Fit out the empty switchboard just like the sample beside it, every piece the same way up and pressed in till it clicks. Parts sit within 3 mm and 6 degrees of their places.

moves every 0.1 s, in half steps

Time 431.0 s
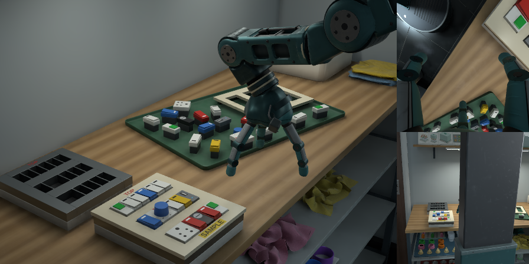C525 R539637519500600500413500549148t500416653i573542653m427542653e569556486

hold
hold
R498498506502504502500
R497496514506512504500
R496494522510520503500
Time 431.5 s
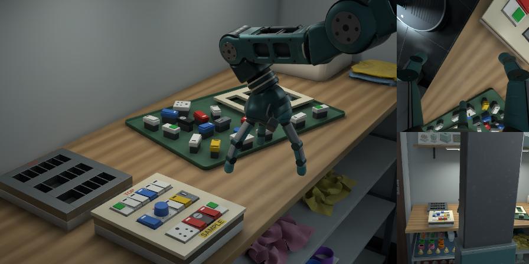C525 R539637521499600503416497554148t500416653i573542653m427542653e570556486

R494492533514528505500
R493488541517534507500
R496484546519542509500
R498478552521550510500
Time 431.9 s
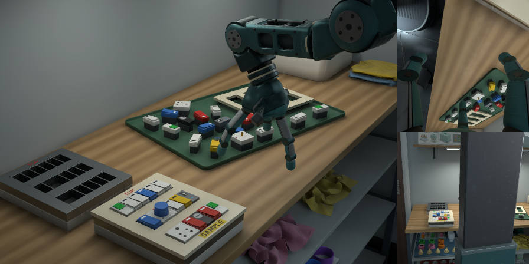C525 R537634531497598518435485574148t500416653i573542653m427542653e572556488

R502476554521556510500
R508470556519562513500
R512466555517568513500
R518464553515570513500
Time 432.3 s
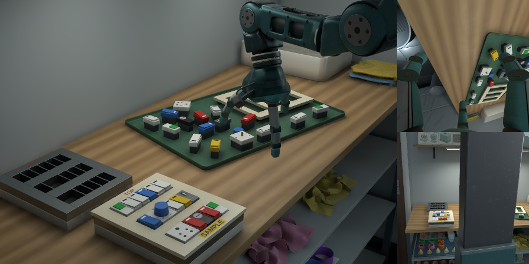C525 R539627543501595532479469593148t500416653i573542653m427542653e577559490

R524460546511574513500
R527458538507576513500
R529456532503576516500
R530458524499574516500
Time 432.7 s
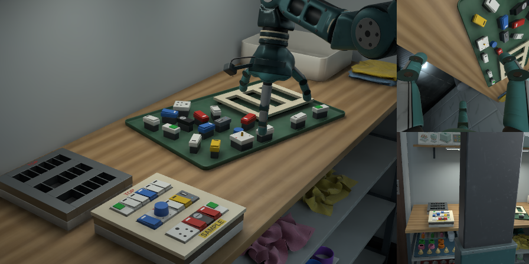C525 R546617551509594533536466587148t500416653i573542653m427542653e583561492

R529458514495572516500
R525458506493568517500
R522460500489564515500
R520462496485558515500
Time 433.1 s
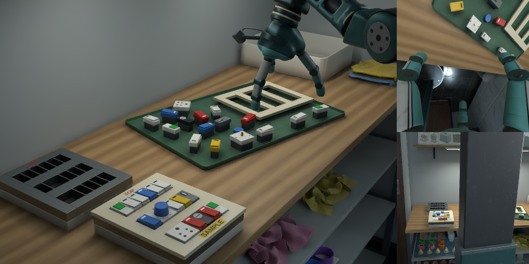C525 R551608552512597521577478559148t500416653i573542653m427542653e589563494

R515464493485552515500
R513466489485546515500
R509468487485540515500
R507472487487532513500
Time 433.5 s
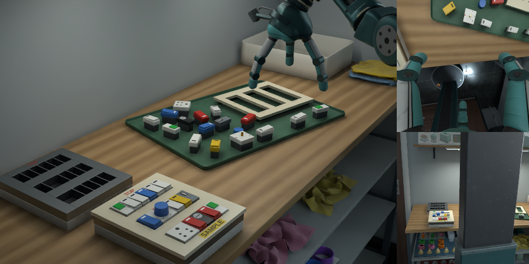C525 R553601549505600507595493532148t500416653i573542653m427542653e593565495

R505476488487526509500
R503482490488520507500
R502488494494514506500
R500494498
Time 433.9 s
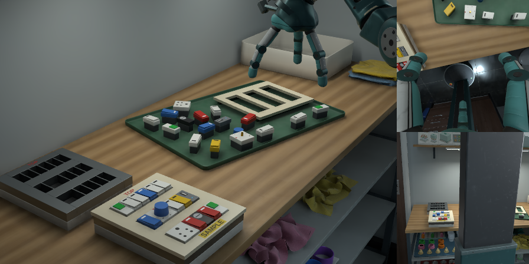C525 R554597547500600501598500519148t500416653i573542653m427542653e596566495

R500496500498502500500
hold
hold
hold
B500500503
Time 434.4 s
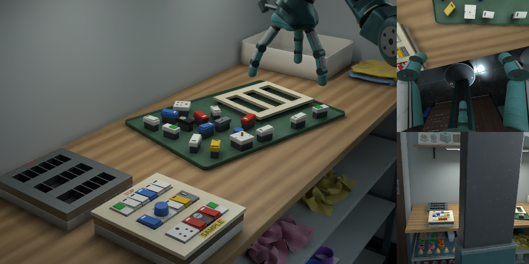C525 R554597547500600500598500518148t500416653i573542653m427542653e595565495

B500500511
B501500522
R498500498 B502500534
B502500544
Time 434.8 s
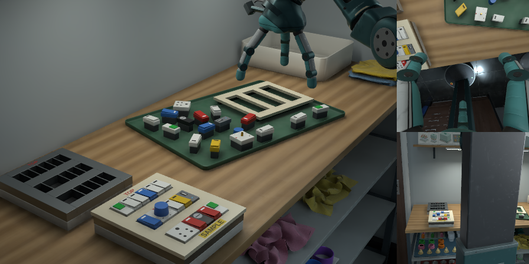C525 R544597541500600500597500526148t500416653i573542653m427542653e591565493

B502500552
R498500498 B502500559
R500500498 B502500566
B502500572
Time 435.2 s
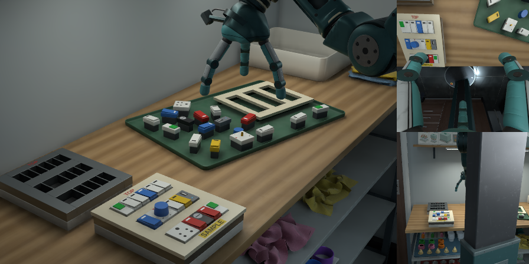C525 R524597521500600500590500544148t500416653i573542653m427542653e580565483

R500500498 B503500575
B503500578
B503500578
B503500577
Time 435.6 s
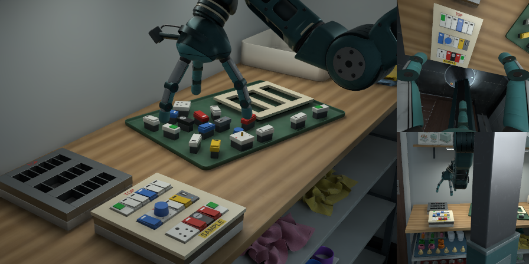C525 R504597492500600500577500564148t500416653i573542653m427542653e567565469

B503500574
B503500570
B502500565
B502500558
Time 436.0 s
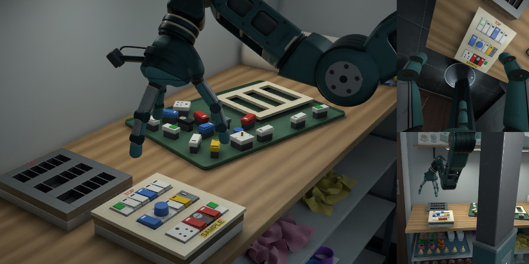C525 R493597463500600500562500578148t500416653i573542653m427542653e559565453

B502500549
B502500540
R500500502 B501500531
B501500520
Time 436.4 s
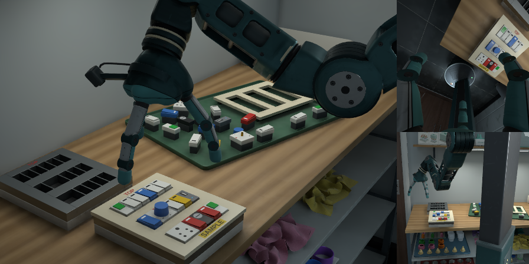C525 R489597447500600500553500585148t500416653i573542653m427542653e556565443

R502500504 B501500509
B505500503
R500500502 B516500503
B529500506
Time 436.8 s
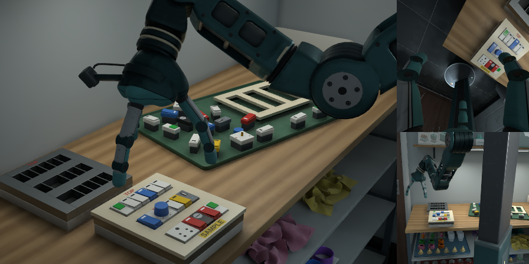C525 R487597444500600500552500586148t500416653i573542653m427542653e553565440

B542500510
B551501513
B557501515
B561501514
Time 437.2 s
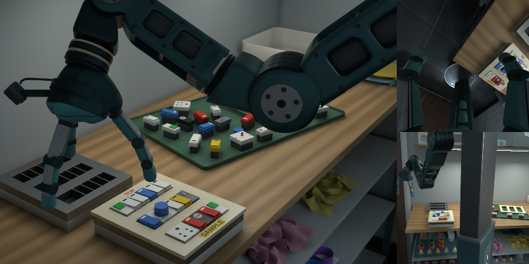C525 R465597431500600500548500587148t500416653i573542653m427542653e533565430

B562501513
B559501513
B552501512
B544501510
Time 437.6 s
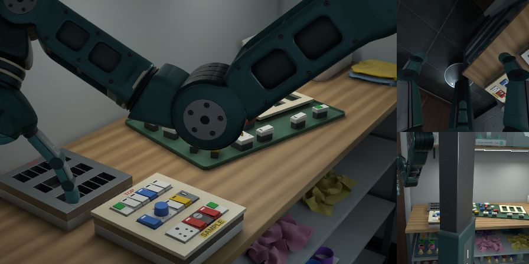C525 R438598414501600500544500590148t500416653i573542653m427542653e508565417

B534500507
B522500503
hold
B501500495
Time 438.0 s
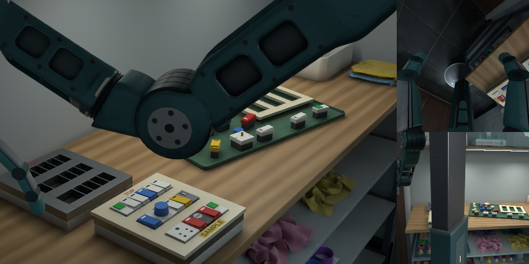C525 R431598409501600500544499590148t500416653i573542653m427542653e498565412

B501500485
B504500472
R496502500 B506500461
R492504501 B507500452
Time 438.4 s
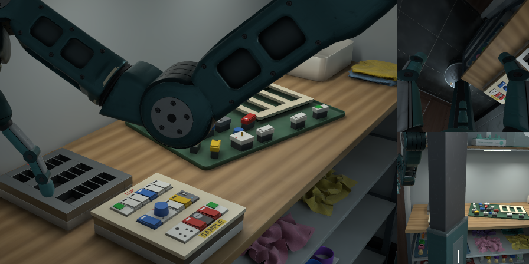C525 R431597422500600500552500586148t500416653i573542653m427542653e498565417

R496502502 B509500444
B510500436
R504498504 B510500430
B510499426
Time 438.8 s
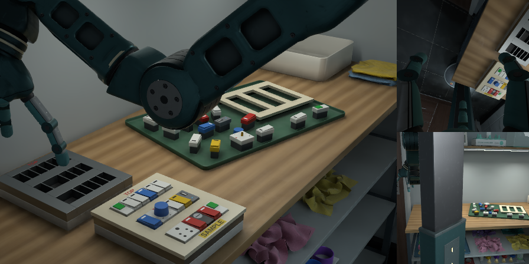C525 R433597450500600500568500574148t500416653i573542653m427542653e498565431

B511499423
B512499422
B512499423
B511499425
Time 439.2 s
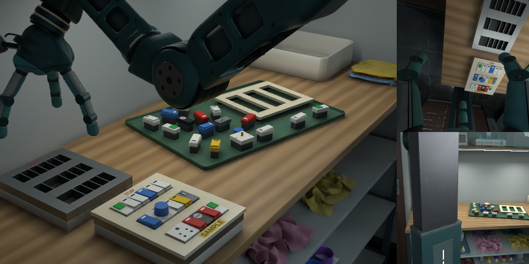C525 R443597481500600500583500556148t500416653i573542653m427542653e501565447

B511499429
B510499434
B509500442
B507500450
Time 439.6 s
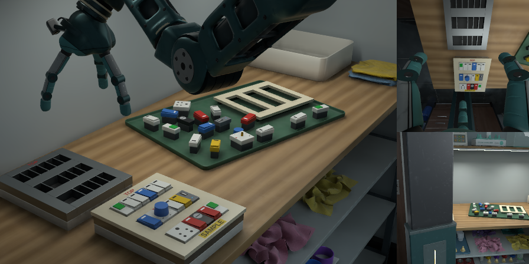C525 R456597505500600500592500538148t500416653i573542653m427542653e507565461

B506500459
B505500469
R500498498 B503500480
B501500491
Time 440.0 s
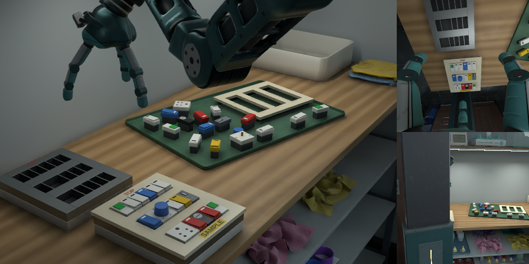C525 R463597514500600500595500530148t500416653i573542653m427542653e510565467

R498500496
hold
hold
hold
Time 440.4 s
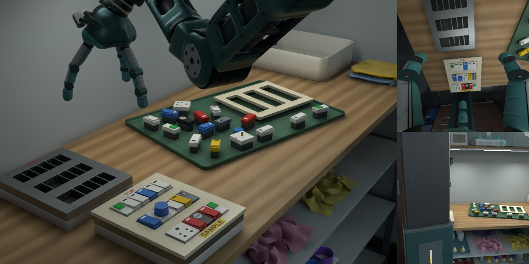C525 R463597513500600500595500531148t500416653i573542653m427542653e510565467

hold
hold
R500504500
R500514500e500514500
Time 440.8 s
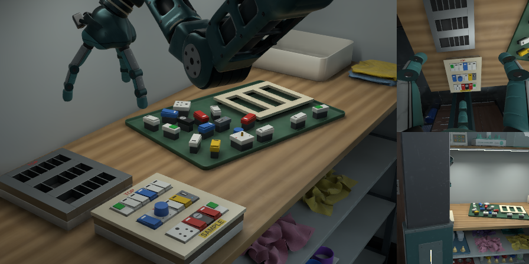C525 R462598513500600500595500531148t500416653i573542653m427542653e510565467

R500526498e500530500
R500538500e500540500
R500546500e500542500
R500552500e502544498
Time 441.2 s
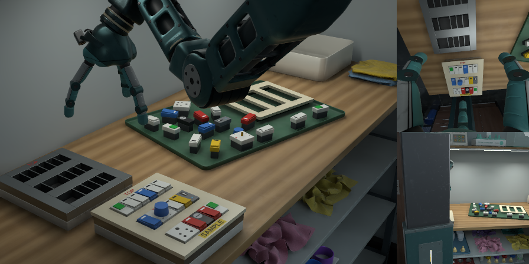C525 R462607513500600500595500531148t500416653i573542653m427542653e511573467

R500546500e500542498
R500540500e500540500
R500538500e500540500
R500540500e500540500
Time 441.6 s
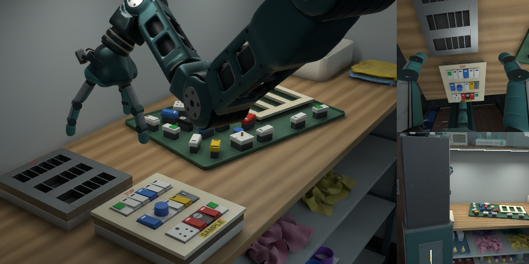C525 R463617513500600500595500531148t500416653i573542653m427542653e511582466

R500538500e500540500
R500538500e500540500
R500540500e500540500
R500540500e500540500
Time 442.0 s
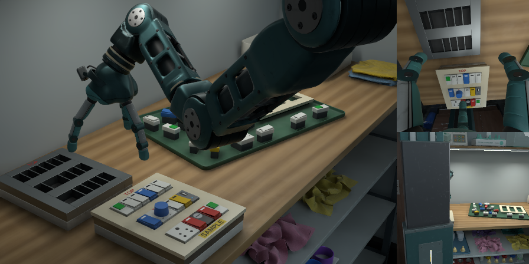C525 R463626513500600500595500531148t500416653i573542653m427542653e511591466

R500538500e500540500
R500538500e500540500
R500540500e500540500
R500540500e500540500
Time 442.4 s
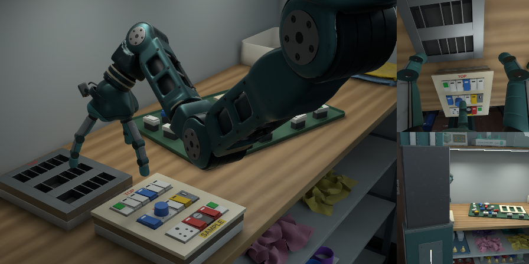C525 R463633513500600500595500531148t500416653i573542653m427542653e511600466

R500538500e500540500
R500530500e498538502
R500518500e498528502
R500506500
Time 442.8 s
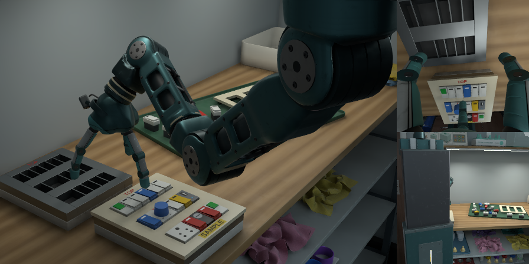C525 R462640513500600500595500531148t500416653i573542653m427542653e510608467

hold
hold
hold
hold
R492504507t500503500i497498500m503498500
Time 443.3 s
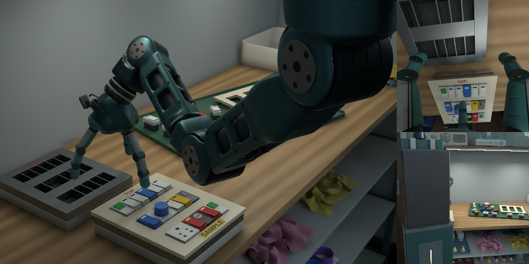C525 R463640513500600500595500531148t500416653i573542653m427542653e510608467

R485504515t500509500i496498500m504498500
R470506528t500505500i496498500m504498500
R459508539500498500500t500503500i496498500m504498500
R455510544t500502500i496498500m504498500
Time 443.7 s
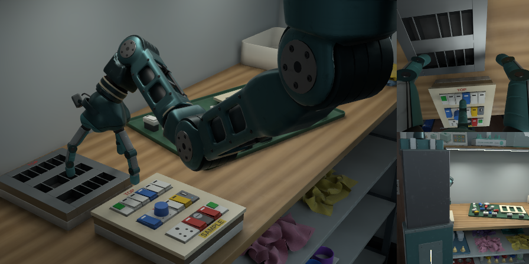C525 R457641519501600499595500531140t500422653i568539653m432539653e507601471

R457510541i496498500m504498500
R466506533502498502500t500502500
R479504520t500502501i495497501m505497501
R491502509t500515502i480488502m520488502
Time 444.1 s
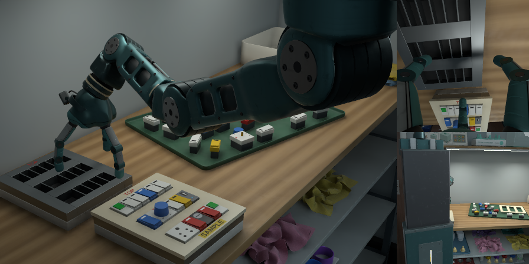C525 R449643526500600500595500532131t500425653i564537653m436537653e502590477

R498500502t500501500i498499500m502499500
Ri505503499m495503499
Rt500492498
hold
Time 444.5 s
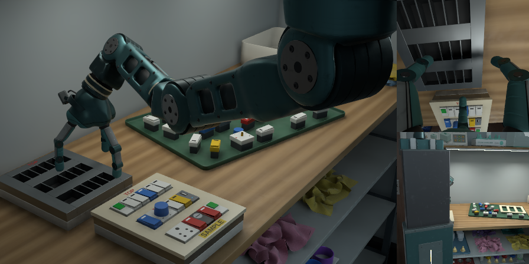C525 R449643527500600500595500532128t500427653i562536653m438536653e501590477

R500506500t500493499i508504499m492504499
R502510500t500492500i508504499m492504499
R502514500
R500518498
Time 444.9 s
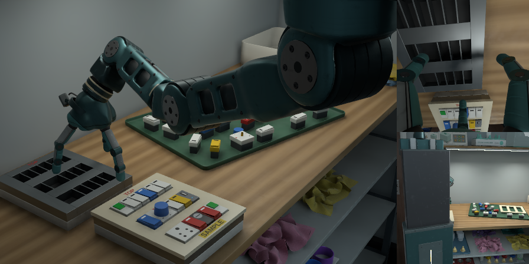C525 R449645527500600500595500532146t500418652i570540652m430540652e502590477

R500518498
R500518500
R500520500
R500520500
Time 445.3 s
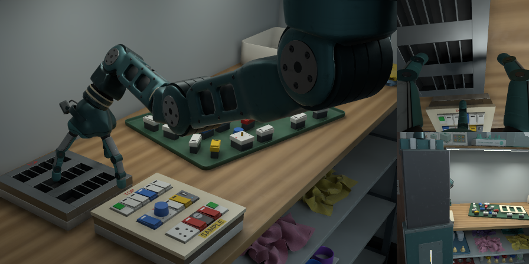C525 R449649527500600500595500532147t500418653i571541652m429541652e502590477

R500518500
R500516500
R500512500
R500508500
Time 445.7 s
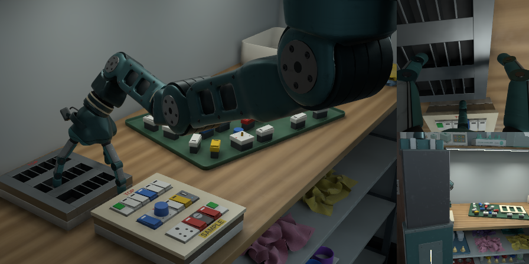C525 R449653527500600500595500532147t500418653i571541652m429541652e502590477

R500504500
hold
hold
Rt500506500i495497500m505497500
Rt500512500i490494500m510494500
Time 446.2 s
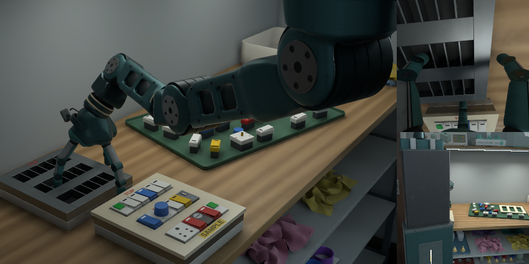C525 R449653527500600500595500532145t500419653i570540652m430540652e502590477

Rt500512500i489494500m511494500
Rt500509500i490494500m510494500
Rt500505500i490494500m510494500
Rt500504500i489494500m500500501
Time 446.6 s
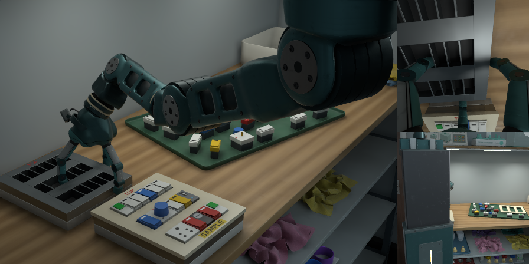C525 R449653526500600500595500532115t500433653i555532652m442534652e502590477

Rt500505499i490494500m499501500
Rt500502501m510494501
Rt500518501i473484497m532482498
Rt500535498i455474488m549471489
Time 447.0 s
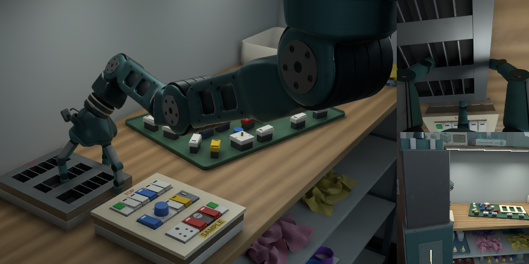C525 R449653527500600500595500532111t500434653i551530652m443533653e502590477

Rt500541495i450471483m554469485
R498498500
R498496500i451471483m552470485
R498490500i451471483
R498484500i452471483
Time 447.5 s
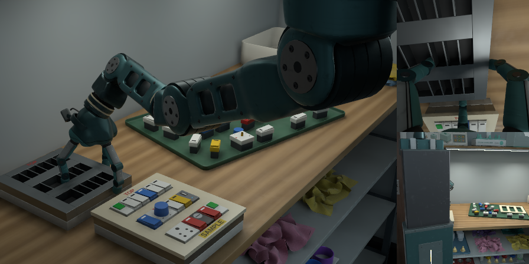C525 R449653527500600500595500532109t500435653i551529653m444532653e502590477

R498478500
R498474500i452471483m551469485
R500472500i452470483m551469485
R500476500i452470483m551469485
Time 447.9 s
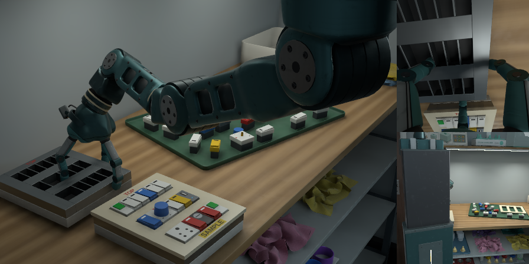C525 R449651527502600500595498532109t500435653i550529653m444532653e501590477

R500482500i452470483m551469485
R500480500i452470483m551469485
R500480500499502508500i452470483m551469485
Ri453470483m551469486
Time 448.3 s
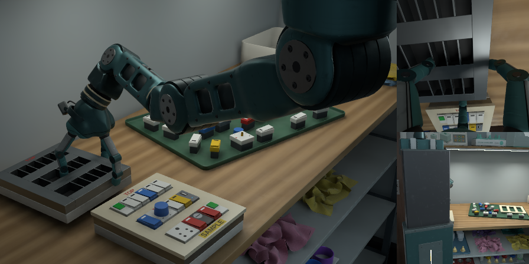C525 R449648527502600500595498532109t500435653i550529653m444532653e501590477

R502492498501500508500i453469483m551468485
Ri453469483m551468485
R502490500499500508500i453469483m551468485
R500488500499500508500i453469483m551468485
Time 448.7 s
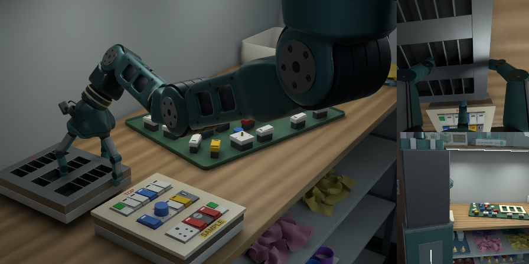C525 R449649527501600500595499532109t500435653i550529653m444532653e502590477

Ri453469483m551468485
R502488500i453468483m550468485
R502486500i453468483m550468485
R502478500i453468483m550468486
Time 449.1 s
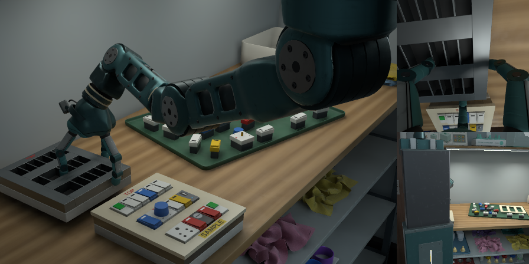C525 R449648527501600500595499532109t500435653i550529653m444532652e502590477

R502466498i453468483m550468486
R504458500501502508500i454468483m550467486
R512450499501504508500i454467483m550467485
R522448498498508506500i454467483m550467485
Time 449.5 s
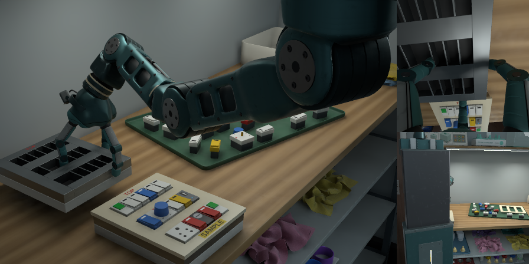C525 R450641527500600500595500530109t500435653i550529653m444532653e502591476

R530452498498512506500i454467483m550467486
R542460497500518506500i454467483m550467486
R552468498500522506500i454467483m550467486
R564476497500528506500i454467483m550467486
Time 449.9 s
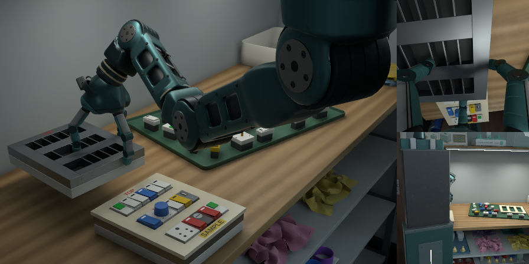C525 R457635526500600500598500520109t500435653i550529653m444532653e507597475

R572482494498532506500i454467483m549467486
R578488492498534506500i454467483m549467486
R580488492500536506500t500541495i454467483m549467486
R581490490502538506500i454467483m549467486
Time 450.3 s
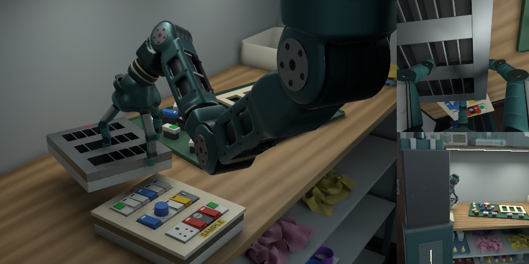C525 R475634525500600499600500492109t500435653i551529653m444532653e517607471

R579490490502538506500t500540495i454466483m549467486
R577490488500538506500t500539495i454466483m549467486
R575488488502538506500i455466483m549467486
R577490488502538504500t500540495i455466483m549467486
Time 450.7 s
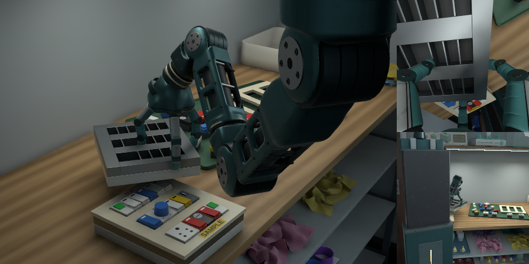C525 R492634523499600498593500463109t500435653i550529653m444532652e526615466

R575490486502538504500i455466483m548467487
R573490486502538504500i455466483m548467487
R573490486504538504500i455466483m548467487
R571490484504536504500i455466483m548467487
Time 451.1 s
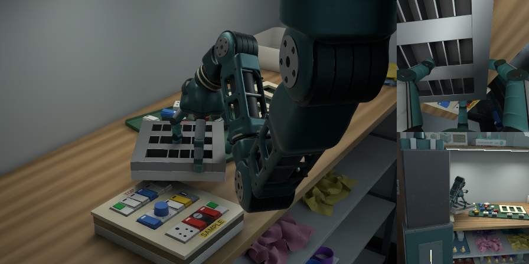C525 R508634520499600498578499437109t500435653i551529653m444532653e533620461

R569490485504536504500i455466483m548467487
R567490485504538502500i455466483m548467487
R567490485504538502500i455466483m548467487
R563490487504534504500i455466483m548467487
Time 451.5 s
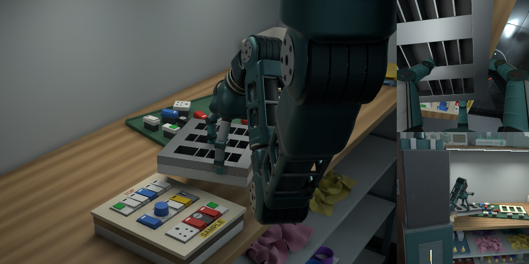C525 R523634517499600498557499418109t500435653i550529653m444532653e538623457

R557492488504530502500i455465483m547467487
R547492488504526502500t500539495i455465483m547467487
R539494489504522502500i455465483m547467487
R531500492506518500500t500540495i455465483m547467487
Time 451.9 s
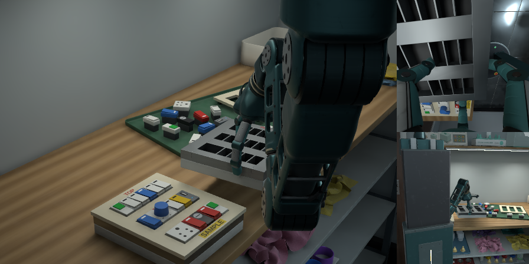C525 R534634515497600497538498408109t500435653i550529653m444532652e542624455

R524508494506514500500i456465483m547467487
R516516495506508502500i456465483m547467487
R508524495508504499500t500539495i456465483m547467487
R502528498i456465483m547467487
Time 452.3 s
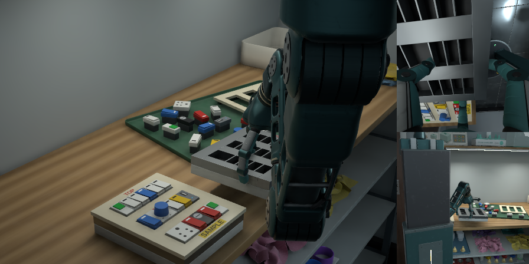C525 R538640514498600497531498405109t500435653i551529653m444532652e543627450

R500524498i456465483m546467487
R500516498i456465483m546467488
R502506498t500540495i456465483m546467488
R502498500i456465483m546467488
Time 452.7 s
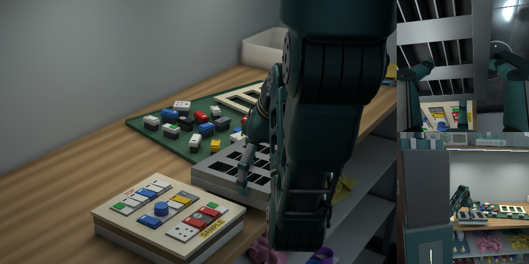C525 R538645514499600497531498405109t500435653i550529653m444532653e543628446

Ri456464483m546467488
R500490498508500499500t500539495i456464483m546467488
R500490498510500499500i456464483m546467488
Ri456464483m546467488
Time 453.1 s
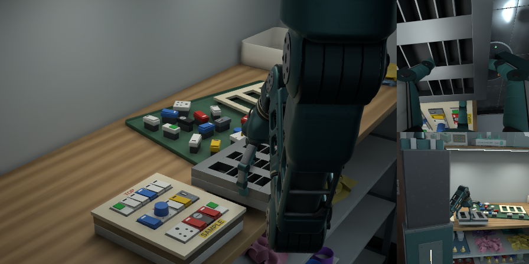C525 R538646514499600499531499405109t500435653i550529653m444532653e543628446

R500492498508500499500t500540495i456464483m545467488
Ri456464483m545467488
R500490498i457464483m545467488
R498494498t500539495i457464483m545467488
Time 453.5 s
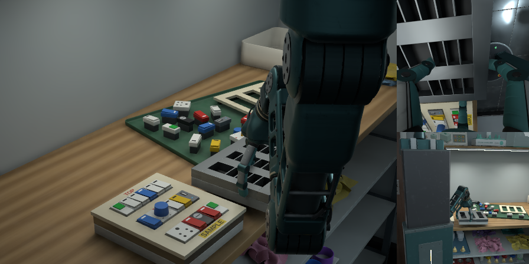C525 R538646514500600499531499405109t500435653i550529653m444532652e543629445

R496502500i457464483m545467488
R496510500i457464483m545467488
R498514500t500540495i457464483m545467488
R500512500i457464483m544467489
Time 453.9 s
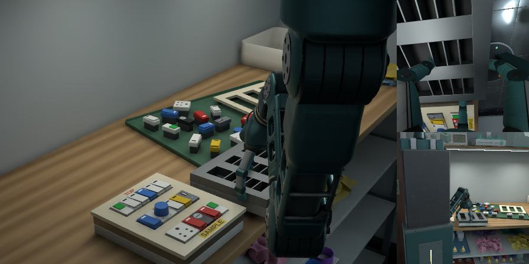C525 R537649515500600499531499405109t500435653i550529653m444532652e543629444

R500510498t500539495i457464483m544467489
R500504498i457463483m544467489
R500502498i457463483m544467489
R500500498t500540495i457463483m544467489
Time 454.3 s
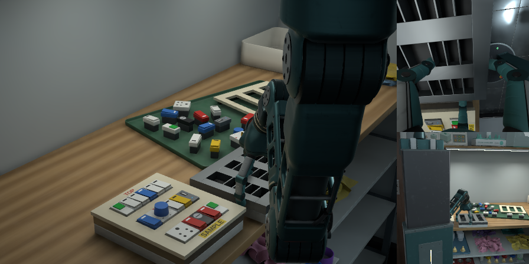C525 R537652515500600500531500405109t500435653i551529653m444532653e543630442

R500498498i457463483m544467489
Ri457463483m544467489
Ri457463483m544467489
Ri457463483m544467489
Ri457463483m543467489
R500494500i458463483m543467489
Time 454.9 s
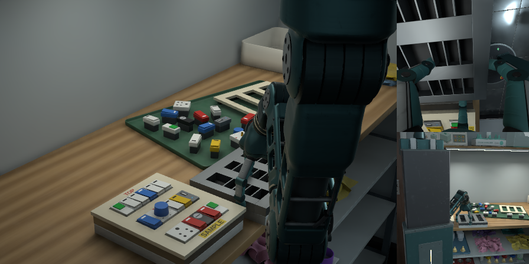C525 R537653514500600501531501405109t500435653i551529653m444532653e543630441

R500502500498500500500t500521500i476482496m523483499
Rt500499500i500500501m500500501
R500500498498500500500i501500500m499500500
Rt500499500i501501500m499501500
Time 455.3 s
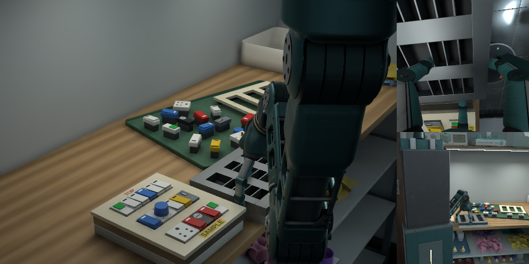C525 R537653514500600500531500405114t500432653i553530653m442533653e543630441

Rt500499500i501501500m499501500
R502502498t500498500i501501500m498501500
Rt500493500i509505500m493504500
Rt500488499i514508500m489506500
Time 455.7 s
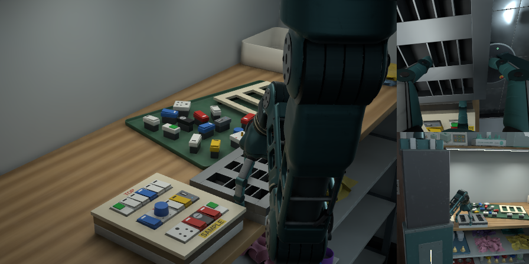C525 R538653514500600500531500405124t500427653i558533653m438536653e543630441

R500500500t500488499i514508500m489506500
Rt500494499m495503499
Rt500499500m500500499
Rt500502501m502499500
Rt500502500
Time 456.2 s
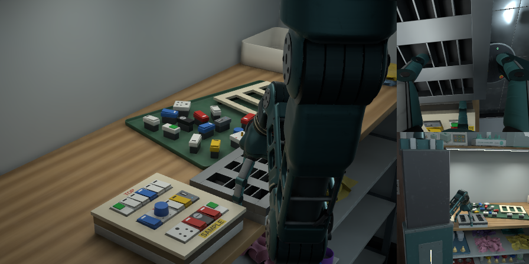C525 R538653514500600500531500405143t500420652i569540653m431540652e543630441

Rt500501500
R500494500
R500484500
R500466500
R500444500
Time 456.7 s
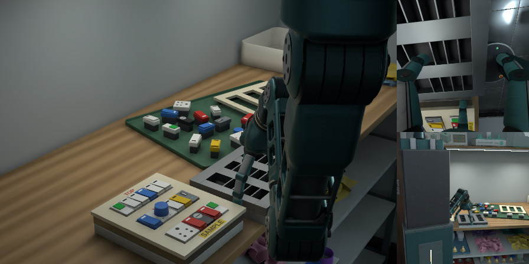C525 R538649514500600500531500405142t500421652i569540653m431540653e543629443

R500432500
R500428500
R500440500
R500458500
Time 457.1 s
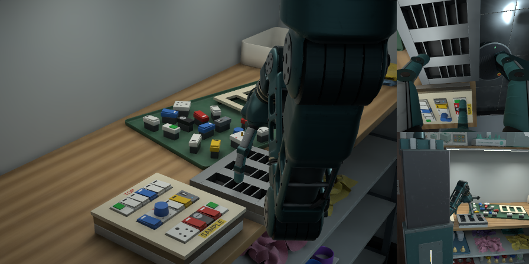C525 R538636514500600501531501405142t500421652i569540653m431540653e543626452

R498476500
hold
R500498500
hold
hold
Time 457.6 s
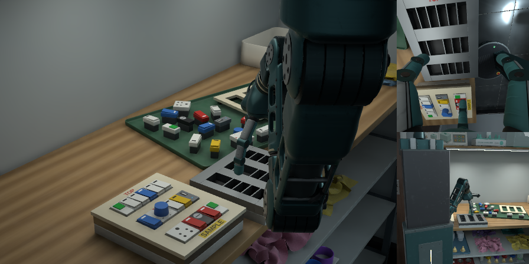C525 R537632514500600500531500405142t500421652i569540653m431540653e543624455

B500500501
B499500506
B498500514
B497500522
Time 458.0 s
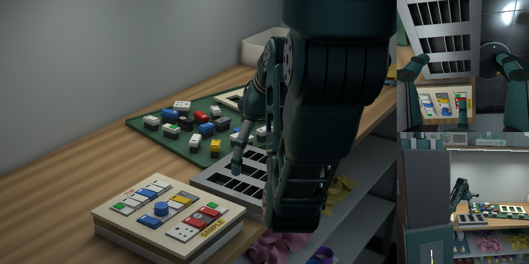C525 R535632514500600500534500406142t500421652i569540653m431540653e542624454

B496500528
R498500498 B495500535
B494500542
B493500548
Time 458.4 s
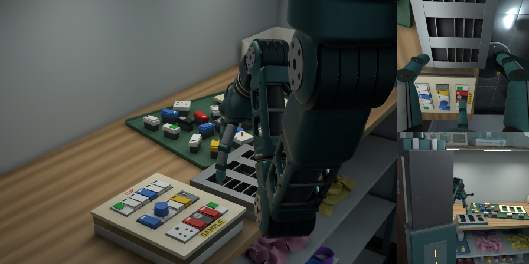C525 R525632509500600500544500410142t500421652i569540653m431540653e539624451

B492500553
B491500558
B490500563
B490499567
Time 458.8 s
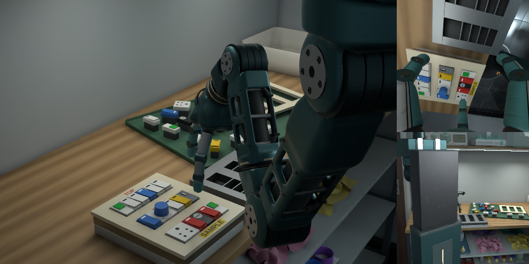C525 R511632500500600500560500420142t500421652i569540653m431540653e535624445

B490499572
B489499575
B488499578
R500500500 B488499581
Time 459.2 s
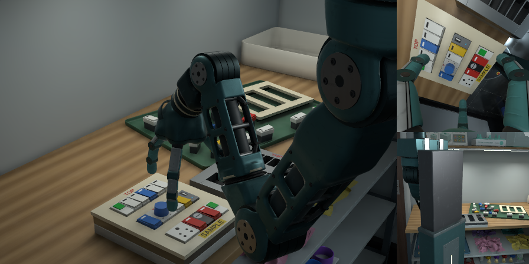C525 R495632484500600500577500436142t500421652i569540653m431540653e532624437

R500500500500498500500 B488499582
B488499583
B488499583
B488499583
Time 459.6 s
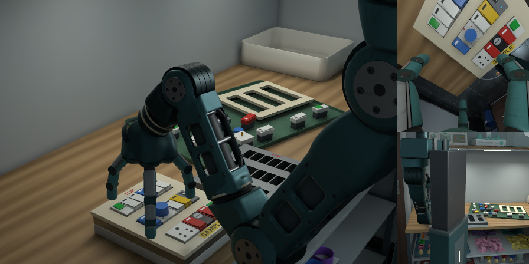C525 R483632463500600500591500458142t500421652i569540653m431540653e530624428

B487499582
B488499581
B488499579
B489499576
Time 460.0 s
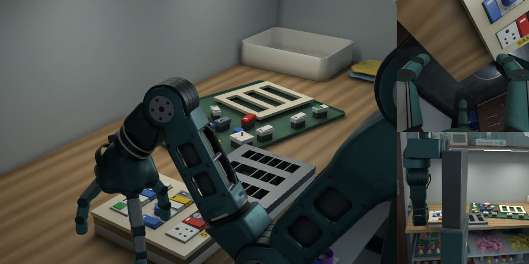C525 R477632444500600500598500479142t500421652i569540653m431540653e531624418

B489499573
B490499569
B490499564
B491499559
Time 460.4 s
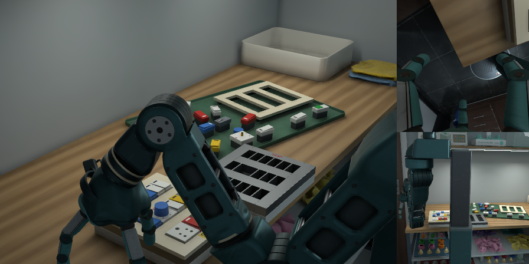C525 R475632422500600500600500503142t500421652i569540653m431540653e533624410

B492499553
B493499548
R500500500 B494499542
B495499536
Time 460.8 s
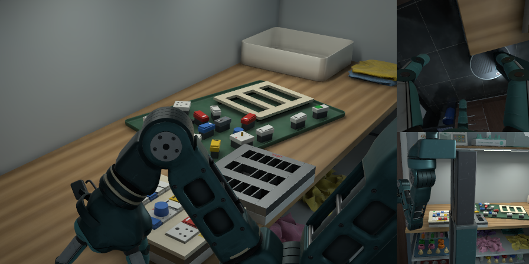C525 R477632409500600500599500517142t500421652i569540653m431540653e536624405

R500500502500502500500 B496499529
B497500523
B498500516
B499500509
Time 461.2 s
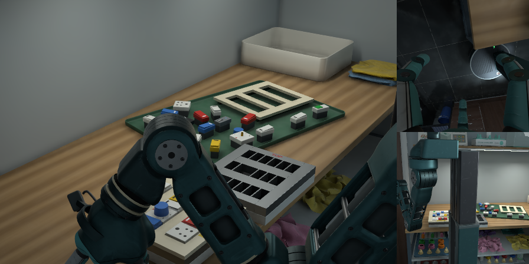C525 R478632403500600500598500522142t500421652i569540653m431540653e538624402

B498500502
B493500499
B485500497
R502498504 B476500494
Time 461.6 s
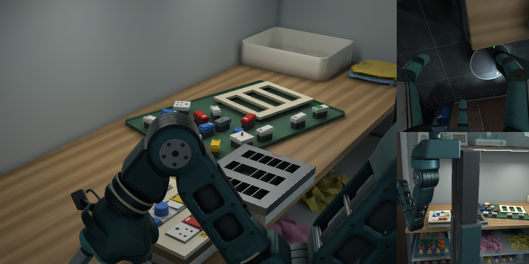C525 R479632406500600500598500522142t500421652i569540653m431540653e539624405

B468500491
B461500489
B454500489
B448500488
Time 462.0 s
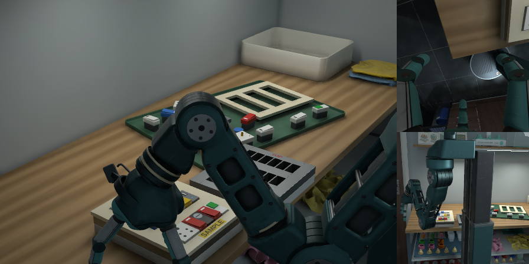C525 R488632426500600500598500520142t500421652i569540653m431540653e547624421

B443501487
B439501486
B435501487
B432501487
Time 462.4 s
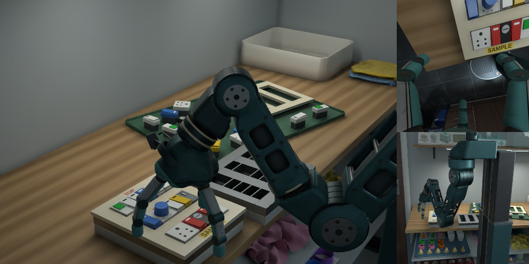C525 R501632454500600500599500516142t500421652i569540653m431540653e560624446

B430501486
B430501486
B431501486
B433501487
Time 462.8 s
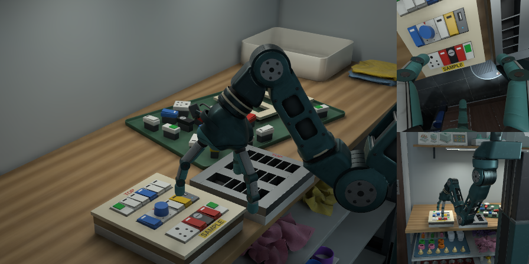C525 R518632485500600500599500511142t500421652i569540653m431540653e575624474

B435501488
B438501489
B443501490
B449501491
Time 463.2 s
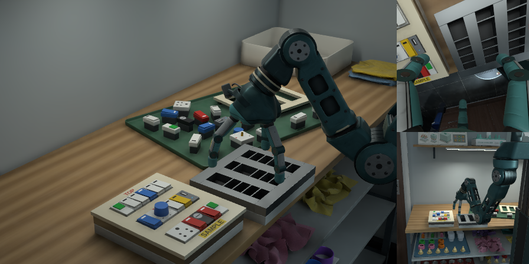C525 R533632511500600500600500508142t500421652i569540653m431540653e591624499

B454501492
B461500493
B469500495
B477500495
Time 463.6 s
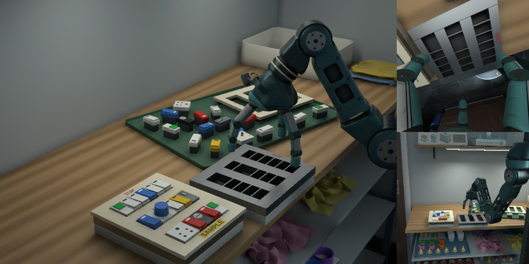C525 R543632526500600500600500506142t500421652i569540653m431540653e601624514

B485500497
B493500499
B499500497
B502500491
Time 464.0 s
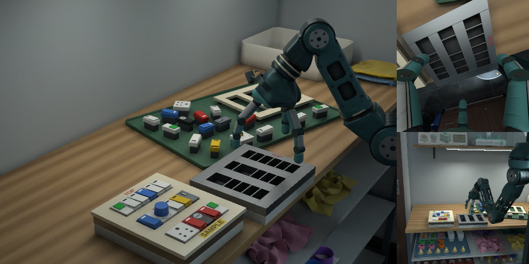C525 R544632529500600500600500505142t500421652i569540653m431540653e603624518

B502500483
B502500474
R500500504 B503500466
B504500459
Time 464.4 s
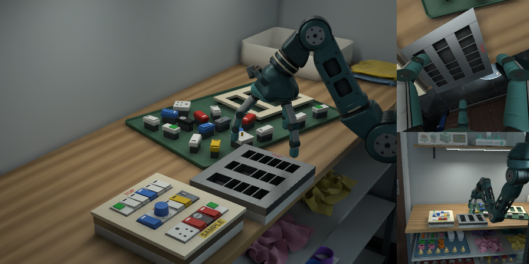C525 R544632536500600500600500498142t500421652i569540653m431540653e602624521

R500500500 B504500452
B505500446
B505500440
R500500502 B506500435
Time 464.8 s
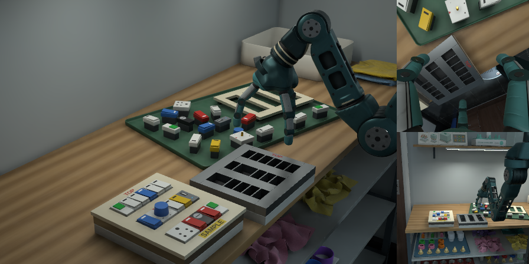C525 R547632555500600500598500479142t500421652i569540653m431540653e601624528

B506500430
B507500426
B507500423
B507500420
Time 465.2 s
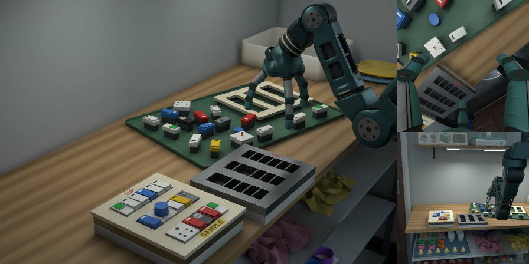C525 R554632574500600500592500460142t500421652i569540653m431540653e602624538

B507500419
B507500417
B507500416
B507500417
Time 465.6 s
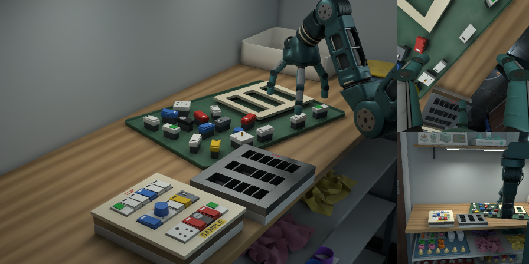C525 R570632597500600500577500436142t500421652i569540653m431540653e605624548

B508500419
B507500422
B507500425
B506500429
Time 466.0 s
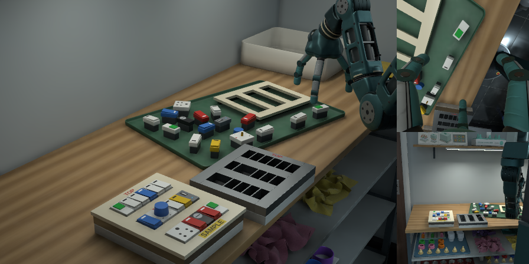C525 R587632613500600500560500420142t500421652i569540653m431540653e611624557

B506500433
B506500439
B505500445
B504500452
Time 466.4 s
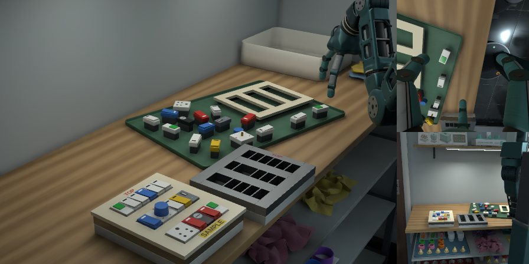C525 R604632622500600500544500410142t500421652i569540653m431540653e616624563

B504500459
B504500466
B503500473
R498500498 B502500481
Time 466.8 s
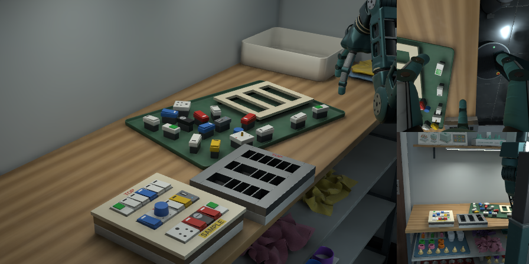C525 R613632625500600500535500406142t500421652i569540653m431540653e620624566

B501500490
hold
hold
hold
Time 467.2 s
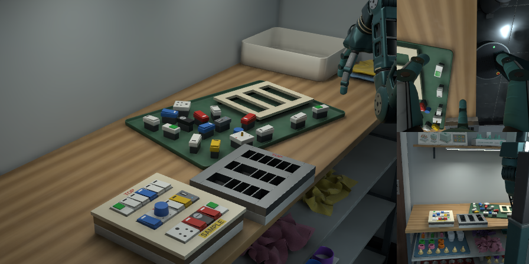C525 R614632626500600500534500406142t500421652i569540653m431540653e621624566

R490500499500498500500t500504500i497498500m504498500 B500500500
R478502498500494498500t500510500i492495500m508495500
R457502493502488496500t500511500i491495500m510494500
R437504491504484494500t500509500i491495500m510494500
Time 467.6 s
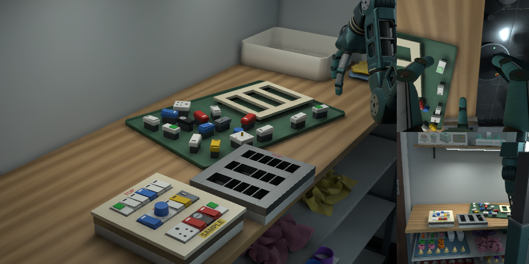C525 R607633625502600501540500409123t500431653i561535653m440535653e618625565

R413504489503480492500t500506500i491495500m510494500
R397506486503474490500t500504500i491495500m510494500
R386506485503470490500t500505500i491495500m510494500
R382506485503470490500t500506500i491495500m510494500
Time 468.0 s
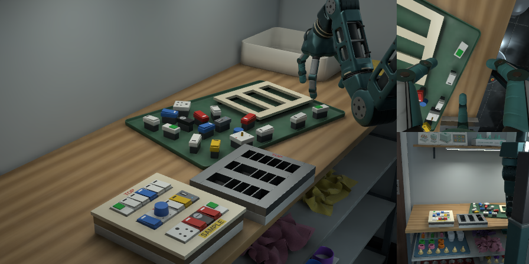C525 R584634622510599504558498418102t500437653i551529653m452528653e607624563

R380506483505470490500t500508500i491495500m510494500
R380508483505470492500t500509500i490494500m510494500
R380506483503468492500t500509500i490494500m504498500
R380506483503468490500t500508500i496498500m504497500
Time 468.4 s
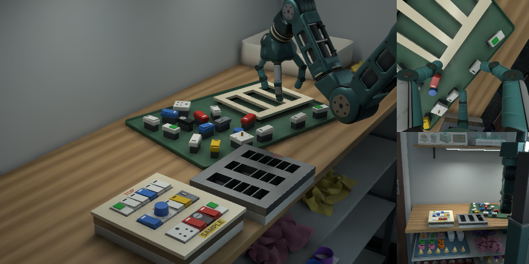C525 R558635619516598510575495434079t500448653i540523653m461522653e594622562

R382506483505470490500t500509500i495497500
R382506483505470492500t500501500i498499500
R382506483503470492500t500509498i485491496m514492496
R382508483503468490500t500502500i499499500m501500500
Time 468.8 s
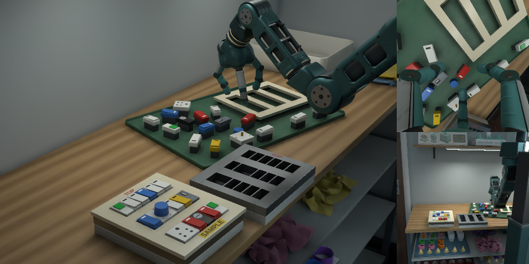C525 R532637615522596518588489453062t500455652i532518652m469518651e580615561

R380508483505468492500t500505500i501501500
R384506485505470492500
R397510486503474492500
R411516489504478494500
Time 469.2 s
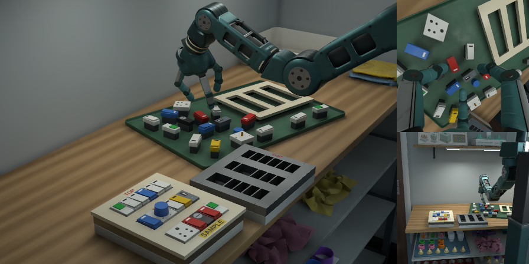C525 R510638612525594525594483470067t500458652i536521652m464521653e565604560

R433526493502482496500
R454534496502486498500
R476532498
R492520501500498502500
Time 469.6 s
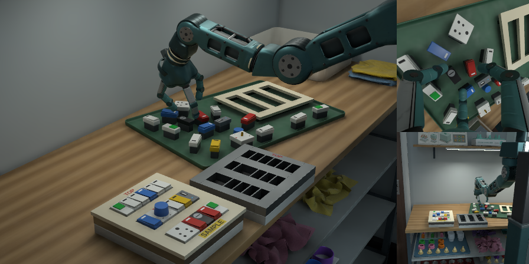C525 R498645611525592529596480480067t500458652i536521652m464521653e559596559

R498510502
hold
hold
hold
R502508500
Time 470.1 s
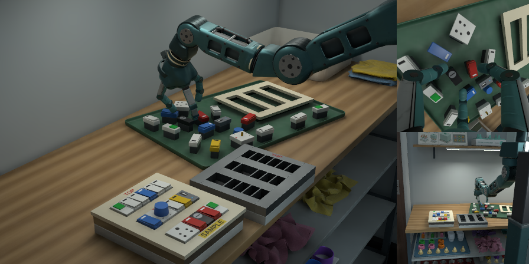C525 R498646611524593529596481480067t500458652i536521652m464521653e559597559

R502518500
R502524500500498500500
R502524502
R500520500
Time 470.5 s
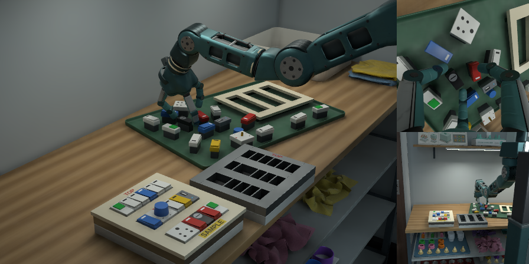C525 R499651611524593529596481481067t500458652i536521652m464521653e560598559

R500516500
R500510500
hold
hold
R500500500
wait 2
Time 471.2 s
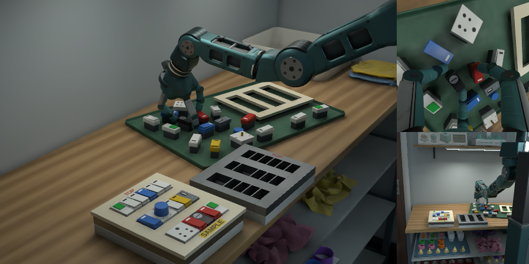C525 R499653611524593529596481481067t500458652i536521652m464521653e560598559

Rt500505500i495497500m505497500
Rt500511500i490494500m510494500
Rt500512500m511494500
Rt500511500i489494500m509495500
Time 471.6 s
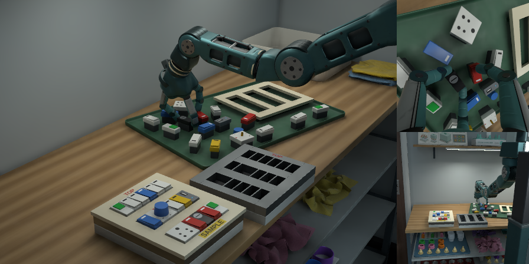C525 R499652612524593530596481481053t500467653i532518653m471517653e560598559

Rt500501499i496498498m504498498
Rt500506497i491495496m511494495
Rt500511495i485492494m517490492
R500506498t500514495i485492495m517490493
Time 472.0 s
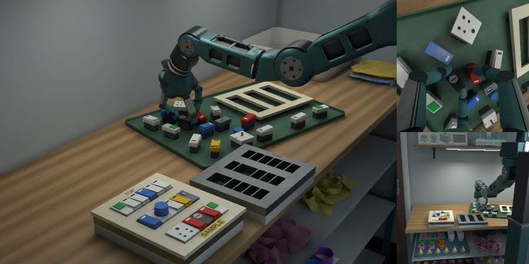C525 R499652612524592530596481481048t500467652i527515650m472516652e560598559

R500502498t500515495i490494497m517490493
R502492498i500500501m517489493
R500474498i505503503m516489493
R500452494t500514496i497498500m515489494
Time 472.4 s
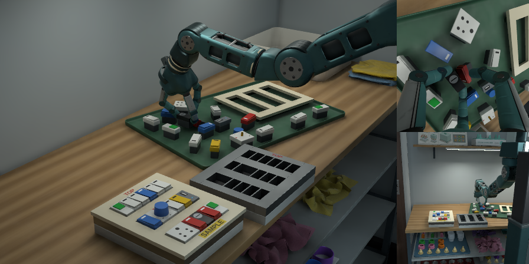C525 R499649611524593529596481481042t500467652i520512649m473516652e560598559

R496442478500498500500i495497498m515489494
R493446456500496500500m515489494
R487460435500492500500m516488493
R481478413500490500500m516488493
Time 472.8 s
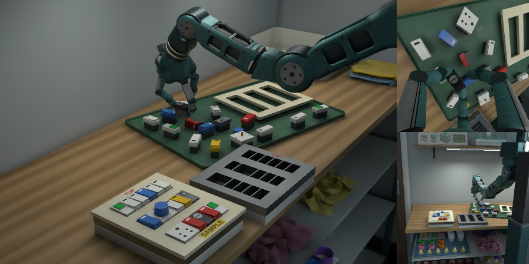C525 R496638600522593530597482485038t500467652i515509647m472516652e559599555

R480492395500488498500m516488494
R479498385500488498500m516488494
R479508387500488500500m516488493
R480520401500488500500m516488493
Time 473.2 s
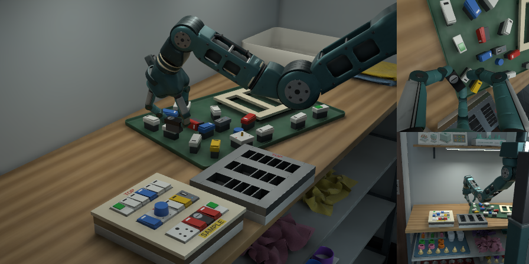C525 R492638578519593532598482494038t500468652i515509647m472516652e558604542

R484534423500492500500m516488493
R490544445498494500500m516488493
R493544466m516488493
R497530486500498500500m516488493
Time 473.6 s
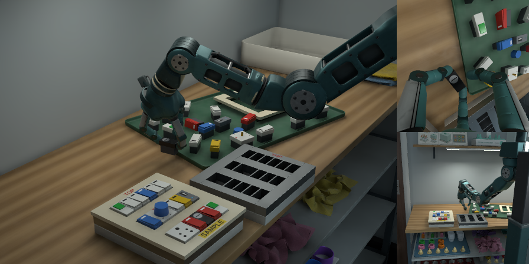C525 R489648565518593533598482498038t500468652i515509647m472516652e559607536

R500516496m516488493
R500506500m516488493
Rm516488493
Rm516488493
Rm516488493
R500502500m516488493
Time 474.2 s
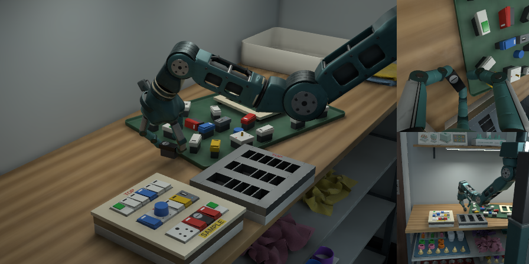C525 R489649565518593533598482499038t500468652i515509647m472516652e560608535

R500506502498500500500m516488493
R500512502m516488493
R500518502m516488493
R500518500m516488493
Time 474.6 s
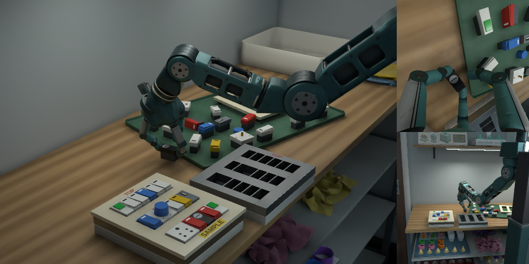C525 R489651565518593532598482499038t500468652i515509647m472516652e560608536

R500514500m515488493
R498510500m515488493
R500506500m515488493
R500502500m515488493
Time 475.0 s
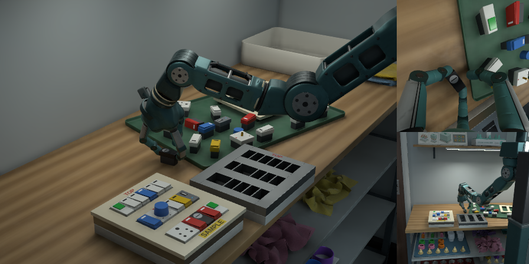C525 R489654565518593532598482499038t500468652i515509647m472516652e560608535

Rm515488493
Rm515488493
Rm515488493
Rm515488493
Rt500507498m508494497
Rt500499500m501500500
Ri501501500m499500500
Rt500498500i502501500m499501500
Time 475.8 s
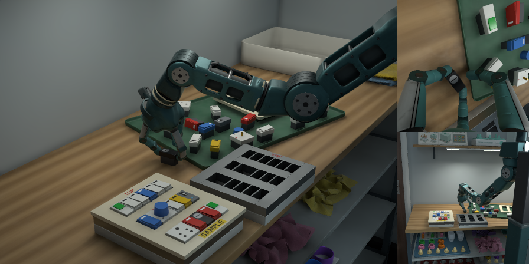C525 R489654565518593532598482499039t500467652i515509647m471517652e560608535

Rt500498500i503502500m499501500
Rt500497500m498501500
Rt500491500i514508503m493504500
Rt500492500i516509504m493504500
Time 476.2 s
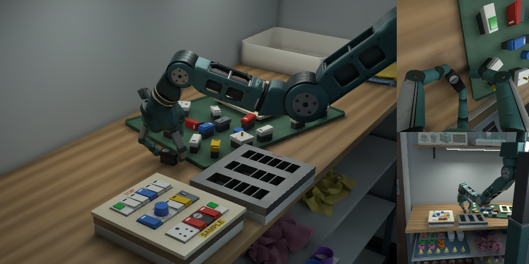C525 R489654565518593532598482499053t500460652i523513649m467519653e561608535

Rt500496500i515509504m495503500
Ri509505503
R500494500i505503502
R500488500
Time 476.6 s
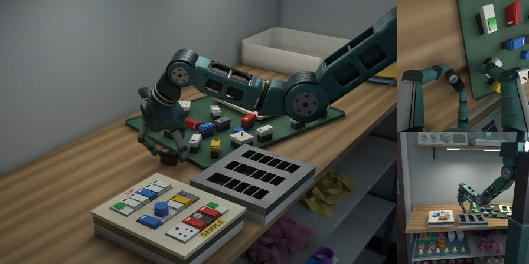C525 R489654565518593532598482499066t500458652i534520652m463521653e560608535

R500478500498500500500i502501500
R500468500496496502500
R500468500494488504500
R500482498488478507500
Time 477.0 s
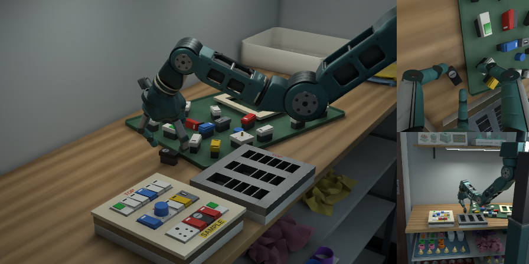C525 R489648565513594530599484506068t500458652i536521652m463521653e561608536

R498492496481466510500
R498496494473454514500
R498500494465442519500
R497500492462434521500
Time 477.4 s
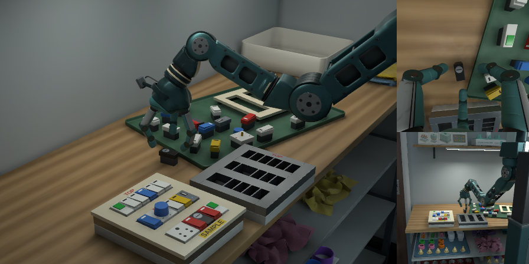C525 R488647563494599510589501545068t500458652i536521652m463521653e565611543

R495500492460430521500
R493500492460432521500
R494500494465440519500
R496500496471452514500
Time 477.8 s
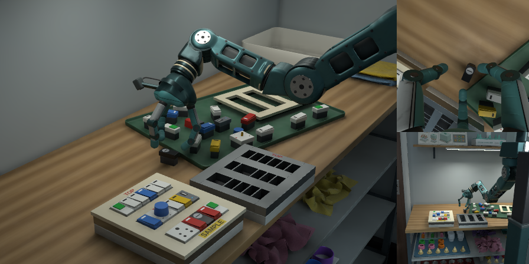C525 R486647560483597481561526575068t500458652i536521652m463521653e565606555

R498500496479466510500
R498500496488480507500
R500500498494492504500
R500500500
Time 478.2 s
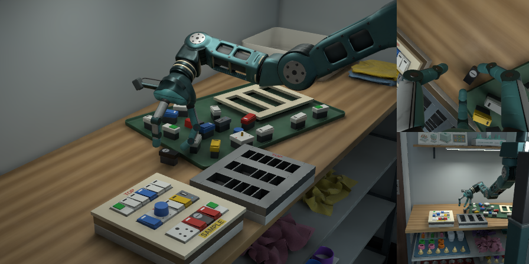C525 R486647559482593467545538581068t500458652i536521652m463521653e562600560

hold
hold
R500508498500498498500
R500516498502498498500
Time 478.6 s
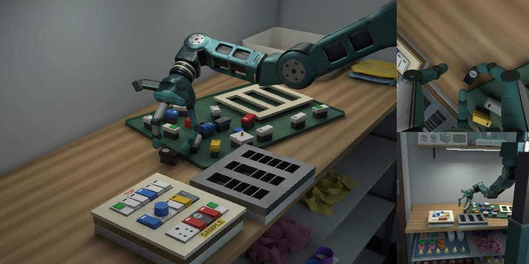C525 R486648559482593467545538581068t500458652i536521652m463521653e561599560

R500522498
R500524500
R500520500
R500512500
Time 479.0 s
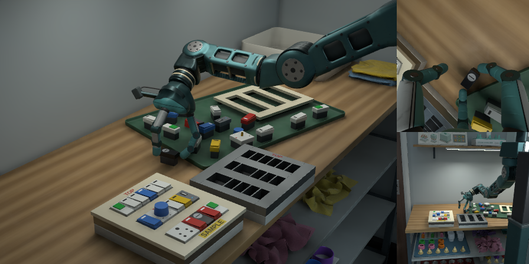C525 R486652559483593467545537581068t500458652i536521652m463521653e561599560

R500506500
hold
hold
R500502500t500503500i498499500m503499500
R500504500t500508500i493496500m507496500
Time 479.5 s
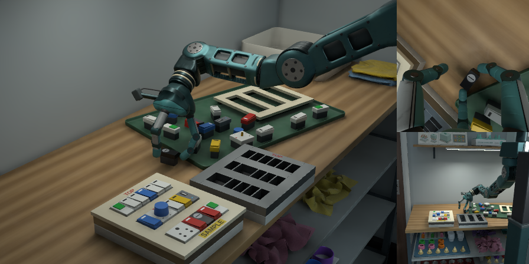C525 R486653559483593467545537581065t500459652i536521652m464521653e561599560

R500504500t500512500i490494500m511494500
R500504500t500512500i490494500m511494500
R500504500t500501500i498499500m502499500
R500504500t500502499i494497498m506497498
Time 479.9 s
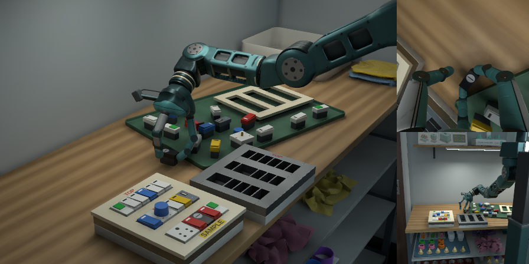C525 R486654559482593467545537581049t500469652i529517653m471517653e561598560

Rt500506497i488493495m512493495
R500500500t500511496i484491494m517490493
R500498500
R500496500i485491494
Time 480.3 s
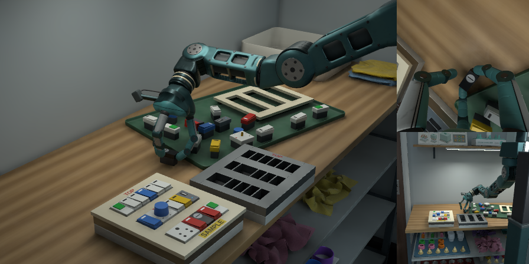C525 R486654559483593467545537581041t500479649i528516652m472516652e561599560

R500494500t500501500m515491494
R500492500
R500486500
R500478498
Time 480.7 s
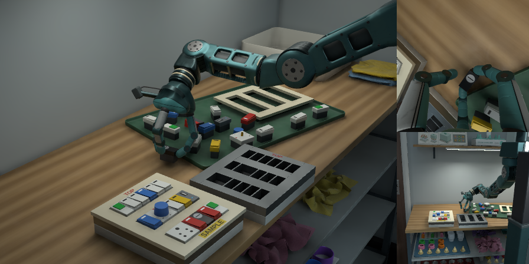C525 R486652559483593467545537581041t500479649i528516652m472516652e561599560

R502460498502498504500
R502444498507498508500
R504442496515496517500
R507450491524492528500
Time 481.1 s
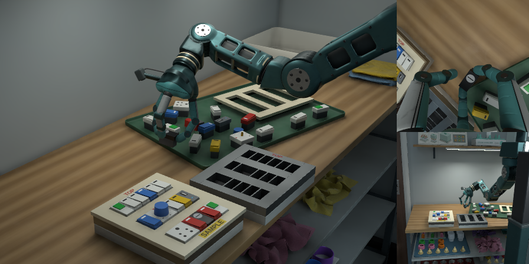C525 R486640559474593475539534586041t500479649i528516652m472516652e564604558

R513468485537486541500
R517484483548480550500
R522496478558472554500
R526500474566466553500
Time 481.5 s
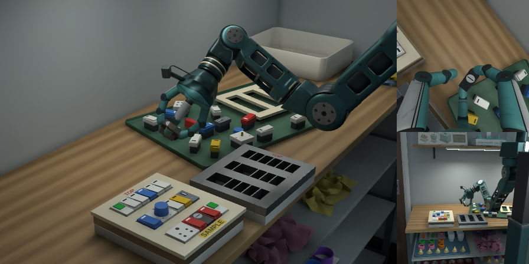C525 R490637555442581503514507599041t500479649i528516652m472516652e577619547

R528502474572462547500
R528502472573458540500
R526502472573454534500
R528502472574452528500
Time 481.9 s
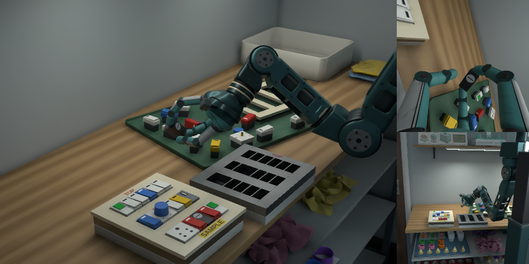C525 R495637550418554517488453588041t500479649i528516652m472516652e593629536

R528502474576450524500
R528502474576448520500
R528502474575448514500
R526500474577446510500
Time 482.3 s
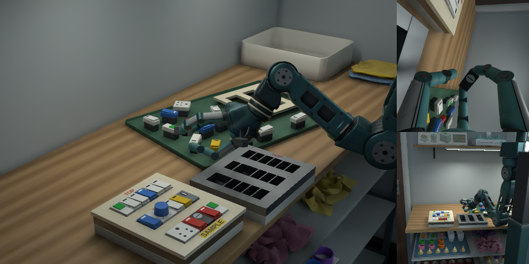C525 R501637544406534507471412539041t500479649i528516652m472516652e605633530

R526500474577444506500
R526500474575444504500
R526500474574444500500
R526498474576444498500
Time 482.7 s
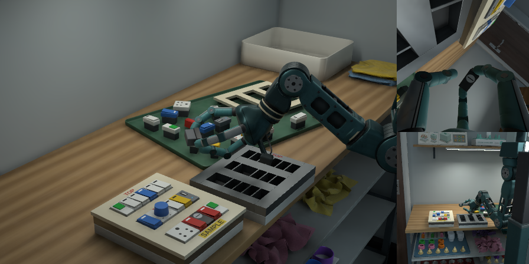C525 R506637538406533488470407480041t500479649i528516652m472516652e610634528

R524498474576444496500
R524498474574442492500
R522498474573444490500
R522498474573444488500
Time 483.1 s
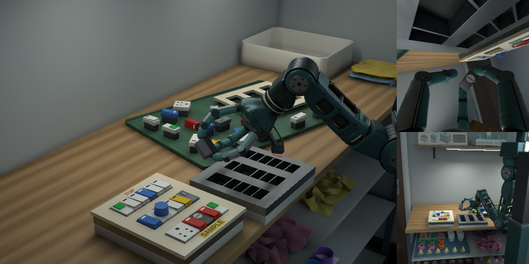C525 R512637532417550473487437424041t500479649i528516652m472516652e611634527

R522496472573444484500
R524496472573444482500
R524498472573444480500
R522498472573444478500
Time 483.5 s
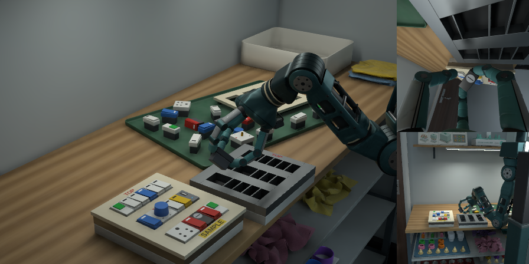C525 R518637526437574476520486403041t500479649i528516652m472516652e608634525

R522498472572446474500
R520498472572448472500
R518500473566452473500
R518502477560458473500
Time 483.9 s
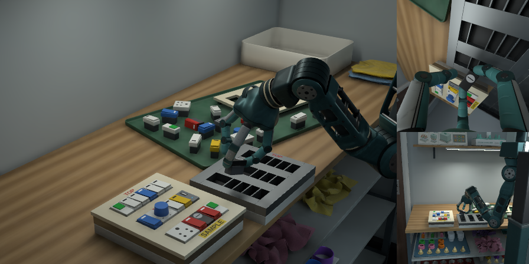C525 R523637520462592505561529427041t500479649i528516652m472516652e603633520

R515512483548468478500
R509520487533476483500
R506522494519486490500
R504520498508494495500
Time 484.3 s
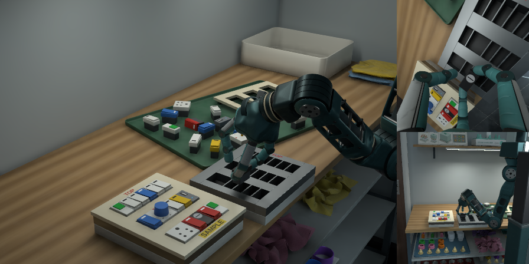C525 R525641519470593521575537445041t500479649i528516652m472516652e604633518

R502512500502498498500
R500504500
hold
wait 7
R500502498
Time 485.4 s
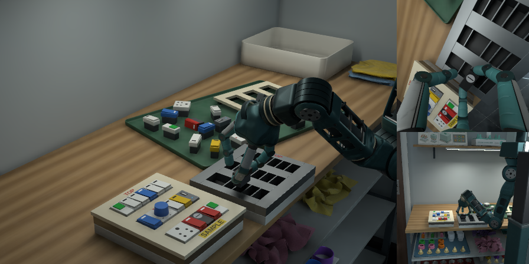C525 R525642519470593521575537445041t500479649i528516652m472516652e605633518

R500504498500500502500
R502506498
R502508500
R500512500
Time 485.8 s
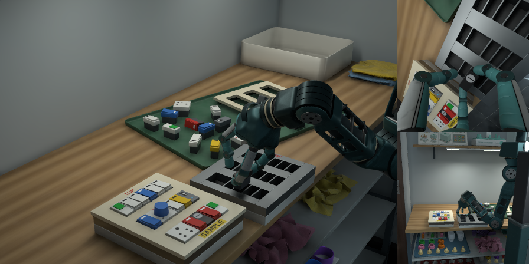C525 R525643518470593522575537445041t500479649i528516652m472516652e606633518

R500514500
R500514500
R500512500
R500510500
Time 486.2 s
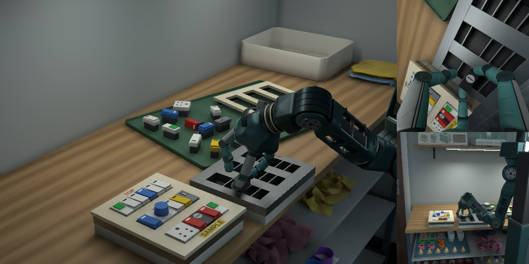C525 R525646518469593522575537445040t500479649i528516652m472516652e607633519

R500512502
R500512502
hold
hold
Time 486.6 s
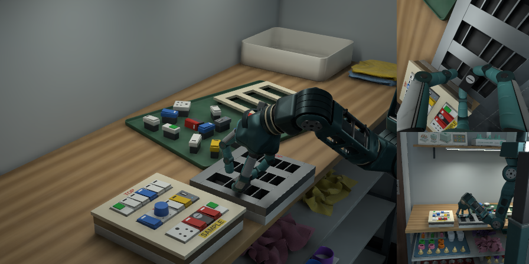C525 R526646518469593521575537445040t500479649i528516651m472516652e608633519

hold
hold
R498510502t500502499i483490494m518489493
R498512504t500505497i479488491m522487490
R498514504t500506497i478487490m523487489
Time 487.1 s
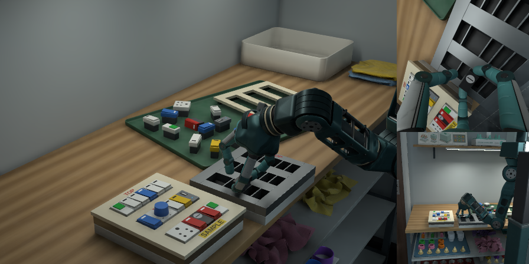C525 R526647518469593521575537445040t500480648i528516651m472516652e608634519

R498512502500500500500t500504498
R500512502
Rm523487490
R500506500
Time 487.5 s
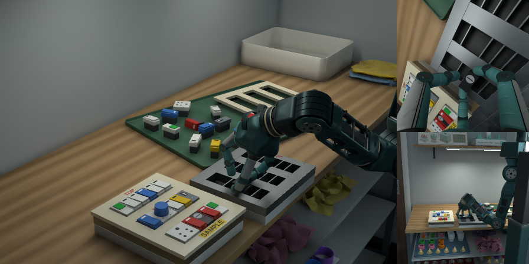C525 R525647518469593521575538445036t500485646i527516651m472516651e608634519

R500500500
R500498500
hold
hold
hold
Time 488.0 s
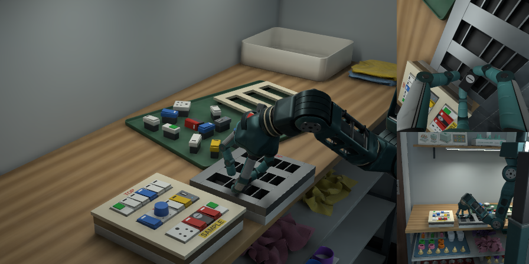C525 R525647518470593521575537445036t500485646i527516651m472516652e608634519

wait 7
Rt500498501i480489492m521488491
Rt500489504i490494497m510494496
Rt500479506i502501500m498501500
Rt500478505i507504501m494504501
Ri507504501m493504501
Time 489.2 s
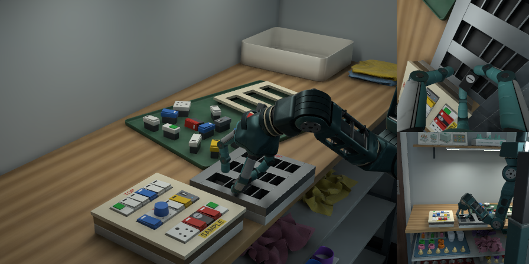C525 R525647518469593521575537445052t500467651i530517652m470517652e608634519

Ri507504501m494504501
Ri506504501m495503501
hold
R500498500i505503501m496502500
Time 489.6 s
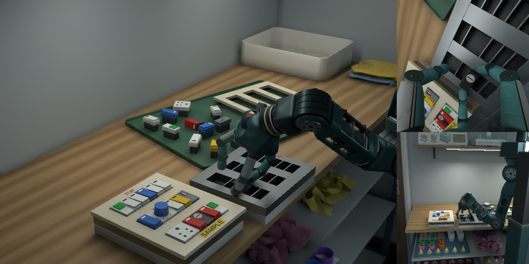C525 R525647518469593521575537445063t500460652i534520652m465520653e608634519

R500490500
R500476504498502500500m499501500
R499464510i498499500m502499500
R498468524496506502500i497498500
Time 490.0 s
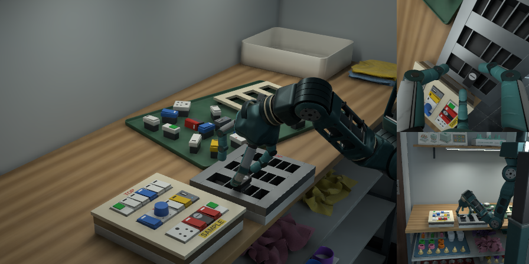C525 R525641520469593521574537444067t500460652i537521653m464521652e606633518

R495482544490514505500
R493492571484520505500
R491498597479526508500
R491500613475532510500
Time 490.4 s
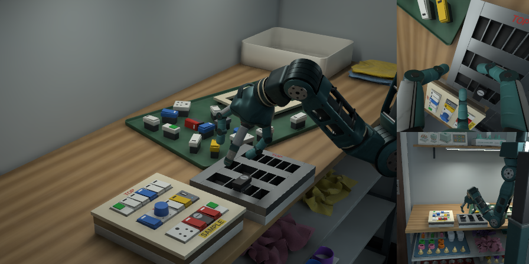C525 R524640537468594513561531427064t500460652i535520653m465520653e604633522

R489500623473536510500
R490500625473536510500
R490500627473536510500
R490500629473536510500
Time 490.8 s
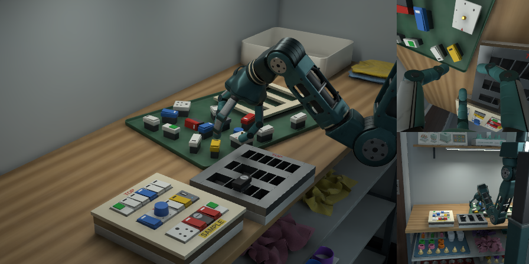C525 R521640564462593501537516409064t500460652i535520653m465520653e599632531

R490500629473536510500
R490500627473536512500
R492500627473538512500
R492500627473538510500
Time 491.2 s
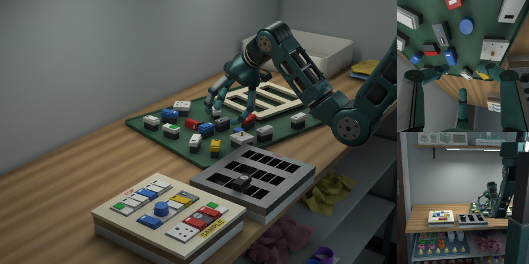C525 R519640592454588493509497400064t500460652i535520653m465520653e592627545

R490500625473536510500
R489500621475534510500
R491502613477532508500
R493506593481528508500
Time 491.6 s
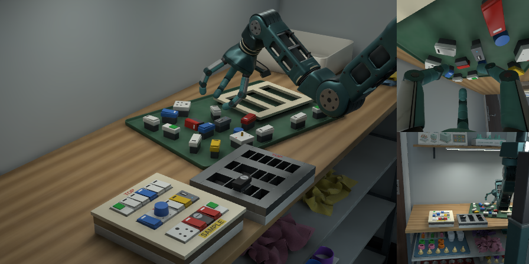C525 R517640618446583488486477404064t500460652i535520653m465520653e586618562

R495516569487522507500
R497522544492514503500
R498522522496506500500
R499514508
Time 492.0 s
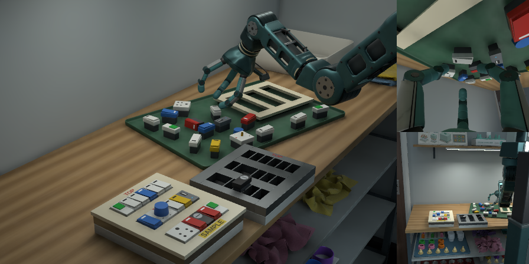C525 R516644627443581487478470407064t500460652i535520653m465520653e585613569

R498508500500502502500
R500502498
hold
hold
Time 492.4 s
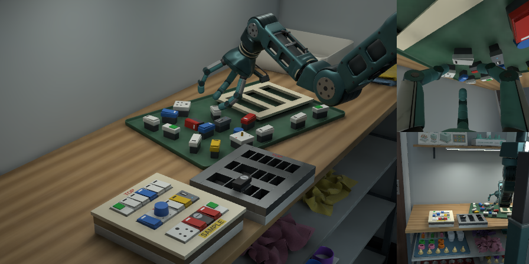C525 R516645627442580488478470407064t500460652i535520653m465520653e586613569

R500508500500500498500
R498516500502498498500
R498522500
R500524500
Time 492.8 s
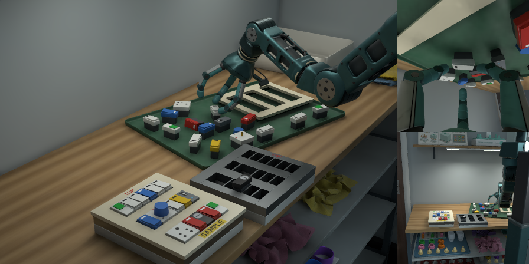C525 R516648627443581488478471407064t500460652i535520653m465520653e586614568

R500522500
R500516500
R500510500
hold
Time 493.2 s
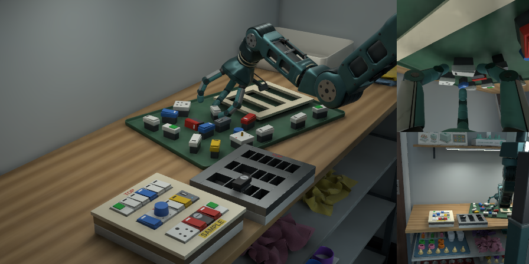C525 R516651627443581488478471407064t500460652i535520653m465520653e586614568

R500502498
hold
R500500500
hold
Rt500502500i497498499m503499500
Rt500508500i492495499m507496500
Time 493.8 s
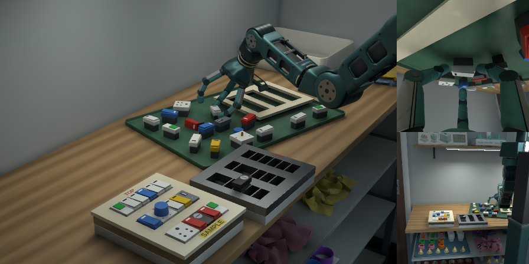C525 R516652627443581488478471407063t500460652i535520653m465520653e586615568

Rt500511500i489494500m510494500
Rt500511500i490494500m510494500
Rt500502499i496498498m504498498
Rt500506497i490494495m507496496
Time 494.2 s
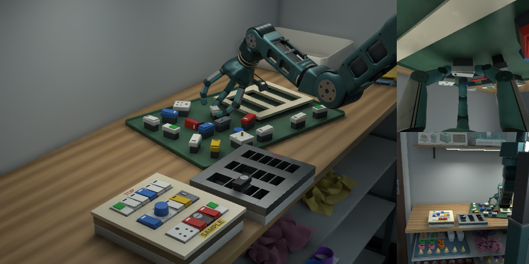C525 R516652627443581488478471407047t500467653i529517653m475514652e586615568

Rt500511495i483490492m511493494
Ri485491494
Rt500515496i484491494m509495497
Rm504498499
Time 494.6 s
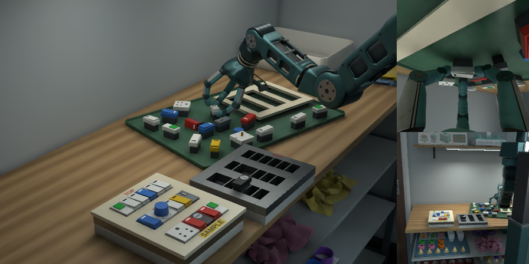C525 R516652627443581488478471407037t500467652i528516652m487508647e586615568

Rt500514496
hold
hold
R500496500
R500488500e500488500
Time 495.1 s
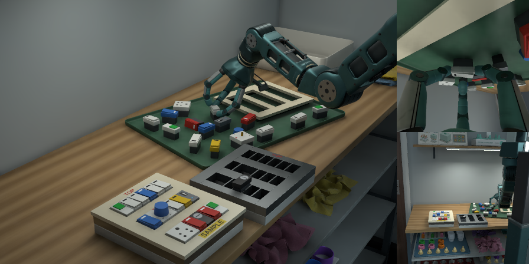C525 R516651627443581488478471407036t500468652i528516652m487507646e586615568

R500478500e500476500
R500468500e500466500
R500458500e498460500
R500448500e498456502
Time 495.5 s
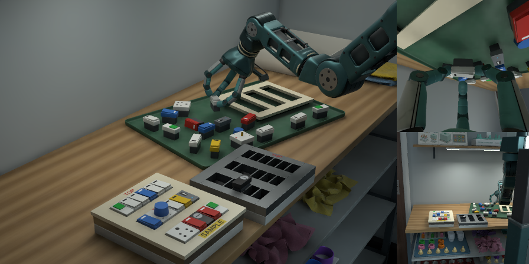C525 R516643627443581488478471407036t500468652i528516652m487507646e586608568

R500450500e498456500
R500452500e498456500
R500456500e500458500
R500458500e500458500
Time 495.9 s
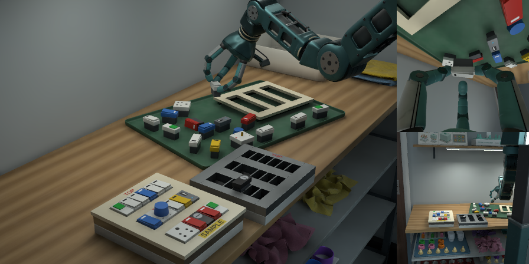C525 R516632627443581488478471407036t500468652i528516652m487507646e586598568

R500460500e500458500
R500458500e500458500
R500460500e500460500
R500462500e500460500
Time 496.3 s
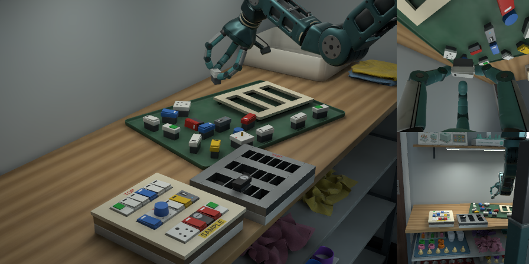C525 R516623627443581488478471407036t500468652i528516652m487507646e586589568

R500462500e500460500
R500460498e500460500
R500460498e500460500
R500458500e500458500
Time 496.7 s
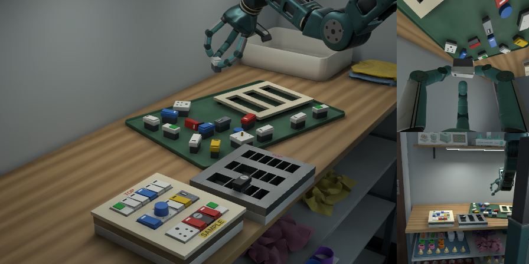C525 R516616627443581488478471407036t500468652i528516652m487507646e586580568

R500456500e500458500
R500460500e500458500
R500466500e500460498
R500478500e502466498
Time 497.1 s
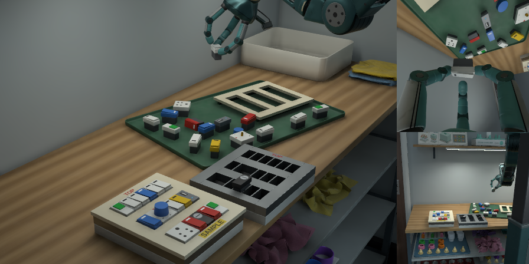C525 R516606627443581488478471407036t500468652i528516652m487507646e586571568

R500490500
hold
hold
hold
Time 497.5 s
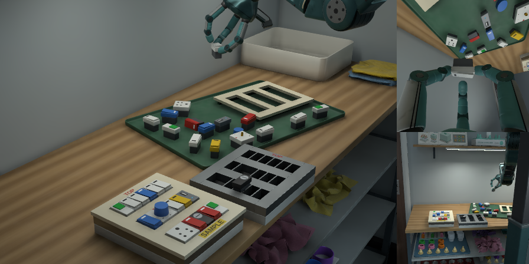C525 R516606627443581488478471407036t500468652i528516652m487507646e586569568

R505500490500504500500
R510506475500508500500
R516514453500514500500
R523520432500520500500
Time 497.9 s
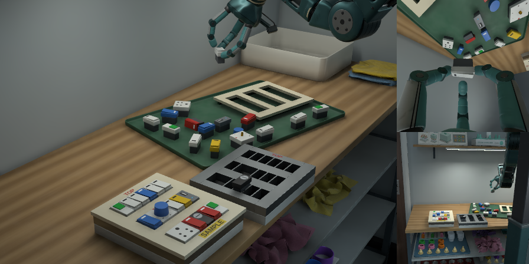C525 R518608619442581493471471409036t500468652i528516652m487507646e589573562

R529530409500526500500
R536536391500532500500
R539538383500536500500
R539540381498536500500
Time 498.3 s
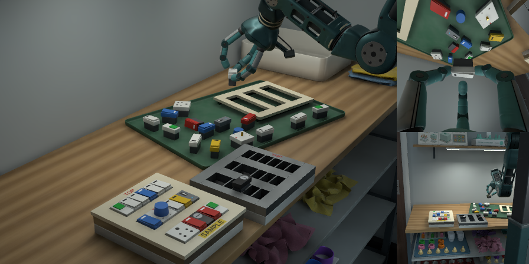C525 R526616596442581508449471419036t500468652i528516652m487507646e599584542

R539540381498534498500
R539540383498536498500
R539542383498536500500
R537542383500534500500
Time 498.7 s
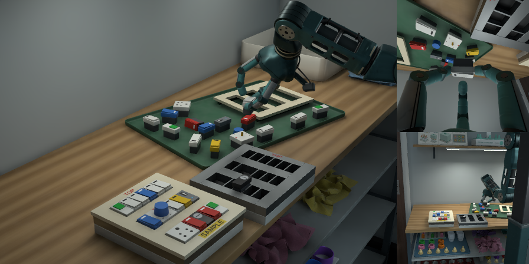C525 R535625570446581524429471436036t500468652i528516652m487507646e613588528

R536542389500532498500
R531542403498530498500
R524550426498522500500
R518554446498514500500
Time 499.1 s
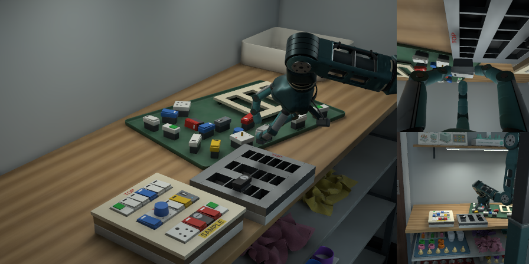C525 R542634552452581535417472451036t500468652i528516652m487507646e620589525

R510544467498508500500
R503528486498504498500
R500514496
hold
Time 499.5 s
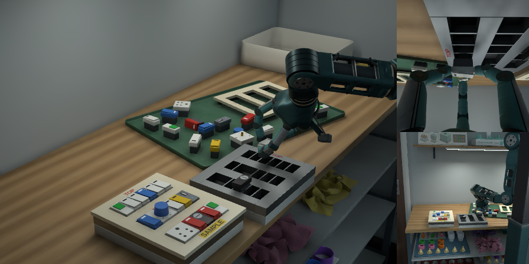C525 R543640549453581536416472454036t500468652i528516652m487507646e621589525

hold
hold
R500502498500498502500
R500506498502496504500
R502510498
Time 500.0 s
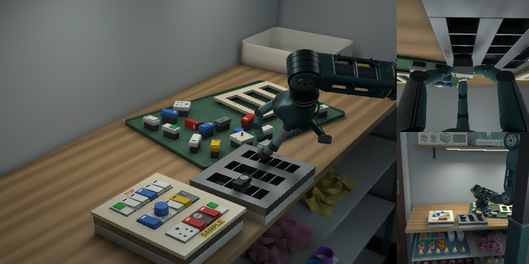C525 R543640549452580535417471453036t500468652i528516652m487507646e621589525

R502514500502498502500
R500516500
R500514500
R498514500
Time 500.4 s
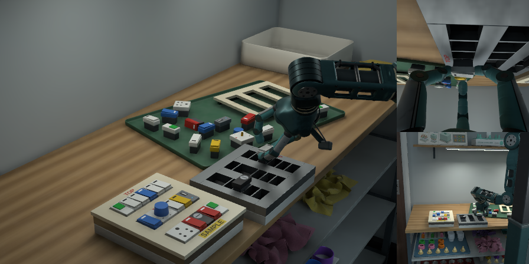C525 R543644549451580536417471452036t500468652i528516652m487507646e622589525

R498512500
R498514500
R496516500
R494514502
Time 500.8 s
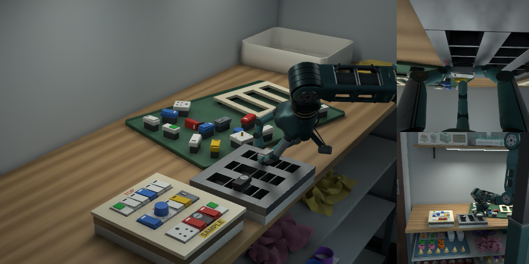C525 R543646549451579536417471452036t500468652i528516652m487507646e622589525

R496510500t500514495i485490495
R498504500
R500500500
hold
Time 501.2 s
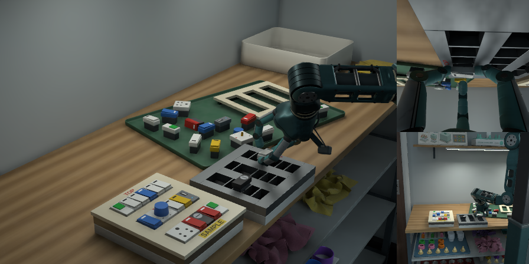C525 R543646549451580535417470452036t500468652i528516652m487507646e622589525

hold
Rt500511496i489493496
Rt500504499i496497499
Rt500499500i501500500
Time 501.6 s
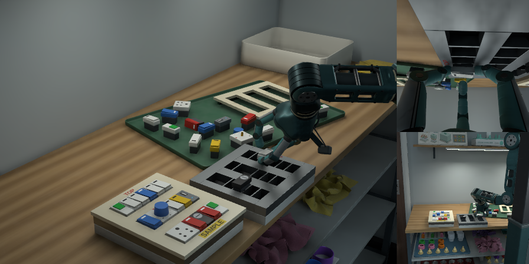C525 R543646549451579535418470452038t500466652i529517652m487507646e622589525

Rt500499500i501501500m499501500
Rt500498500i502501500m498501500
Rt500498500i502501500m497502500
Rt500494500i505503500m492505502
Rt500492500i506503500m485509504
Rt500491500m484509505
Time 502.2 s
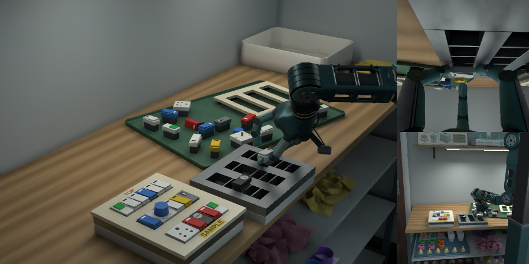C525 R543646549451579536418471452049t500463652i532519652m480512648e622589525

Rt500492501i504502501m487507504
R500500500t500493501i503502501m492505502
R500494500
R500482502t500495501
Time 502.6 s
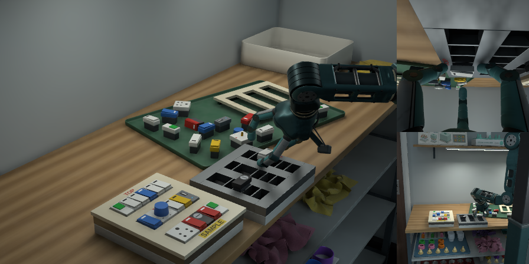C525 R543645549451580536417471452066t500456652i536521653m467519652e622589525

R499462510t500501500i498499500m501500500
R498450520498502498500t500513498i486492496m513493497
R497454540496502496500t500502500i498499500m499501501
R493466565496500494500t500504500i496498500m502499500
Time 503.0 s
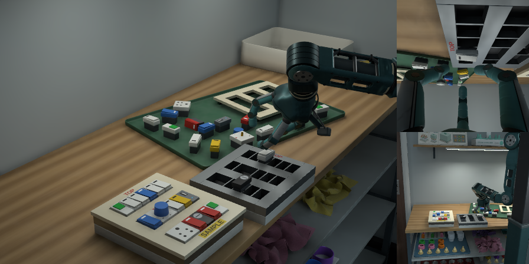C525 R542636553452581534417471453052t500462652i528516651m473516651e621589525

R489482591495502492500t500498501i506503502m493504502
R486494609493502490500
R487500619491502489500
R488500625491504489500i502501500m498501500
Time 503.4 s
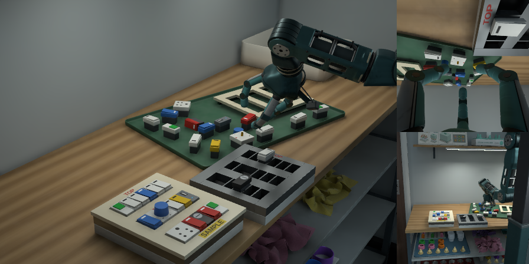C525 R540634576458586530414474455062t500460653i534519653m467519653e611588529

R488500627493504488500
R488504625493502488500
R487514613493502490500
R489526595493502490500
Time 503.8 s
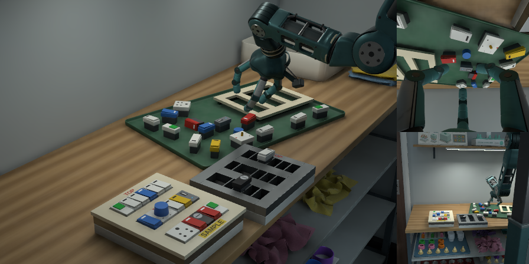C525 R538636603466591524412478458063t500460653i534520653m466520653e596583543

R491538571495502492500
R494544547498502496500
R498536522
R501524508
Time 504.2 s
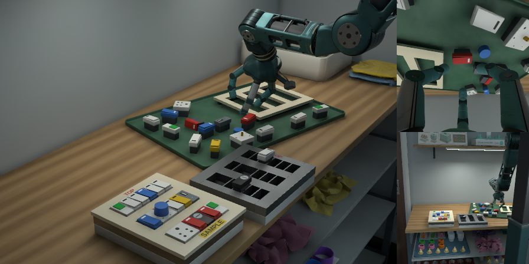C525 R537644614470593522411480460063t500460653i534520653m466520653e589577552

R500512500
hold
hold
R500500500500500498500
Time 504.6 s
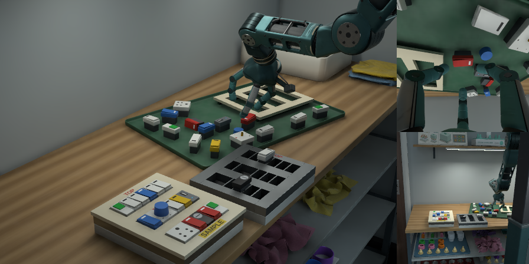C525 R537646614470593522411480460063t500460653i534520653m466520653e588577553

hold
hold
R500508500
R500516500
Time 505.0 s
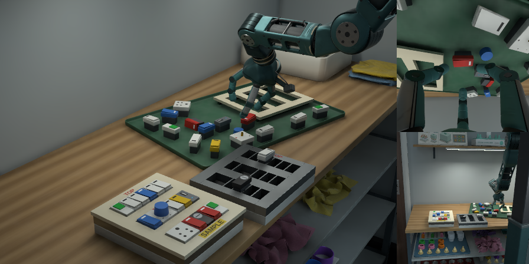C525 R537646614470593522411481460063t500460653i534520653m466520653e588577553

R500522500502500500500
R500524500
R500522500
R500516500
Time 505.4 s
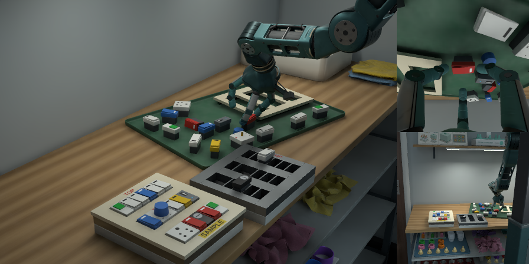C525 R537651614470593523411482459063t500460653i534520653m466520653e587576554

R500508500
R500504500
hold
hold
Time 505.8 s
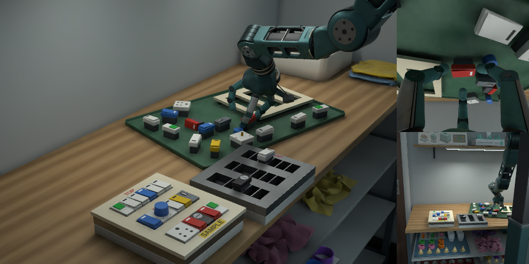C525 R537653614470593523410481459063t500460653i534520653m466520653e587576554

hold
Rt500506500i495497500m505497500
Rt500512500i490494500m510494500
Rt500512500i489494500m511494500
Rt500503499i496498499m504498499
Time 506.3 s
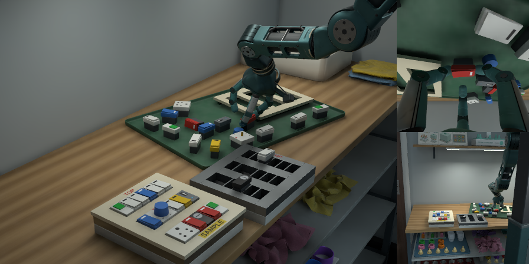C525 R537652614470593523410481459047t500468654i530517654m475515653e587576554

Rt500506497i491495496m506496497
Rt500511495i484491493m511494494
R500496500t500513495i483490493m512493494
R500486500t500515495i482490493m510494496
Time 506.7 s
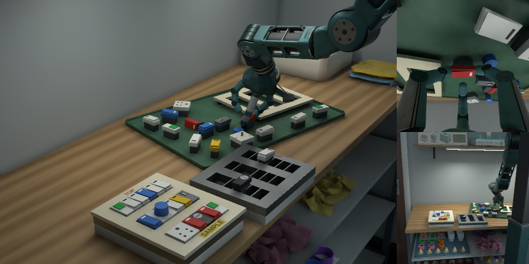C525 R537652614470593523411481459038t500468652i528516652m485509647e587576554

R500468498
R500450494500504500500m502499500
R501440482500514500500
R499436464500530500500
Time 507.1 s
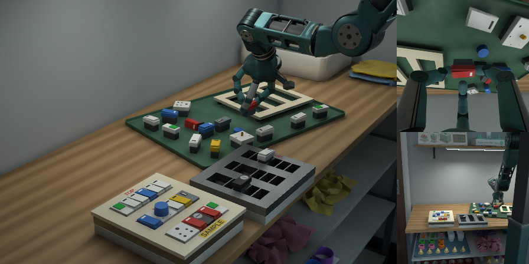C525 R537642613471593524409481464036t500468652i528516652m488507646e588578551

R498448442502546506500
R496466420505558516500
R499484408506564530500
R501496404508566546500
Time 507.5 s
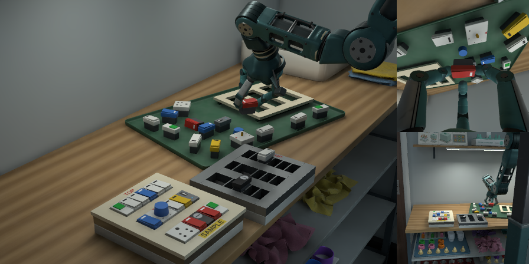C525 R536634595471586542406465507036t500468652i528516652m488507646e592582542

R503502406502568552500
R501502412490572551500
R498502418477578544500
R496502424467582535500
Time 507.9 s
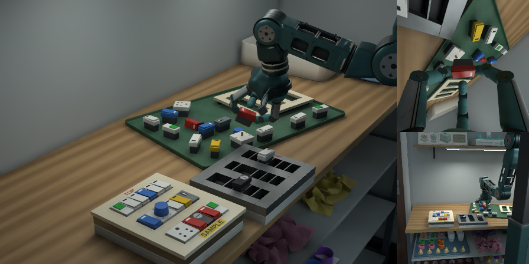C525 R536633576470580552442441556036t500468652i528516652m488507646e603587532

R496502426460584525500
R496500424457584513500
R494500420454582500500
R494500416453580486500
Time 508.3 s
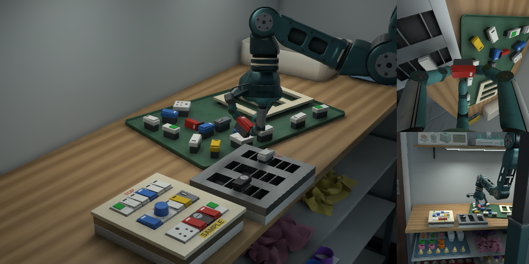C525 R536634559494593537494463593036t500468652i528516652m488507646e601586532

R491500412457574467500
R489502407462566447500
R490502400470566450500
R494500396484578473500
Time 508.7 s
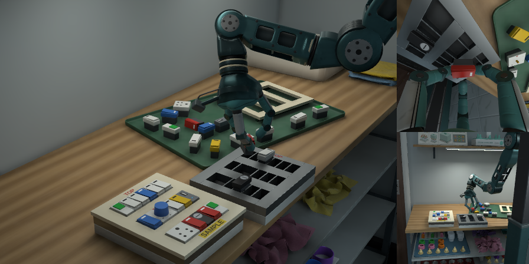C525 R535634537536593506536481591036t500468652i528516652m488507646e585580535

R500500398493586492500
R505498403498588500500
R504500417500576502500
R501504436498560502500
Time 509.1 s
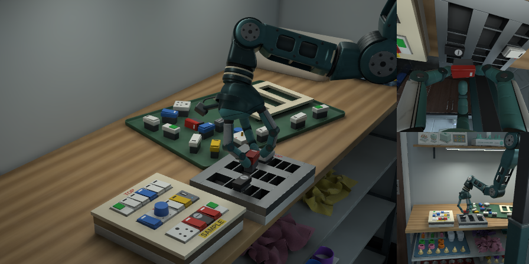C525 R535634516533593483581481555036t500468652i528516652m488507646e594584529

R497508456498540502500
R498514476500522500500
R499514490500510500500
hold
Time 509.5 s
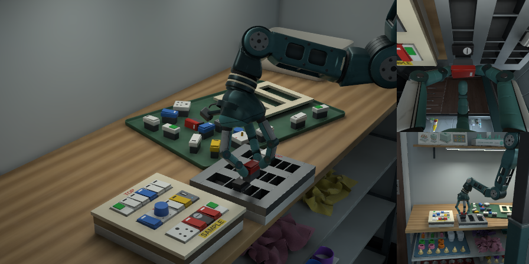C525 R534636511530593478589481542036t500468652i528516652m488507646e598586527

R502500500
hold
R500500500500500500500
R500502500
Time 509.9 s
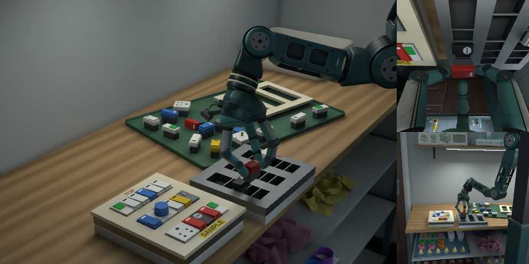C525 R535636511530593478589482542036t500468652i528516652m488507646e599586527

R500506500
R500510500
R502518498
R502522498
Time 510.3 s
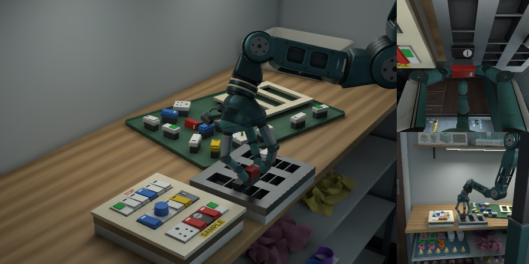C525 R535639511530593478589481542036t500468652i528516652m488507646e599586527

R500524500
R500524500
R500520500
R500516500
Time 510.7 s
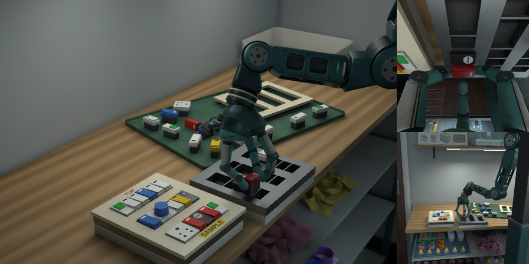C525 R535644511530593478589481542036t500468652i528516652m488507646e599586527

R502516500
R502514500
R504516500
R504518498
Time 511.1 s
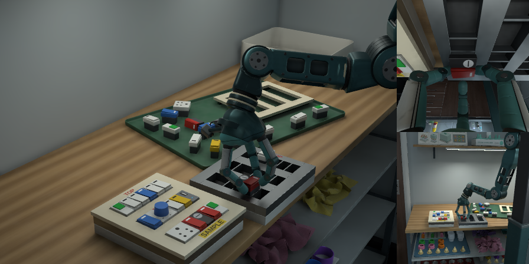C525 R535647511529593478589482542036t500468652i528516652m488507646e599586527

R502516498
R500508500
R500502502500500498500
R500500502
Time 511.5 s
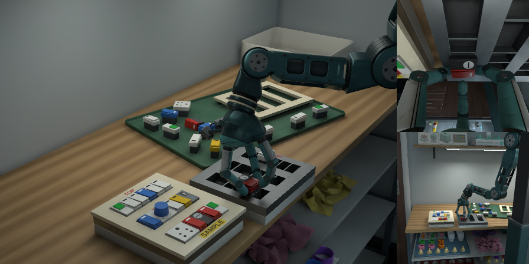C525 R535647511530593478589482542036t500468652i528516652m488507646e599586527

hold
R500500500
hold
hold
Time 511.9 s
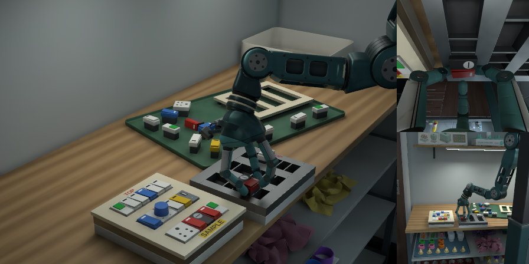C525 R535647511530593478589481542036t500468652i529517652m488507646e599586527

Rt500507498i491495497
Rt500501500i499500500
Rt500499500i501500500m499501500
Rt500498500i501501500m498501500
Rt500498500i501501500m497502501
Rt500498500i502501500
Rt500491500i508505500m485508504
Rt500488500i510506500m482511504
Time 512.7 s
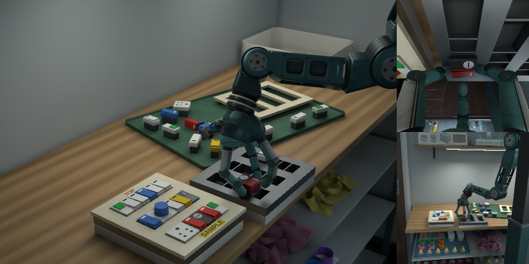C525 R535647511530593478589481542050t500462652i533519652m480512649e599586527

Rt500488500i510506500m482510504
Rt500491500i509505500
Rt500494500m494504501
Rt500498501i502501501
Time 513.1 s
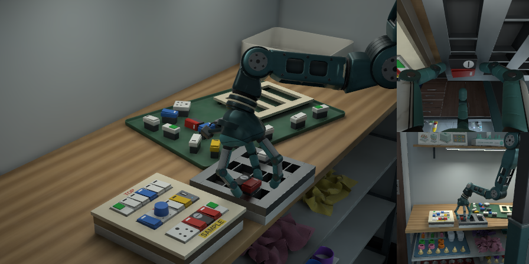C525 R535647511530593478589482542071t500454652i539523652m466520652e599586527

Rt500505500i494496500m505497499
Rt500519496i477487494m522487493
Rt500532490i462478483m536479482
R500502500t500499501i503502501m492504502
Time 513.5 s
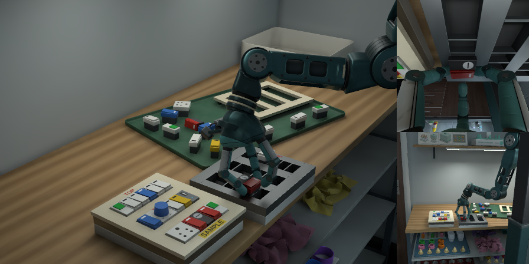C525 R535647511530593478589481542034t500466650i526515649m490506643e599586527

Rt500491503i511506504
Rt500490503i513508504
Rt500492502i508505502
Rt500494501
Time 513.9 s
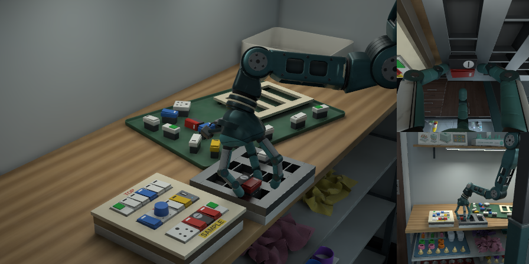C525 R535646511530593478589482542066t500458653i536521653m464521652e599586527

hold
Ri504502500
R500500500
R500490500
R502472504i501501500
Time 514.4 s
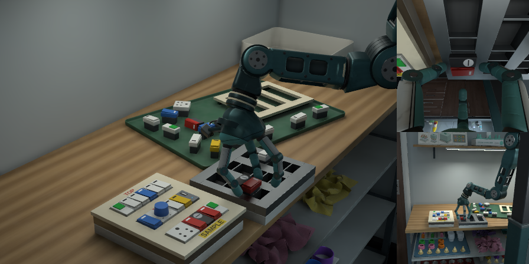C525 R535645511530593478589481542072t500455653i539522653m464521652e599586527

R505454512502498500500t500502499i498499500
R512450527504496502500t500503499
R522456546504492504500t500503499
R533472570507490508500t500502500i498499500
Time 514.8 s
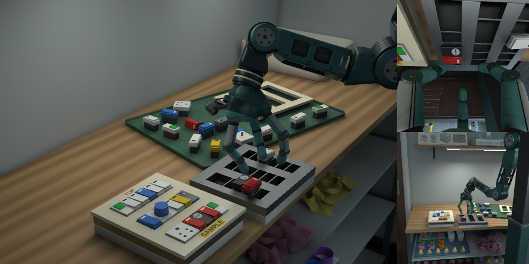C525 R538635519528594482587483545068t500457652i537522653m464521652e601586528

R541488591511486509500
R548496603513482509500
R551498610515482511500
R553500614515482511500
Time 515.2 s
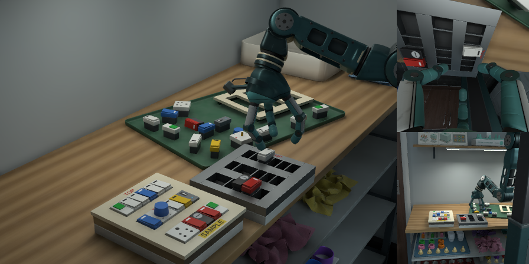C525 R549634542521598494583485554067t500458652i536521653m464521652e610588530

R553502614515482511500
R553502614515482511500
R553500616515480511500
R551500616515480511500
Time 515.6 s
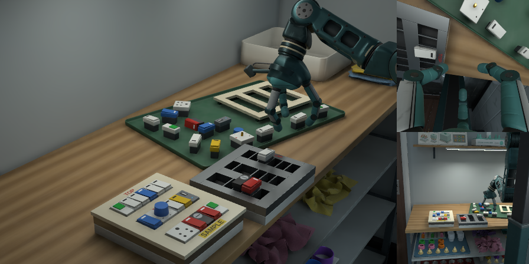C525 R561634568512599506576487564067t500458652i536521653m464521652e614588531

R551502616515482511500
R553502616515482511500
R553500616515482511500
R551500616517482511500
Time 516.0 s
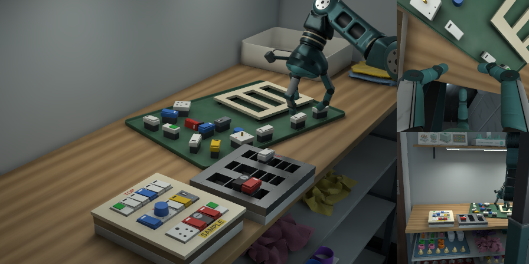C525 R572634593501599517568487573067t500458652i536521653m464521652e614588538

R551500616517482511500
R553500618517482511500
R553502616517484511500
R550508608515484511500
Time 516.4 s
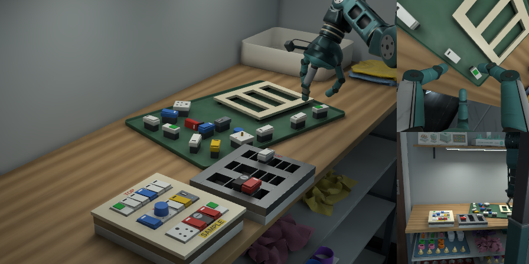C525 R583635619489595528559483579067t500458652i536521653m464521652e615585551

R546518597511484509500
R536532577508486505500
R526544556506490504500
R515542533504494502500
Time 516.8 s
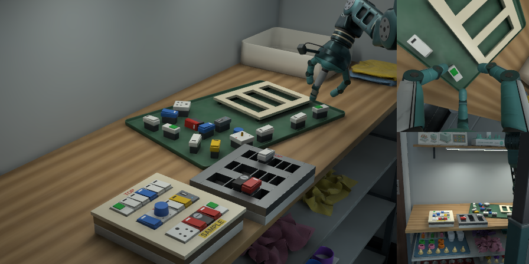C525 R591642634482593531552482583067t500458652i536521653m464521652e617579565

R505530514
R502516502502500500500
R500506498
hold
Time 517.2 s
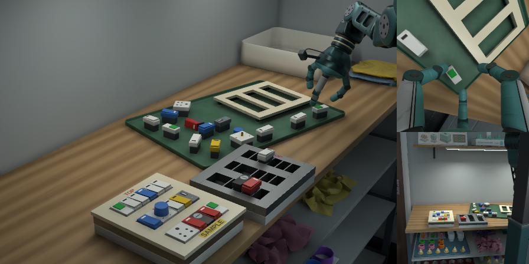C525 R591645635481593532552481584067t500458652i536521653m464521652e617578567

hold
R498508500
R498518500
R498522500
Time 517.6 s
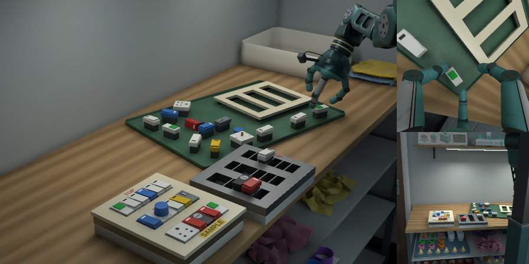C525 R591648635482593532552481584067t500458652i536521653m464521652e617578567

R498524500
R498520500
R500516500
R500510500
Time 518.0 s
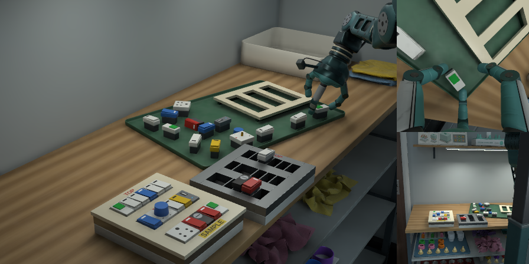C525 R590652635482593532552481584067t500458652i536521653m464521652e617577568

R500504500
hold
R500500500
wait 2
Rt500506500i495497500m505497500
Rt500511500i490494500m510494500
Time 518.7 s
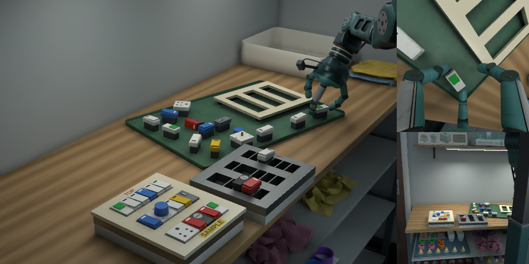C525 R590653635481593532552481584062t500461652i534520653m466520653e617577569

Rt500512500i489494500m510494500
Ri493496500
Rt500503498i496498498m505497498
Rt500507497i492495496m511493495
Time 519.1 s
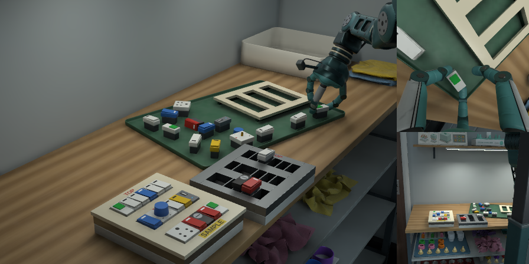C525 R590652635481593532552481584048t500467653i525515652m470517653e617577569

Rt500512495i487493494m517490493
Rm515491494
R500496500t500515496i492495497m517490494
R500488500t500515496
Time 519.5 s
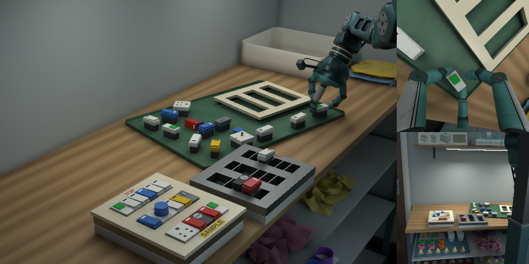C525 R590652636482593532552481584036t500468652i513507647m472516652e617577569

R498472498502498500500
R498454494502494500500
R493448485502484502500
R484452473504472502500
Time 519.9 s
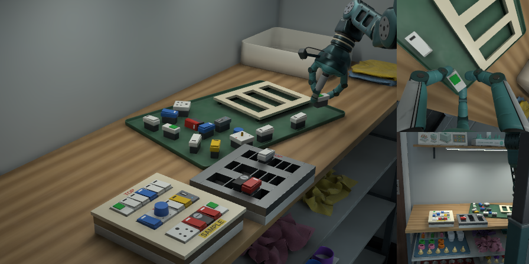C525 R590644634479592532547480586035t500469652i512507646m471516652e617579565

R473464460514458499500
R466482444528444500500
R461494435536434499500
R456500429538424495500
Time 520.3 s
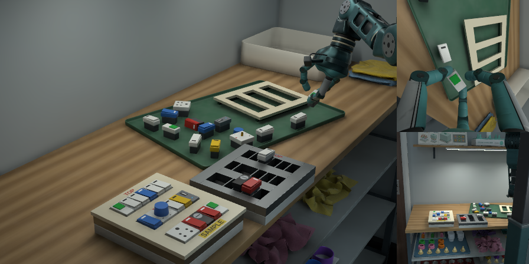C525 R581638621463585538503460592035t500469652i512507646m471516652e616584553

R457500431535420489500
R459502435531418488500
R461502441525416486500
R459500443521414482500
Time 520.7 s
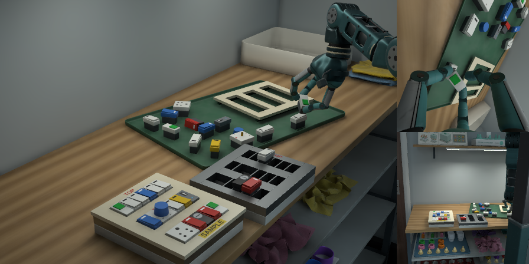C525 R572638607450582529446445564035t500469652i512507646m471516652e616587541

R459500443519414481500
R459500441516414479500
R459498441512414479500
R457498441508414477500
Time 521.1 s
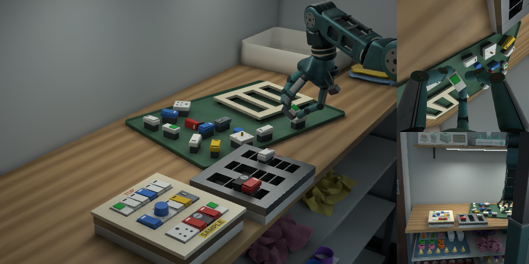C525 R563638593452588505413452510035t500469652i512507646m471516652e613587538

R455500439506414475500
R455500437504414476500
R453498435500416474500
R451498434498416472500
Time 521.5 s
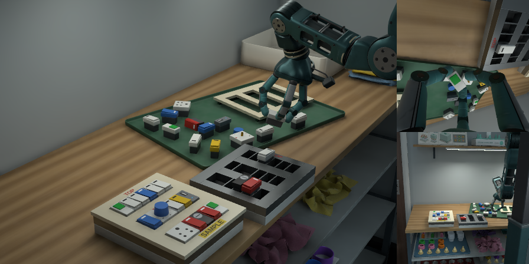C525 R553638579476595482418470451035t500469652i512507646m471516652e605586539

R448500430492418469500
R444500426487420465500
R446500428487424467500
R451500432490428473500
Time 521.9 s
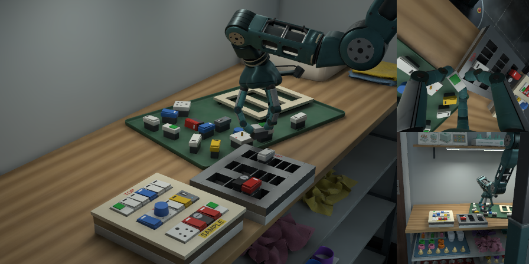C525 R542639562515595471454481413035t500469652i512507646m471516652e589581540

R459502441495438482500
R470504454498452494500
R482508471498468500500
R491512485500482502500
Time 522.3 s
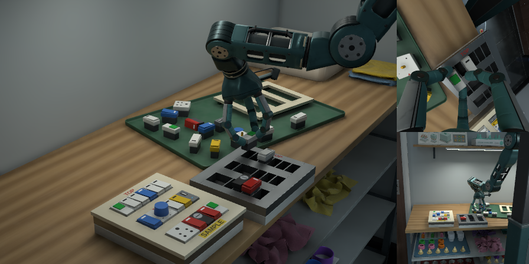C525 R537640554529593477483481403035t500469652i512507646m471516652e581578535

R498512494500492502500
hold
hold
hold
hold
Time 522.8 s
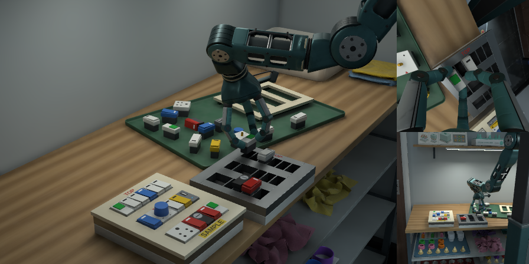C525 R537641553529593478486481403035t500469652i512507646m471516652e581578534

R500502500500498500500
R502504498502496500500
R502506498
R502510498500498500500
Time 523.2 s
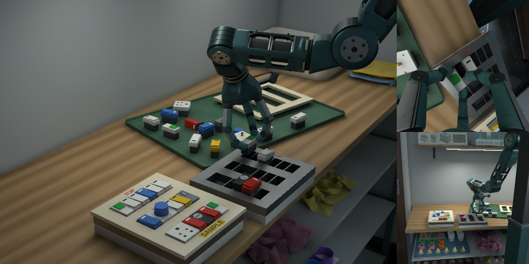C525 R537642553530593479487482402035t500469652i512507646m471516652e582579534

R500512500
R500514500
R500514500
R502512500
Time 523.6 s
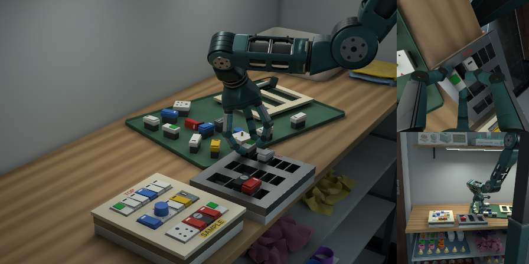C525 R537645553530593479488482402035t500469652i512507646m471517652e582578534

R502512500m518491493
R504516498m518491493
R502516498t500513495m518491493
R500510500500500498500m518491493
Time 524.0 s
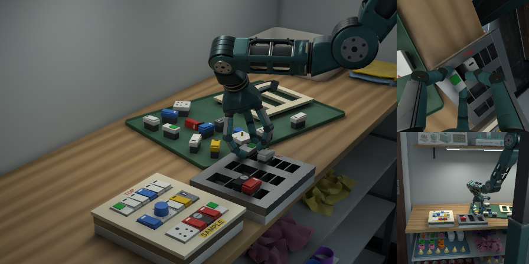C525 R537647553530593479488482402035t500469652i512507646m472516652e581578534

R500504502m518491493
R498500502m518491494
R498500502m518491494
Rm518491493
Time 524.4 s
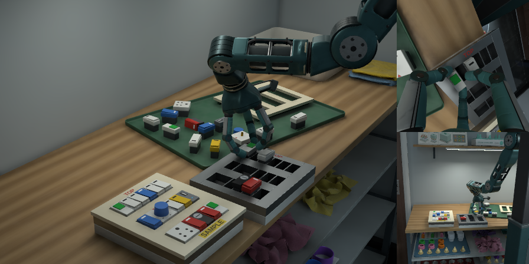C525 R537647553530593479488482402035t500468652i512507646m472516652e581578534

Rm518491493
Rm518491493
Rt500510497m514493496
Rt500503499m505498499
Rt500499500m499500500
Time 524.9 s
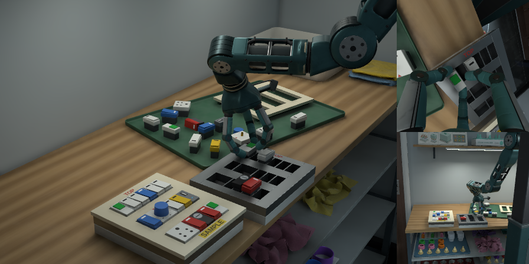C525 R537647553530593479488482402036t500468652i512507646m471517652e581578534

Rt500499500i501501500
Rt500498500i502501500m499501500
Rt500498500i503502501m498501500
Rt500494500i508505502m495503500
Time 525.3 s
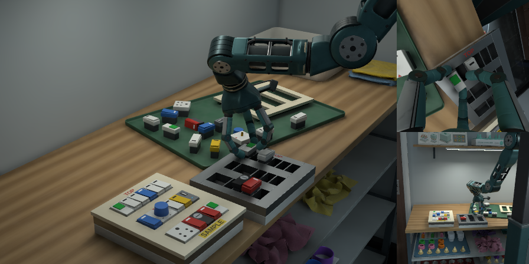C525 R537647553530593479488482402041t500465652i514508647m469518652e581578534

Rt500493500i516510504m493504500
Rt500496500i517510505m493504500
Rt500498500i514508504m493504500
R502500498i514508504m497502500
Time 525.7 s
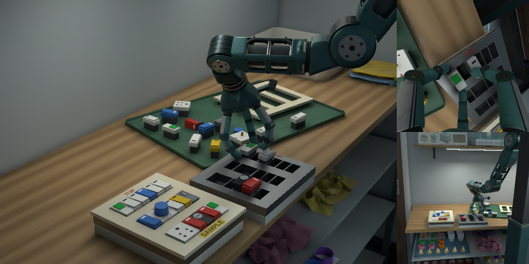C525 R537646554530593479488482402058t500460652i524514649m462522652e581578534

R504494498i515509504m499500500
R506486496i517510504m502499500
R502470500i503502500m503498500
R502460506500502500500i498499499m504498500
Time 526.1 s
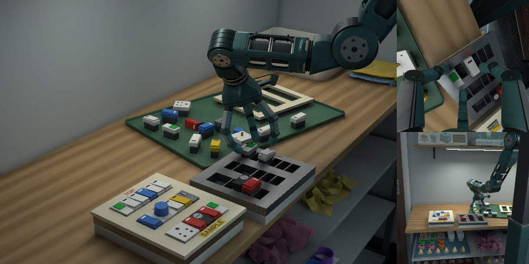C525 R537642553530593479488482402068t500460652i538522653m463521652e582579534

R506466522500506500500i496497499
R511478537500510500500
R518488557500514498500
R526496574500518498500
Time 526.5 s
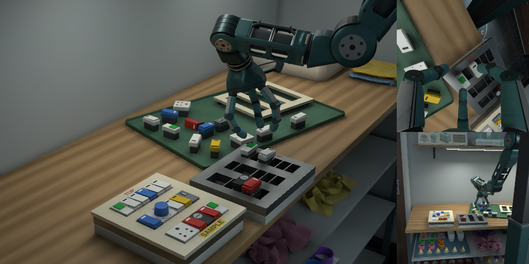C525 R540638561529593477481482404064t500460652i535520652m465520652e583579537

R531500592500522500500
R534500600500526500500
R531506592500524500500
R526512578500520500500
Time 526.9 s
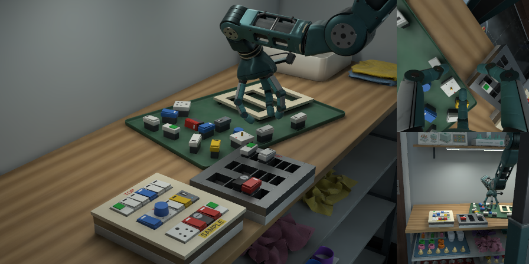C525 R548638583524593471462481410064t500460652i535520652m465520652e583576548

R521524559500514500500
R513532541502510500500
R508528521
R503518508502502500500
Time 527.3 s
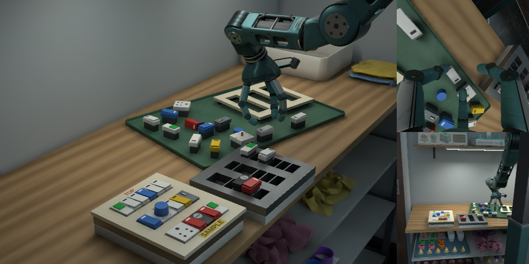C525 R550644591522593469456481412064t500460652i535520652m465520652e582573555

R500508502
R500502500
hold
hold
R500510500
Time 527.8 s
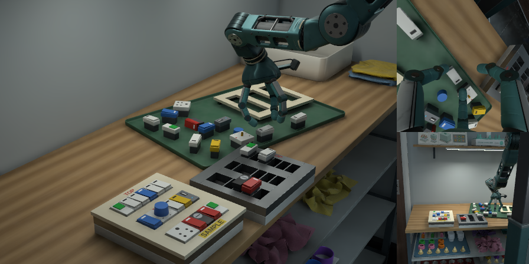C525 R550645591522593470456482412064t500460652i535520652m465520652e581573555

R500520500498500500500
R500524500
R500526500
R500522500
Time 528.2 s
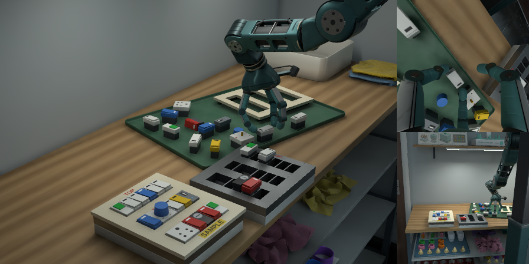C525 R550649591522592469456481412064t500460652i535520652m465520652e580571556

R500514500
R500510498
R500506498
R500502500
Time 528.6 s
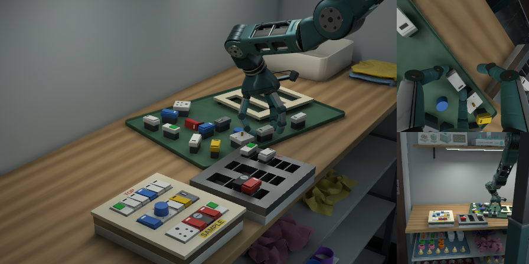C525 R550652591522592469456481412064t500460652i535520652m465520652e579570557

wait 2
Rt500505500i495497500m505497500
Rt500511500i491495500m509495500
Rt500512500i490494500m510494500
Rt500501500i498499500m502499500
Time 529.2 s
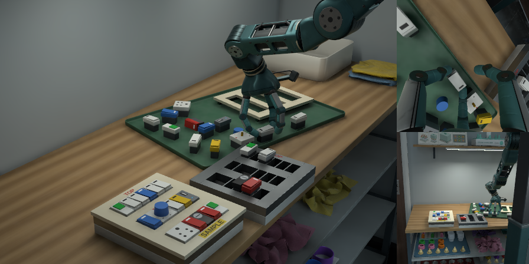C525 R550652591522593469456481412050t500467653i528516652m470517653e579570557

Rt500503498i495497498m507496497
Rt500509496i491495495m514492494
Rt500513495i487492494m516491493
hold
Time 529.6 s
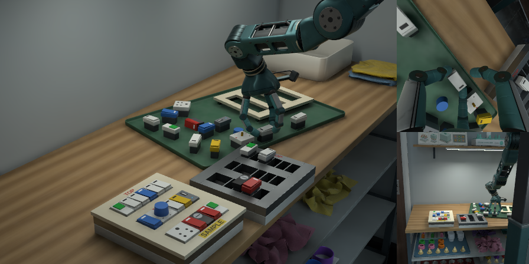C525 R550652591522593469456481412042t500467652i519511648m472516652e579570557

R500494500t500514496i493496498m516491494
R500486500
R500470498500502502500
R500452498500504502500
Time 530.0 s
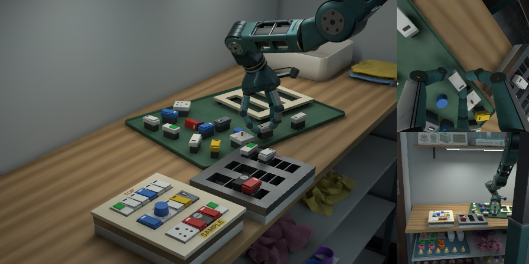C525 R550649591521593469455481413036t500468652i513507646m472516652e581572556

R499440492500512500500
R496434480500528498500
R494444468505538508500
R493464460514538525500
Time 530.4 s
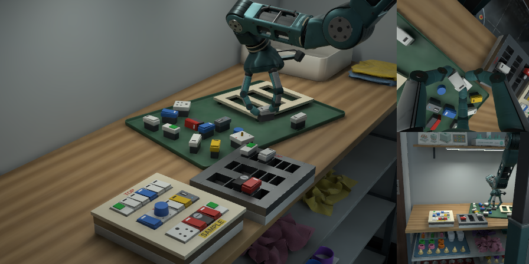C525 R549636587512594468441481422036t500468652i513507646m472516652e584576552

R494480450519544539500
R495492440518556551500
R495498438510566553500
R493500440496574550500
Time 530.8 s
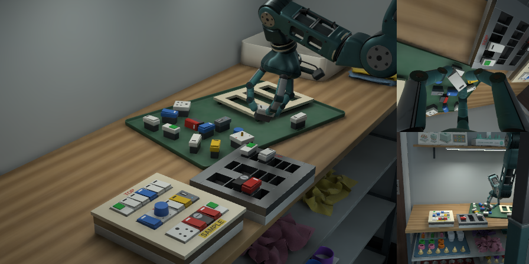C525 R547633575469594484422466447036t500468652i513507646m472516652e604586538

R490502447483580543500
R488502453471582536500
R488502455462582527500
R488500455457580519500
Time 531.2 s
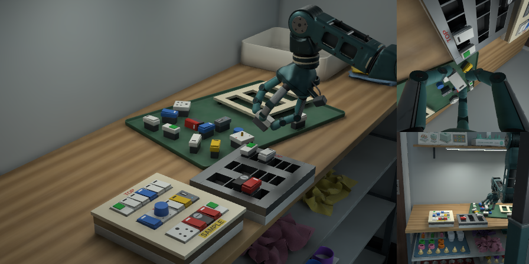C525 R543633564439579498421439507036t500468652i513507646m472516652e617589528

R488500453453578510500
R488500451448576500500
R486500449449574490500
R484500445454568481500
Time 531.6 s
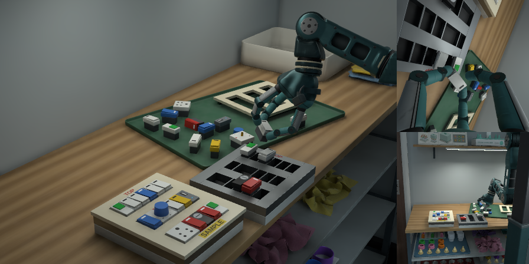C525 R541633555438578505441449562036t500468652i512507646m472516652e620589526

R482498445462562475500
R482498443469560468500
R484500443480560471500
R486504445489562485500
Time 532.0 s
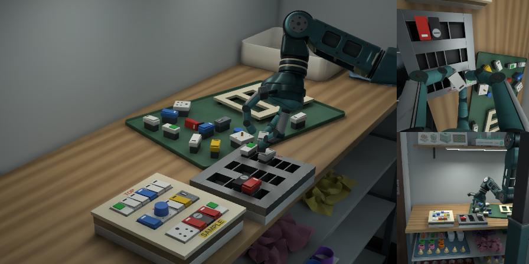C525 R538633542459591509472478594036t500468652i512507646m472516652e616589527

R488514453496560496500
R493528466498546500500
R498534480500530500500
R499528492500516502500
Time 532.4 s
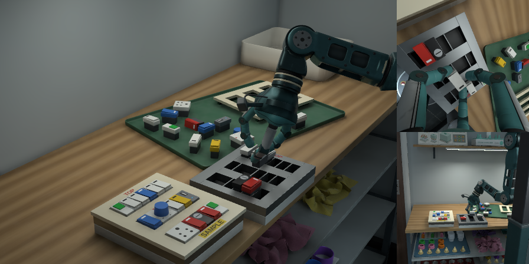C525 R536638533469593522511481598036t500468652i512507646m472516652e620589525

R498518498
hold
hold
Rm515490494
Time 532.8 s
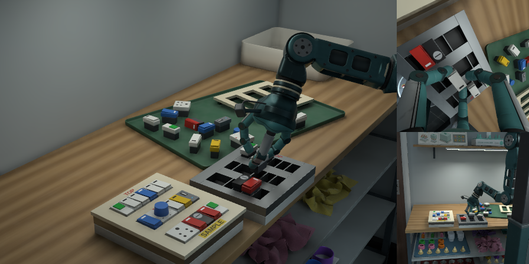C525 R536641533469592522514481597036t500468652i512507646m472516652e621589525

Rm515490494
R502502500m515490494
R502504500498500498500m515490494
R500506498498500496500m515490494
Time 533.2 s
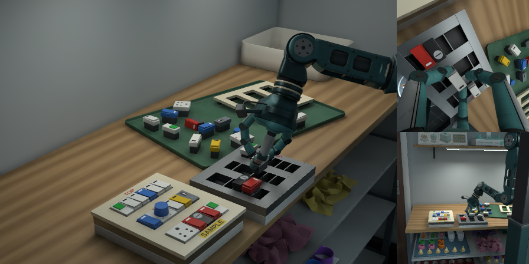C525 R536641532469593521514482597036t500468652i512507646m472516652e621589525

R500510498m515490494
R500514500m515490494
R502516500m515490494
R500516500m515490494
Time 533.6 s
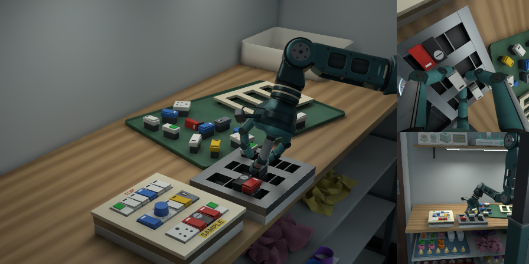C525 R536644532470593521514482597036t500468652i512507646m472516652e620589525

R500514500m515490494
R500512502m515490495
R500516502m515490495
R500518502m515490495
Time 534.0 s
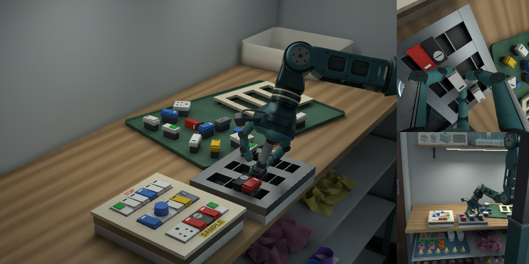C525 R536646532470593521514482597036t500468652i512507646m472516652e620589525

R500518502m515489495
R500508502m515489494
R502502502m515489495
R502500500m515489495
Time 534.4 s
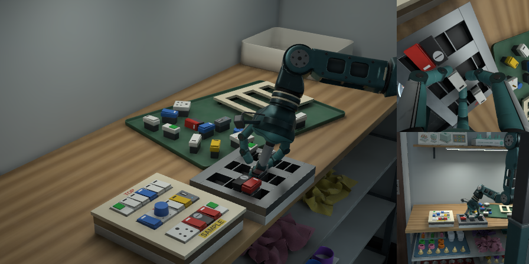C525 R536647532470593521514482598036t500468652i512507646m472516652e620589525

Rm515489494
Rm515489494
Rm515489494
Rt500514495m515489494
Rt500508497m508494497
Rt500501500m501499500
Rt500499500i501500500m499500500
Rt500498500i502501500m499501500
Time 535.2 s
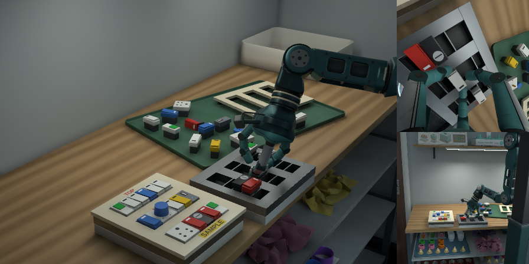C525 R536647532470593521514482597039t500466652i513508646m471517652e620589525

Rt500498500i503502500m498501500
Rt500498500m498501500
Rt500493500i512507503m493504500
Rt500492500i516509505m492504500
Rt500491500i516509505m492505500
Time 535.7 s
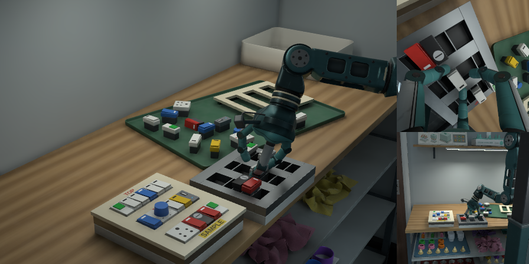C525 R536647532470593521514482597052t500461652i523513649m467519652e620589525

Rt500493500i511506503
R500498500t500495501m495503501
R500490500t500498501m498501501
R496476502t500509499i491495498m511494498
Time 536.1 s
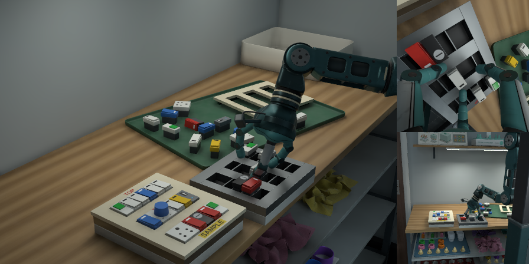C525 R536646532471593521514482597068t500455652i533519652m462522652e621589525

R493458509500498500500t500523494i475486490m528484490
R487450519500494500500t500534487i463478479m540477479
R479454536500488500500t500495502i510506503m493504503
R468466557500480500500
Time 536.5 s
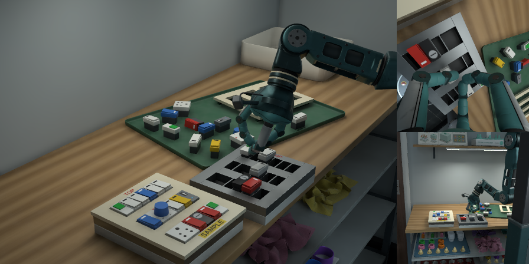C525 R534636536469593520509482598008t500481645i507504641m491505642e616589526

R454482576500474500500m474515511
R445494591502468500500
R441500599502466500500
R445508595500466500500t500501499
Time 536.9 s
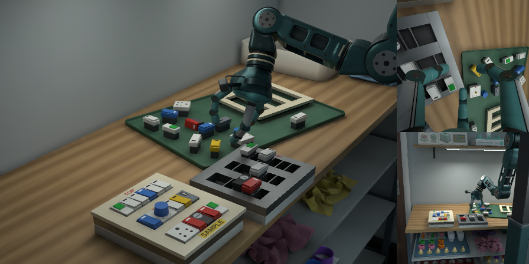C525 R522634555465593512486482597062t500460653i534520653m466520652e599585536

R452520584500470500500t500500499
R461532567502476500500
R471542546502482500500
R484542527502490500500
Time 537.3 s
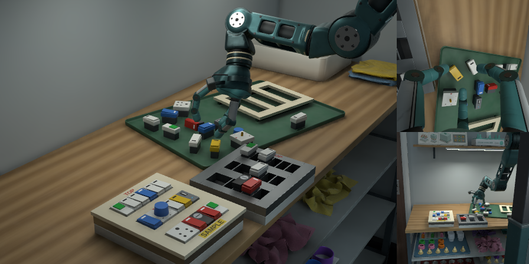C525 R513641570464593505467482593063t500460652i534520653m466520652e584577549

R493530513
R498516502
R502506498
hold
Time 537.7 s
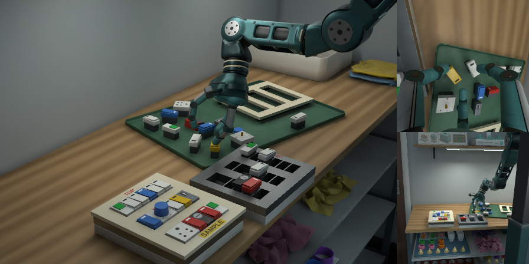C525 R512645572463593505466481592063t500460652i534520653m466520652e582575550

R500500500500498500500
hold
hold
R500510500500502500500t500498500i502501500m498501500
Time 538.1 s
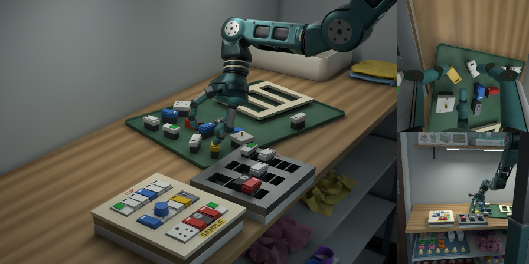C525 R512645572463593505465481592063t500460652i534520653m466520652e582575550

R500518500
R498522498
R498524500500500502500
R500522500
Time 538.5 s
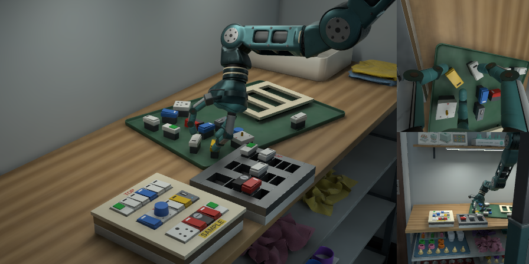C525 R512650572463593505466481592067t500458652i536521653m464521652e581574551

R500516500
R500510500
hold
hold
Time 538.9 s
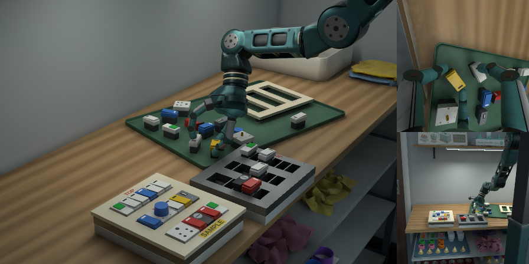C525 R512652572463593505466481592067t500458652i536521653m464521652e580573552

R500500500
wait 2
Rt500502500i498499500m502499500
Rt500508500i493496500m507496500
Rt500512500i490494500m510494500
Rt500512500i489494500m510494500
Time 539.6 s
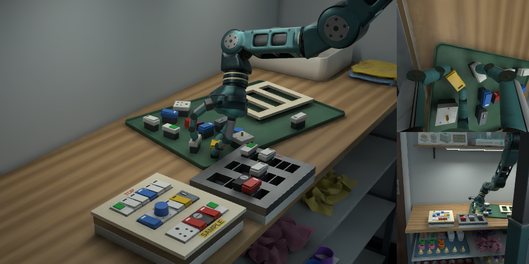C525 R512652572463593505466481592054t500465652i531518653m469518653e580573552

Rt500502499i497498499m503498499
Rt500504498i494497497m508495497
Rt500510496i490494495m515492494
Rt500513496i487493495m516491494
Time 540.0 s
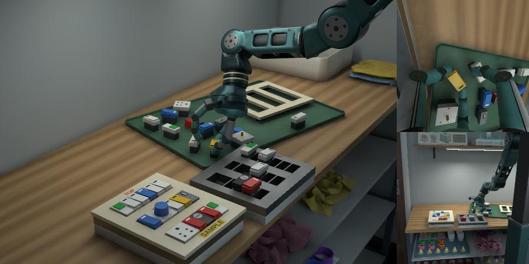C525 R512652572463593505466481592045t500467652i522513650m472516652e580573552

R500498500t500515496i489494496m517490494
R500490500
R502478498
R504460496500502500500i499500500m517490493
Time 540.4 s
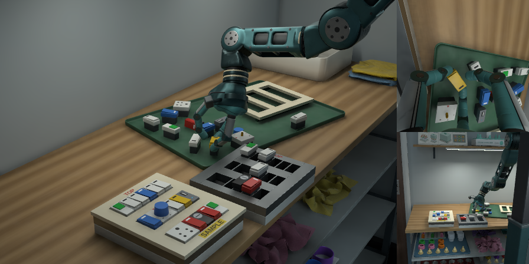C525 R512651572463593505466481592036t500468652i512507646m472516652e581574551

R505444490500504500500
R516436473500508500500
R529440456500514500500
R545458432500522500500
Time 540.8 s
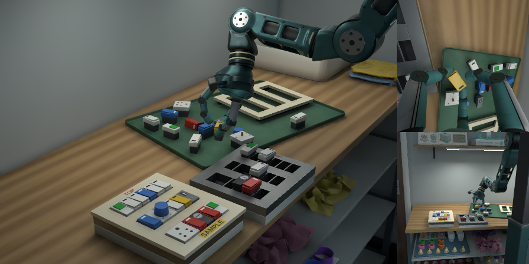C525 R516637566463593508472481594036t500468652i512507647m472516652e589580545

R557476411500528500500
R564490399500532500500
R568498394500536500500
R565500403498534500500
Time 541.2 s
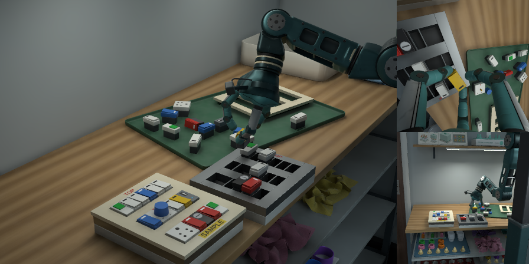C525 R529634545466593517496480598036t500468652i512507647m472516652e609588530

R556500413498528500500
R543504434498522500500
R531506456498516500500
R516512475500508500500
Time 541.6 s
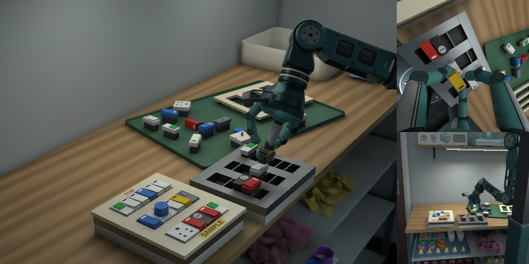C525 R539634531470593522513481597036t500468652i512507647m472516652e623589525

R505516488500502500500
hold
R500502500
hold
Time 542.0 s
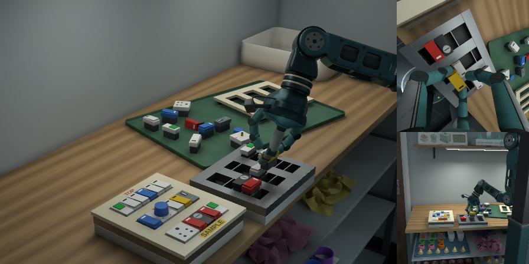C525 R540636529470593523514481597036t500468652i512507647m472516652e625589525

hold
R500504500
R500508500500498500500
R500514500
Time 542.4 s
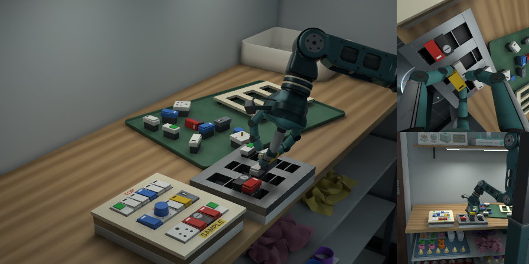C525 R540638529470593522514481597036t500468652i512507647m472516652e625589525

R500520500500498500500
R502522500
R502522500
R500522500
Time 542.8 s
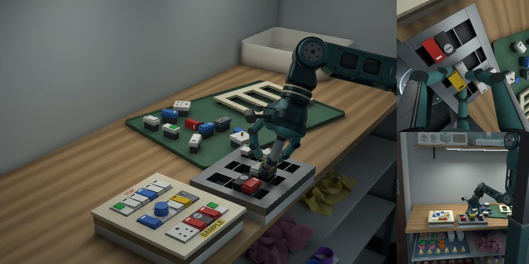C525 R540643529470593522513481597036t500468652i512507647m472516652e626589525

R500520500
R500516500
R500516500
R500516502
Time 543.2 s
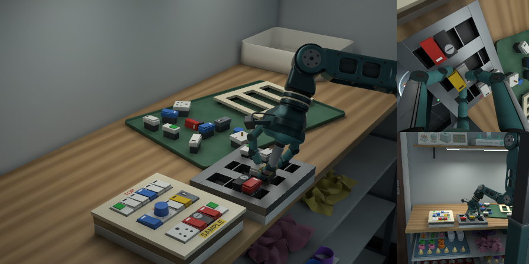C525 R540646529469593522513481597035t500468652i512507647m472516652e625589525

R500518502
R500518502
R500514502
R502510500
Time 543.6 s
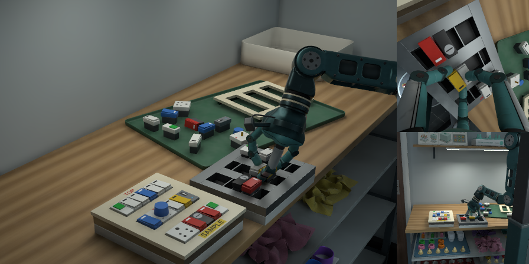C525 R540647529469592522513481597036t500468652i512507645m472516652e625589525

R504504500
Rt500514495i500500501m516490495
hold
hold
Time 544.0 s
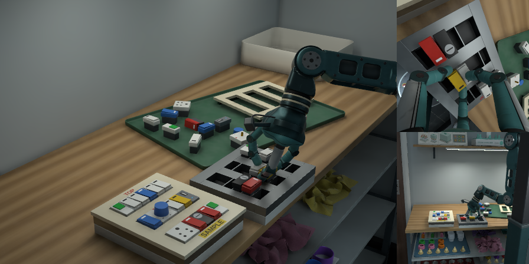C525 R540646529469592522513481597036t500468652i512507646m472516652e626589525

Rt500507498m508495498
Rt500499500m500500499
Ri501500500m499500500
Rt500498500i502501500m499501499
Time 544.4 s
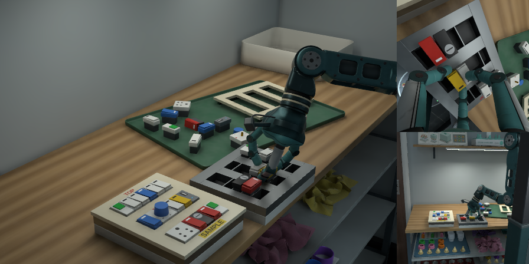C525 R540646529469592522513481597038t500466653i513507646m470517652e626589525

Rt500498500i503502500m499501500
Rt500497500m498501500
Rt500493500i516509505m493504500
Rt500493500i522513507
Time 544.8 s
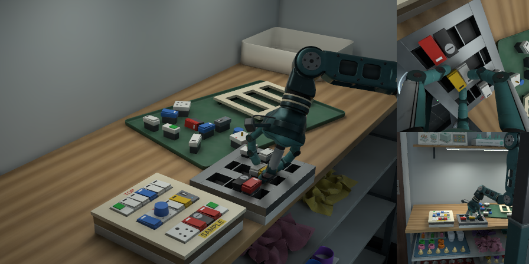C525 R540647529469593522513481597050t500463652i521512648m467519652e626589525

Rt500492500i524514506m497502500
R500502500i511506503
R500498500t500495501i502501501
R500488500t500498501m500500501
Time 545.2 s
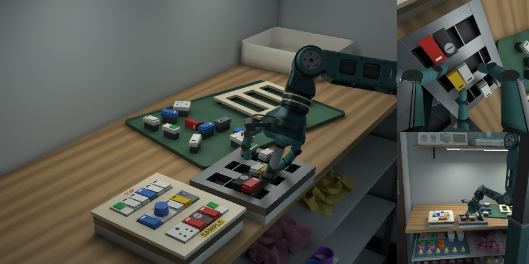C525 R540646529470593522513481597067t500457653i536521653m465520652e626589524

R500474502t500509499i490494498m510494498
R502460506t500521494i478487492m523487492
R508460519500502500500t500502500i501501500m499501500
R513474539500504500500
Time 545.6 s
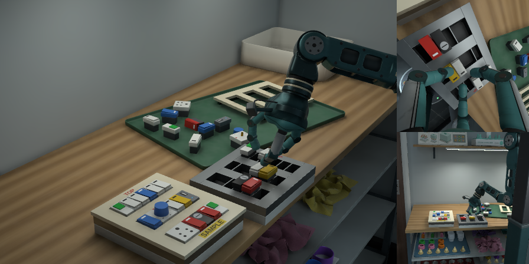C525 R542639532470593522514481597043t500468651i525514650m476514650e626589524

R521488563500506500500
R531496586500506500500
R536500606500508500500
R539500615502510500500
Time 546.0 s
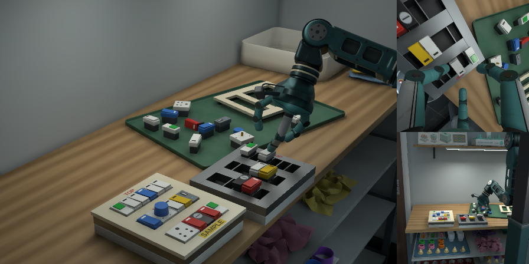C525 R548638549470593523518482597062t500461653i534520652m466520652e626589523

R541500621502512500500
R541502621502512498500
R541502621502510498500
R542500623502510500500
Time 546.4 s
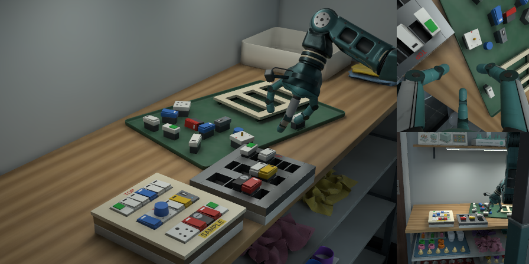C525 R558638578472593525526482595063t500461653i534520652m466520652e620589527

R542500623502512500500
R542500623502512498500
R541502617500510498500
R536504608500510498500
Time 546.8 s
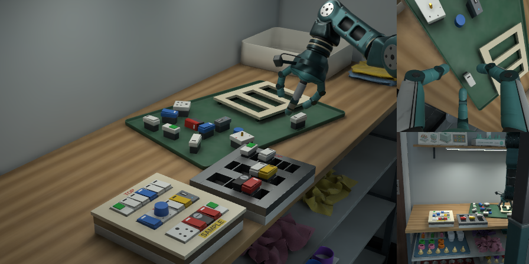C525 R567638604474593527534482592063t500461653i534520652m466520652e614587542

R531514588502508498500
R523528564502506500500
R515532539
R508526519
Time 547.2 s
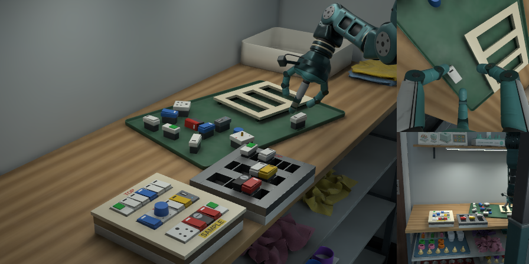C525 R572644617475593528537482591063t500461653i534520652m466520652e613584553

R502518506
hold
hold
hold
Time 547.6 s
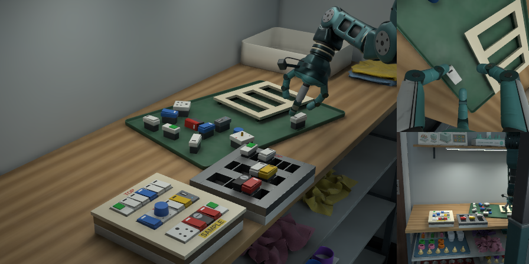C525 R572646617475593529537482591063t500461653i534520652m466520652e612583554

R496506500500502498500t500497500i502501500m498501500
R496512500
R496520500t500498500
R498524500
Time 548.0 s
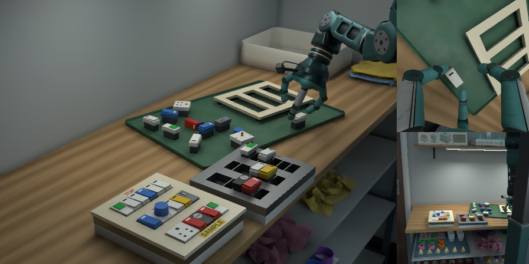C525 R571649617476593529538482591067t500458653i536521652m464521652e612583555

R498520500
R500516500
R500510500
R502504500
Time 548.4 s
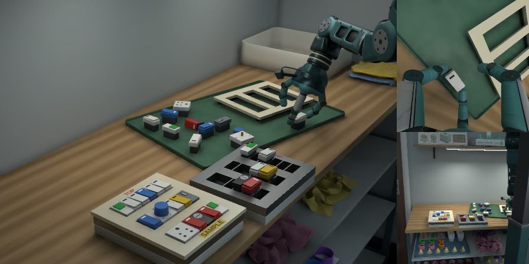C525 R571652618476593529538481591067t500458653i536521652m464521652e612583555

hold
R500502498
hold
R500500500
Rt500503500i498499500m502499500
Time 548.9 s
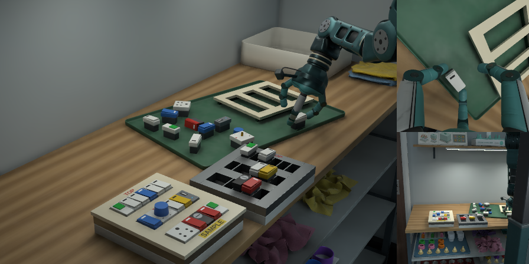C525 R571652617476593529538481591067t500458653i536521652m464521652e612583555

Rt500509500i493496500m507496500
Rt500512500i490494500m510494500
Rt500512500i490494500m510494500
Rt500502500i495497500m505497500
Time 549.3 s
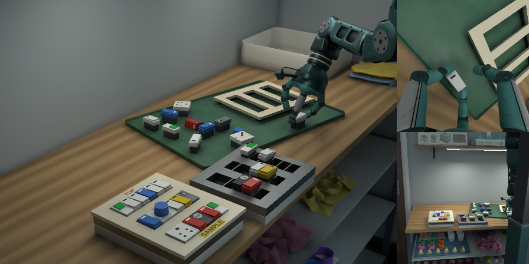C525 R571652617476593529538481591048t500468653i527515652m470517653e612583555

Rt500504498i497498498m505497498
Rt500509496i492496496m512493495
Rt500514494i488493494m516491493
R500498500
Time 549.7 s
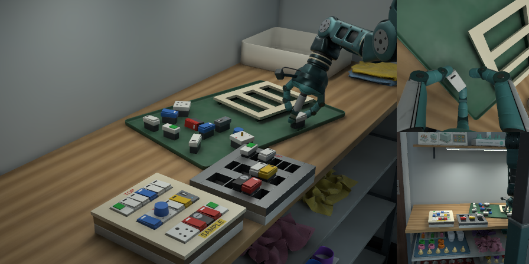C525 R571652618476593529538481591040t500468652i518510648m471517652e612583555

R500490500t500515495i492496497m517490493
R500480498502500500500t500514496
R498460496504498500500i498499500
R497442492508494501500
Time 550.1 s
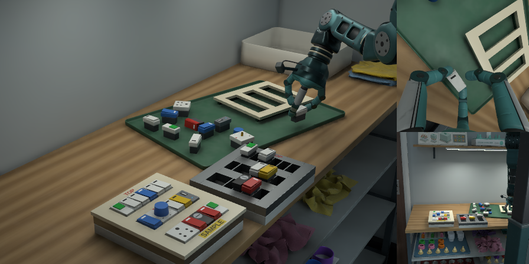C525 R571645617476592531537479591036t500469652i512507646m471517652e612584554

R495438482514482501500
R488442471522468500500
R481458455530452498500
R478476444536436497500
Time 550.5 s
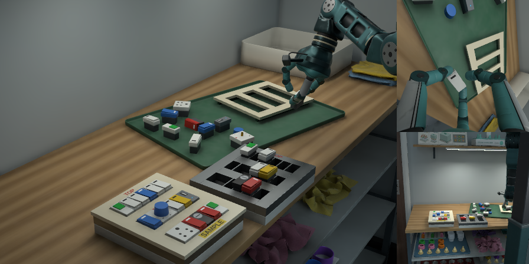C525 R568634610466586539510462592036t500469652i512507646m471517652e614586545

R475490436538424495500
R471498432535416491500
R471500432531412490500
R471500434529410488500
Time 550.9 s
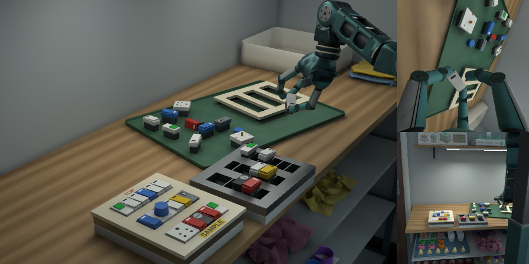C525 R561633595448579532453442567036t500469652i512507646m471517652e617588533

R471502436525410486500
R469502436521410484500
R469500440519410485500
R471498440517408483500
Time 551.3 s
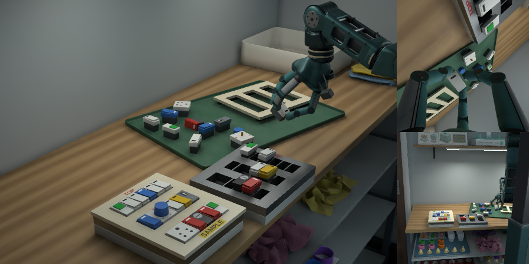C525 R555634580443582507419443510036t500469652i512507646m471517652e617589530

R471498442515408481500
R469498442514408479500
R469500442512410477500
R469500442510410473500
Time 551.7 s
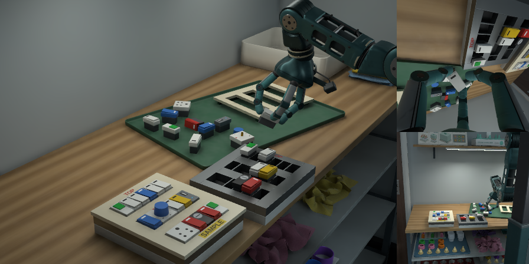C525 R549634567463591482425459448036t500469652i512507646m471517652e611588532

R470500444508410469500
R470498446506414467500
R472498448503420464500
R474500454503428462500
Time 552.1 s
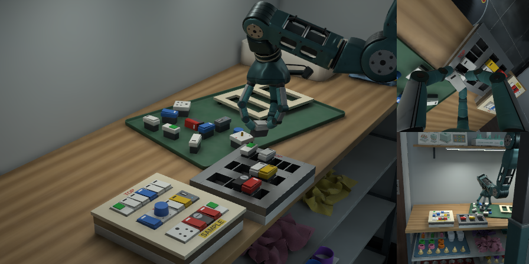C525 R543634555504596474463477410036t500469652i512507646m471517652e598585534

R479502463499444466500
R486506473498460472500
R493510485499478482500
R498514494499490490500
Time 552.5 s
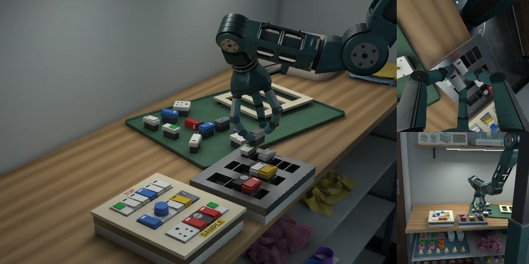C525 R541635550529593478484482403036t500469652i512507646m471517652e587581532

R500510498
hold
hold
R500500500500500500500
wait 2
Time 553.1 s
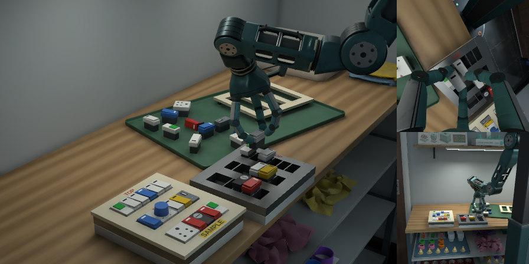C525 R541636550530593478485482403036t500469652i512507646m471517652e586581532

R502500500500498500500
R504502500502498500500
R504504500502498500500
R502506500
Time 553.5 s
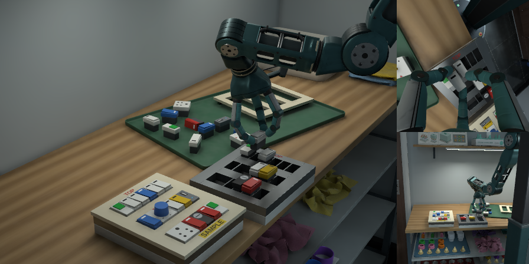C525 R542637550530593479486482403036t500469652i512507646m471517652e587581532

R502510500
R500516500
R500522500
R500524500
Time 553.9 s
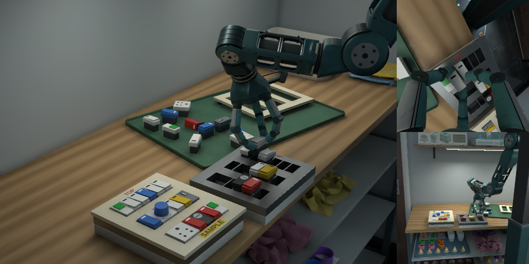C525 R542641550530593479486482403036t500469652i512507646m471517652e587581532

R500522500
R500518500
R502516498
R502514498
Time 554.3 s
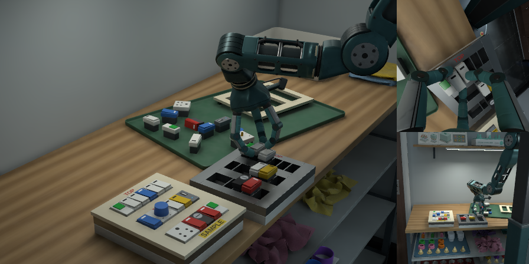C525 R542645550530593479486482403036t500469652i512507646m471517652e586581532

R502516500
R504516502
R504514502500500500500
R502512500
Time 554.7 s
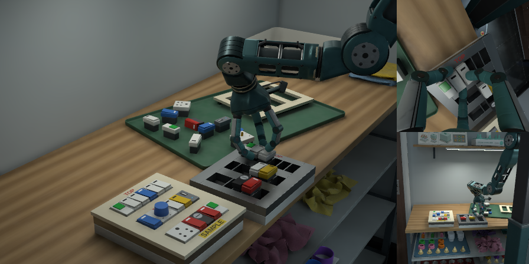C525 R542646550530593479487482403036t500469652i513507646m471517652e586581532

R502506502m519491494
R500502502m519491494
Ri500500501m519491493
R500502502m519491493
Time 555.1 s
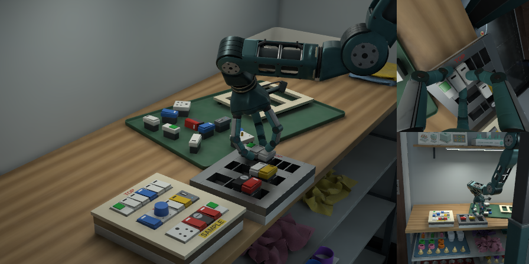C525 R542646550530593479486482403037t500469652i513508646m471517652e586581532

Rm519491493
Rm519491493
Rm519491493
Rm519491493
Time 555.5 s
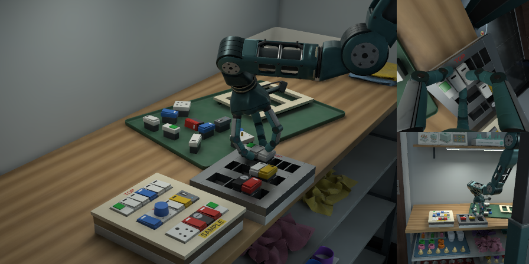C525 R542646550530593479486482403037t500469652i513508646m471517652e586581532

Ri499500500m519491493
Ri499500500m519491493
Ri499501500m519491493
Ri499501500m519491493
Ri499501501m519491493
Rt500512496i499501500m519492493
Rt500506498i499500500m509496497
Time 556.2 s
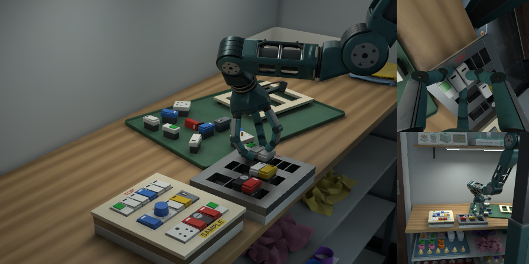C525 R542646550530593479486482403037t500469652i513508646m471517652e586581532

Rt500499500i500500499m500500501
Ri501501500m499500500
Rt500498500i502501500m499501500
Rt500498500i503502501m499501500
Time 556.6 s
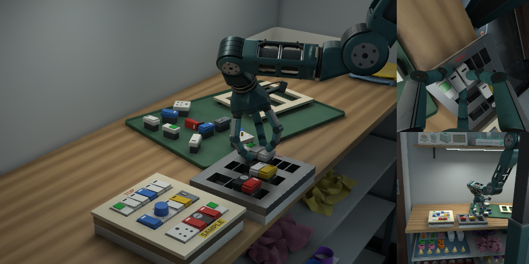C525 R542646550530593479486482403040t500468652i514508646m469518653e587581532

Rt500497500i504502501m498501500
Rt500491500i515509504m492504500
Rt500492500i517510505m491505500
Ri516509504m494504499
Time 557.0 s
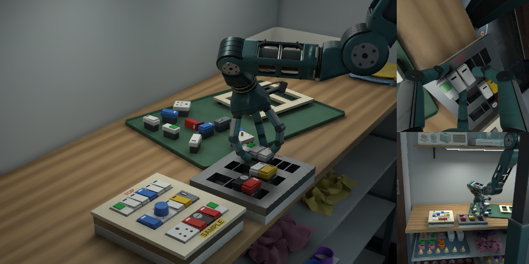C525 R542646550530593479486482403061t500459652i528516650m462522652e587581532

Ri510506503m498501500
Rm499500500
Ri503502501m501499500
R500494500
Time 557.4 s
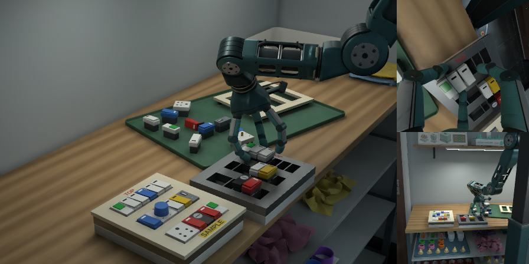C525 R542646550530593479486482403068t500458652i535520652m461522652e587581532

R500486500
R498476502500500502500m502499500
R492470505502504504500m502499500
R479474516505512510500
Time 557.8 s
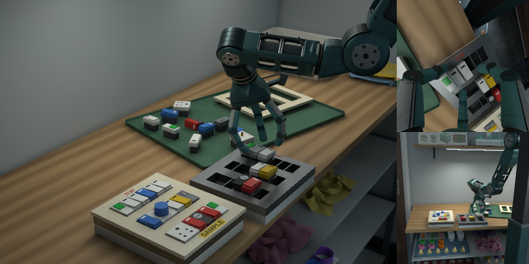C525 R541641551527594480484483403067t500458652i536521652m463522652e587581532

R464486527508518519500
R445494540510528529500
R428498552513538539500
R416500559516544545500
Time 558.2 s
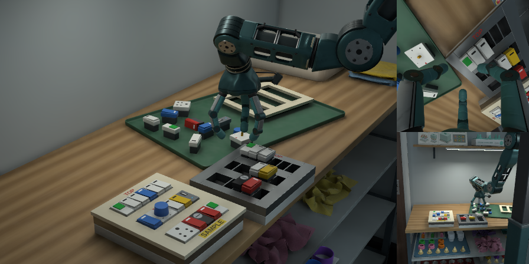C525 R526640561499599485465485407067t500458652i536521652m463521652e585580535

R409502563518546549500
R410502561518546549500
R418502556516542545500
R433508545513536537500
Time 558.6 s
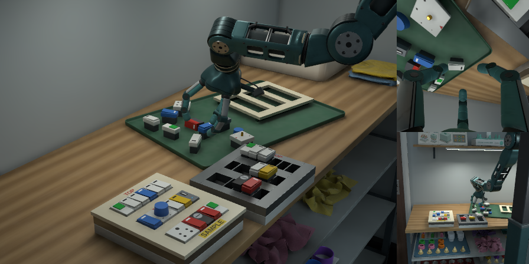C525 R509640573466594501445481419067t500458652i536521652m463521652e581578538

R450518534510528527500
R468522523507516517500
R485522511505508510500
R496514502
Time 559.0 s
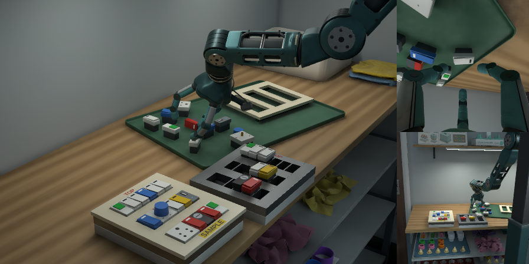C525 R500645579453588512436476427067t500458652i536521652m463521652e577575539

hold
hold
R500500500
hold
hold
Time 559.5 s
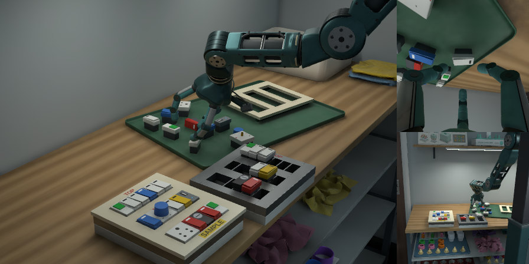C525 R500645579453588512437476426067t500458652i536521652m463521652e577575539

hold
R500508500
R500518500
R500524500
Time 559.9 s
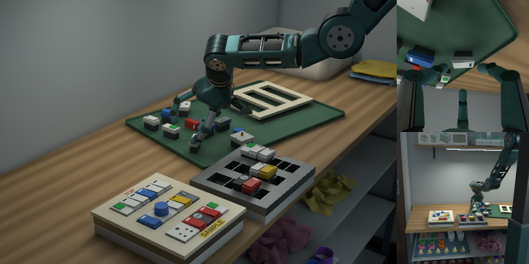C525 R500648579453588512436476426067t500458652i536521652m463521652e577575539

R500524500
R500520500
R500516500
R500510500
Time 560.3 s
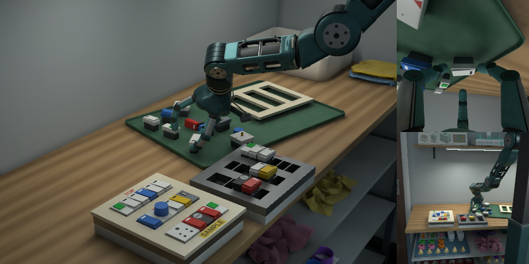C525 R500652579453588512437476426067t500458652i536521652m463521652e575574540

R500504500
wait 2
Rt500505500i495497500m505497500
Rt500511500i490494500m509495500
Rt500512500i490494500m510494500
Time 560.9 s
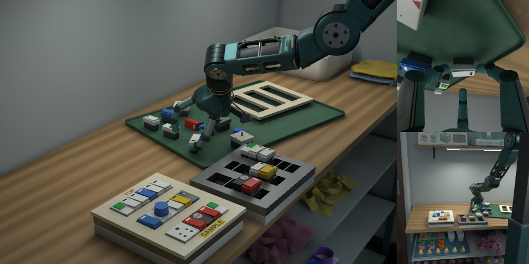C525 R500652579453588512437476426058t500463652i532518652m467519652e575573540

Rt500511500i491495500m510494500
Rt500501499i497498498m502499499
Rt500505497i490494495m506497497
Rt500511495i483491492m510494494
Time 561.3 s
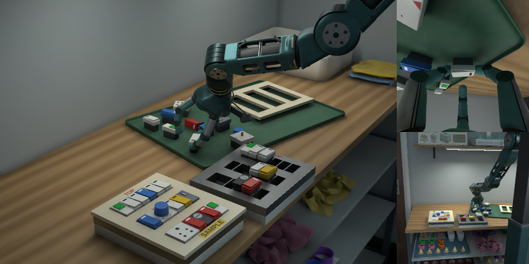C525 R500652579453588512437476426047t500466653i528516652m475515651e575573540

Rm511494495
R500496502t500515496i484491495m509495497
R500486500498500502500
R502470500498502502500m502499500
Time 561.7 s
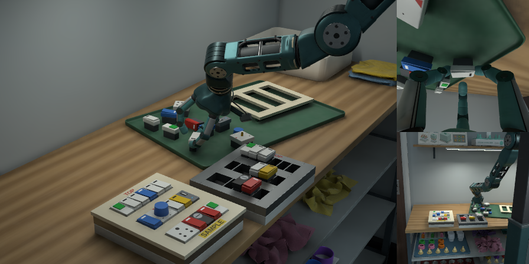C525 R500651579453587511437476427038t500468652i528516652m486508647e576574540

R504450498500504500500i483490493
R508438493500514500500
R515436487500528500500
R524446478500546500500
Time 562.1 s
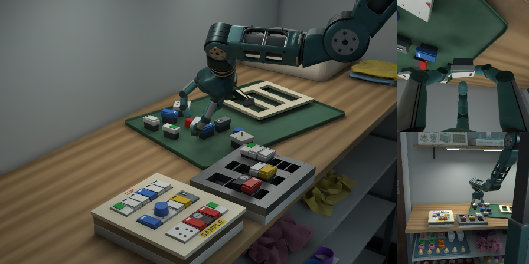C525 R502638577454587517429475435037t500468652i528516652m486508647e579577538

R536462469500564498500
R545480464498576506500
R551492460500580522500
R557502459497580536500
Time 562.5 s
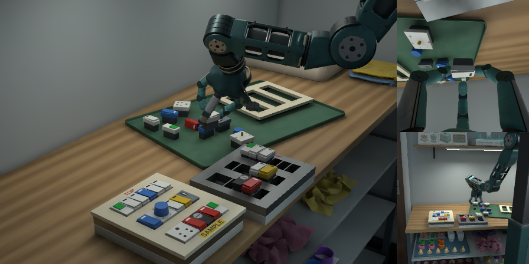C525 R512633570463584539407468480037t500468652i528516652m486508647e582579532

R555502460490578547500
R551500464484578547500
R548500468477580540500
R542502471470582532500
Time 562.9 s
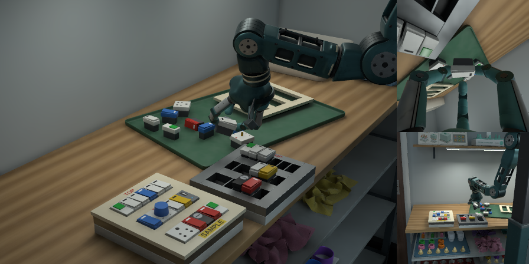C525 R523632562464577553428441537037t500468652i528516652m486508647e596585529

R538500473466584525500
R536500475465586517500
R538498473462586507500
R540498473460584499500
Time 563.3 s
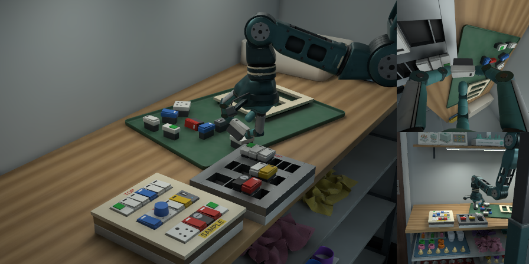C525 R532633556487587548477451584037t500468652i528516652m486508647e600586530

R542498473459584491500
R544500473461584483500
R546500470464582473500
R550500466467580462500
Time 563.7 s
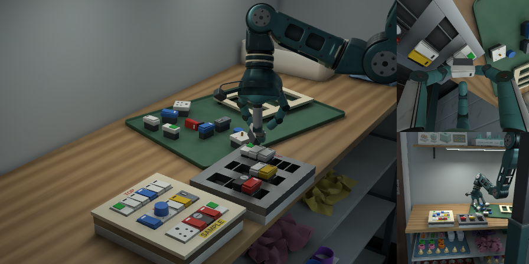C525 R543633549520596518531476592037t500468652i528516652m486508647e598585533

R555502462473576456500
R555502464479574462500
R552506468488574479500
R542514475495564492500
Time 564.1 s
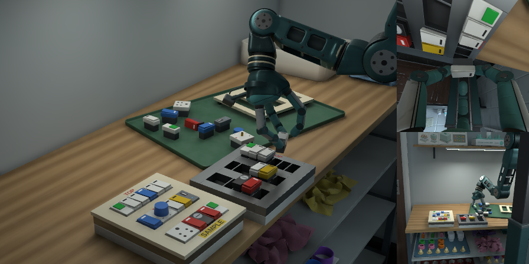C525 R555633540544588483572477566037t500468652i528516652m486508647e602586534

R533528481498550498500
R521532488500532500500
R510528493502516500500
R500518498
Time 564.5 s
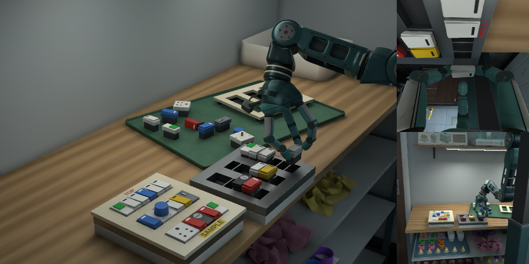C525 R560639536538588471587477544037t500468652i528516652m486508647e611588530

R500508500
hold
R502498500500500500500
hold
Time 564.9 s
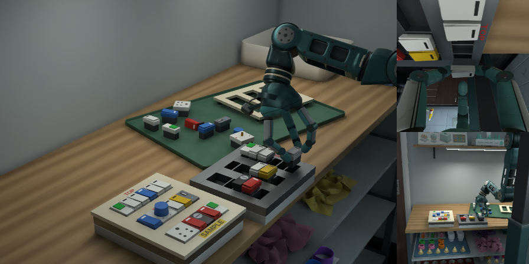C525 R560640536538588471587476544037t500468652i528516652m486508647e612588530

R500502500
R498504500498498498500
R498508500496498498500
R500510500
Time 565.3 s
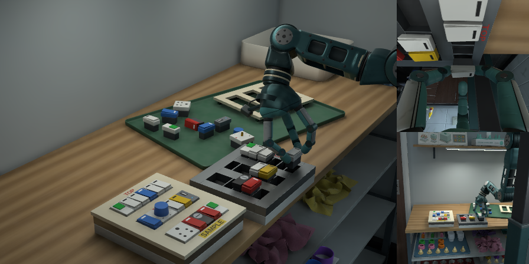C525 R560641536539587470586476545037t500468652i528516652m486508647e611588531

R500514500
R500514500500500498500
R500514500
R500514500
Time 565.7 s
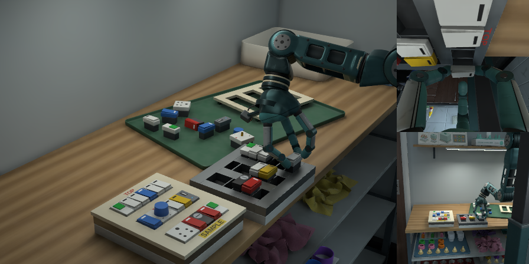C525 R560644536540586470586476545037t500468652i528516652m486508647e610588531

R502514500
R504516500t500514495i484491494
R504516498
R504512500500500500500
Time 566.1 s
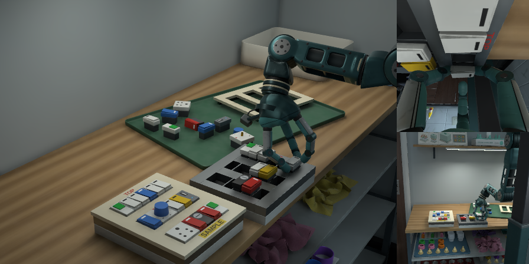C525 R560646536540587470586476545037t500468652i527516652m486508647e610588531

R502506500
R502500500
R500498502
hold
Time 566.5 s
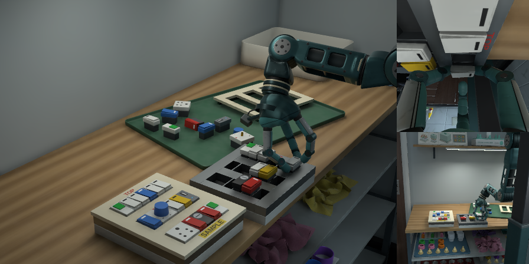C525 R560646536540587470586476546037t500468652i528516652m486508647e610588531

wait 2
Rt500507498i492495498
Rt500501500i499500500
Rt500499500i501500500m499501500
Rt500499500i501501500m498501500
Rt500498499i502501499m497502500
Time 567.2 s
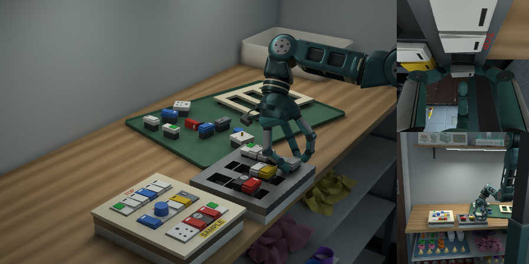C525 R560646536540587470586476546041t500465653i529517652m485509647e610588531

Rt500498500i502501500
Rt500495500i505503500m488507503
Rt500494500m486508504
Rt500494500i503501500m486508504
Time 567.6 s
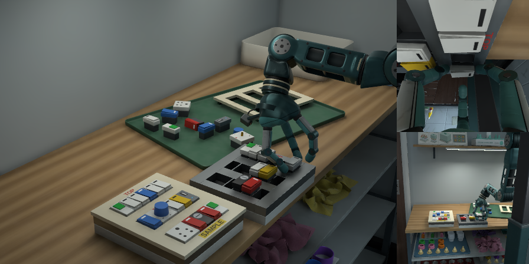C525 R560646536540587470586476546052t500462652i532519652m476514649e610588531

Rt500495500i502501501m491505503
R500496498m495503502
R500488498t500500501
R498472504502500500500t500505499i494497498m504497499
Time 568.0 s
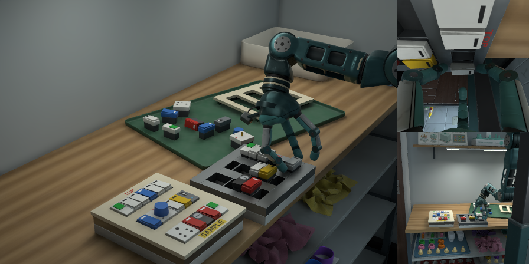C525 R560644536540587470586476545063t500458653i534520653m467519652e611588531

R493454513504500502500t500514497i484491495m515491495
R484448527510498503500t500501500i499500500m499500500
R473458544518496505500t500498501i505503501
R459474565527496506500m490506503
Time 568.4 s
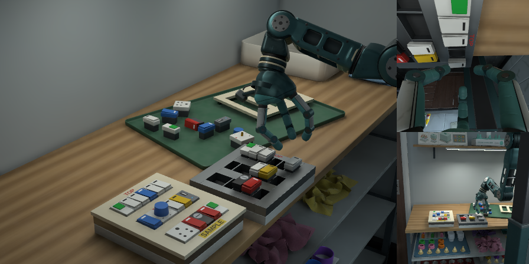C525 R556635544537591480586474544056t500462652i531518652m470518652e608587532

R446490586535496507500i505503501m495503501
R439498597539494509500
R436500603541494511500
R436500607543494511500
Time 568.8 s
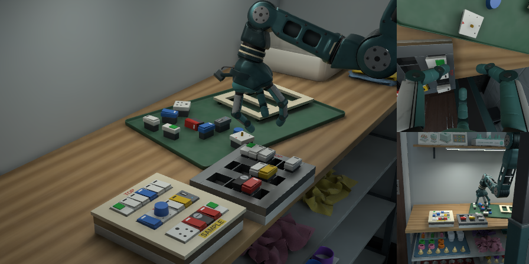C525 R542634567531595509586468539061t500461652i534519652m466519652e598585538

R436500607545492511500
R436500607545492513500
R436502607545494513500
R436502605545494513500
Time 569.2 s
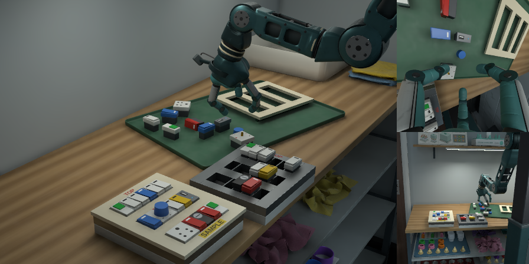C525 R530634589524590537587463532061t500461652i534519652m466519652e589581542

R436502605545492513500
R438504603543492513500
R441504599541492511500
R448504586535494509500
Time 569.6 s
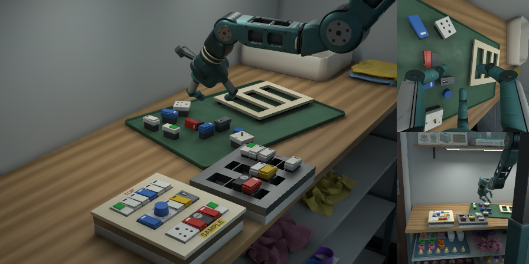C525 R516634612515575564589461525061t500461652i534519652m466519652e580575548

R459506567529496510500
R471510544519496507500
R486516525510496503500
R495514510
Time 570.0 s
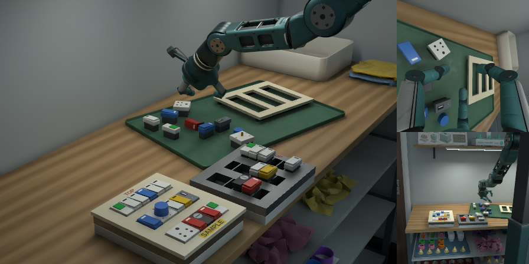C525 R509636624511565576590461521061t500461652i534519652m466519652e573568553

R498508502502500502500
hold
hold
hold
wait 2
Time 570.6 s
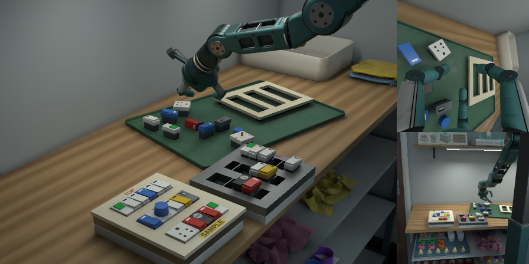C525 R509637624510564576590461521061t500461652i534519652m466519652e572567553

Re508514497
hold
R500498500e510524495
Re510530495
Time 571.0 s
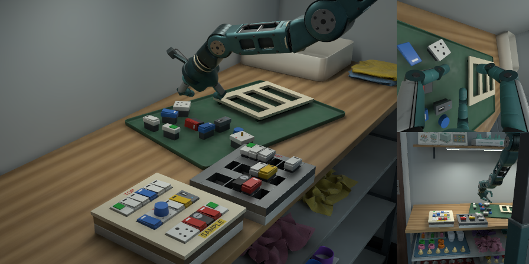C525 R509637624510564576590462521061t500461652i534519652m466519652e573570553

Re512534495
Re510532495
Re510534495
Re508536495
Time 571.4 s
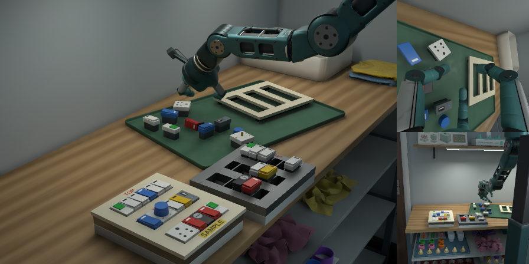C525 R509637624510564576590462521061t500461652i534519652m466519652e575578552

Re508540495
Re506542498
Re506542498
R500498500e504542498
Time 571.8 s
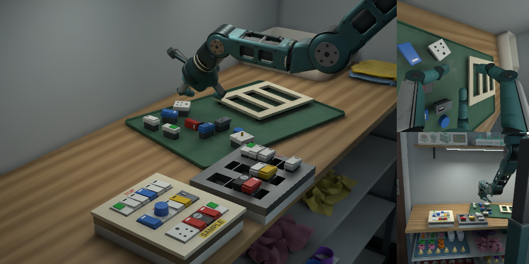C525 R509637624510564576590462521061t500461652i534519652m466519652e576587551

Re502542500
Re500540500
Re498540500
Re498540502
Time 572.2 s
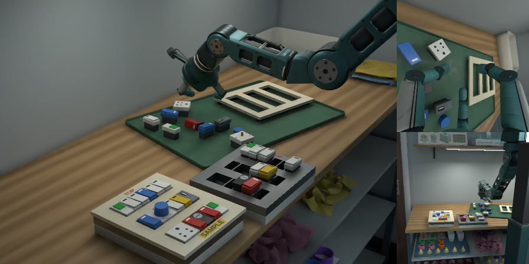C525 R509636624510564576590462521061t500461652i534519652m466519652e576596551

Re496538502
Re496536502
Re494536502
Re494536504
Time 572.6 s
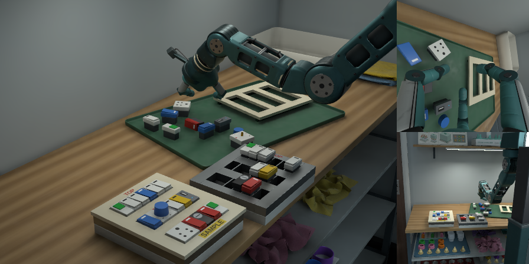C525 R509636624510564576590462521061t500461652i534519652m466519652e575605551

Re492536505
Re492534505
Re492532505
Re490532505
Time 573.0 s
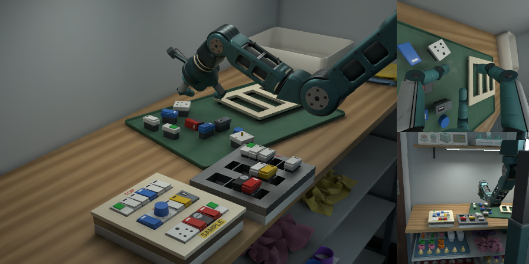C525 R509636624510564576590462521061t500461652i534519652m466519652e574612552

Re490532507
Re490532507
R500500500500500500500e490530507
Re490524505
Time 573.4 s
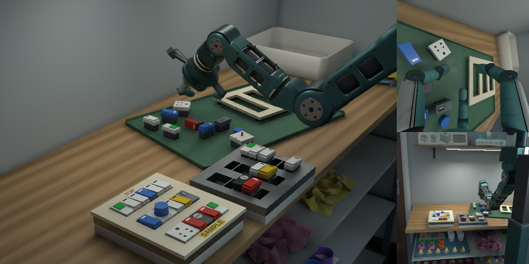C525 R509636624510564576590462521061t500461652i534519652m466519652e572619554

Re492518505
Re492516505
Re494514504
R500502500
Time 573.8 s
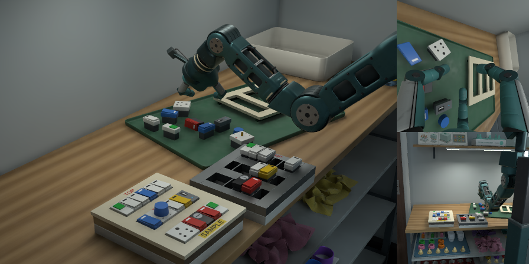C525 R509636624510564576590462521061t500461652i534519652m466519652e570623555

Re496508502
hold
hold
hold
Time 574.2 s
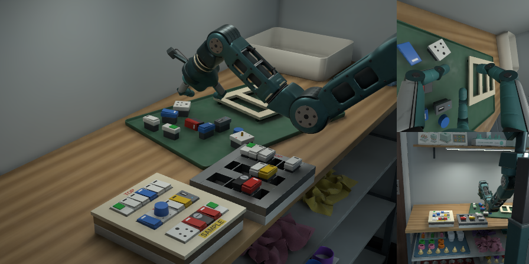C525 R509636624510564576590462521061t500461652i534519652m466519652e570624555

hold
R494502506
R485502513
R472500524
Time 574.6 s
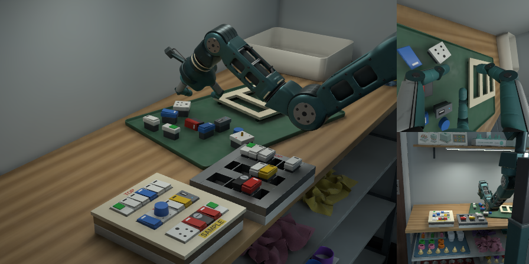C525 R508637625510564576590461521061t500461652i534519652m466519652e569623556

R460502533
R453508540
R451516542
R459526535
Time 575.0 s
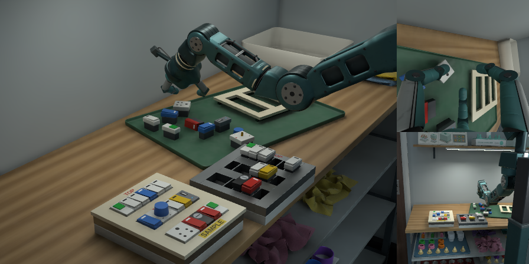C525 R497639634511564576590461520061t500461652i534519652m466519652e562613561

R472532524500498502500
R485526511
R494518504
R498508500
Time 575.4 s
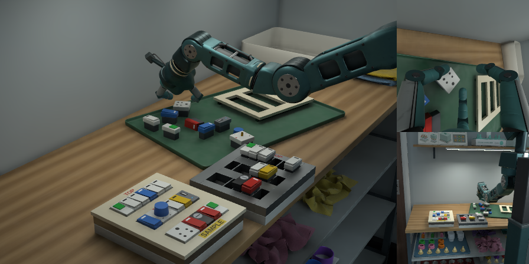C525 R494644637510564576590462521061t500461652i534519652m466519652e560609563

hold
hold
R500510500t500497500i503501500m497501500
R500518500
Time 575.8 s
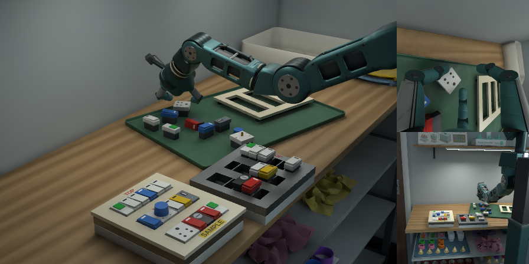C525 R494646637509564576590462521063t500460652i535520652m465520652e560609563

R500524498
R500524498
R500522500
R500516500
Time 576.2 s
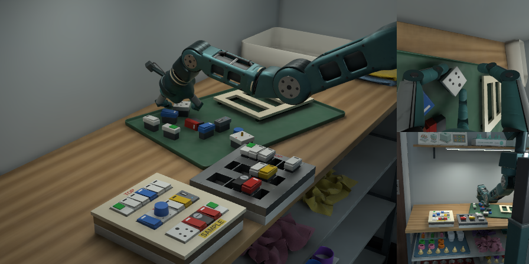C525 R494650637510564576590462521067t500459652i536521652m464521652e560610562

R500510500
hold
R500502500
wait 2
Rt500505500i495497500m505497500
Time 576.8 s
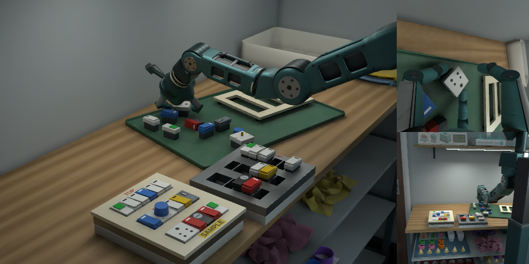C525 R494652637509564576590462521067t500459652i536521652m464521652e560610562

Rt500511500i490494500m509495500
Rt500512500i490494500m510494500
Rt500510500i490494500m510494500
Rt500502499i497498499m504497499
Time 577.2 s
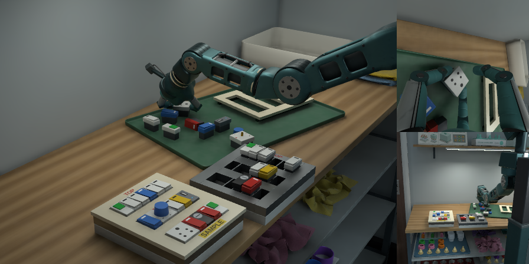C525 R494652637509564576590462521049t500467653i527516652m470517653e560610562

Rt500507497i493496497m511494496
Rt500512495i488493494m517490493
Ri489494495m516491493
R500494500t500515495i490494496m518490493
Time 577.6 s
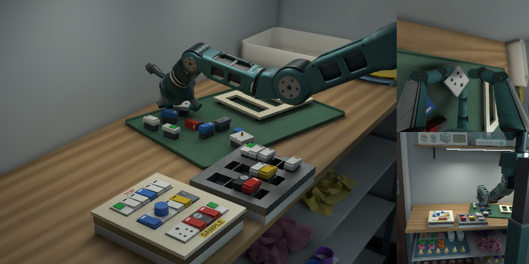C525 R494652637509564576590462521040t500468652i518510649m472516652e560610562

R500486500i495497498
R500474498i498499499
R500460496
R499454484498498498500
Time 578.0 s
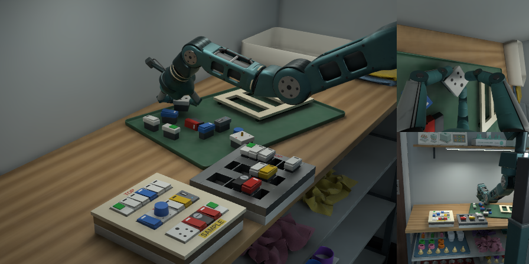C525 R494646636509564576590462521035t500468652i511506646m472516652e560610562

R497462466498494496500
R498470442496490494500
R500474422493488492500
R503476404491484491500
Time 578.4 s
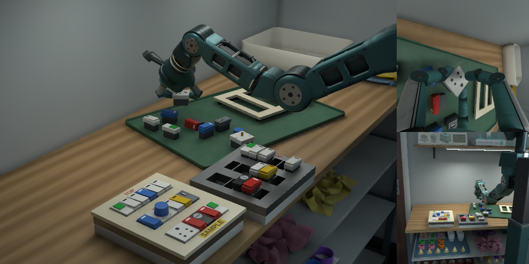C525 R493639625506567574587459529035t500468652i511507646m472516652e560613557

R507478389491482489500
R511482381491480489500
R513486379493480490500
R515492379493478490500
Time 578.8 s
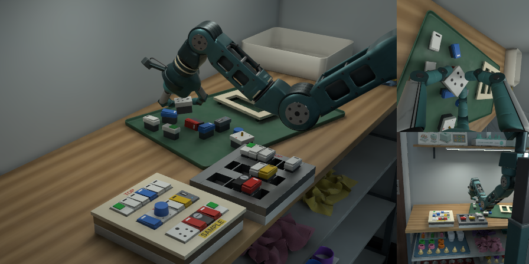C525 R495635599500571571578456544035t500468652i511507646m472516652e562620547

R517498378493476492500
R517504378496474494500
R519508378498472498500
R523512380498468502500
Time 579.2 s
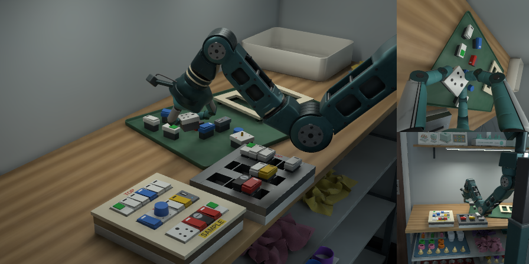C525 R498635572488573568566455560035t500468652i511507646m472516652e566628535

R527514380498464504500
R531512381501460508500
R539510385501456512500
R546506394501456514500
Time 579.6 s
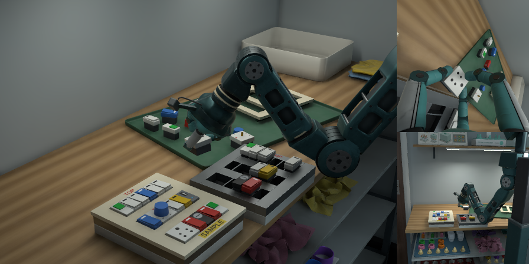C525 R504638546464571561547458577035t500468652i511507646m472516652e579637525

R549500404501458516500
R546500422501464514500
R538504443501472510500
R525510464499480508500
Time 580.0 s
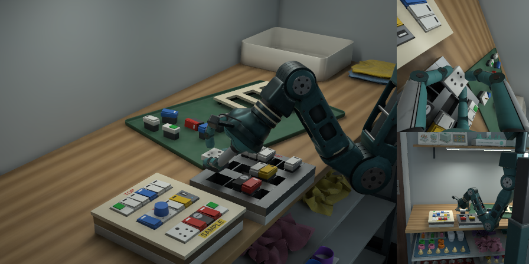C525 R514638528442565548529461587035t500468652i511507646m472516652e594644521

R513516481498490504500
R506514494
R502506498
R500502500500500500500
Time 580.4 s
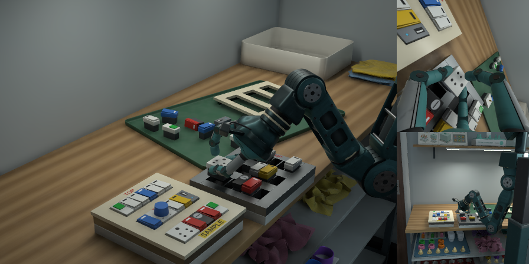C525 R516640526438564545525462589035t500468652i511507646m472516652e599645522

hold
R500500500
R500500500
R498504500
R496506502
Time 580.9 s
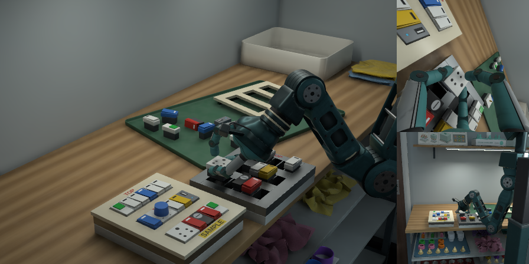C525 R515640526438564545525462589035t500468652i511507646m472516652e599645522

R498508502500500498500
R500512500
R500514500
R500514500
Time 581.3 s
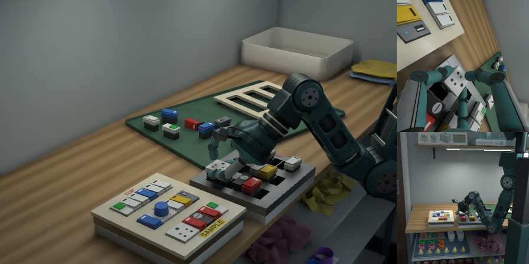C525 R515643526439565545525462589035t500468652i511507646m472516652e601646522

R498514502m517489493
R498514502m517489493
R498516502m517489493
R498516502m516489494
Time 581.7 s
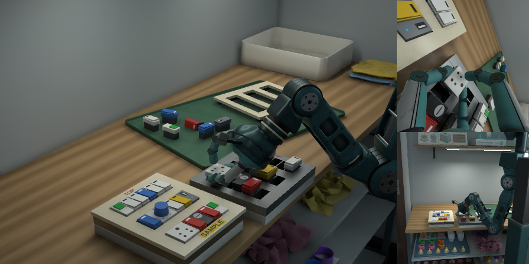C525 R515645526438565545525462589035t500468652i511507646m472516652e603646522

R498512502m516489494
Rm517489494
R500502500m517489493
R502500500m517488493
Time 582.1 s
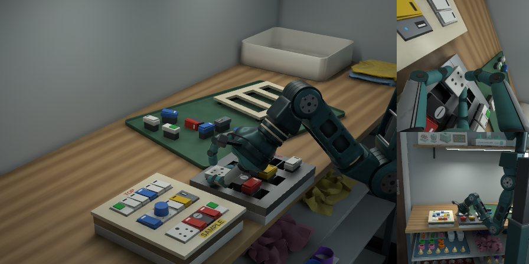C525 R515646526438565545525462589035t500468652i511507646m472516652e603646522

Rm517488493
Rm517488493
Rm517488493
Rm517488493
Rt500507498m509494497
Rt500499500m501500500
Ri501501500m499500500
Rt500499500i502501500m499501500
Rt500498500i503502501m498501500
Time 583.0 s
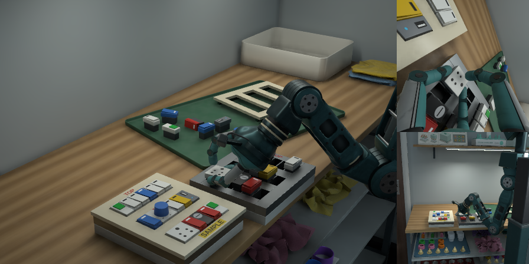C525 R515646526439565545525462589039t500466652i513507646m470517653e603646522

Rt500497500m498501500
Rt500492500i513507504m494503500
Rt500491501i516509505m494504500
Rt500491501i516509505m493504500
Rt500492501i510506503
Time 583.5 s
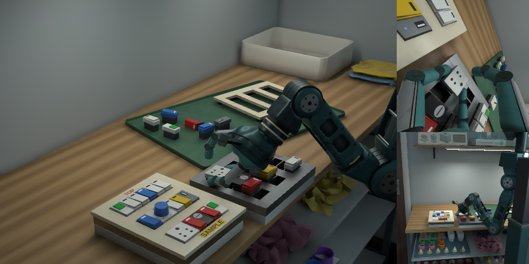C525 R515646526438565545525462589055t500462652i527516651m466519652e603646522

R498498500500500500500t500492501i506503501m495503500
R500490500500500502500
R498472500498500504500t500494500i502501500
R498448504497502508500t500501500m503499500
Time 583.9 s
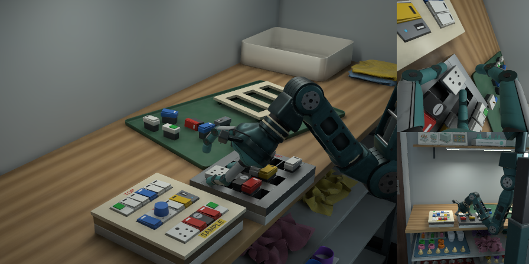C525 R515643526438564545526463589068t500455653i533519652m462522652e602646522

R495434516497508510500t500506500m504498500
R489430535497514508500
R479436560494522504500m503498500
R470452583494528498500
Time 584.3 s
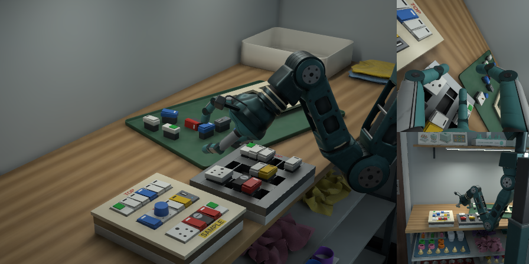C525 R513630532437562548535467588062t500460653i533519652m465520652e590642523

R466472601495536492500t500501500
R461486613495540486500
R459494621493542485500
R459498621493542485500
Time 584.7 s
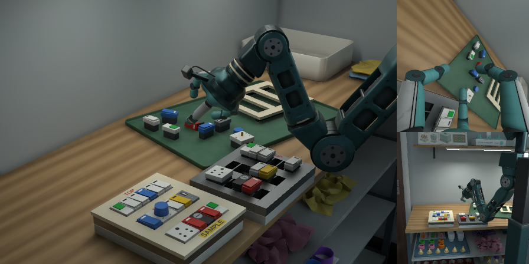C525 R505624558461569561558467575061t500461653i533519652m467519652e574634532

R457500622493544487500
R459500621491544493500
R459498623492544499500
R457500624492542501500
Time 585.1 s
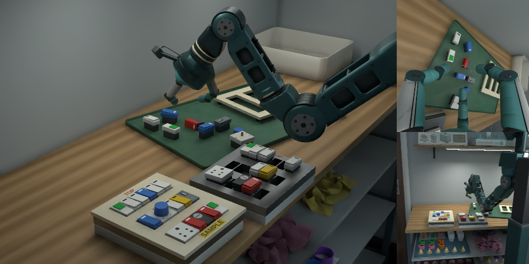C525 R497624586488576564578467554060t500461653i533519652m467519652e562622544

R459508620492542501500
R461520617492540501500
R464534609494536502500
R469552591496530502500
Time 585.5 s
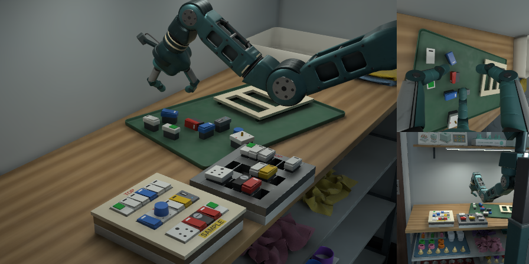C525 R489628611508580560590469529060t500461653i533519652m467519652e555606557

R475562568496524502500
R481564544498514504500
R490556523500506504500
R494542506500502502500
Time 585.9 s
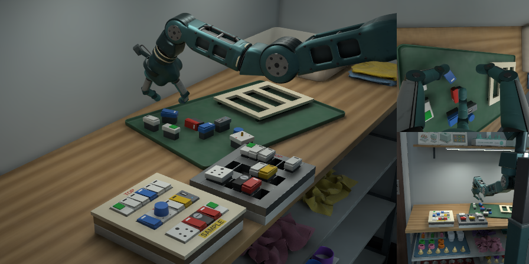C525 R486641623515581557594470518060t500461653i533519652m467519652e552596562

R496524500
hold
hold
hold
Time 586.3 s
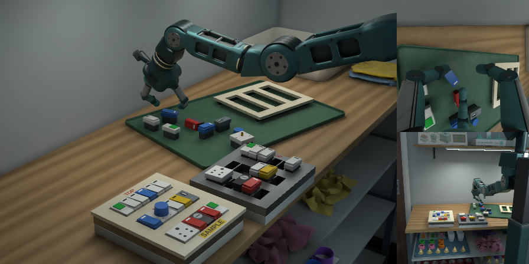C525 R486644623515581557594471517060t500461653i533519652m467519652e552596562

R500510500t500499500i501501500m499501500
R502520500
R502526500
R500526500
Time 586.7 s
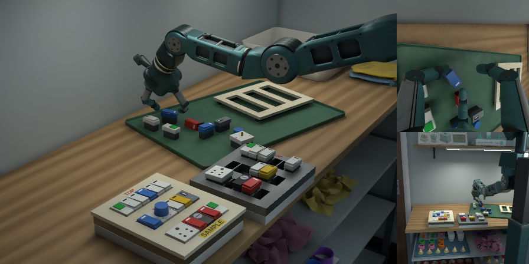C525 R486648623515581557594471518062t500461653i534520652m466520652e552597562

R500522500
R500516500
R500510500
R500504500
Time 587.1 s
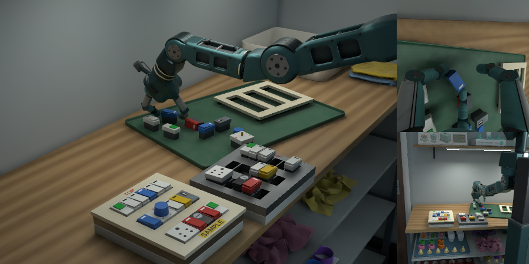C525 R486652623515581557594471518062t500460653i534520652m466520652e552597562

hold
hold
Rt500506500i496498500m504497500
Rt500512500i491495500m509495500
Rt500512500i490494500m510494500
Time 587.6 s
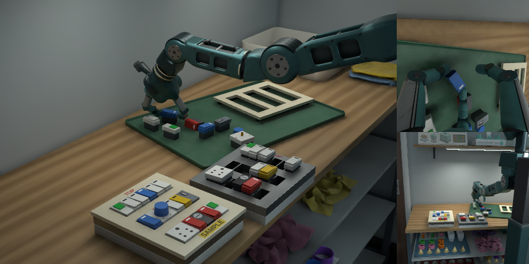C525 R486652623515581557594471518054t500466653i531518652m469518652e552597562

Rt500506500i492495500m508495500
Rt500504498i497499499m506497498
Rt500509496i494496496m512493495
Rt500514494i489494494m517490492
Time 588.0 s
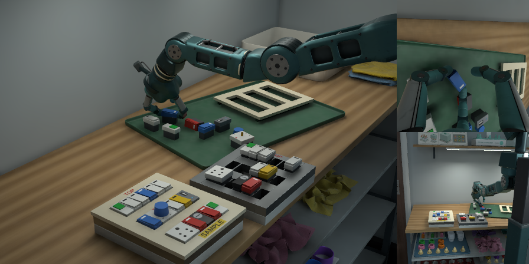C525 R486652623515581557594471518045t500468653i523513651m471517653e552597562

hold
R500496500t500516495i492495497m518490493
R500490500t500515495i496498499
R500476498
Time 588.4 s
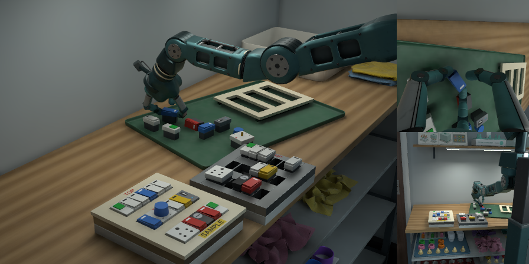C525 R486651623515581557594471518036t500469652i513507646m471517652e552597562

R502460498
R508450493
R517448489500502500500
R519458486
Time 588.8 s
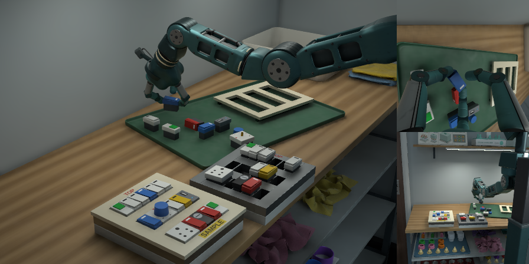C525 R488641621514581557594471517036t500469652i512507646m471517652e553600561

R515470489
R510486493
R504496498
hold
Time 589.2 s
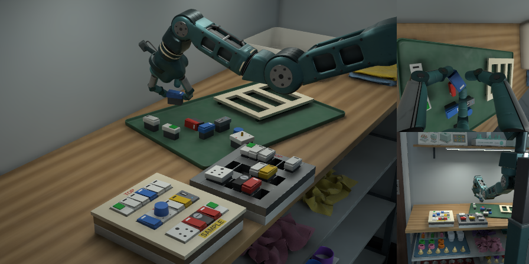C525 R490637620515581557594471517036t500469652i512507646m471517652e554603560

hold
hold
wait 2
Re502494500
Re504486498
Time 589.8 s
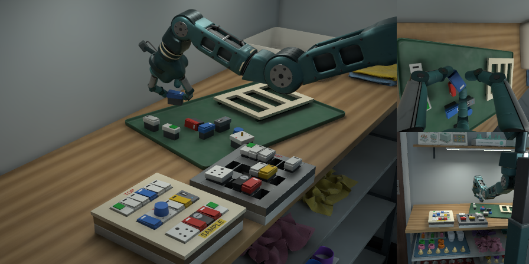C525 R490637620515581557594471517036t500469652i512507646m471517652e554602560

R500502500e504482498
Re506480498
Re506478498
Re506474498
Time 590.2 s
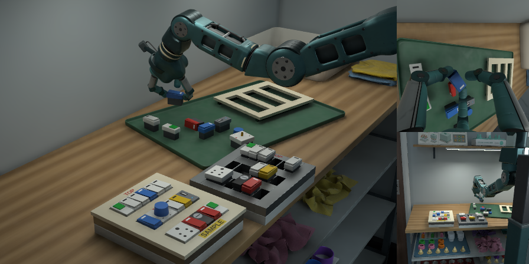C525 R490637620515581557594471517036t500469652i512507646m471517652e555597560

Re506470498
Re504468498
Re504468498
Re504466498
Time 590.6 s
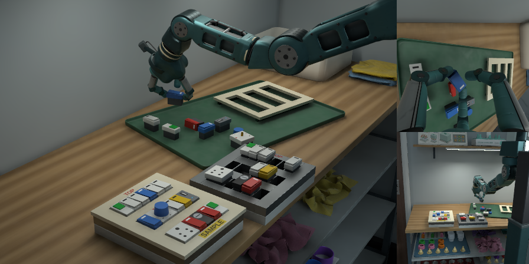C525 R490637620515581557594471517036t500469652i512507646m471517652e556590559

Re502464500
Re502462500
Re500462500
R500498500e500466500
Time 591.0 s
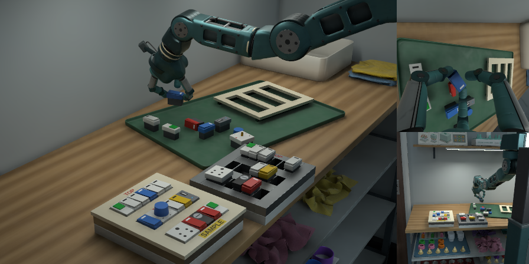C525 R490637620515581557594471517036t500469652i512507646m471517652e556582559

Re500472500
R500498500e498476500
Re498482500
Rm519490493
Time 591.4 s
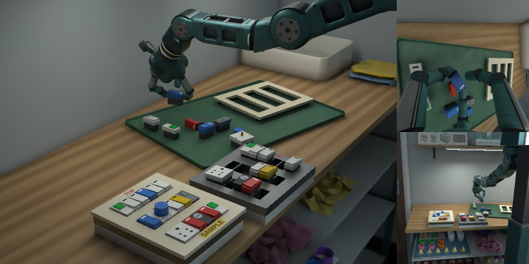C525 R490637620515581557594471517036t500469652i512507646m471517652e556576560

hold
hold
R502490498500498500500
R504482496m519491493
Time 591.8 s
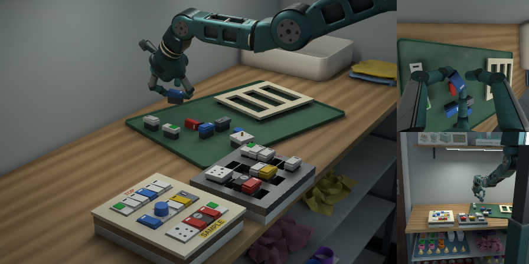C525 R490636619514581557594471518036t500469652i512507646m471517652e556577559

R509482487500494500500m519491493
R516484479500490500500m519491493
R531490461500482500500m519491493
R544496444500474500500m519491493
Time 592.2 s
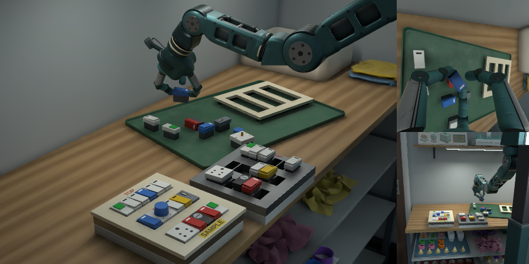C525 R495633613508581558592471528036t500469652i512507646m471517652e563588555

R557500429500468498500m519491493
R564500421500464498500m519491493
R572500414500460500500m519491493
R575500410500458500500m519491493
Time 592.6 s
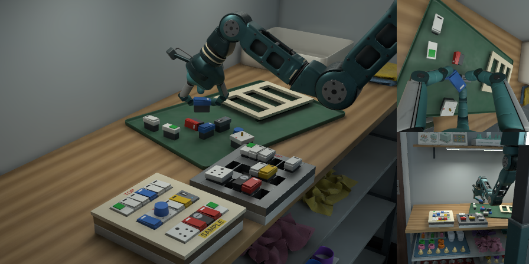C525 R509633595490581558580472553036t500469652i512507646m471517652e580606546

R577502408500456498500m519491493
R577502406500456498500m519491493
R577502406500456498500m519491493
R575500406500456498500m519491493
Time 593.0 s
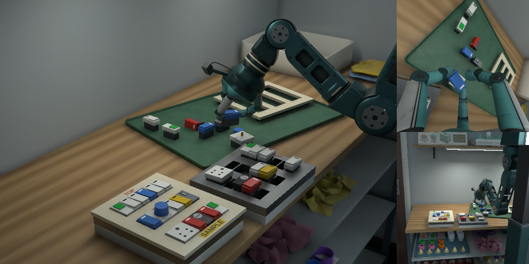C525 R523633577474581553561471574036t500469652i512507646m471517652e600616535

R575500406500456498500m519491493
R575502408500456498500m519491493
R570502416500460498500m519491493
R560502425498464500500m519491493
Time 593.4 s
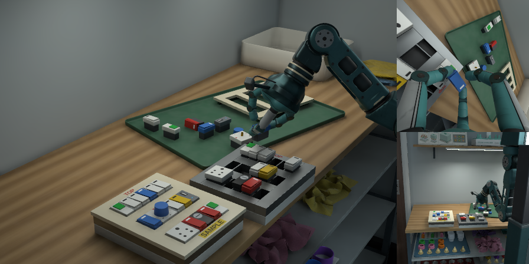C525 R541633555457580541531470590036t500469652i512507646m471517652e618619526

R546504440498472500500m519491493
R533508459500480498500m520491493
R520510476500488498500m520491493
R507514489m520491493
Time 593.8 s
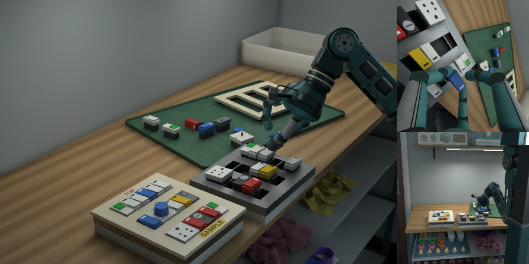C525 R547634546452581535519470594036t500469652i512507646m471517652e629619522

R502512496m520491493
Rm520491493
Rm520491493
R500500500500498500500m520491492
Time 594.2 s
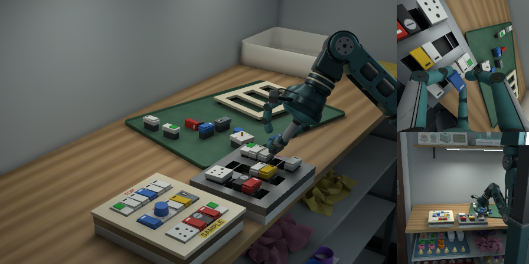C525 R547636546452581535518470594036t500469652i512507646m471517652e630618522

Rm520491492
Rm520491493
Rm520491493
R498502500m520491493
R496506498m520491492
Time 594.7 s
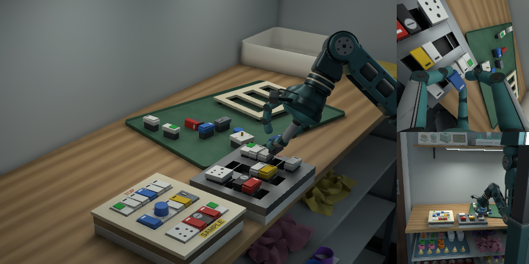C525 R547636546452581535518470594036t500469652i512507646m471517652e630618522

R496512498m520491492
R498518498500502498500t500514496m520491493
R500524500m520491493
R502524500500500500500m520491492
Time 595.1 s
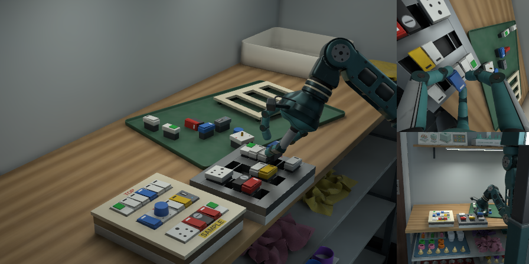C525 R546640546453581535518470594036t500469653i512507646m471517652e631618521

R502522500m520491492
R500520500m520491492
R498518502m520492493
R498516502t500515495m520492493
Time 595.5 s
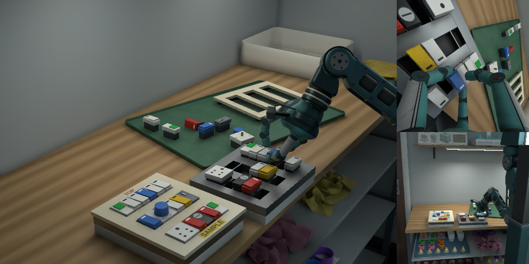C525 R546644546453581535518470594036t500469653i512507646m471517652e633618521

R498514502m520492493
R498516502m520492493
R498516500m520492493
R498510500m520492493
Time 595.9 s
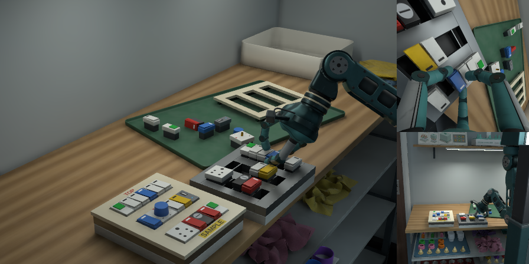C525 R546646546453581535518470594035t500469653i512507646m471517652e634618520

R500506500m520492493
R500502500m520492492
R500500500m520492492
Rm520492492
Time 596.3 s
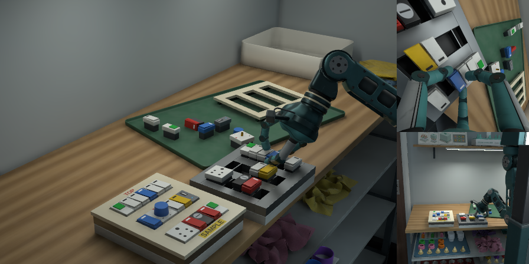C525 R546646546453581535518470594035t500469653i512507646m471517652e634618520

Rm520492492
Rm520492493
Rt500513496m518493494
Rt500506498m508497498
Rt500499500m500500501
Rt500499500i501501500m499500500
Rt500498500i502501500m499501500
Rt500498500i503502501m498501500
Rt500496500i504502501m497502500
Rt500493500i514508504m493504500
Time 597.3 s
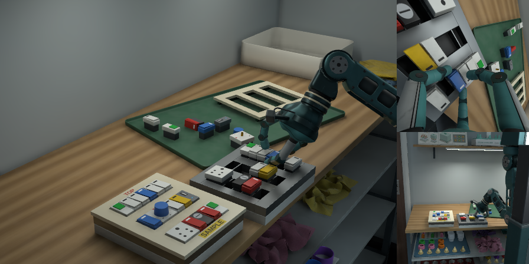C525 R546646546453581535518470594042t500466652i515509647m468518652e634618520

Rt500492500i516509505m492504500
Rt500492500i515508504m492504500
Ri509505502m493504500
Rt500495500i505503501
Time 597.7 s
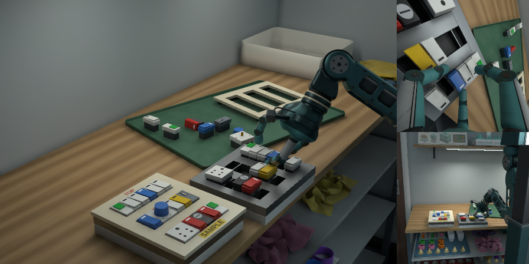C525 R546646546453581535518470594061t500461652i531518652m464521652e634618520

Ri503502501m496502500
R500498500t500500501i499499500m501499500
R500488500t500509499i488493497m512493498
R498472500502502500500t500520495i477487491m525486493
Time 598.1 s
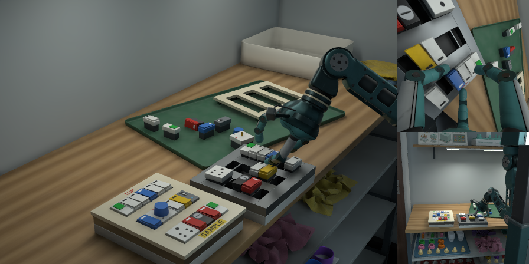C525 R546644546453581535518470594052t500465652i527515651m469518651e633618520

R494460502502504500500t500499500i504502501m501499501
R483464513500512502500
R470476526498524502500t500488503
R451488540498540502500t500496501
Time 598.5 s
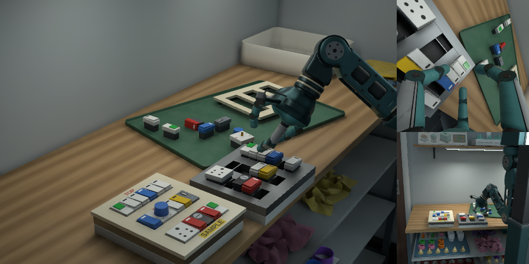C525 R542637550458581541531471590059t500461652i532519652m468519652e627619523

R434496553496556504500
R421500566494568506500
R412500577493576511500
R406500581493580515500
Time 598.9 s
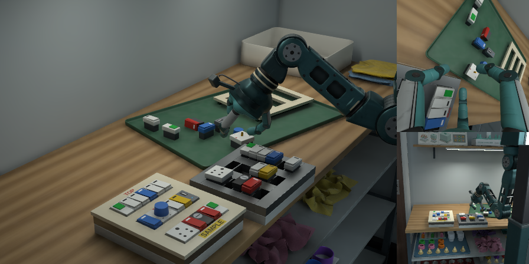C525 R524637566479581554575477563061t500461652i534519652m467519652e609618529

R406500581493578515500
R406500581493574517500
R406498583495572518500
R410500581497566518500
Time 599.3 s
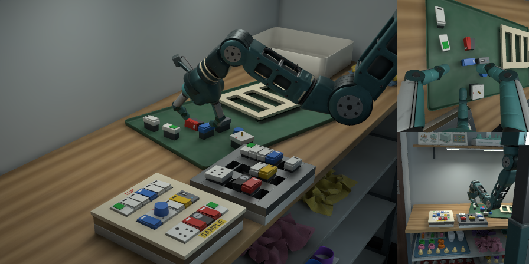C525 R505637584501583556599490513061t500461652i534519652m467519652e584610536

R414500579499558516500
R427500566499544510500
R446500548498530504500
R466500533498518494500
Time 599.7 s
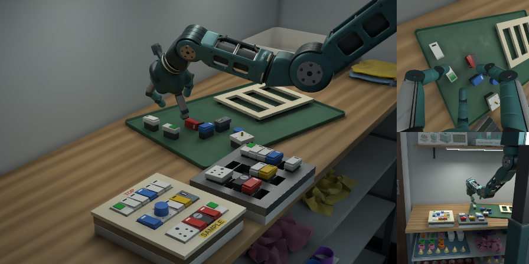C525 R491637596513584553599495484061t500461652i534519652m467519652e564594543

R485500517495508484500
R492500507494502478500
R492502505492502477500
R494500504494502480500
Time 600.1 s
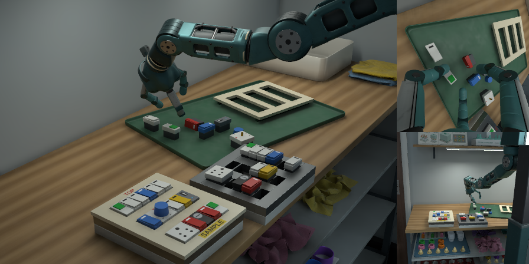C525 R489637598529583548595478480061t500461652i534519652m467519652e552579547

R498498502497500490500
hold
hold
hold
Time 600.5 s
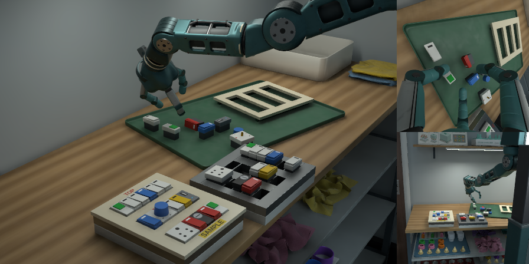C525 R489637598531582547595475481061t500461652i534519652m467519652e549574548

hold
hold
R500500502e502512500
Re502526500
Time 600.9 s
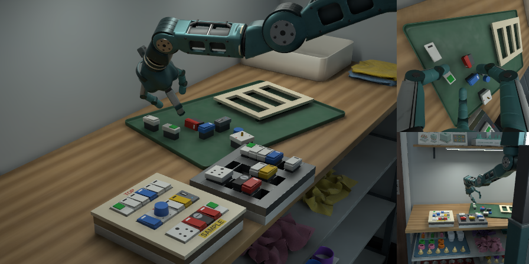C525 R489637598531582547595475481061t500461652i534519652m467519652e550575548

Re504534500
Re502534500
Re502536500
R500498500e500538500
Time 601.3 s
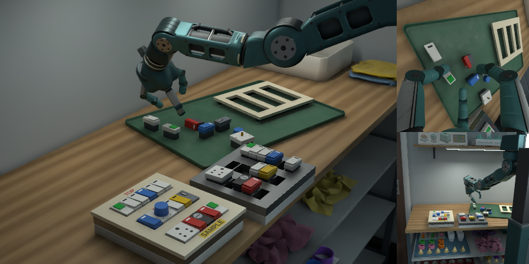C525 R489637598531582547595475481061t500461652i534519652m467519652e551583548

Re498538500
Re498536500
Re496532500
Re496530500
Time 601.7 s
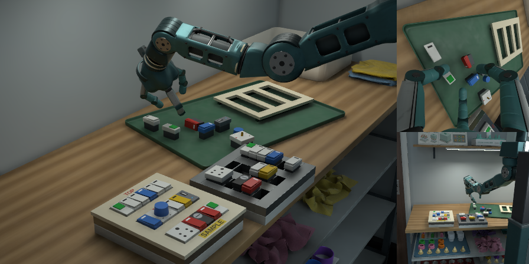C525 R489637598531582547595475481061t500461652i534519652m467519652e550591548

Re494528500
Re494528500
Re494528500
Re494526500
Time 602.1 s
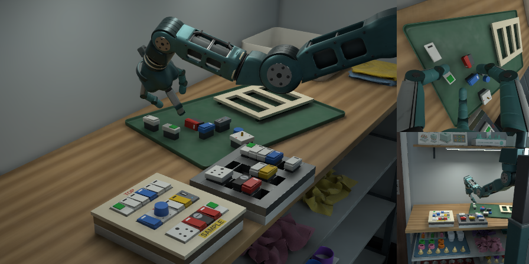C525 R489637598531582547595475481061t500461652i534519652m467519652e550597548

R500500500e494520500
Re496514500
R500502500
hold
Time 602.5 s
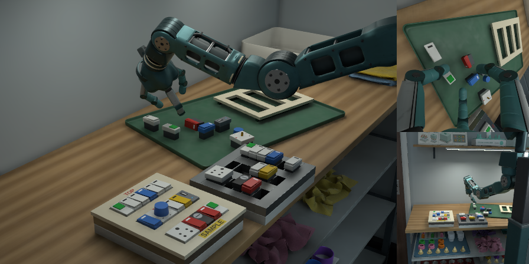C525 R489637598531582547595475481061t500461652i534519652m467519652e549601548

hold
hold
R500504498500502496500
R500510496499504492500
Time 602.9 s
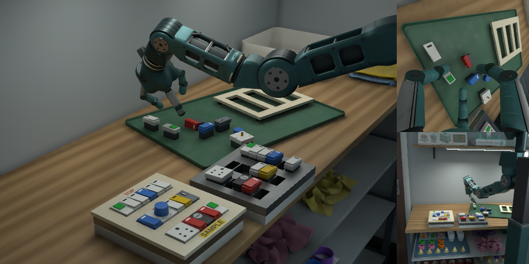C525 R489638598533582547594474480061t500461652i534519652m467519652e548600548

R500522496
R500532498500502496500
R500532500
R500522500
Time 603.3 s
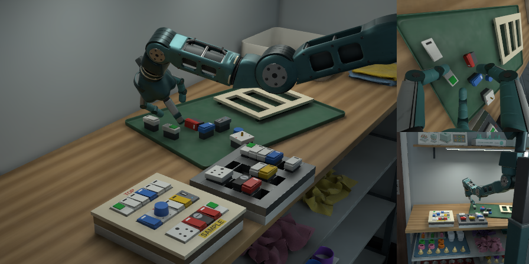C525 R489644598537581546593470479061t500461652i534519652m467519652e547598548

hold
R500504500
hold
hold
R498506500t500497500i502501500m497502500
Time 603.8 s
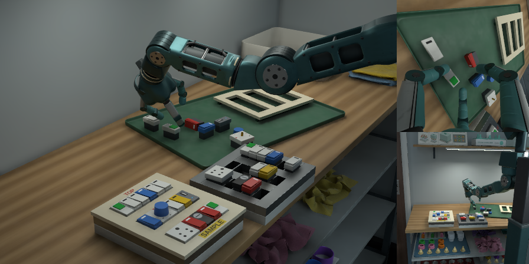C525 R489645598536581546593470479061t500461652i534519652m467519652e547598548

R498514500i503502500
R498522500
R498526500
R500522500
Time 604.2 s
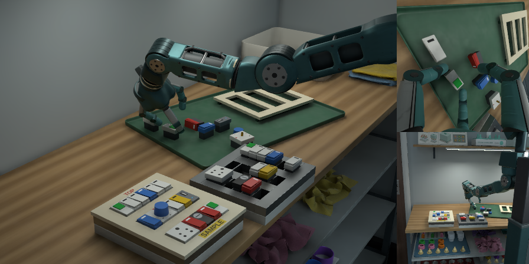C525 R488650598537581546593470479067t500458652i536521652m464521652e547597548

R500516500
R500510500
R500506500
hold
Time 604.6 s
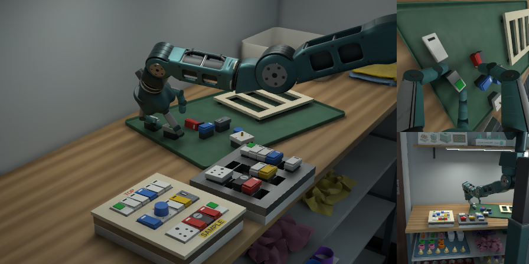C525 R489652598536581546593470479067t500458652i536521652m464521652e547597548

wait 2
Rt500505500i495497500m505497500
Rt500511500i490494500m510494500
Rt500512500i490494500m510494500
Rt500511500i490494500m510494500
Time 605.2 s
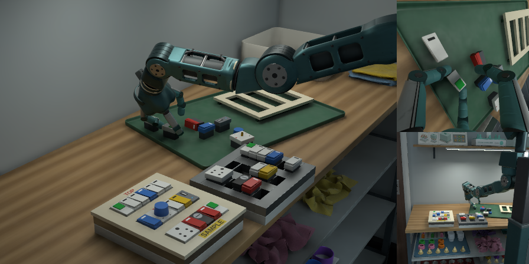C525 R489652598536581546593470479051t500467653i529517653m470517653e547598548

Rt500502499i497498499m504497499
Rt500506497i493496496m511494495
Rt500512495i488493494m517490492
Rt500513495
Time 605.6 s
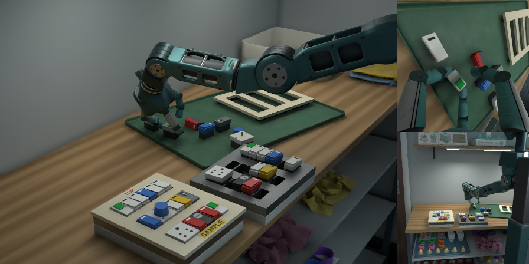C525 R489652598536581546593470479043t500467652i520512649m472516652e547598548

Rt500516495i491495497m517490494
hold
hold
hold
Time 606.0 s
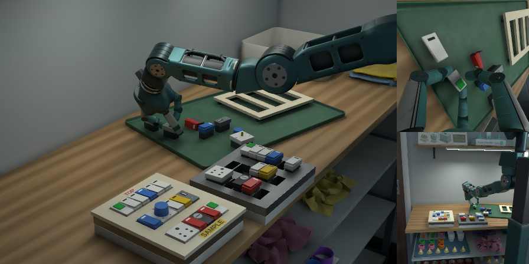C525 R489652598536581546593470479035t500468652i512507646m472516652e547598548

hold
R500494500
R500482500e502492500
R500466500e502476500
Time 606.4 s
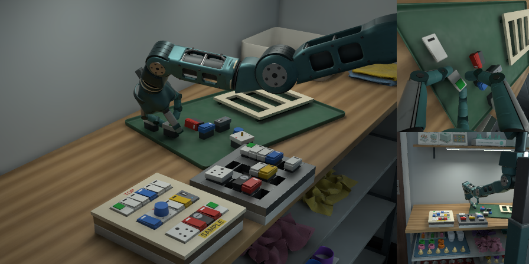C525 R488650598536581546593470479035t500469652i511507646m472516653e547597548

R500454500e502466500
R500456500e502466500
R500466500e502468500
R500470500e502468500
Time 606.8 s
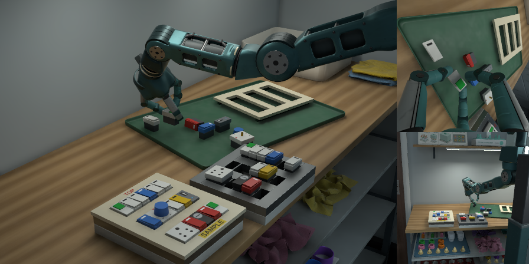C525 R488642598536581546593471479035t500469652i511507646m472516653e547590548

R500476500e502468500
R500488500e502474500
Re502486500
hold
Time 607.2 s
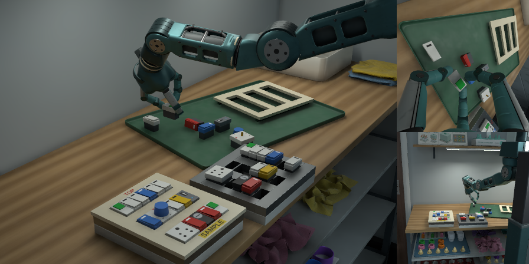C525 R489638598536581546593470479035t500469652i511507646m472516653e547584548

hold
R502490498500498500500
R504480496
R509478485500492500500
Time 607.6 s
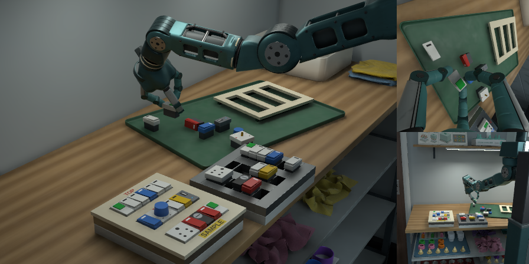C525 R489636598536581547593471480035t500469652i511507646m472516653e548586548

R514480475500486500500
R525490456500478500500
R533496439500470500500
R544500424500462500500
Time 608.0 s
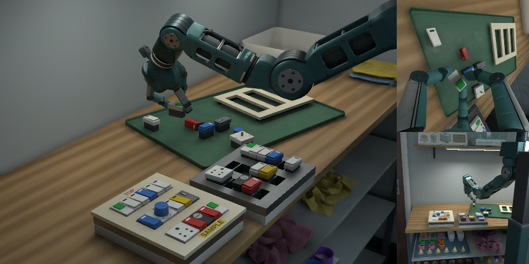C525 R493633589527581552596471495035t500469652i511507646m471516653e556601542

R551500412502454498500
R557500403502450498500
R560500397500446498500
R562500391500444498500
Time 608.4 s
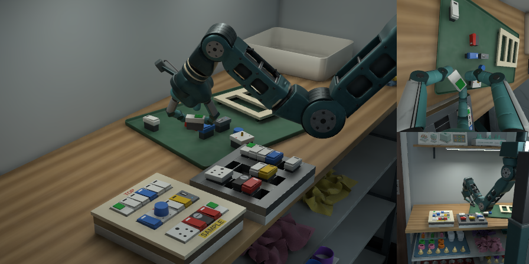C525 R505633568506581559591471531035t500469652i511507646m471516653e572618532

R564500389500442498500
R564500391500442498500
R562502391500442498500
R562502391500442498500
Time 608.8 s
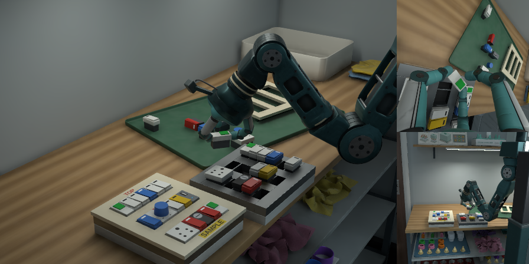C525 R518633544480580556568470567035t500469652i511507646m471516653e589628524

R562502391498442498500
R560500395498446498500t500513496m519490493
R555500405500450500500
R544502420498458500500
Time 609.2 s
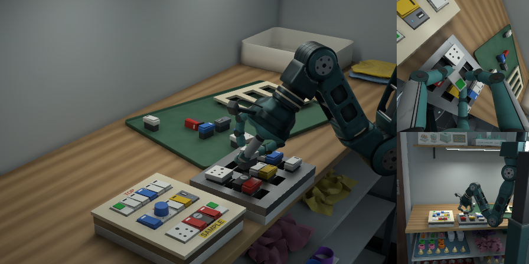C525 R531633521458580543535470589035t500468652i511507646m472516652e602632521

R532506441498470500500
R519510460498480500500
R508514479500488498500
R504512494
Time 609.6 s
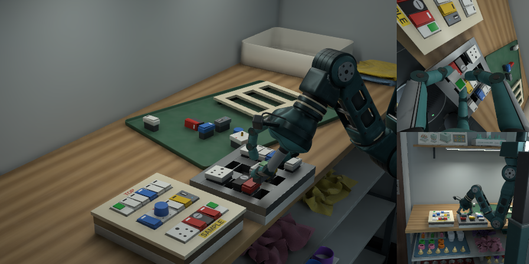C525 R535635511452580535519471594035t500468652i511507646m472516652e608633521

R500508498500500498500
R500502500
hold
hold
R500502500
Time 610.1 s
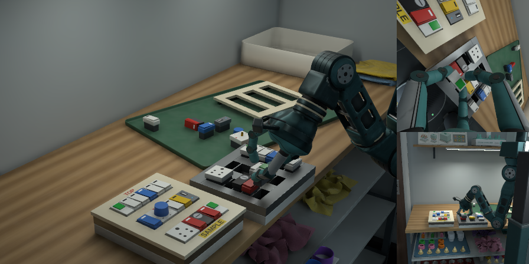C525 R536636511452581535519470594035t500468652i511507646m472516652e608633521

R498508498
R500514498500502500500
R500518500
R500522500
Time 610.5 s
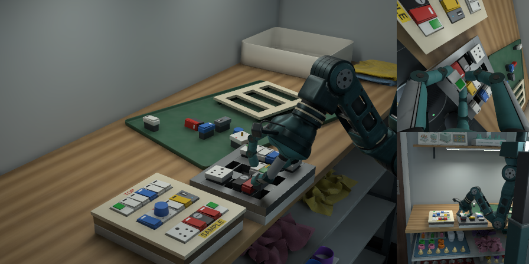C525 R535639511453581536520470593035t500468652i511507646m472516652e611634521

R500524500
R500522500
R500518500
R500516502
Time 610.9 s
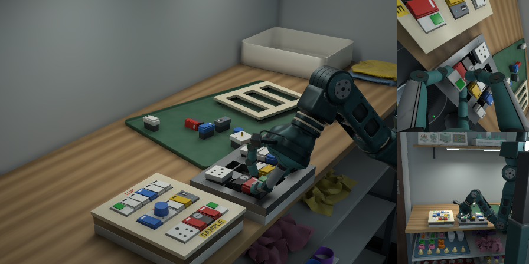C525 R535643511453581536520470593035t500468652i511507646m472516652e614634523

R500516502
R498516502
R498516502502500500500
R498514502
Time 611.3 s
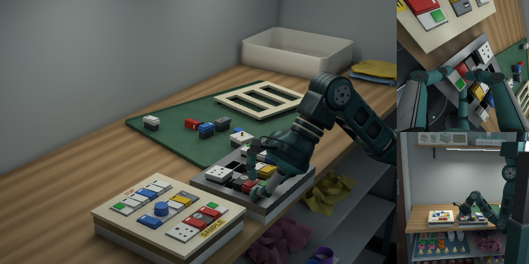C525 R535646511452580536520470593035t500468652i511507646m472516652e616634523

hold
R500504502
R500500502
hold
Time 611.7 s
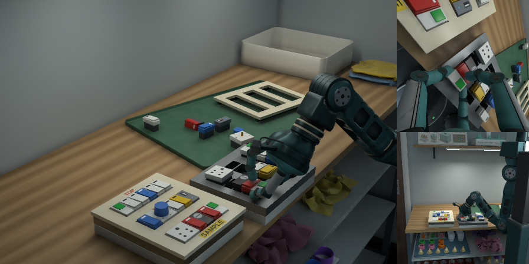C525 R535646511452580536520470593035t500468652i511507646m472516652e616634523

R502500500500500500500
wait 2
Rt500511496m513493495
Rt500504499m505497499
Rt500499500m499500500
Rt500499500i501501500m499501500
R500502502t500498500i502501500m498501500
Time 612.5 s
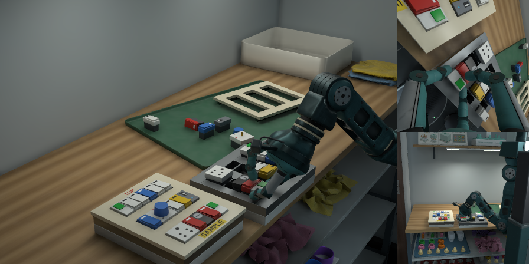C525 R535646511452580536520470593038t500466653i512507646m471517653e616634523

Rt500498500i503502501m498501500
Rt500494500i508505502m495503500
Rt500491500i517510504m494503500
Rt500490500i517510505
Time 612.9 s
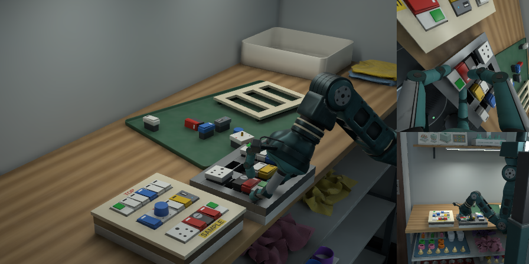C525 R535646511452580536520470593044t500464652i517510648m469518653e617634523

Rt500491500i514508504
Rt500492500m497502500
Rt500493501i504502501
R500502498m497502500
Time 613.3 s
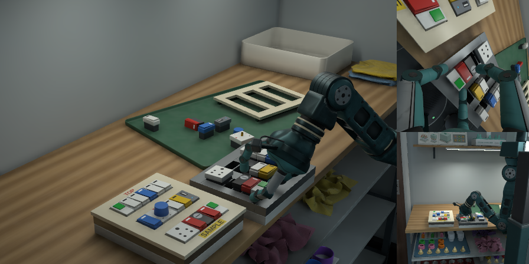C525 R535646511452580536520470593063t500458651i533519652m466520652e617634523

R500494498t500497501m501500500
R498484500t500506500i491495498m510494498
R494466504t500518496i480489493m522487493
R489452513t500527492i470483486m531482486
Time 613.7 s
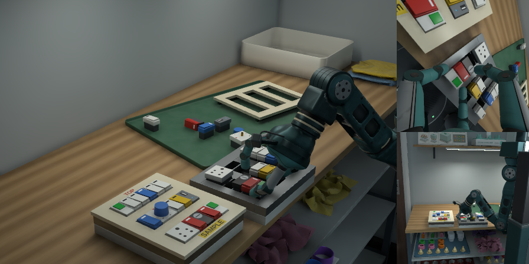C525 R535643511452580536520470593057t500459652i530517652m469518651e613634523

R478452532t500497501i509505502m492505502
R468464551502502502500
R455478570502504502500
R444492585502504502500
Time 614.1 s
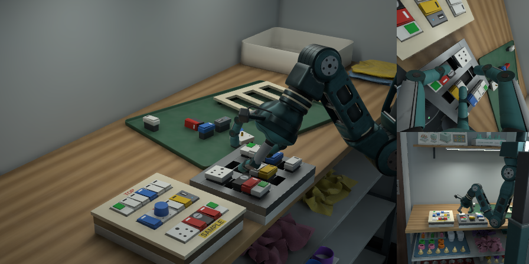C525 R530634520452580537521470593052t500463652i529517652m471517651e603632523

R437498597502504504500
R434500601504504504500
R434500603504504504500
R436500601502504504500
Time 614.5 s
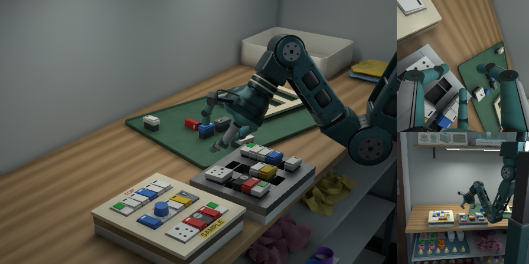C525 R514634544451578540525468592063t500460652i534520652m466520652e593629530

R436500601502504504500
R434500601504504504500
R434500603504504504500
R436500601502504504500
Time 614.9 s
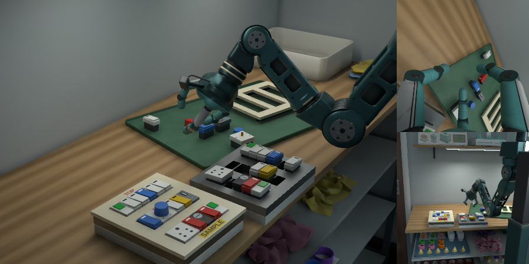C525 R501634564451576542528467590063t500460652i534520652m466520652e583624540

R434500601502504504500
R434500601504504504500
R434502601
R435504597502502504500
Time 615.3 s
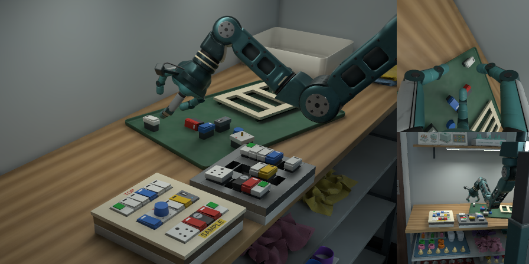C525 R485634590451574545531466589063t500460652i534520652m466520652e572613551

R443514587502504504500
R451526572502504504500
R464538553
R475544534502500502500
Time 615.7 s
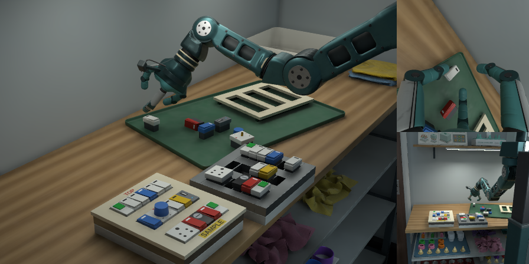C525 R475638606450573547534466588063t500460652i534520652m466520652e565602561

R487538515
R494524504
R498512500
hold
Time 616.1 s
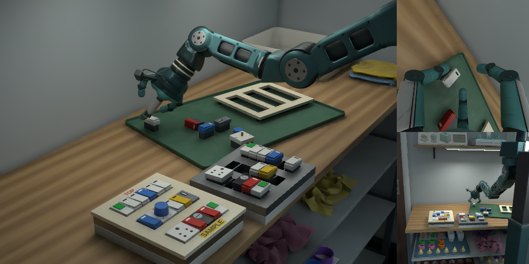C525 R473645609450572548534465587063t500460652i534520652m466520652e563600562

R500500498
hold
Rt500503500i498499500m502499500
Rt500508500i493496500m507496500
Rt500503499i496498499m504498499
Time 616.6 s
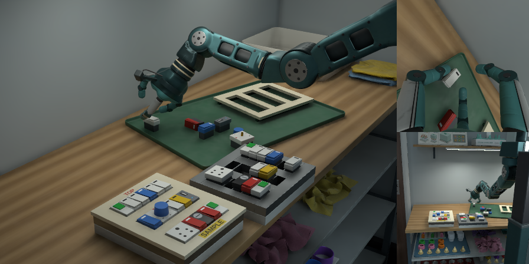C525 R473645609450572548534465588055t500465652i531518652m469518652e563600562

Rt500515495i481489493m519489493
Rt500503500i498499500m502499500
Ri498499502m501499502
Rt500497502i503501502m497502502
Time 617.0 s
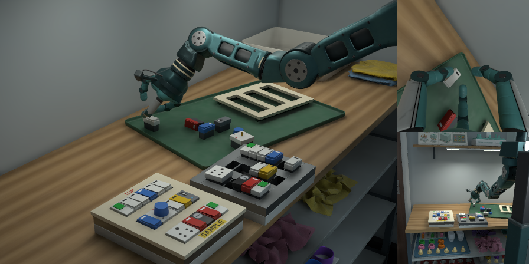C525 R473645609450572548534465588043t500470652i525515652m474515652e563600562

Rt500514495i482489492m518489492
Rt500501500i499500500m501500500
Rt500506499i492496498m507496498
Rt500493503i510506504m491505504
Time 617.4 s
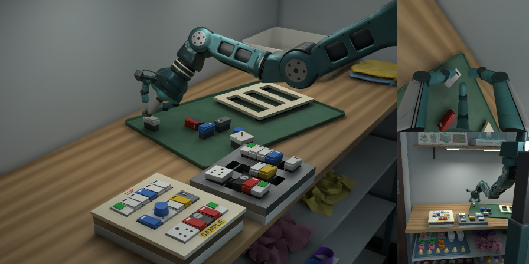C525 R473645609450572548534465588028t500476651i518510650m482511650e563600562

R500508498
R500516498500502500500
R500524498i503502501m497502501
R502526500
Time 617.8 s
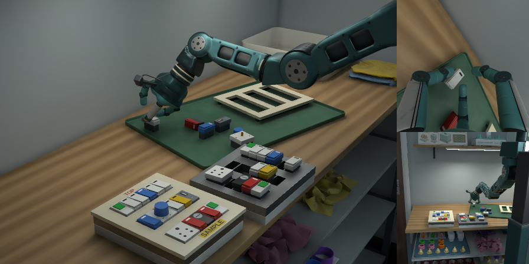C525 R473648609450572548535465587040t500471652i525514652m476514652e563600561

R500522500
R500516500
R500508500
R500504500
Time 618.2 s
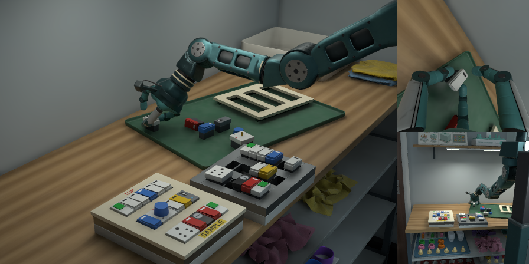C525 R473652609450572548535465587041t500471652i525514652m475514652e563600562

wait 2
Rt500502500i498499500m501499500
Rt500508500i493496500m506496500
Rt500504500i498499500m502499500
Rt500504499i494497498m506497498
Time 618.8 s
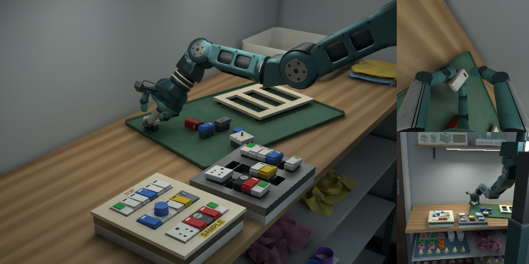C525 R473652609450572548535465587034t500475652i522513652m478513652e563600562

Rt500501500i499499500m501499500
Rt500504501i497498501m503498501
Rt500503501i498499501
Rt500504500i496498500m503498500
Ri497498499m503498499
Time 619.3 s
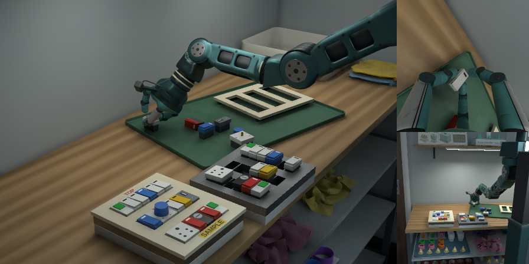C525 R473652609450572548535465587025t500479653i518510652m481511653e563600562

Rt500507497i492495496m509495496
Rt500511495i487493493m515491492
Rt500512494i487492492m516491491
R500498500t500513494i490494495m516491491
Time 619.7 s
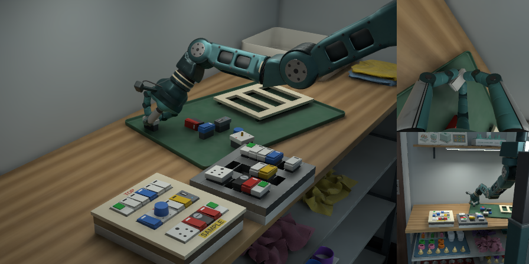C525 R473652609450572548535465587014t500481652i506504647m483510652e563600562

R500492500i496497498m516491492
R502482500i498499500
R506464500500504500500t500513494
R512452499500510500500
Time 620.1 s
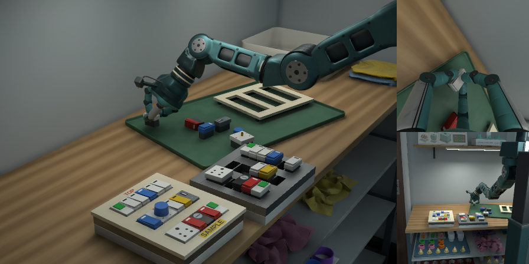C525 R473648609451572549536465587013t500481652i505503646m483510652e564601561

R528452498500522500500
R548460498500536500500
R570476497500552500500
R588490495502568500500
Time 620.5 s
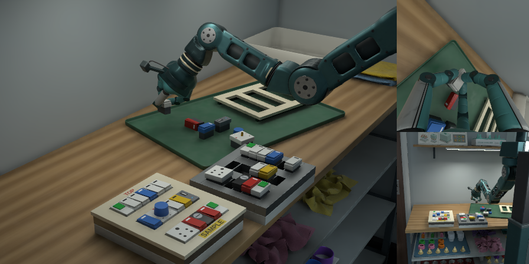C525 R482640609462572558553466578013t500481652i505503646m483510652e569609556

R604498496502580500500
R610500498500586500500
R612500499500588500500m516490491
R612500501500588500500m515489491
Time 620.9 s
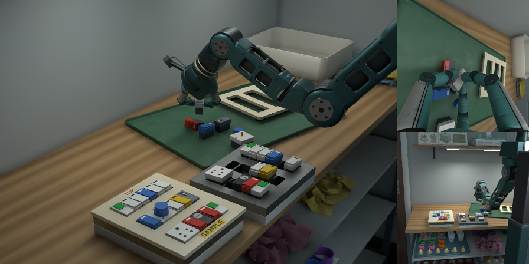C525 R509639608507572569590466527013t500481652i505503646m483510652e576617547

R615500503500588500500m515489491
R613502503500586498500m515489491
R600506502500580498500i498499498m515489491
R587512503500568498500m515489491
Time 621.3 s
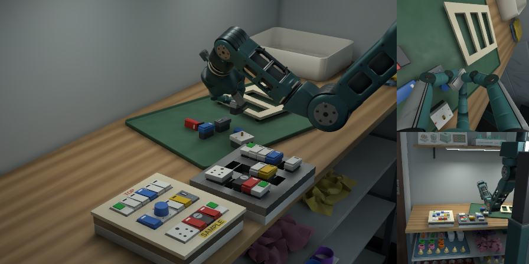C525 R531639608542573554591466475013t500481652i505503646m483510652e577619547

R566524503500550498500m515489491
R546534502502536498500i498499499m515489491
R526530502502520498500m515489491
R510520501500508498500m515489491
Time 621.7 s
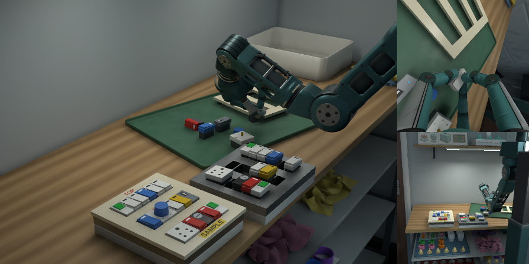C525 R545646608559572536576466445013t500481652i505503646m483510652e580620548

Rm515488491
Rm515488491
R500500500m515488491
Rm515488491
Rm515488491
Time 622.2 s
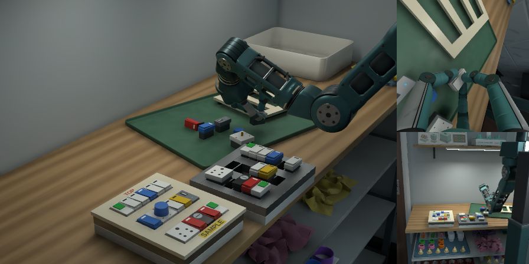C525 R546647608559572536575465444013t500481652i505503646m483510652e580620548

R500506500504500496500m514488491
R500514500505500492500m514488491
R500518498505500492500m514488491
R500520498504500494500m514488491
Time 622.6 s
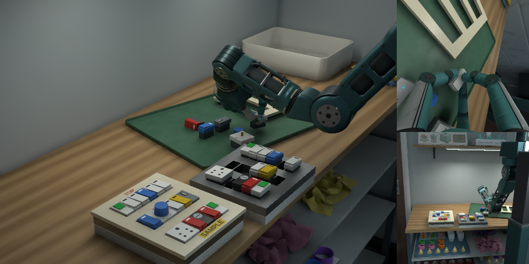C525 R546650608563568538573463443013t500481652i505503646m483510652e579620547

R500518500m514488491
R500512500t499513494m514487491
R500508500t499513494m514487491
Rt499513494m514487491
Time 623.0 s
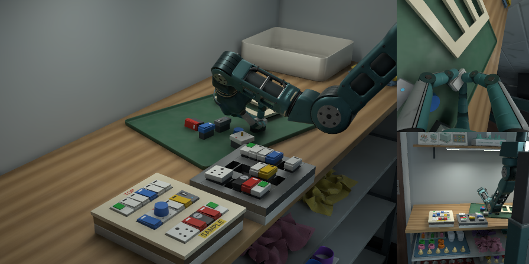C525 R546652608564567538573463443013t500481652i505503646m483510652e580620547

R500502500t499513494m514487491
Rt499513494m514487491
Rt499513494m514487491
Rt499513494m514487491
Rt499510496i499499500m511490494
Rt500503499i499500500m504497498
Rt500499500i501500500m499500500
Rt500499500i501501500m499501500
Rt500498499i502501500m499501499
Rt500498500i503502501m498501500
Rt500494500i508505502m495503500
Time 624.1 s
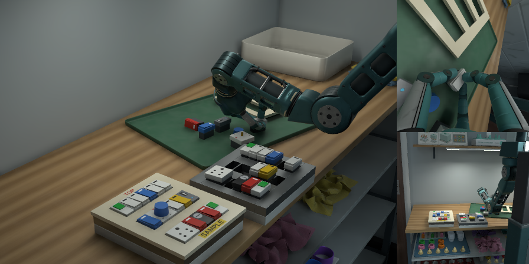C525 R546653608564567538573463443018t500478652i507504646m481511652e580620547

Rt500488500i517510504m489506500
Rt500484500i522513505m486508500
Rt500485500i522513504m486508500
Rm491505500
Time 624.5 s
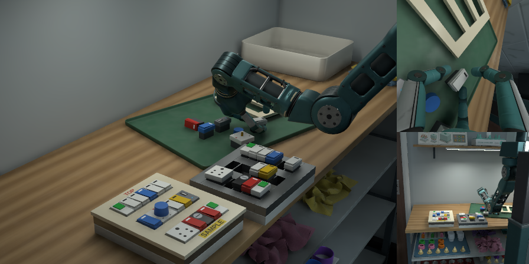C525 R546653608564567538573463443054t500463652i527516651m468518652e580620547

Ri509505501
hold
hold
hold
hold
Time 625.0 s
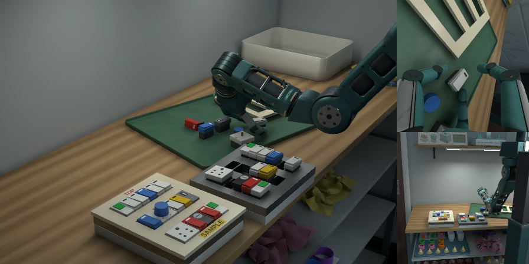C525 R546653608564567538573463443067t500458652i536521652m464521652e580620547

R500496500e500494500
R500486500e500484500
R500472500e500472500
R500460500e500462500
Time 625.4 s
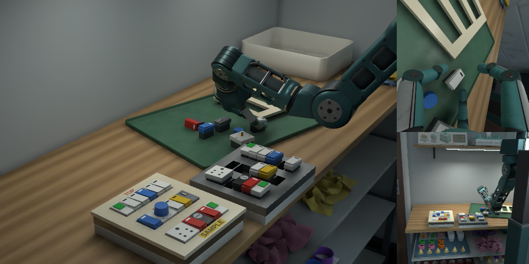C525 R546648608564567538573463443067t500458652i536521652m464521652e580617547

R500450500e498458500
R500450500e498458500
R500458500e500460500
R500462500e500460500
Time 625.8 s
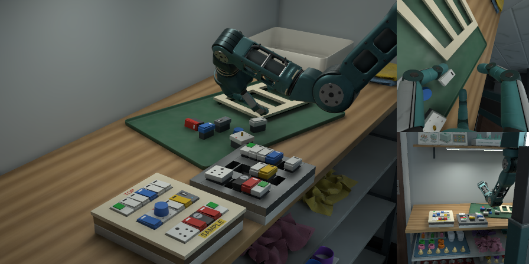C525 R546639608563567538573463443067t500458652i536521652m464521652e579608547

R500462500e500460500
R500462500e500460500
R500460500e500460500
R500460500e500460500
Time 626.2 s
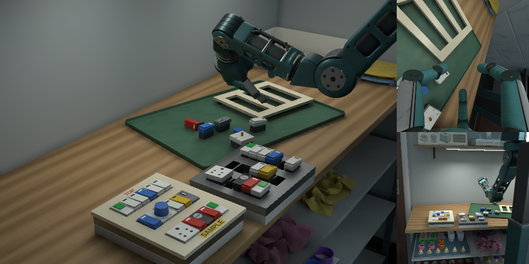C525 R546629608564567538573463443067t500458652i536521652m464521652e579599547

R500460500e500460500
R500462500e500460500
R500470500e502462498
R500484500e502474498
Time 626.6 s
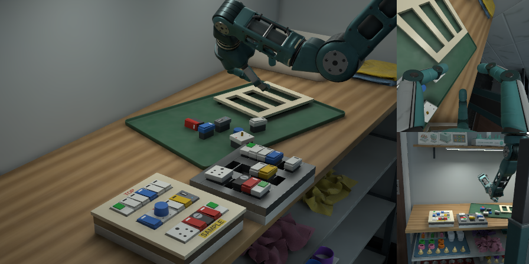C525 R546622608564567538573463443067t500458652i536521652m464521652e579590547

hold
hold
hold
hold
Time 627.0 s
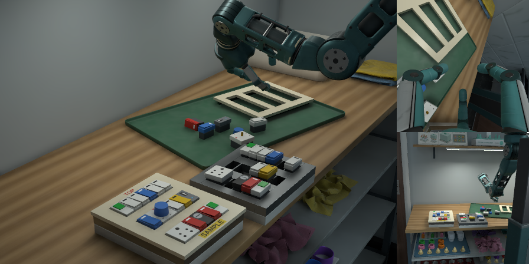C525 R546622608564567538573463443067t500458652i536521652m464521652e580589547

R502502498492498503500
R502508498483494507500
R504516500469488516500
R506524500454484524500
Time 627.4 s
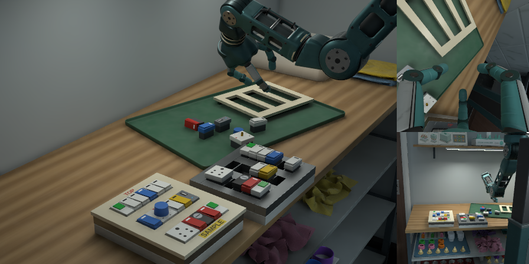C525 R546624608557576532578461452067t500458652i536521652m464521652e582590549

R508532499438480531500
R508538499429476536500
R508542499427474538500
R508546499431478535500
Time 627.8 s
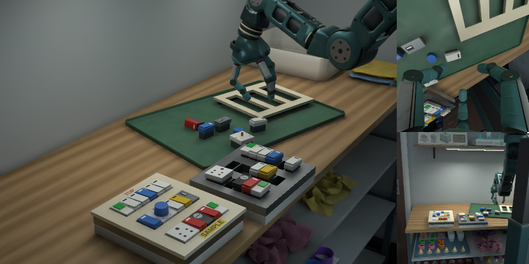C525 R547634606530595491595469490067t500458652i536521652m464521652e588588560

R506550500444482528500
R502554500462488521500
R500544498479494512500
R500528498490498505500
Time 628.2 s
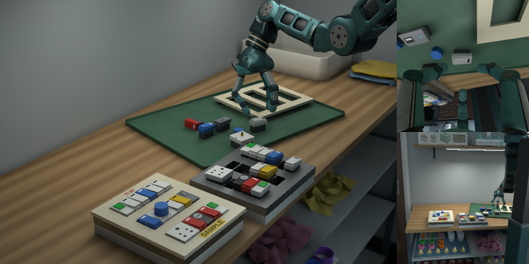C525 R547644605520593468598481505067t500458652i536521652m464521652e591584570

R500512498
hold
hold
hold
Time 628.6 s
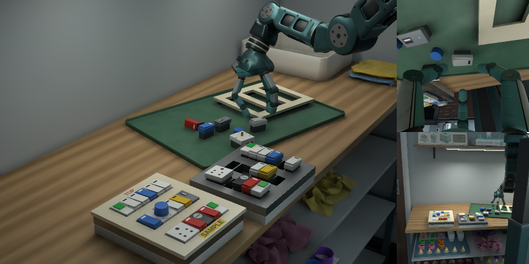C525 R547645605519593468598481505067t500458652i536521652m464521652e591583570

R500510500
R500518502
R500524502
R498524500
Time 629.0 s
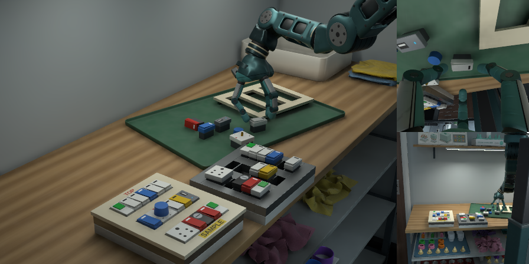C525 R547649605520593468598481504067t500458652i536521652m464521652e590583571

R500520500
R500516500
R500510500
R498504500
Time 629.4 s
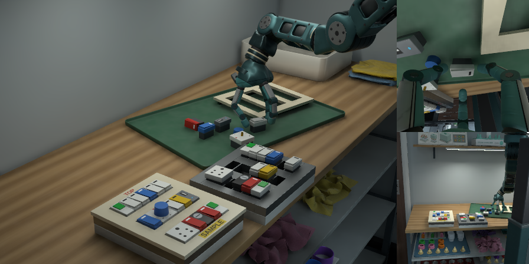C525 R547652605520593468598481504067t500458652i536521652m464521652e590582571

hold
R500500500
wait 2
Rt500505500i496497500m504498500
Rt500511500i491495500m509495500
Rt500512500i490494500m510494500
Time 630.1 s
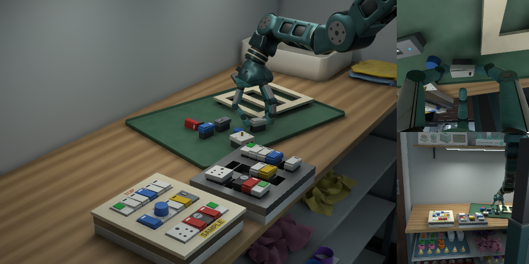C525 R547652605519593468598481504054t500465652i531518652m469518652e590582572

Rt500511500i490494500m510494500
Rt500501499i497499499m501499499
Rt500506497i491495496m505497497
Rt500511495i485491493m510494495
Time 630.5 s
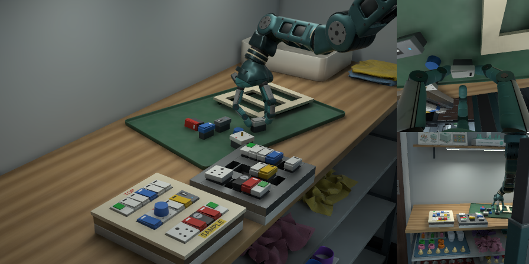C525 R547652605519593468598481505046t500467652i528516652m475514650e590582572

Rt500513496i485491494
R500494500t500515496i483490494m510494497
R500484500m505497499
R500468498
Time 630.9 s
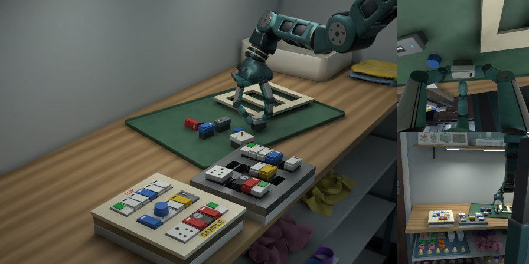C525 R547651605519593468598481504037t500468652i528516652m486508647e590582571

R502450494
R502438478500496500500
R505436458500492500500
R509448431500488500500
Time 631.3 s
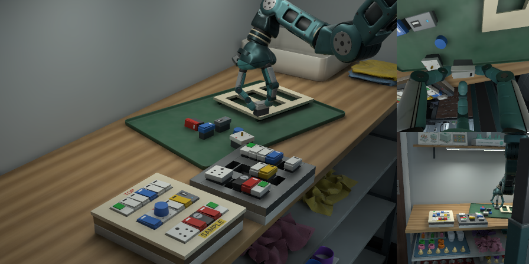C525 R548637599520593470598482508037t500468652i529516652m487508647e592586566

R513466405498484500500
R515482386498480498500
R515494377498478498500
R516500372498476498500
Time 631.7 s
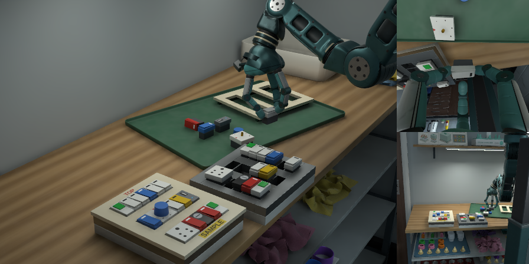C525 R551634574525593473595481523037t500468652i529516652m487508647e597595551

R516502370498476498500
R517502376498478500500
R515500386498480500500
R513502409498484500500
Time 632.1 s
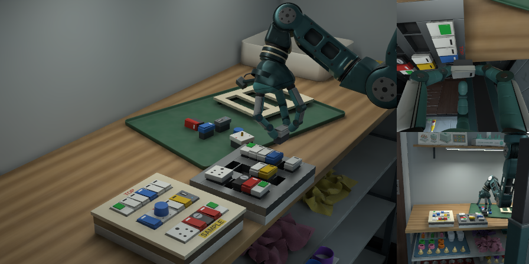C525 R555634548529593477590481538037t500468652i528516652m487508647e605601536

R509504431498488498500
R505508456
R500514480500498500500
R500514494
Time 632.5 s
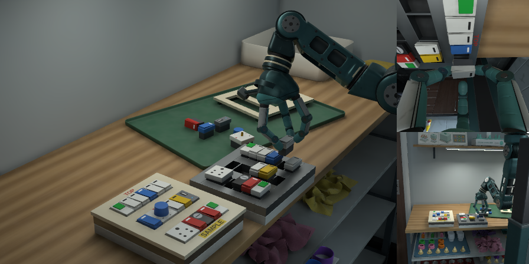C525 R556636540531593479588480542037t500468652i528516652m487508647e609602532

R500506498498498500500
hold
R500500502
hold
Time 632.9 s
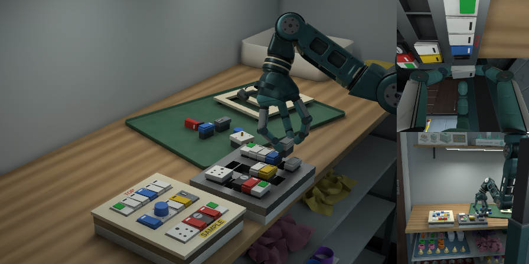C525 R556636540531593478588481543037t500468652i528516652m487508647e609602532

R498500500500502500500
R496500500500504498500
R494502500500504496500
R496504500
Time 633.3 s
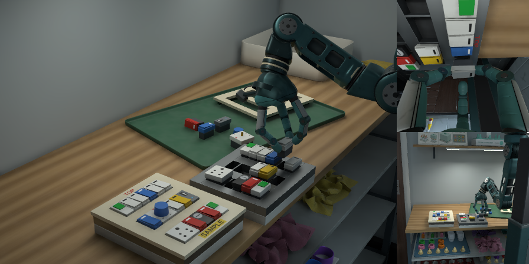C525 R555636540532592477589480541037t500468652i528516652m487508647e608602532

R498510498
R500518500
R500522500
R500524500
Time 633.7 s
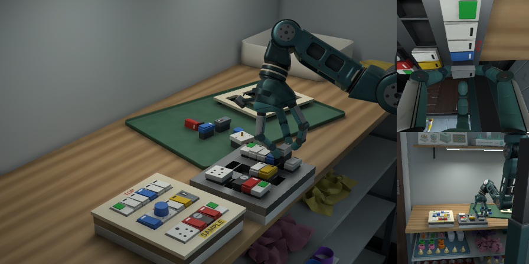C525 R555641540532592477589479541037t500468652i528516652m487508647e608602532

R500522500
R500520500
R500518500
R502516500
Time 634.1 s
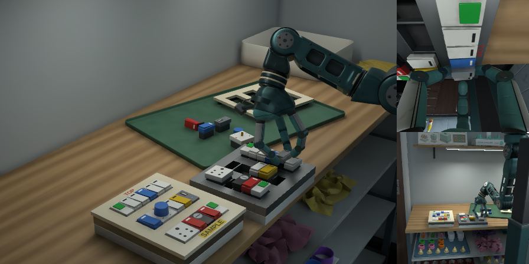C525 R555645540532592477589479541037t500468653i528516652m487508647e609602531

R502516500
R502516500
R504516500
R502514500
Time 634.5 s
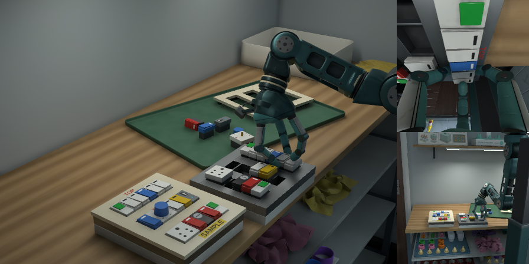C525 R555647539532592477589480541037t500468652i528516652m486508646e610602531

R502510502
R500504502
R500502502
hold
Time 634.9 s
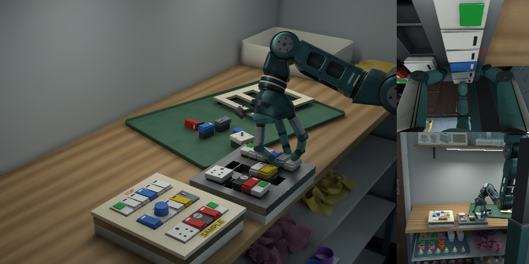C525 R555647540532592477589480541037t500468653i528516652m486508647e610602531

hold
Rt500507498i491495497
Rt500501500i499500500m499500500
Rt500499500i501500500
Rt500498500i501501500m498501500
Rt500498500i502501500m497502501
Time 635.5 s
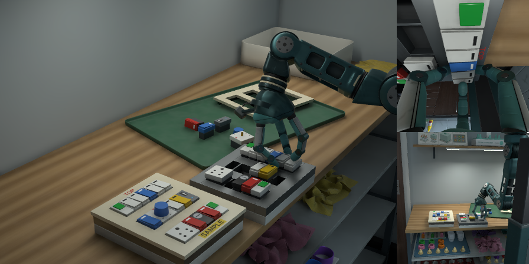C525 R555647540532592477589480541041t500466653i530517652m485509646e610602531

Rt500498500i502501500m497502501
Rt500494500i506503500m486508504
Rt500493500i504502500m481511505
Rt500492500i502501500m483510505
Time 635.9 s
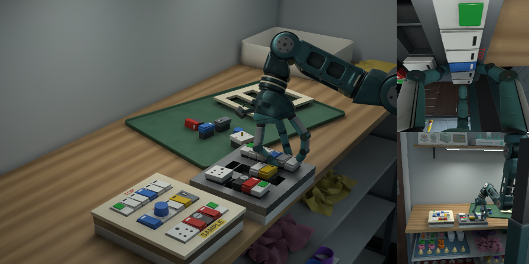C525 R555647540532592477589480541056t500463652i534519652m471517651e610602531

Rt500493500m492505502
R500500500t500494500m498501501
R500494500
R498486500t500501500i496498499m503498499
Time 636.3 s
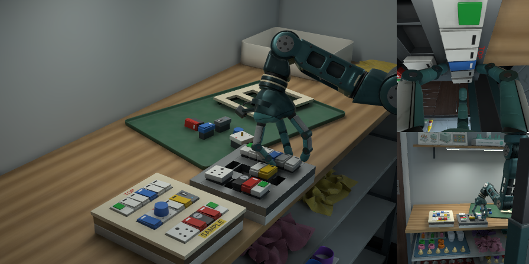C525 R555646540532592477589479541064t500457652i534520652m466519652e610602531

R498476500t500513498i486492496m514492496
R500474500t500524494i474485489m526485490
R502480500t500500501i504502501m496502501
R500488500
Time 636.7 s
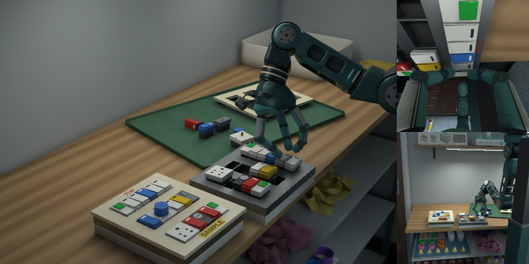C525 R555641540532592477589479541036t500470650i521512649m479512649e609602531

hold
hold
hold
hold
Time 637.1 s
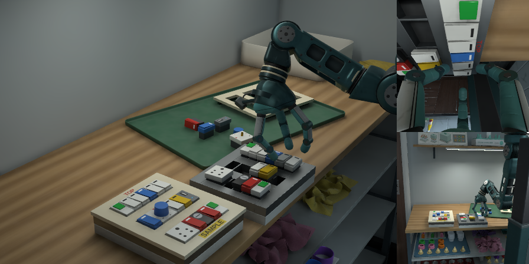C525 R555641540532592477589479541061t500461653i533519652m467519652e609602531

R502494500500500504500t500505500i496498500m504498500
R504488498503500508500
R508490497509500517500t500505500
R510496495514500529500t500505500i496498500m504498500
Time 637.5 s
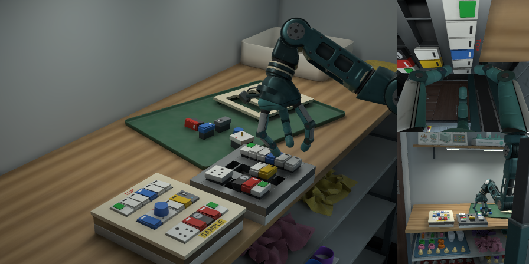C525 R555639540525595480590484541052t500466652i530517652m470517652e613603530

R513498493517500539500t500505500i496498500m504498500
R515498493517500539500t500505500i496498500
R514500495514500529500t500505500i496498500m504498500
R508500497510500519500t500505500i496498500m503498500
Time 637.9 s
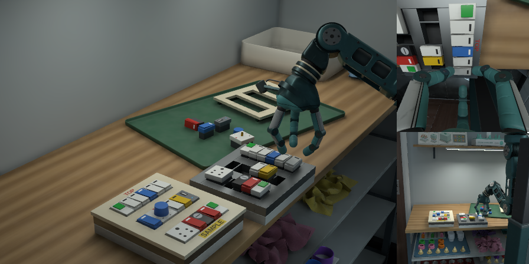C525 R558639539498600493592505540041t500473652i525515652m474515652e629603521

Rt500505500i496498500m503498500
Rt500505500i496498500m503498500
R498502500500500500500t500505500i496498500m503498500
Rt500505500i496498500m503498500
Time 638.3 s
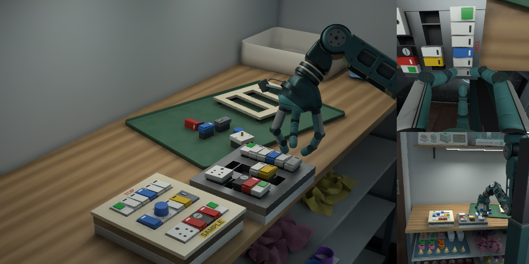C525 R558639539495600494591506540031t500479652i521512652m478513652e632602519

Rt500505500i496498500m503498500
Rt500505500i496498500m503498500
Rt500505500i496498500m503498500
Rt500505500i496498500m503498500
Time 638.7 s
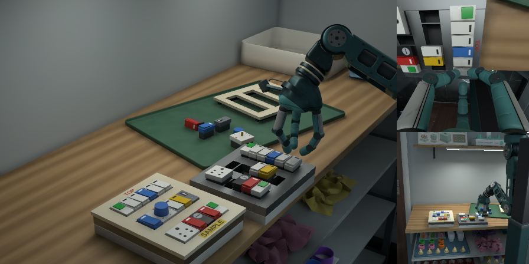C525 R558639539496600494591506540021t500485653i517510652m481511652e632602519

Rt500505500i496498500m504498500
Rt500505500i496498500
Rt500505500i496498500m504498500
Rt500505500i496498500m504498500
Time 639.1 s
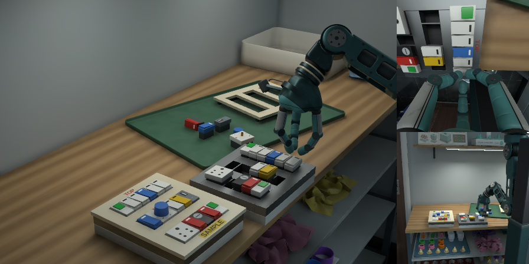C525 R558639539496600494591506540010t500491653i512507653m485509652e632602519

Rt500505500i496497500m504498500
Ri496497500m504498500
Ri495497500m504498500
Ri495497499m504498500
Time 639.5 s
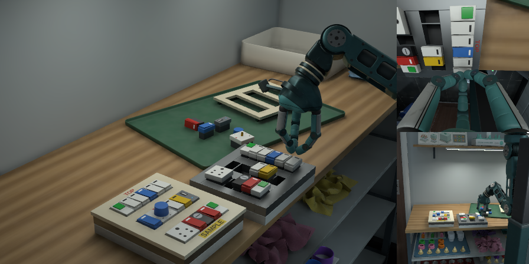C525 R558639539496600494591506540002t500494653i509505653m489506652e632602519

Ri494497499m504498500
R500504498m504498500
R502512498m505497500
R502516498m505497499
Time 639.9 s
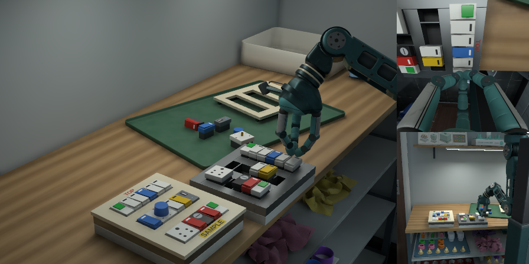C525 R558641538496600494591506540000t500493654i508504654m492505654e633602519

R502516498t500505497i493496496m505497497
R502516498
R500514500i492496496
R500516500t500506497m505497497
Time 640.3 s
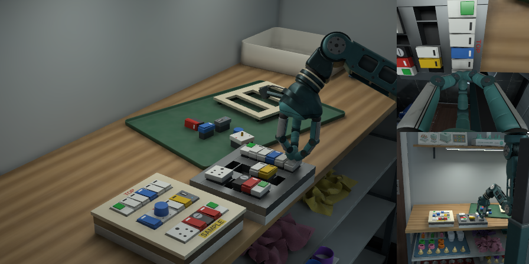C525 R558643538495600494591507540000t500493653i506504653m492504653e634602519

R502524498t500505497
R502530498t500508497i491495496m507496496
R504534496t500511495i487492493m511493493
R504528496i486492492m512493493
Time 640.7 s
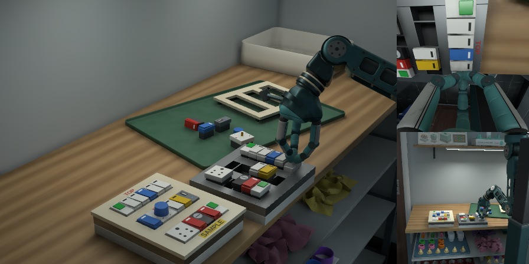C525 R558645539494600495591508540000t500494653i506504653m493504652e634602518

R498502500500500498500
hold
R494502500t500511494
hold
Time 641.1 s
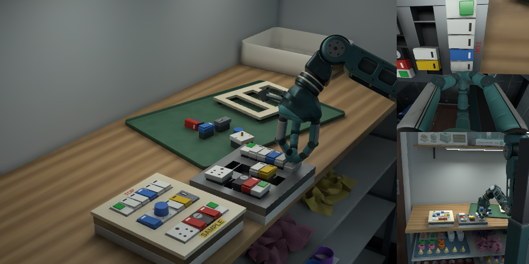C525 R558645539495600495591507540000t500494653i506504653m493504652e634602518

hold
R500492498
R498484498
R488486505
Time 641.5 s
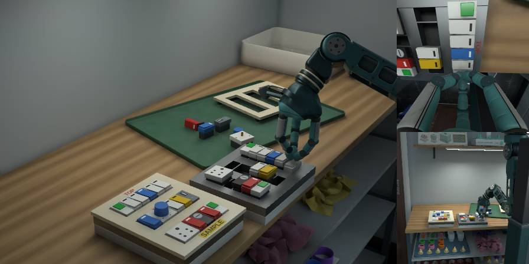C525 R557643538495600495591507540000t500494653i506504653m493504652e634602519

R481494512
R479500516
R479502516
R487508509
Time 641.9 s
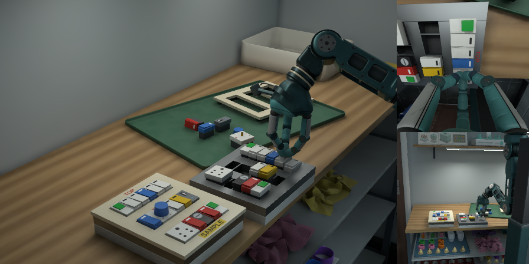C525 R553643542495600495591507540000t500494653i506504653m493504652e629603521

R496514502
R504518498t500505498i493496497m504498498
R506526498t500508496i490494494m508496495
R504534498t500511494i486492492m511494493
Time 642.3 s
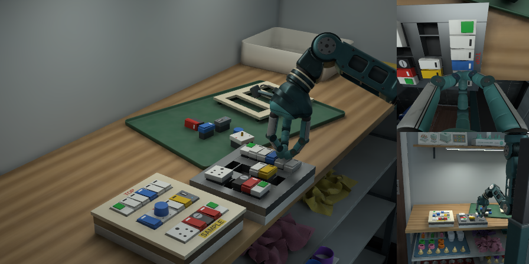C525 R553645541494600495591508540000t500494653i506504653m493504652e629603521

R504534498498500496500
R502530500
R502532500
hold
hold
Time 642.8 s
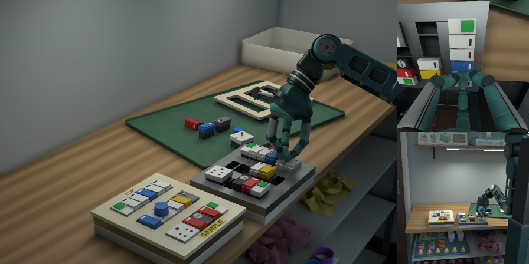C525 R553645542493600494591508540000t500494653i506503653m493504652e629603521

R494502500500500500500
hold
hold
R500504500
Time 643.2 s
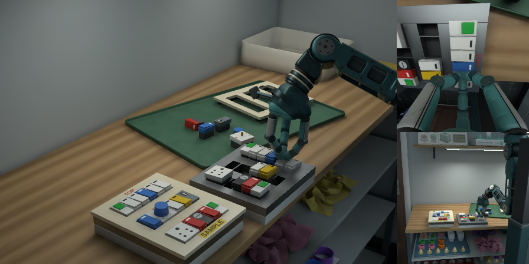C525 R553645542493600494591508540000t500494653i506503653m493504652e629603521

hold
R500500500500500498500
R504490500500500496500
R500486502500500496500
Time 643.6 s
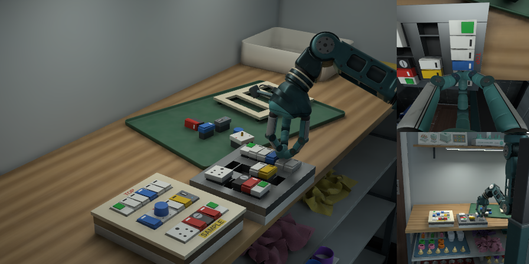C525 R553644542495600494591507540000t500494653i506504653m493504652e628603521

R489490509
R481498514
R477502516
R483506513t500508496i490494494m508496496
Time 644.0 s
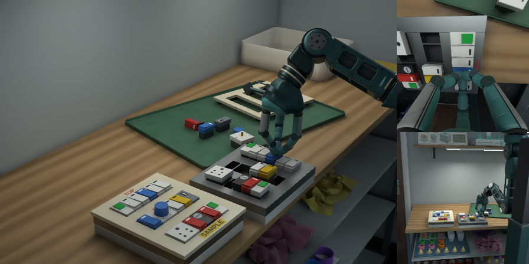C525 R549643545496600494591506540000t500494653i506504653m493504652e624603524

R492510507t500505498i494497497m504498498
R500516500t500504498
R502524500t500508496i491495494m508496495
R504532500t500511494i487493492m511494493
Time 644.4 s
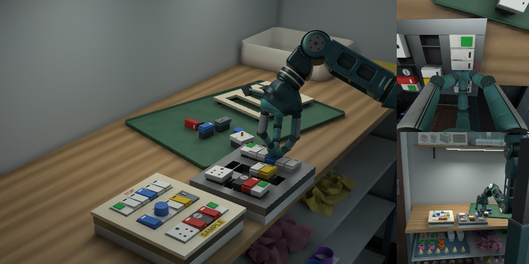C525 R549645545495600494591507540000t500494653i506504653m493504652e623603524

R502534500
R502532500t500511495
R502532500i487492493m511494494
R502534500
hold
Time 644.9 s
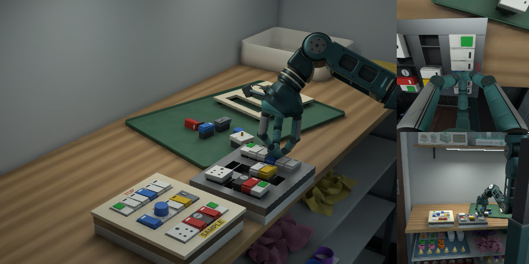C525 R549645545493600494591508540000t500494652i506503652m493504652e624603524

R494504502500500500500
hold
hold
hold
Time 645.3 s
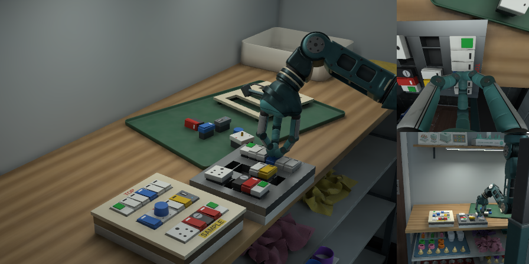C525 R548645545493600494591509540000t500494653i506503653m493504652e624603524

hold
R500496498500500496500
R500486498502500494500
R490488505
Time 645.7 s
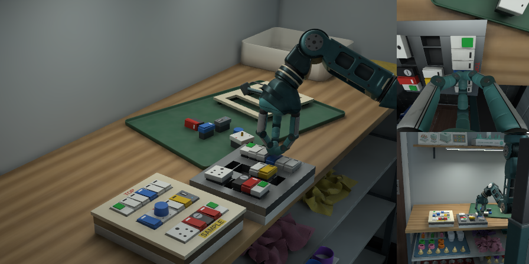C525 R548643545496600495591506540000t500494653i506504653m493504652e623603524

R483496511500500498500
R479500516
R477502518
R477508518
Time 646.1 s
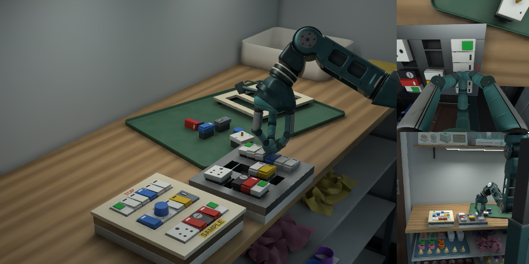C525 R546643547497600493591505540000t500494653i506504653m493504652e619603527

R483516515
R489524511
R491532511
R494502502500500498500
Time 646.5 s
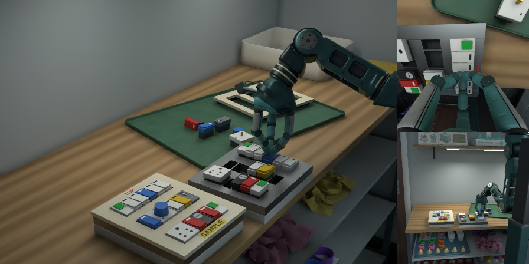C525 R546644547496600494591506540000t500495653i506503653m493504652e619603527

hold
R490502503498500498500
hold
hold
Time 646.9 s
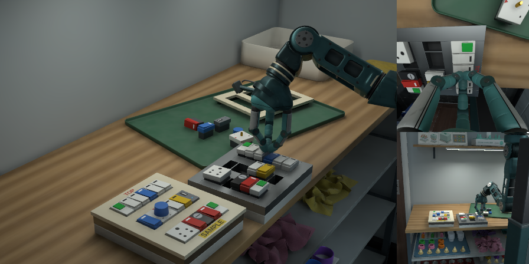C525 R544643547497600493591505540000t500494653i506503653m493504652e618603527

hold
hold
R498512506502500502500
R497518510504502504500
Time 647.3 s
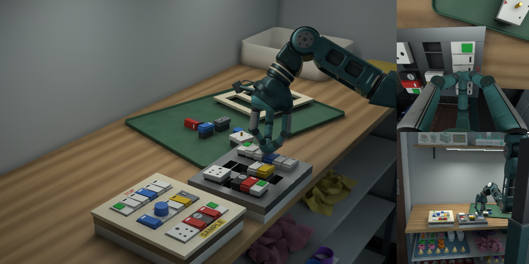C525 R544643548496600494591506540000t500494653i505503653m493504652e618603527

R497518510
R495518510
R497524510
R499530508
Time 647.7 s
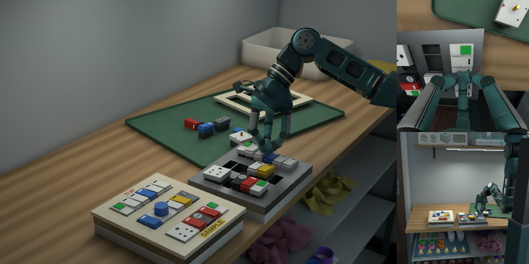C525 R544644548495600494592507540000t500494653i505503652m493504652e618603527

R500536506
R500534504
R502536502
R494502500500500498500
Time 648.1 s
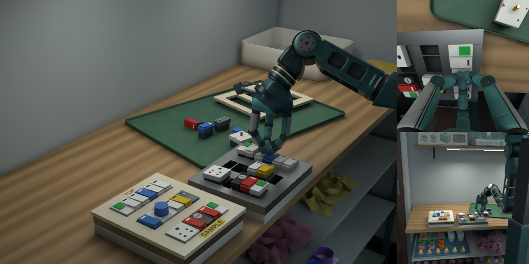C525 R544645549493600495591508540000t500494653i506503653m493504652e618603527

hold
hold
hold
hold
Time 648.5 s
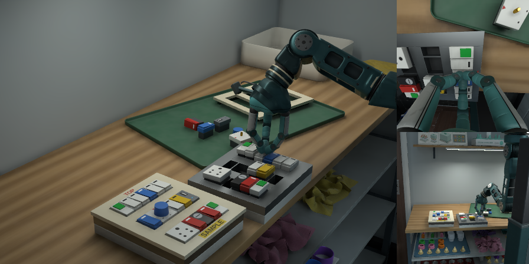C525 R543645549494600494592507540000t500494653i506504653m493504652e618603527

R504494500
R504486502500500498500
R493488509500498498500
R479494514
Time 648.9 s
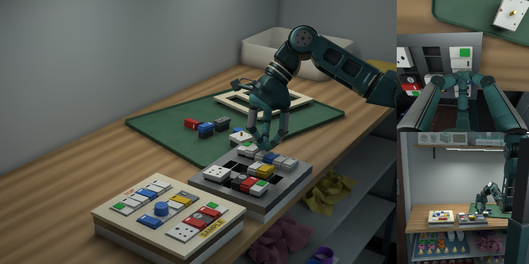C525 R543643550495600494591506540000t500494653i506504653m493504652e617603528

R473498516500498500500
R473502516500496500500
R483508509
R494514502
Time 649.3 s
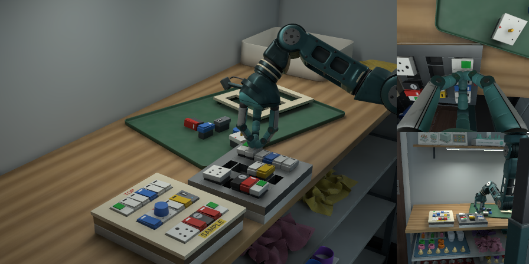C525 R538643553496600494590506542000t500494653i506503653m493504652e611602531

R504520498t500509495i489494494m509495495
R506530498t500511494i487492492m511494493
R506536500
R502532500
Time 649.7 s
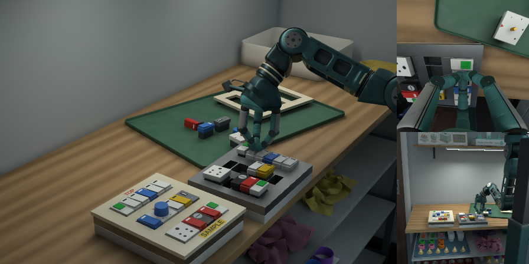C525 R538645553494600494590508542000t500494653i506503653m493504652e612602531

R504532500
R496502502500500500500
hold
hold
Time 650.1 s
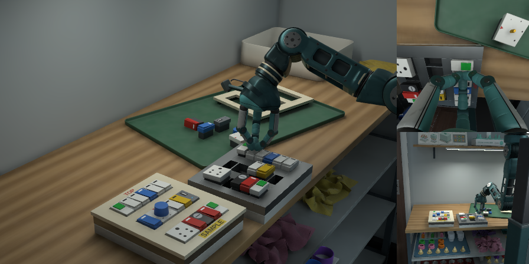C525 R537645553494600494590508542000t500494653i506503653m493504652e612603531

hold
hold
R502494498500500496500
R500486498502500494500
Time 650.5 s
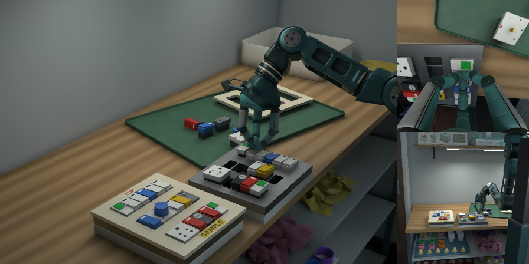C525 R538644553495600494590507542000t500494653i506504653m493504652e612602531

R488488503504500496500
R478496506506500496500
R475500510508500493500
R477502510508500495500
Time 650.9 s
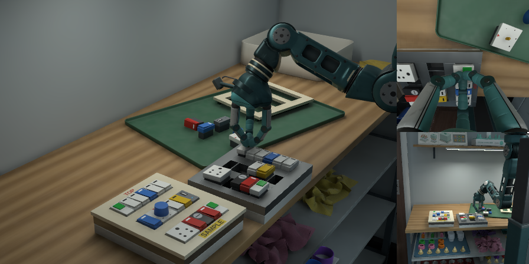C525 R533643555500600499591501542000t500494653i506504653m493504652e607602533

R486508505
R496514500
R504520500t500506498i494496497m504498498
R506530498500500498500i495497498
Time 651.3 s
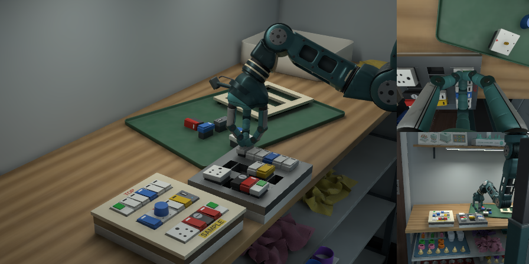C525 R532644555499600501591501542000t500493654i505503652m493504652e605601533

R506536498t500505497m504498498
R504540496
R504540496t500508495i492495496m508495495
R494504500500500498500t500511494i488493494m511494493
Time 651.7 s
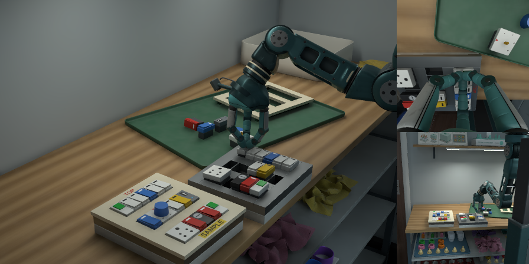C525 R533644555499600501591500542000t500493653i505503652m493504652e606601533

hold
Rt500512495
Rt500512495i487493493m512493493
hold
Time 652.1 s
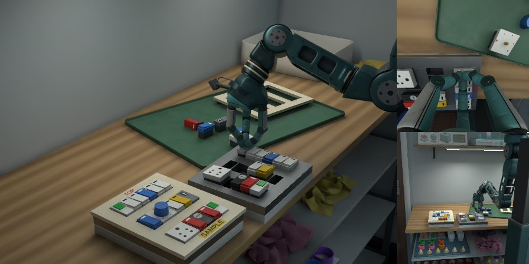C525 R532644556500600501591499542000t500494653i506503652m492505652e605601533

Rt500512494
R498504500t500510495i489494494m510494495
R498498498498500502500t500505497i495497497m505497497
R500488498
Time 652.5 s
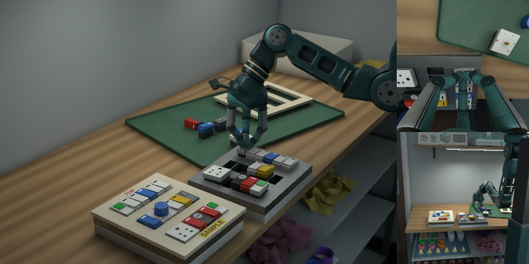C525 R532643555499600501591500542000t500493654i506504653m492504652e605601533

R500476500498500500500i495497497m505497497
R500480500t500504497i495497497
hold
hold
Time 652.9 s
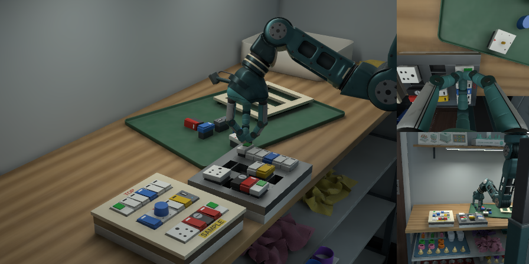C525 R532640555500600500591500542000t500493653i506504653m493504652e605601534

R500500500
hold
R500508496t500504498i496497497
R497516492
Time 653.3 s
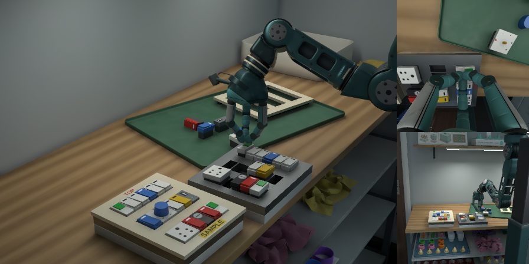C525 R532641555500600500591500542000t500492653i507504653m493504652e605601534

R498516494
R498512498
R500512500
R500512500
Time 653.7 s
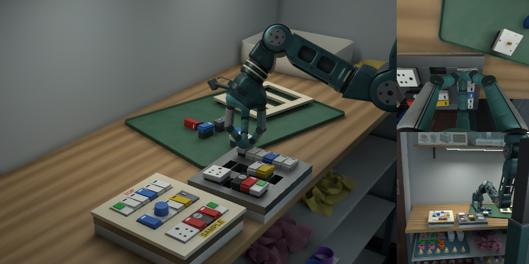C525 R531644554499600500591501542000t500493653i506504652m493504652e605601533

R502518498t500506496i493496496m507496496
R506528498t500510495i489493494m511493494
R508534497i488493494
R508540499t500511495m511494494
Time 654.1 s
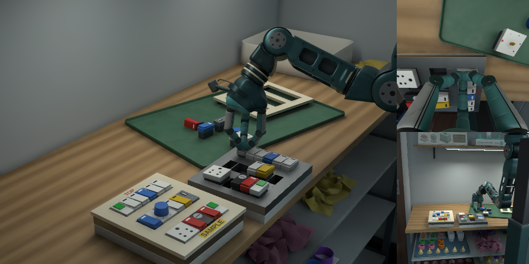C525 R531646554498600500591502542000t500493652i505503651m493504652e606601533

R506538502
hold
hold
R502506502
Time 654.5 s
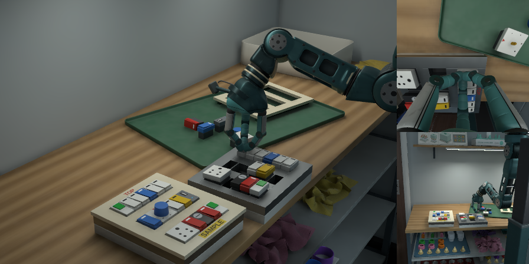C525 R531646554498600500591502542000t500493652i505503651m493504652e606601533

R502482500t500512495i488493494
R507480485498500500500
R515486465
R526496444496498502500
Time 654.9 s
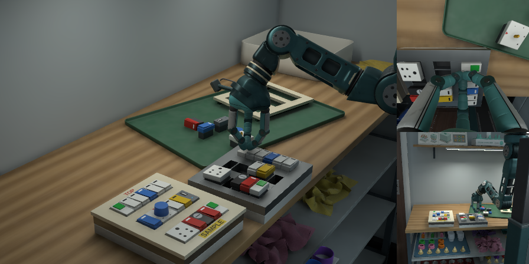C525 R533643549498600499591502542000t500493653i506503653m493504652e608602531

R529498432494500504500
R529502428494500504500
R527502432496500502500
R522502444496500502500t500509496i490494495m508496496
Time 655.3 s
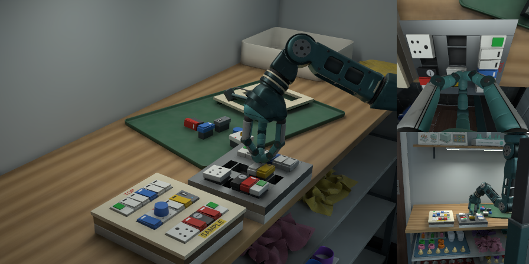C525 R539643533496600496590506542000t500493653i506503653m493504652e618603526

R517502457496500502500t500505497i495497497m504498498
R510508477
R505514492t500507497i493496496m506497497
R504524498498500498500t500510495i489493494m510494494
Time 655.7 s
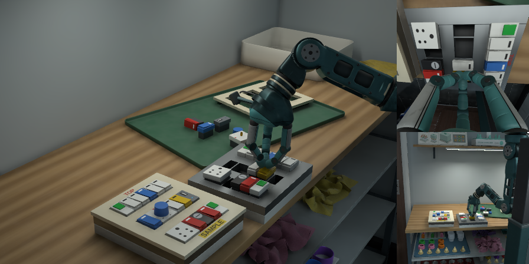C525 R541643529494600495590508542000t500493653i506504653m493504653e622603525

R504532498t500511494i487492493m511493493
R506538498t500512494
R508542497
R508542495
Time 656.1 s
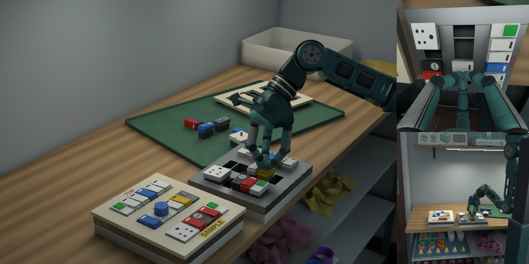C525 R541644529492600494590509542000t500493653i506503652m493504652e623603525

R494502498500500498500
hold
Ri487492492
hold
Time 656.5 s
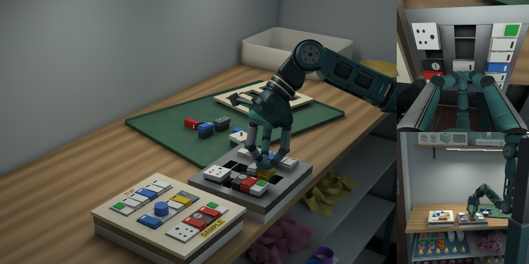C525 R540644529493600494590509542000t500493653i506503653m493504652e623603525

hold
R502500502500500498500
R506494502500500494500
R504482502
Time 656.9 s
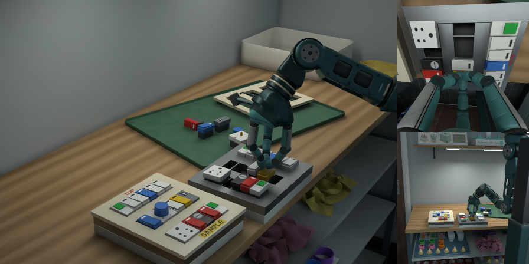C525 R541643529495600494591507542000t500493653i506503653m493504652e623603525

R500474502
R500482500
hold
R500500500
hold
R500502500t500506497i494496497m504498498
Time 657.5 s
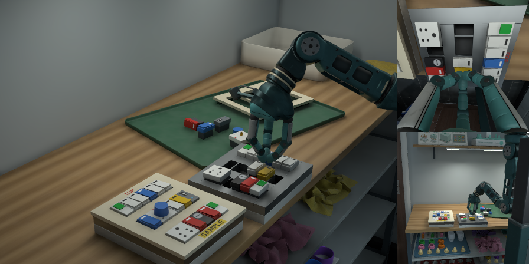C525 R541640529495600494591507542000t500493653i506503653m493504652e621603525

R500508500t500505497i495497497
R502516500
R502516500
R500514500t500505497
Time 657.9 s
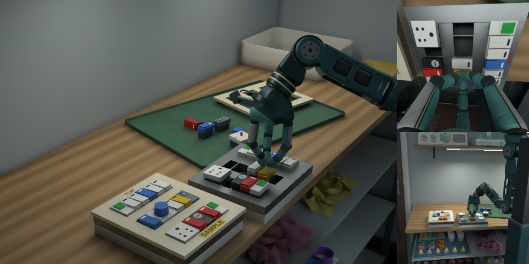C525 R542642529496600494591507542000t500493653i506504653m493504652e622603525

R498512500
R500512500i495497497
R502516500
R502520502
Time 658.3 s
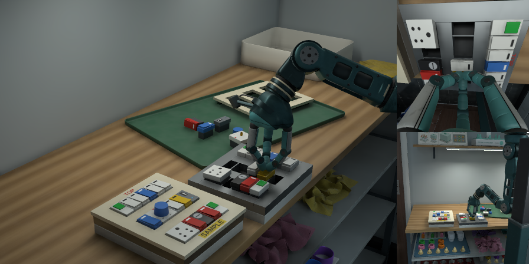C525 R541645529495600494591507542000t500493653i506504653m493504652e623603525

R504524502t500506497i493496496m506497496
R504532502t500510495i489494493m510494494
R504534502t500511495i487493493m511494493
R494502500500500500500
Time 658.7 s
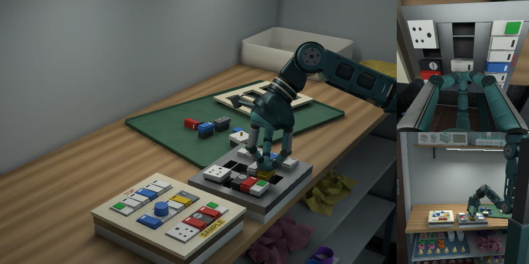C525 R541645529493600494590509542000t500493652i506503652m493504652e623603525

hold
Rt500511495
R498504502t500511495i487493493
hold
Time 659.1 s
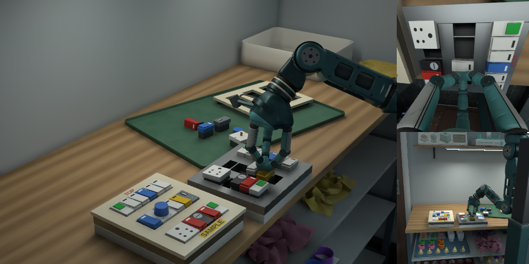C525 R541645529493600494590509542000t500493653i506503652m493504652e623603525

hold
R500498500500500496500
R504488500502500494500
R498486504502500496500t500510495i488493493m509495495
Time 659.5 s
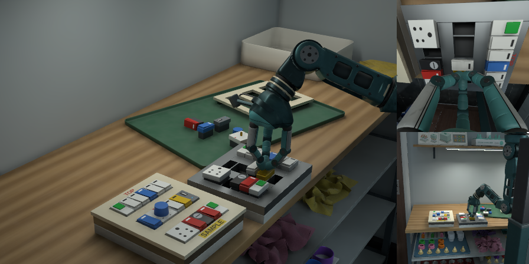C525 R541644529495600494591507542000t500493653i506503653m493504652e622603525

R487492509t500511494i487493492m510494494
R479498514500500498500i487492492m511494494
R477502516
R481506512
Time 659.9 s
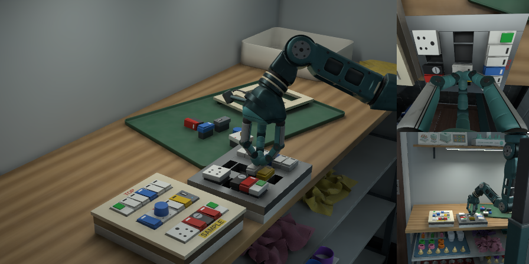C525 R538643531496600494591506542000t500493653i506503653m493504652e617603526

R492512505
R502518502t500508496i491495495m507496496
R506526500i492495496m506497497
R508534499t500511495i488493493m510494494
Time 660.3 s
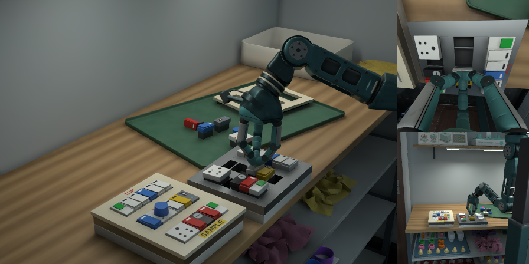C525 R536643532495600494591507542000t500493653i505503652m493504652e616603526

R508542499i487493493m511494494
R508542499
R494502500500500500500t500512494
R492496501500500500500
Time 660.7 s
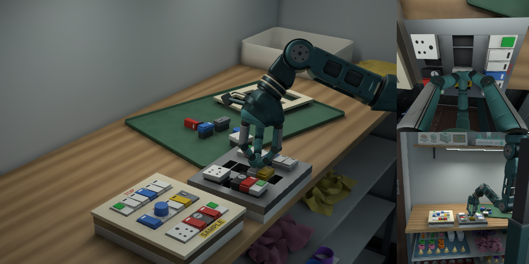C525 R537644532495600494591507542000t500493653i506503653m493504652e617603526

R492500501
hold
hold
R508488497500500498500m511494493
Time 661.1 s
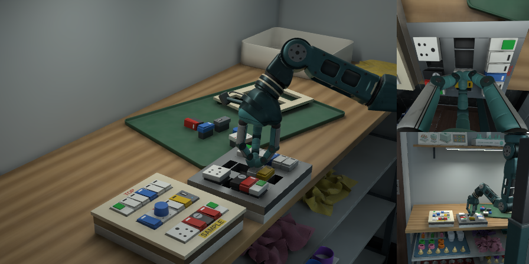C525 R536644532494600494591508542000t500493653i506503653m493504652e617603526

R510482493t500509496i490494494m508496496
R504488476502500498500t500505497i494497497m504498498
R498498452504500496500
R497500430506500496500t500505497
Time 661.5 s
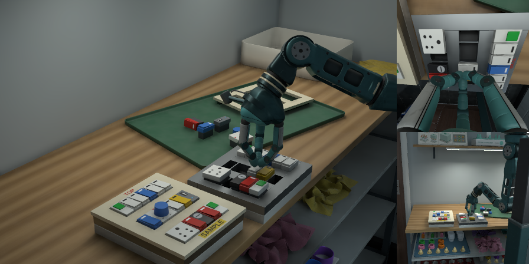C525 R537642527497600495591505542000t500493653i506504654m493504653e617603526

R496500418508500495500i495497496
R496500424t500505497
R496504442504500498500
R498508470i495497497
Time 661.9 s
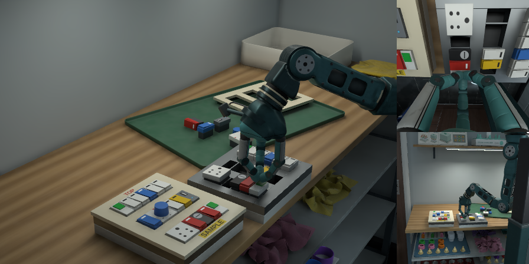C525 R536642511500600500591500542000t500493653i507504653m493504653e615603524

R499512492
R502518502
R504522502m504498498
R506528502t500504498
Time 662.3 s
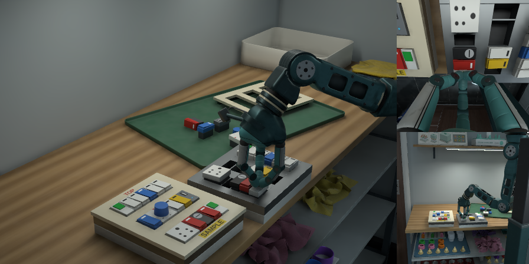C525 R536644510499600500591501542000t500492653i506504652m493504652e616603524

R504532502
R502526502i496498498
R504526500
hold
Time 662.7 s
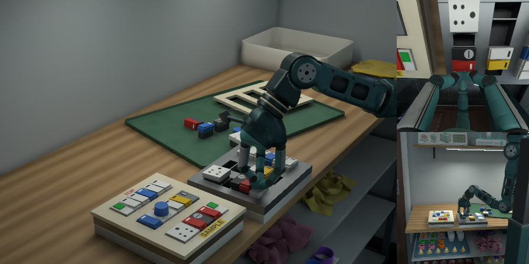C525 R536645510498600500591502542000t500492653i506504652m493504651e616603524

Rm503498499
hold
hold
R502500500t500503498
R498478500
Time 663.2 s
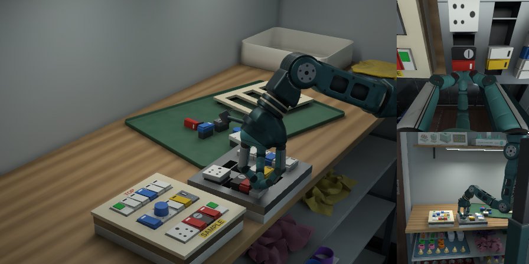C525 R536645510500600500591500542000t500492653i507504652m493504652e616603524

R487476509496500502500i496498498
R483488517492500505500
R484498521492500505500
R483502519492500505500
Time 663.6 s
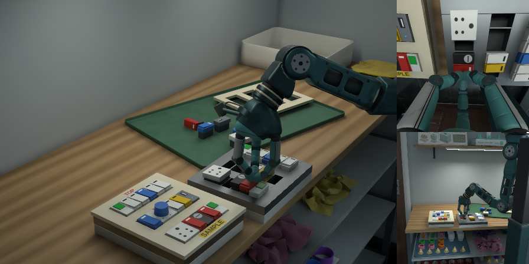C525 R533642513498600496591504542000t500492653i507504652m493504652e614603525

R489506511494500504500
R496512502m504498498
R502518500
R504522502
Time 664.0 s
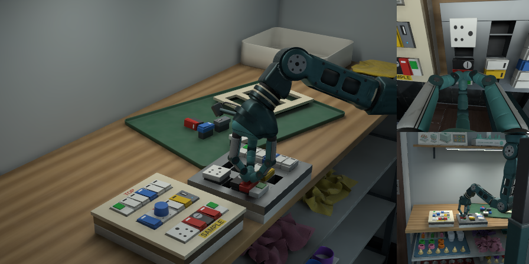C525 R531643514495600494591507542000t500492653i507504652m493504652e614603525

R506528502t500507496i492495496m508496496
R506532502t500510495i488493494m511494494
R506534502t500511495
hold
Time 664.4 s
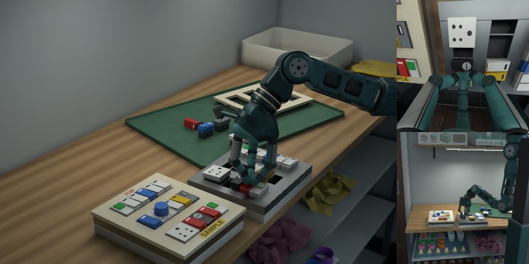C525 R532645514494600493590508542000t500493652i506503652m493504651e615603525

Ri488493494
hold
R504526500t500511495
Ri487493493
R504522500
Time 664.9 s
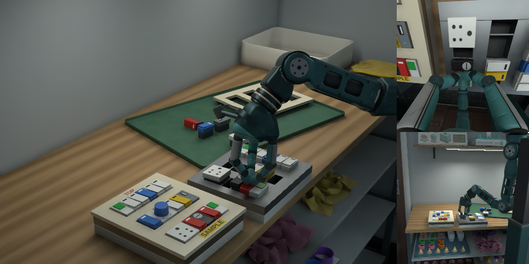C525 R532645514494600493590509542000t500493652i506503652m493504652e615603525

R502504498
R500484498
R490482503504500496500
R481488510508500495500
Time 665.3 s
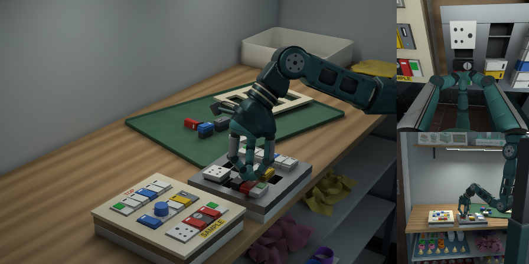C525 R531643515496600495591506542000t500493653i506503653m493504652e613603525

R479498514510500493500
R479502514508500493500
R487508507
R494514502
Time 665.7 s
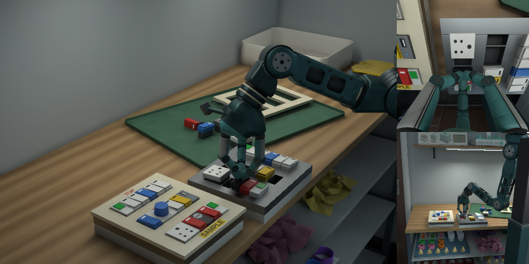C525 R527643517500600500591500542000t500493653i506503653m493504652e607602525

R502518502t500509496i490494495m507496496
R506522502t500507497i492495496m505497497
R508530501t500510496i488493494m509495495
R508534501t500512495i487492493m511494494
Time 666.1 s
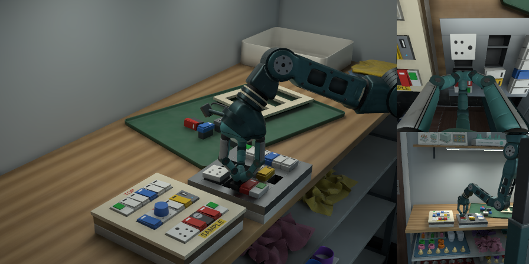C525 R527645517498600499591502542000t500493653i506503653m493504652e607602525

R506534502
R506528502
R496502500500500500500
hold
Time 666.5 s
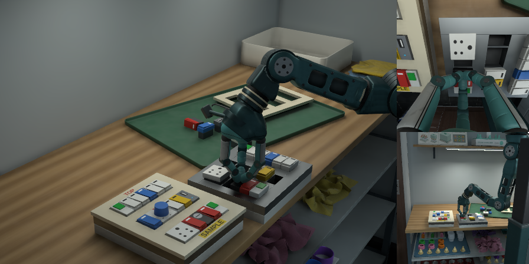C525 R527645517498600499591502542000t500493654i506503653m493504652e608602525

hold
Rt500511494
hold
R500498502500500498500
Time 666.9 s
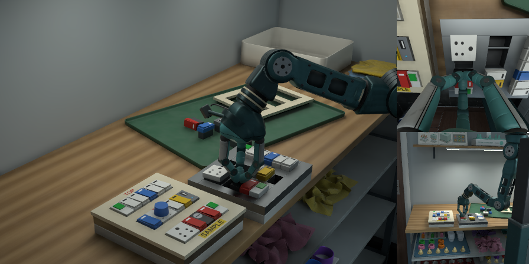C525 R526645517498600499591502542000t500493654i506503653m493504652e608602525

R502490502502500496500
R494486506m511494493
R483492513
R470498522500500498500
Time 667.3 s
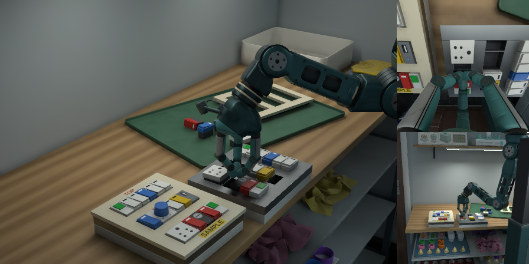C525 R524644519500600500591500542000t500493654i506503653m493504652e605602525

R458500529
R456500529
R462502525
R475504518t500506497i494496497m504498498
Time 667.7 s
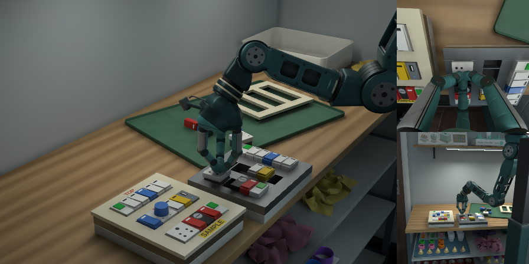C525 R516644525501600500591499542000t500494654i506503653m493504652e596599527

R492510507t500505497
R502516502t500508495i490494494m507496495
R506526500t500512494i486492492m512493493
R506534500
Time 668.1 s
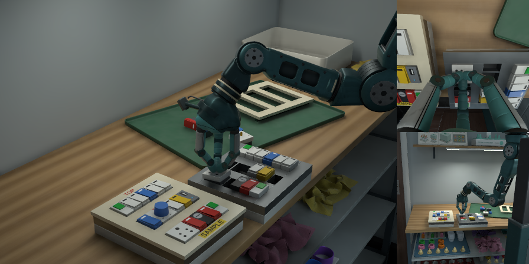C525 R515645526499600500591501542000t500493653i506503653m493504652e595599527

R508540499
R508544499
R508546499m511494493
R492504501500500498500
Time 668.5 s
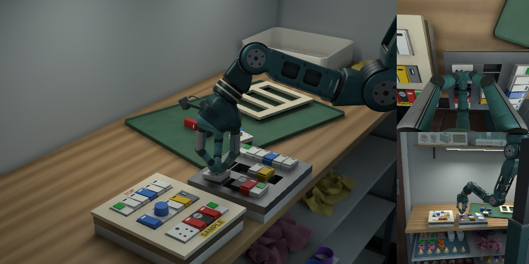C525 R515645526498600500591502542000t500493653i506503653m493504652e595599528

hold
hold
hold
hold
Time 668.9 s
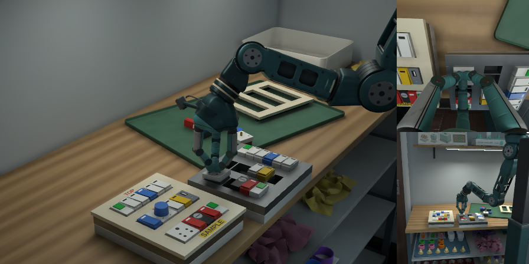C525 R513644526498600500591502542000t500493654i506503653m493504652e595599528

R512510495500500498500
R516514495500500496500
hold
hold
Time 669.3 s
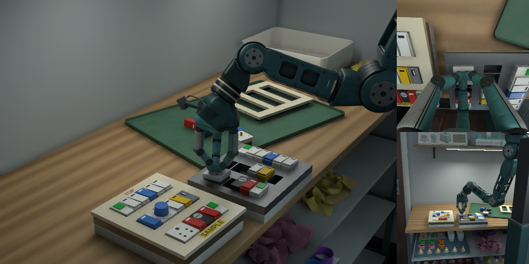C525 R514644526498600500591502542000t500493654i506503653m493504652e596599527

R514522497
R514530497
R516538497
R516546497
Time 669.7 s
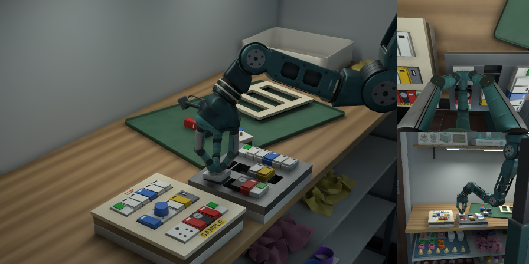C525 R514645526496600500591503542000t500493654i506503653m493504652e596599527

R516550497
R494502500500500498500
hold
R494506498
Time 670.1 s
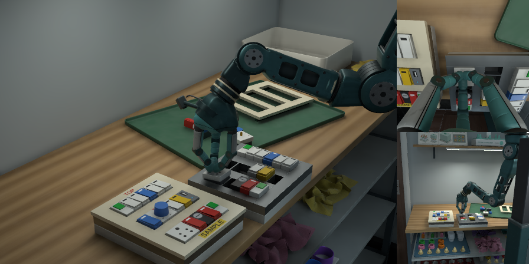C525 R513645526497600500591503542000t500494653i506503653m493504652e596599528

hold
hold
R510508497500500496500
R514512495501498492500
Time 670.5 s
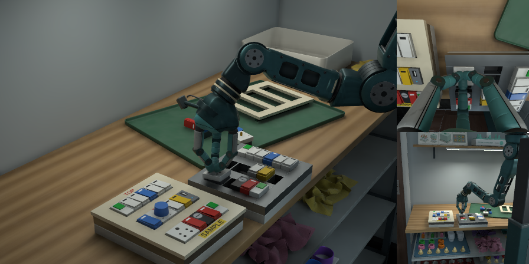C525 R513644526496600500591503542000t500493654i506503653m493504652e596599528

R514512495501498492500
R512514497
R512520497
R514528497
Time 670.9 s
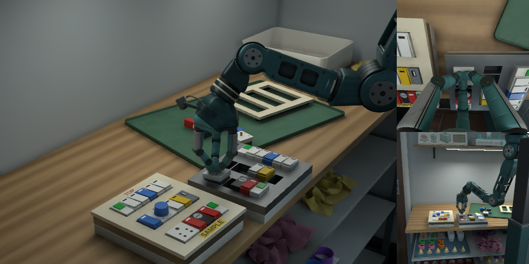C525 R513645526498600500591502542000t500493654i506503654m493504652e595599528

R514538499
R516546499
R496502500500500500500
Ri487492492
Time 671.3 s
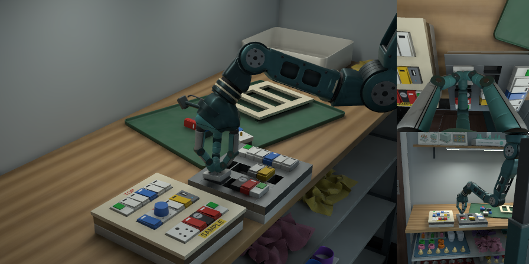C525 R514644526497600500591503542000t500493654i506503654m493504652e596599528

hold
hold
hold
R506502498500500494500
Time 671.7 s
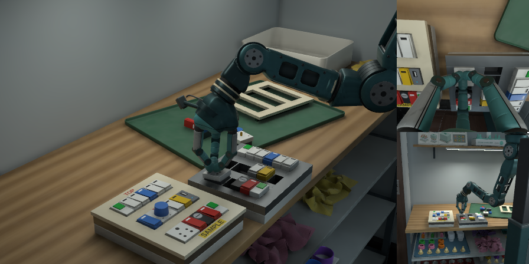C525 R513644526496600500591503542000t500493654i506503653m493504652e595599528

R512496495499500490500
R512486495
R508476495
R506480498
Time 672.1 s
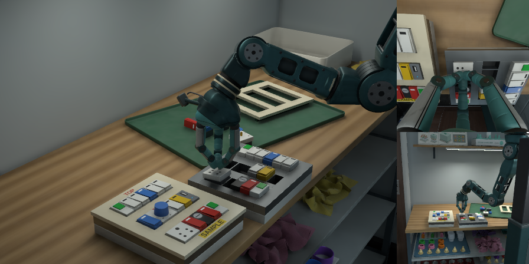C525 R515642526501600500591499542000t500493654i506503654m493504652e595599527

hold
hold
hold
Rt500509496i490494494m507496496
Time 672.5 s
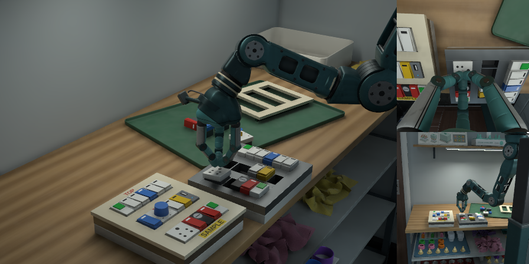C525 R515641525501600500591499542000t500493654i506503654m493504652e595599527

Rt500505497i494497496m503498498
R504504498
R508512493t500505497
R508516493t500505497i494497497
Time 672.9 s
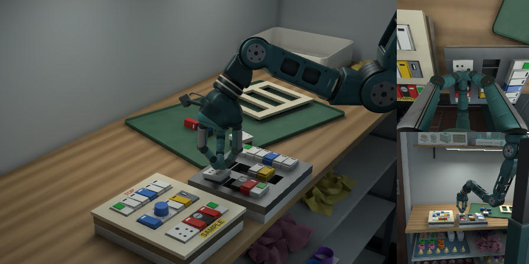C525 R516642525501600500591499542000t500493653i507504653m493504652e596599527

R504514498
R500512500
R500512500t500505497i495497497
R502516500t500505497i493496496m506497497
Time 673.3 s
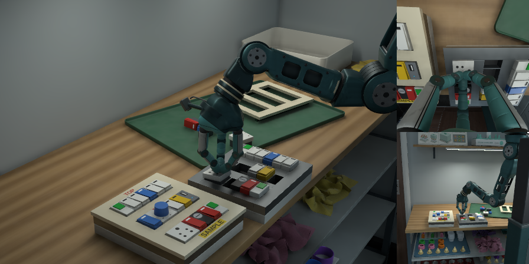C525 R516644524500600500591500542000t500493653i507504653m493504652e597599527

R504526500t500509495i489494493m510494494
R506534500t500511494i487493492m511494493
R506542500t500511495
R504538500
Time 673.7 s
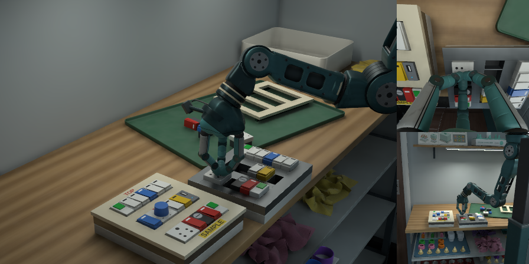C525 R517646524498600500591501542000t500494652i506503652m493504651e597599527

R504538502
R504540502
Ri487492493m511494494
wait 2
R504514500t500507497i491495495m507496496
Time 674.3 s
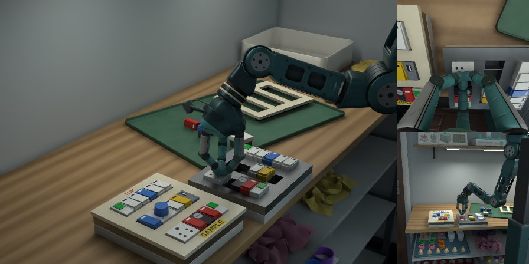C525 R517646524498600500591502542000t500494652i506503652m493504652e598600527

R504490502t500490501i506504500m493504500
R500480504502498496500t500476500i524514500m476514501
R499476512502496500500t500472500i529517500m471517501
R500482530504490502500t500473500
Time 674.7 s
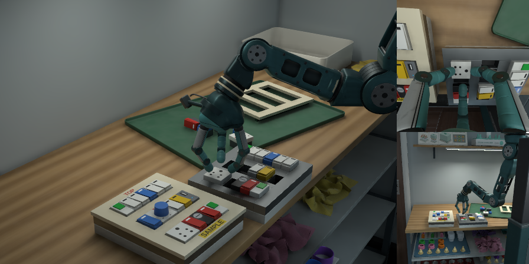C525 R517642526500600501590499544047t500469653i527516653m472516653e597600527

R498490548506482504500
R489498571510474503500
R485500593514468505500
R484502608514464505500
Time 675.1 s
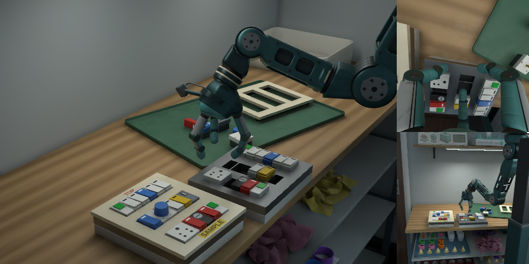C525 R515642544496599509578497562067t500458653i536521652m464521653e594598532

R485500616517460507500
R487500617519458507500
R487500617519458507500
R485500618517458507500
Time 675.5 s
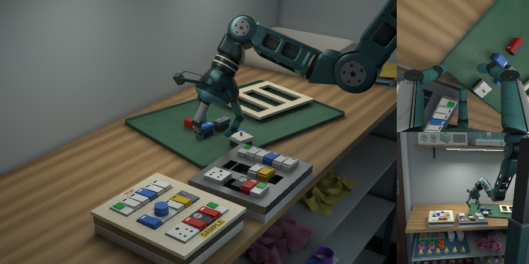C525 R512642570486597519556492583067t500458653i536521652m464521653e588594542

R483500618517458507500
R484500610517462507500
R487500597514468505500
R492508575512474505500
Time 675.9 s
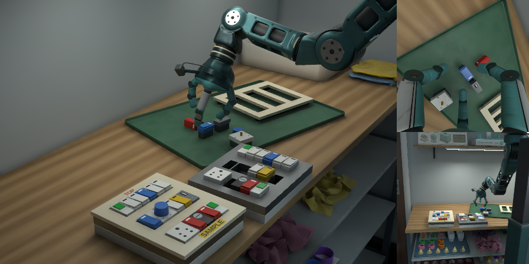C525 R508642593476594524532484593067t500458653i536521652m464521653e581587555

R494514553510480503500
R496518530506488502500
R499516514
R500510504
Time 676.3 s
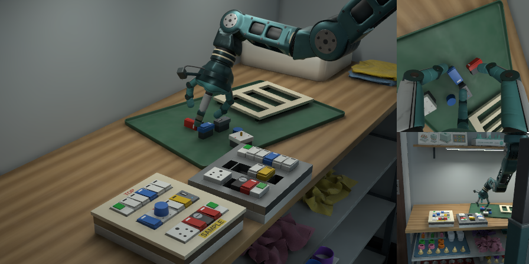C525 R508645599473593526525481595067t500458653i536521652m464521653e579583560

hold
hold
hold
R498506502
R496512502500500502500
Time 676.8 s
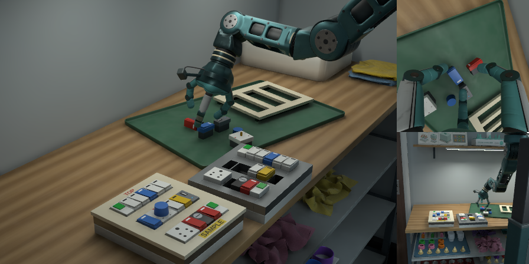C525 R508646599473593526525481595067t500458653i536521652m464521653e578583560

R496516502
R498520502
R498520502
R500518500
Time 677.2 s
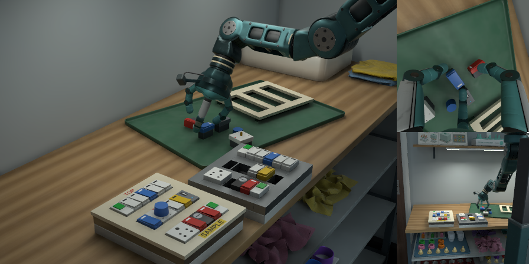C525 R507650600473593526525481595066t500458653i536521652m464521652e578582561

R500514500
R500512500
hold
R502504500
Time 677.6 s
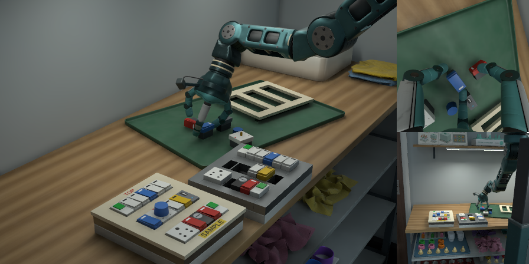C525 R507652600473593526525481595066t500458653i536521652m465520652e577581561

Rm498501500
Rm498501500
hold
hold
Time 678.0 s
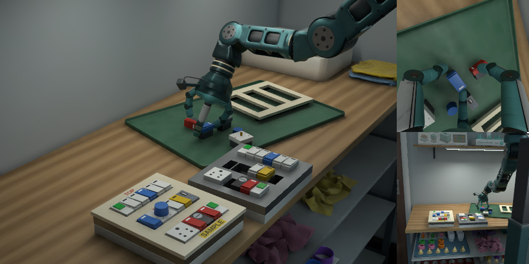C525 R507652600473593526525481595067t500458653i536521652m464521652e577582561

Rm501500500
Rt500506500i495497500m505497500
Rt500512500i490494500m510494500
Rt500513500i490494500m510494500
Rt500506500i491495500m510494500
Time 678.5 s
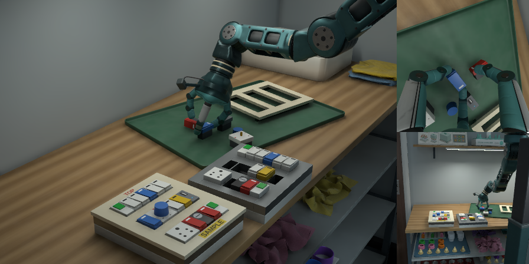C525 R507652600473593526525481595050t500467653i528516652m470517653e577582561

Rt500500499i496498500m499500500
Rt500505498i498499499m504498498
Rt500511497i493496497m510494496
Rt500516495i487493494m517490493
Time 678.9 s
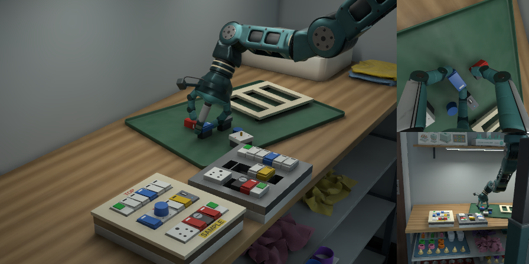C525 R507652600473593526525481595047t500468653i524514652m470517653e577582561

R500496500t500516495i486492494m519489493
R500486500i491495496
R502468496t500514495
R503450488500498500500
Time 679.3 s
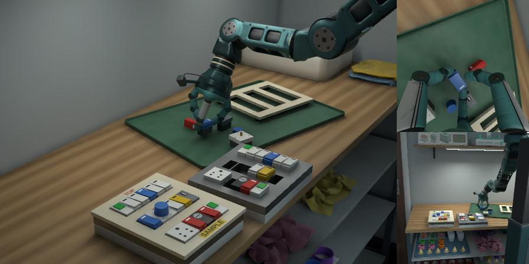C525 R507650600473593526525481595035t500470652i511506646m470517652e578583560

R506444471
R512452449500496500500
R518468424500494500500
R525486402500492500500
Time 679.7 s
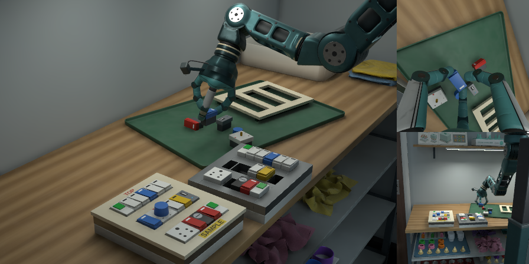C525 R510639589471593525523481596034t500470652i510506646m470517652e583589553

R529496383500492500500
R531500377500492500500
R531500379500492500500
R529502383500490500500
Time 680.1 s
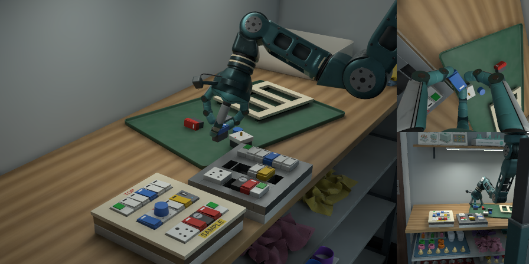C525 R516638562470592524517481597034t500470652i510506646m470517652e594598538

R525502402500492500500
R518504424498494500500
R512508447m520490492
R506514471m520490492
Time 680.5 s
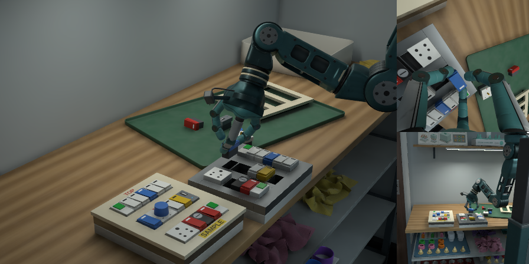C525 R520639545469592522512481597034t500470652i510506646m470517652e601600531

R503514488500498498500m520490492
Rm520490493
Rm520490493
Rm520491493
Rm520491493
R500500498m520491493
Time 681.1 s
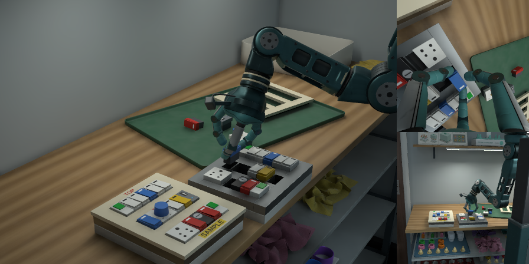C525 R521641543469593522511481597034t500470652i510506646m470517652e602601531

R498504498m520491493
R496508498m520491493
R498510498m520491493
R500512498m520491493
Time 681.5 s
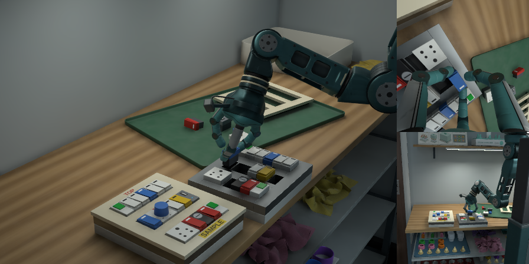C525 R520642543469593522511481597034t500470652i510506646m470517652e602601530

R500514498m520491493
R500514500m520491493
R500514500m520491493
R500514500m520491493
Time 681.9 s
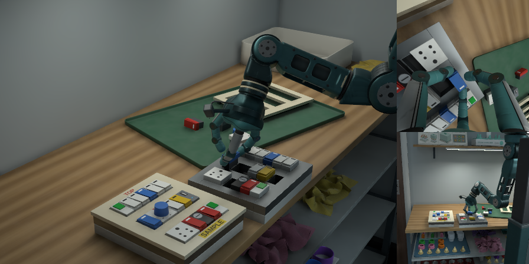C525 R520645543469593522511481597034t500470652i510506646m470517652e602601530

R500516500m520491493
R498518500t500513496m521491493
R498514500m521491493
R500508500m521492493
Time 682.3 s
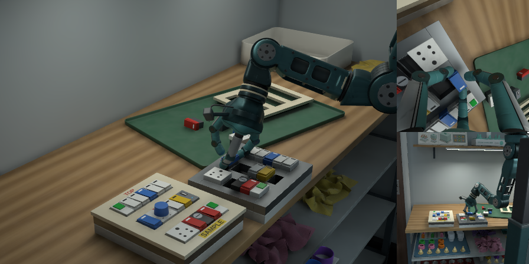C525 R520647543469593522511481597034t500471652i510506646m470517652e602601530

R502502500m521492493
R502500500m521492493
Rm521492492
Rm521492492
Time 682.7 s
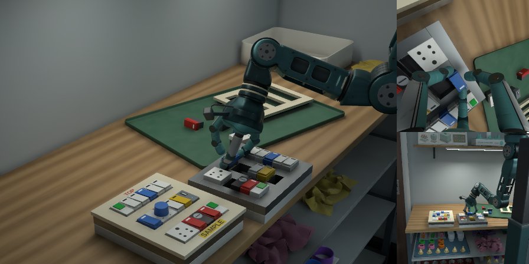C525 R520647543469593522511481597034t500470653i510506646m470517652e603601530

Rm521492492
Rm521492492
Rt500507498m511496497
Rt500501500m500500501
Rt500499500i501501500m499500500
Rt500498500i502501500m499501500
Rt500498499i503502500m499501499
Rt500497500m498501500
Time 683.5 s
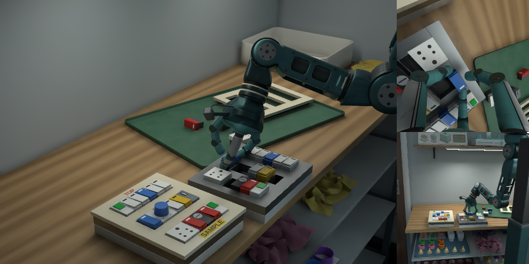C525 R520647543469593522511481597039t500467653i512507646m468518653e603601530

Rt500492500i515509504m492504500
Rt500492500i518510505m491505500
Rt500492500i517510505m490506500
R500502500i511506503
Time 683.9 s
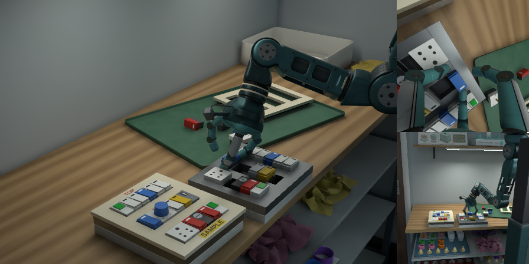C525 R520647542469593522511481597059t500460652i528516651m464521652e603601530

Rt500497500i506504502m492504500
hold
R500498502t500499500m498501500
R500490500t500502500i497498500m502499500
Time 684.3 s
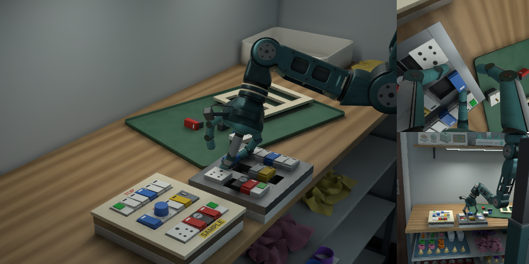C525 R520646542470593522511480597065t500460652i533519652m462522652e602601530

R500472502502496502500t500509498i490494497m511494498
R502454504504494504500t500515496i482489494m520489495
R505450508511486507500t500498501i504502501m501499501
R507458512521474510500
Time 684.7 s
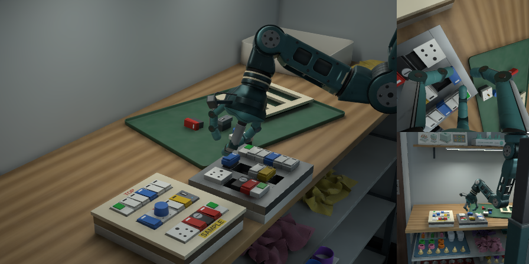C525 R521638543466591524506477597040t500470650i522513649m475514650e603601530

R510472519531462514500i513507503
R512488527541448517500
R515498533547436514500t500499500
R517502537551430510500
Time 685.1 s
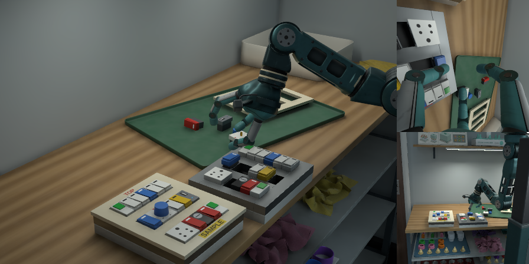C525 R523634549445578532475449582062t500461653i534520652m466520653e610602528

R517502539550428504500
R515502539550428500500
R513500541548428494500
R513500541545426488500
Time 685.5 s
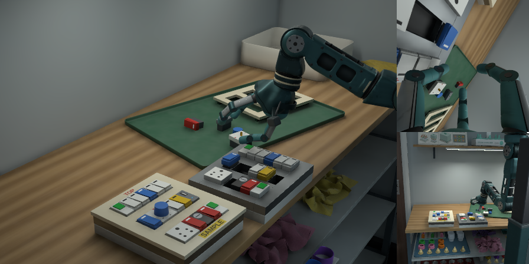C525 R526634558429567523442426534063t500460653i534520652m466520653e615603528

R513500541543426483500
R513500541540426477500
R513498539536426471500
R511498539534426467500
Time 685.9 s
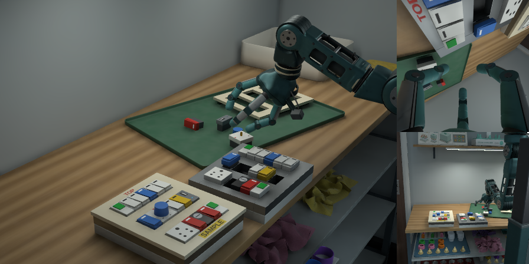C525 R529634566431572506428433482063t500460653i534520652m466520653e610602531

R509498539527424460500
R509498539523424454500
R507500538514428449500
R507500534506430443500
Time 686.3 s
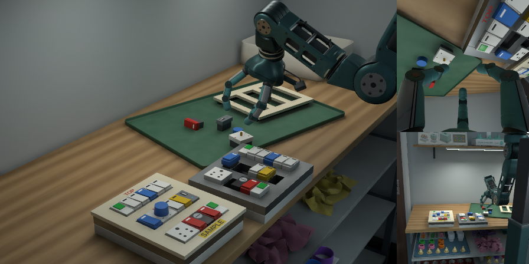C525 R532634575464592487440466428063t500460653i534520652m466520653e596598539

R504506528496440442500
R502520522488456445500
R499534516486470453500
R499544510487482463500
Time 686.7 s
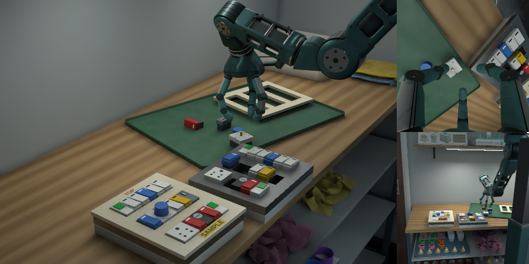C525 R534637580506597475458480411063t500460653i534520652m466520653e578588548

R502542504490492477500
R502530500495498490500
R502518500
R502508498500500500500
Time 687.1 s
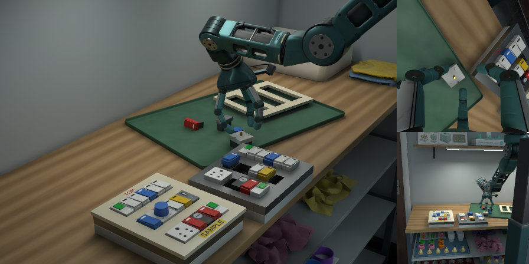C525 R534645581522593470460481410063t500460653i534520652m466520653e573583551

hold
R500500500
hold
R500504502t500498500i502501500m498501500
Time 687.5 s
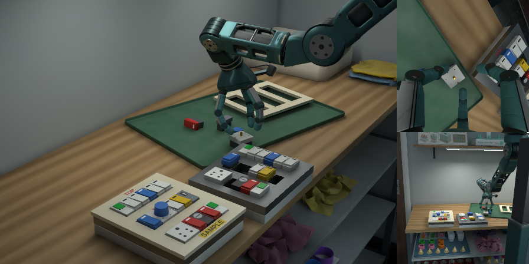C525 R534645580522593470460481410063t500460653i534520652m466520653e573583551

R498512502
R498518502502502498500
R498524502
R498524502
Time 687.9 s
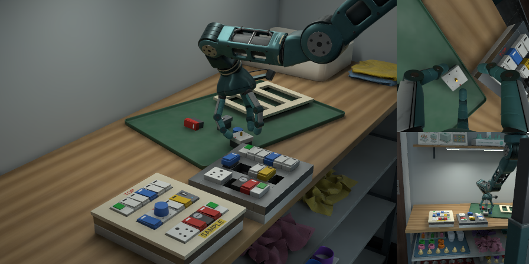C525 R534649581523593471460482410066t500459653i536521652m464521653e571581552

R500520500
R500512500
R500506500
R500502500
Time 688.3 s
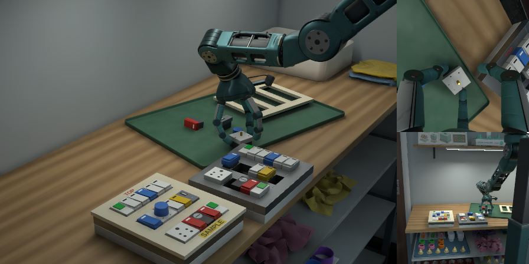C525 R534652581523593471460482410067t500459653i536521652m464521653e570581552

hold
hold
Rt500506500i495497500m505497500
Rt500511500i491495500m510494500
Rt500512500i490494500m511494500
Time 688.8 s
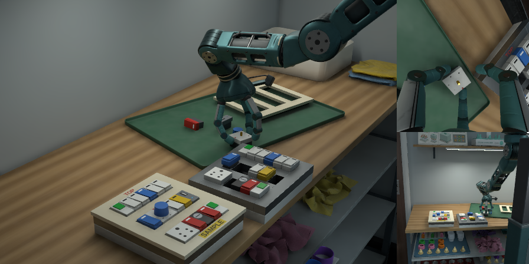C525 R534652581523593471460482410057t500464653i532519652m468519653e571581552

Rt500507500i490494500m506496500
Rt500502499i498499499m504498498
Rt500507497i494497497m511494495
Rt500512495i490494494m517490492
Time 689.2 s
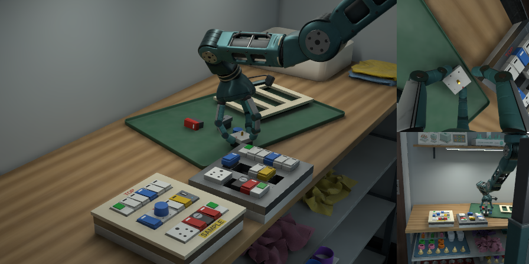C525 R534652581523593471460482410045t500467653i523514651m472516652e571581552

Rm516491493
R500496500t500516495i491495497m518490494
R500486500t500515495m517490494
R500470498500500502500
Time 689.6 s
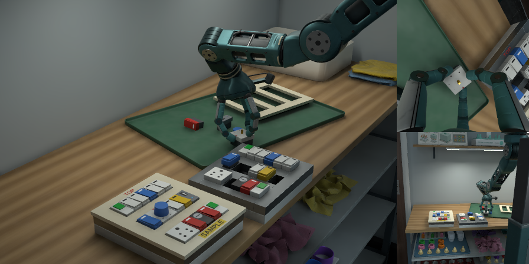C525 R534650581523593471460482410037t500468652i513508647m472516652e571581552

R500454498502500506500
R502442498507502513500
R502436494510506523500
R503444488513516535500
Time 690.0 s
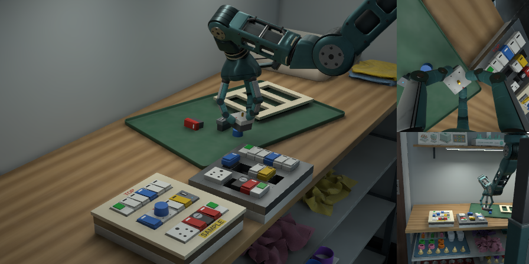C525 R534638580508597476459482411036t500468652i513507647m472516652e578587548

R505462482516530547500
R504480474512544555500
R503492466502558558500
R501500460494568557500
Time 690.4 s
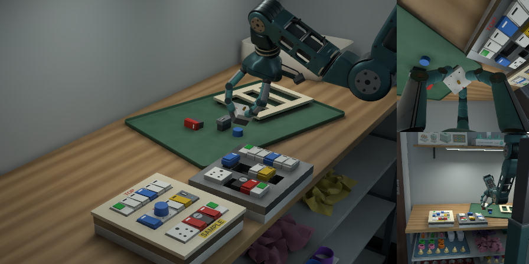C525 R533634574462592489439466429036t500468652i513507647m472516652e596598539

R499502458486572551500
R497502456477574546500
R494502454471576540500
R494502454467576535500
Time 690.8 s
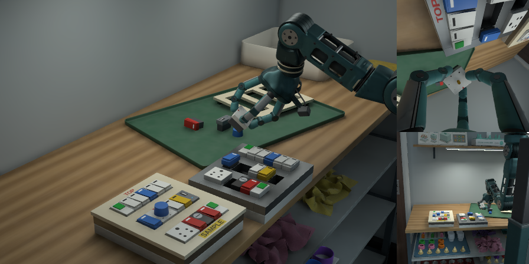C525 R532634564432573506428435477036t500468652i513507647m472516652e612602530

R495502456464574527500
R495502456460574521500
R492500454457572517500
R493500456455572512500
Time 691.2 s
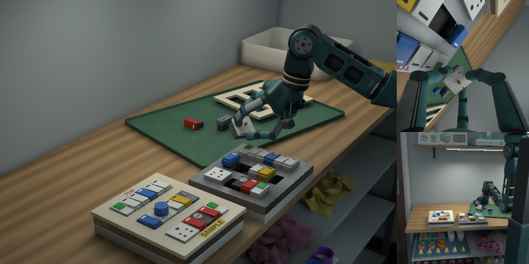C525 R530634555430567524443427536036t500468652i513507647m472516652e619603526

R493500456452572508500
R491498457450572502500
R491498459448572496500
R491498461447570490500
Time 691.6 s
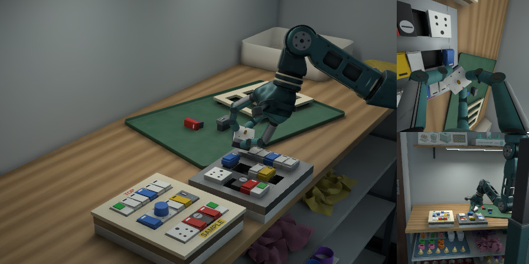C525 R529634546443576532472446579036t500468652i513507647m472516652e616603526

R493498464451564486500
R494500470457554483500
R494504478467542485500
R497508486477528490500
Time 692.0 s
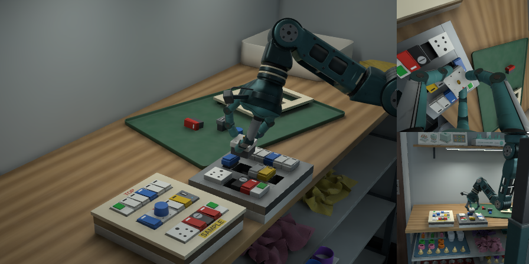C525 R528634539465591525505476597036t500468652i513507647m472516652e608602528

R499512492488514495500
R502512498494506498500
hold
hold
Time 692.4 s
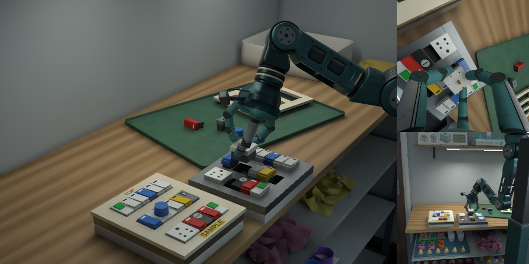C525 R528637538469593521512482598036t500468652i513507647m472516652e608602528

hold
R502502500502500498500
R504506498500502498500
R504514498
R502520500500502500500
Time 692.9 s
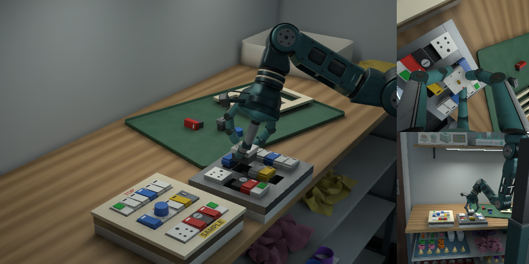C525 R528638538470593521512482598036t500468652i513507647m472516652e609602528

R500522500
R500524500
R500522500
R500518500
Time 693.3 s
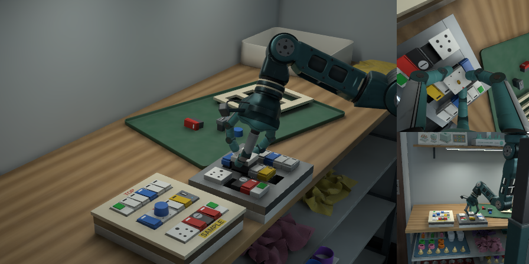C525 R528643538470593521513482597036t500468652i513507647m472516652e610602528

R500516500
R500514500
R500514500
R500518502
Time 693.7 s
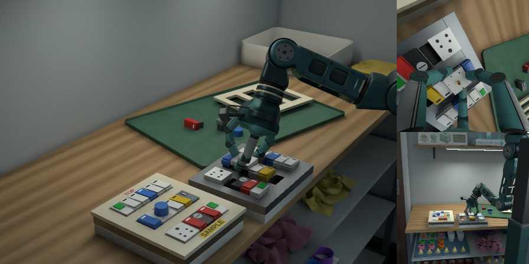C525 R528645538470593521513482597036t500469652i513507647m472516652e611602528

R500518502
R498512502
R500506502i502501501m518490493
R500502502
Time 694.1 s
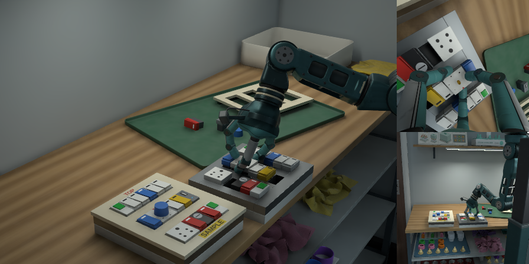C525 R528647538469593521513482597035t500469652i512507645m472516652e611602528

R500500502
hold
hold
Rt500507498i501501501m509495497
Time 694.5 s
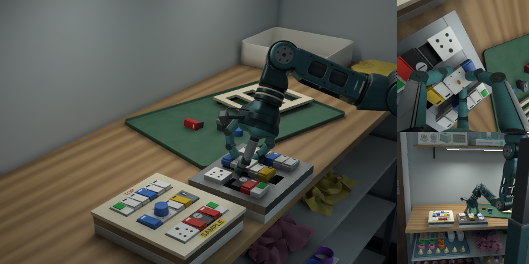C525 R528647538470593521513482597036t500468652i512507646m472516652e611602528

Rt500501500i499500500m500500501
Rt500499500i501500500m499500500
Rt500499500i502501500m499501500
Rt500498499i503502500m498501499
R502502500t500498500i503502501m498501500
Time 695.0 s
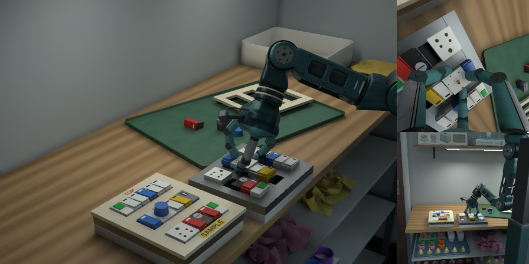C525 R528647538470593521513482597039t500466652i513507645m470517653e611602528

Rt500494500i515509505m494503500
Rt500493500i522512506m493504500
Rt500496500i526515507m493504500
Rt500501500i527516507m493504500
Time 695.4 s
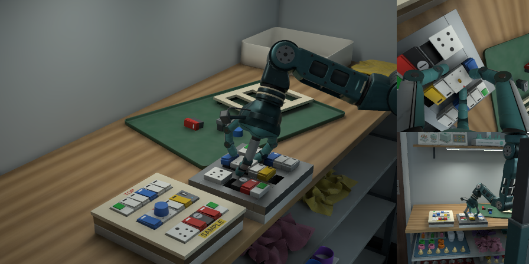C525 R529646537470593521513482597052t500459652i521512647m467519652e611602528

R494498504t500502500i528516506
R494490504i506503501m495503500
R496476504500498500500i494496499
R500460506502496500500i490494499
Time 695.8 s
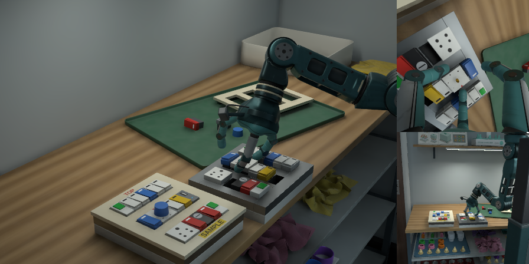C525 R528645538471593522513481597072t500461652i543525653m462522652e610602528

R499458516504486498500i493496500m503498501
R495472535508474493500m505497500
R492486559516464497500m505497500
R490496581525456506500
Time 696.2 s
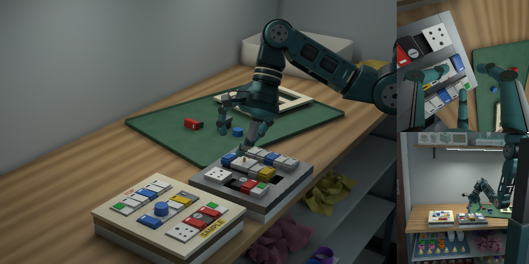C525 R528638546468592522495475597063t500461652i534520653m465520652e604601531

R491500595537448511500
R494502599549442512500
R494502599554436504500
R491500595558432492500
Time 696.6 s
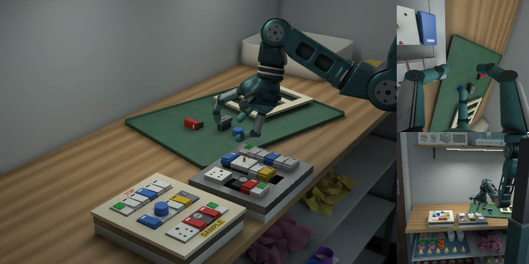C525 R525637568450580533459445573062t500461652i534520653m466519652e604601534

R487500593557430480500
R487500593552430468500
R487500595541430455500
R486498599528432444500
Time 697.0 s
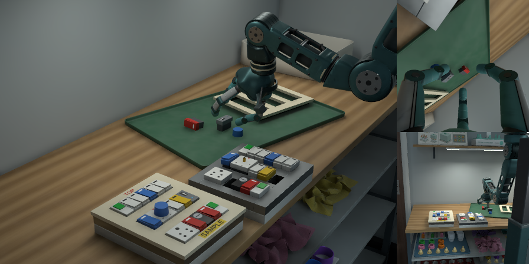C525 R523638588450580534420442517062t500461652i534520653m466519652e594597541

R485498597518440442500
R485502591510452447500
R488512575507460459500
R491526559508464477500
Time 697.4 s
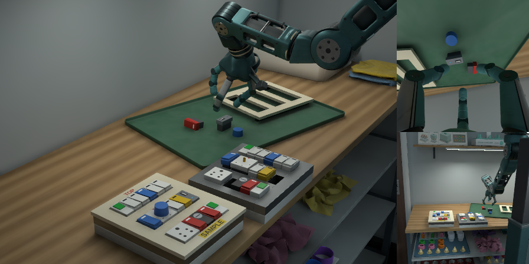C525 R521639608471593524405476479062t500461652i534520653m466519652e577584554

R495530539509474491500
R497524518508486497500
R498516504
hold
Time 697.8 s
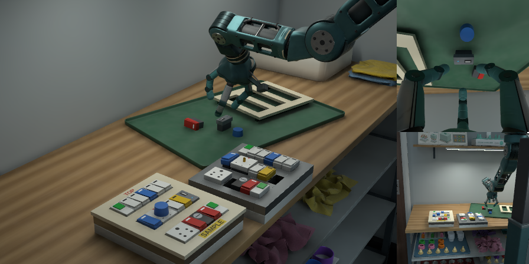C525 R521645613472593525408482466062t500461652i534520653m466519652e575582556

hold
R498500500
hold
R500504500t500497500i502501500m497501500
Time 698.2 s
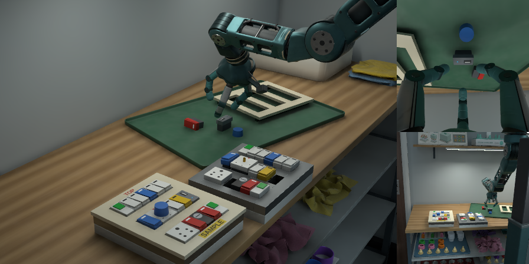C525 R520645613472593525408482466062t500461652i534520653m466519652e575582556

R500514500500498500500
R500522500
R500526500
R498524500
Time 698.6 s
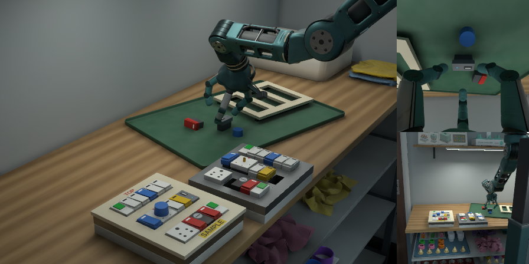C525 R520649613472593525408482465066t500458652i536521653m464521652e575582556

R498520500
R500512500
R502506500
R502504500
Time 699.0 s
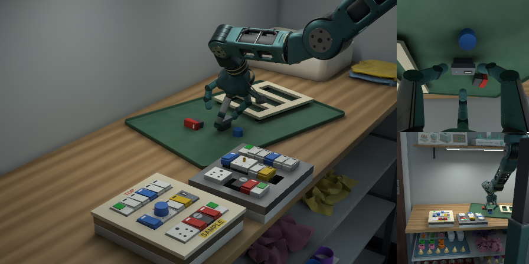C525 R520652613472593525408482465067t500458652i536521653m464521652e574581557

hold
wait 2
Rt500505500i495497500m504497500
Rt500511500i490494500m509495500
Rt500512500i489494500m510494500
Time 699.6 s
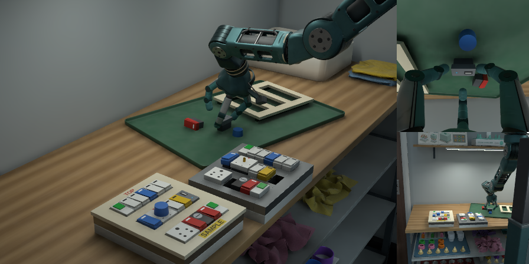C525 R520652613472593525408482465058t500463652i532518653m467519652e574581557

Rt500511500i494496500m510494500
Rt500501499i496498498m501499499
Rt500506497i489494495m505497497
Rt500510495i482490492m510494495
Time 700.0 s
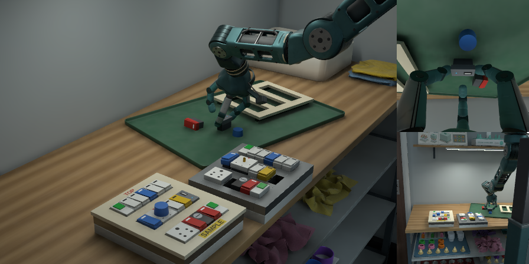C525 R520652613472593525408482465047t500466652i528516652m475515651e574581557

Rt500514495i483490493m512493495
R500494500t500515496i483490494
R500484500t500514496
R500470498500502500500
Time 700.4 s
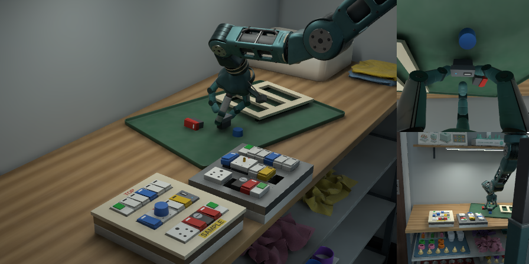C525 R520651613472593525408482465037t500468652i528516652m486508647e574582557

R502450496500506500500
R505438484500514502500
R509436465504528506500
R516450447510536519500
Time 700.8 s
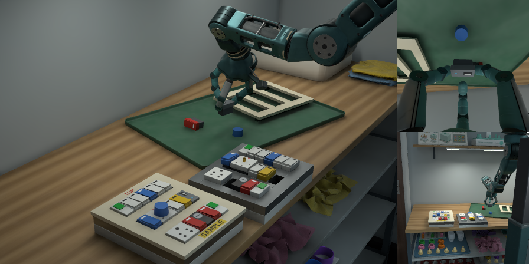C525 R522639609473592530405480476037t500468652i528516652m486508646e576585553

R523470432515538539500
R528486424516544551500
R530494419505556560500
R528500420491566563500
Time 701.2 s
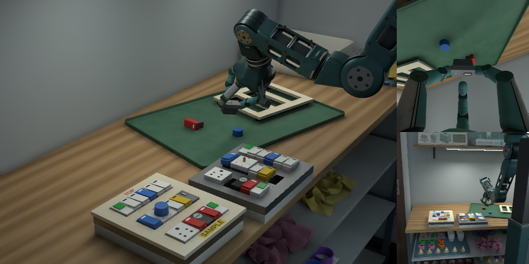C525 R526634594457575550415448506037t500468652i528516652m486508646e594597538

R524504426476570558500
R521502434466572551500
R517500440457572541500
R516500443450574534500
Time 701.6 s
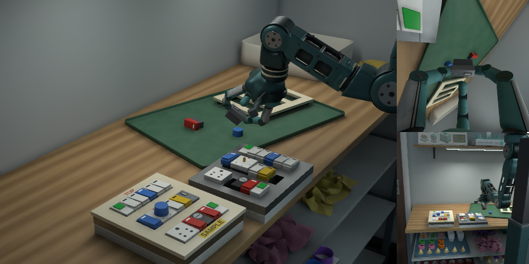C525 R532634579459571557457430556037t500468652i528516652m486508646e605601532

R516500443446574526500
R517500440441574517500
R517498440438572507500
R519498438438570497500
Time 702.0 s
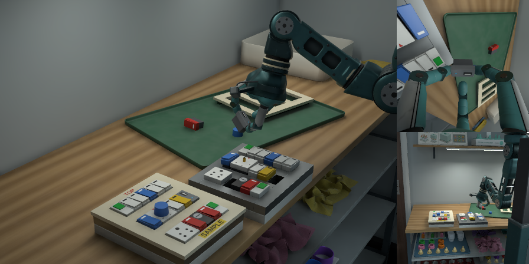C525 R536634565477588542509459591037t500468652i528516652m486508646e606601532

R521498430437570485500
R522498420442570470500
R525500410452566456500
R529502404464564449500
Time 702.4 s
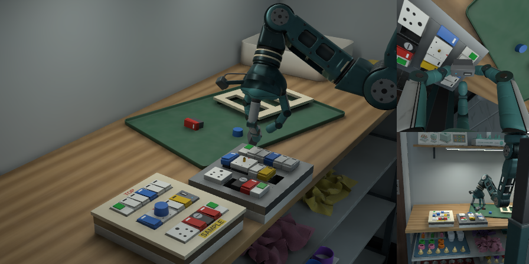C525 R541634549504599510547490587037t500468652i528516652m486508646e601600534

R529500402476566452500
R527500414487562463500
R525504434492554481500
R519506454498544494500
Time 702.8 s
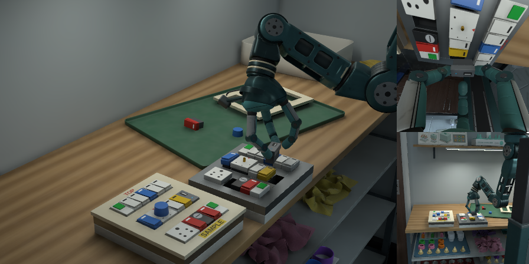C525 R548634527533593482581481556037t500468652i528516652m486508646e603601530

R510510475500528500500
R503512490500512502500
R500508496
hold
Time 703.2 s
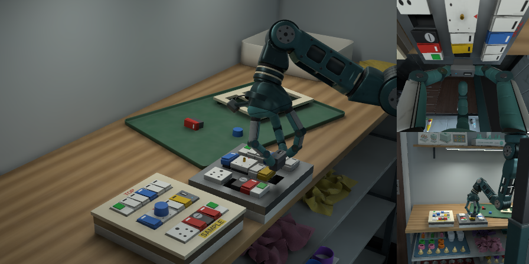C525 R549636523530593478588482545037t500468652i528516652m486508646e607602529

R500500500500500500500
hold
R502502502
R500504500
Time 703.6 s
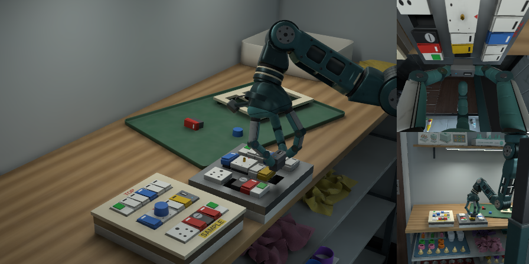C525 R549636523530593478588482544037t500468652i528516652m486508646e608602529

R500510498498498500500
R500518498
R500522500
R500524500
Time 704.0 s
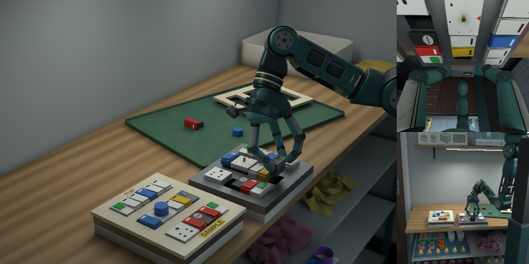C525 R549640523531593478587482545037t500468652i528516652m486508646e608602528

R500524500
R500520500
R500518500
R502516500
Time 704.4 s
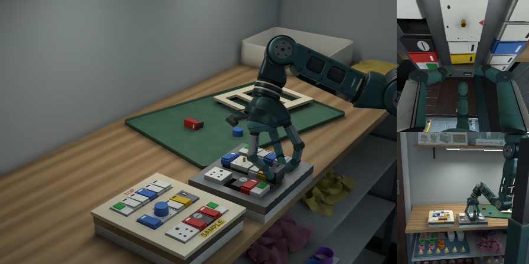C525 R549645523531593478587482546037t500468652i528516652m486508646e610602528

R502514500
R504516500
R504516500
R502512500
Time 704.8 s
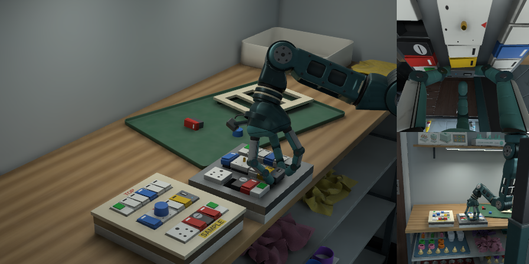C525 R550647523530593478587483545037t500468652i528516652m486508646e610602528

hold
R502504500
R502500500
hold
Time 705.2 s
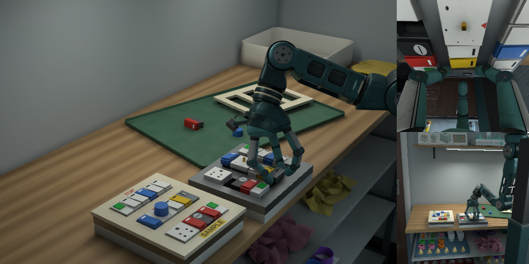C525 R549647523530593478587483545037t500467652i527516652m486508646e610602528

hold
Rt500508498i490494497
Rt500501500i498499500
Rt500499500i501500500m499500500
Rt500499500i501501500m498501500
R500502500t500498500i502501500
Rt500498500i502501500m497502501
Rt500494500i505503500m489506503
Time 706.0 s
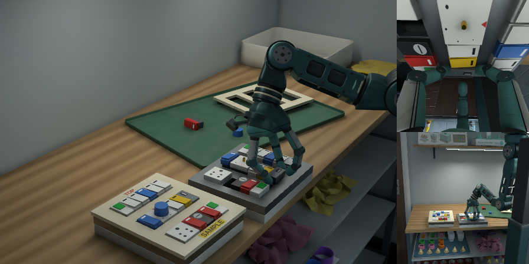C525 R549647523530593478587482545041t500465652i529517652m485509646e610602528

Rt500493500i506504500m486508505
Rt500493500i507504500m486508504
Rt500494500i507504500m490506503
R500500502i507504501
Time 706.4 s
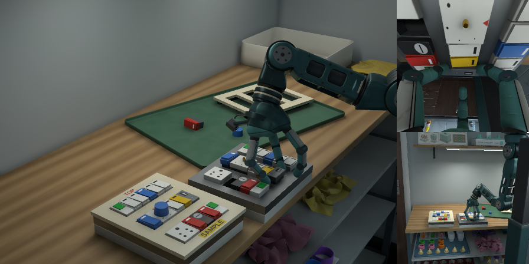C525 R549647523530593478587482546060t500459652i532518652m469518652e610602528

R500496502i507504501
R500488502i507504501m498501501
R500478502
R500474502t500502500i499500500
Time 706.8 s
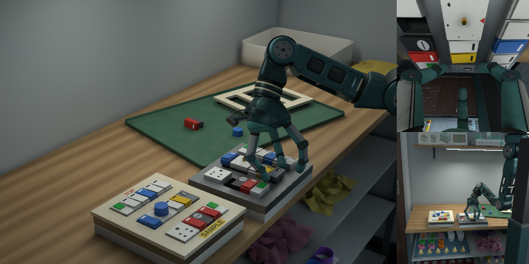C525 R550644523531593478587482545068t500456652i538522653m467519653e610602528

R500478500t500504500i496498500
R500486500t500505500
Ri497498500
hold
hold
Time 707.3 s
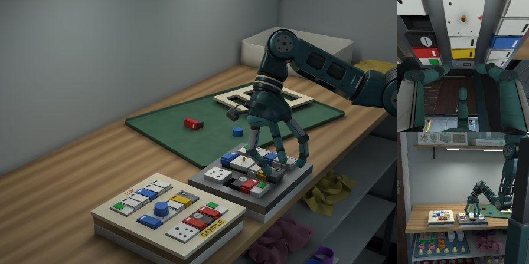C525 R550641523531593478587482545061t500461652i534520653m466519653e609602528

R500496500502500502500t500501500i498499500m502499500
R498490500507500508500t500504500i495497500m505497500
R496492500511502517500t500504500
R496498502518502525500t500504500i495497500m505497500
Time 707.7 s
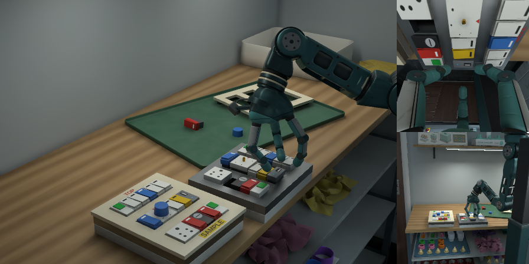C525 R549640524522596484589487544053t500465652i530517653m471517653e612602527

R496500504522502530500t500504500i495497500m505497500
R494500504523502532500t500504500i495497500m505497500
R496500502518502525500t500504500i495497500m505497500
R498500502511500515500t500504500i495497500m505497500
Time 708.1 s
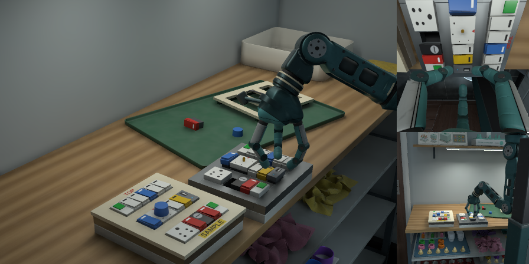C525 R547640525503600497591498541042t500469652i525514653m475514653e623603525

R498500502t500504500i495497500m505497500
Rt500504501i495497500m505497500
Rt500504501i495497500m505497500
Rt500505500i495497500m505497500
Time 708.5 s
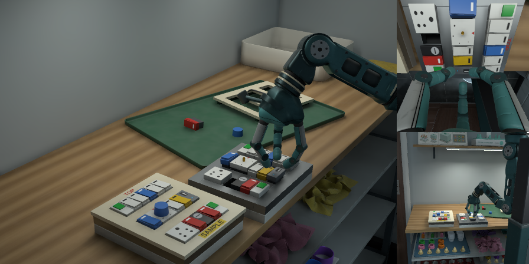C525 R547640525500600499591500542031t500474653i519511653m481511653e625603525

Rt500506500i495497500m505497500
Rt500506500i495497500m505497500
Rt500506500i495497500m505497500
Rt500506500i495497500m505497500
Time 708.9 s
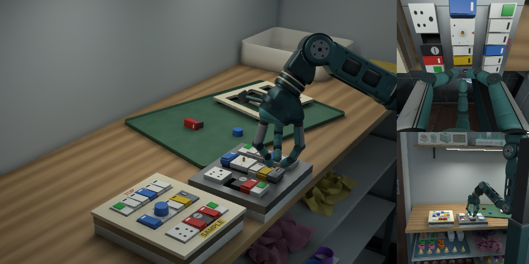C525 R547640525500600499591500542016t500482653i513508653m487507653e625603525

Rt500506500i495497500m505497500
Rt500506500i495497500m505497500
Rt500506499i495497499m505497499
Rt500506499i494497499m505497499
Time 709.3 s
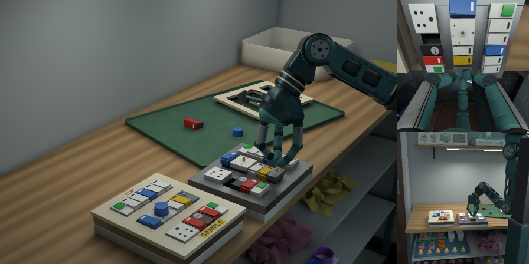C525 R547640525500600499591500542002t500489652i508504653m493504653e625603525

Rt500505500
Rt500504500
R500502500i498499499m502499499
R500508502502500500500t500504497i493496496m507496496
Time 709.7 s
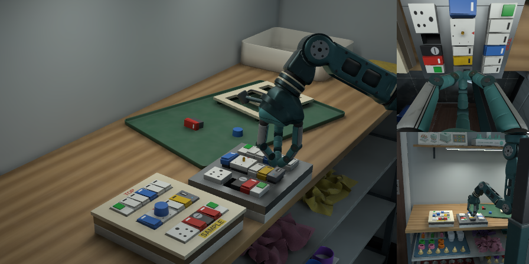C525 R547640525500600500591500542000t500492653i507504654m493504654e625603525

R500516502
R500518500t500504498
R500516500
R498514500500500502500
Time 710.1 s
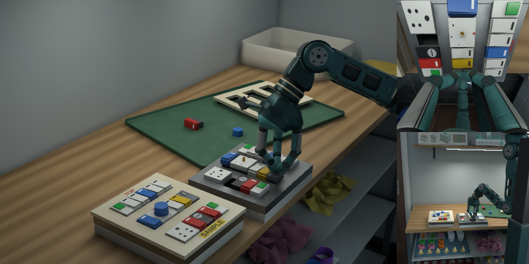C525 R547644525500600500591500542000t500492653i507504653m493504653e626603525

R500514502
R502518502
R504526502
R504530500t500506497i491495495m509495495
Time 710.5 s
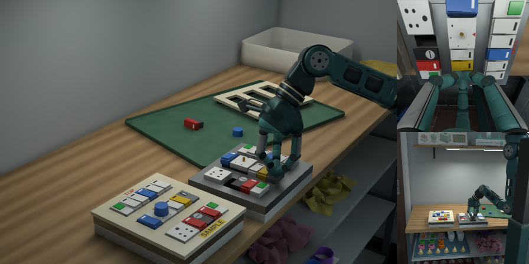C525 R547646526498600500591501542000t500492653i506504653m494504653e627603524

R504528500t500509495i487492492m513492492
R504528500
R504530500
hold
hold
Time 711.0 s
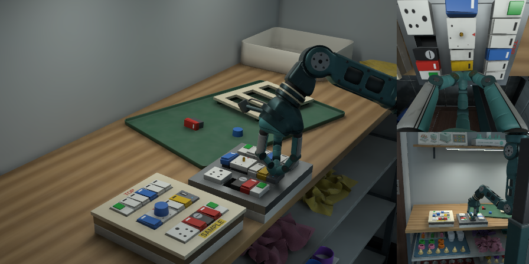C525 R547646526498600501591502542000t500493652i506504652m494503652e627603524

R502502500t500508496i488493494m512493494
R496478500t500503498i494497497m506497497
R479474512t500496500i503502499m497502499
R466484525t500493500i507504499m493504499
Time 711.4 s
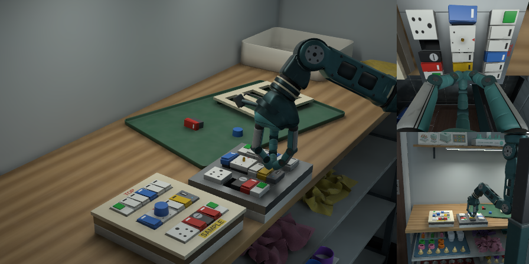C525 R544643527500600500591500542001t500490652i508504652m493504652e624603525

R451492536
R437496543i505503501m495503501
R441502541t500498500
R454508532
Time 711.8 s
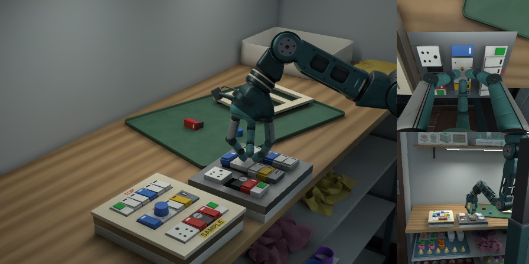C525 R533642535500600500591500542013t500485652i513507652m487507652e611602528

R477512516
R496516504
R504520500
R506524500
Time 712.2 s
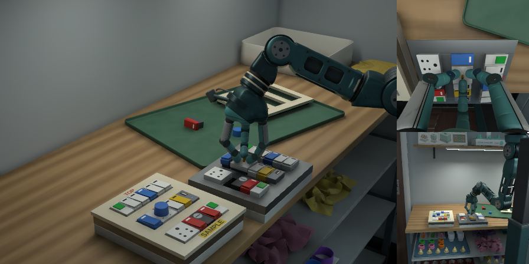C525 R530644537499600500591501542014t500485652i513508652m487508652e608602528

R506532500
R506538500
R504534500t500500501
R496502500500500500500t500499501i502501501m498501501
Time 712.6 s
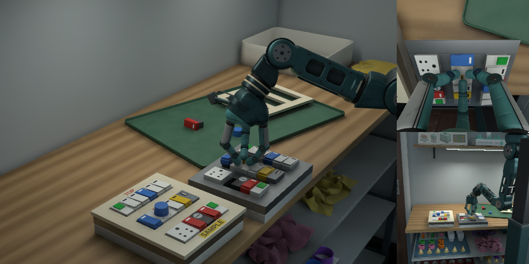C525 R530646537498600500591502542013t500485652i513507652m488507652e609602528

Rt500498501
Rm498501501
hold
hold
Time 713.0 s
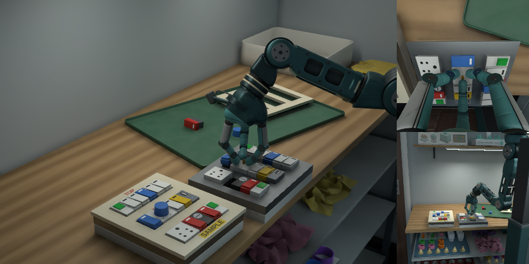C525 R530646537498600500591502542015t500484652i514508652m487508652e609602528

R504490498500500498500t500502501i499499501m501499501
R502480500500498496500t500505500i496498500m503498500
R487482509496498498500t500506500m505497500
R475492520492500503500t500506500i495497500m505497500
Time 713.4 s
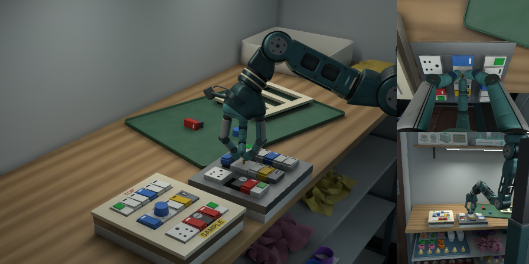C525 R528643539499600498591501543007t500489653i511506652m489506653e607602529

R470500524492500505500t500506500i496498500m504497500
R470502524492500505500t500506500i496498500m505497500
R481508515496500504500t500504500i495497500m505497500
R494514504t500503498i496498498m504498498
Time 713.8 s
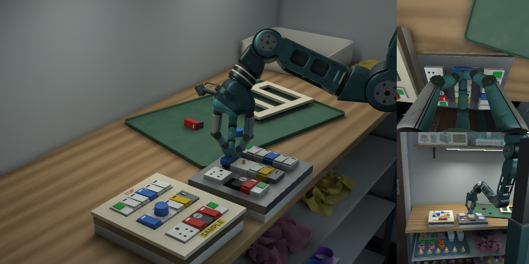C525 R523643542496600494590506542000t500493654i507504653m492505654e602601532

R504520498t500506497i492495496m508495495
R506530498t500511495i488493493m513493492
R506536498t500512495i487492493m514492492
R506540500
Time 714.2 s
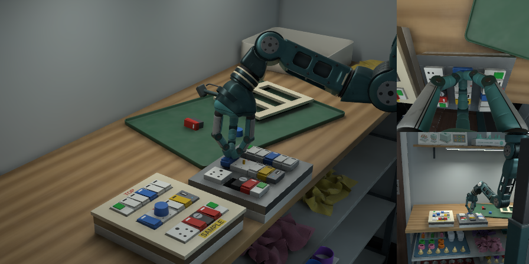C525 R523645542495600494590507542000t500494653i507504653m492505654e603601532

R506540500
R502534502
hold
hold
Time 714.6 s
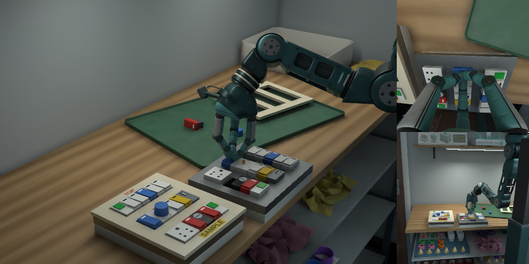C525 R524645542494600494590508542000t500495653i507504653m492505654e603601532

R502510502t500506496i491495494m511494493
R492504503500500498500t500504497i493496496m509495495
Rt500499499i499499499m503499498
Rt500497500i501500500m501499499
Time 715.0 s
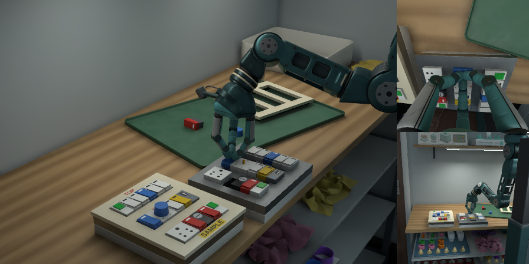C525 R523645542495600493590507542001t500493652i507504652m491505654e603601532

hold
Rm503498498
Rt500498500i502501500m501499498
R498496500t500492500i507504500m496502497
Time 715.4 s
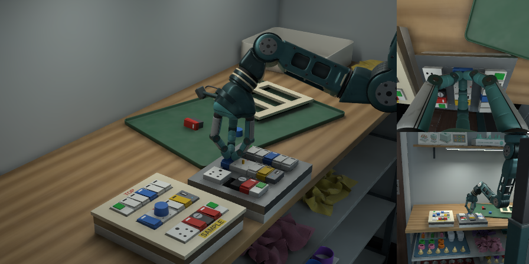C525 R523645542495600493590507542003t500491652i508505652m490506653e603601532

R498486500t500486500i514508500m490506497
R498468504502502500500t500483500i516509500m485509498
R497452510504504500500t500482500i516509500m483510501
R492448527510506497500t500482500i515509500m484509502
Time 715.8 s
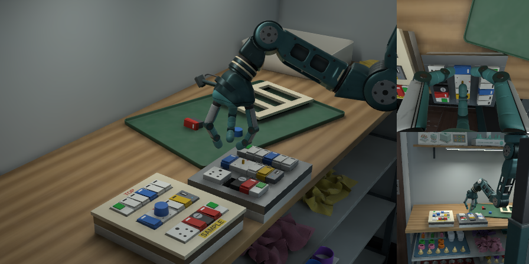C525 R522639543495600495591507541036t500474652i523513652m478513651e601600532

R485454545517512493500t500487500i512507500m488507501
R477468568523518490500m493504501
R470478585531522488500
R467484597535524487500
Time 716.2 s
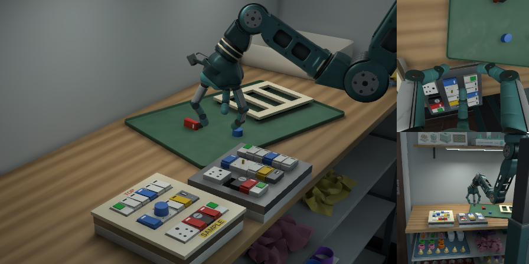C525 R517630561504599516596492527062t500461652i534520652m466519652e591597536

R464484605539526487500
R464484609541528485500
R462484607541528485500
R462484609541526487500
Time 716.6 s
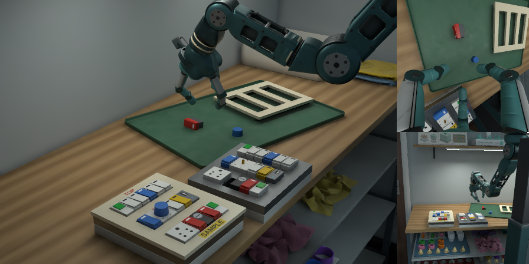C525 R510626585521589541597476501062t500461652i535520652m466520653e577589540

R462486607539526487500
R467488597535524487500
R472490582531520490500
R477492566526516494500
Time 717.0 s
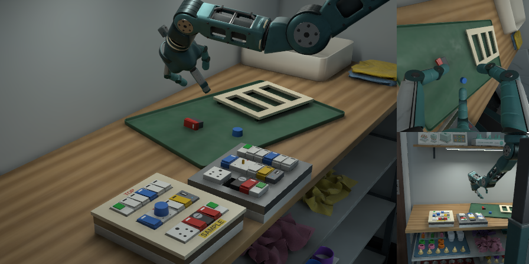C525 R504623606538574556593470478062t500461652i535520652m466520653e562575547

R482494548520510496500
R488498531512506497500
R495500516506504498500
R499500508
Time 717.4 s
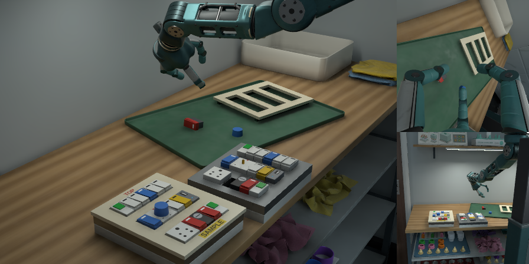C525 R502622612542568560591469471062t500461652i535520652m466520653e554564550

R498500502
hold
hold
hold
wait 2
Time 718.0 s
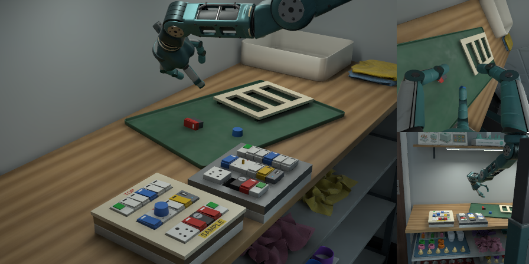C525 R501622612542568560591470471062t500461652i535520652m466520653e554564550

Re502510498
R500498500502500500500
Re504518498
Re504524498
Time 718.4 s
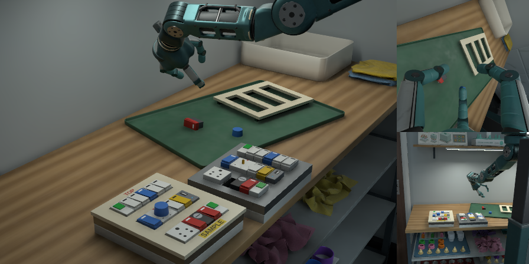C525 R501622612542568560591470471062t500461652i535520652m466520653e554566550

Re504526500
Re504526500
Re502528500
Re502530500
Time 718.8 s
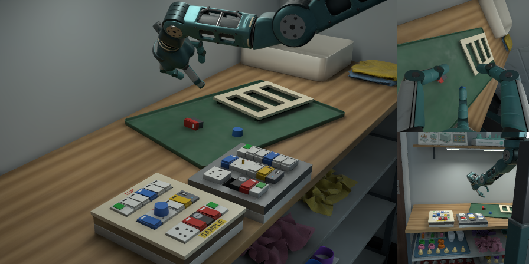C525 R501622612542568560591470471062t500461652i535520652m466520653e555572550

Re502530500
Re500530500
Re500532500
Re498532502
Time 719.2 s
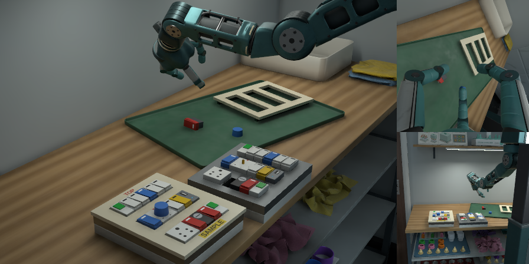C525 R502622612542568560591470471062t500461652i535520652m466520653e555579550

Re498534502
Re496534502
Re496534502
R500498500e494532502
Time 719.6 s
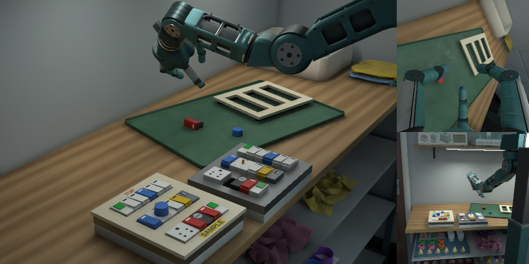C525 R501622612542568560591470471062t500461652i535520652m466520653e555587550

Re494530502
Re494528502
Re494528502
Re492528503
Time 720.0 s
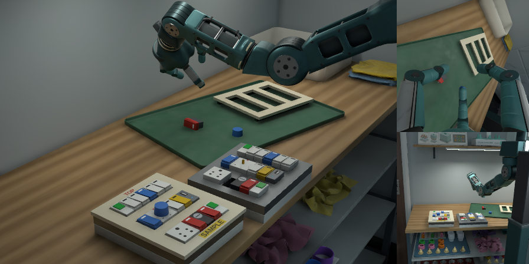C525 R501622612542568560591470471062t500461652i535520652m466520653e553594550

Re492528503
Re492526505
Re492524505
Re492522505
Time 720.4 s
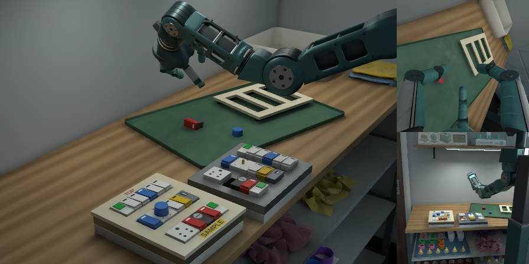C525 R502622612542568560591470471062t500461652i535520652m466520653e552600551

Re492522503
Re490522505
Re490522505
Re490522505
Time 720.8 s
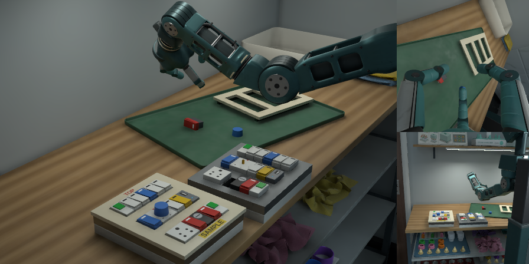C525 R502622612542568560591470471062t500461652i535520652m466520653e550605552

Re490520505
Re490520505
Re490518505
Re490518505
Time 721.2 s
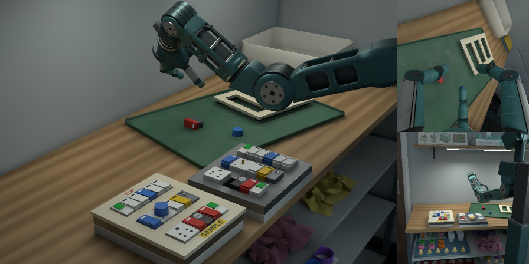C525 R501622612542568560591470471062t500461652i535520652m466520653e548609552

R500500500e490518505
Re490518505
Re492512503
Re494510502
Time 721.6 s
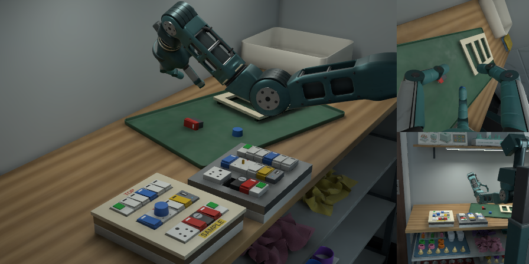C525 R502622612542568560591470471062t500461652i535520652m466520653e546613553

Re494510502
R500502500e494510502
Re496506502
Re498506502
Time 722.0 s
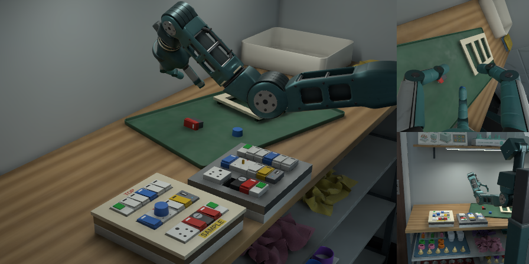C525 R501622612542568560591470471062t500461652i535520652m466520653e545615554

Re498506502
R500502500
Re498504502
hold
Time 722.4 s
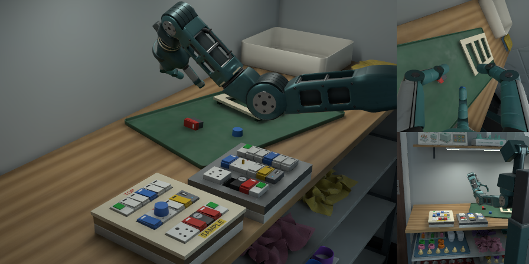C525 R501622612542568560591470471062t500461652i535520652m466520653e544615554

hold
hold
hold
R500512500500502498500
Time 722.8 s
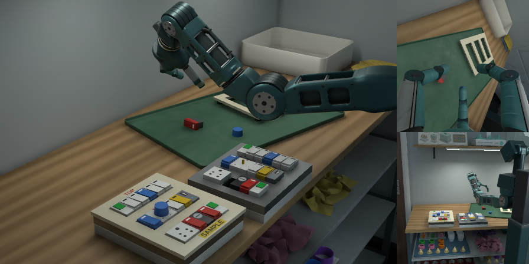C525 R502622612542568560591470470062t500461652i535520652m466520653e544616554

R500528500500504496500
R500552502500510494500
R500574502497514492500
R500586502497512490500
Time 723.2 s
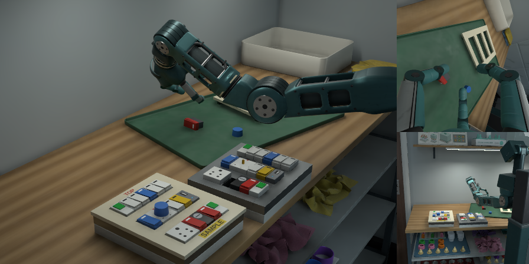C525 R502633613549566556587465465062t500461652i535520652m466520653e544617553

R500586500499510492500
R500564500500506496500
R500536500
R500516500500502500500
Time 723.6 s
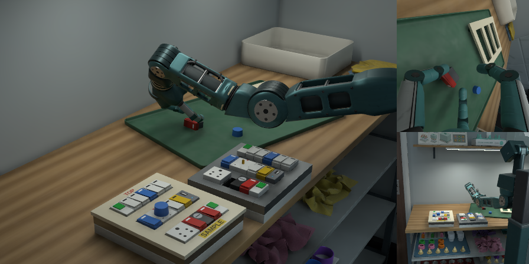C525 R502647613555564553583461460062t500461652i535520652m466520653e545620553

hold
hold
hold
R500512500
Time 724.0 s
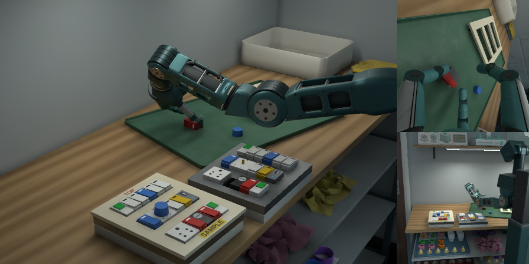C525 R502647613555564553583462460062t500461652i535520652m466520653e545619553

R500522500500498500500
R500528500
R498526500
R500522500
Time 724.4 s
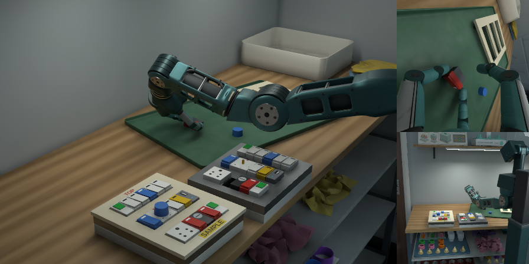C525 R502653613555564554583462461062t500461652i535520652m466520653e546622553

R500516500
R500510500
R500506500
hold
hold
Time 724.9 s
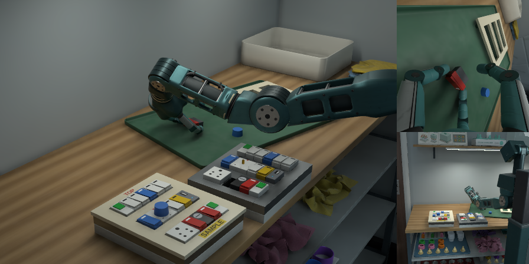C525 R502655613555564554584462461062t500461652i535520652m466520653e546623553

Rt500502501i498499501m503499500
Rt500507500i493496500m507496500
Rt500511500i490494500m511494500
Rt500508500i493496500m506496500
Rt500504498i495497498m506497497
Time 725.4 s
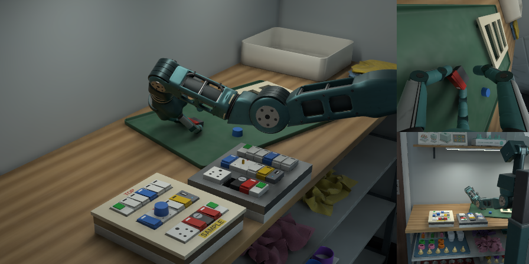C525 R502655613555564554584462461048t500467653i527515652m471517653e546623553

Rt500508496i492495496m512493494
R500498502t500512495i488493494m517490492
R500490502m516491494
R500478500t500514496i493496497m516491494
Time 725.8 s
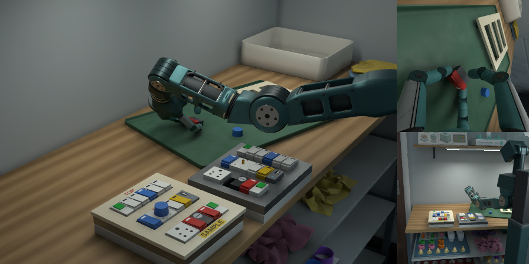C525 R502654613555564554583461461039t500467652i516509647m472516652e546623553

R498468494496498502500i497498499
R495462484492494503500
R491470467482486505500
R484486445471478508500
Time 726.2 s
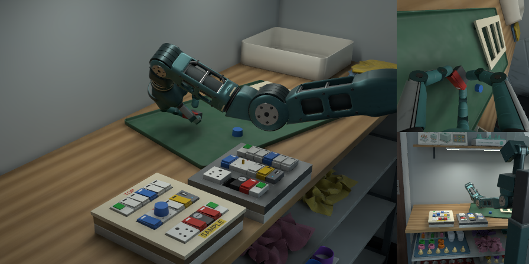C525 R500648609550570552587461468037t500468652i513508646m472516652e546622552

R478494419459468511500
R470496402449460514500
R467496390441454515500
R465498384437452517500
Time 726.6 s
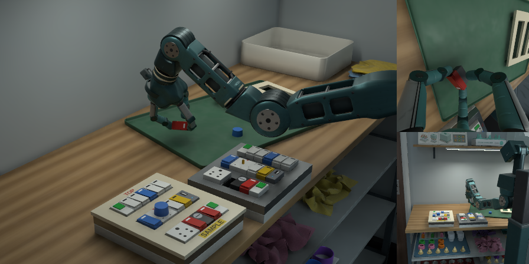C525 R494647588529589534594466509037t500468652i513508646m472516652e546625551

R465498382435450517500
R465498384433452517500
R466498392437454515500
R468502402443460514500
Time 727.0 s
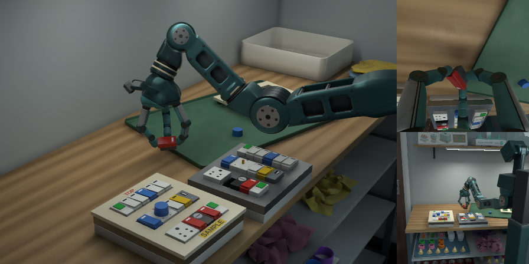C525 R486647565512599501587489549037t500468652i513508646m472516652e546623554

R474512420455468512500
R480520443467478509500
R487522467478486506500
R495520486490494503500
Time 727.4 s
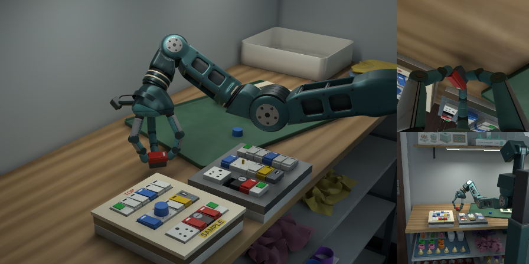C525 R481651548507596473572513568037t500468652i513508646m472516652e546623554

R500512496
R500504498498500500500
hold
hold
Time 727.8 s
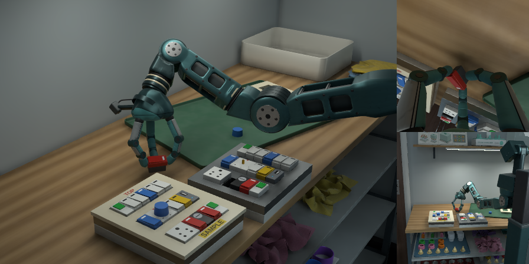C525 R480652547507596472572515568037t500468652i513508646m472516652e547623554

R500508502
R498514502500502500500
R498516502
R500514502
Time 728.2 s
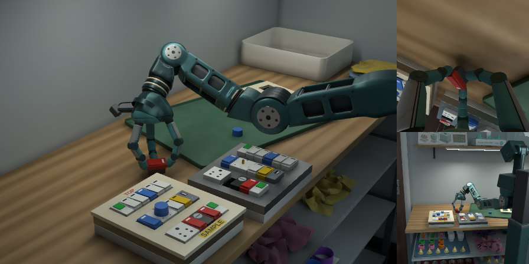C525 R480654548507596471572515567037t500468652i513508646m472516652e547624554

R500510502
R500504500
hold
hold
R500500500t500507498m508495498
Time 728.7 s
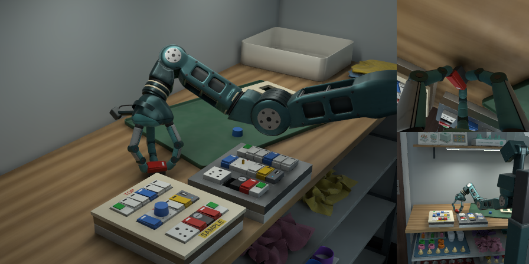C525 R480656548507596471573515567037t500468652i513508646m472516652e547625554

Rt500500499m501500500
Rt500499500i501501500m499500500
Rt500498500i502501500m499501499
Rt500498500i503502500m499501499
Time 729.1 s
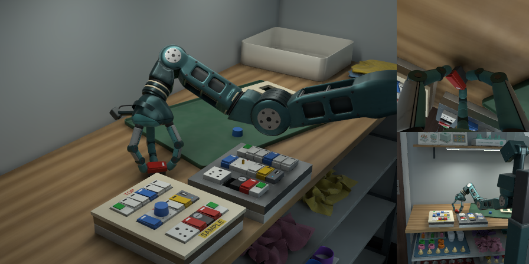C525 R480656548507596471573515567040t500465652i514508646m470517652e547625554

Rt500498500m498501500
Rt500494500i513507503m494503500
Rt500495500i515509505m495503501
Rt500498500i515509505m497502500
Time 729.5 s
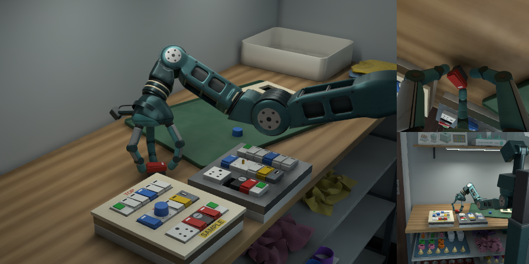C525 R480656548507596471573515567054t500460652i524514649m466520652e547625554

Ri510506503
R500498500t500501500
R500494500i503502501
R500486500m500500501
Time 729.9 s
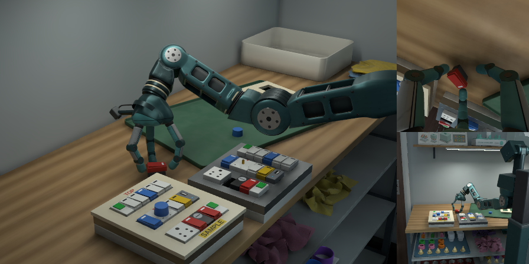C525 R480655548507596471573515567062t500460652i533519652m465520652e547625554

R500476500
R500472500
R500470500
R500474500
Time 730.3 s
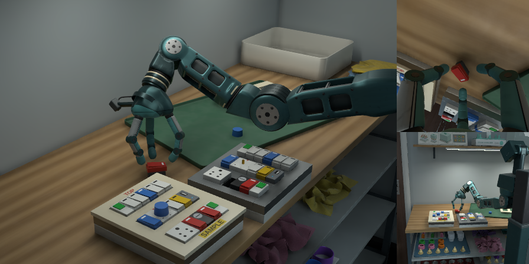C525 R480650548507596471573515567063t500460652i534520652m465520653e546622554

R500484500
R500492500
hold
hold
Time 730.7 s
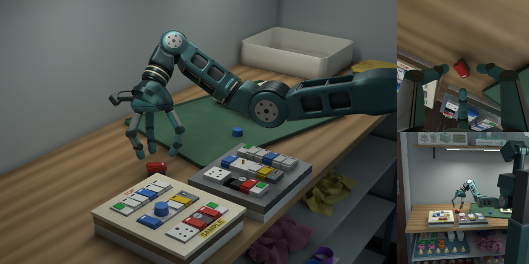C525 R480647548507596471572515567063t500460652i534520652m465520653e546620554

hold
R500494500t500498500i502501500m498501499
R500486500502500500500
R502474500502502502500m499501500
R502466498502502504500
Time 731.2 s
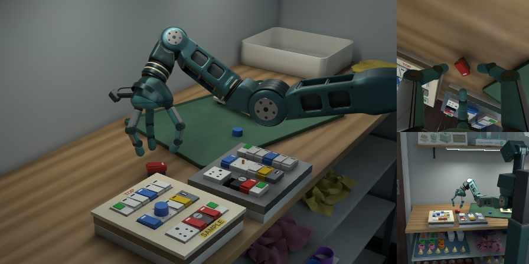C525 R480645548507596472573514567066t500459652i535520652m464521652e545619554

R500472500502502504500
R500482500
R500492500
hold
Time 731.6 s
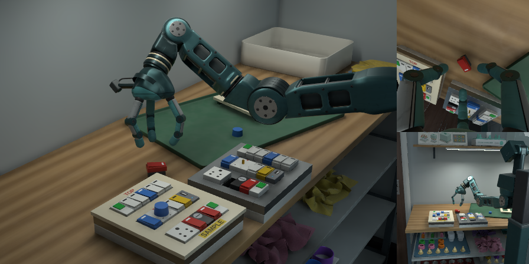C525 R480640548504596473573515566067t500459652i536521652m464521653e545618554

hold
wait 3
Re502498500
Re504496498
R500502500e504496498
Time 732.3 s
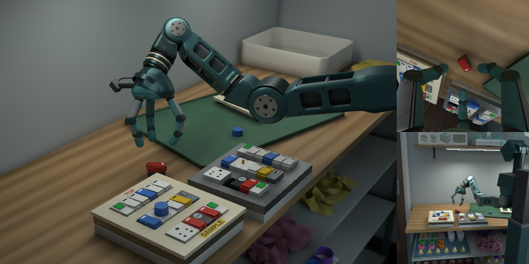C525 R480640548504596473573515566067t500459652i536521652m464521653e545618554

Re506494498
Re506492498
Re506490498
Re508490497
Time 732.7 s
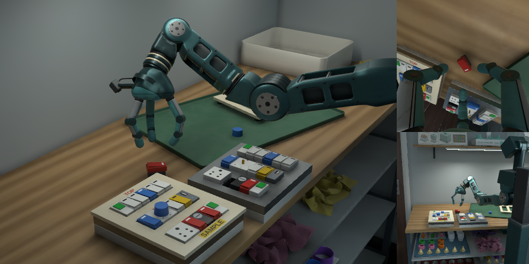C525 R480640548504596473573515566067t500459652i536521652m464521653e546616554

Re508486497
Re508484497
Re508484497
Re508484497
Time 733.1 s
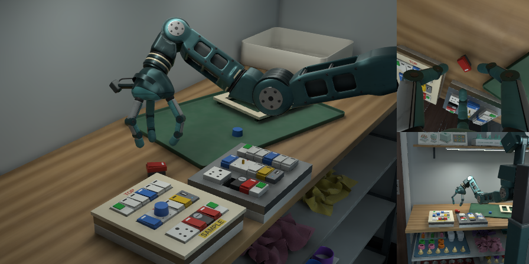C525 R480640548504596473573515566067t500459652i536521652m464521653e548612553

Re508484497
Re508484497
R500500500e508482497
Re508480497
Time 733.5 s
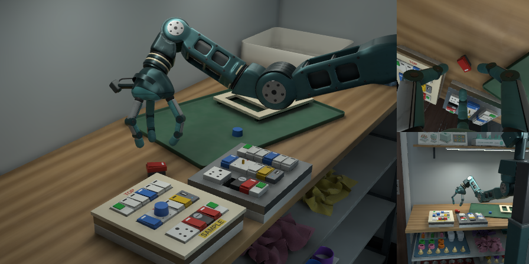C525 R480640548504596473573515566067t500459652i536521652m464521653e549608553

Re508480497
Re508480497
Re508480497
Re508478497
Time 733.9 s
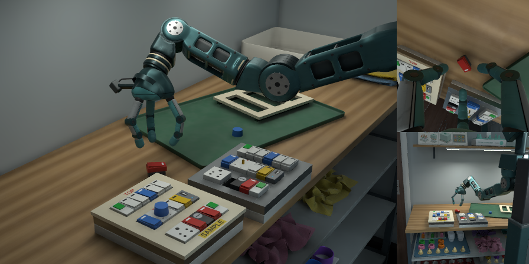C525 R480640548504596473573515566067t500459652i536521652m464521653e550603552

Re506476498
Re506474498
Re506474498
Re506474498
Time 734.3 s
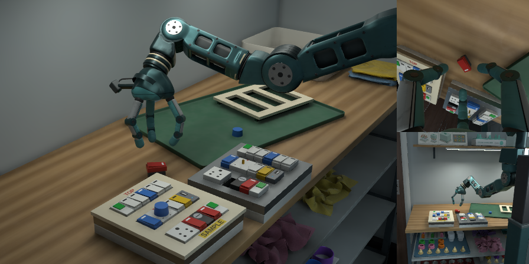C525 R480640548504596473573515566067t500459652i536521652m464521653e551598552

Re506474498
Re504472498
Re504470498
Re504468498
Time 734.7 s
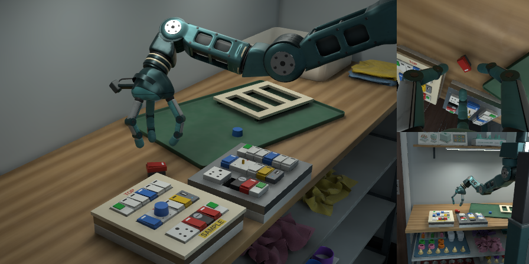C525 R480640548504596473573515566067t500459652i536521652m464521653e552591552

Re504466498
Re502464500
Re500464500
R500498500e500464500
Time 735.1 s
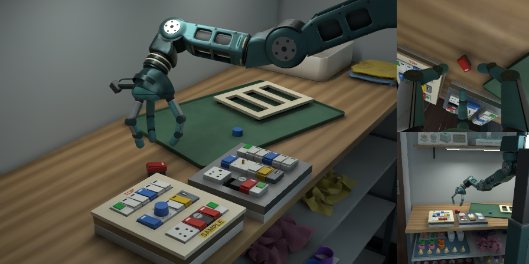C525 R480640548504596473573515566067t500459652i536521652m464521653e552583552

Re500466500
Re498472500
Re498478500
Re498482500
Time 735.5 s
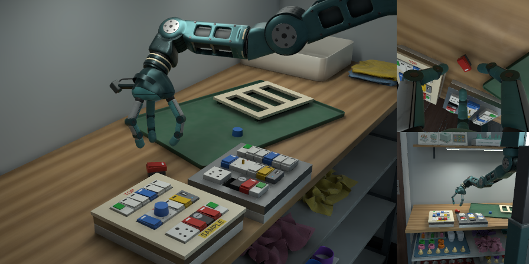C525 R480640548504596473573515566067t500459652i536521652m464521653e552577552

Re500484500
hold
hold
hold
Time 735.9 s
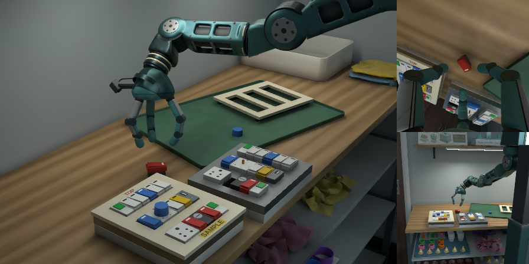C525 R480640548504596473573515566067t500459652i536521652m464521653e551575552

R500498500504500502500
R500498500510500503500
R500500498522500504500
R502500494537498507500
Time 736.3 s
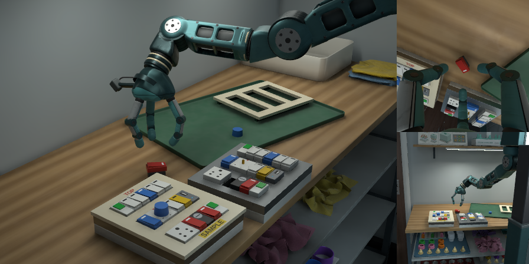C525 R480640548503598479573513567067t500459652i536521652m464521653e554581549

R501502492555498510500
R501504490565500513500
R501514492559500513500
R500526496545498511500
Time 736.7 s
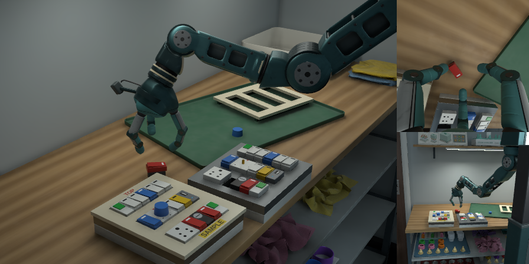C525 R480642547494597524573488568067t500459652i536521652m464521653e561594535

R500528500527498506500
R500522500512500503500
R500514502
hold
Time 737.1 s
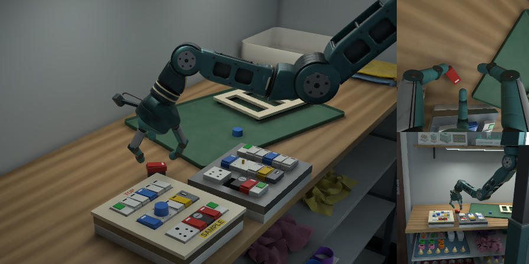C525 R480646548491593537573481566067t500459652i536521652m464521653e564596531

hold
hold
hold
R498506500
R498514498500498500500
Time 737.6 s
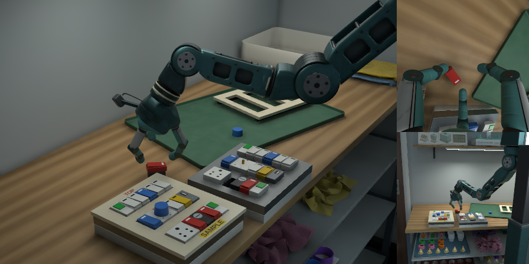C525 R480646548491593537573481566067t500459652i536521652m464521653e564596531

R500522498
R500524500
R500522500
R500516500
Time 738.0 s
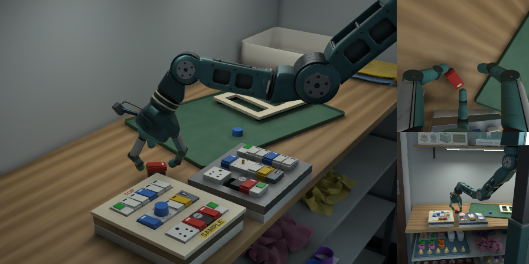C525 R480652548490593537572481567067t500459652i536521652m464521653e564596531

R500510500
R500504500
hold
hold
Rt500505500i495497500m505497500
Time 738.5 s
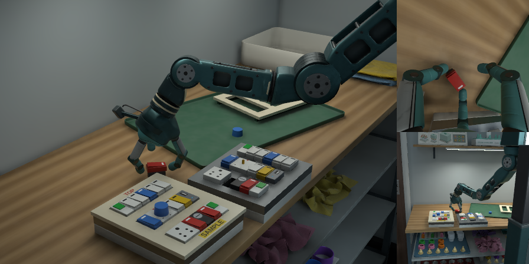C525 R480653548490593536572481567066t500459652i536521652m464521653e564597531

Rt500511500i491495500m510494500
Rt500511500i490494500m511494500
Rt500508500m507496500
Rt500502499i496498499m505497498
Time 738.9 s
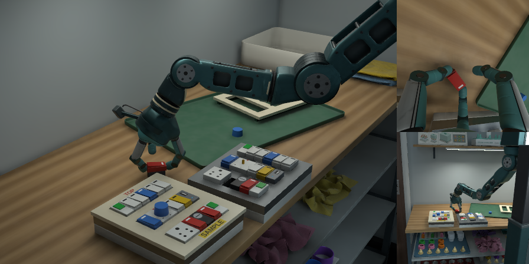C525 R480653548490593536572481567049t500467653i527515652m471517653e564597531

Rt500507497i492496496m511494495
Rt500512495i488493494m517490492
Rm515491493
R500496500t500515496i491495497m517490494
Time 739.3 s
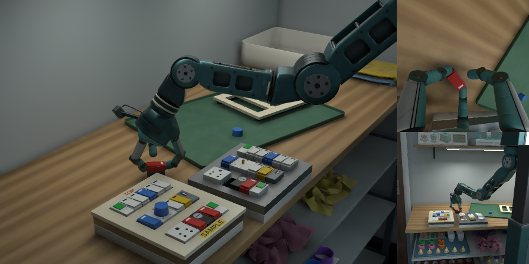C525 R480653548490593536572481567039t500467652i516509647m473516652e564597531

R500488500i496498499m516490494
R502472500
R504454498500498500500
R513442491500494500500
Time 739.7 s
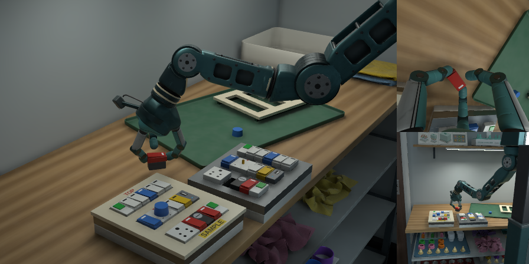C525 R480645547490593536571481568036t500468652i513507646m472516652e564597531

R527436484500486498500
R546442472500478498500
R565456461500468500500
R582474450500460500500
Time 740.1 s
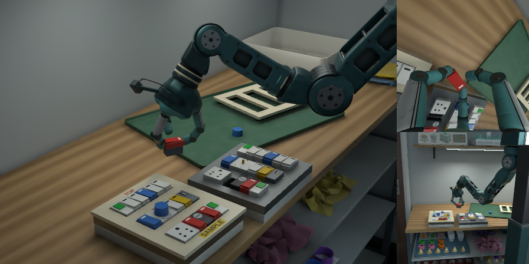C525 R492634540482593533556482580036t500468652i513507646m472516652e571602530

R596488442500452498500
R598498442500450498500
R594502445500454498500
R579504452500460498500
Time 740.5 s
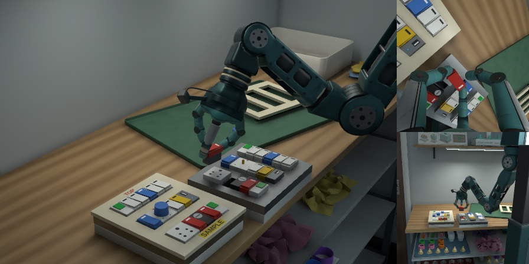C525 R512633528472592526525481595036t500468652i513507646m472516652e586612527

R561506463500470498500
R542510475500480498500
R521514486500488498500
R508512493
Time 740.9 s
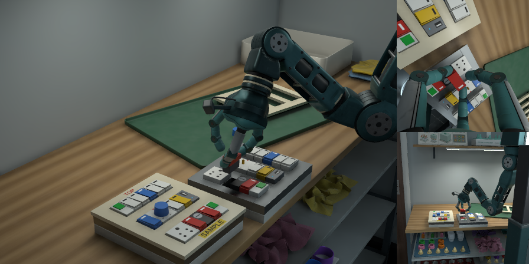C525 R520635523469593522512481597036t500468652i513507646m472516652e594615526

hold
R500502500
hold
hold
R500504502498500500500
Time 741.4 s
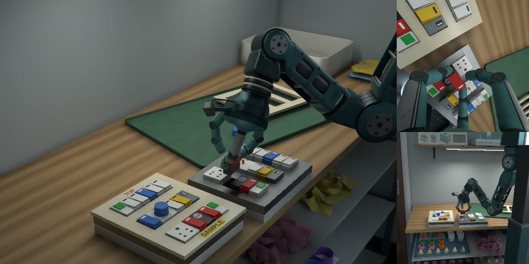C525 R520636523469593521512481598036t500468652i513507646m472516652e595615526

R500508504
R500516502
R500522500
R500524500
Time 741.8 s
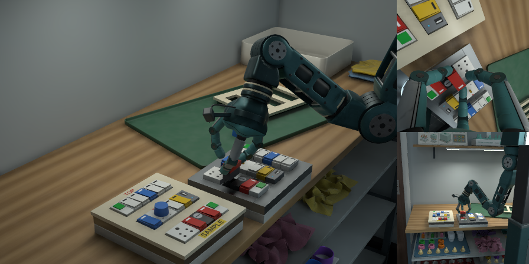C525 R520640523469593521512482598036t500468652i513507646m472516652e597615526

R502524500
R502522500
R500518500
R498516500
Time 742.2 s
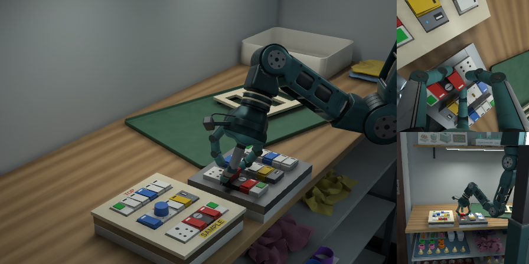C525 R520644523469593521512482598036t500468652i513507646m472516652e599616526

R500516502
R500518502
R500520502
R500518502
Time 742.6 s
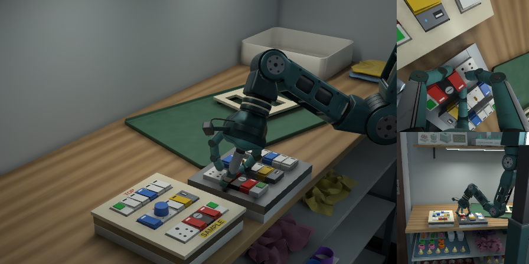C525 R519646523469593521512482598036t500468652i513507646m472516652e600616526

R502512502t500514494m516490494
R502508502t500514495m515490495
R502502502m515490495
Rm515490494
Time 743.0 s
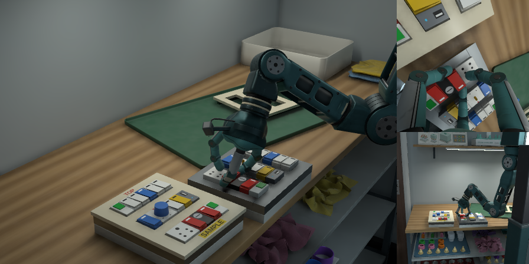C525 R519646523469593521512482598036t500468652i513507646m472516652e600616526

Rm515490494
Rm515489494
Rm515489494
Rt500511496m512492496
Rt500504499m504497499
Rt500499500m499500500
Rt500499500i501501500m499501500
Rt500498500i502501500m498501500
Rt500498500i503502500m498501500
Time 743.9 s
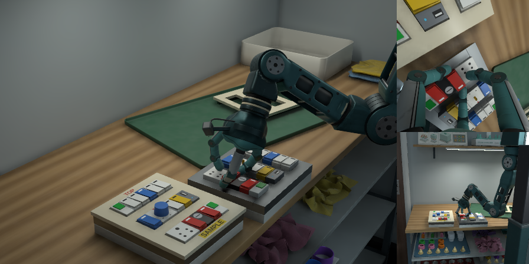C525 R519647523469593521512482598040t500464652i514508646m471517652e600616526

Rt500495500i508505502m495503500
Rt500494500i515508504m494504500
Rt500496500i515509505m493504501
Rt500499500i512507504m492504501
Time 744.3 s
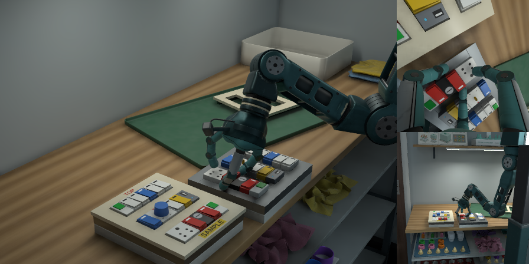C525 R519647523469593521512482598056t500459652i528516651m469518652e600616526

Ri507504502m492504501
R502496502i504502501
R502490502t500502500m492504501
R502480502
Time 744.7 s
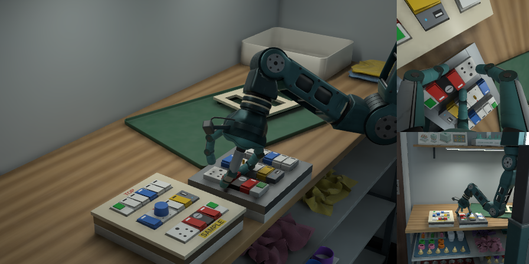C525 R520645523469593521512482598064t500460652i533519652m463521653e599616526

R500474500
R500476500m502499500
R498484500m505497499
R498492500
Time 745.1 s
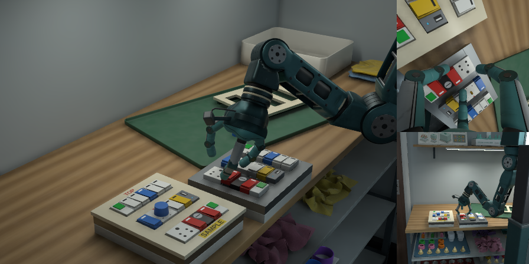C525 R520641523469593521512482598062t500461652i533519652m464521653e598616526

hold
Rm502499500
hold
Rt500502500i498499500m502499500
R500494500498502498500t500505500i496498500m504498500
R502488498496508498500m504498500
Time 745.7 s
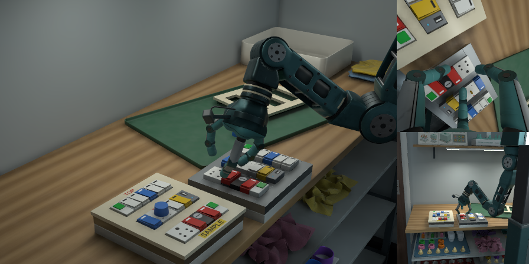C525 R520640523470593520513483598055t500464652i531518652m468518652e597616526

R502490498490522497500t500505500i496498500m504498500
R502496498483538493500t500505500i496498500m504498500
R502498500477554490500m504498500
R504498500471568488500t500504500i496498500m504498500
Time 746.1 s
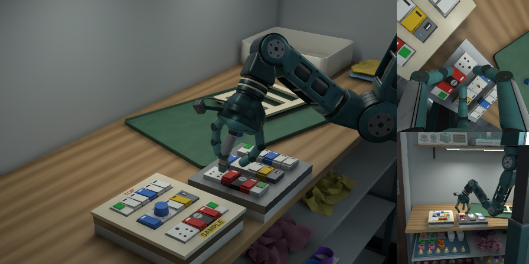C525 R521639522482597515544495590045t500470652i527515652m473516652e596615526

R504500500469576488500t500504500i497498500m504498500
R506500498469576488500t500504500i497498500m504498500
R506500498471566490500t500504500i497498500m504498500
R504500500477552492500t500504500i497498500m504498500
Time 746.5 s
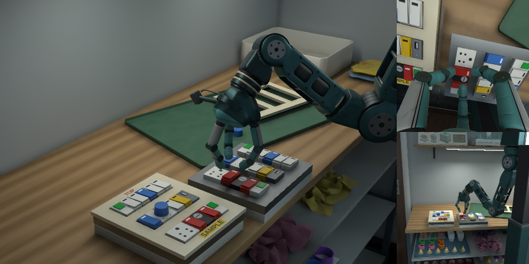C525 R522639522493600501581505559037t500474652i524514652m476514652e597616527

R502500500485536493500t500504500i497498500m504498500
R502500500492522497500t500504500i497498500m504498500
R502500500496510498500t500504500i497498500m504498500
Rt500504500i497498500m504498500
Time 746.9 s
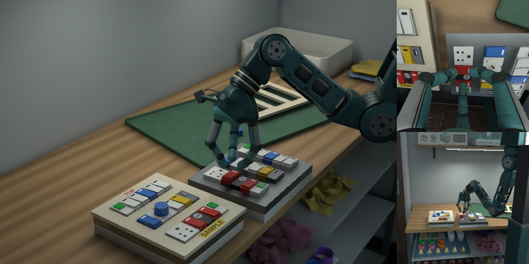C525 R522639522496600493591507542026t500480652i520511652m481511652e598616527

Rt500504500i496498500m504498500
Rt500504500m504498500
Rt500504500i496498500m504498500
Rt500504500i496498500m504498500
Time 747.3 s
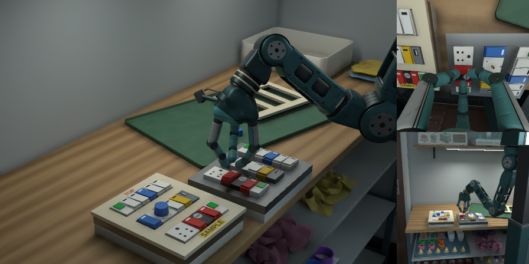C525 R522639522496600494591507542017t500485652i516509652m485508652e598616527

Rt500504500i496498500m504498500
Rt500504500i496498500m504498500
Rt500504500i496498500m504498500
Rt500504500i496498500m504498500
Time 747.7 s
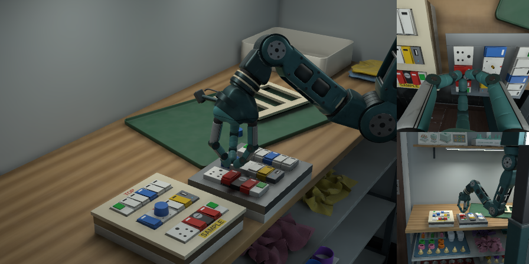C525 R522639522496600494591507542007t500490652i511507652m490506653e598616527

Rt500504500i496498500m504497500
Rt500504500i496498500m504497500
Rt500504500i496498500m505497500
Ri496497500
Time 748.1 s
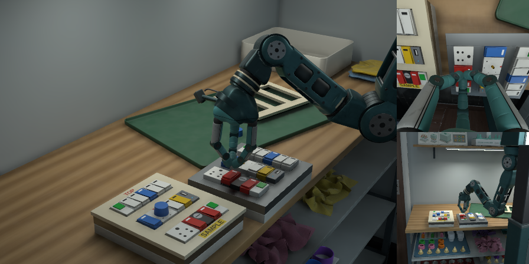C525 R522639522496600494591507542001t500492653i508505653m492504653e598616527

R500502500t500502499i498499499m503498498
R500510500t500506498i494497497m507496496
R500516498502500500500t500506497
R500518498
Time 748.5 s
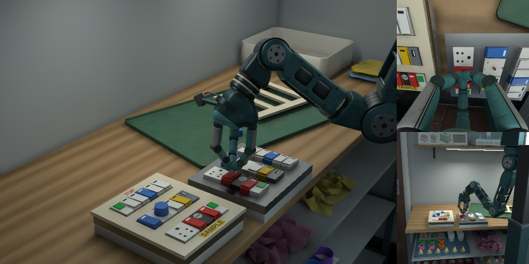C525 R522641521496600494591506542000t500493653i507504653m493504653e598616527

R500518500
R500514500
R500512500
R502520502t500505498
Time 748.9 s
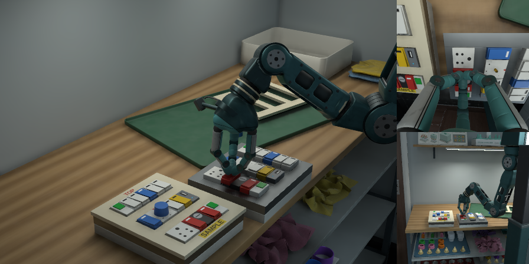C525 R522643521495600494590507542000t500493653i507504653m494504653e600616527

R502528502m506497497
R502532502t500507496i492495495m509495495
R502536502t500510495i488493493m513493493
R502530502t500511494m514492492
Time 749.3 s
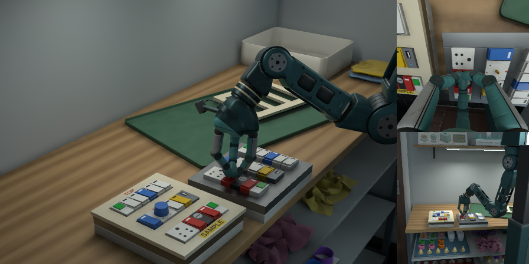C525 R523645521494600494590508542000t500493653i507504652m494504652e601617527

R502530502i488493493
hold
hold
R502506502t500509496i490494494m512493494
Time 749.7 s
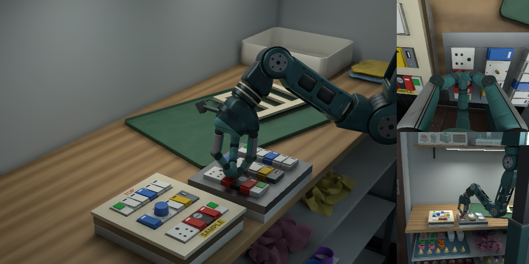C525 R523645521494600494590508542000t500493652i507504652m494504652e601617527

R502486502t500499498i499499497m502499497
R500476506t500485500i512507500m488507500
R501474514500502500500t500480499i517510500m482510499
R507484534500506500500t500482501i516509501m483510501
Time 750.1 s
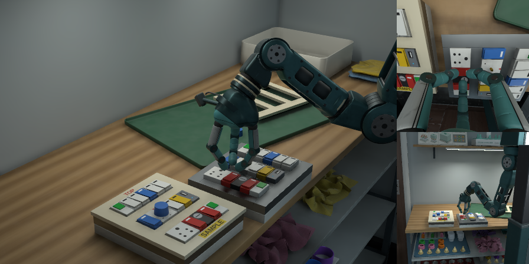C525 R523641523496600494591506541017t500482652i514508652m486508652e599616527

R508492558502508500500t500490500
R506498584502512498500
R508500604502516498500
R511500619502518498500
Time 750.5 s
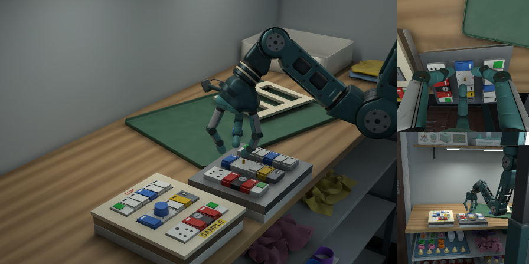C525 R525640544496600496595505531040t500472652i524514652m476514653e599616532

R514498625504518498500
R516498627504520496500
R514500627504520496500
R512500625504520498500
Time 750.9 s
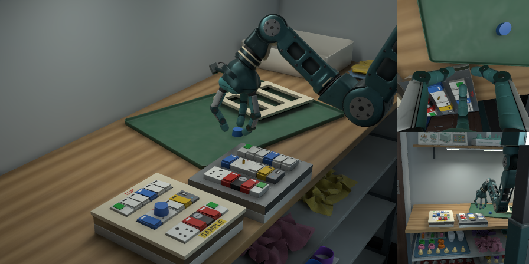C525 R528640568498600497598502519040t500472652i524514652m475514653e596614542

R512502623504518498500
R513508613504516498500
R512518599504516498500
R508532576504512498500
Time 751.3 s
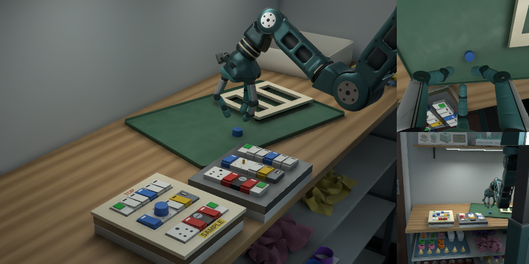C525 R531643596500600499600500505040t500472652i524514652m475514653e593609553

R504542552502508500500
R502536526
R501524510502502500500
R500512502
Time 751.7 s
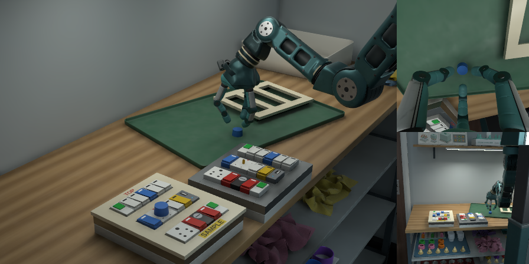C525 R532650601500600500600500502040t500472652i524514652m475514653e593609555

hold
hold
hold
R498508500
R498518502
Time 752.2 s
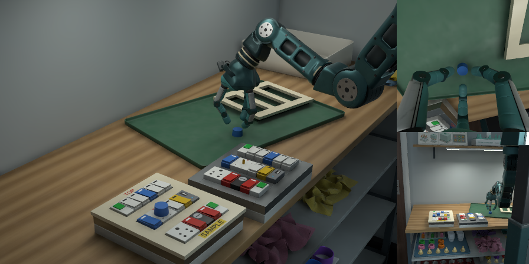C525 R531651601500600500600500502040t500472652i524514652m475514653e593609555

R498524502
R498524502500500502500
R498520500
R500516500
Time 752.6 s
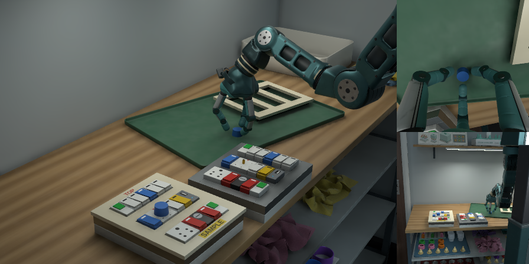C525 R531655601500600500600500502040t500472652i524514652m475514653e594609554

R500510500
hold
R500502500
hold
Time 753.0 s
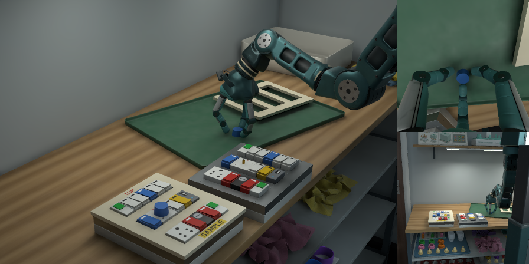C525 R531657601499600500600501502040t500472652i524514652m475514653e594609554

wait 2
Rt500505500i495497500m505497500
Rt500511500i491495500m510494500
Rt500509500i493496500m508496500
Rt500505498i493496497m508496497
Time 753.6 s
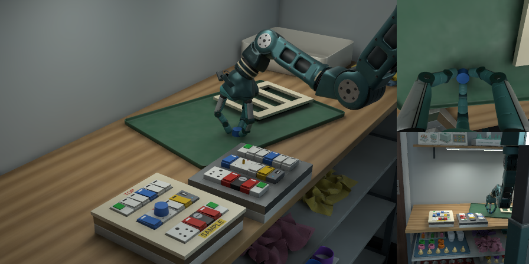C525 R531657601499600500600501502025t500480653i518511653m482511653e594609554

Rt500510495i485492492m515491491
Rt500517491i477487486m523487485
R500496500t500518491m523487486
R500486500
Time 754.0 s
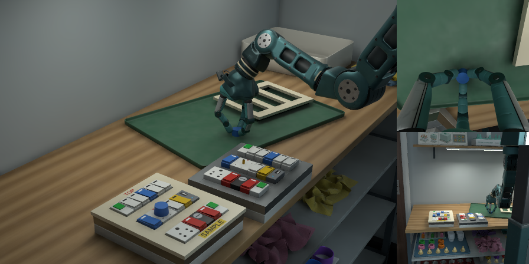C525 R531657601499600500600501502021t500481651i516509651m484509651e594609554

R500470498
R500452496500498500500t500514493i482489489m518489489
R501440484500494500500t500511495i486491492m514491492
R499434464500488498500
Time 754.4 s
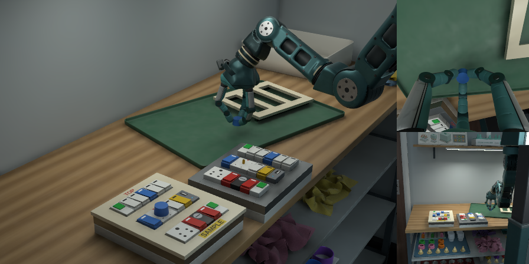C525 R531647600499600501600501504021t500481651i516509651m484509651e593609555

R499442440500480498500t500512494i484491491m516491491
R498458416500470500500t500514493i482489490m518489490
R498476396498464500500t500516492i480488488m520488488
R499490384498460498500t500517491i479487487m521487487
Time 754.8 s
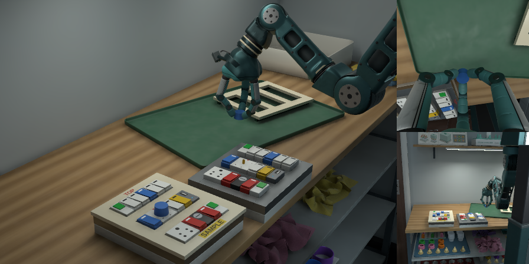C525 R531638582499600501597501524021t500481651i516509651m484509651e593611549

R499498378500456498500i479487487m521487487
R498502376500456500500i479487487m521487487
R499502380498458500500
R499502388498460498500
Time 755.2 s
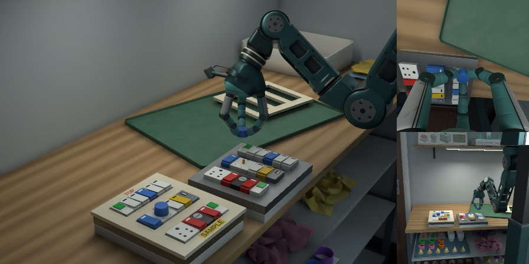C525 R530637555499600501584500555021t500481651i516509651m484509651e596614539

R499502404498466500500
R498504424498474500500
R498508450498482500500
R498514474498490500500t500511495i485491492m514491492
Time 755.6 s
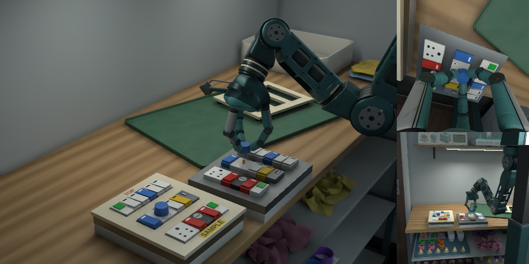C525 R530638539500600501571500571021t500481651i516509651m484509651e596615533

R499512488i486491492m514491492
R500506498i486491492m514491492
Ri486491492m514491493
hold
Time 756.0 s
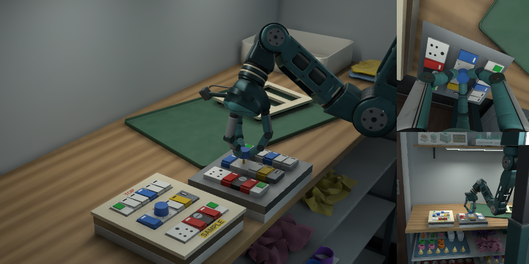C525 R530640537499600500570500572021t500481651i516509651m484509651e597615533

R500500500
Ri486490492m514490492
R500502500
R500506498i486490492m514490492
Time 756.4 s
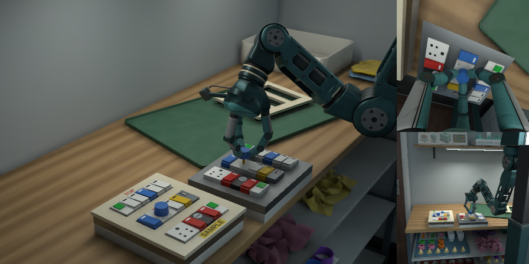C525 R530640537499600500570500572021t500481651i516509651m483510652e597615533

R502510498500500498500i486490492m514490492
R502512500i486490492m514490492
R500514500i486490492m514490492
R500514500i486490492m514490492
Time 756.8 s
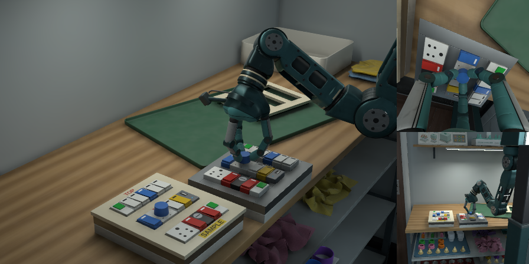C525 R530643537500600500570500572021t500481651i516509651m484510652e598616532

R500512500i486490492m514490492
R500508500i486490492m514490492
Ri486490492m514490492
Rt500512494i485490491m515489491
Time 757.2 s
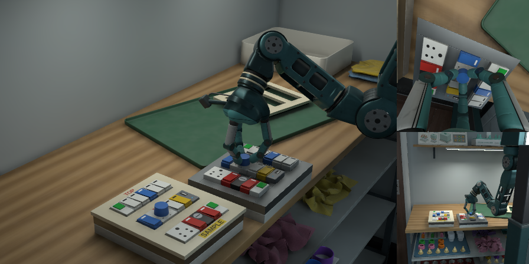C525 R530644537500600500570500572021t500481651i516509651m484509652e599616532

R500504500t500514493i482488489m517488489
Rt500516492i480487488m520487488
Rt500516492i479486487m521486487
Ri479486487m520486487
Rt500508496i489493494m511493494
Rt500499500i500500501m500500501
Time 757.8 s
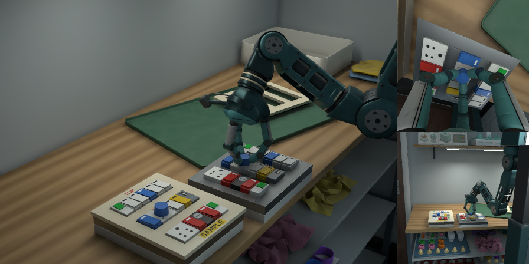C525 R530644537500600500570500572021t500481651i516509651m484509652e599616532

Ri501500500m499500500
Rt500499500i501501500m499501500
Rt500499500i501501499m499501499
R500502500t500498500i502501500m498501500
Rt500497500i503501500m497502500
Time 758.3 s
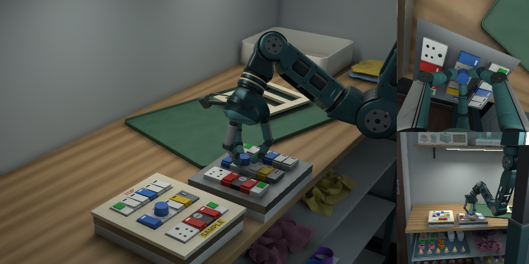C525 R530645537500600500570500572027t500478651i519511651m481511652e599616532

Rt500497500m498501500
Rt500499500m498501500
Rt500499500i502501500m498501500
R500496500t500499501i502501501
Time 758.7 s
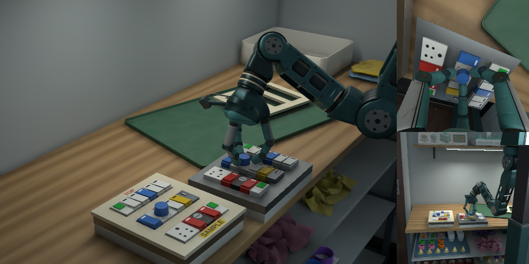C525 R530645537500600500570500572032t500476651i521512652m479512652e599616532

R500490500t500498501
R498482502
R498472502
R500472502
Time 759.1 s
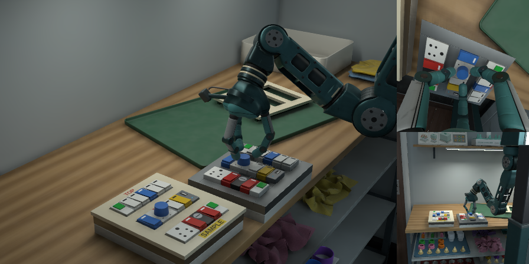C525 R530640537500600500570500572035t500474652i522513653m478513652e597615533

R500478500
R500486500
hold
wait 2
Rt500504500i495497500m503498500
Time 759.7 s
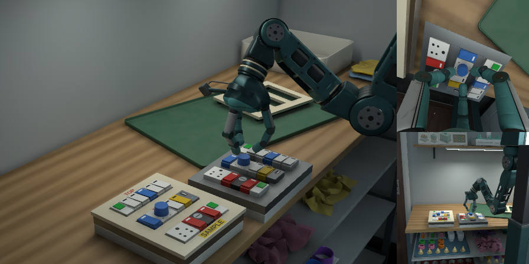C525 R530638537500600500570500572035t500474652i522513653m478513652e596615533

hold
Rt500505500
Rt500504500i495497499m503498500
Rt500504501i495497500m503498501
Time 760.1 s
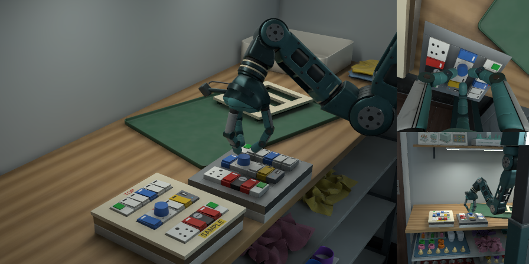C525 R530638537500600500570500572025t500479652i517510652m481511652e596615533

Rt500504500
Rt500505500i496498500m504498500
Rt500506500i495497500m505497500
Rt500505500m505497500
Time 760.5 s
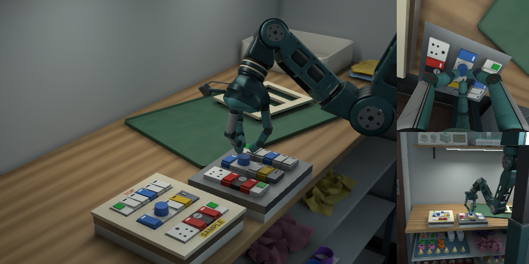C525 R530638537500600500570500572014t500485653i512507653m485509653e596615533

Rt500505500i496497500m505497500
Rt500505500i495497500m505497500
Rt500505500i495497500m505497500
Rt500505500i495497500m505497500
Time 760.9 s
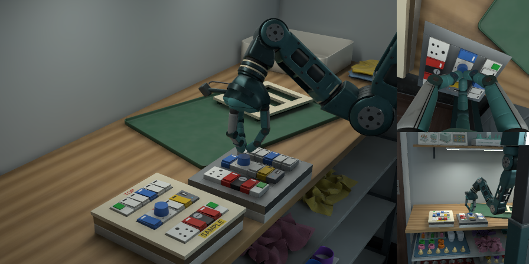C525 R530638537500600500570500572002t500491653i507504653m491505653e596615533

Rt500505499m505497499
R500504500t500504498i495497497m504497497
R500510500t500506497i492496496m506496496
R500518500
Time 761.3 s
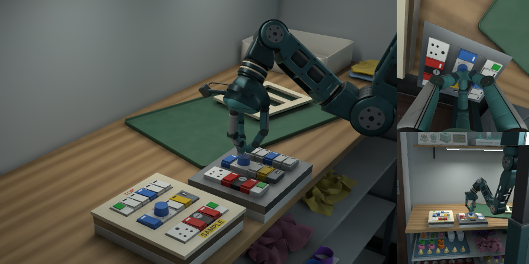C525 R530638537500600500570500572000t500492653i507504654m492504653e596615533

R500526500
R502528502
R504530502t500507497i492495496m508496497
R504534502t500510495i488493493m512493494
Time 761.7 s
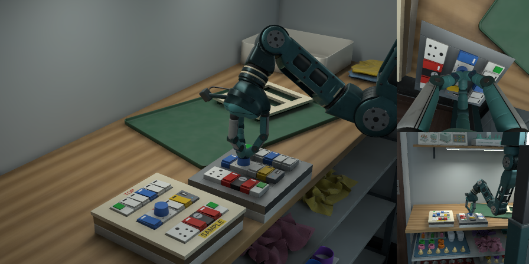C525 R530641537499600500570501572000t500493653i506503653m493504653e598615533

R504534500t500511495i486492492m513493493
R504536502
hold
R494504500500500498500
hold
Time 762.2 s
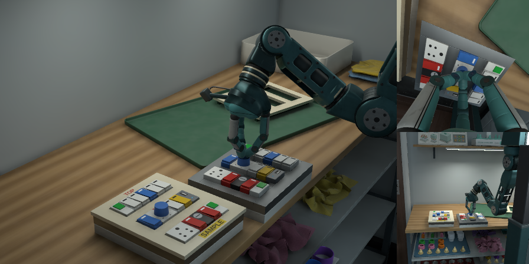C525 R530641537499600500570501572000t500493653i506503653m493504653e597615533

hold
hold
hold
R500496506500500500500i487493492
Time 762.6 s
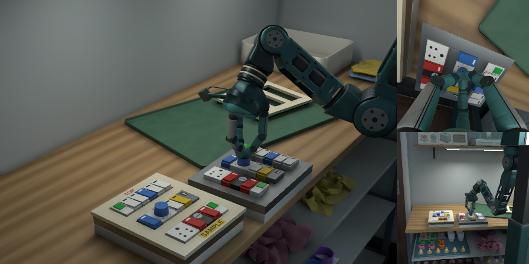C525 R529641538498600500570501572000t500493653i506503653m493504653e597615533

R503490514t500502497i495497495m504497496
R506488532500502500500t500487499i510505498m491505499
R512490553500504500500t500481499i519511499m481511500
R516494577500506500500t500479500i520511500m481511500
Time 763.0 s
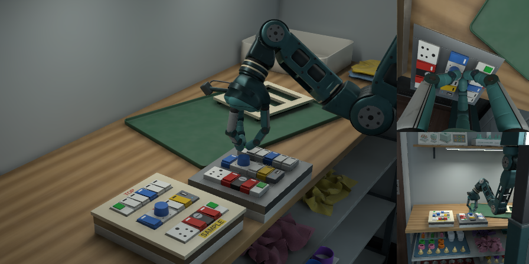C525 R530640543499600500570501571006t500487652i509505651m491505651e597615535

R520500597500508500500m486508501
R523502611500510500500t500493500
R525500620500510498500
R525500622502508498500
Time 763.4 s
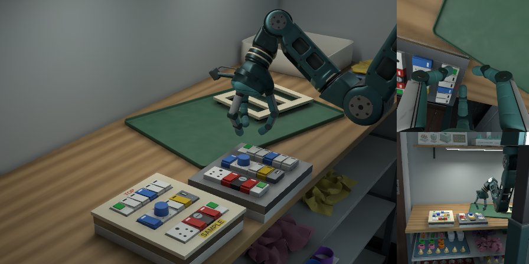C525 R536639568499600499575501566044t500469652i526515652m474515653e596613545

R525500622502508500500
R525500618502510500500
R527500620502510500500
R525500620502508498500
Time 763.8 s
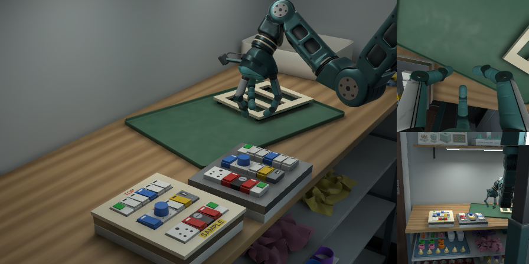C525 R542639595499600500580501560045t500469652i527515652m474515653e595608558

R525500618500508498500
R522508607502508500500
R519520591502508500500
R515532567502506500500
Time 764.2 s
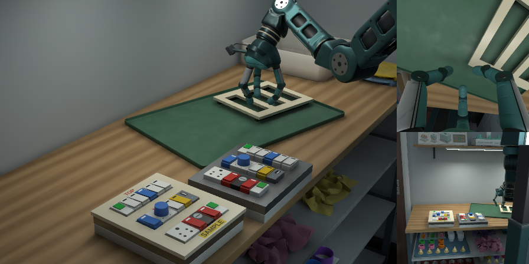C525 R547641618500600499583501556045t500469652i527515652m474515653e594599573

R510540545502504500500
R504534524
R501522508
R500510502
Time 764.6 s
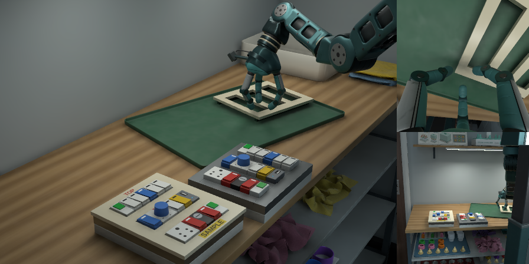C525 R548648625500600500584500554045t500469652i527515652m474515653e594596576

hold
hold
hold
R498510500500502500500
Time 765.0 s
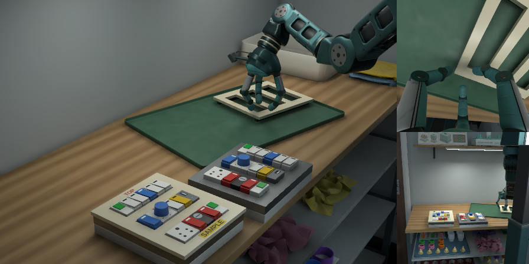C525 R548649625500600500584500554045t500469652i527515652m474515653e594597576

R496520500
R496524500
R496524500
R498520500
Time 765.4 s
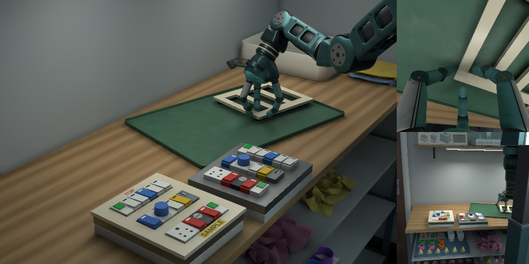C525 R547654625500600500585500553045t500469652i527515652m474515653e594596576

R500516500
R500510500
R500504500
R500502500
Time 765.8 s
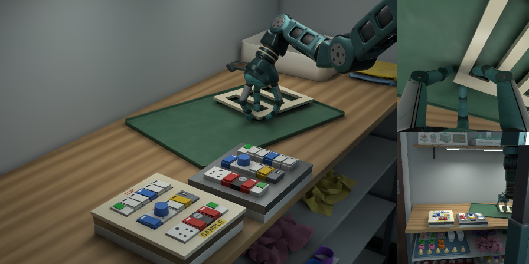C525 R547656625500600500585500553045t500469652i527515652m474515653e594596576

hold
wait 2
Rt500505500i496498500m505497500
Rt500511500i491495500m510494500
Rt500511500i490494500m511494500
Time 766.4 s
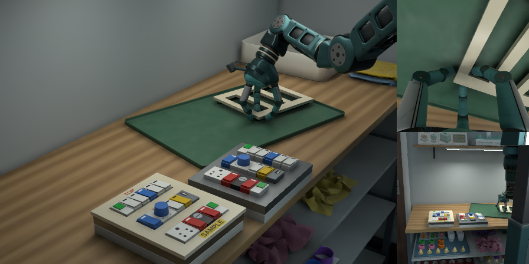C525 R547656625500600500585500553037t500474652i524514652m477513653e594596576

Rt500510500i490494500m505497499
Rt500505498i493496497m509495496
Rt500518490i476486485m526485484
Rt500530480i463479469m539477468
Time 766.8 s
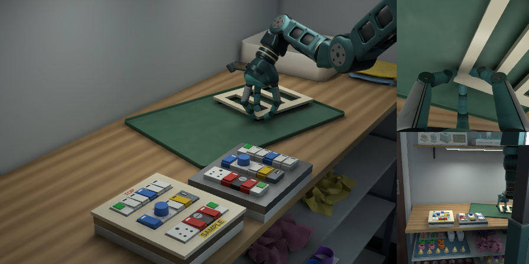C525 R547656625500600500585500553027t500480652i520511652m481511653e594596576

Rt500533478i459477464m542476463
R500494500i460477465
R500486500t500530480m541477465
R500470496
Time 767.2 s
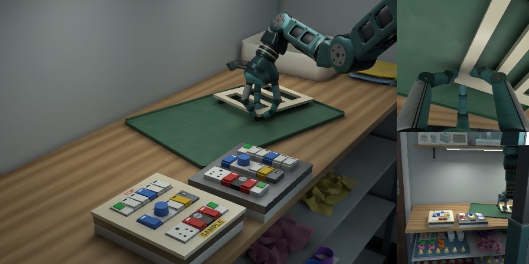C525 R548654625500600500585500553025t500482650i519511652m482511652e594596576

R499454490i460478466
R498448478
R495454462500498498500
R494466442500496498500
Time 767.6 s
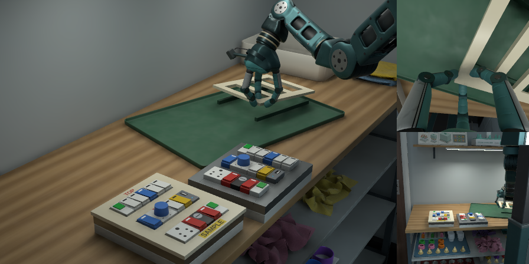C525 R547644619500600500584500554025t500482650i519511652m482511652e594599573

R492480424500494498500
R491490410500494498500
R491494404500494498500
R490494402500494498500
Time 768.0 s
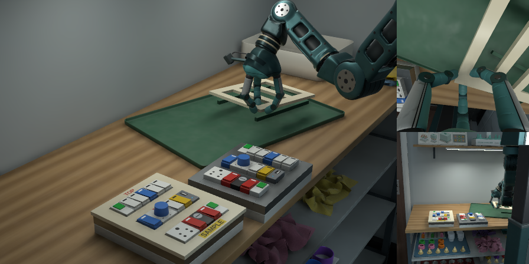C525 R545642599501600500581499558025t500482650i519511652m482511652e595606562

R490492400500494498500t500529482i459478465m541478465
R490492402500494498500i459478465m541478465
R490492402i459478465m541478465
R490492402500496500500i459478465m541478465
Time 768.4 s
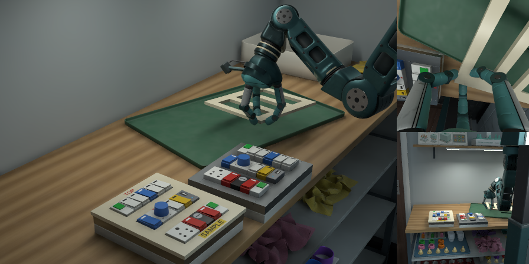C525 R543640577502600500579498561025t500482650i519511652m482511652e597612549

R490494400500492498500i459478465m541478465
R490494402498492496500i459478465m541478465
R490492402498492496500i459479465m542478465
R490492402500492496500i459479465m542478465
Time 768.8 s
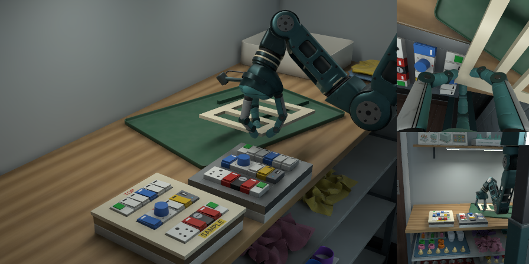C525 R541639558504600500576497565025t500482650i519511652m482511652e599615539

R490494402500494496500i459479465m542478465
R490492402500494498500i459479465m542478465
R492492400500494498500i459479465m542478465
R490492402500494498500i459479464m542479464
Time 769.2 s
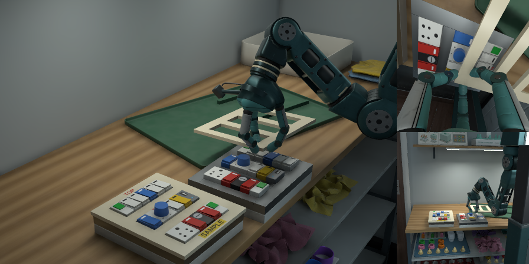C525 R539637536507600500572495569025t500482650i519511652m482511652e600616532

R490492402498494498500i459479464m542479464
R491492404498494498500i459479465m542479465
R491492406500494498500t500528483i459479465m542479465
R492494416500494500500i459479464m542479464
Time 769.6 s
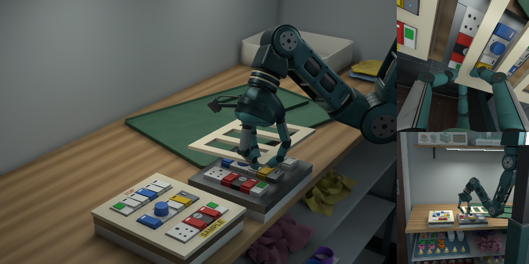C525 R537635513509600500569494573025t500482650i519511652m482511652e598616526

R493494430500494500500i458479464m542479464
R496494450i458479464m542479464
R498496468i458479464m542479465
R499498482i458479464m542479465
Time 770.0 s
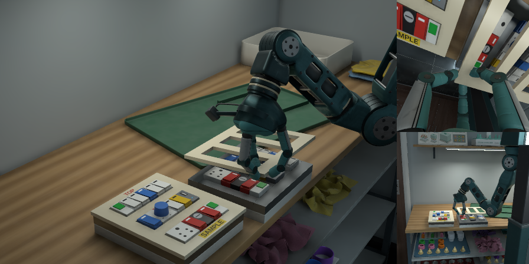C525 R536635503509600500567494574025t500482650i519511652m482511652e595615522

Ri458479464m542479465
R500500500500498500500i458480464m542479465
Ri458480464m542479465
Ri458480464m542479464
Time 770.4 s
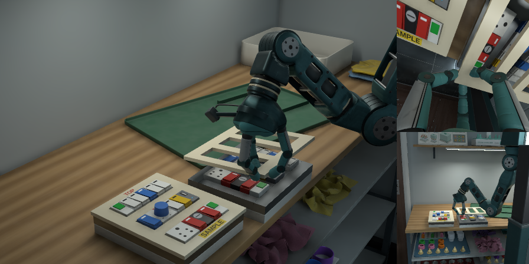C525 R536635502509600500566494574025t500482650i519511652m482511652e595615522

R500500500500500498500i458480464m542479464
R502500500502500496500i458480463m542479464
R502508498502498496500i458480463m542479464
R502520498500498496500i458480463m543480464
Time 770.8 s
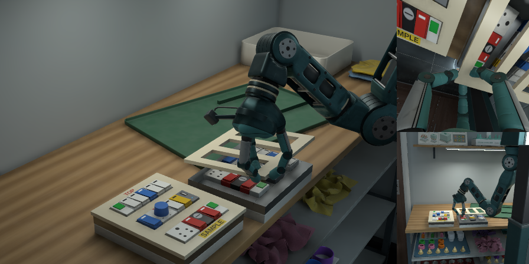C525 R536636502511599500566493575025t500482650i519511652m482511652e595615522

R502524500i458480463m543480464
R502522500i458480463m543480464
R502520500t500527484i458480463m543480464
R502516500i458480463m543480464
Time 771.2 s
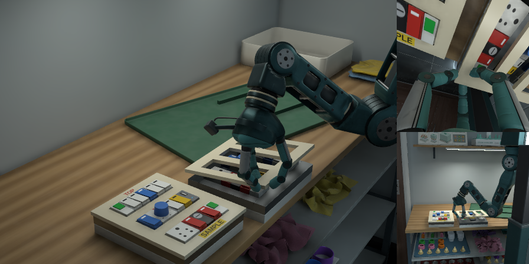C525 R536641502512599500566492575025t500482650i519511652m482511652e597616522

R500514500i458480463m543480464
R498514500i458480463m543480464
R500512500502500500500i458480463m543480464
R502508498i458480463m543480464
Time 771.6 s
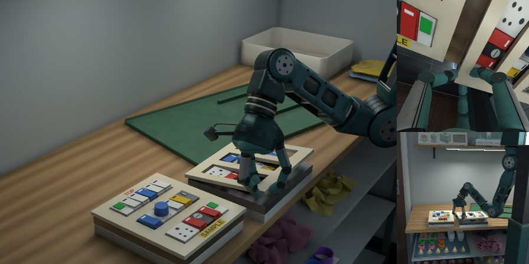C525 R536644502512599500566492575025t500482650i519511652m482511652e599616522

R504506498i458480463m543480464
R504506500i458480463m543480464
Ri458480463m543480464
Ri457480463m543480464
R500500500i457480463m543480464
Rt500526485i457480463m543480464
Ri457480463m543480464
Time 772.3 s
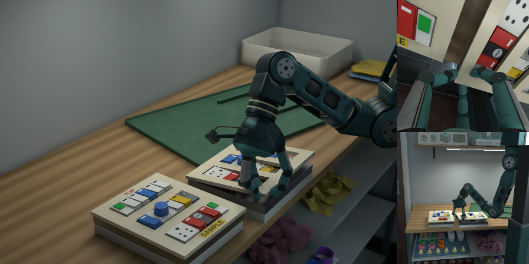C525 R537645502512599500566492575025t500482650i519511652m482511652e600616522

Ri457480462m543480463
Ri457480462m543480463
R500500500500500500500t500514493i475489485m526489485
Rt500501500i499500500m501500500
Rt500499500i501500500m499500500
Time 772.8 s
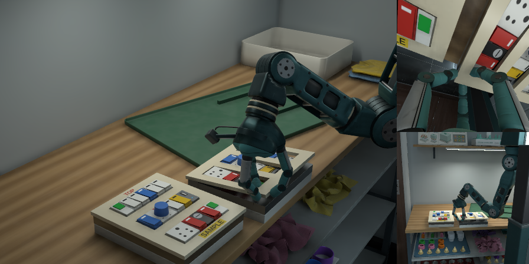C525 R537645502512599500566492575028t500480651i521512652m480511653e600616522

Rt500499500i501500500m499501500
Rt500499499i501500499m499500499
Rt500498499i501501499m499501499
Rt500490501i507504500m492504500
Rt500483501i513508500m487507500
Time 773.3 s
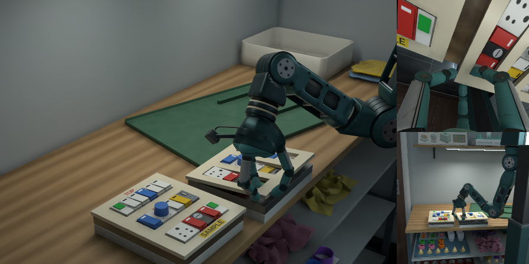C525 R537645502512599500566492575035t500476651i523513652m477513652e600616522

Rt500480501i516509500m484509500
Rt500484501i517510500m486508500
Ri514508500
Ri513508500
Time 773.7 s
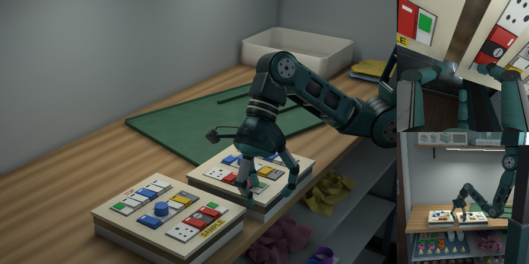C525 R537645501512599500566492575071t500455652i536521651m461522652e600616522

Rt500498500i513507500
Ri513507501
R498498504i512507501
R498490504i512507501
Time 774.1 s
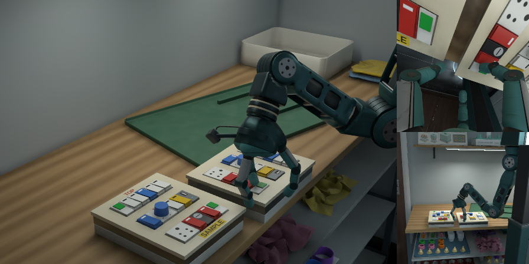C525 R537645501512599500566492575076t500453652i539523651m459523652e600616522

R496482506i512507501
R497472508i499500501
R500472520500498502500i493496500
R501482538500496504500i491495500
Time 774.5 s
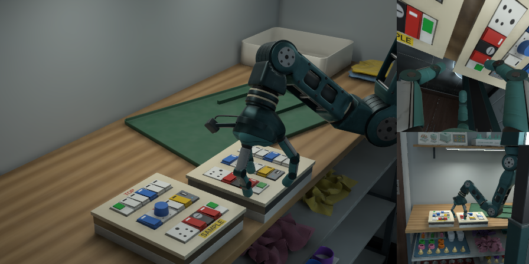C525 R536640504511599500565492575082t500453652i547527653m459523652e597616523

R501492560498494506500
R500498582499492508500
R499500594501492508500
R499500596501490508500
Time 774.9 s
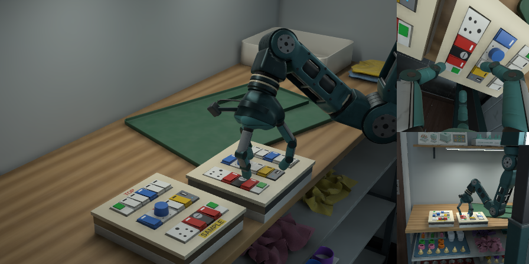C525 R537639520506600500562497579077t500453652i541524652m459523652e599616528

R498502584501492508500
R499504564500494506500
R499508544500496504500
R500514524
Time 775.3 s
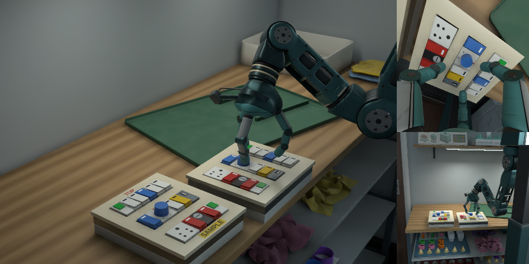C525 R536640535501600499558500582077t500453652i541524652m459523652e600616532

R501512510
R500506502502500500500
hold
hold
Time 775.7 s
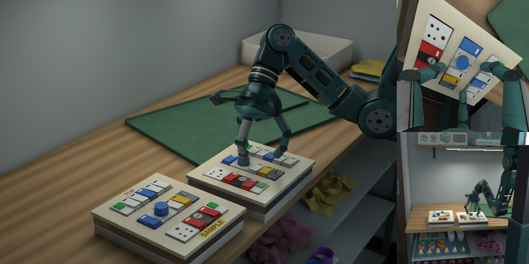C525 R536641537500600500557500582077t500453652i541524652m459523652e600616532

hold
R502508500
R502518500500498502500
R500522500
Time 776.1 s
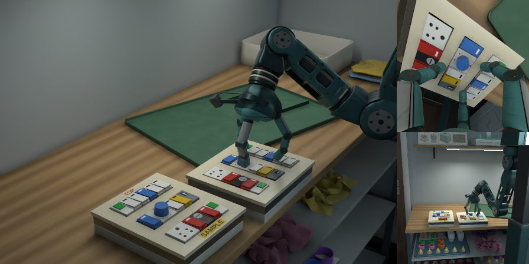C525 R536643537500600500557500582077t500453652i541524652m459523652e602617532

R500522500
R500522500
R502522500
R502526500
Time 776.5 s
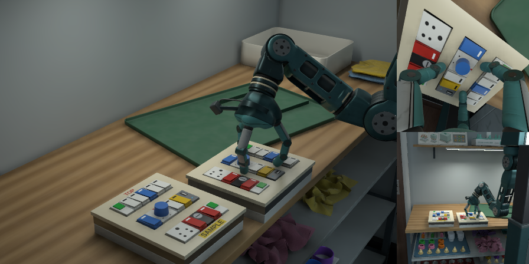C525 R536647537499600500557500582078t500453652i541524652m459524652e603617531

R504532502
R496502500t500499500m500500502
Ri500500501
hold
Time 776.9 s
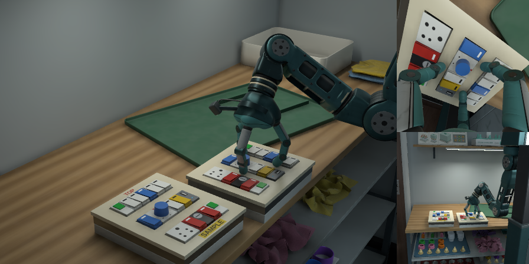C525 R536647537500600501557500582078t500453652i541524652m459524652e602617532

R502502500500500502500
hold
hold
R500502500
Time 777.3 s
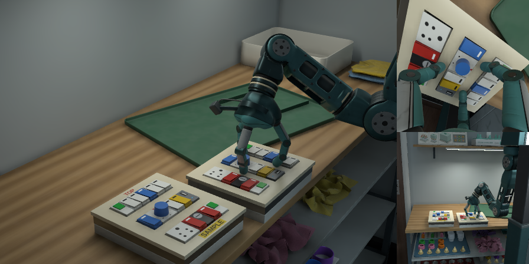C525 R536647537500600501557500582078t500452652i541524653m460523652e603617532

R502498500
R502484500
R502468498
R502472500
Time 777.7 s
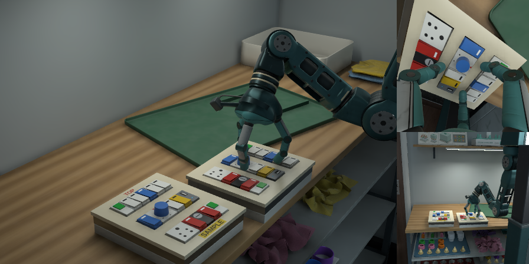C525 R537643536499600500557500582078t500452652i541524653m459524653e602617532

R500488500
hold
hold
R523508484498500500500
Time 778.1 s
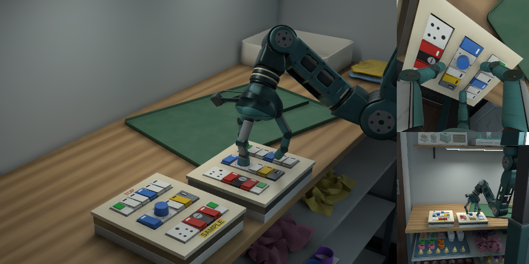C525 R537642536499600501557500582078t500452652i541524653m459524653e601616532

R542516471498502498500
R536520473
R521520484500500500500
R510522495
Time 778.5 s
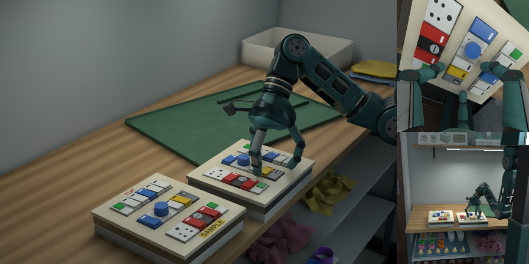C525 R544646531500600500557500582078t500452652i541524653m459524653e610618529

R502524500
R502526502
R502534502
R498500500
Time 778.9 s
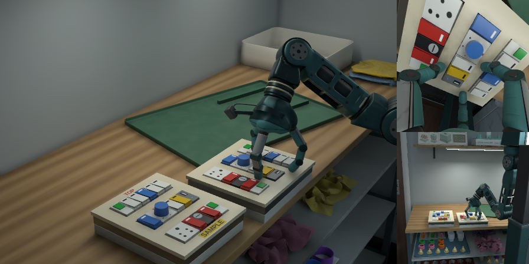C525 R544647531499600500557500582079t500452652i541524652m458524651e610618528

Ri500500501
hold
hold
hold
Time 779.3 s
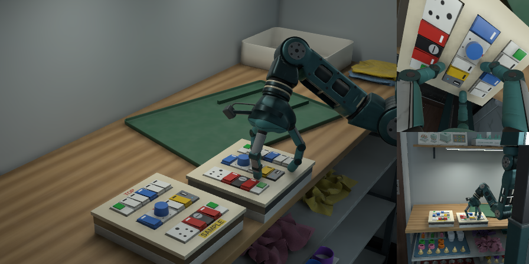C525 R544647531500600500557500582079t500452652i541524652m459524653e610618529

R502500500500500502500
R500496502
R489490509m499501500
R475482518
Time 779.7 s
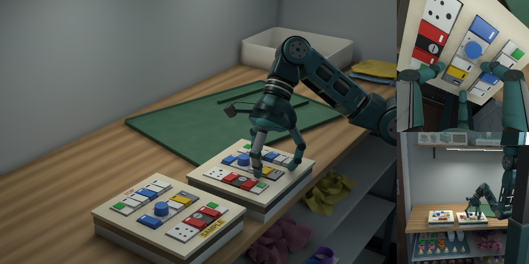C525 R543646532499600500557500582079t500452652i541524652m459524653e609618529

R458486529
R445496538
R445502538
R454506532
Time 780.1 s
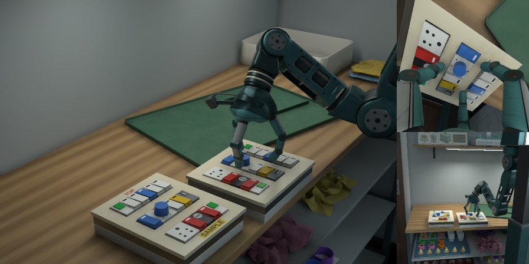C525 R533644539500600500557500582079t500452652i541524652m459524653e598616534

R473508518
R492512505
R502518500
R502522500
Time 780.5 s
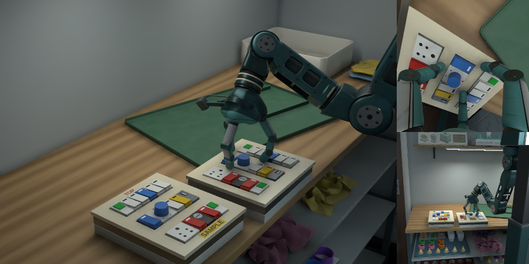C525 R529647542499600500557500582079t500452652i541524652m459524652e596615535

R502526502
R504534502
R496502502
Ri500500501
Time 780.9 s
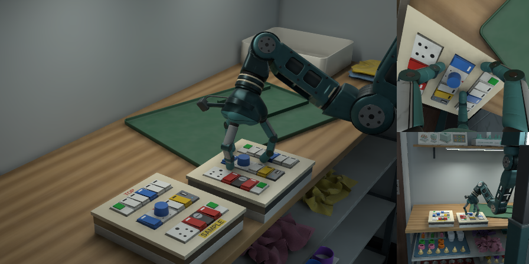C525 R529647542499600501557500582079t500452652i541524652m459524651e596615535

Rm500500501
hold
hold
R502502498
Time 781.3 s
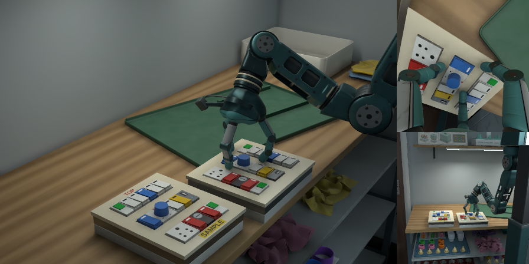C525 R529647542500600500558500582079t500452652i541524652m459524652e596615535

R504498496
R513488489
R525478482
R534476475
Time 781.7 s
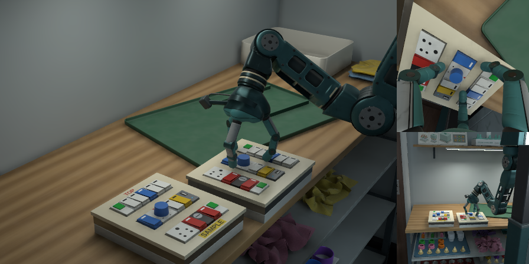C525 R531645540500600500557500582079t500452652i542524653m459524653e598615534

R536482475
R523492484
hold
hold
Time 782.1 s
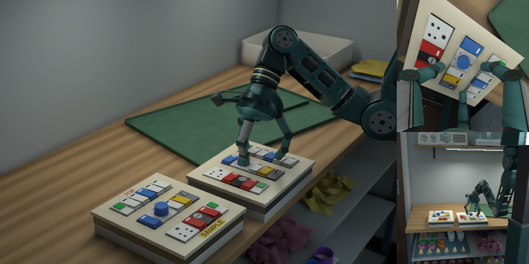C525 R537642536499600500557500582079t500452652i542524653m459524653e602617532

hold
R500488500498500502500
R502472500496502506500
R502450502495504510500
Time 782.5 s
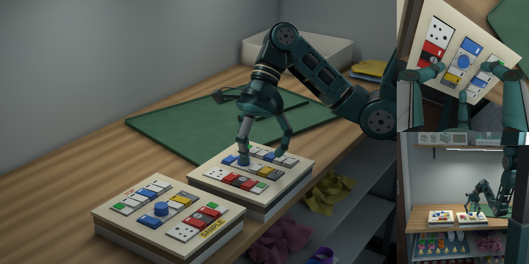C525 R536640536498600499558502582079t500452652i542524653m459524653e601616532

R502432502491506515500
R500422502489508519500
R500418502487508519500
R502420500489508517500
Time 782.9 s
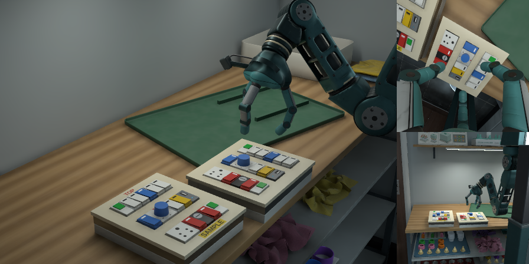C525 R536622536483598492561517577079t500452652i542524653m459524653e599615535

R502426500489506517500
R500444500493504513500
R500466500494504506500
R500486500
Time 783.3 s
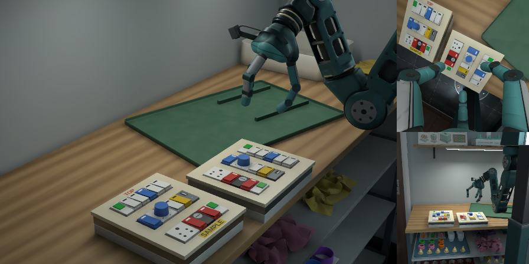C525 R536610536474596487562527574079t500452652i542524653m459524653e595614539

hold
R500500500
hold
hold
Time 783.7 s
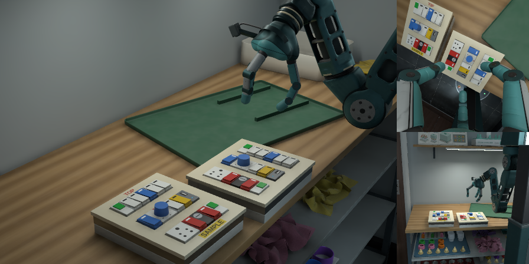C525 R536609536474596487562527573079t500452652i542524653m459524653e595614539

hold
hold
hold
hold
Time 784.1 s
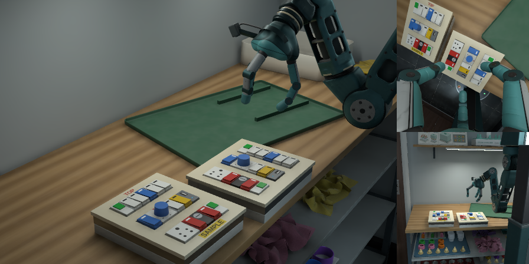C525 R536609536474596487562527573079t500452652i542524653m459524653e595614539

done
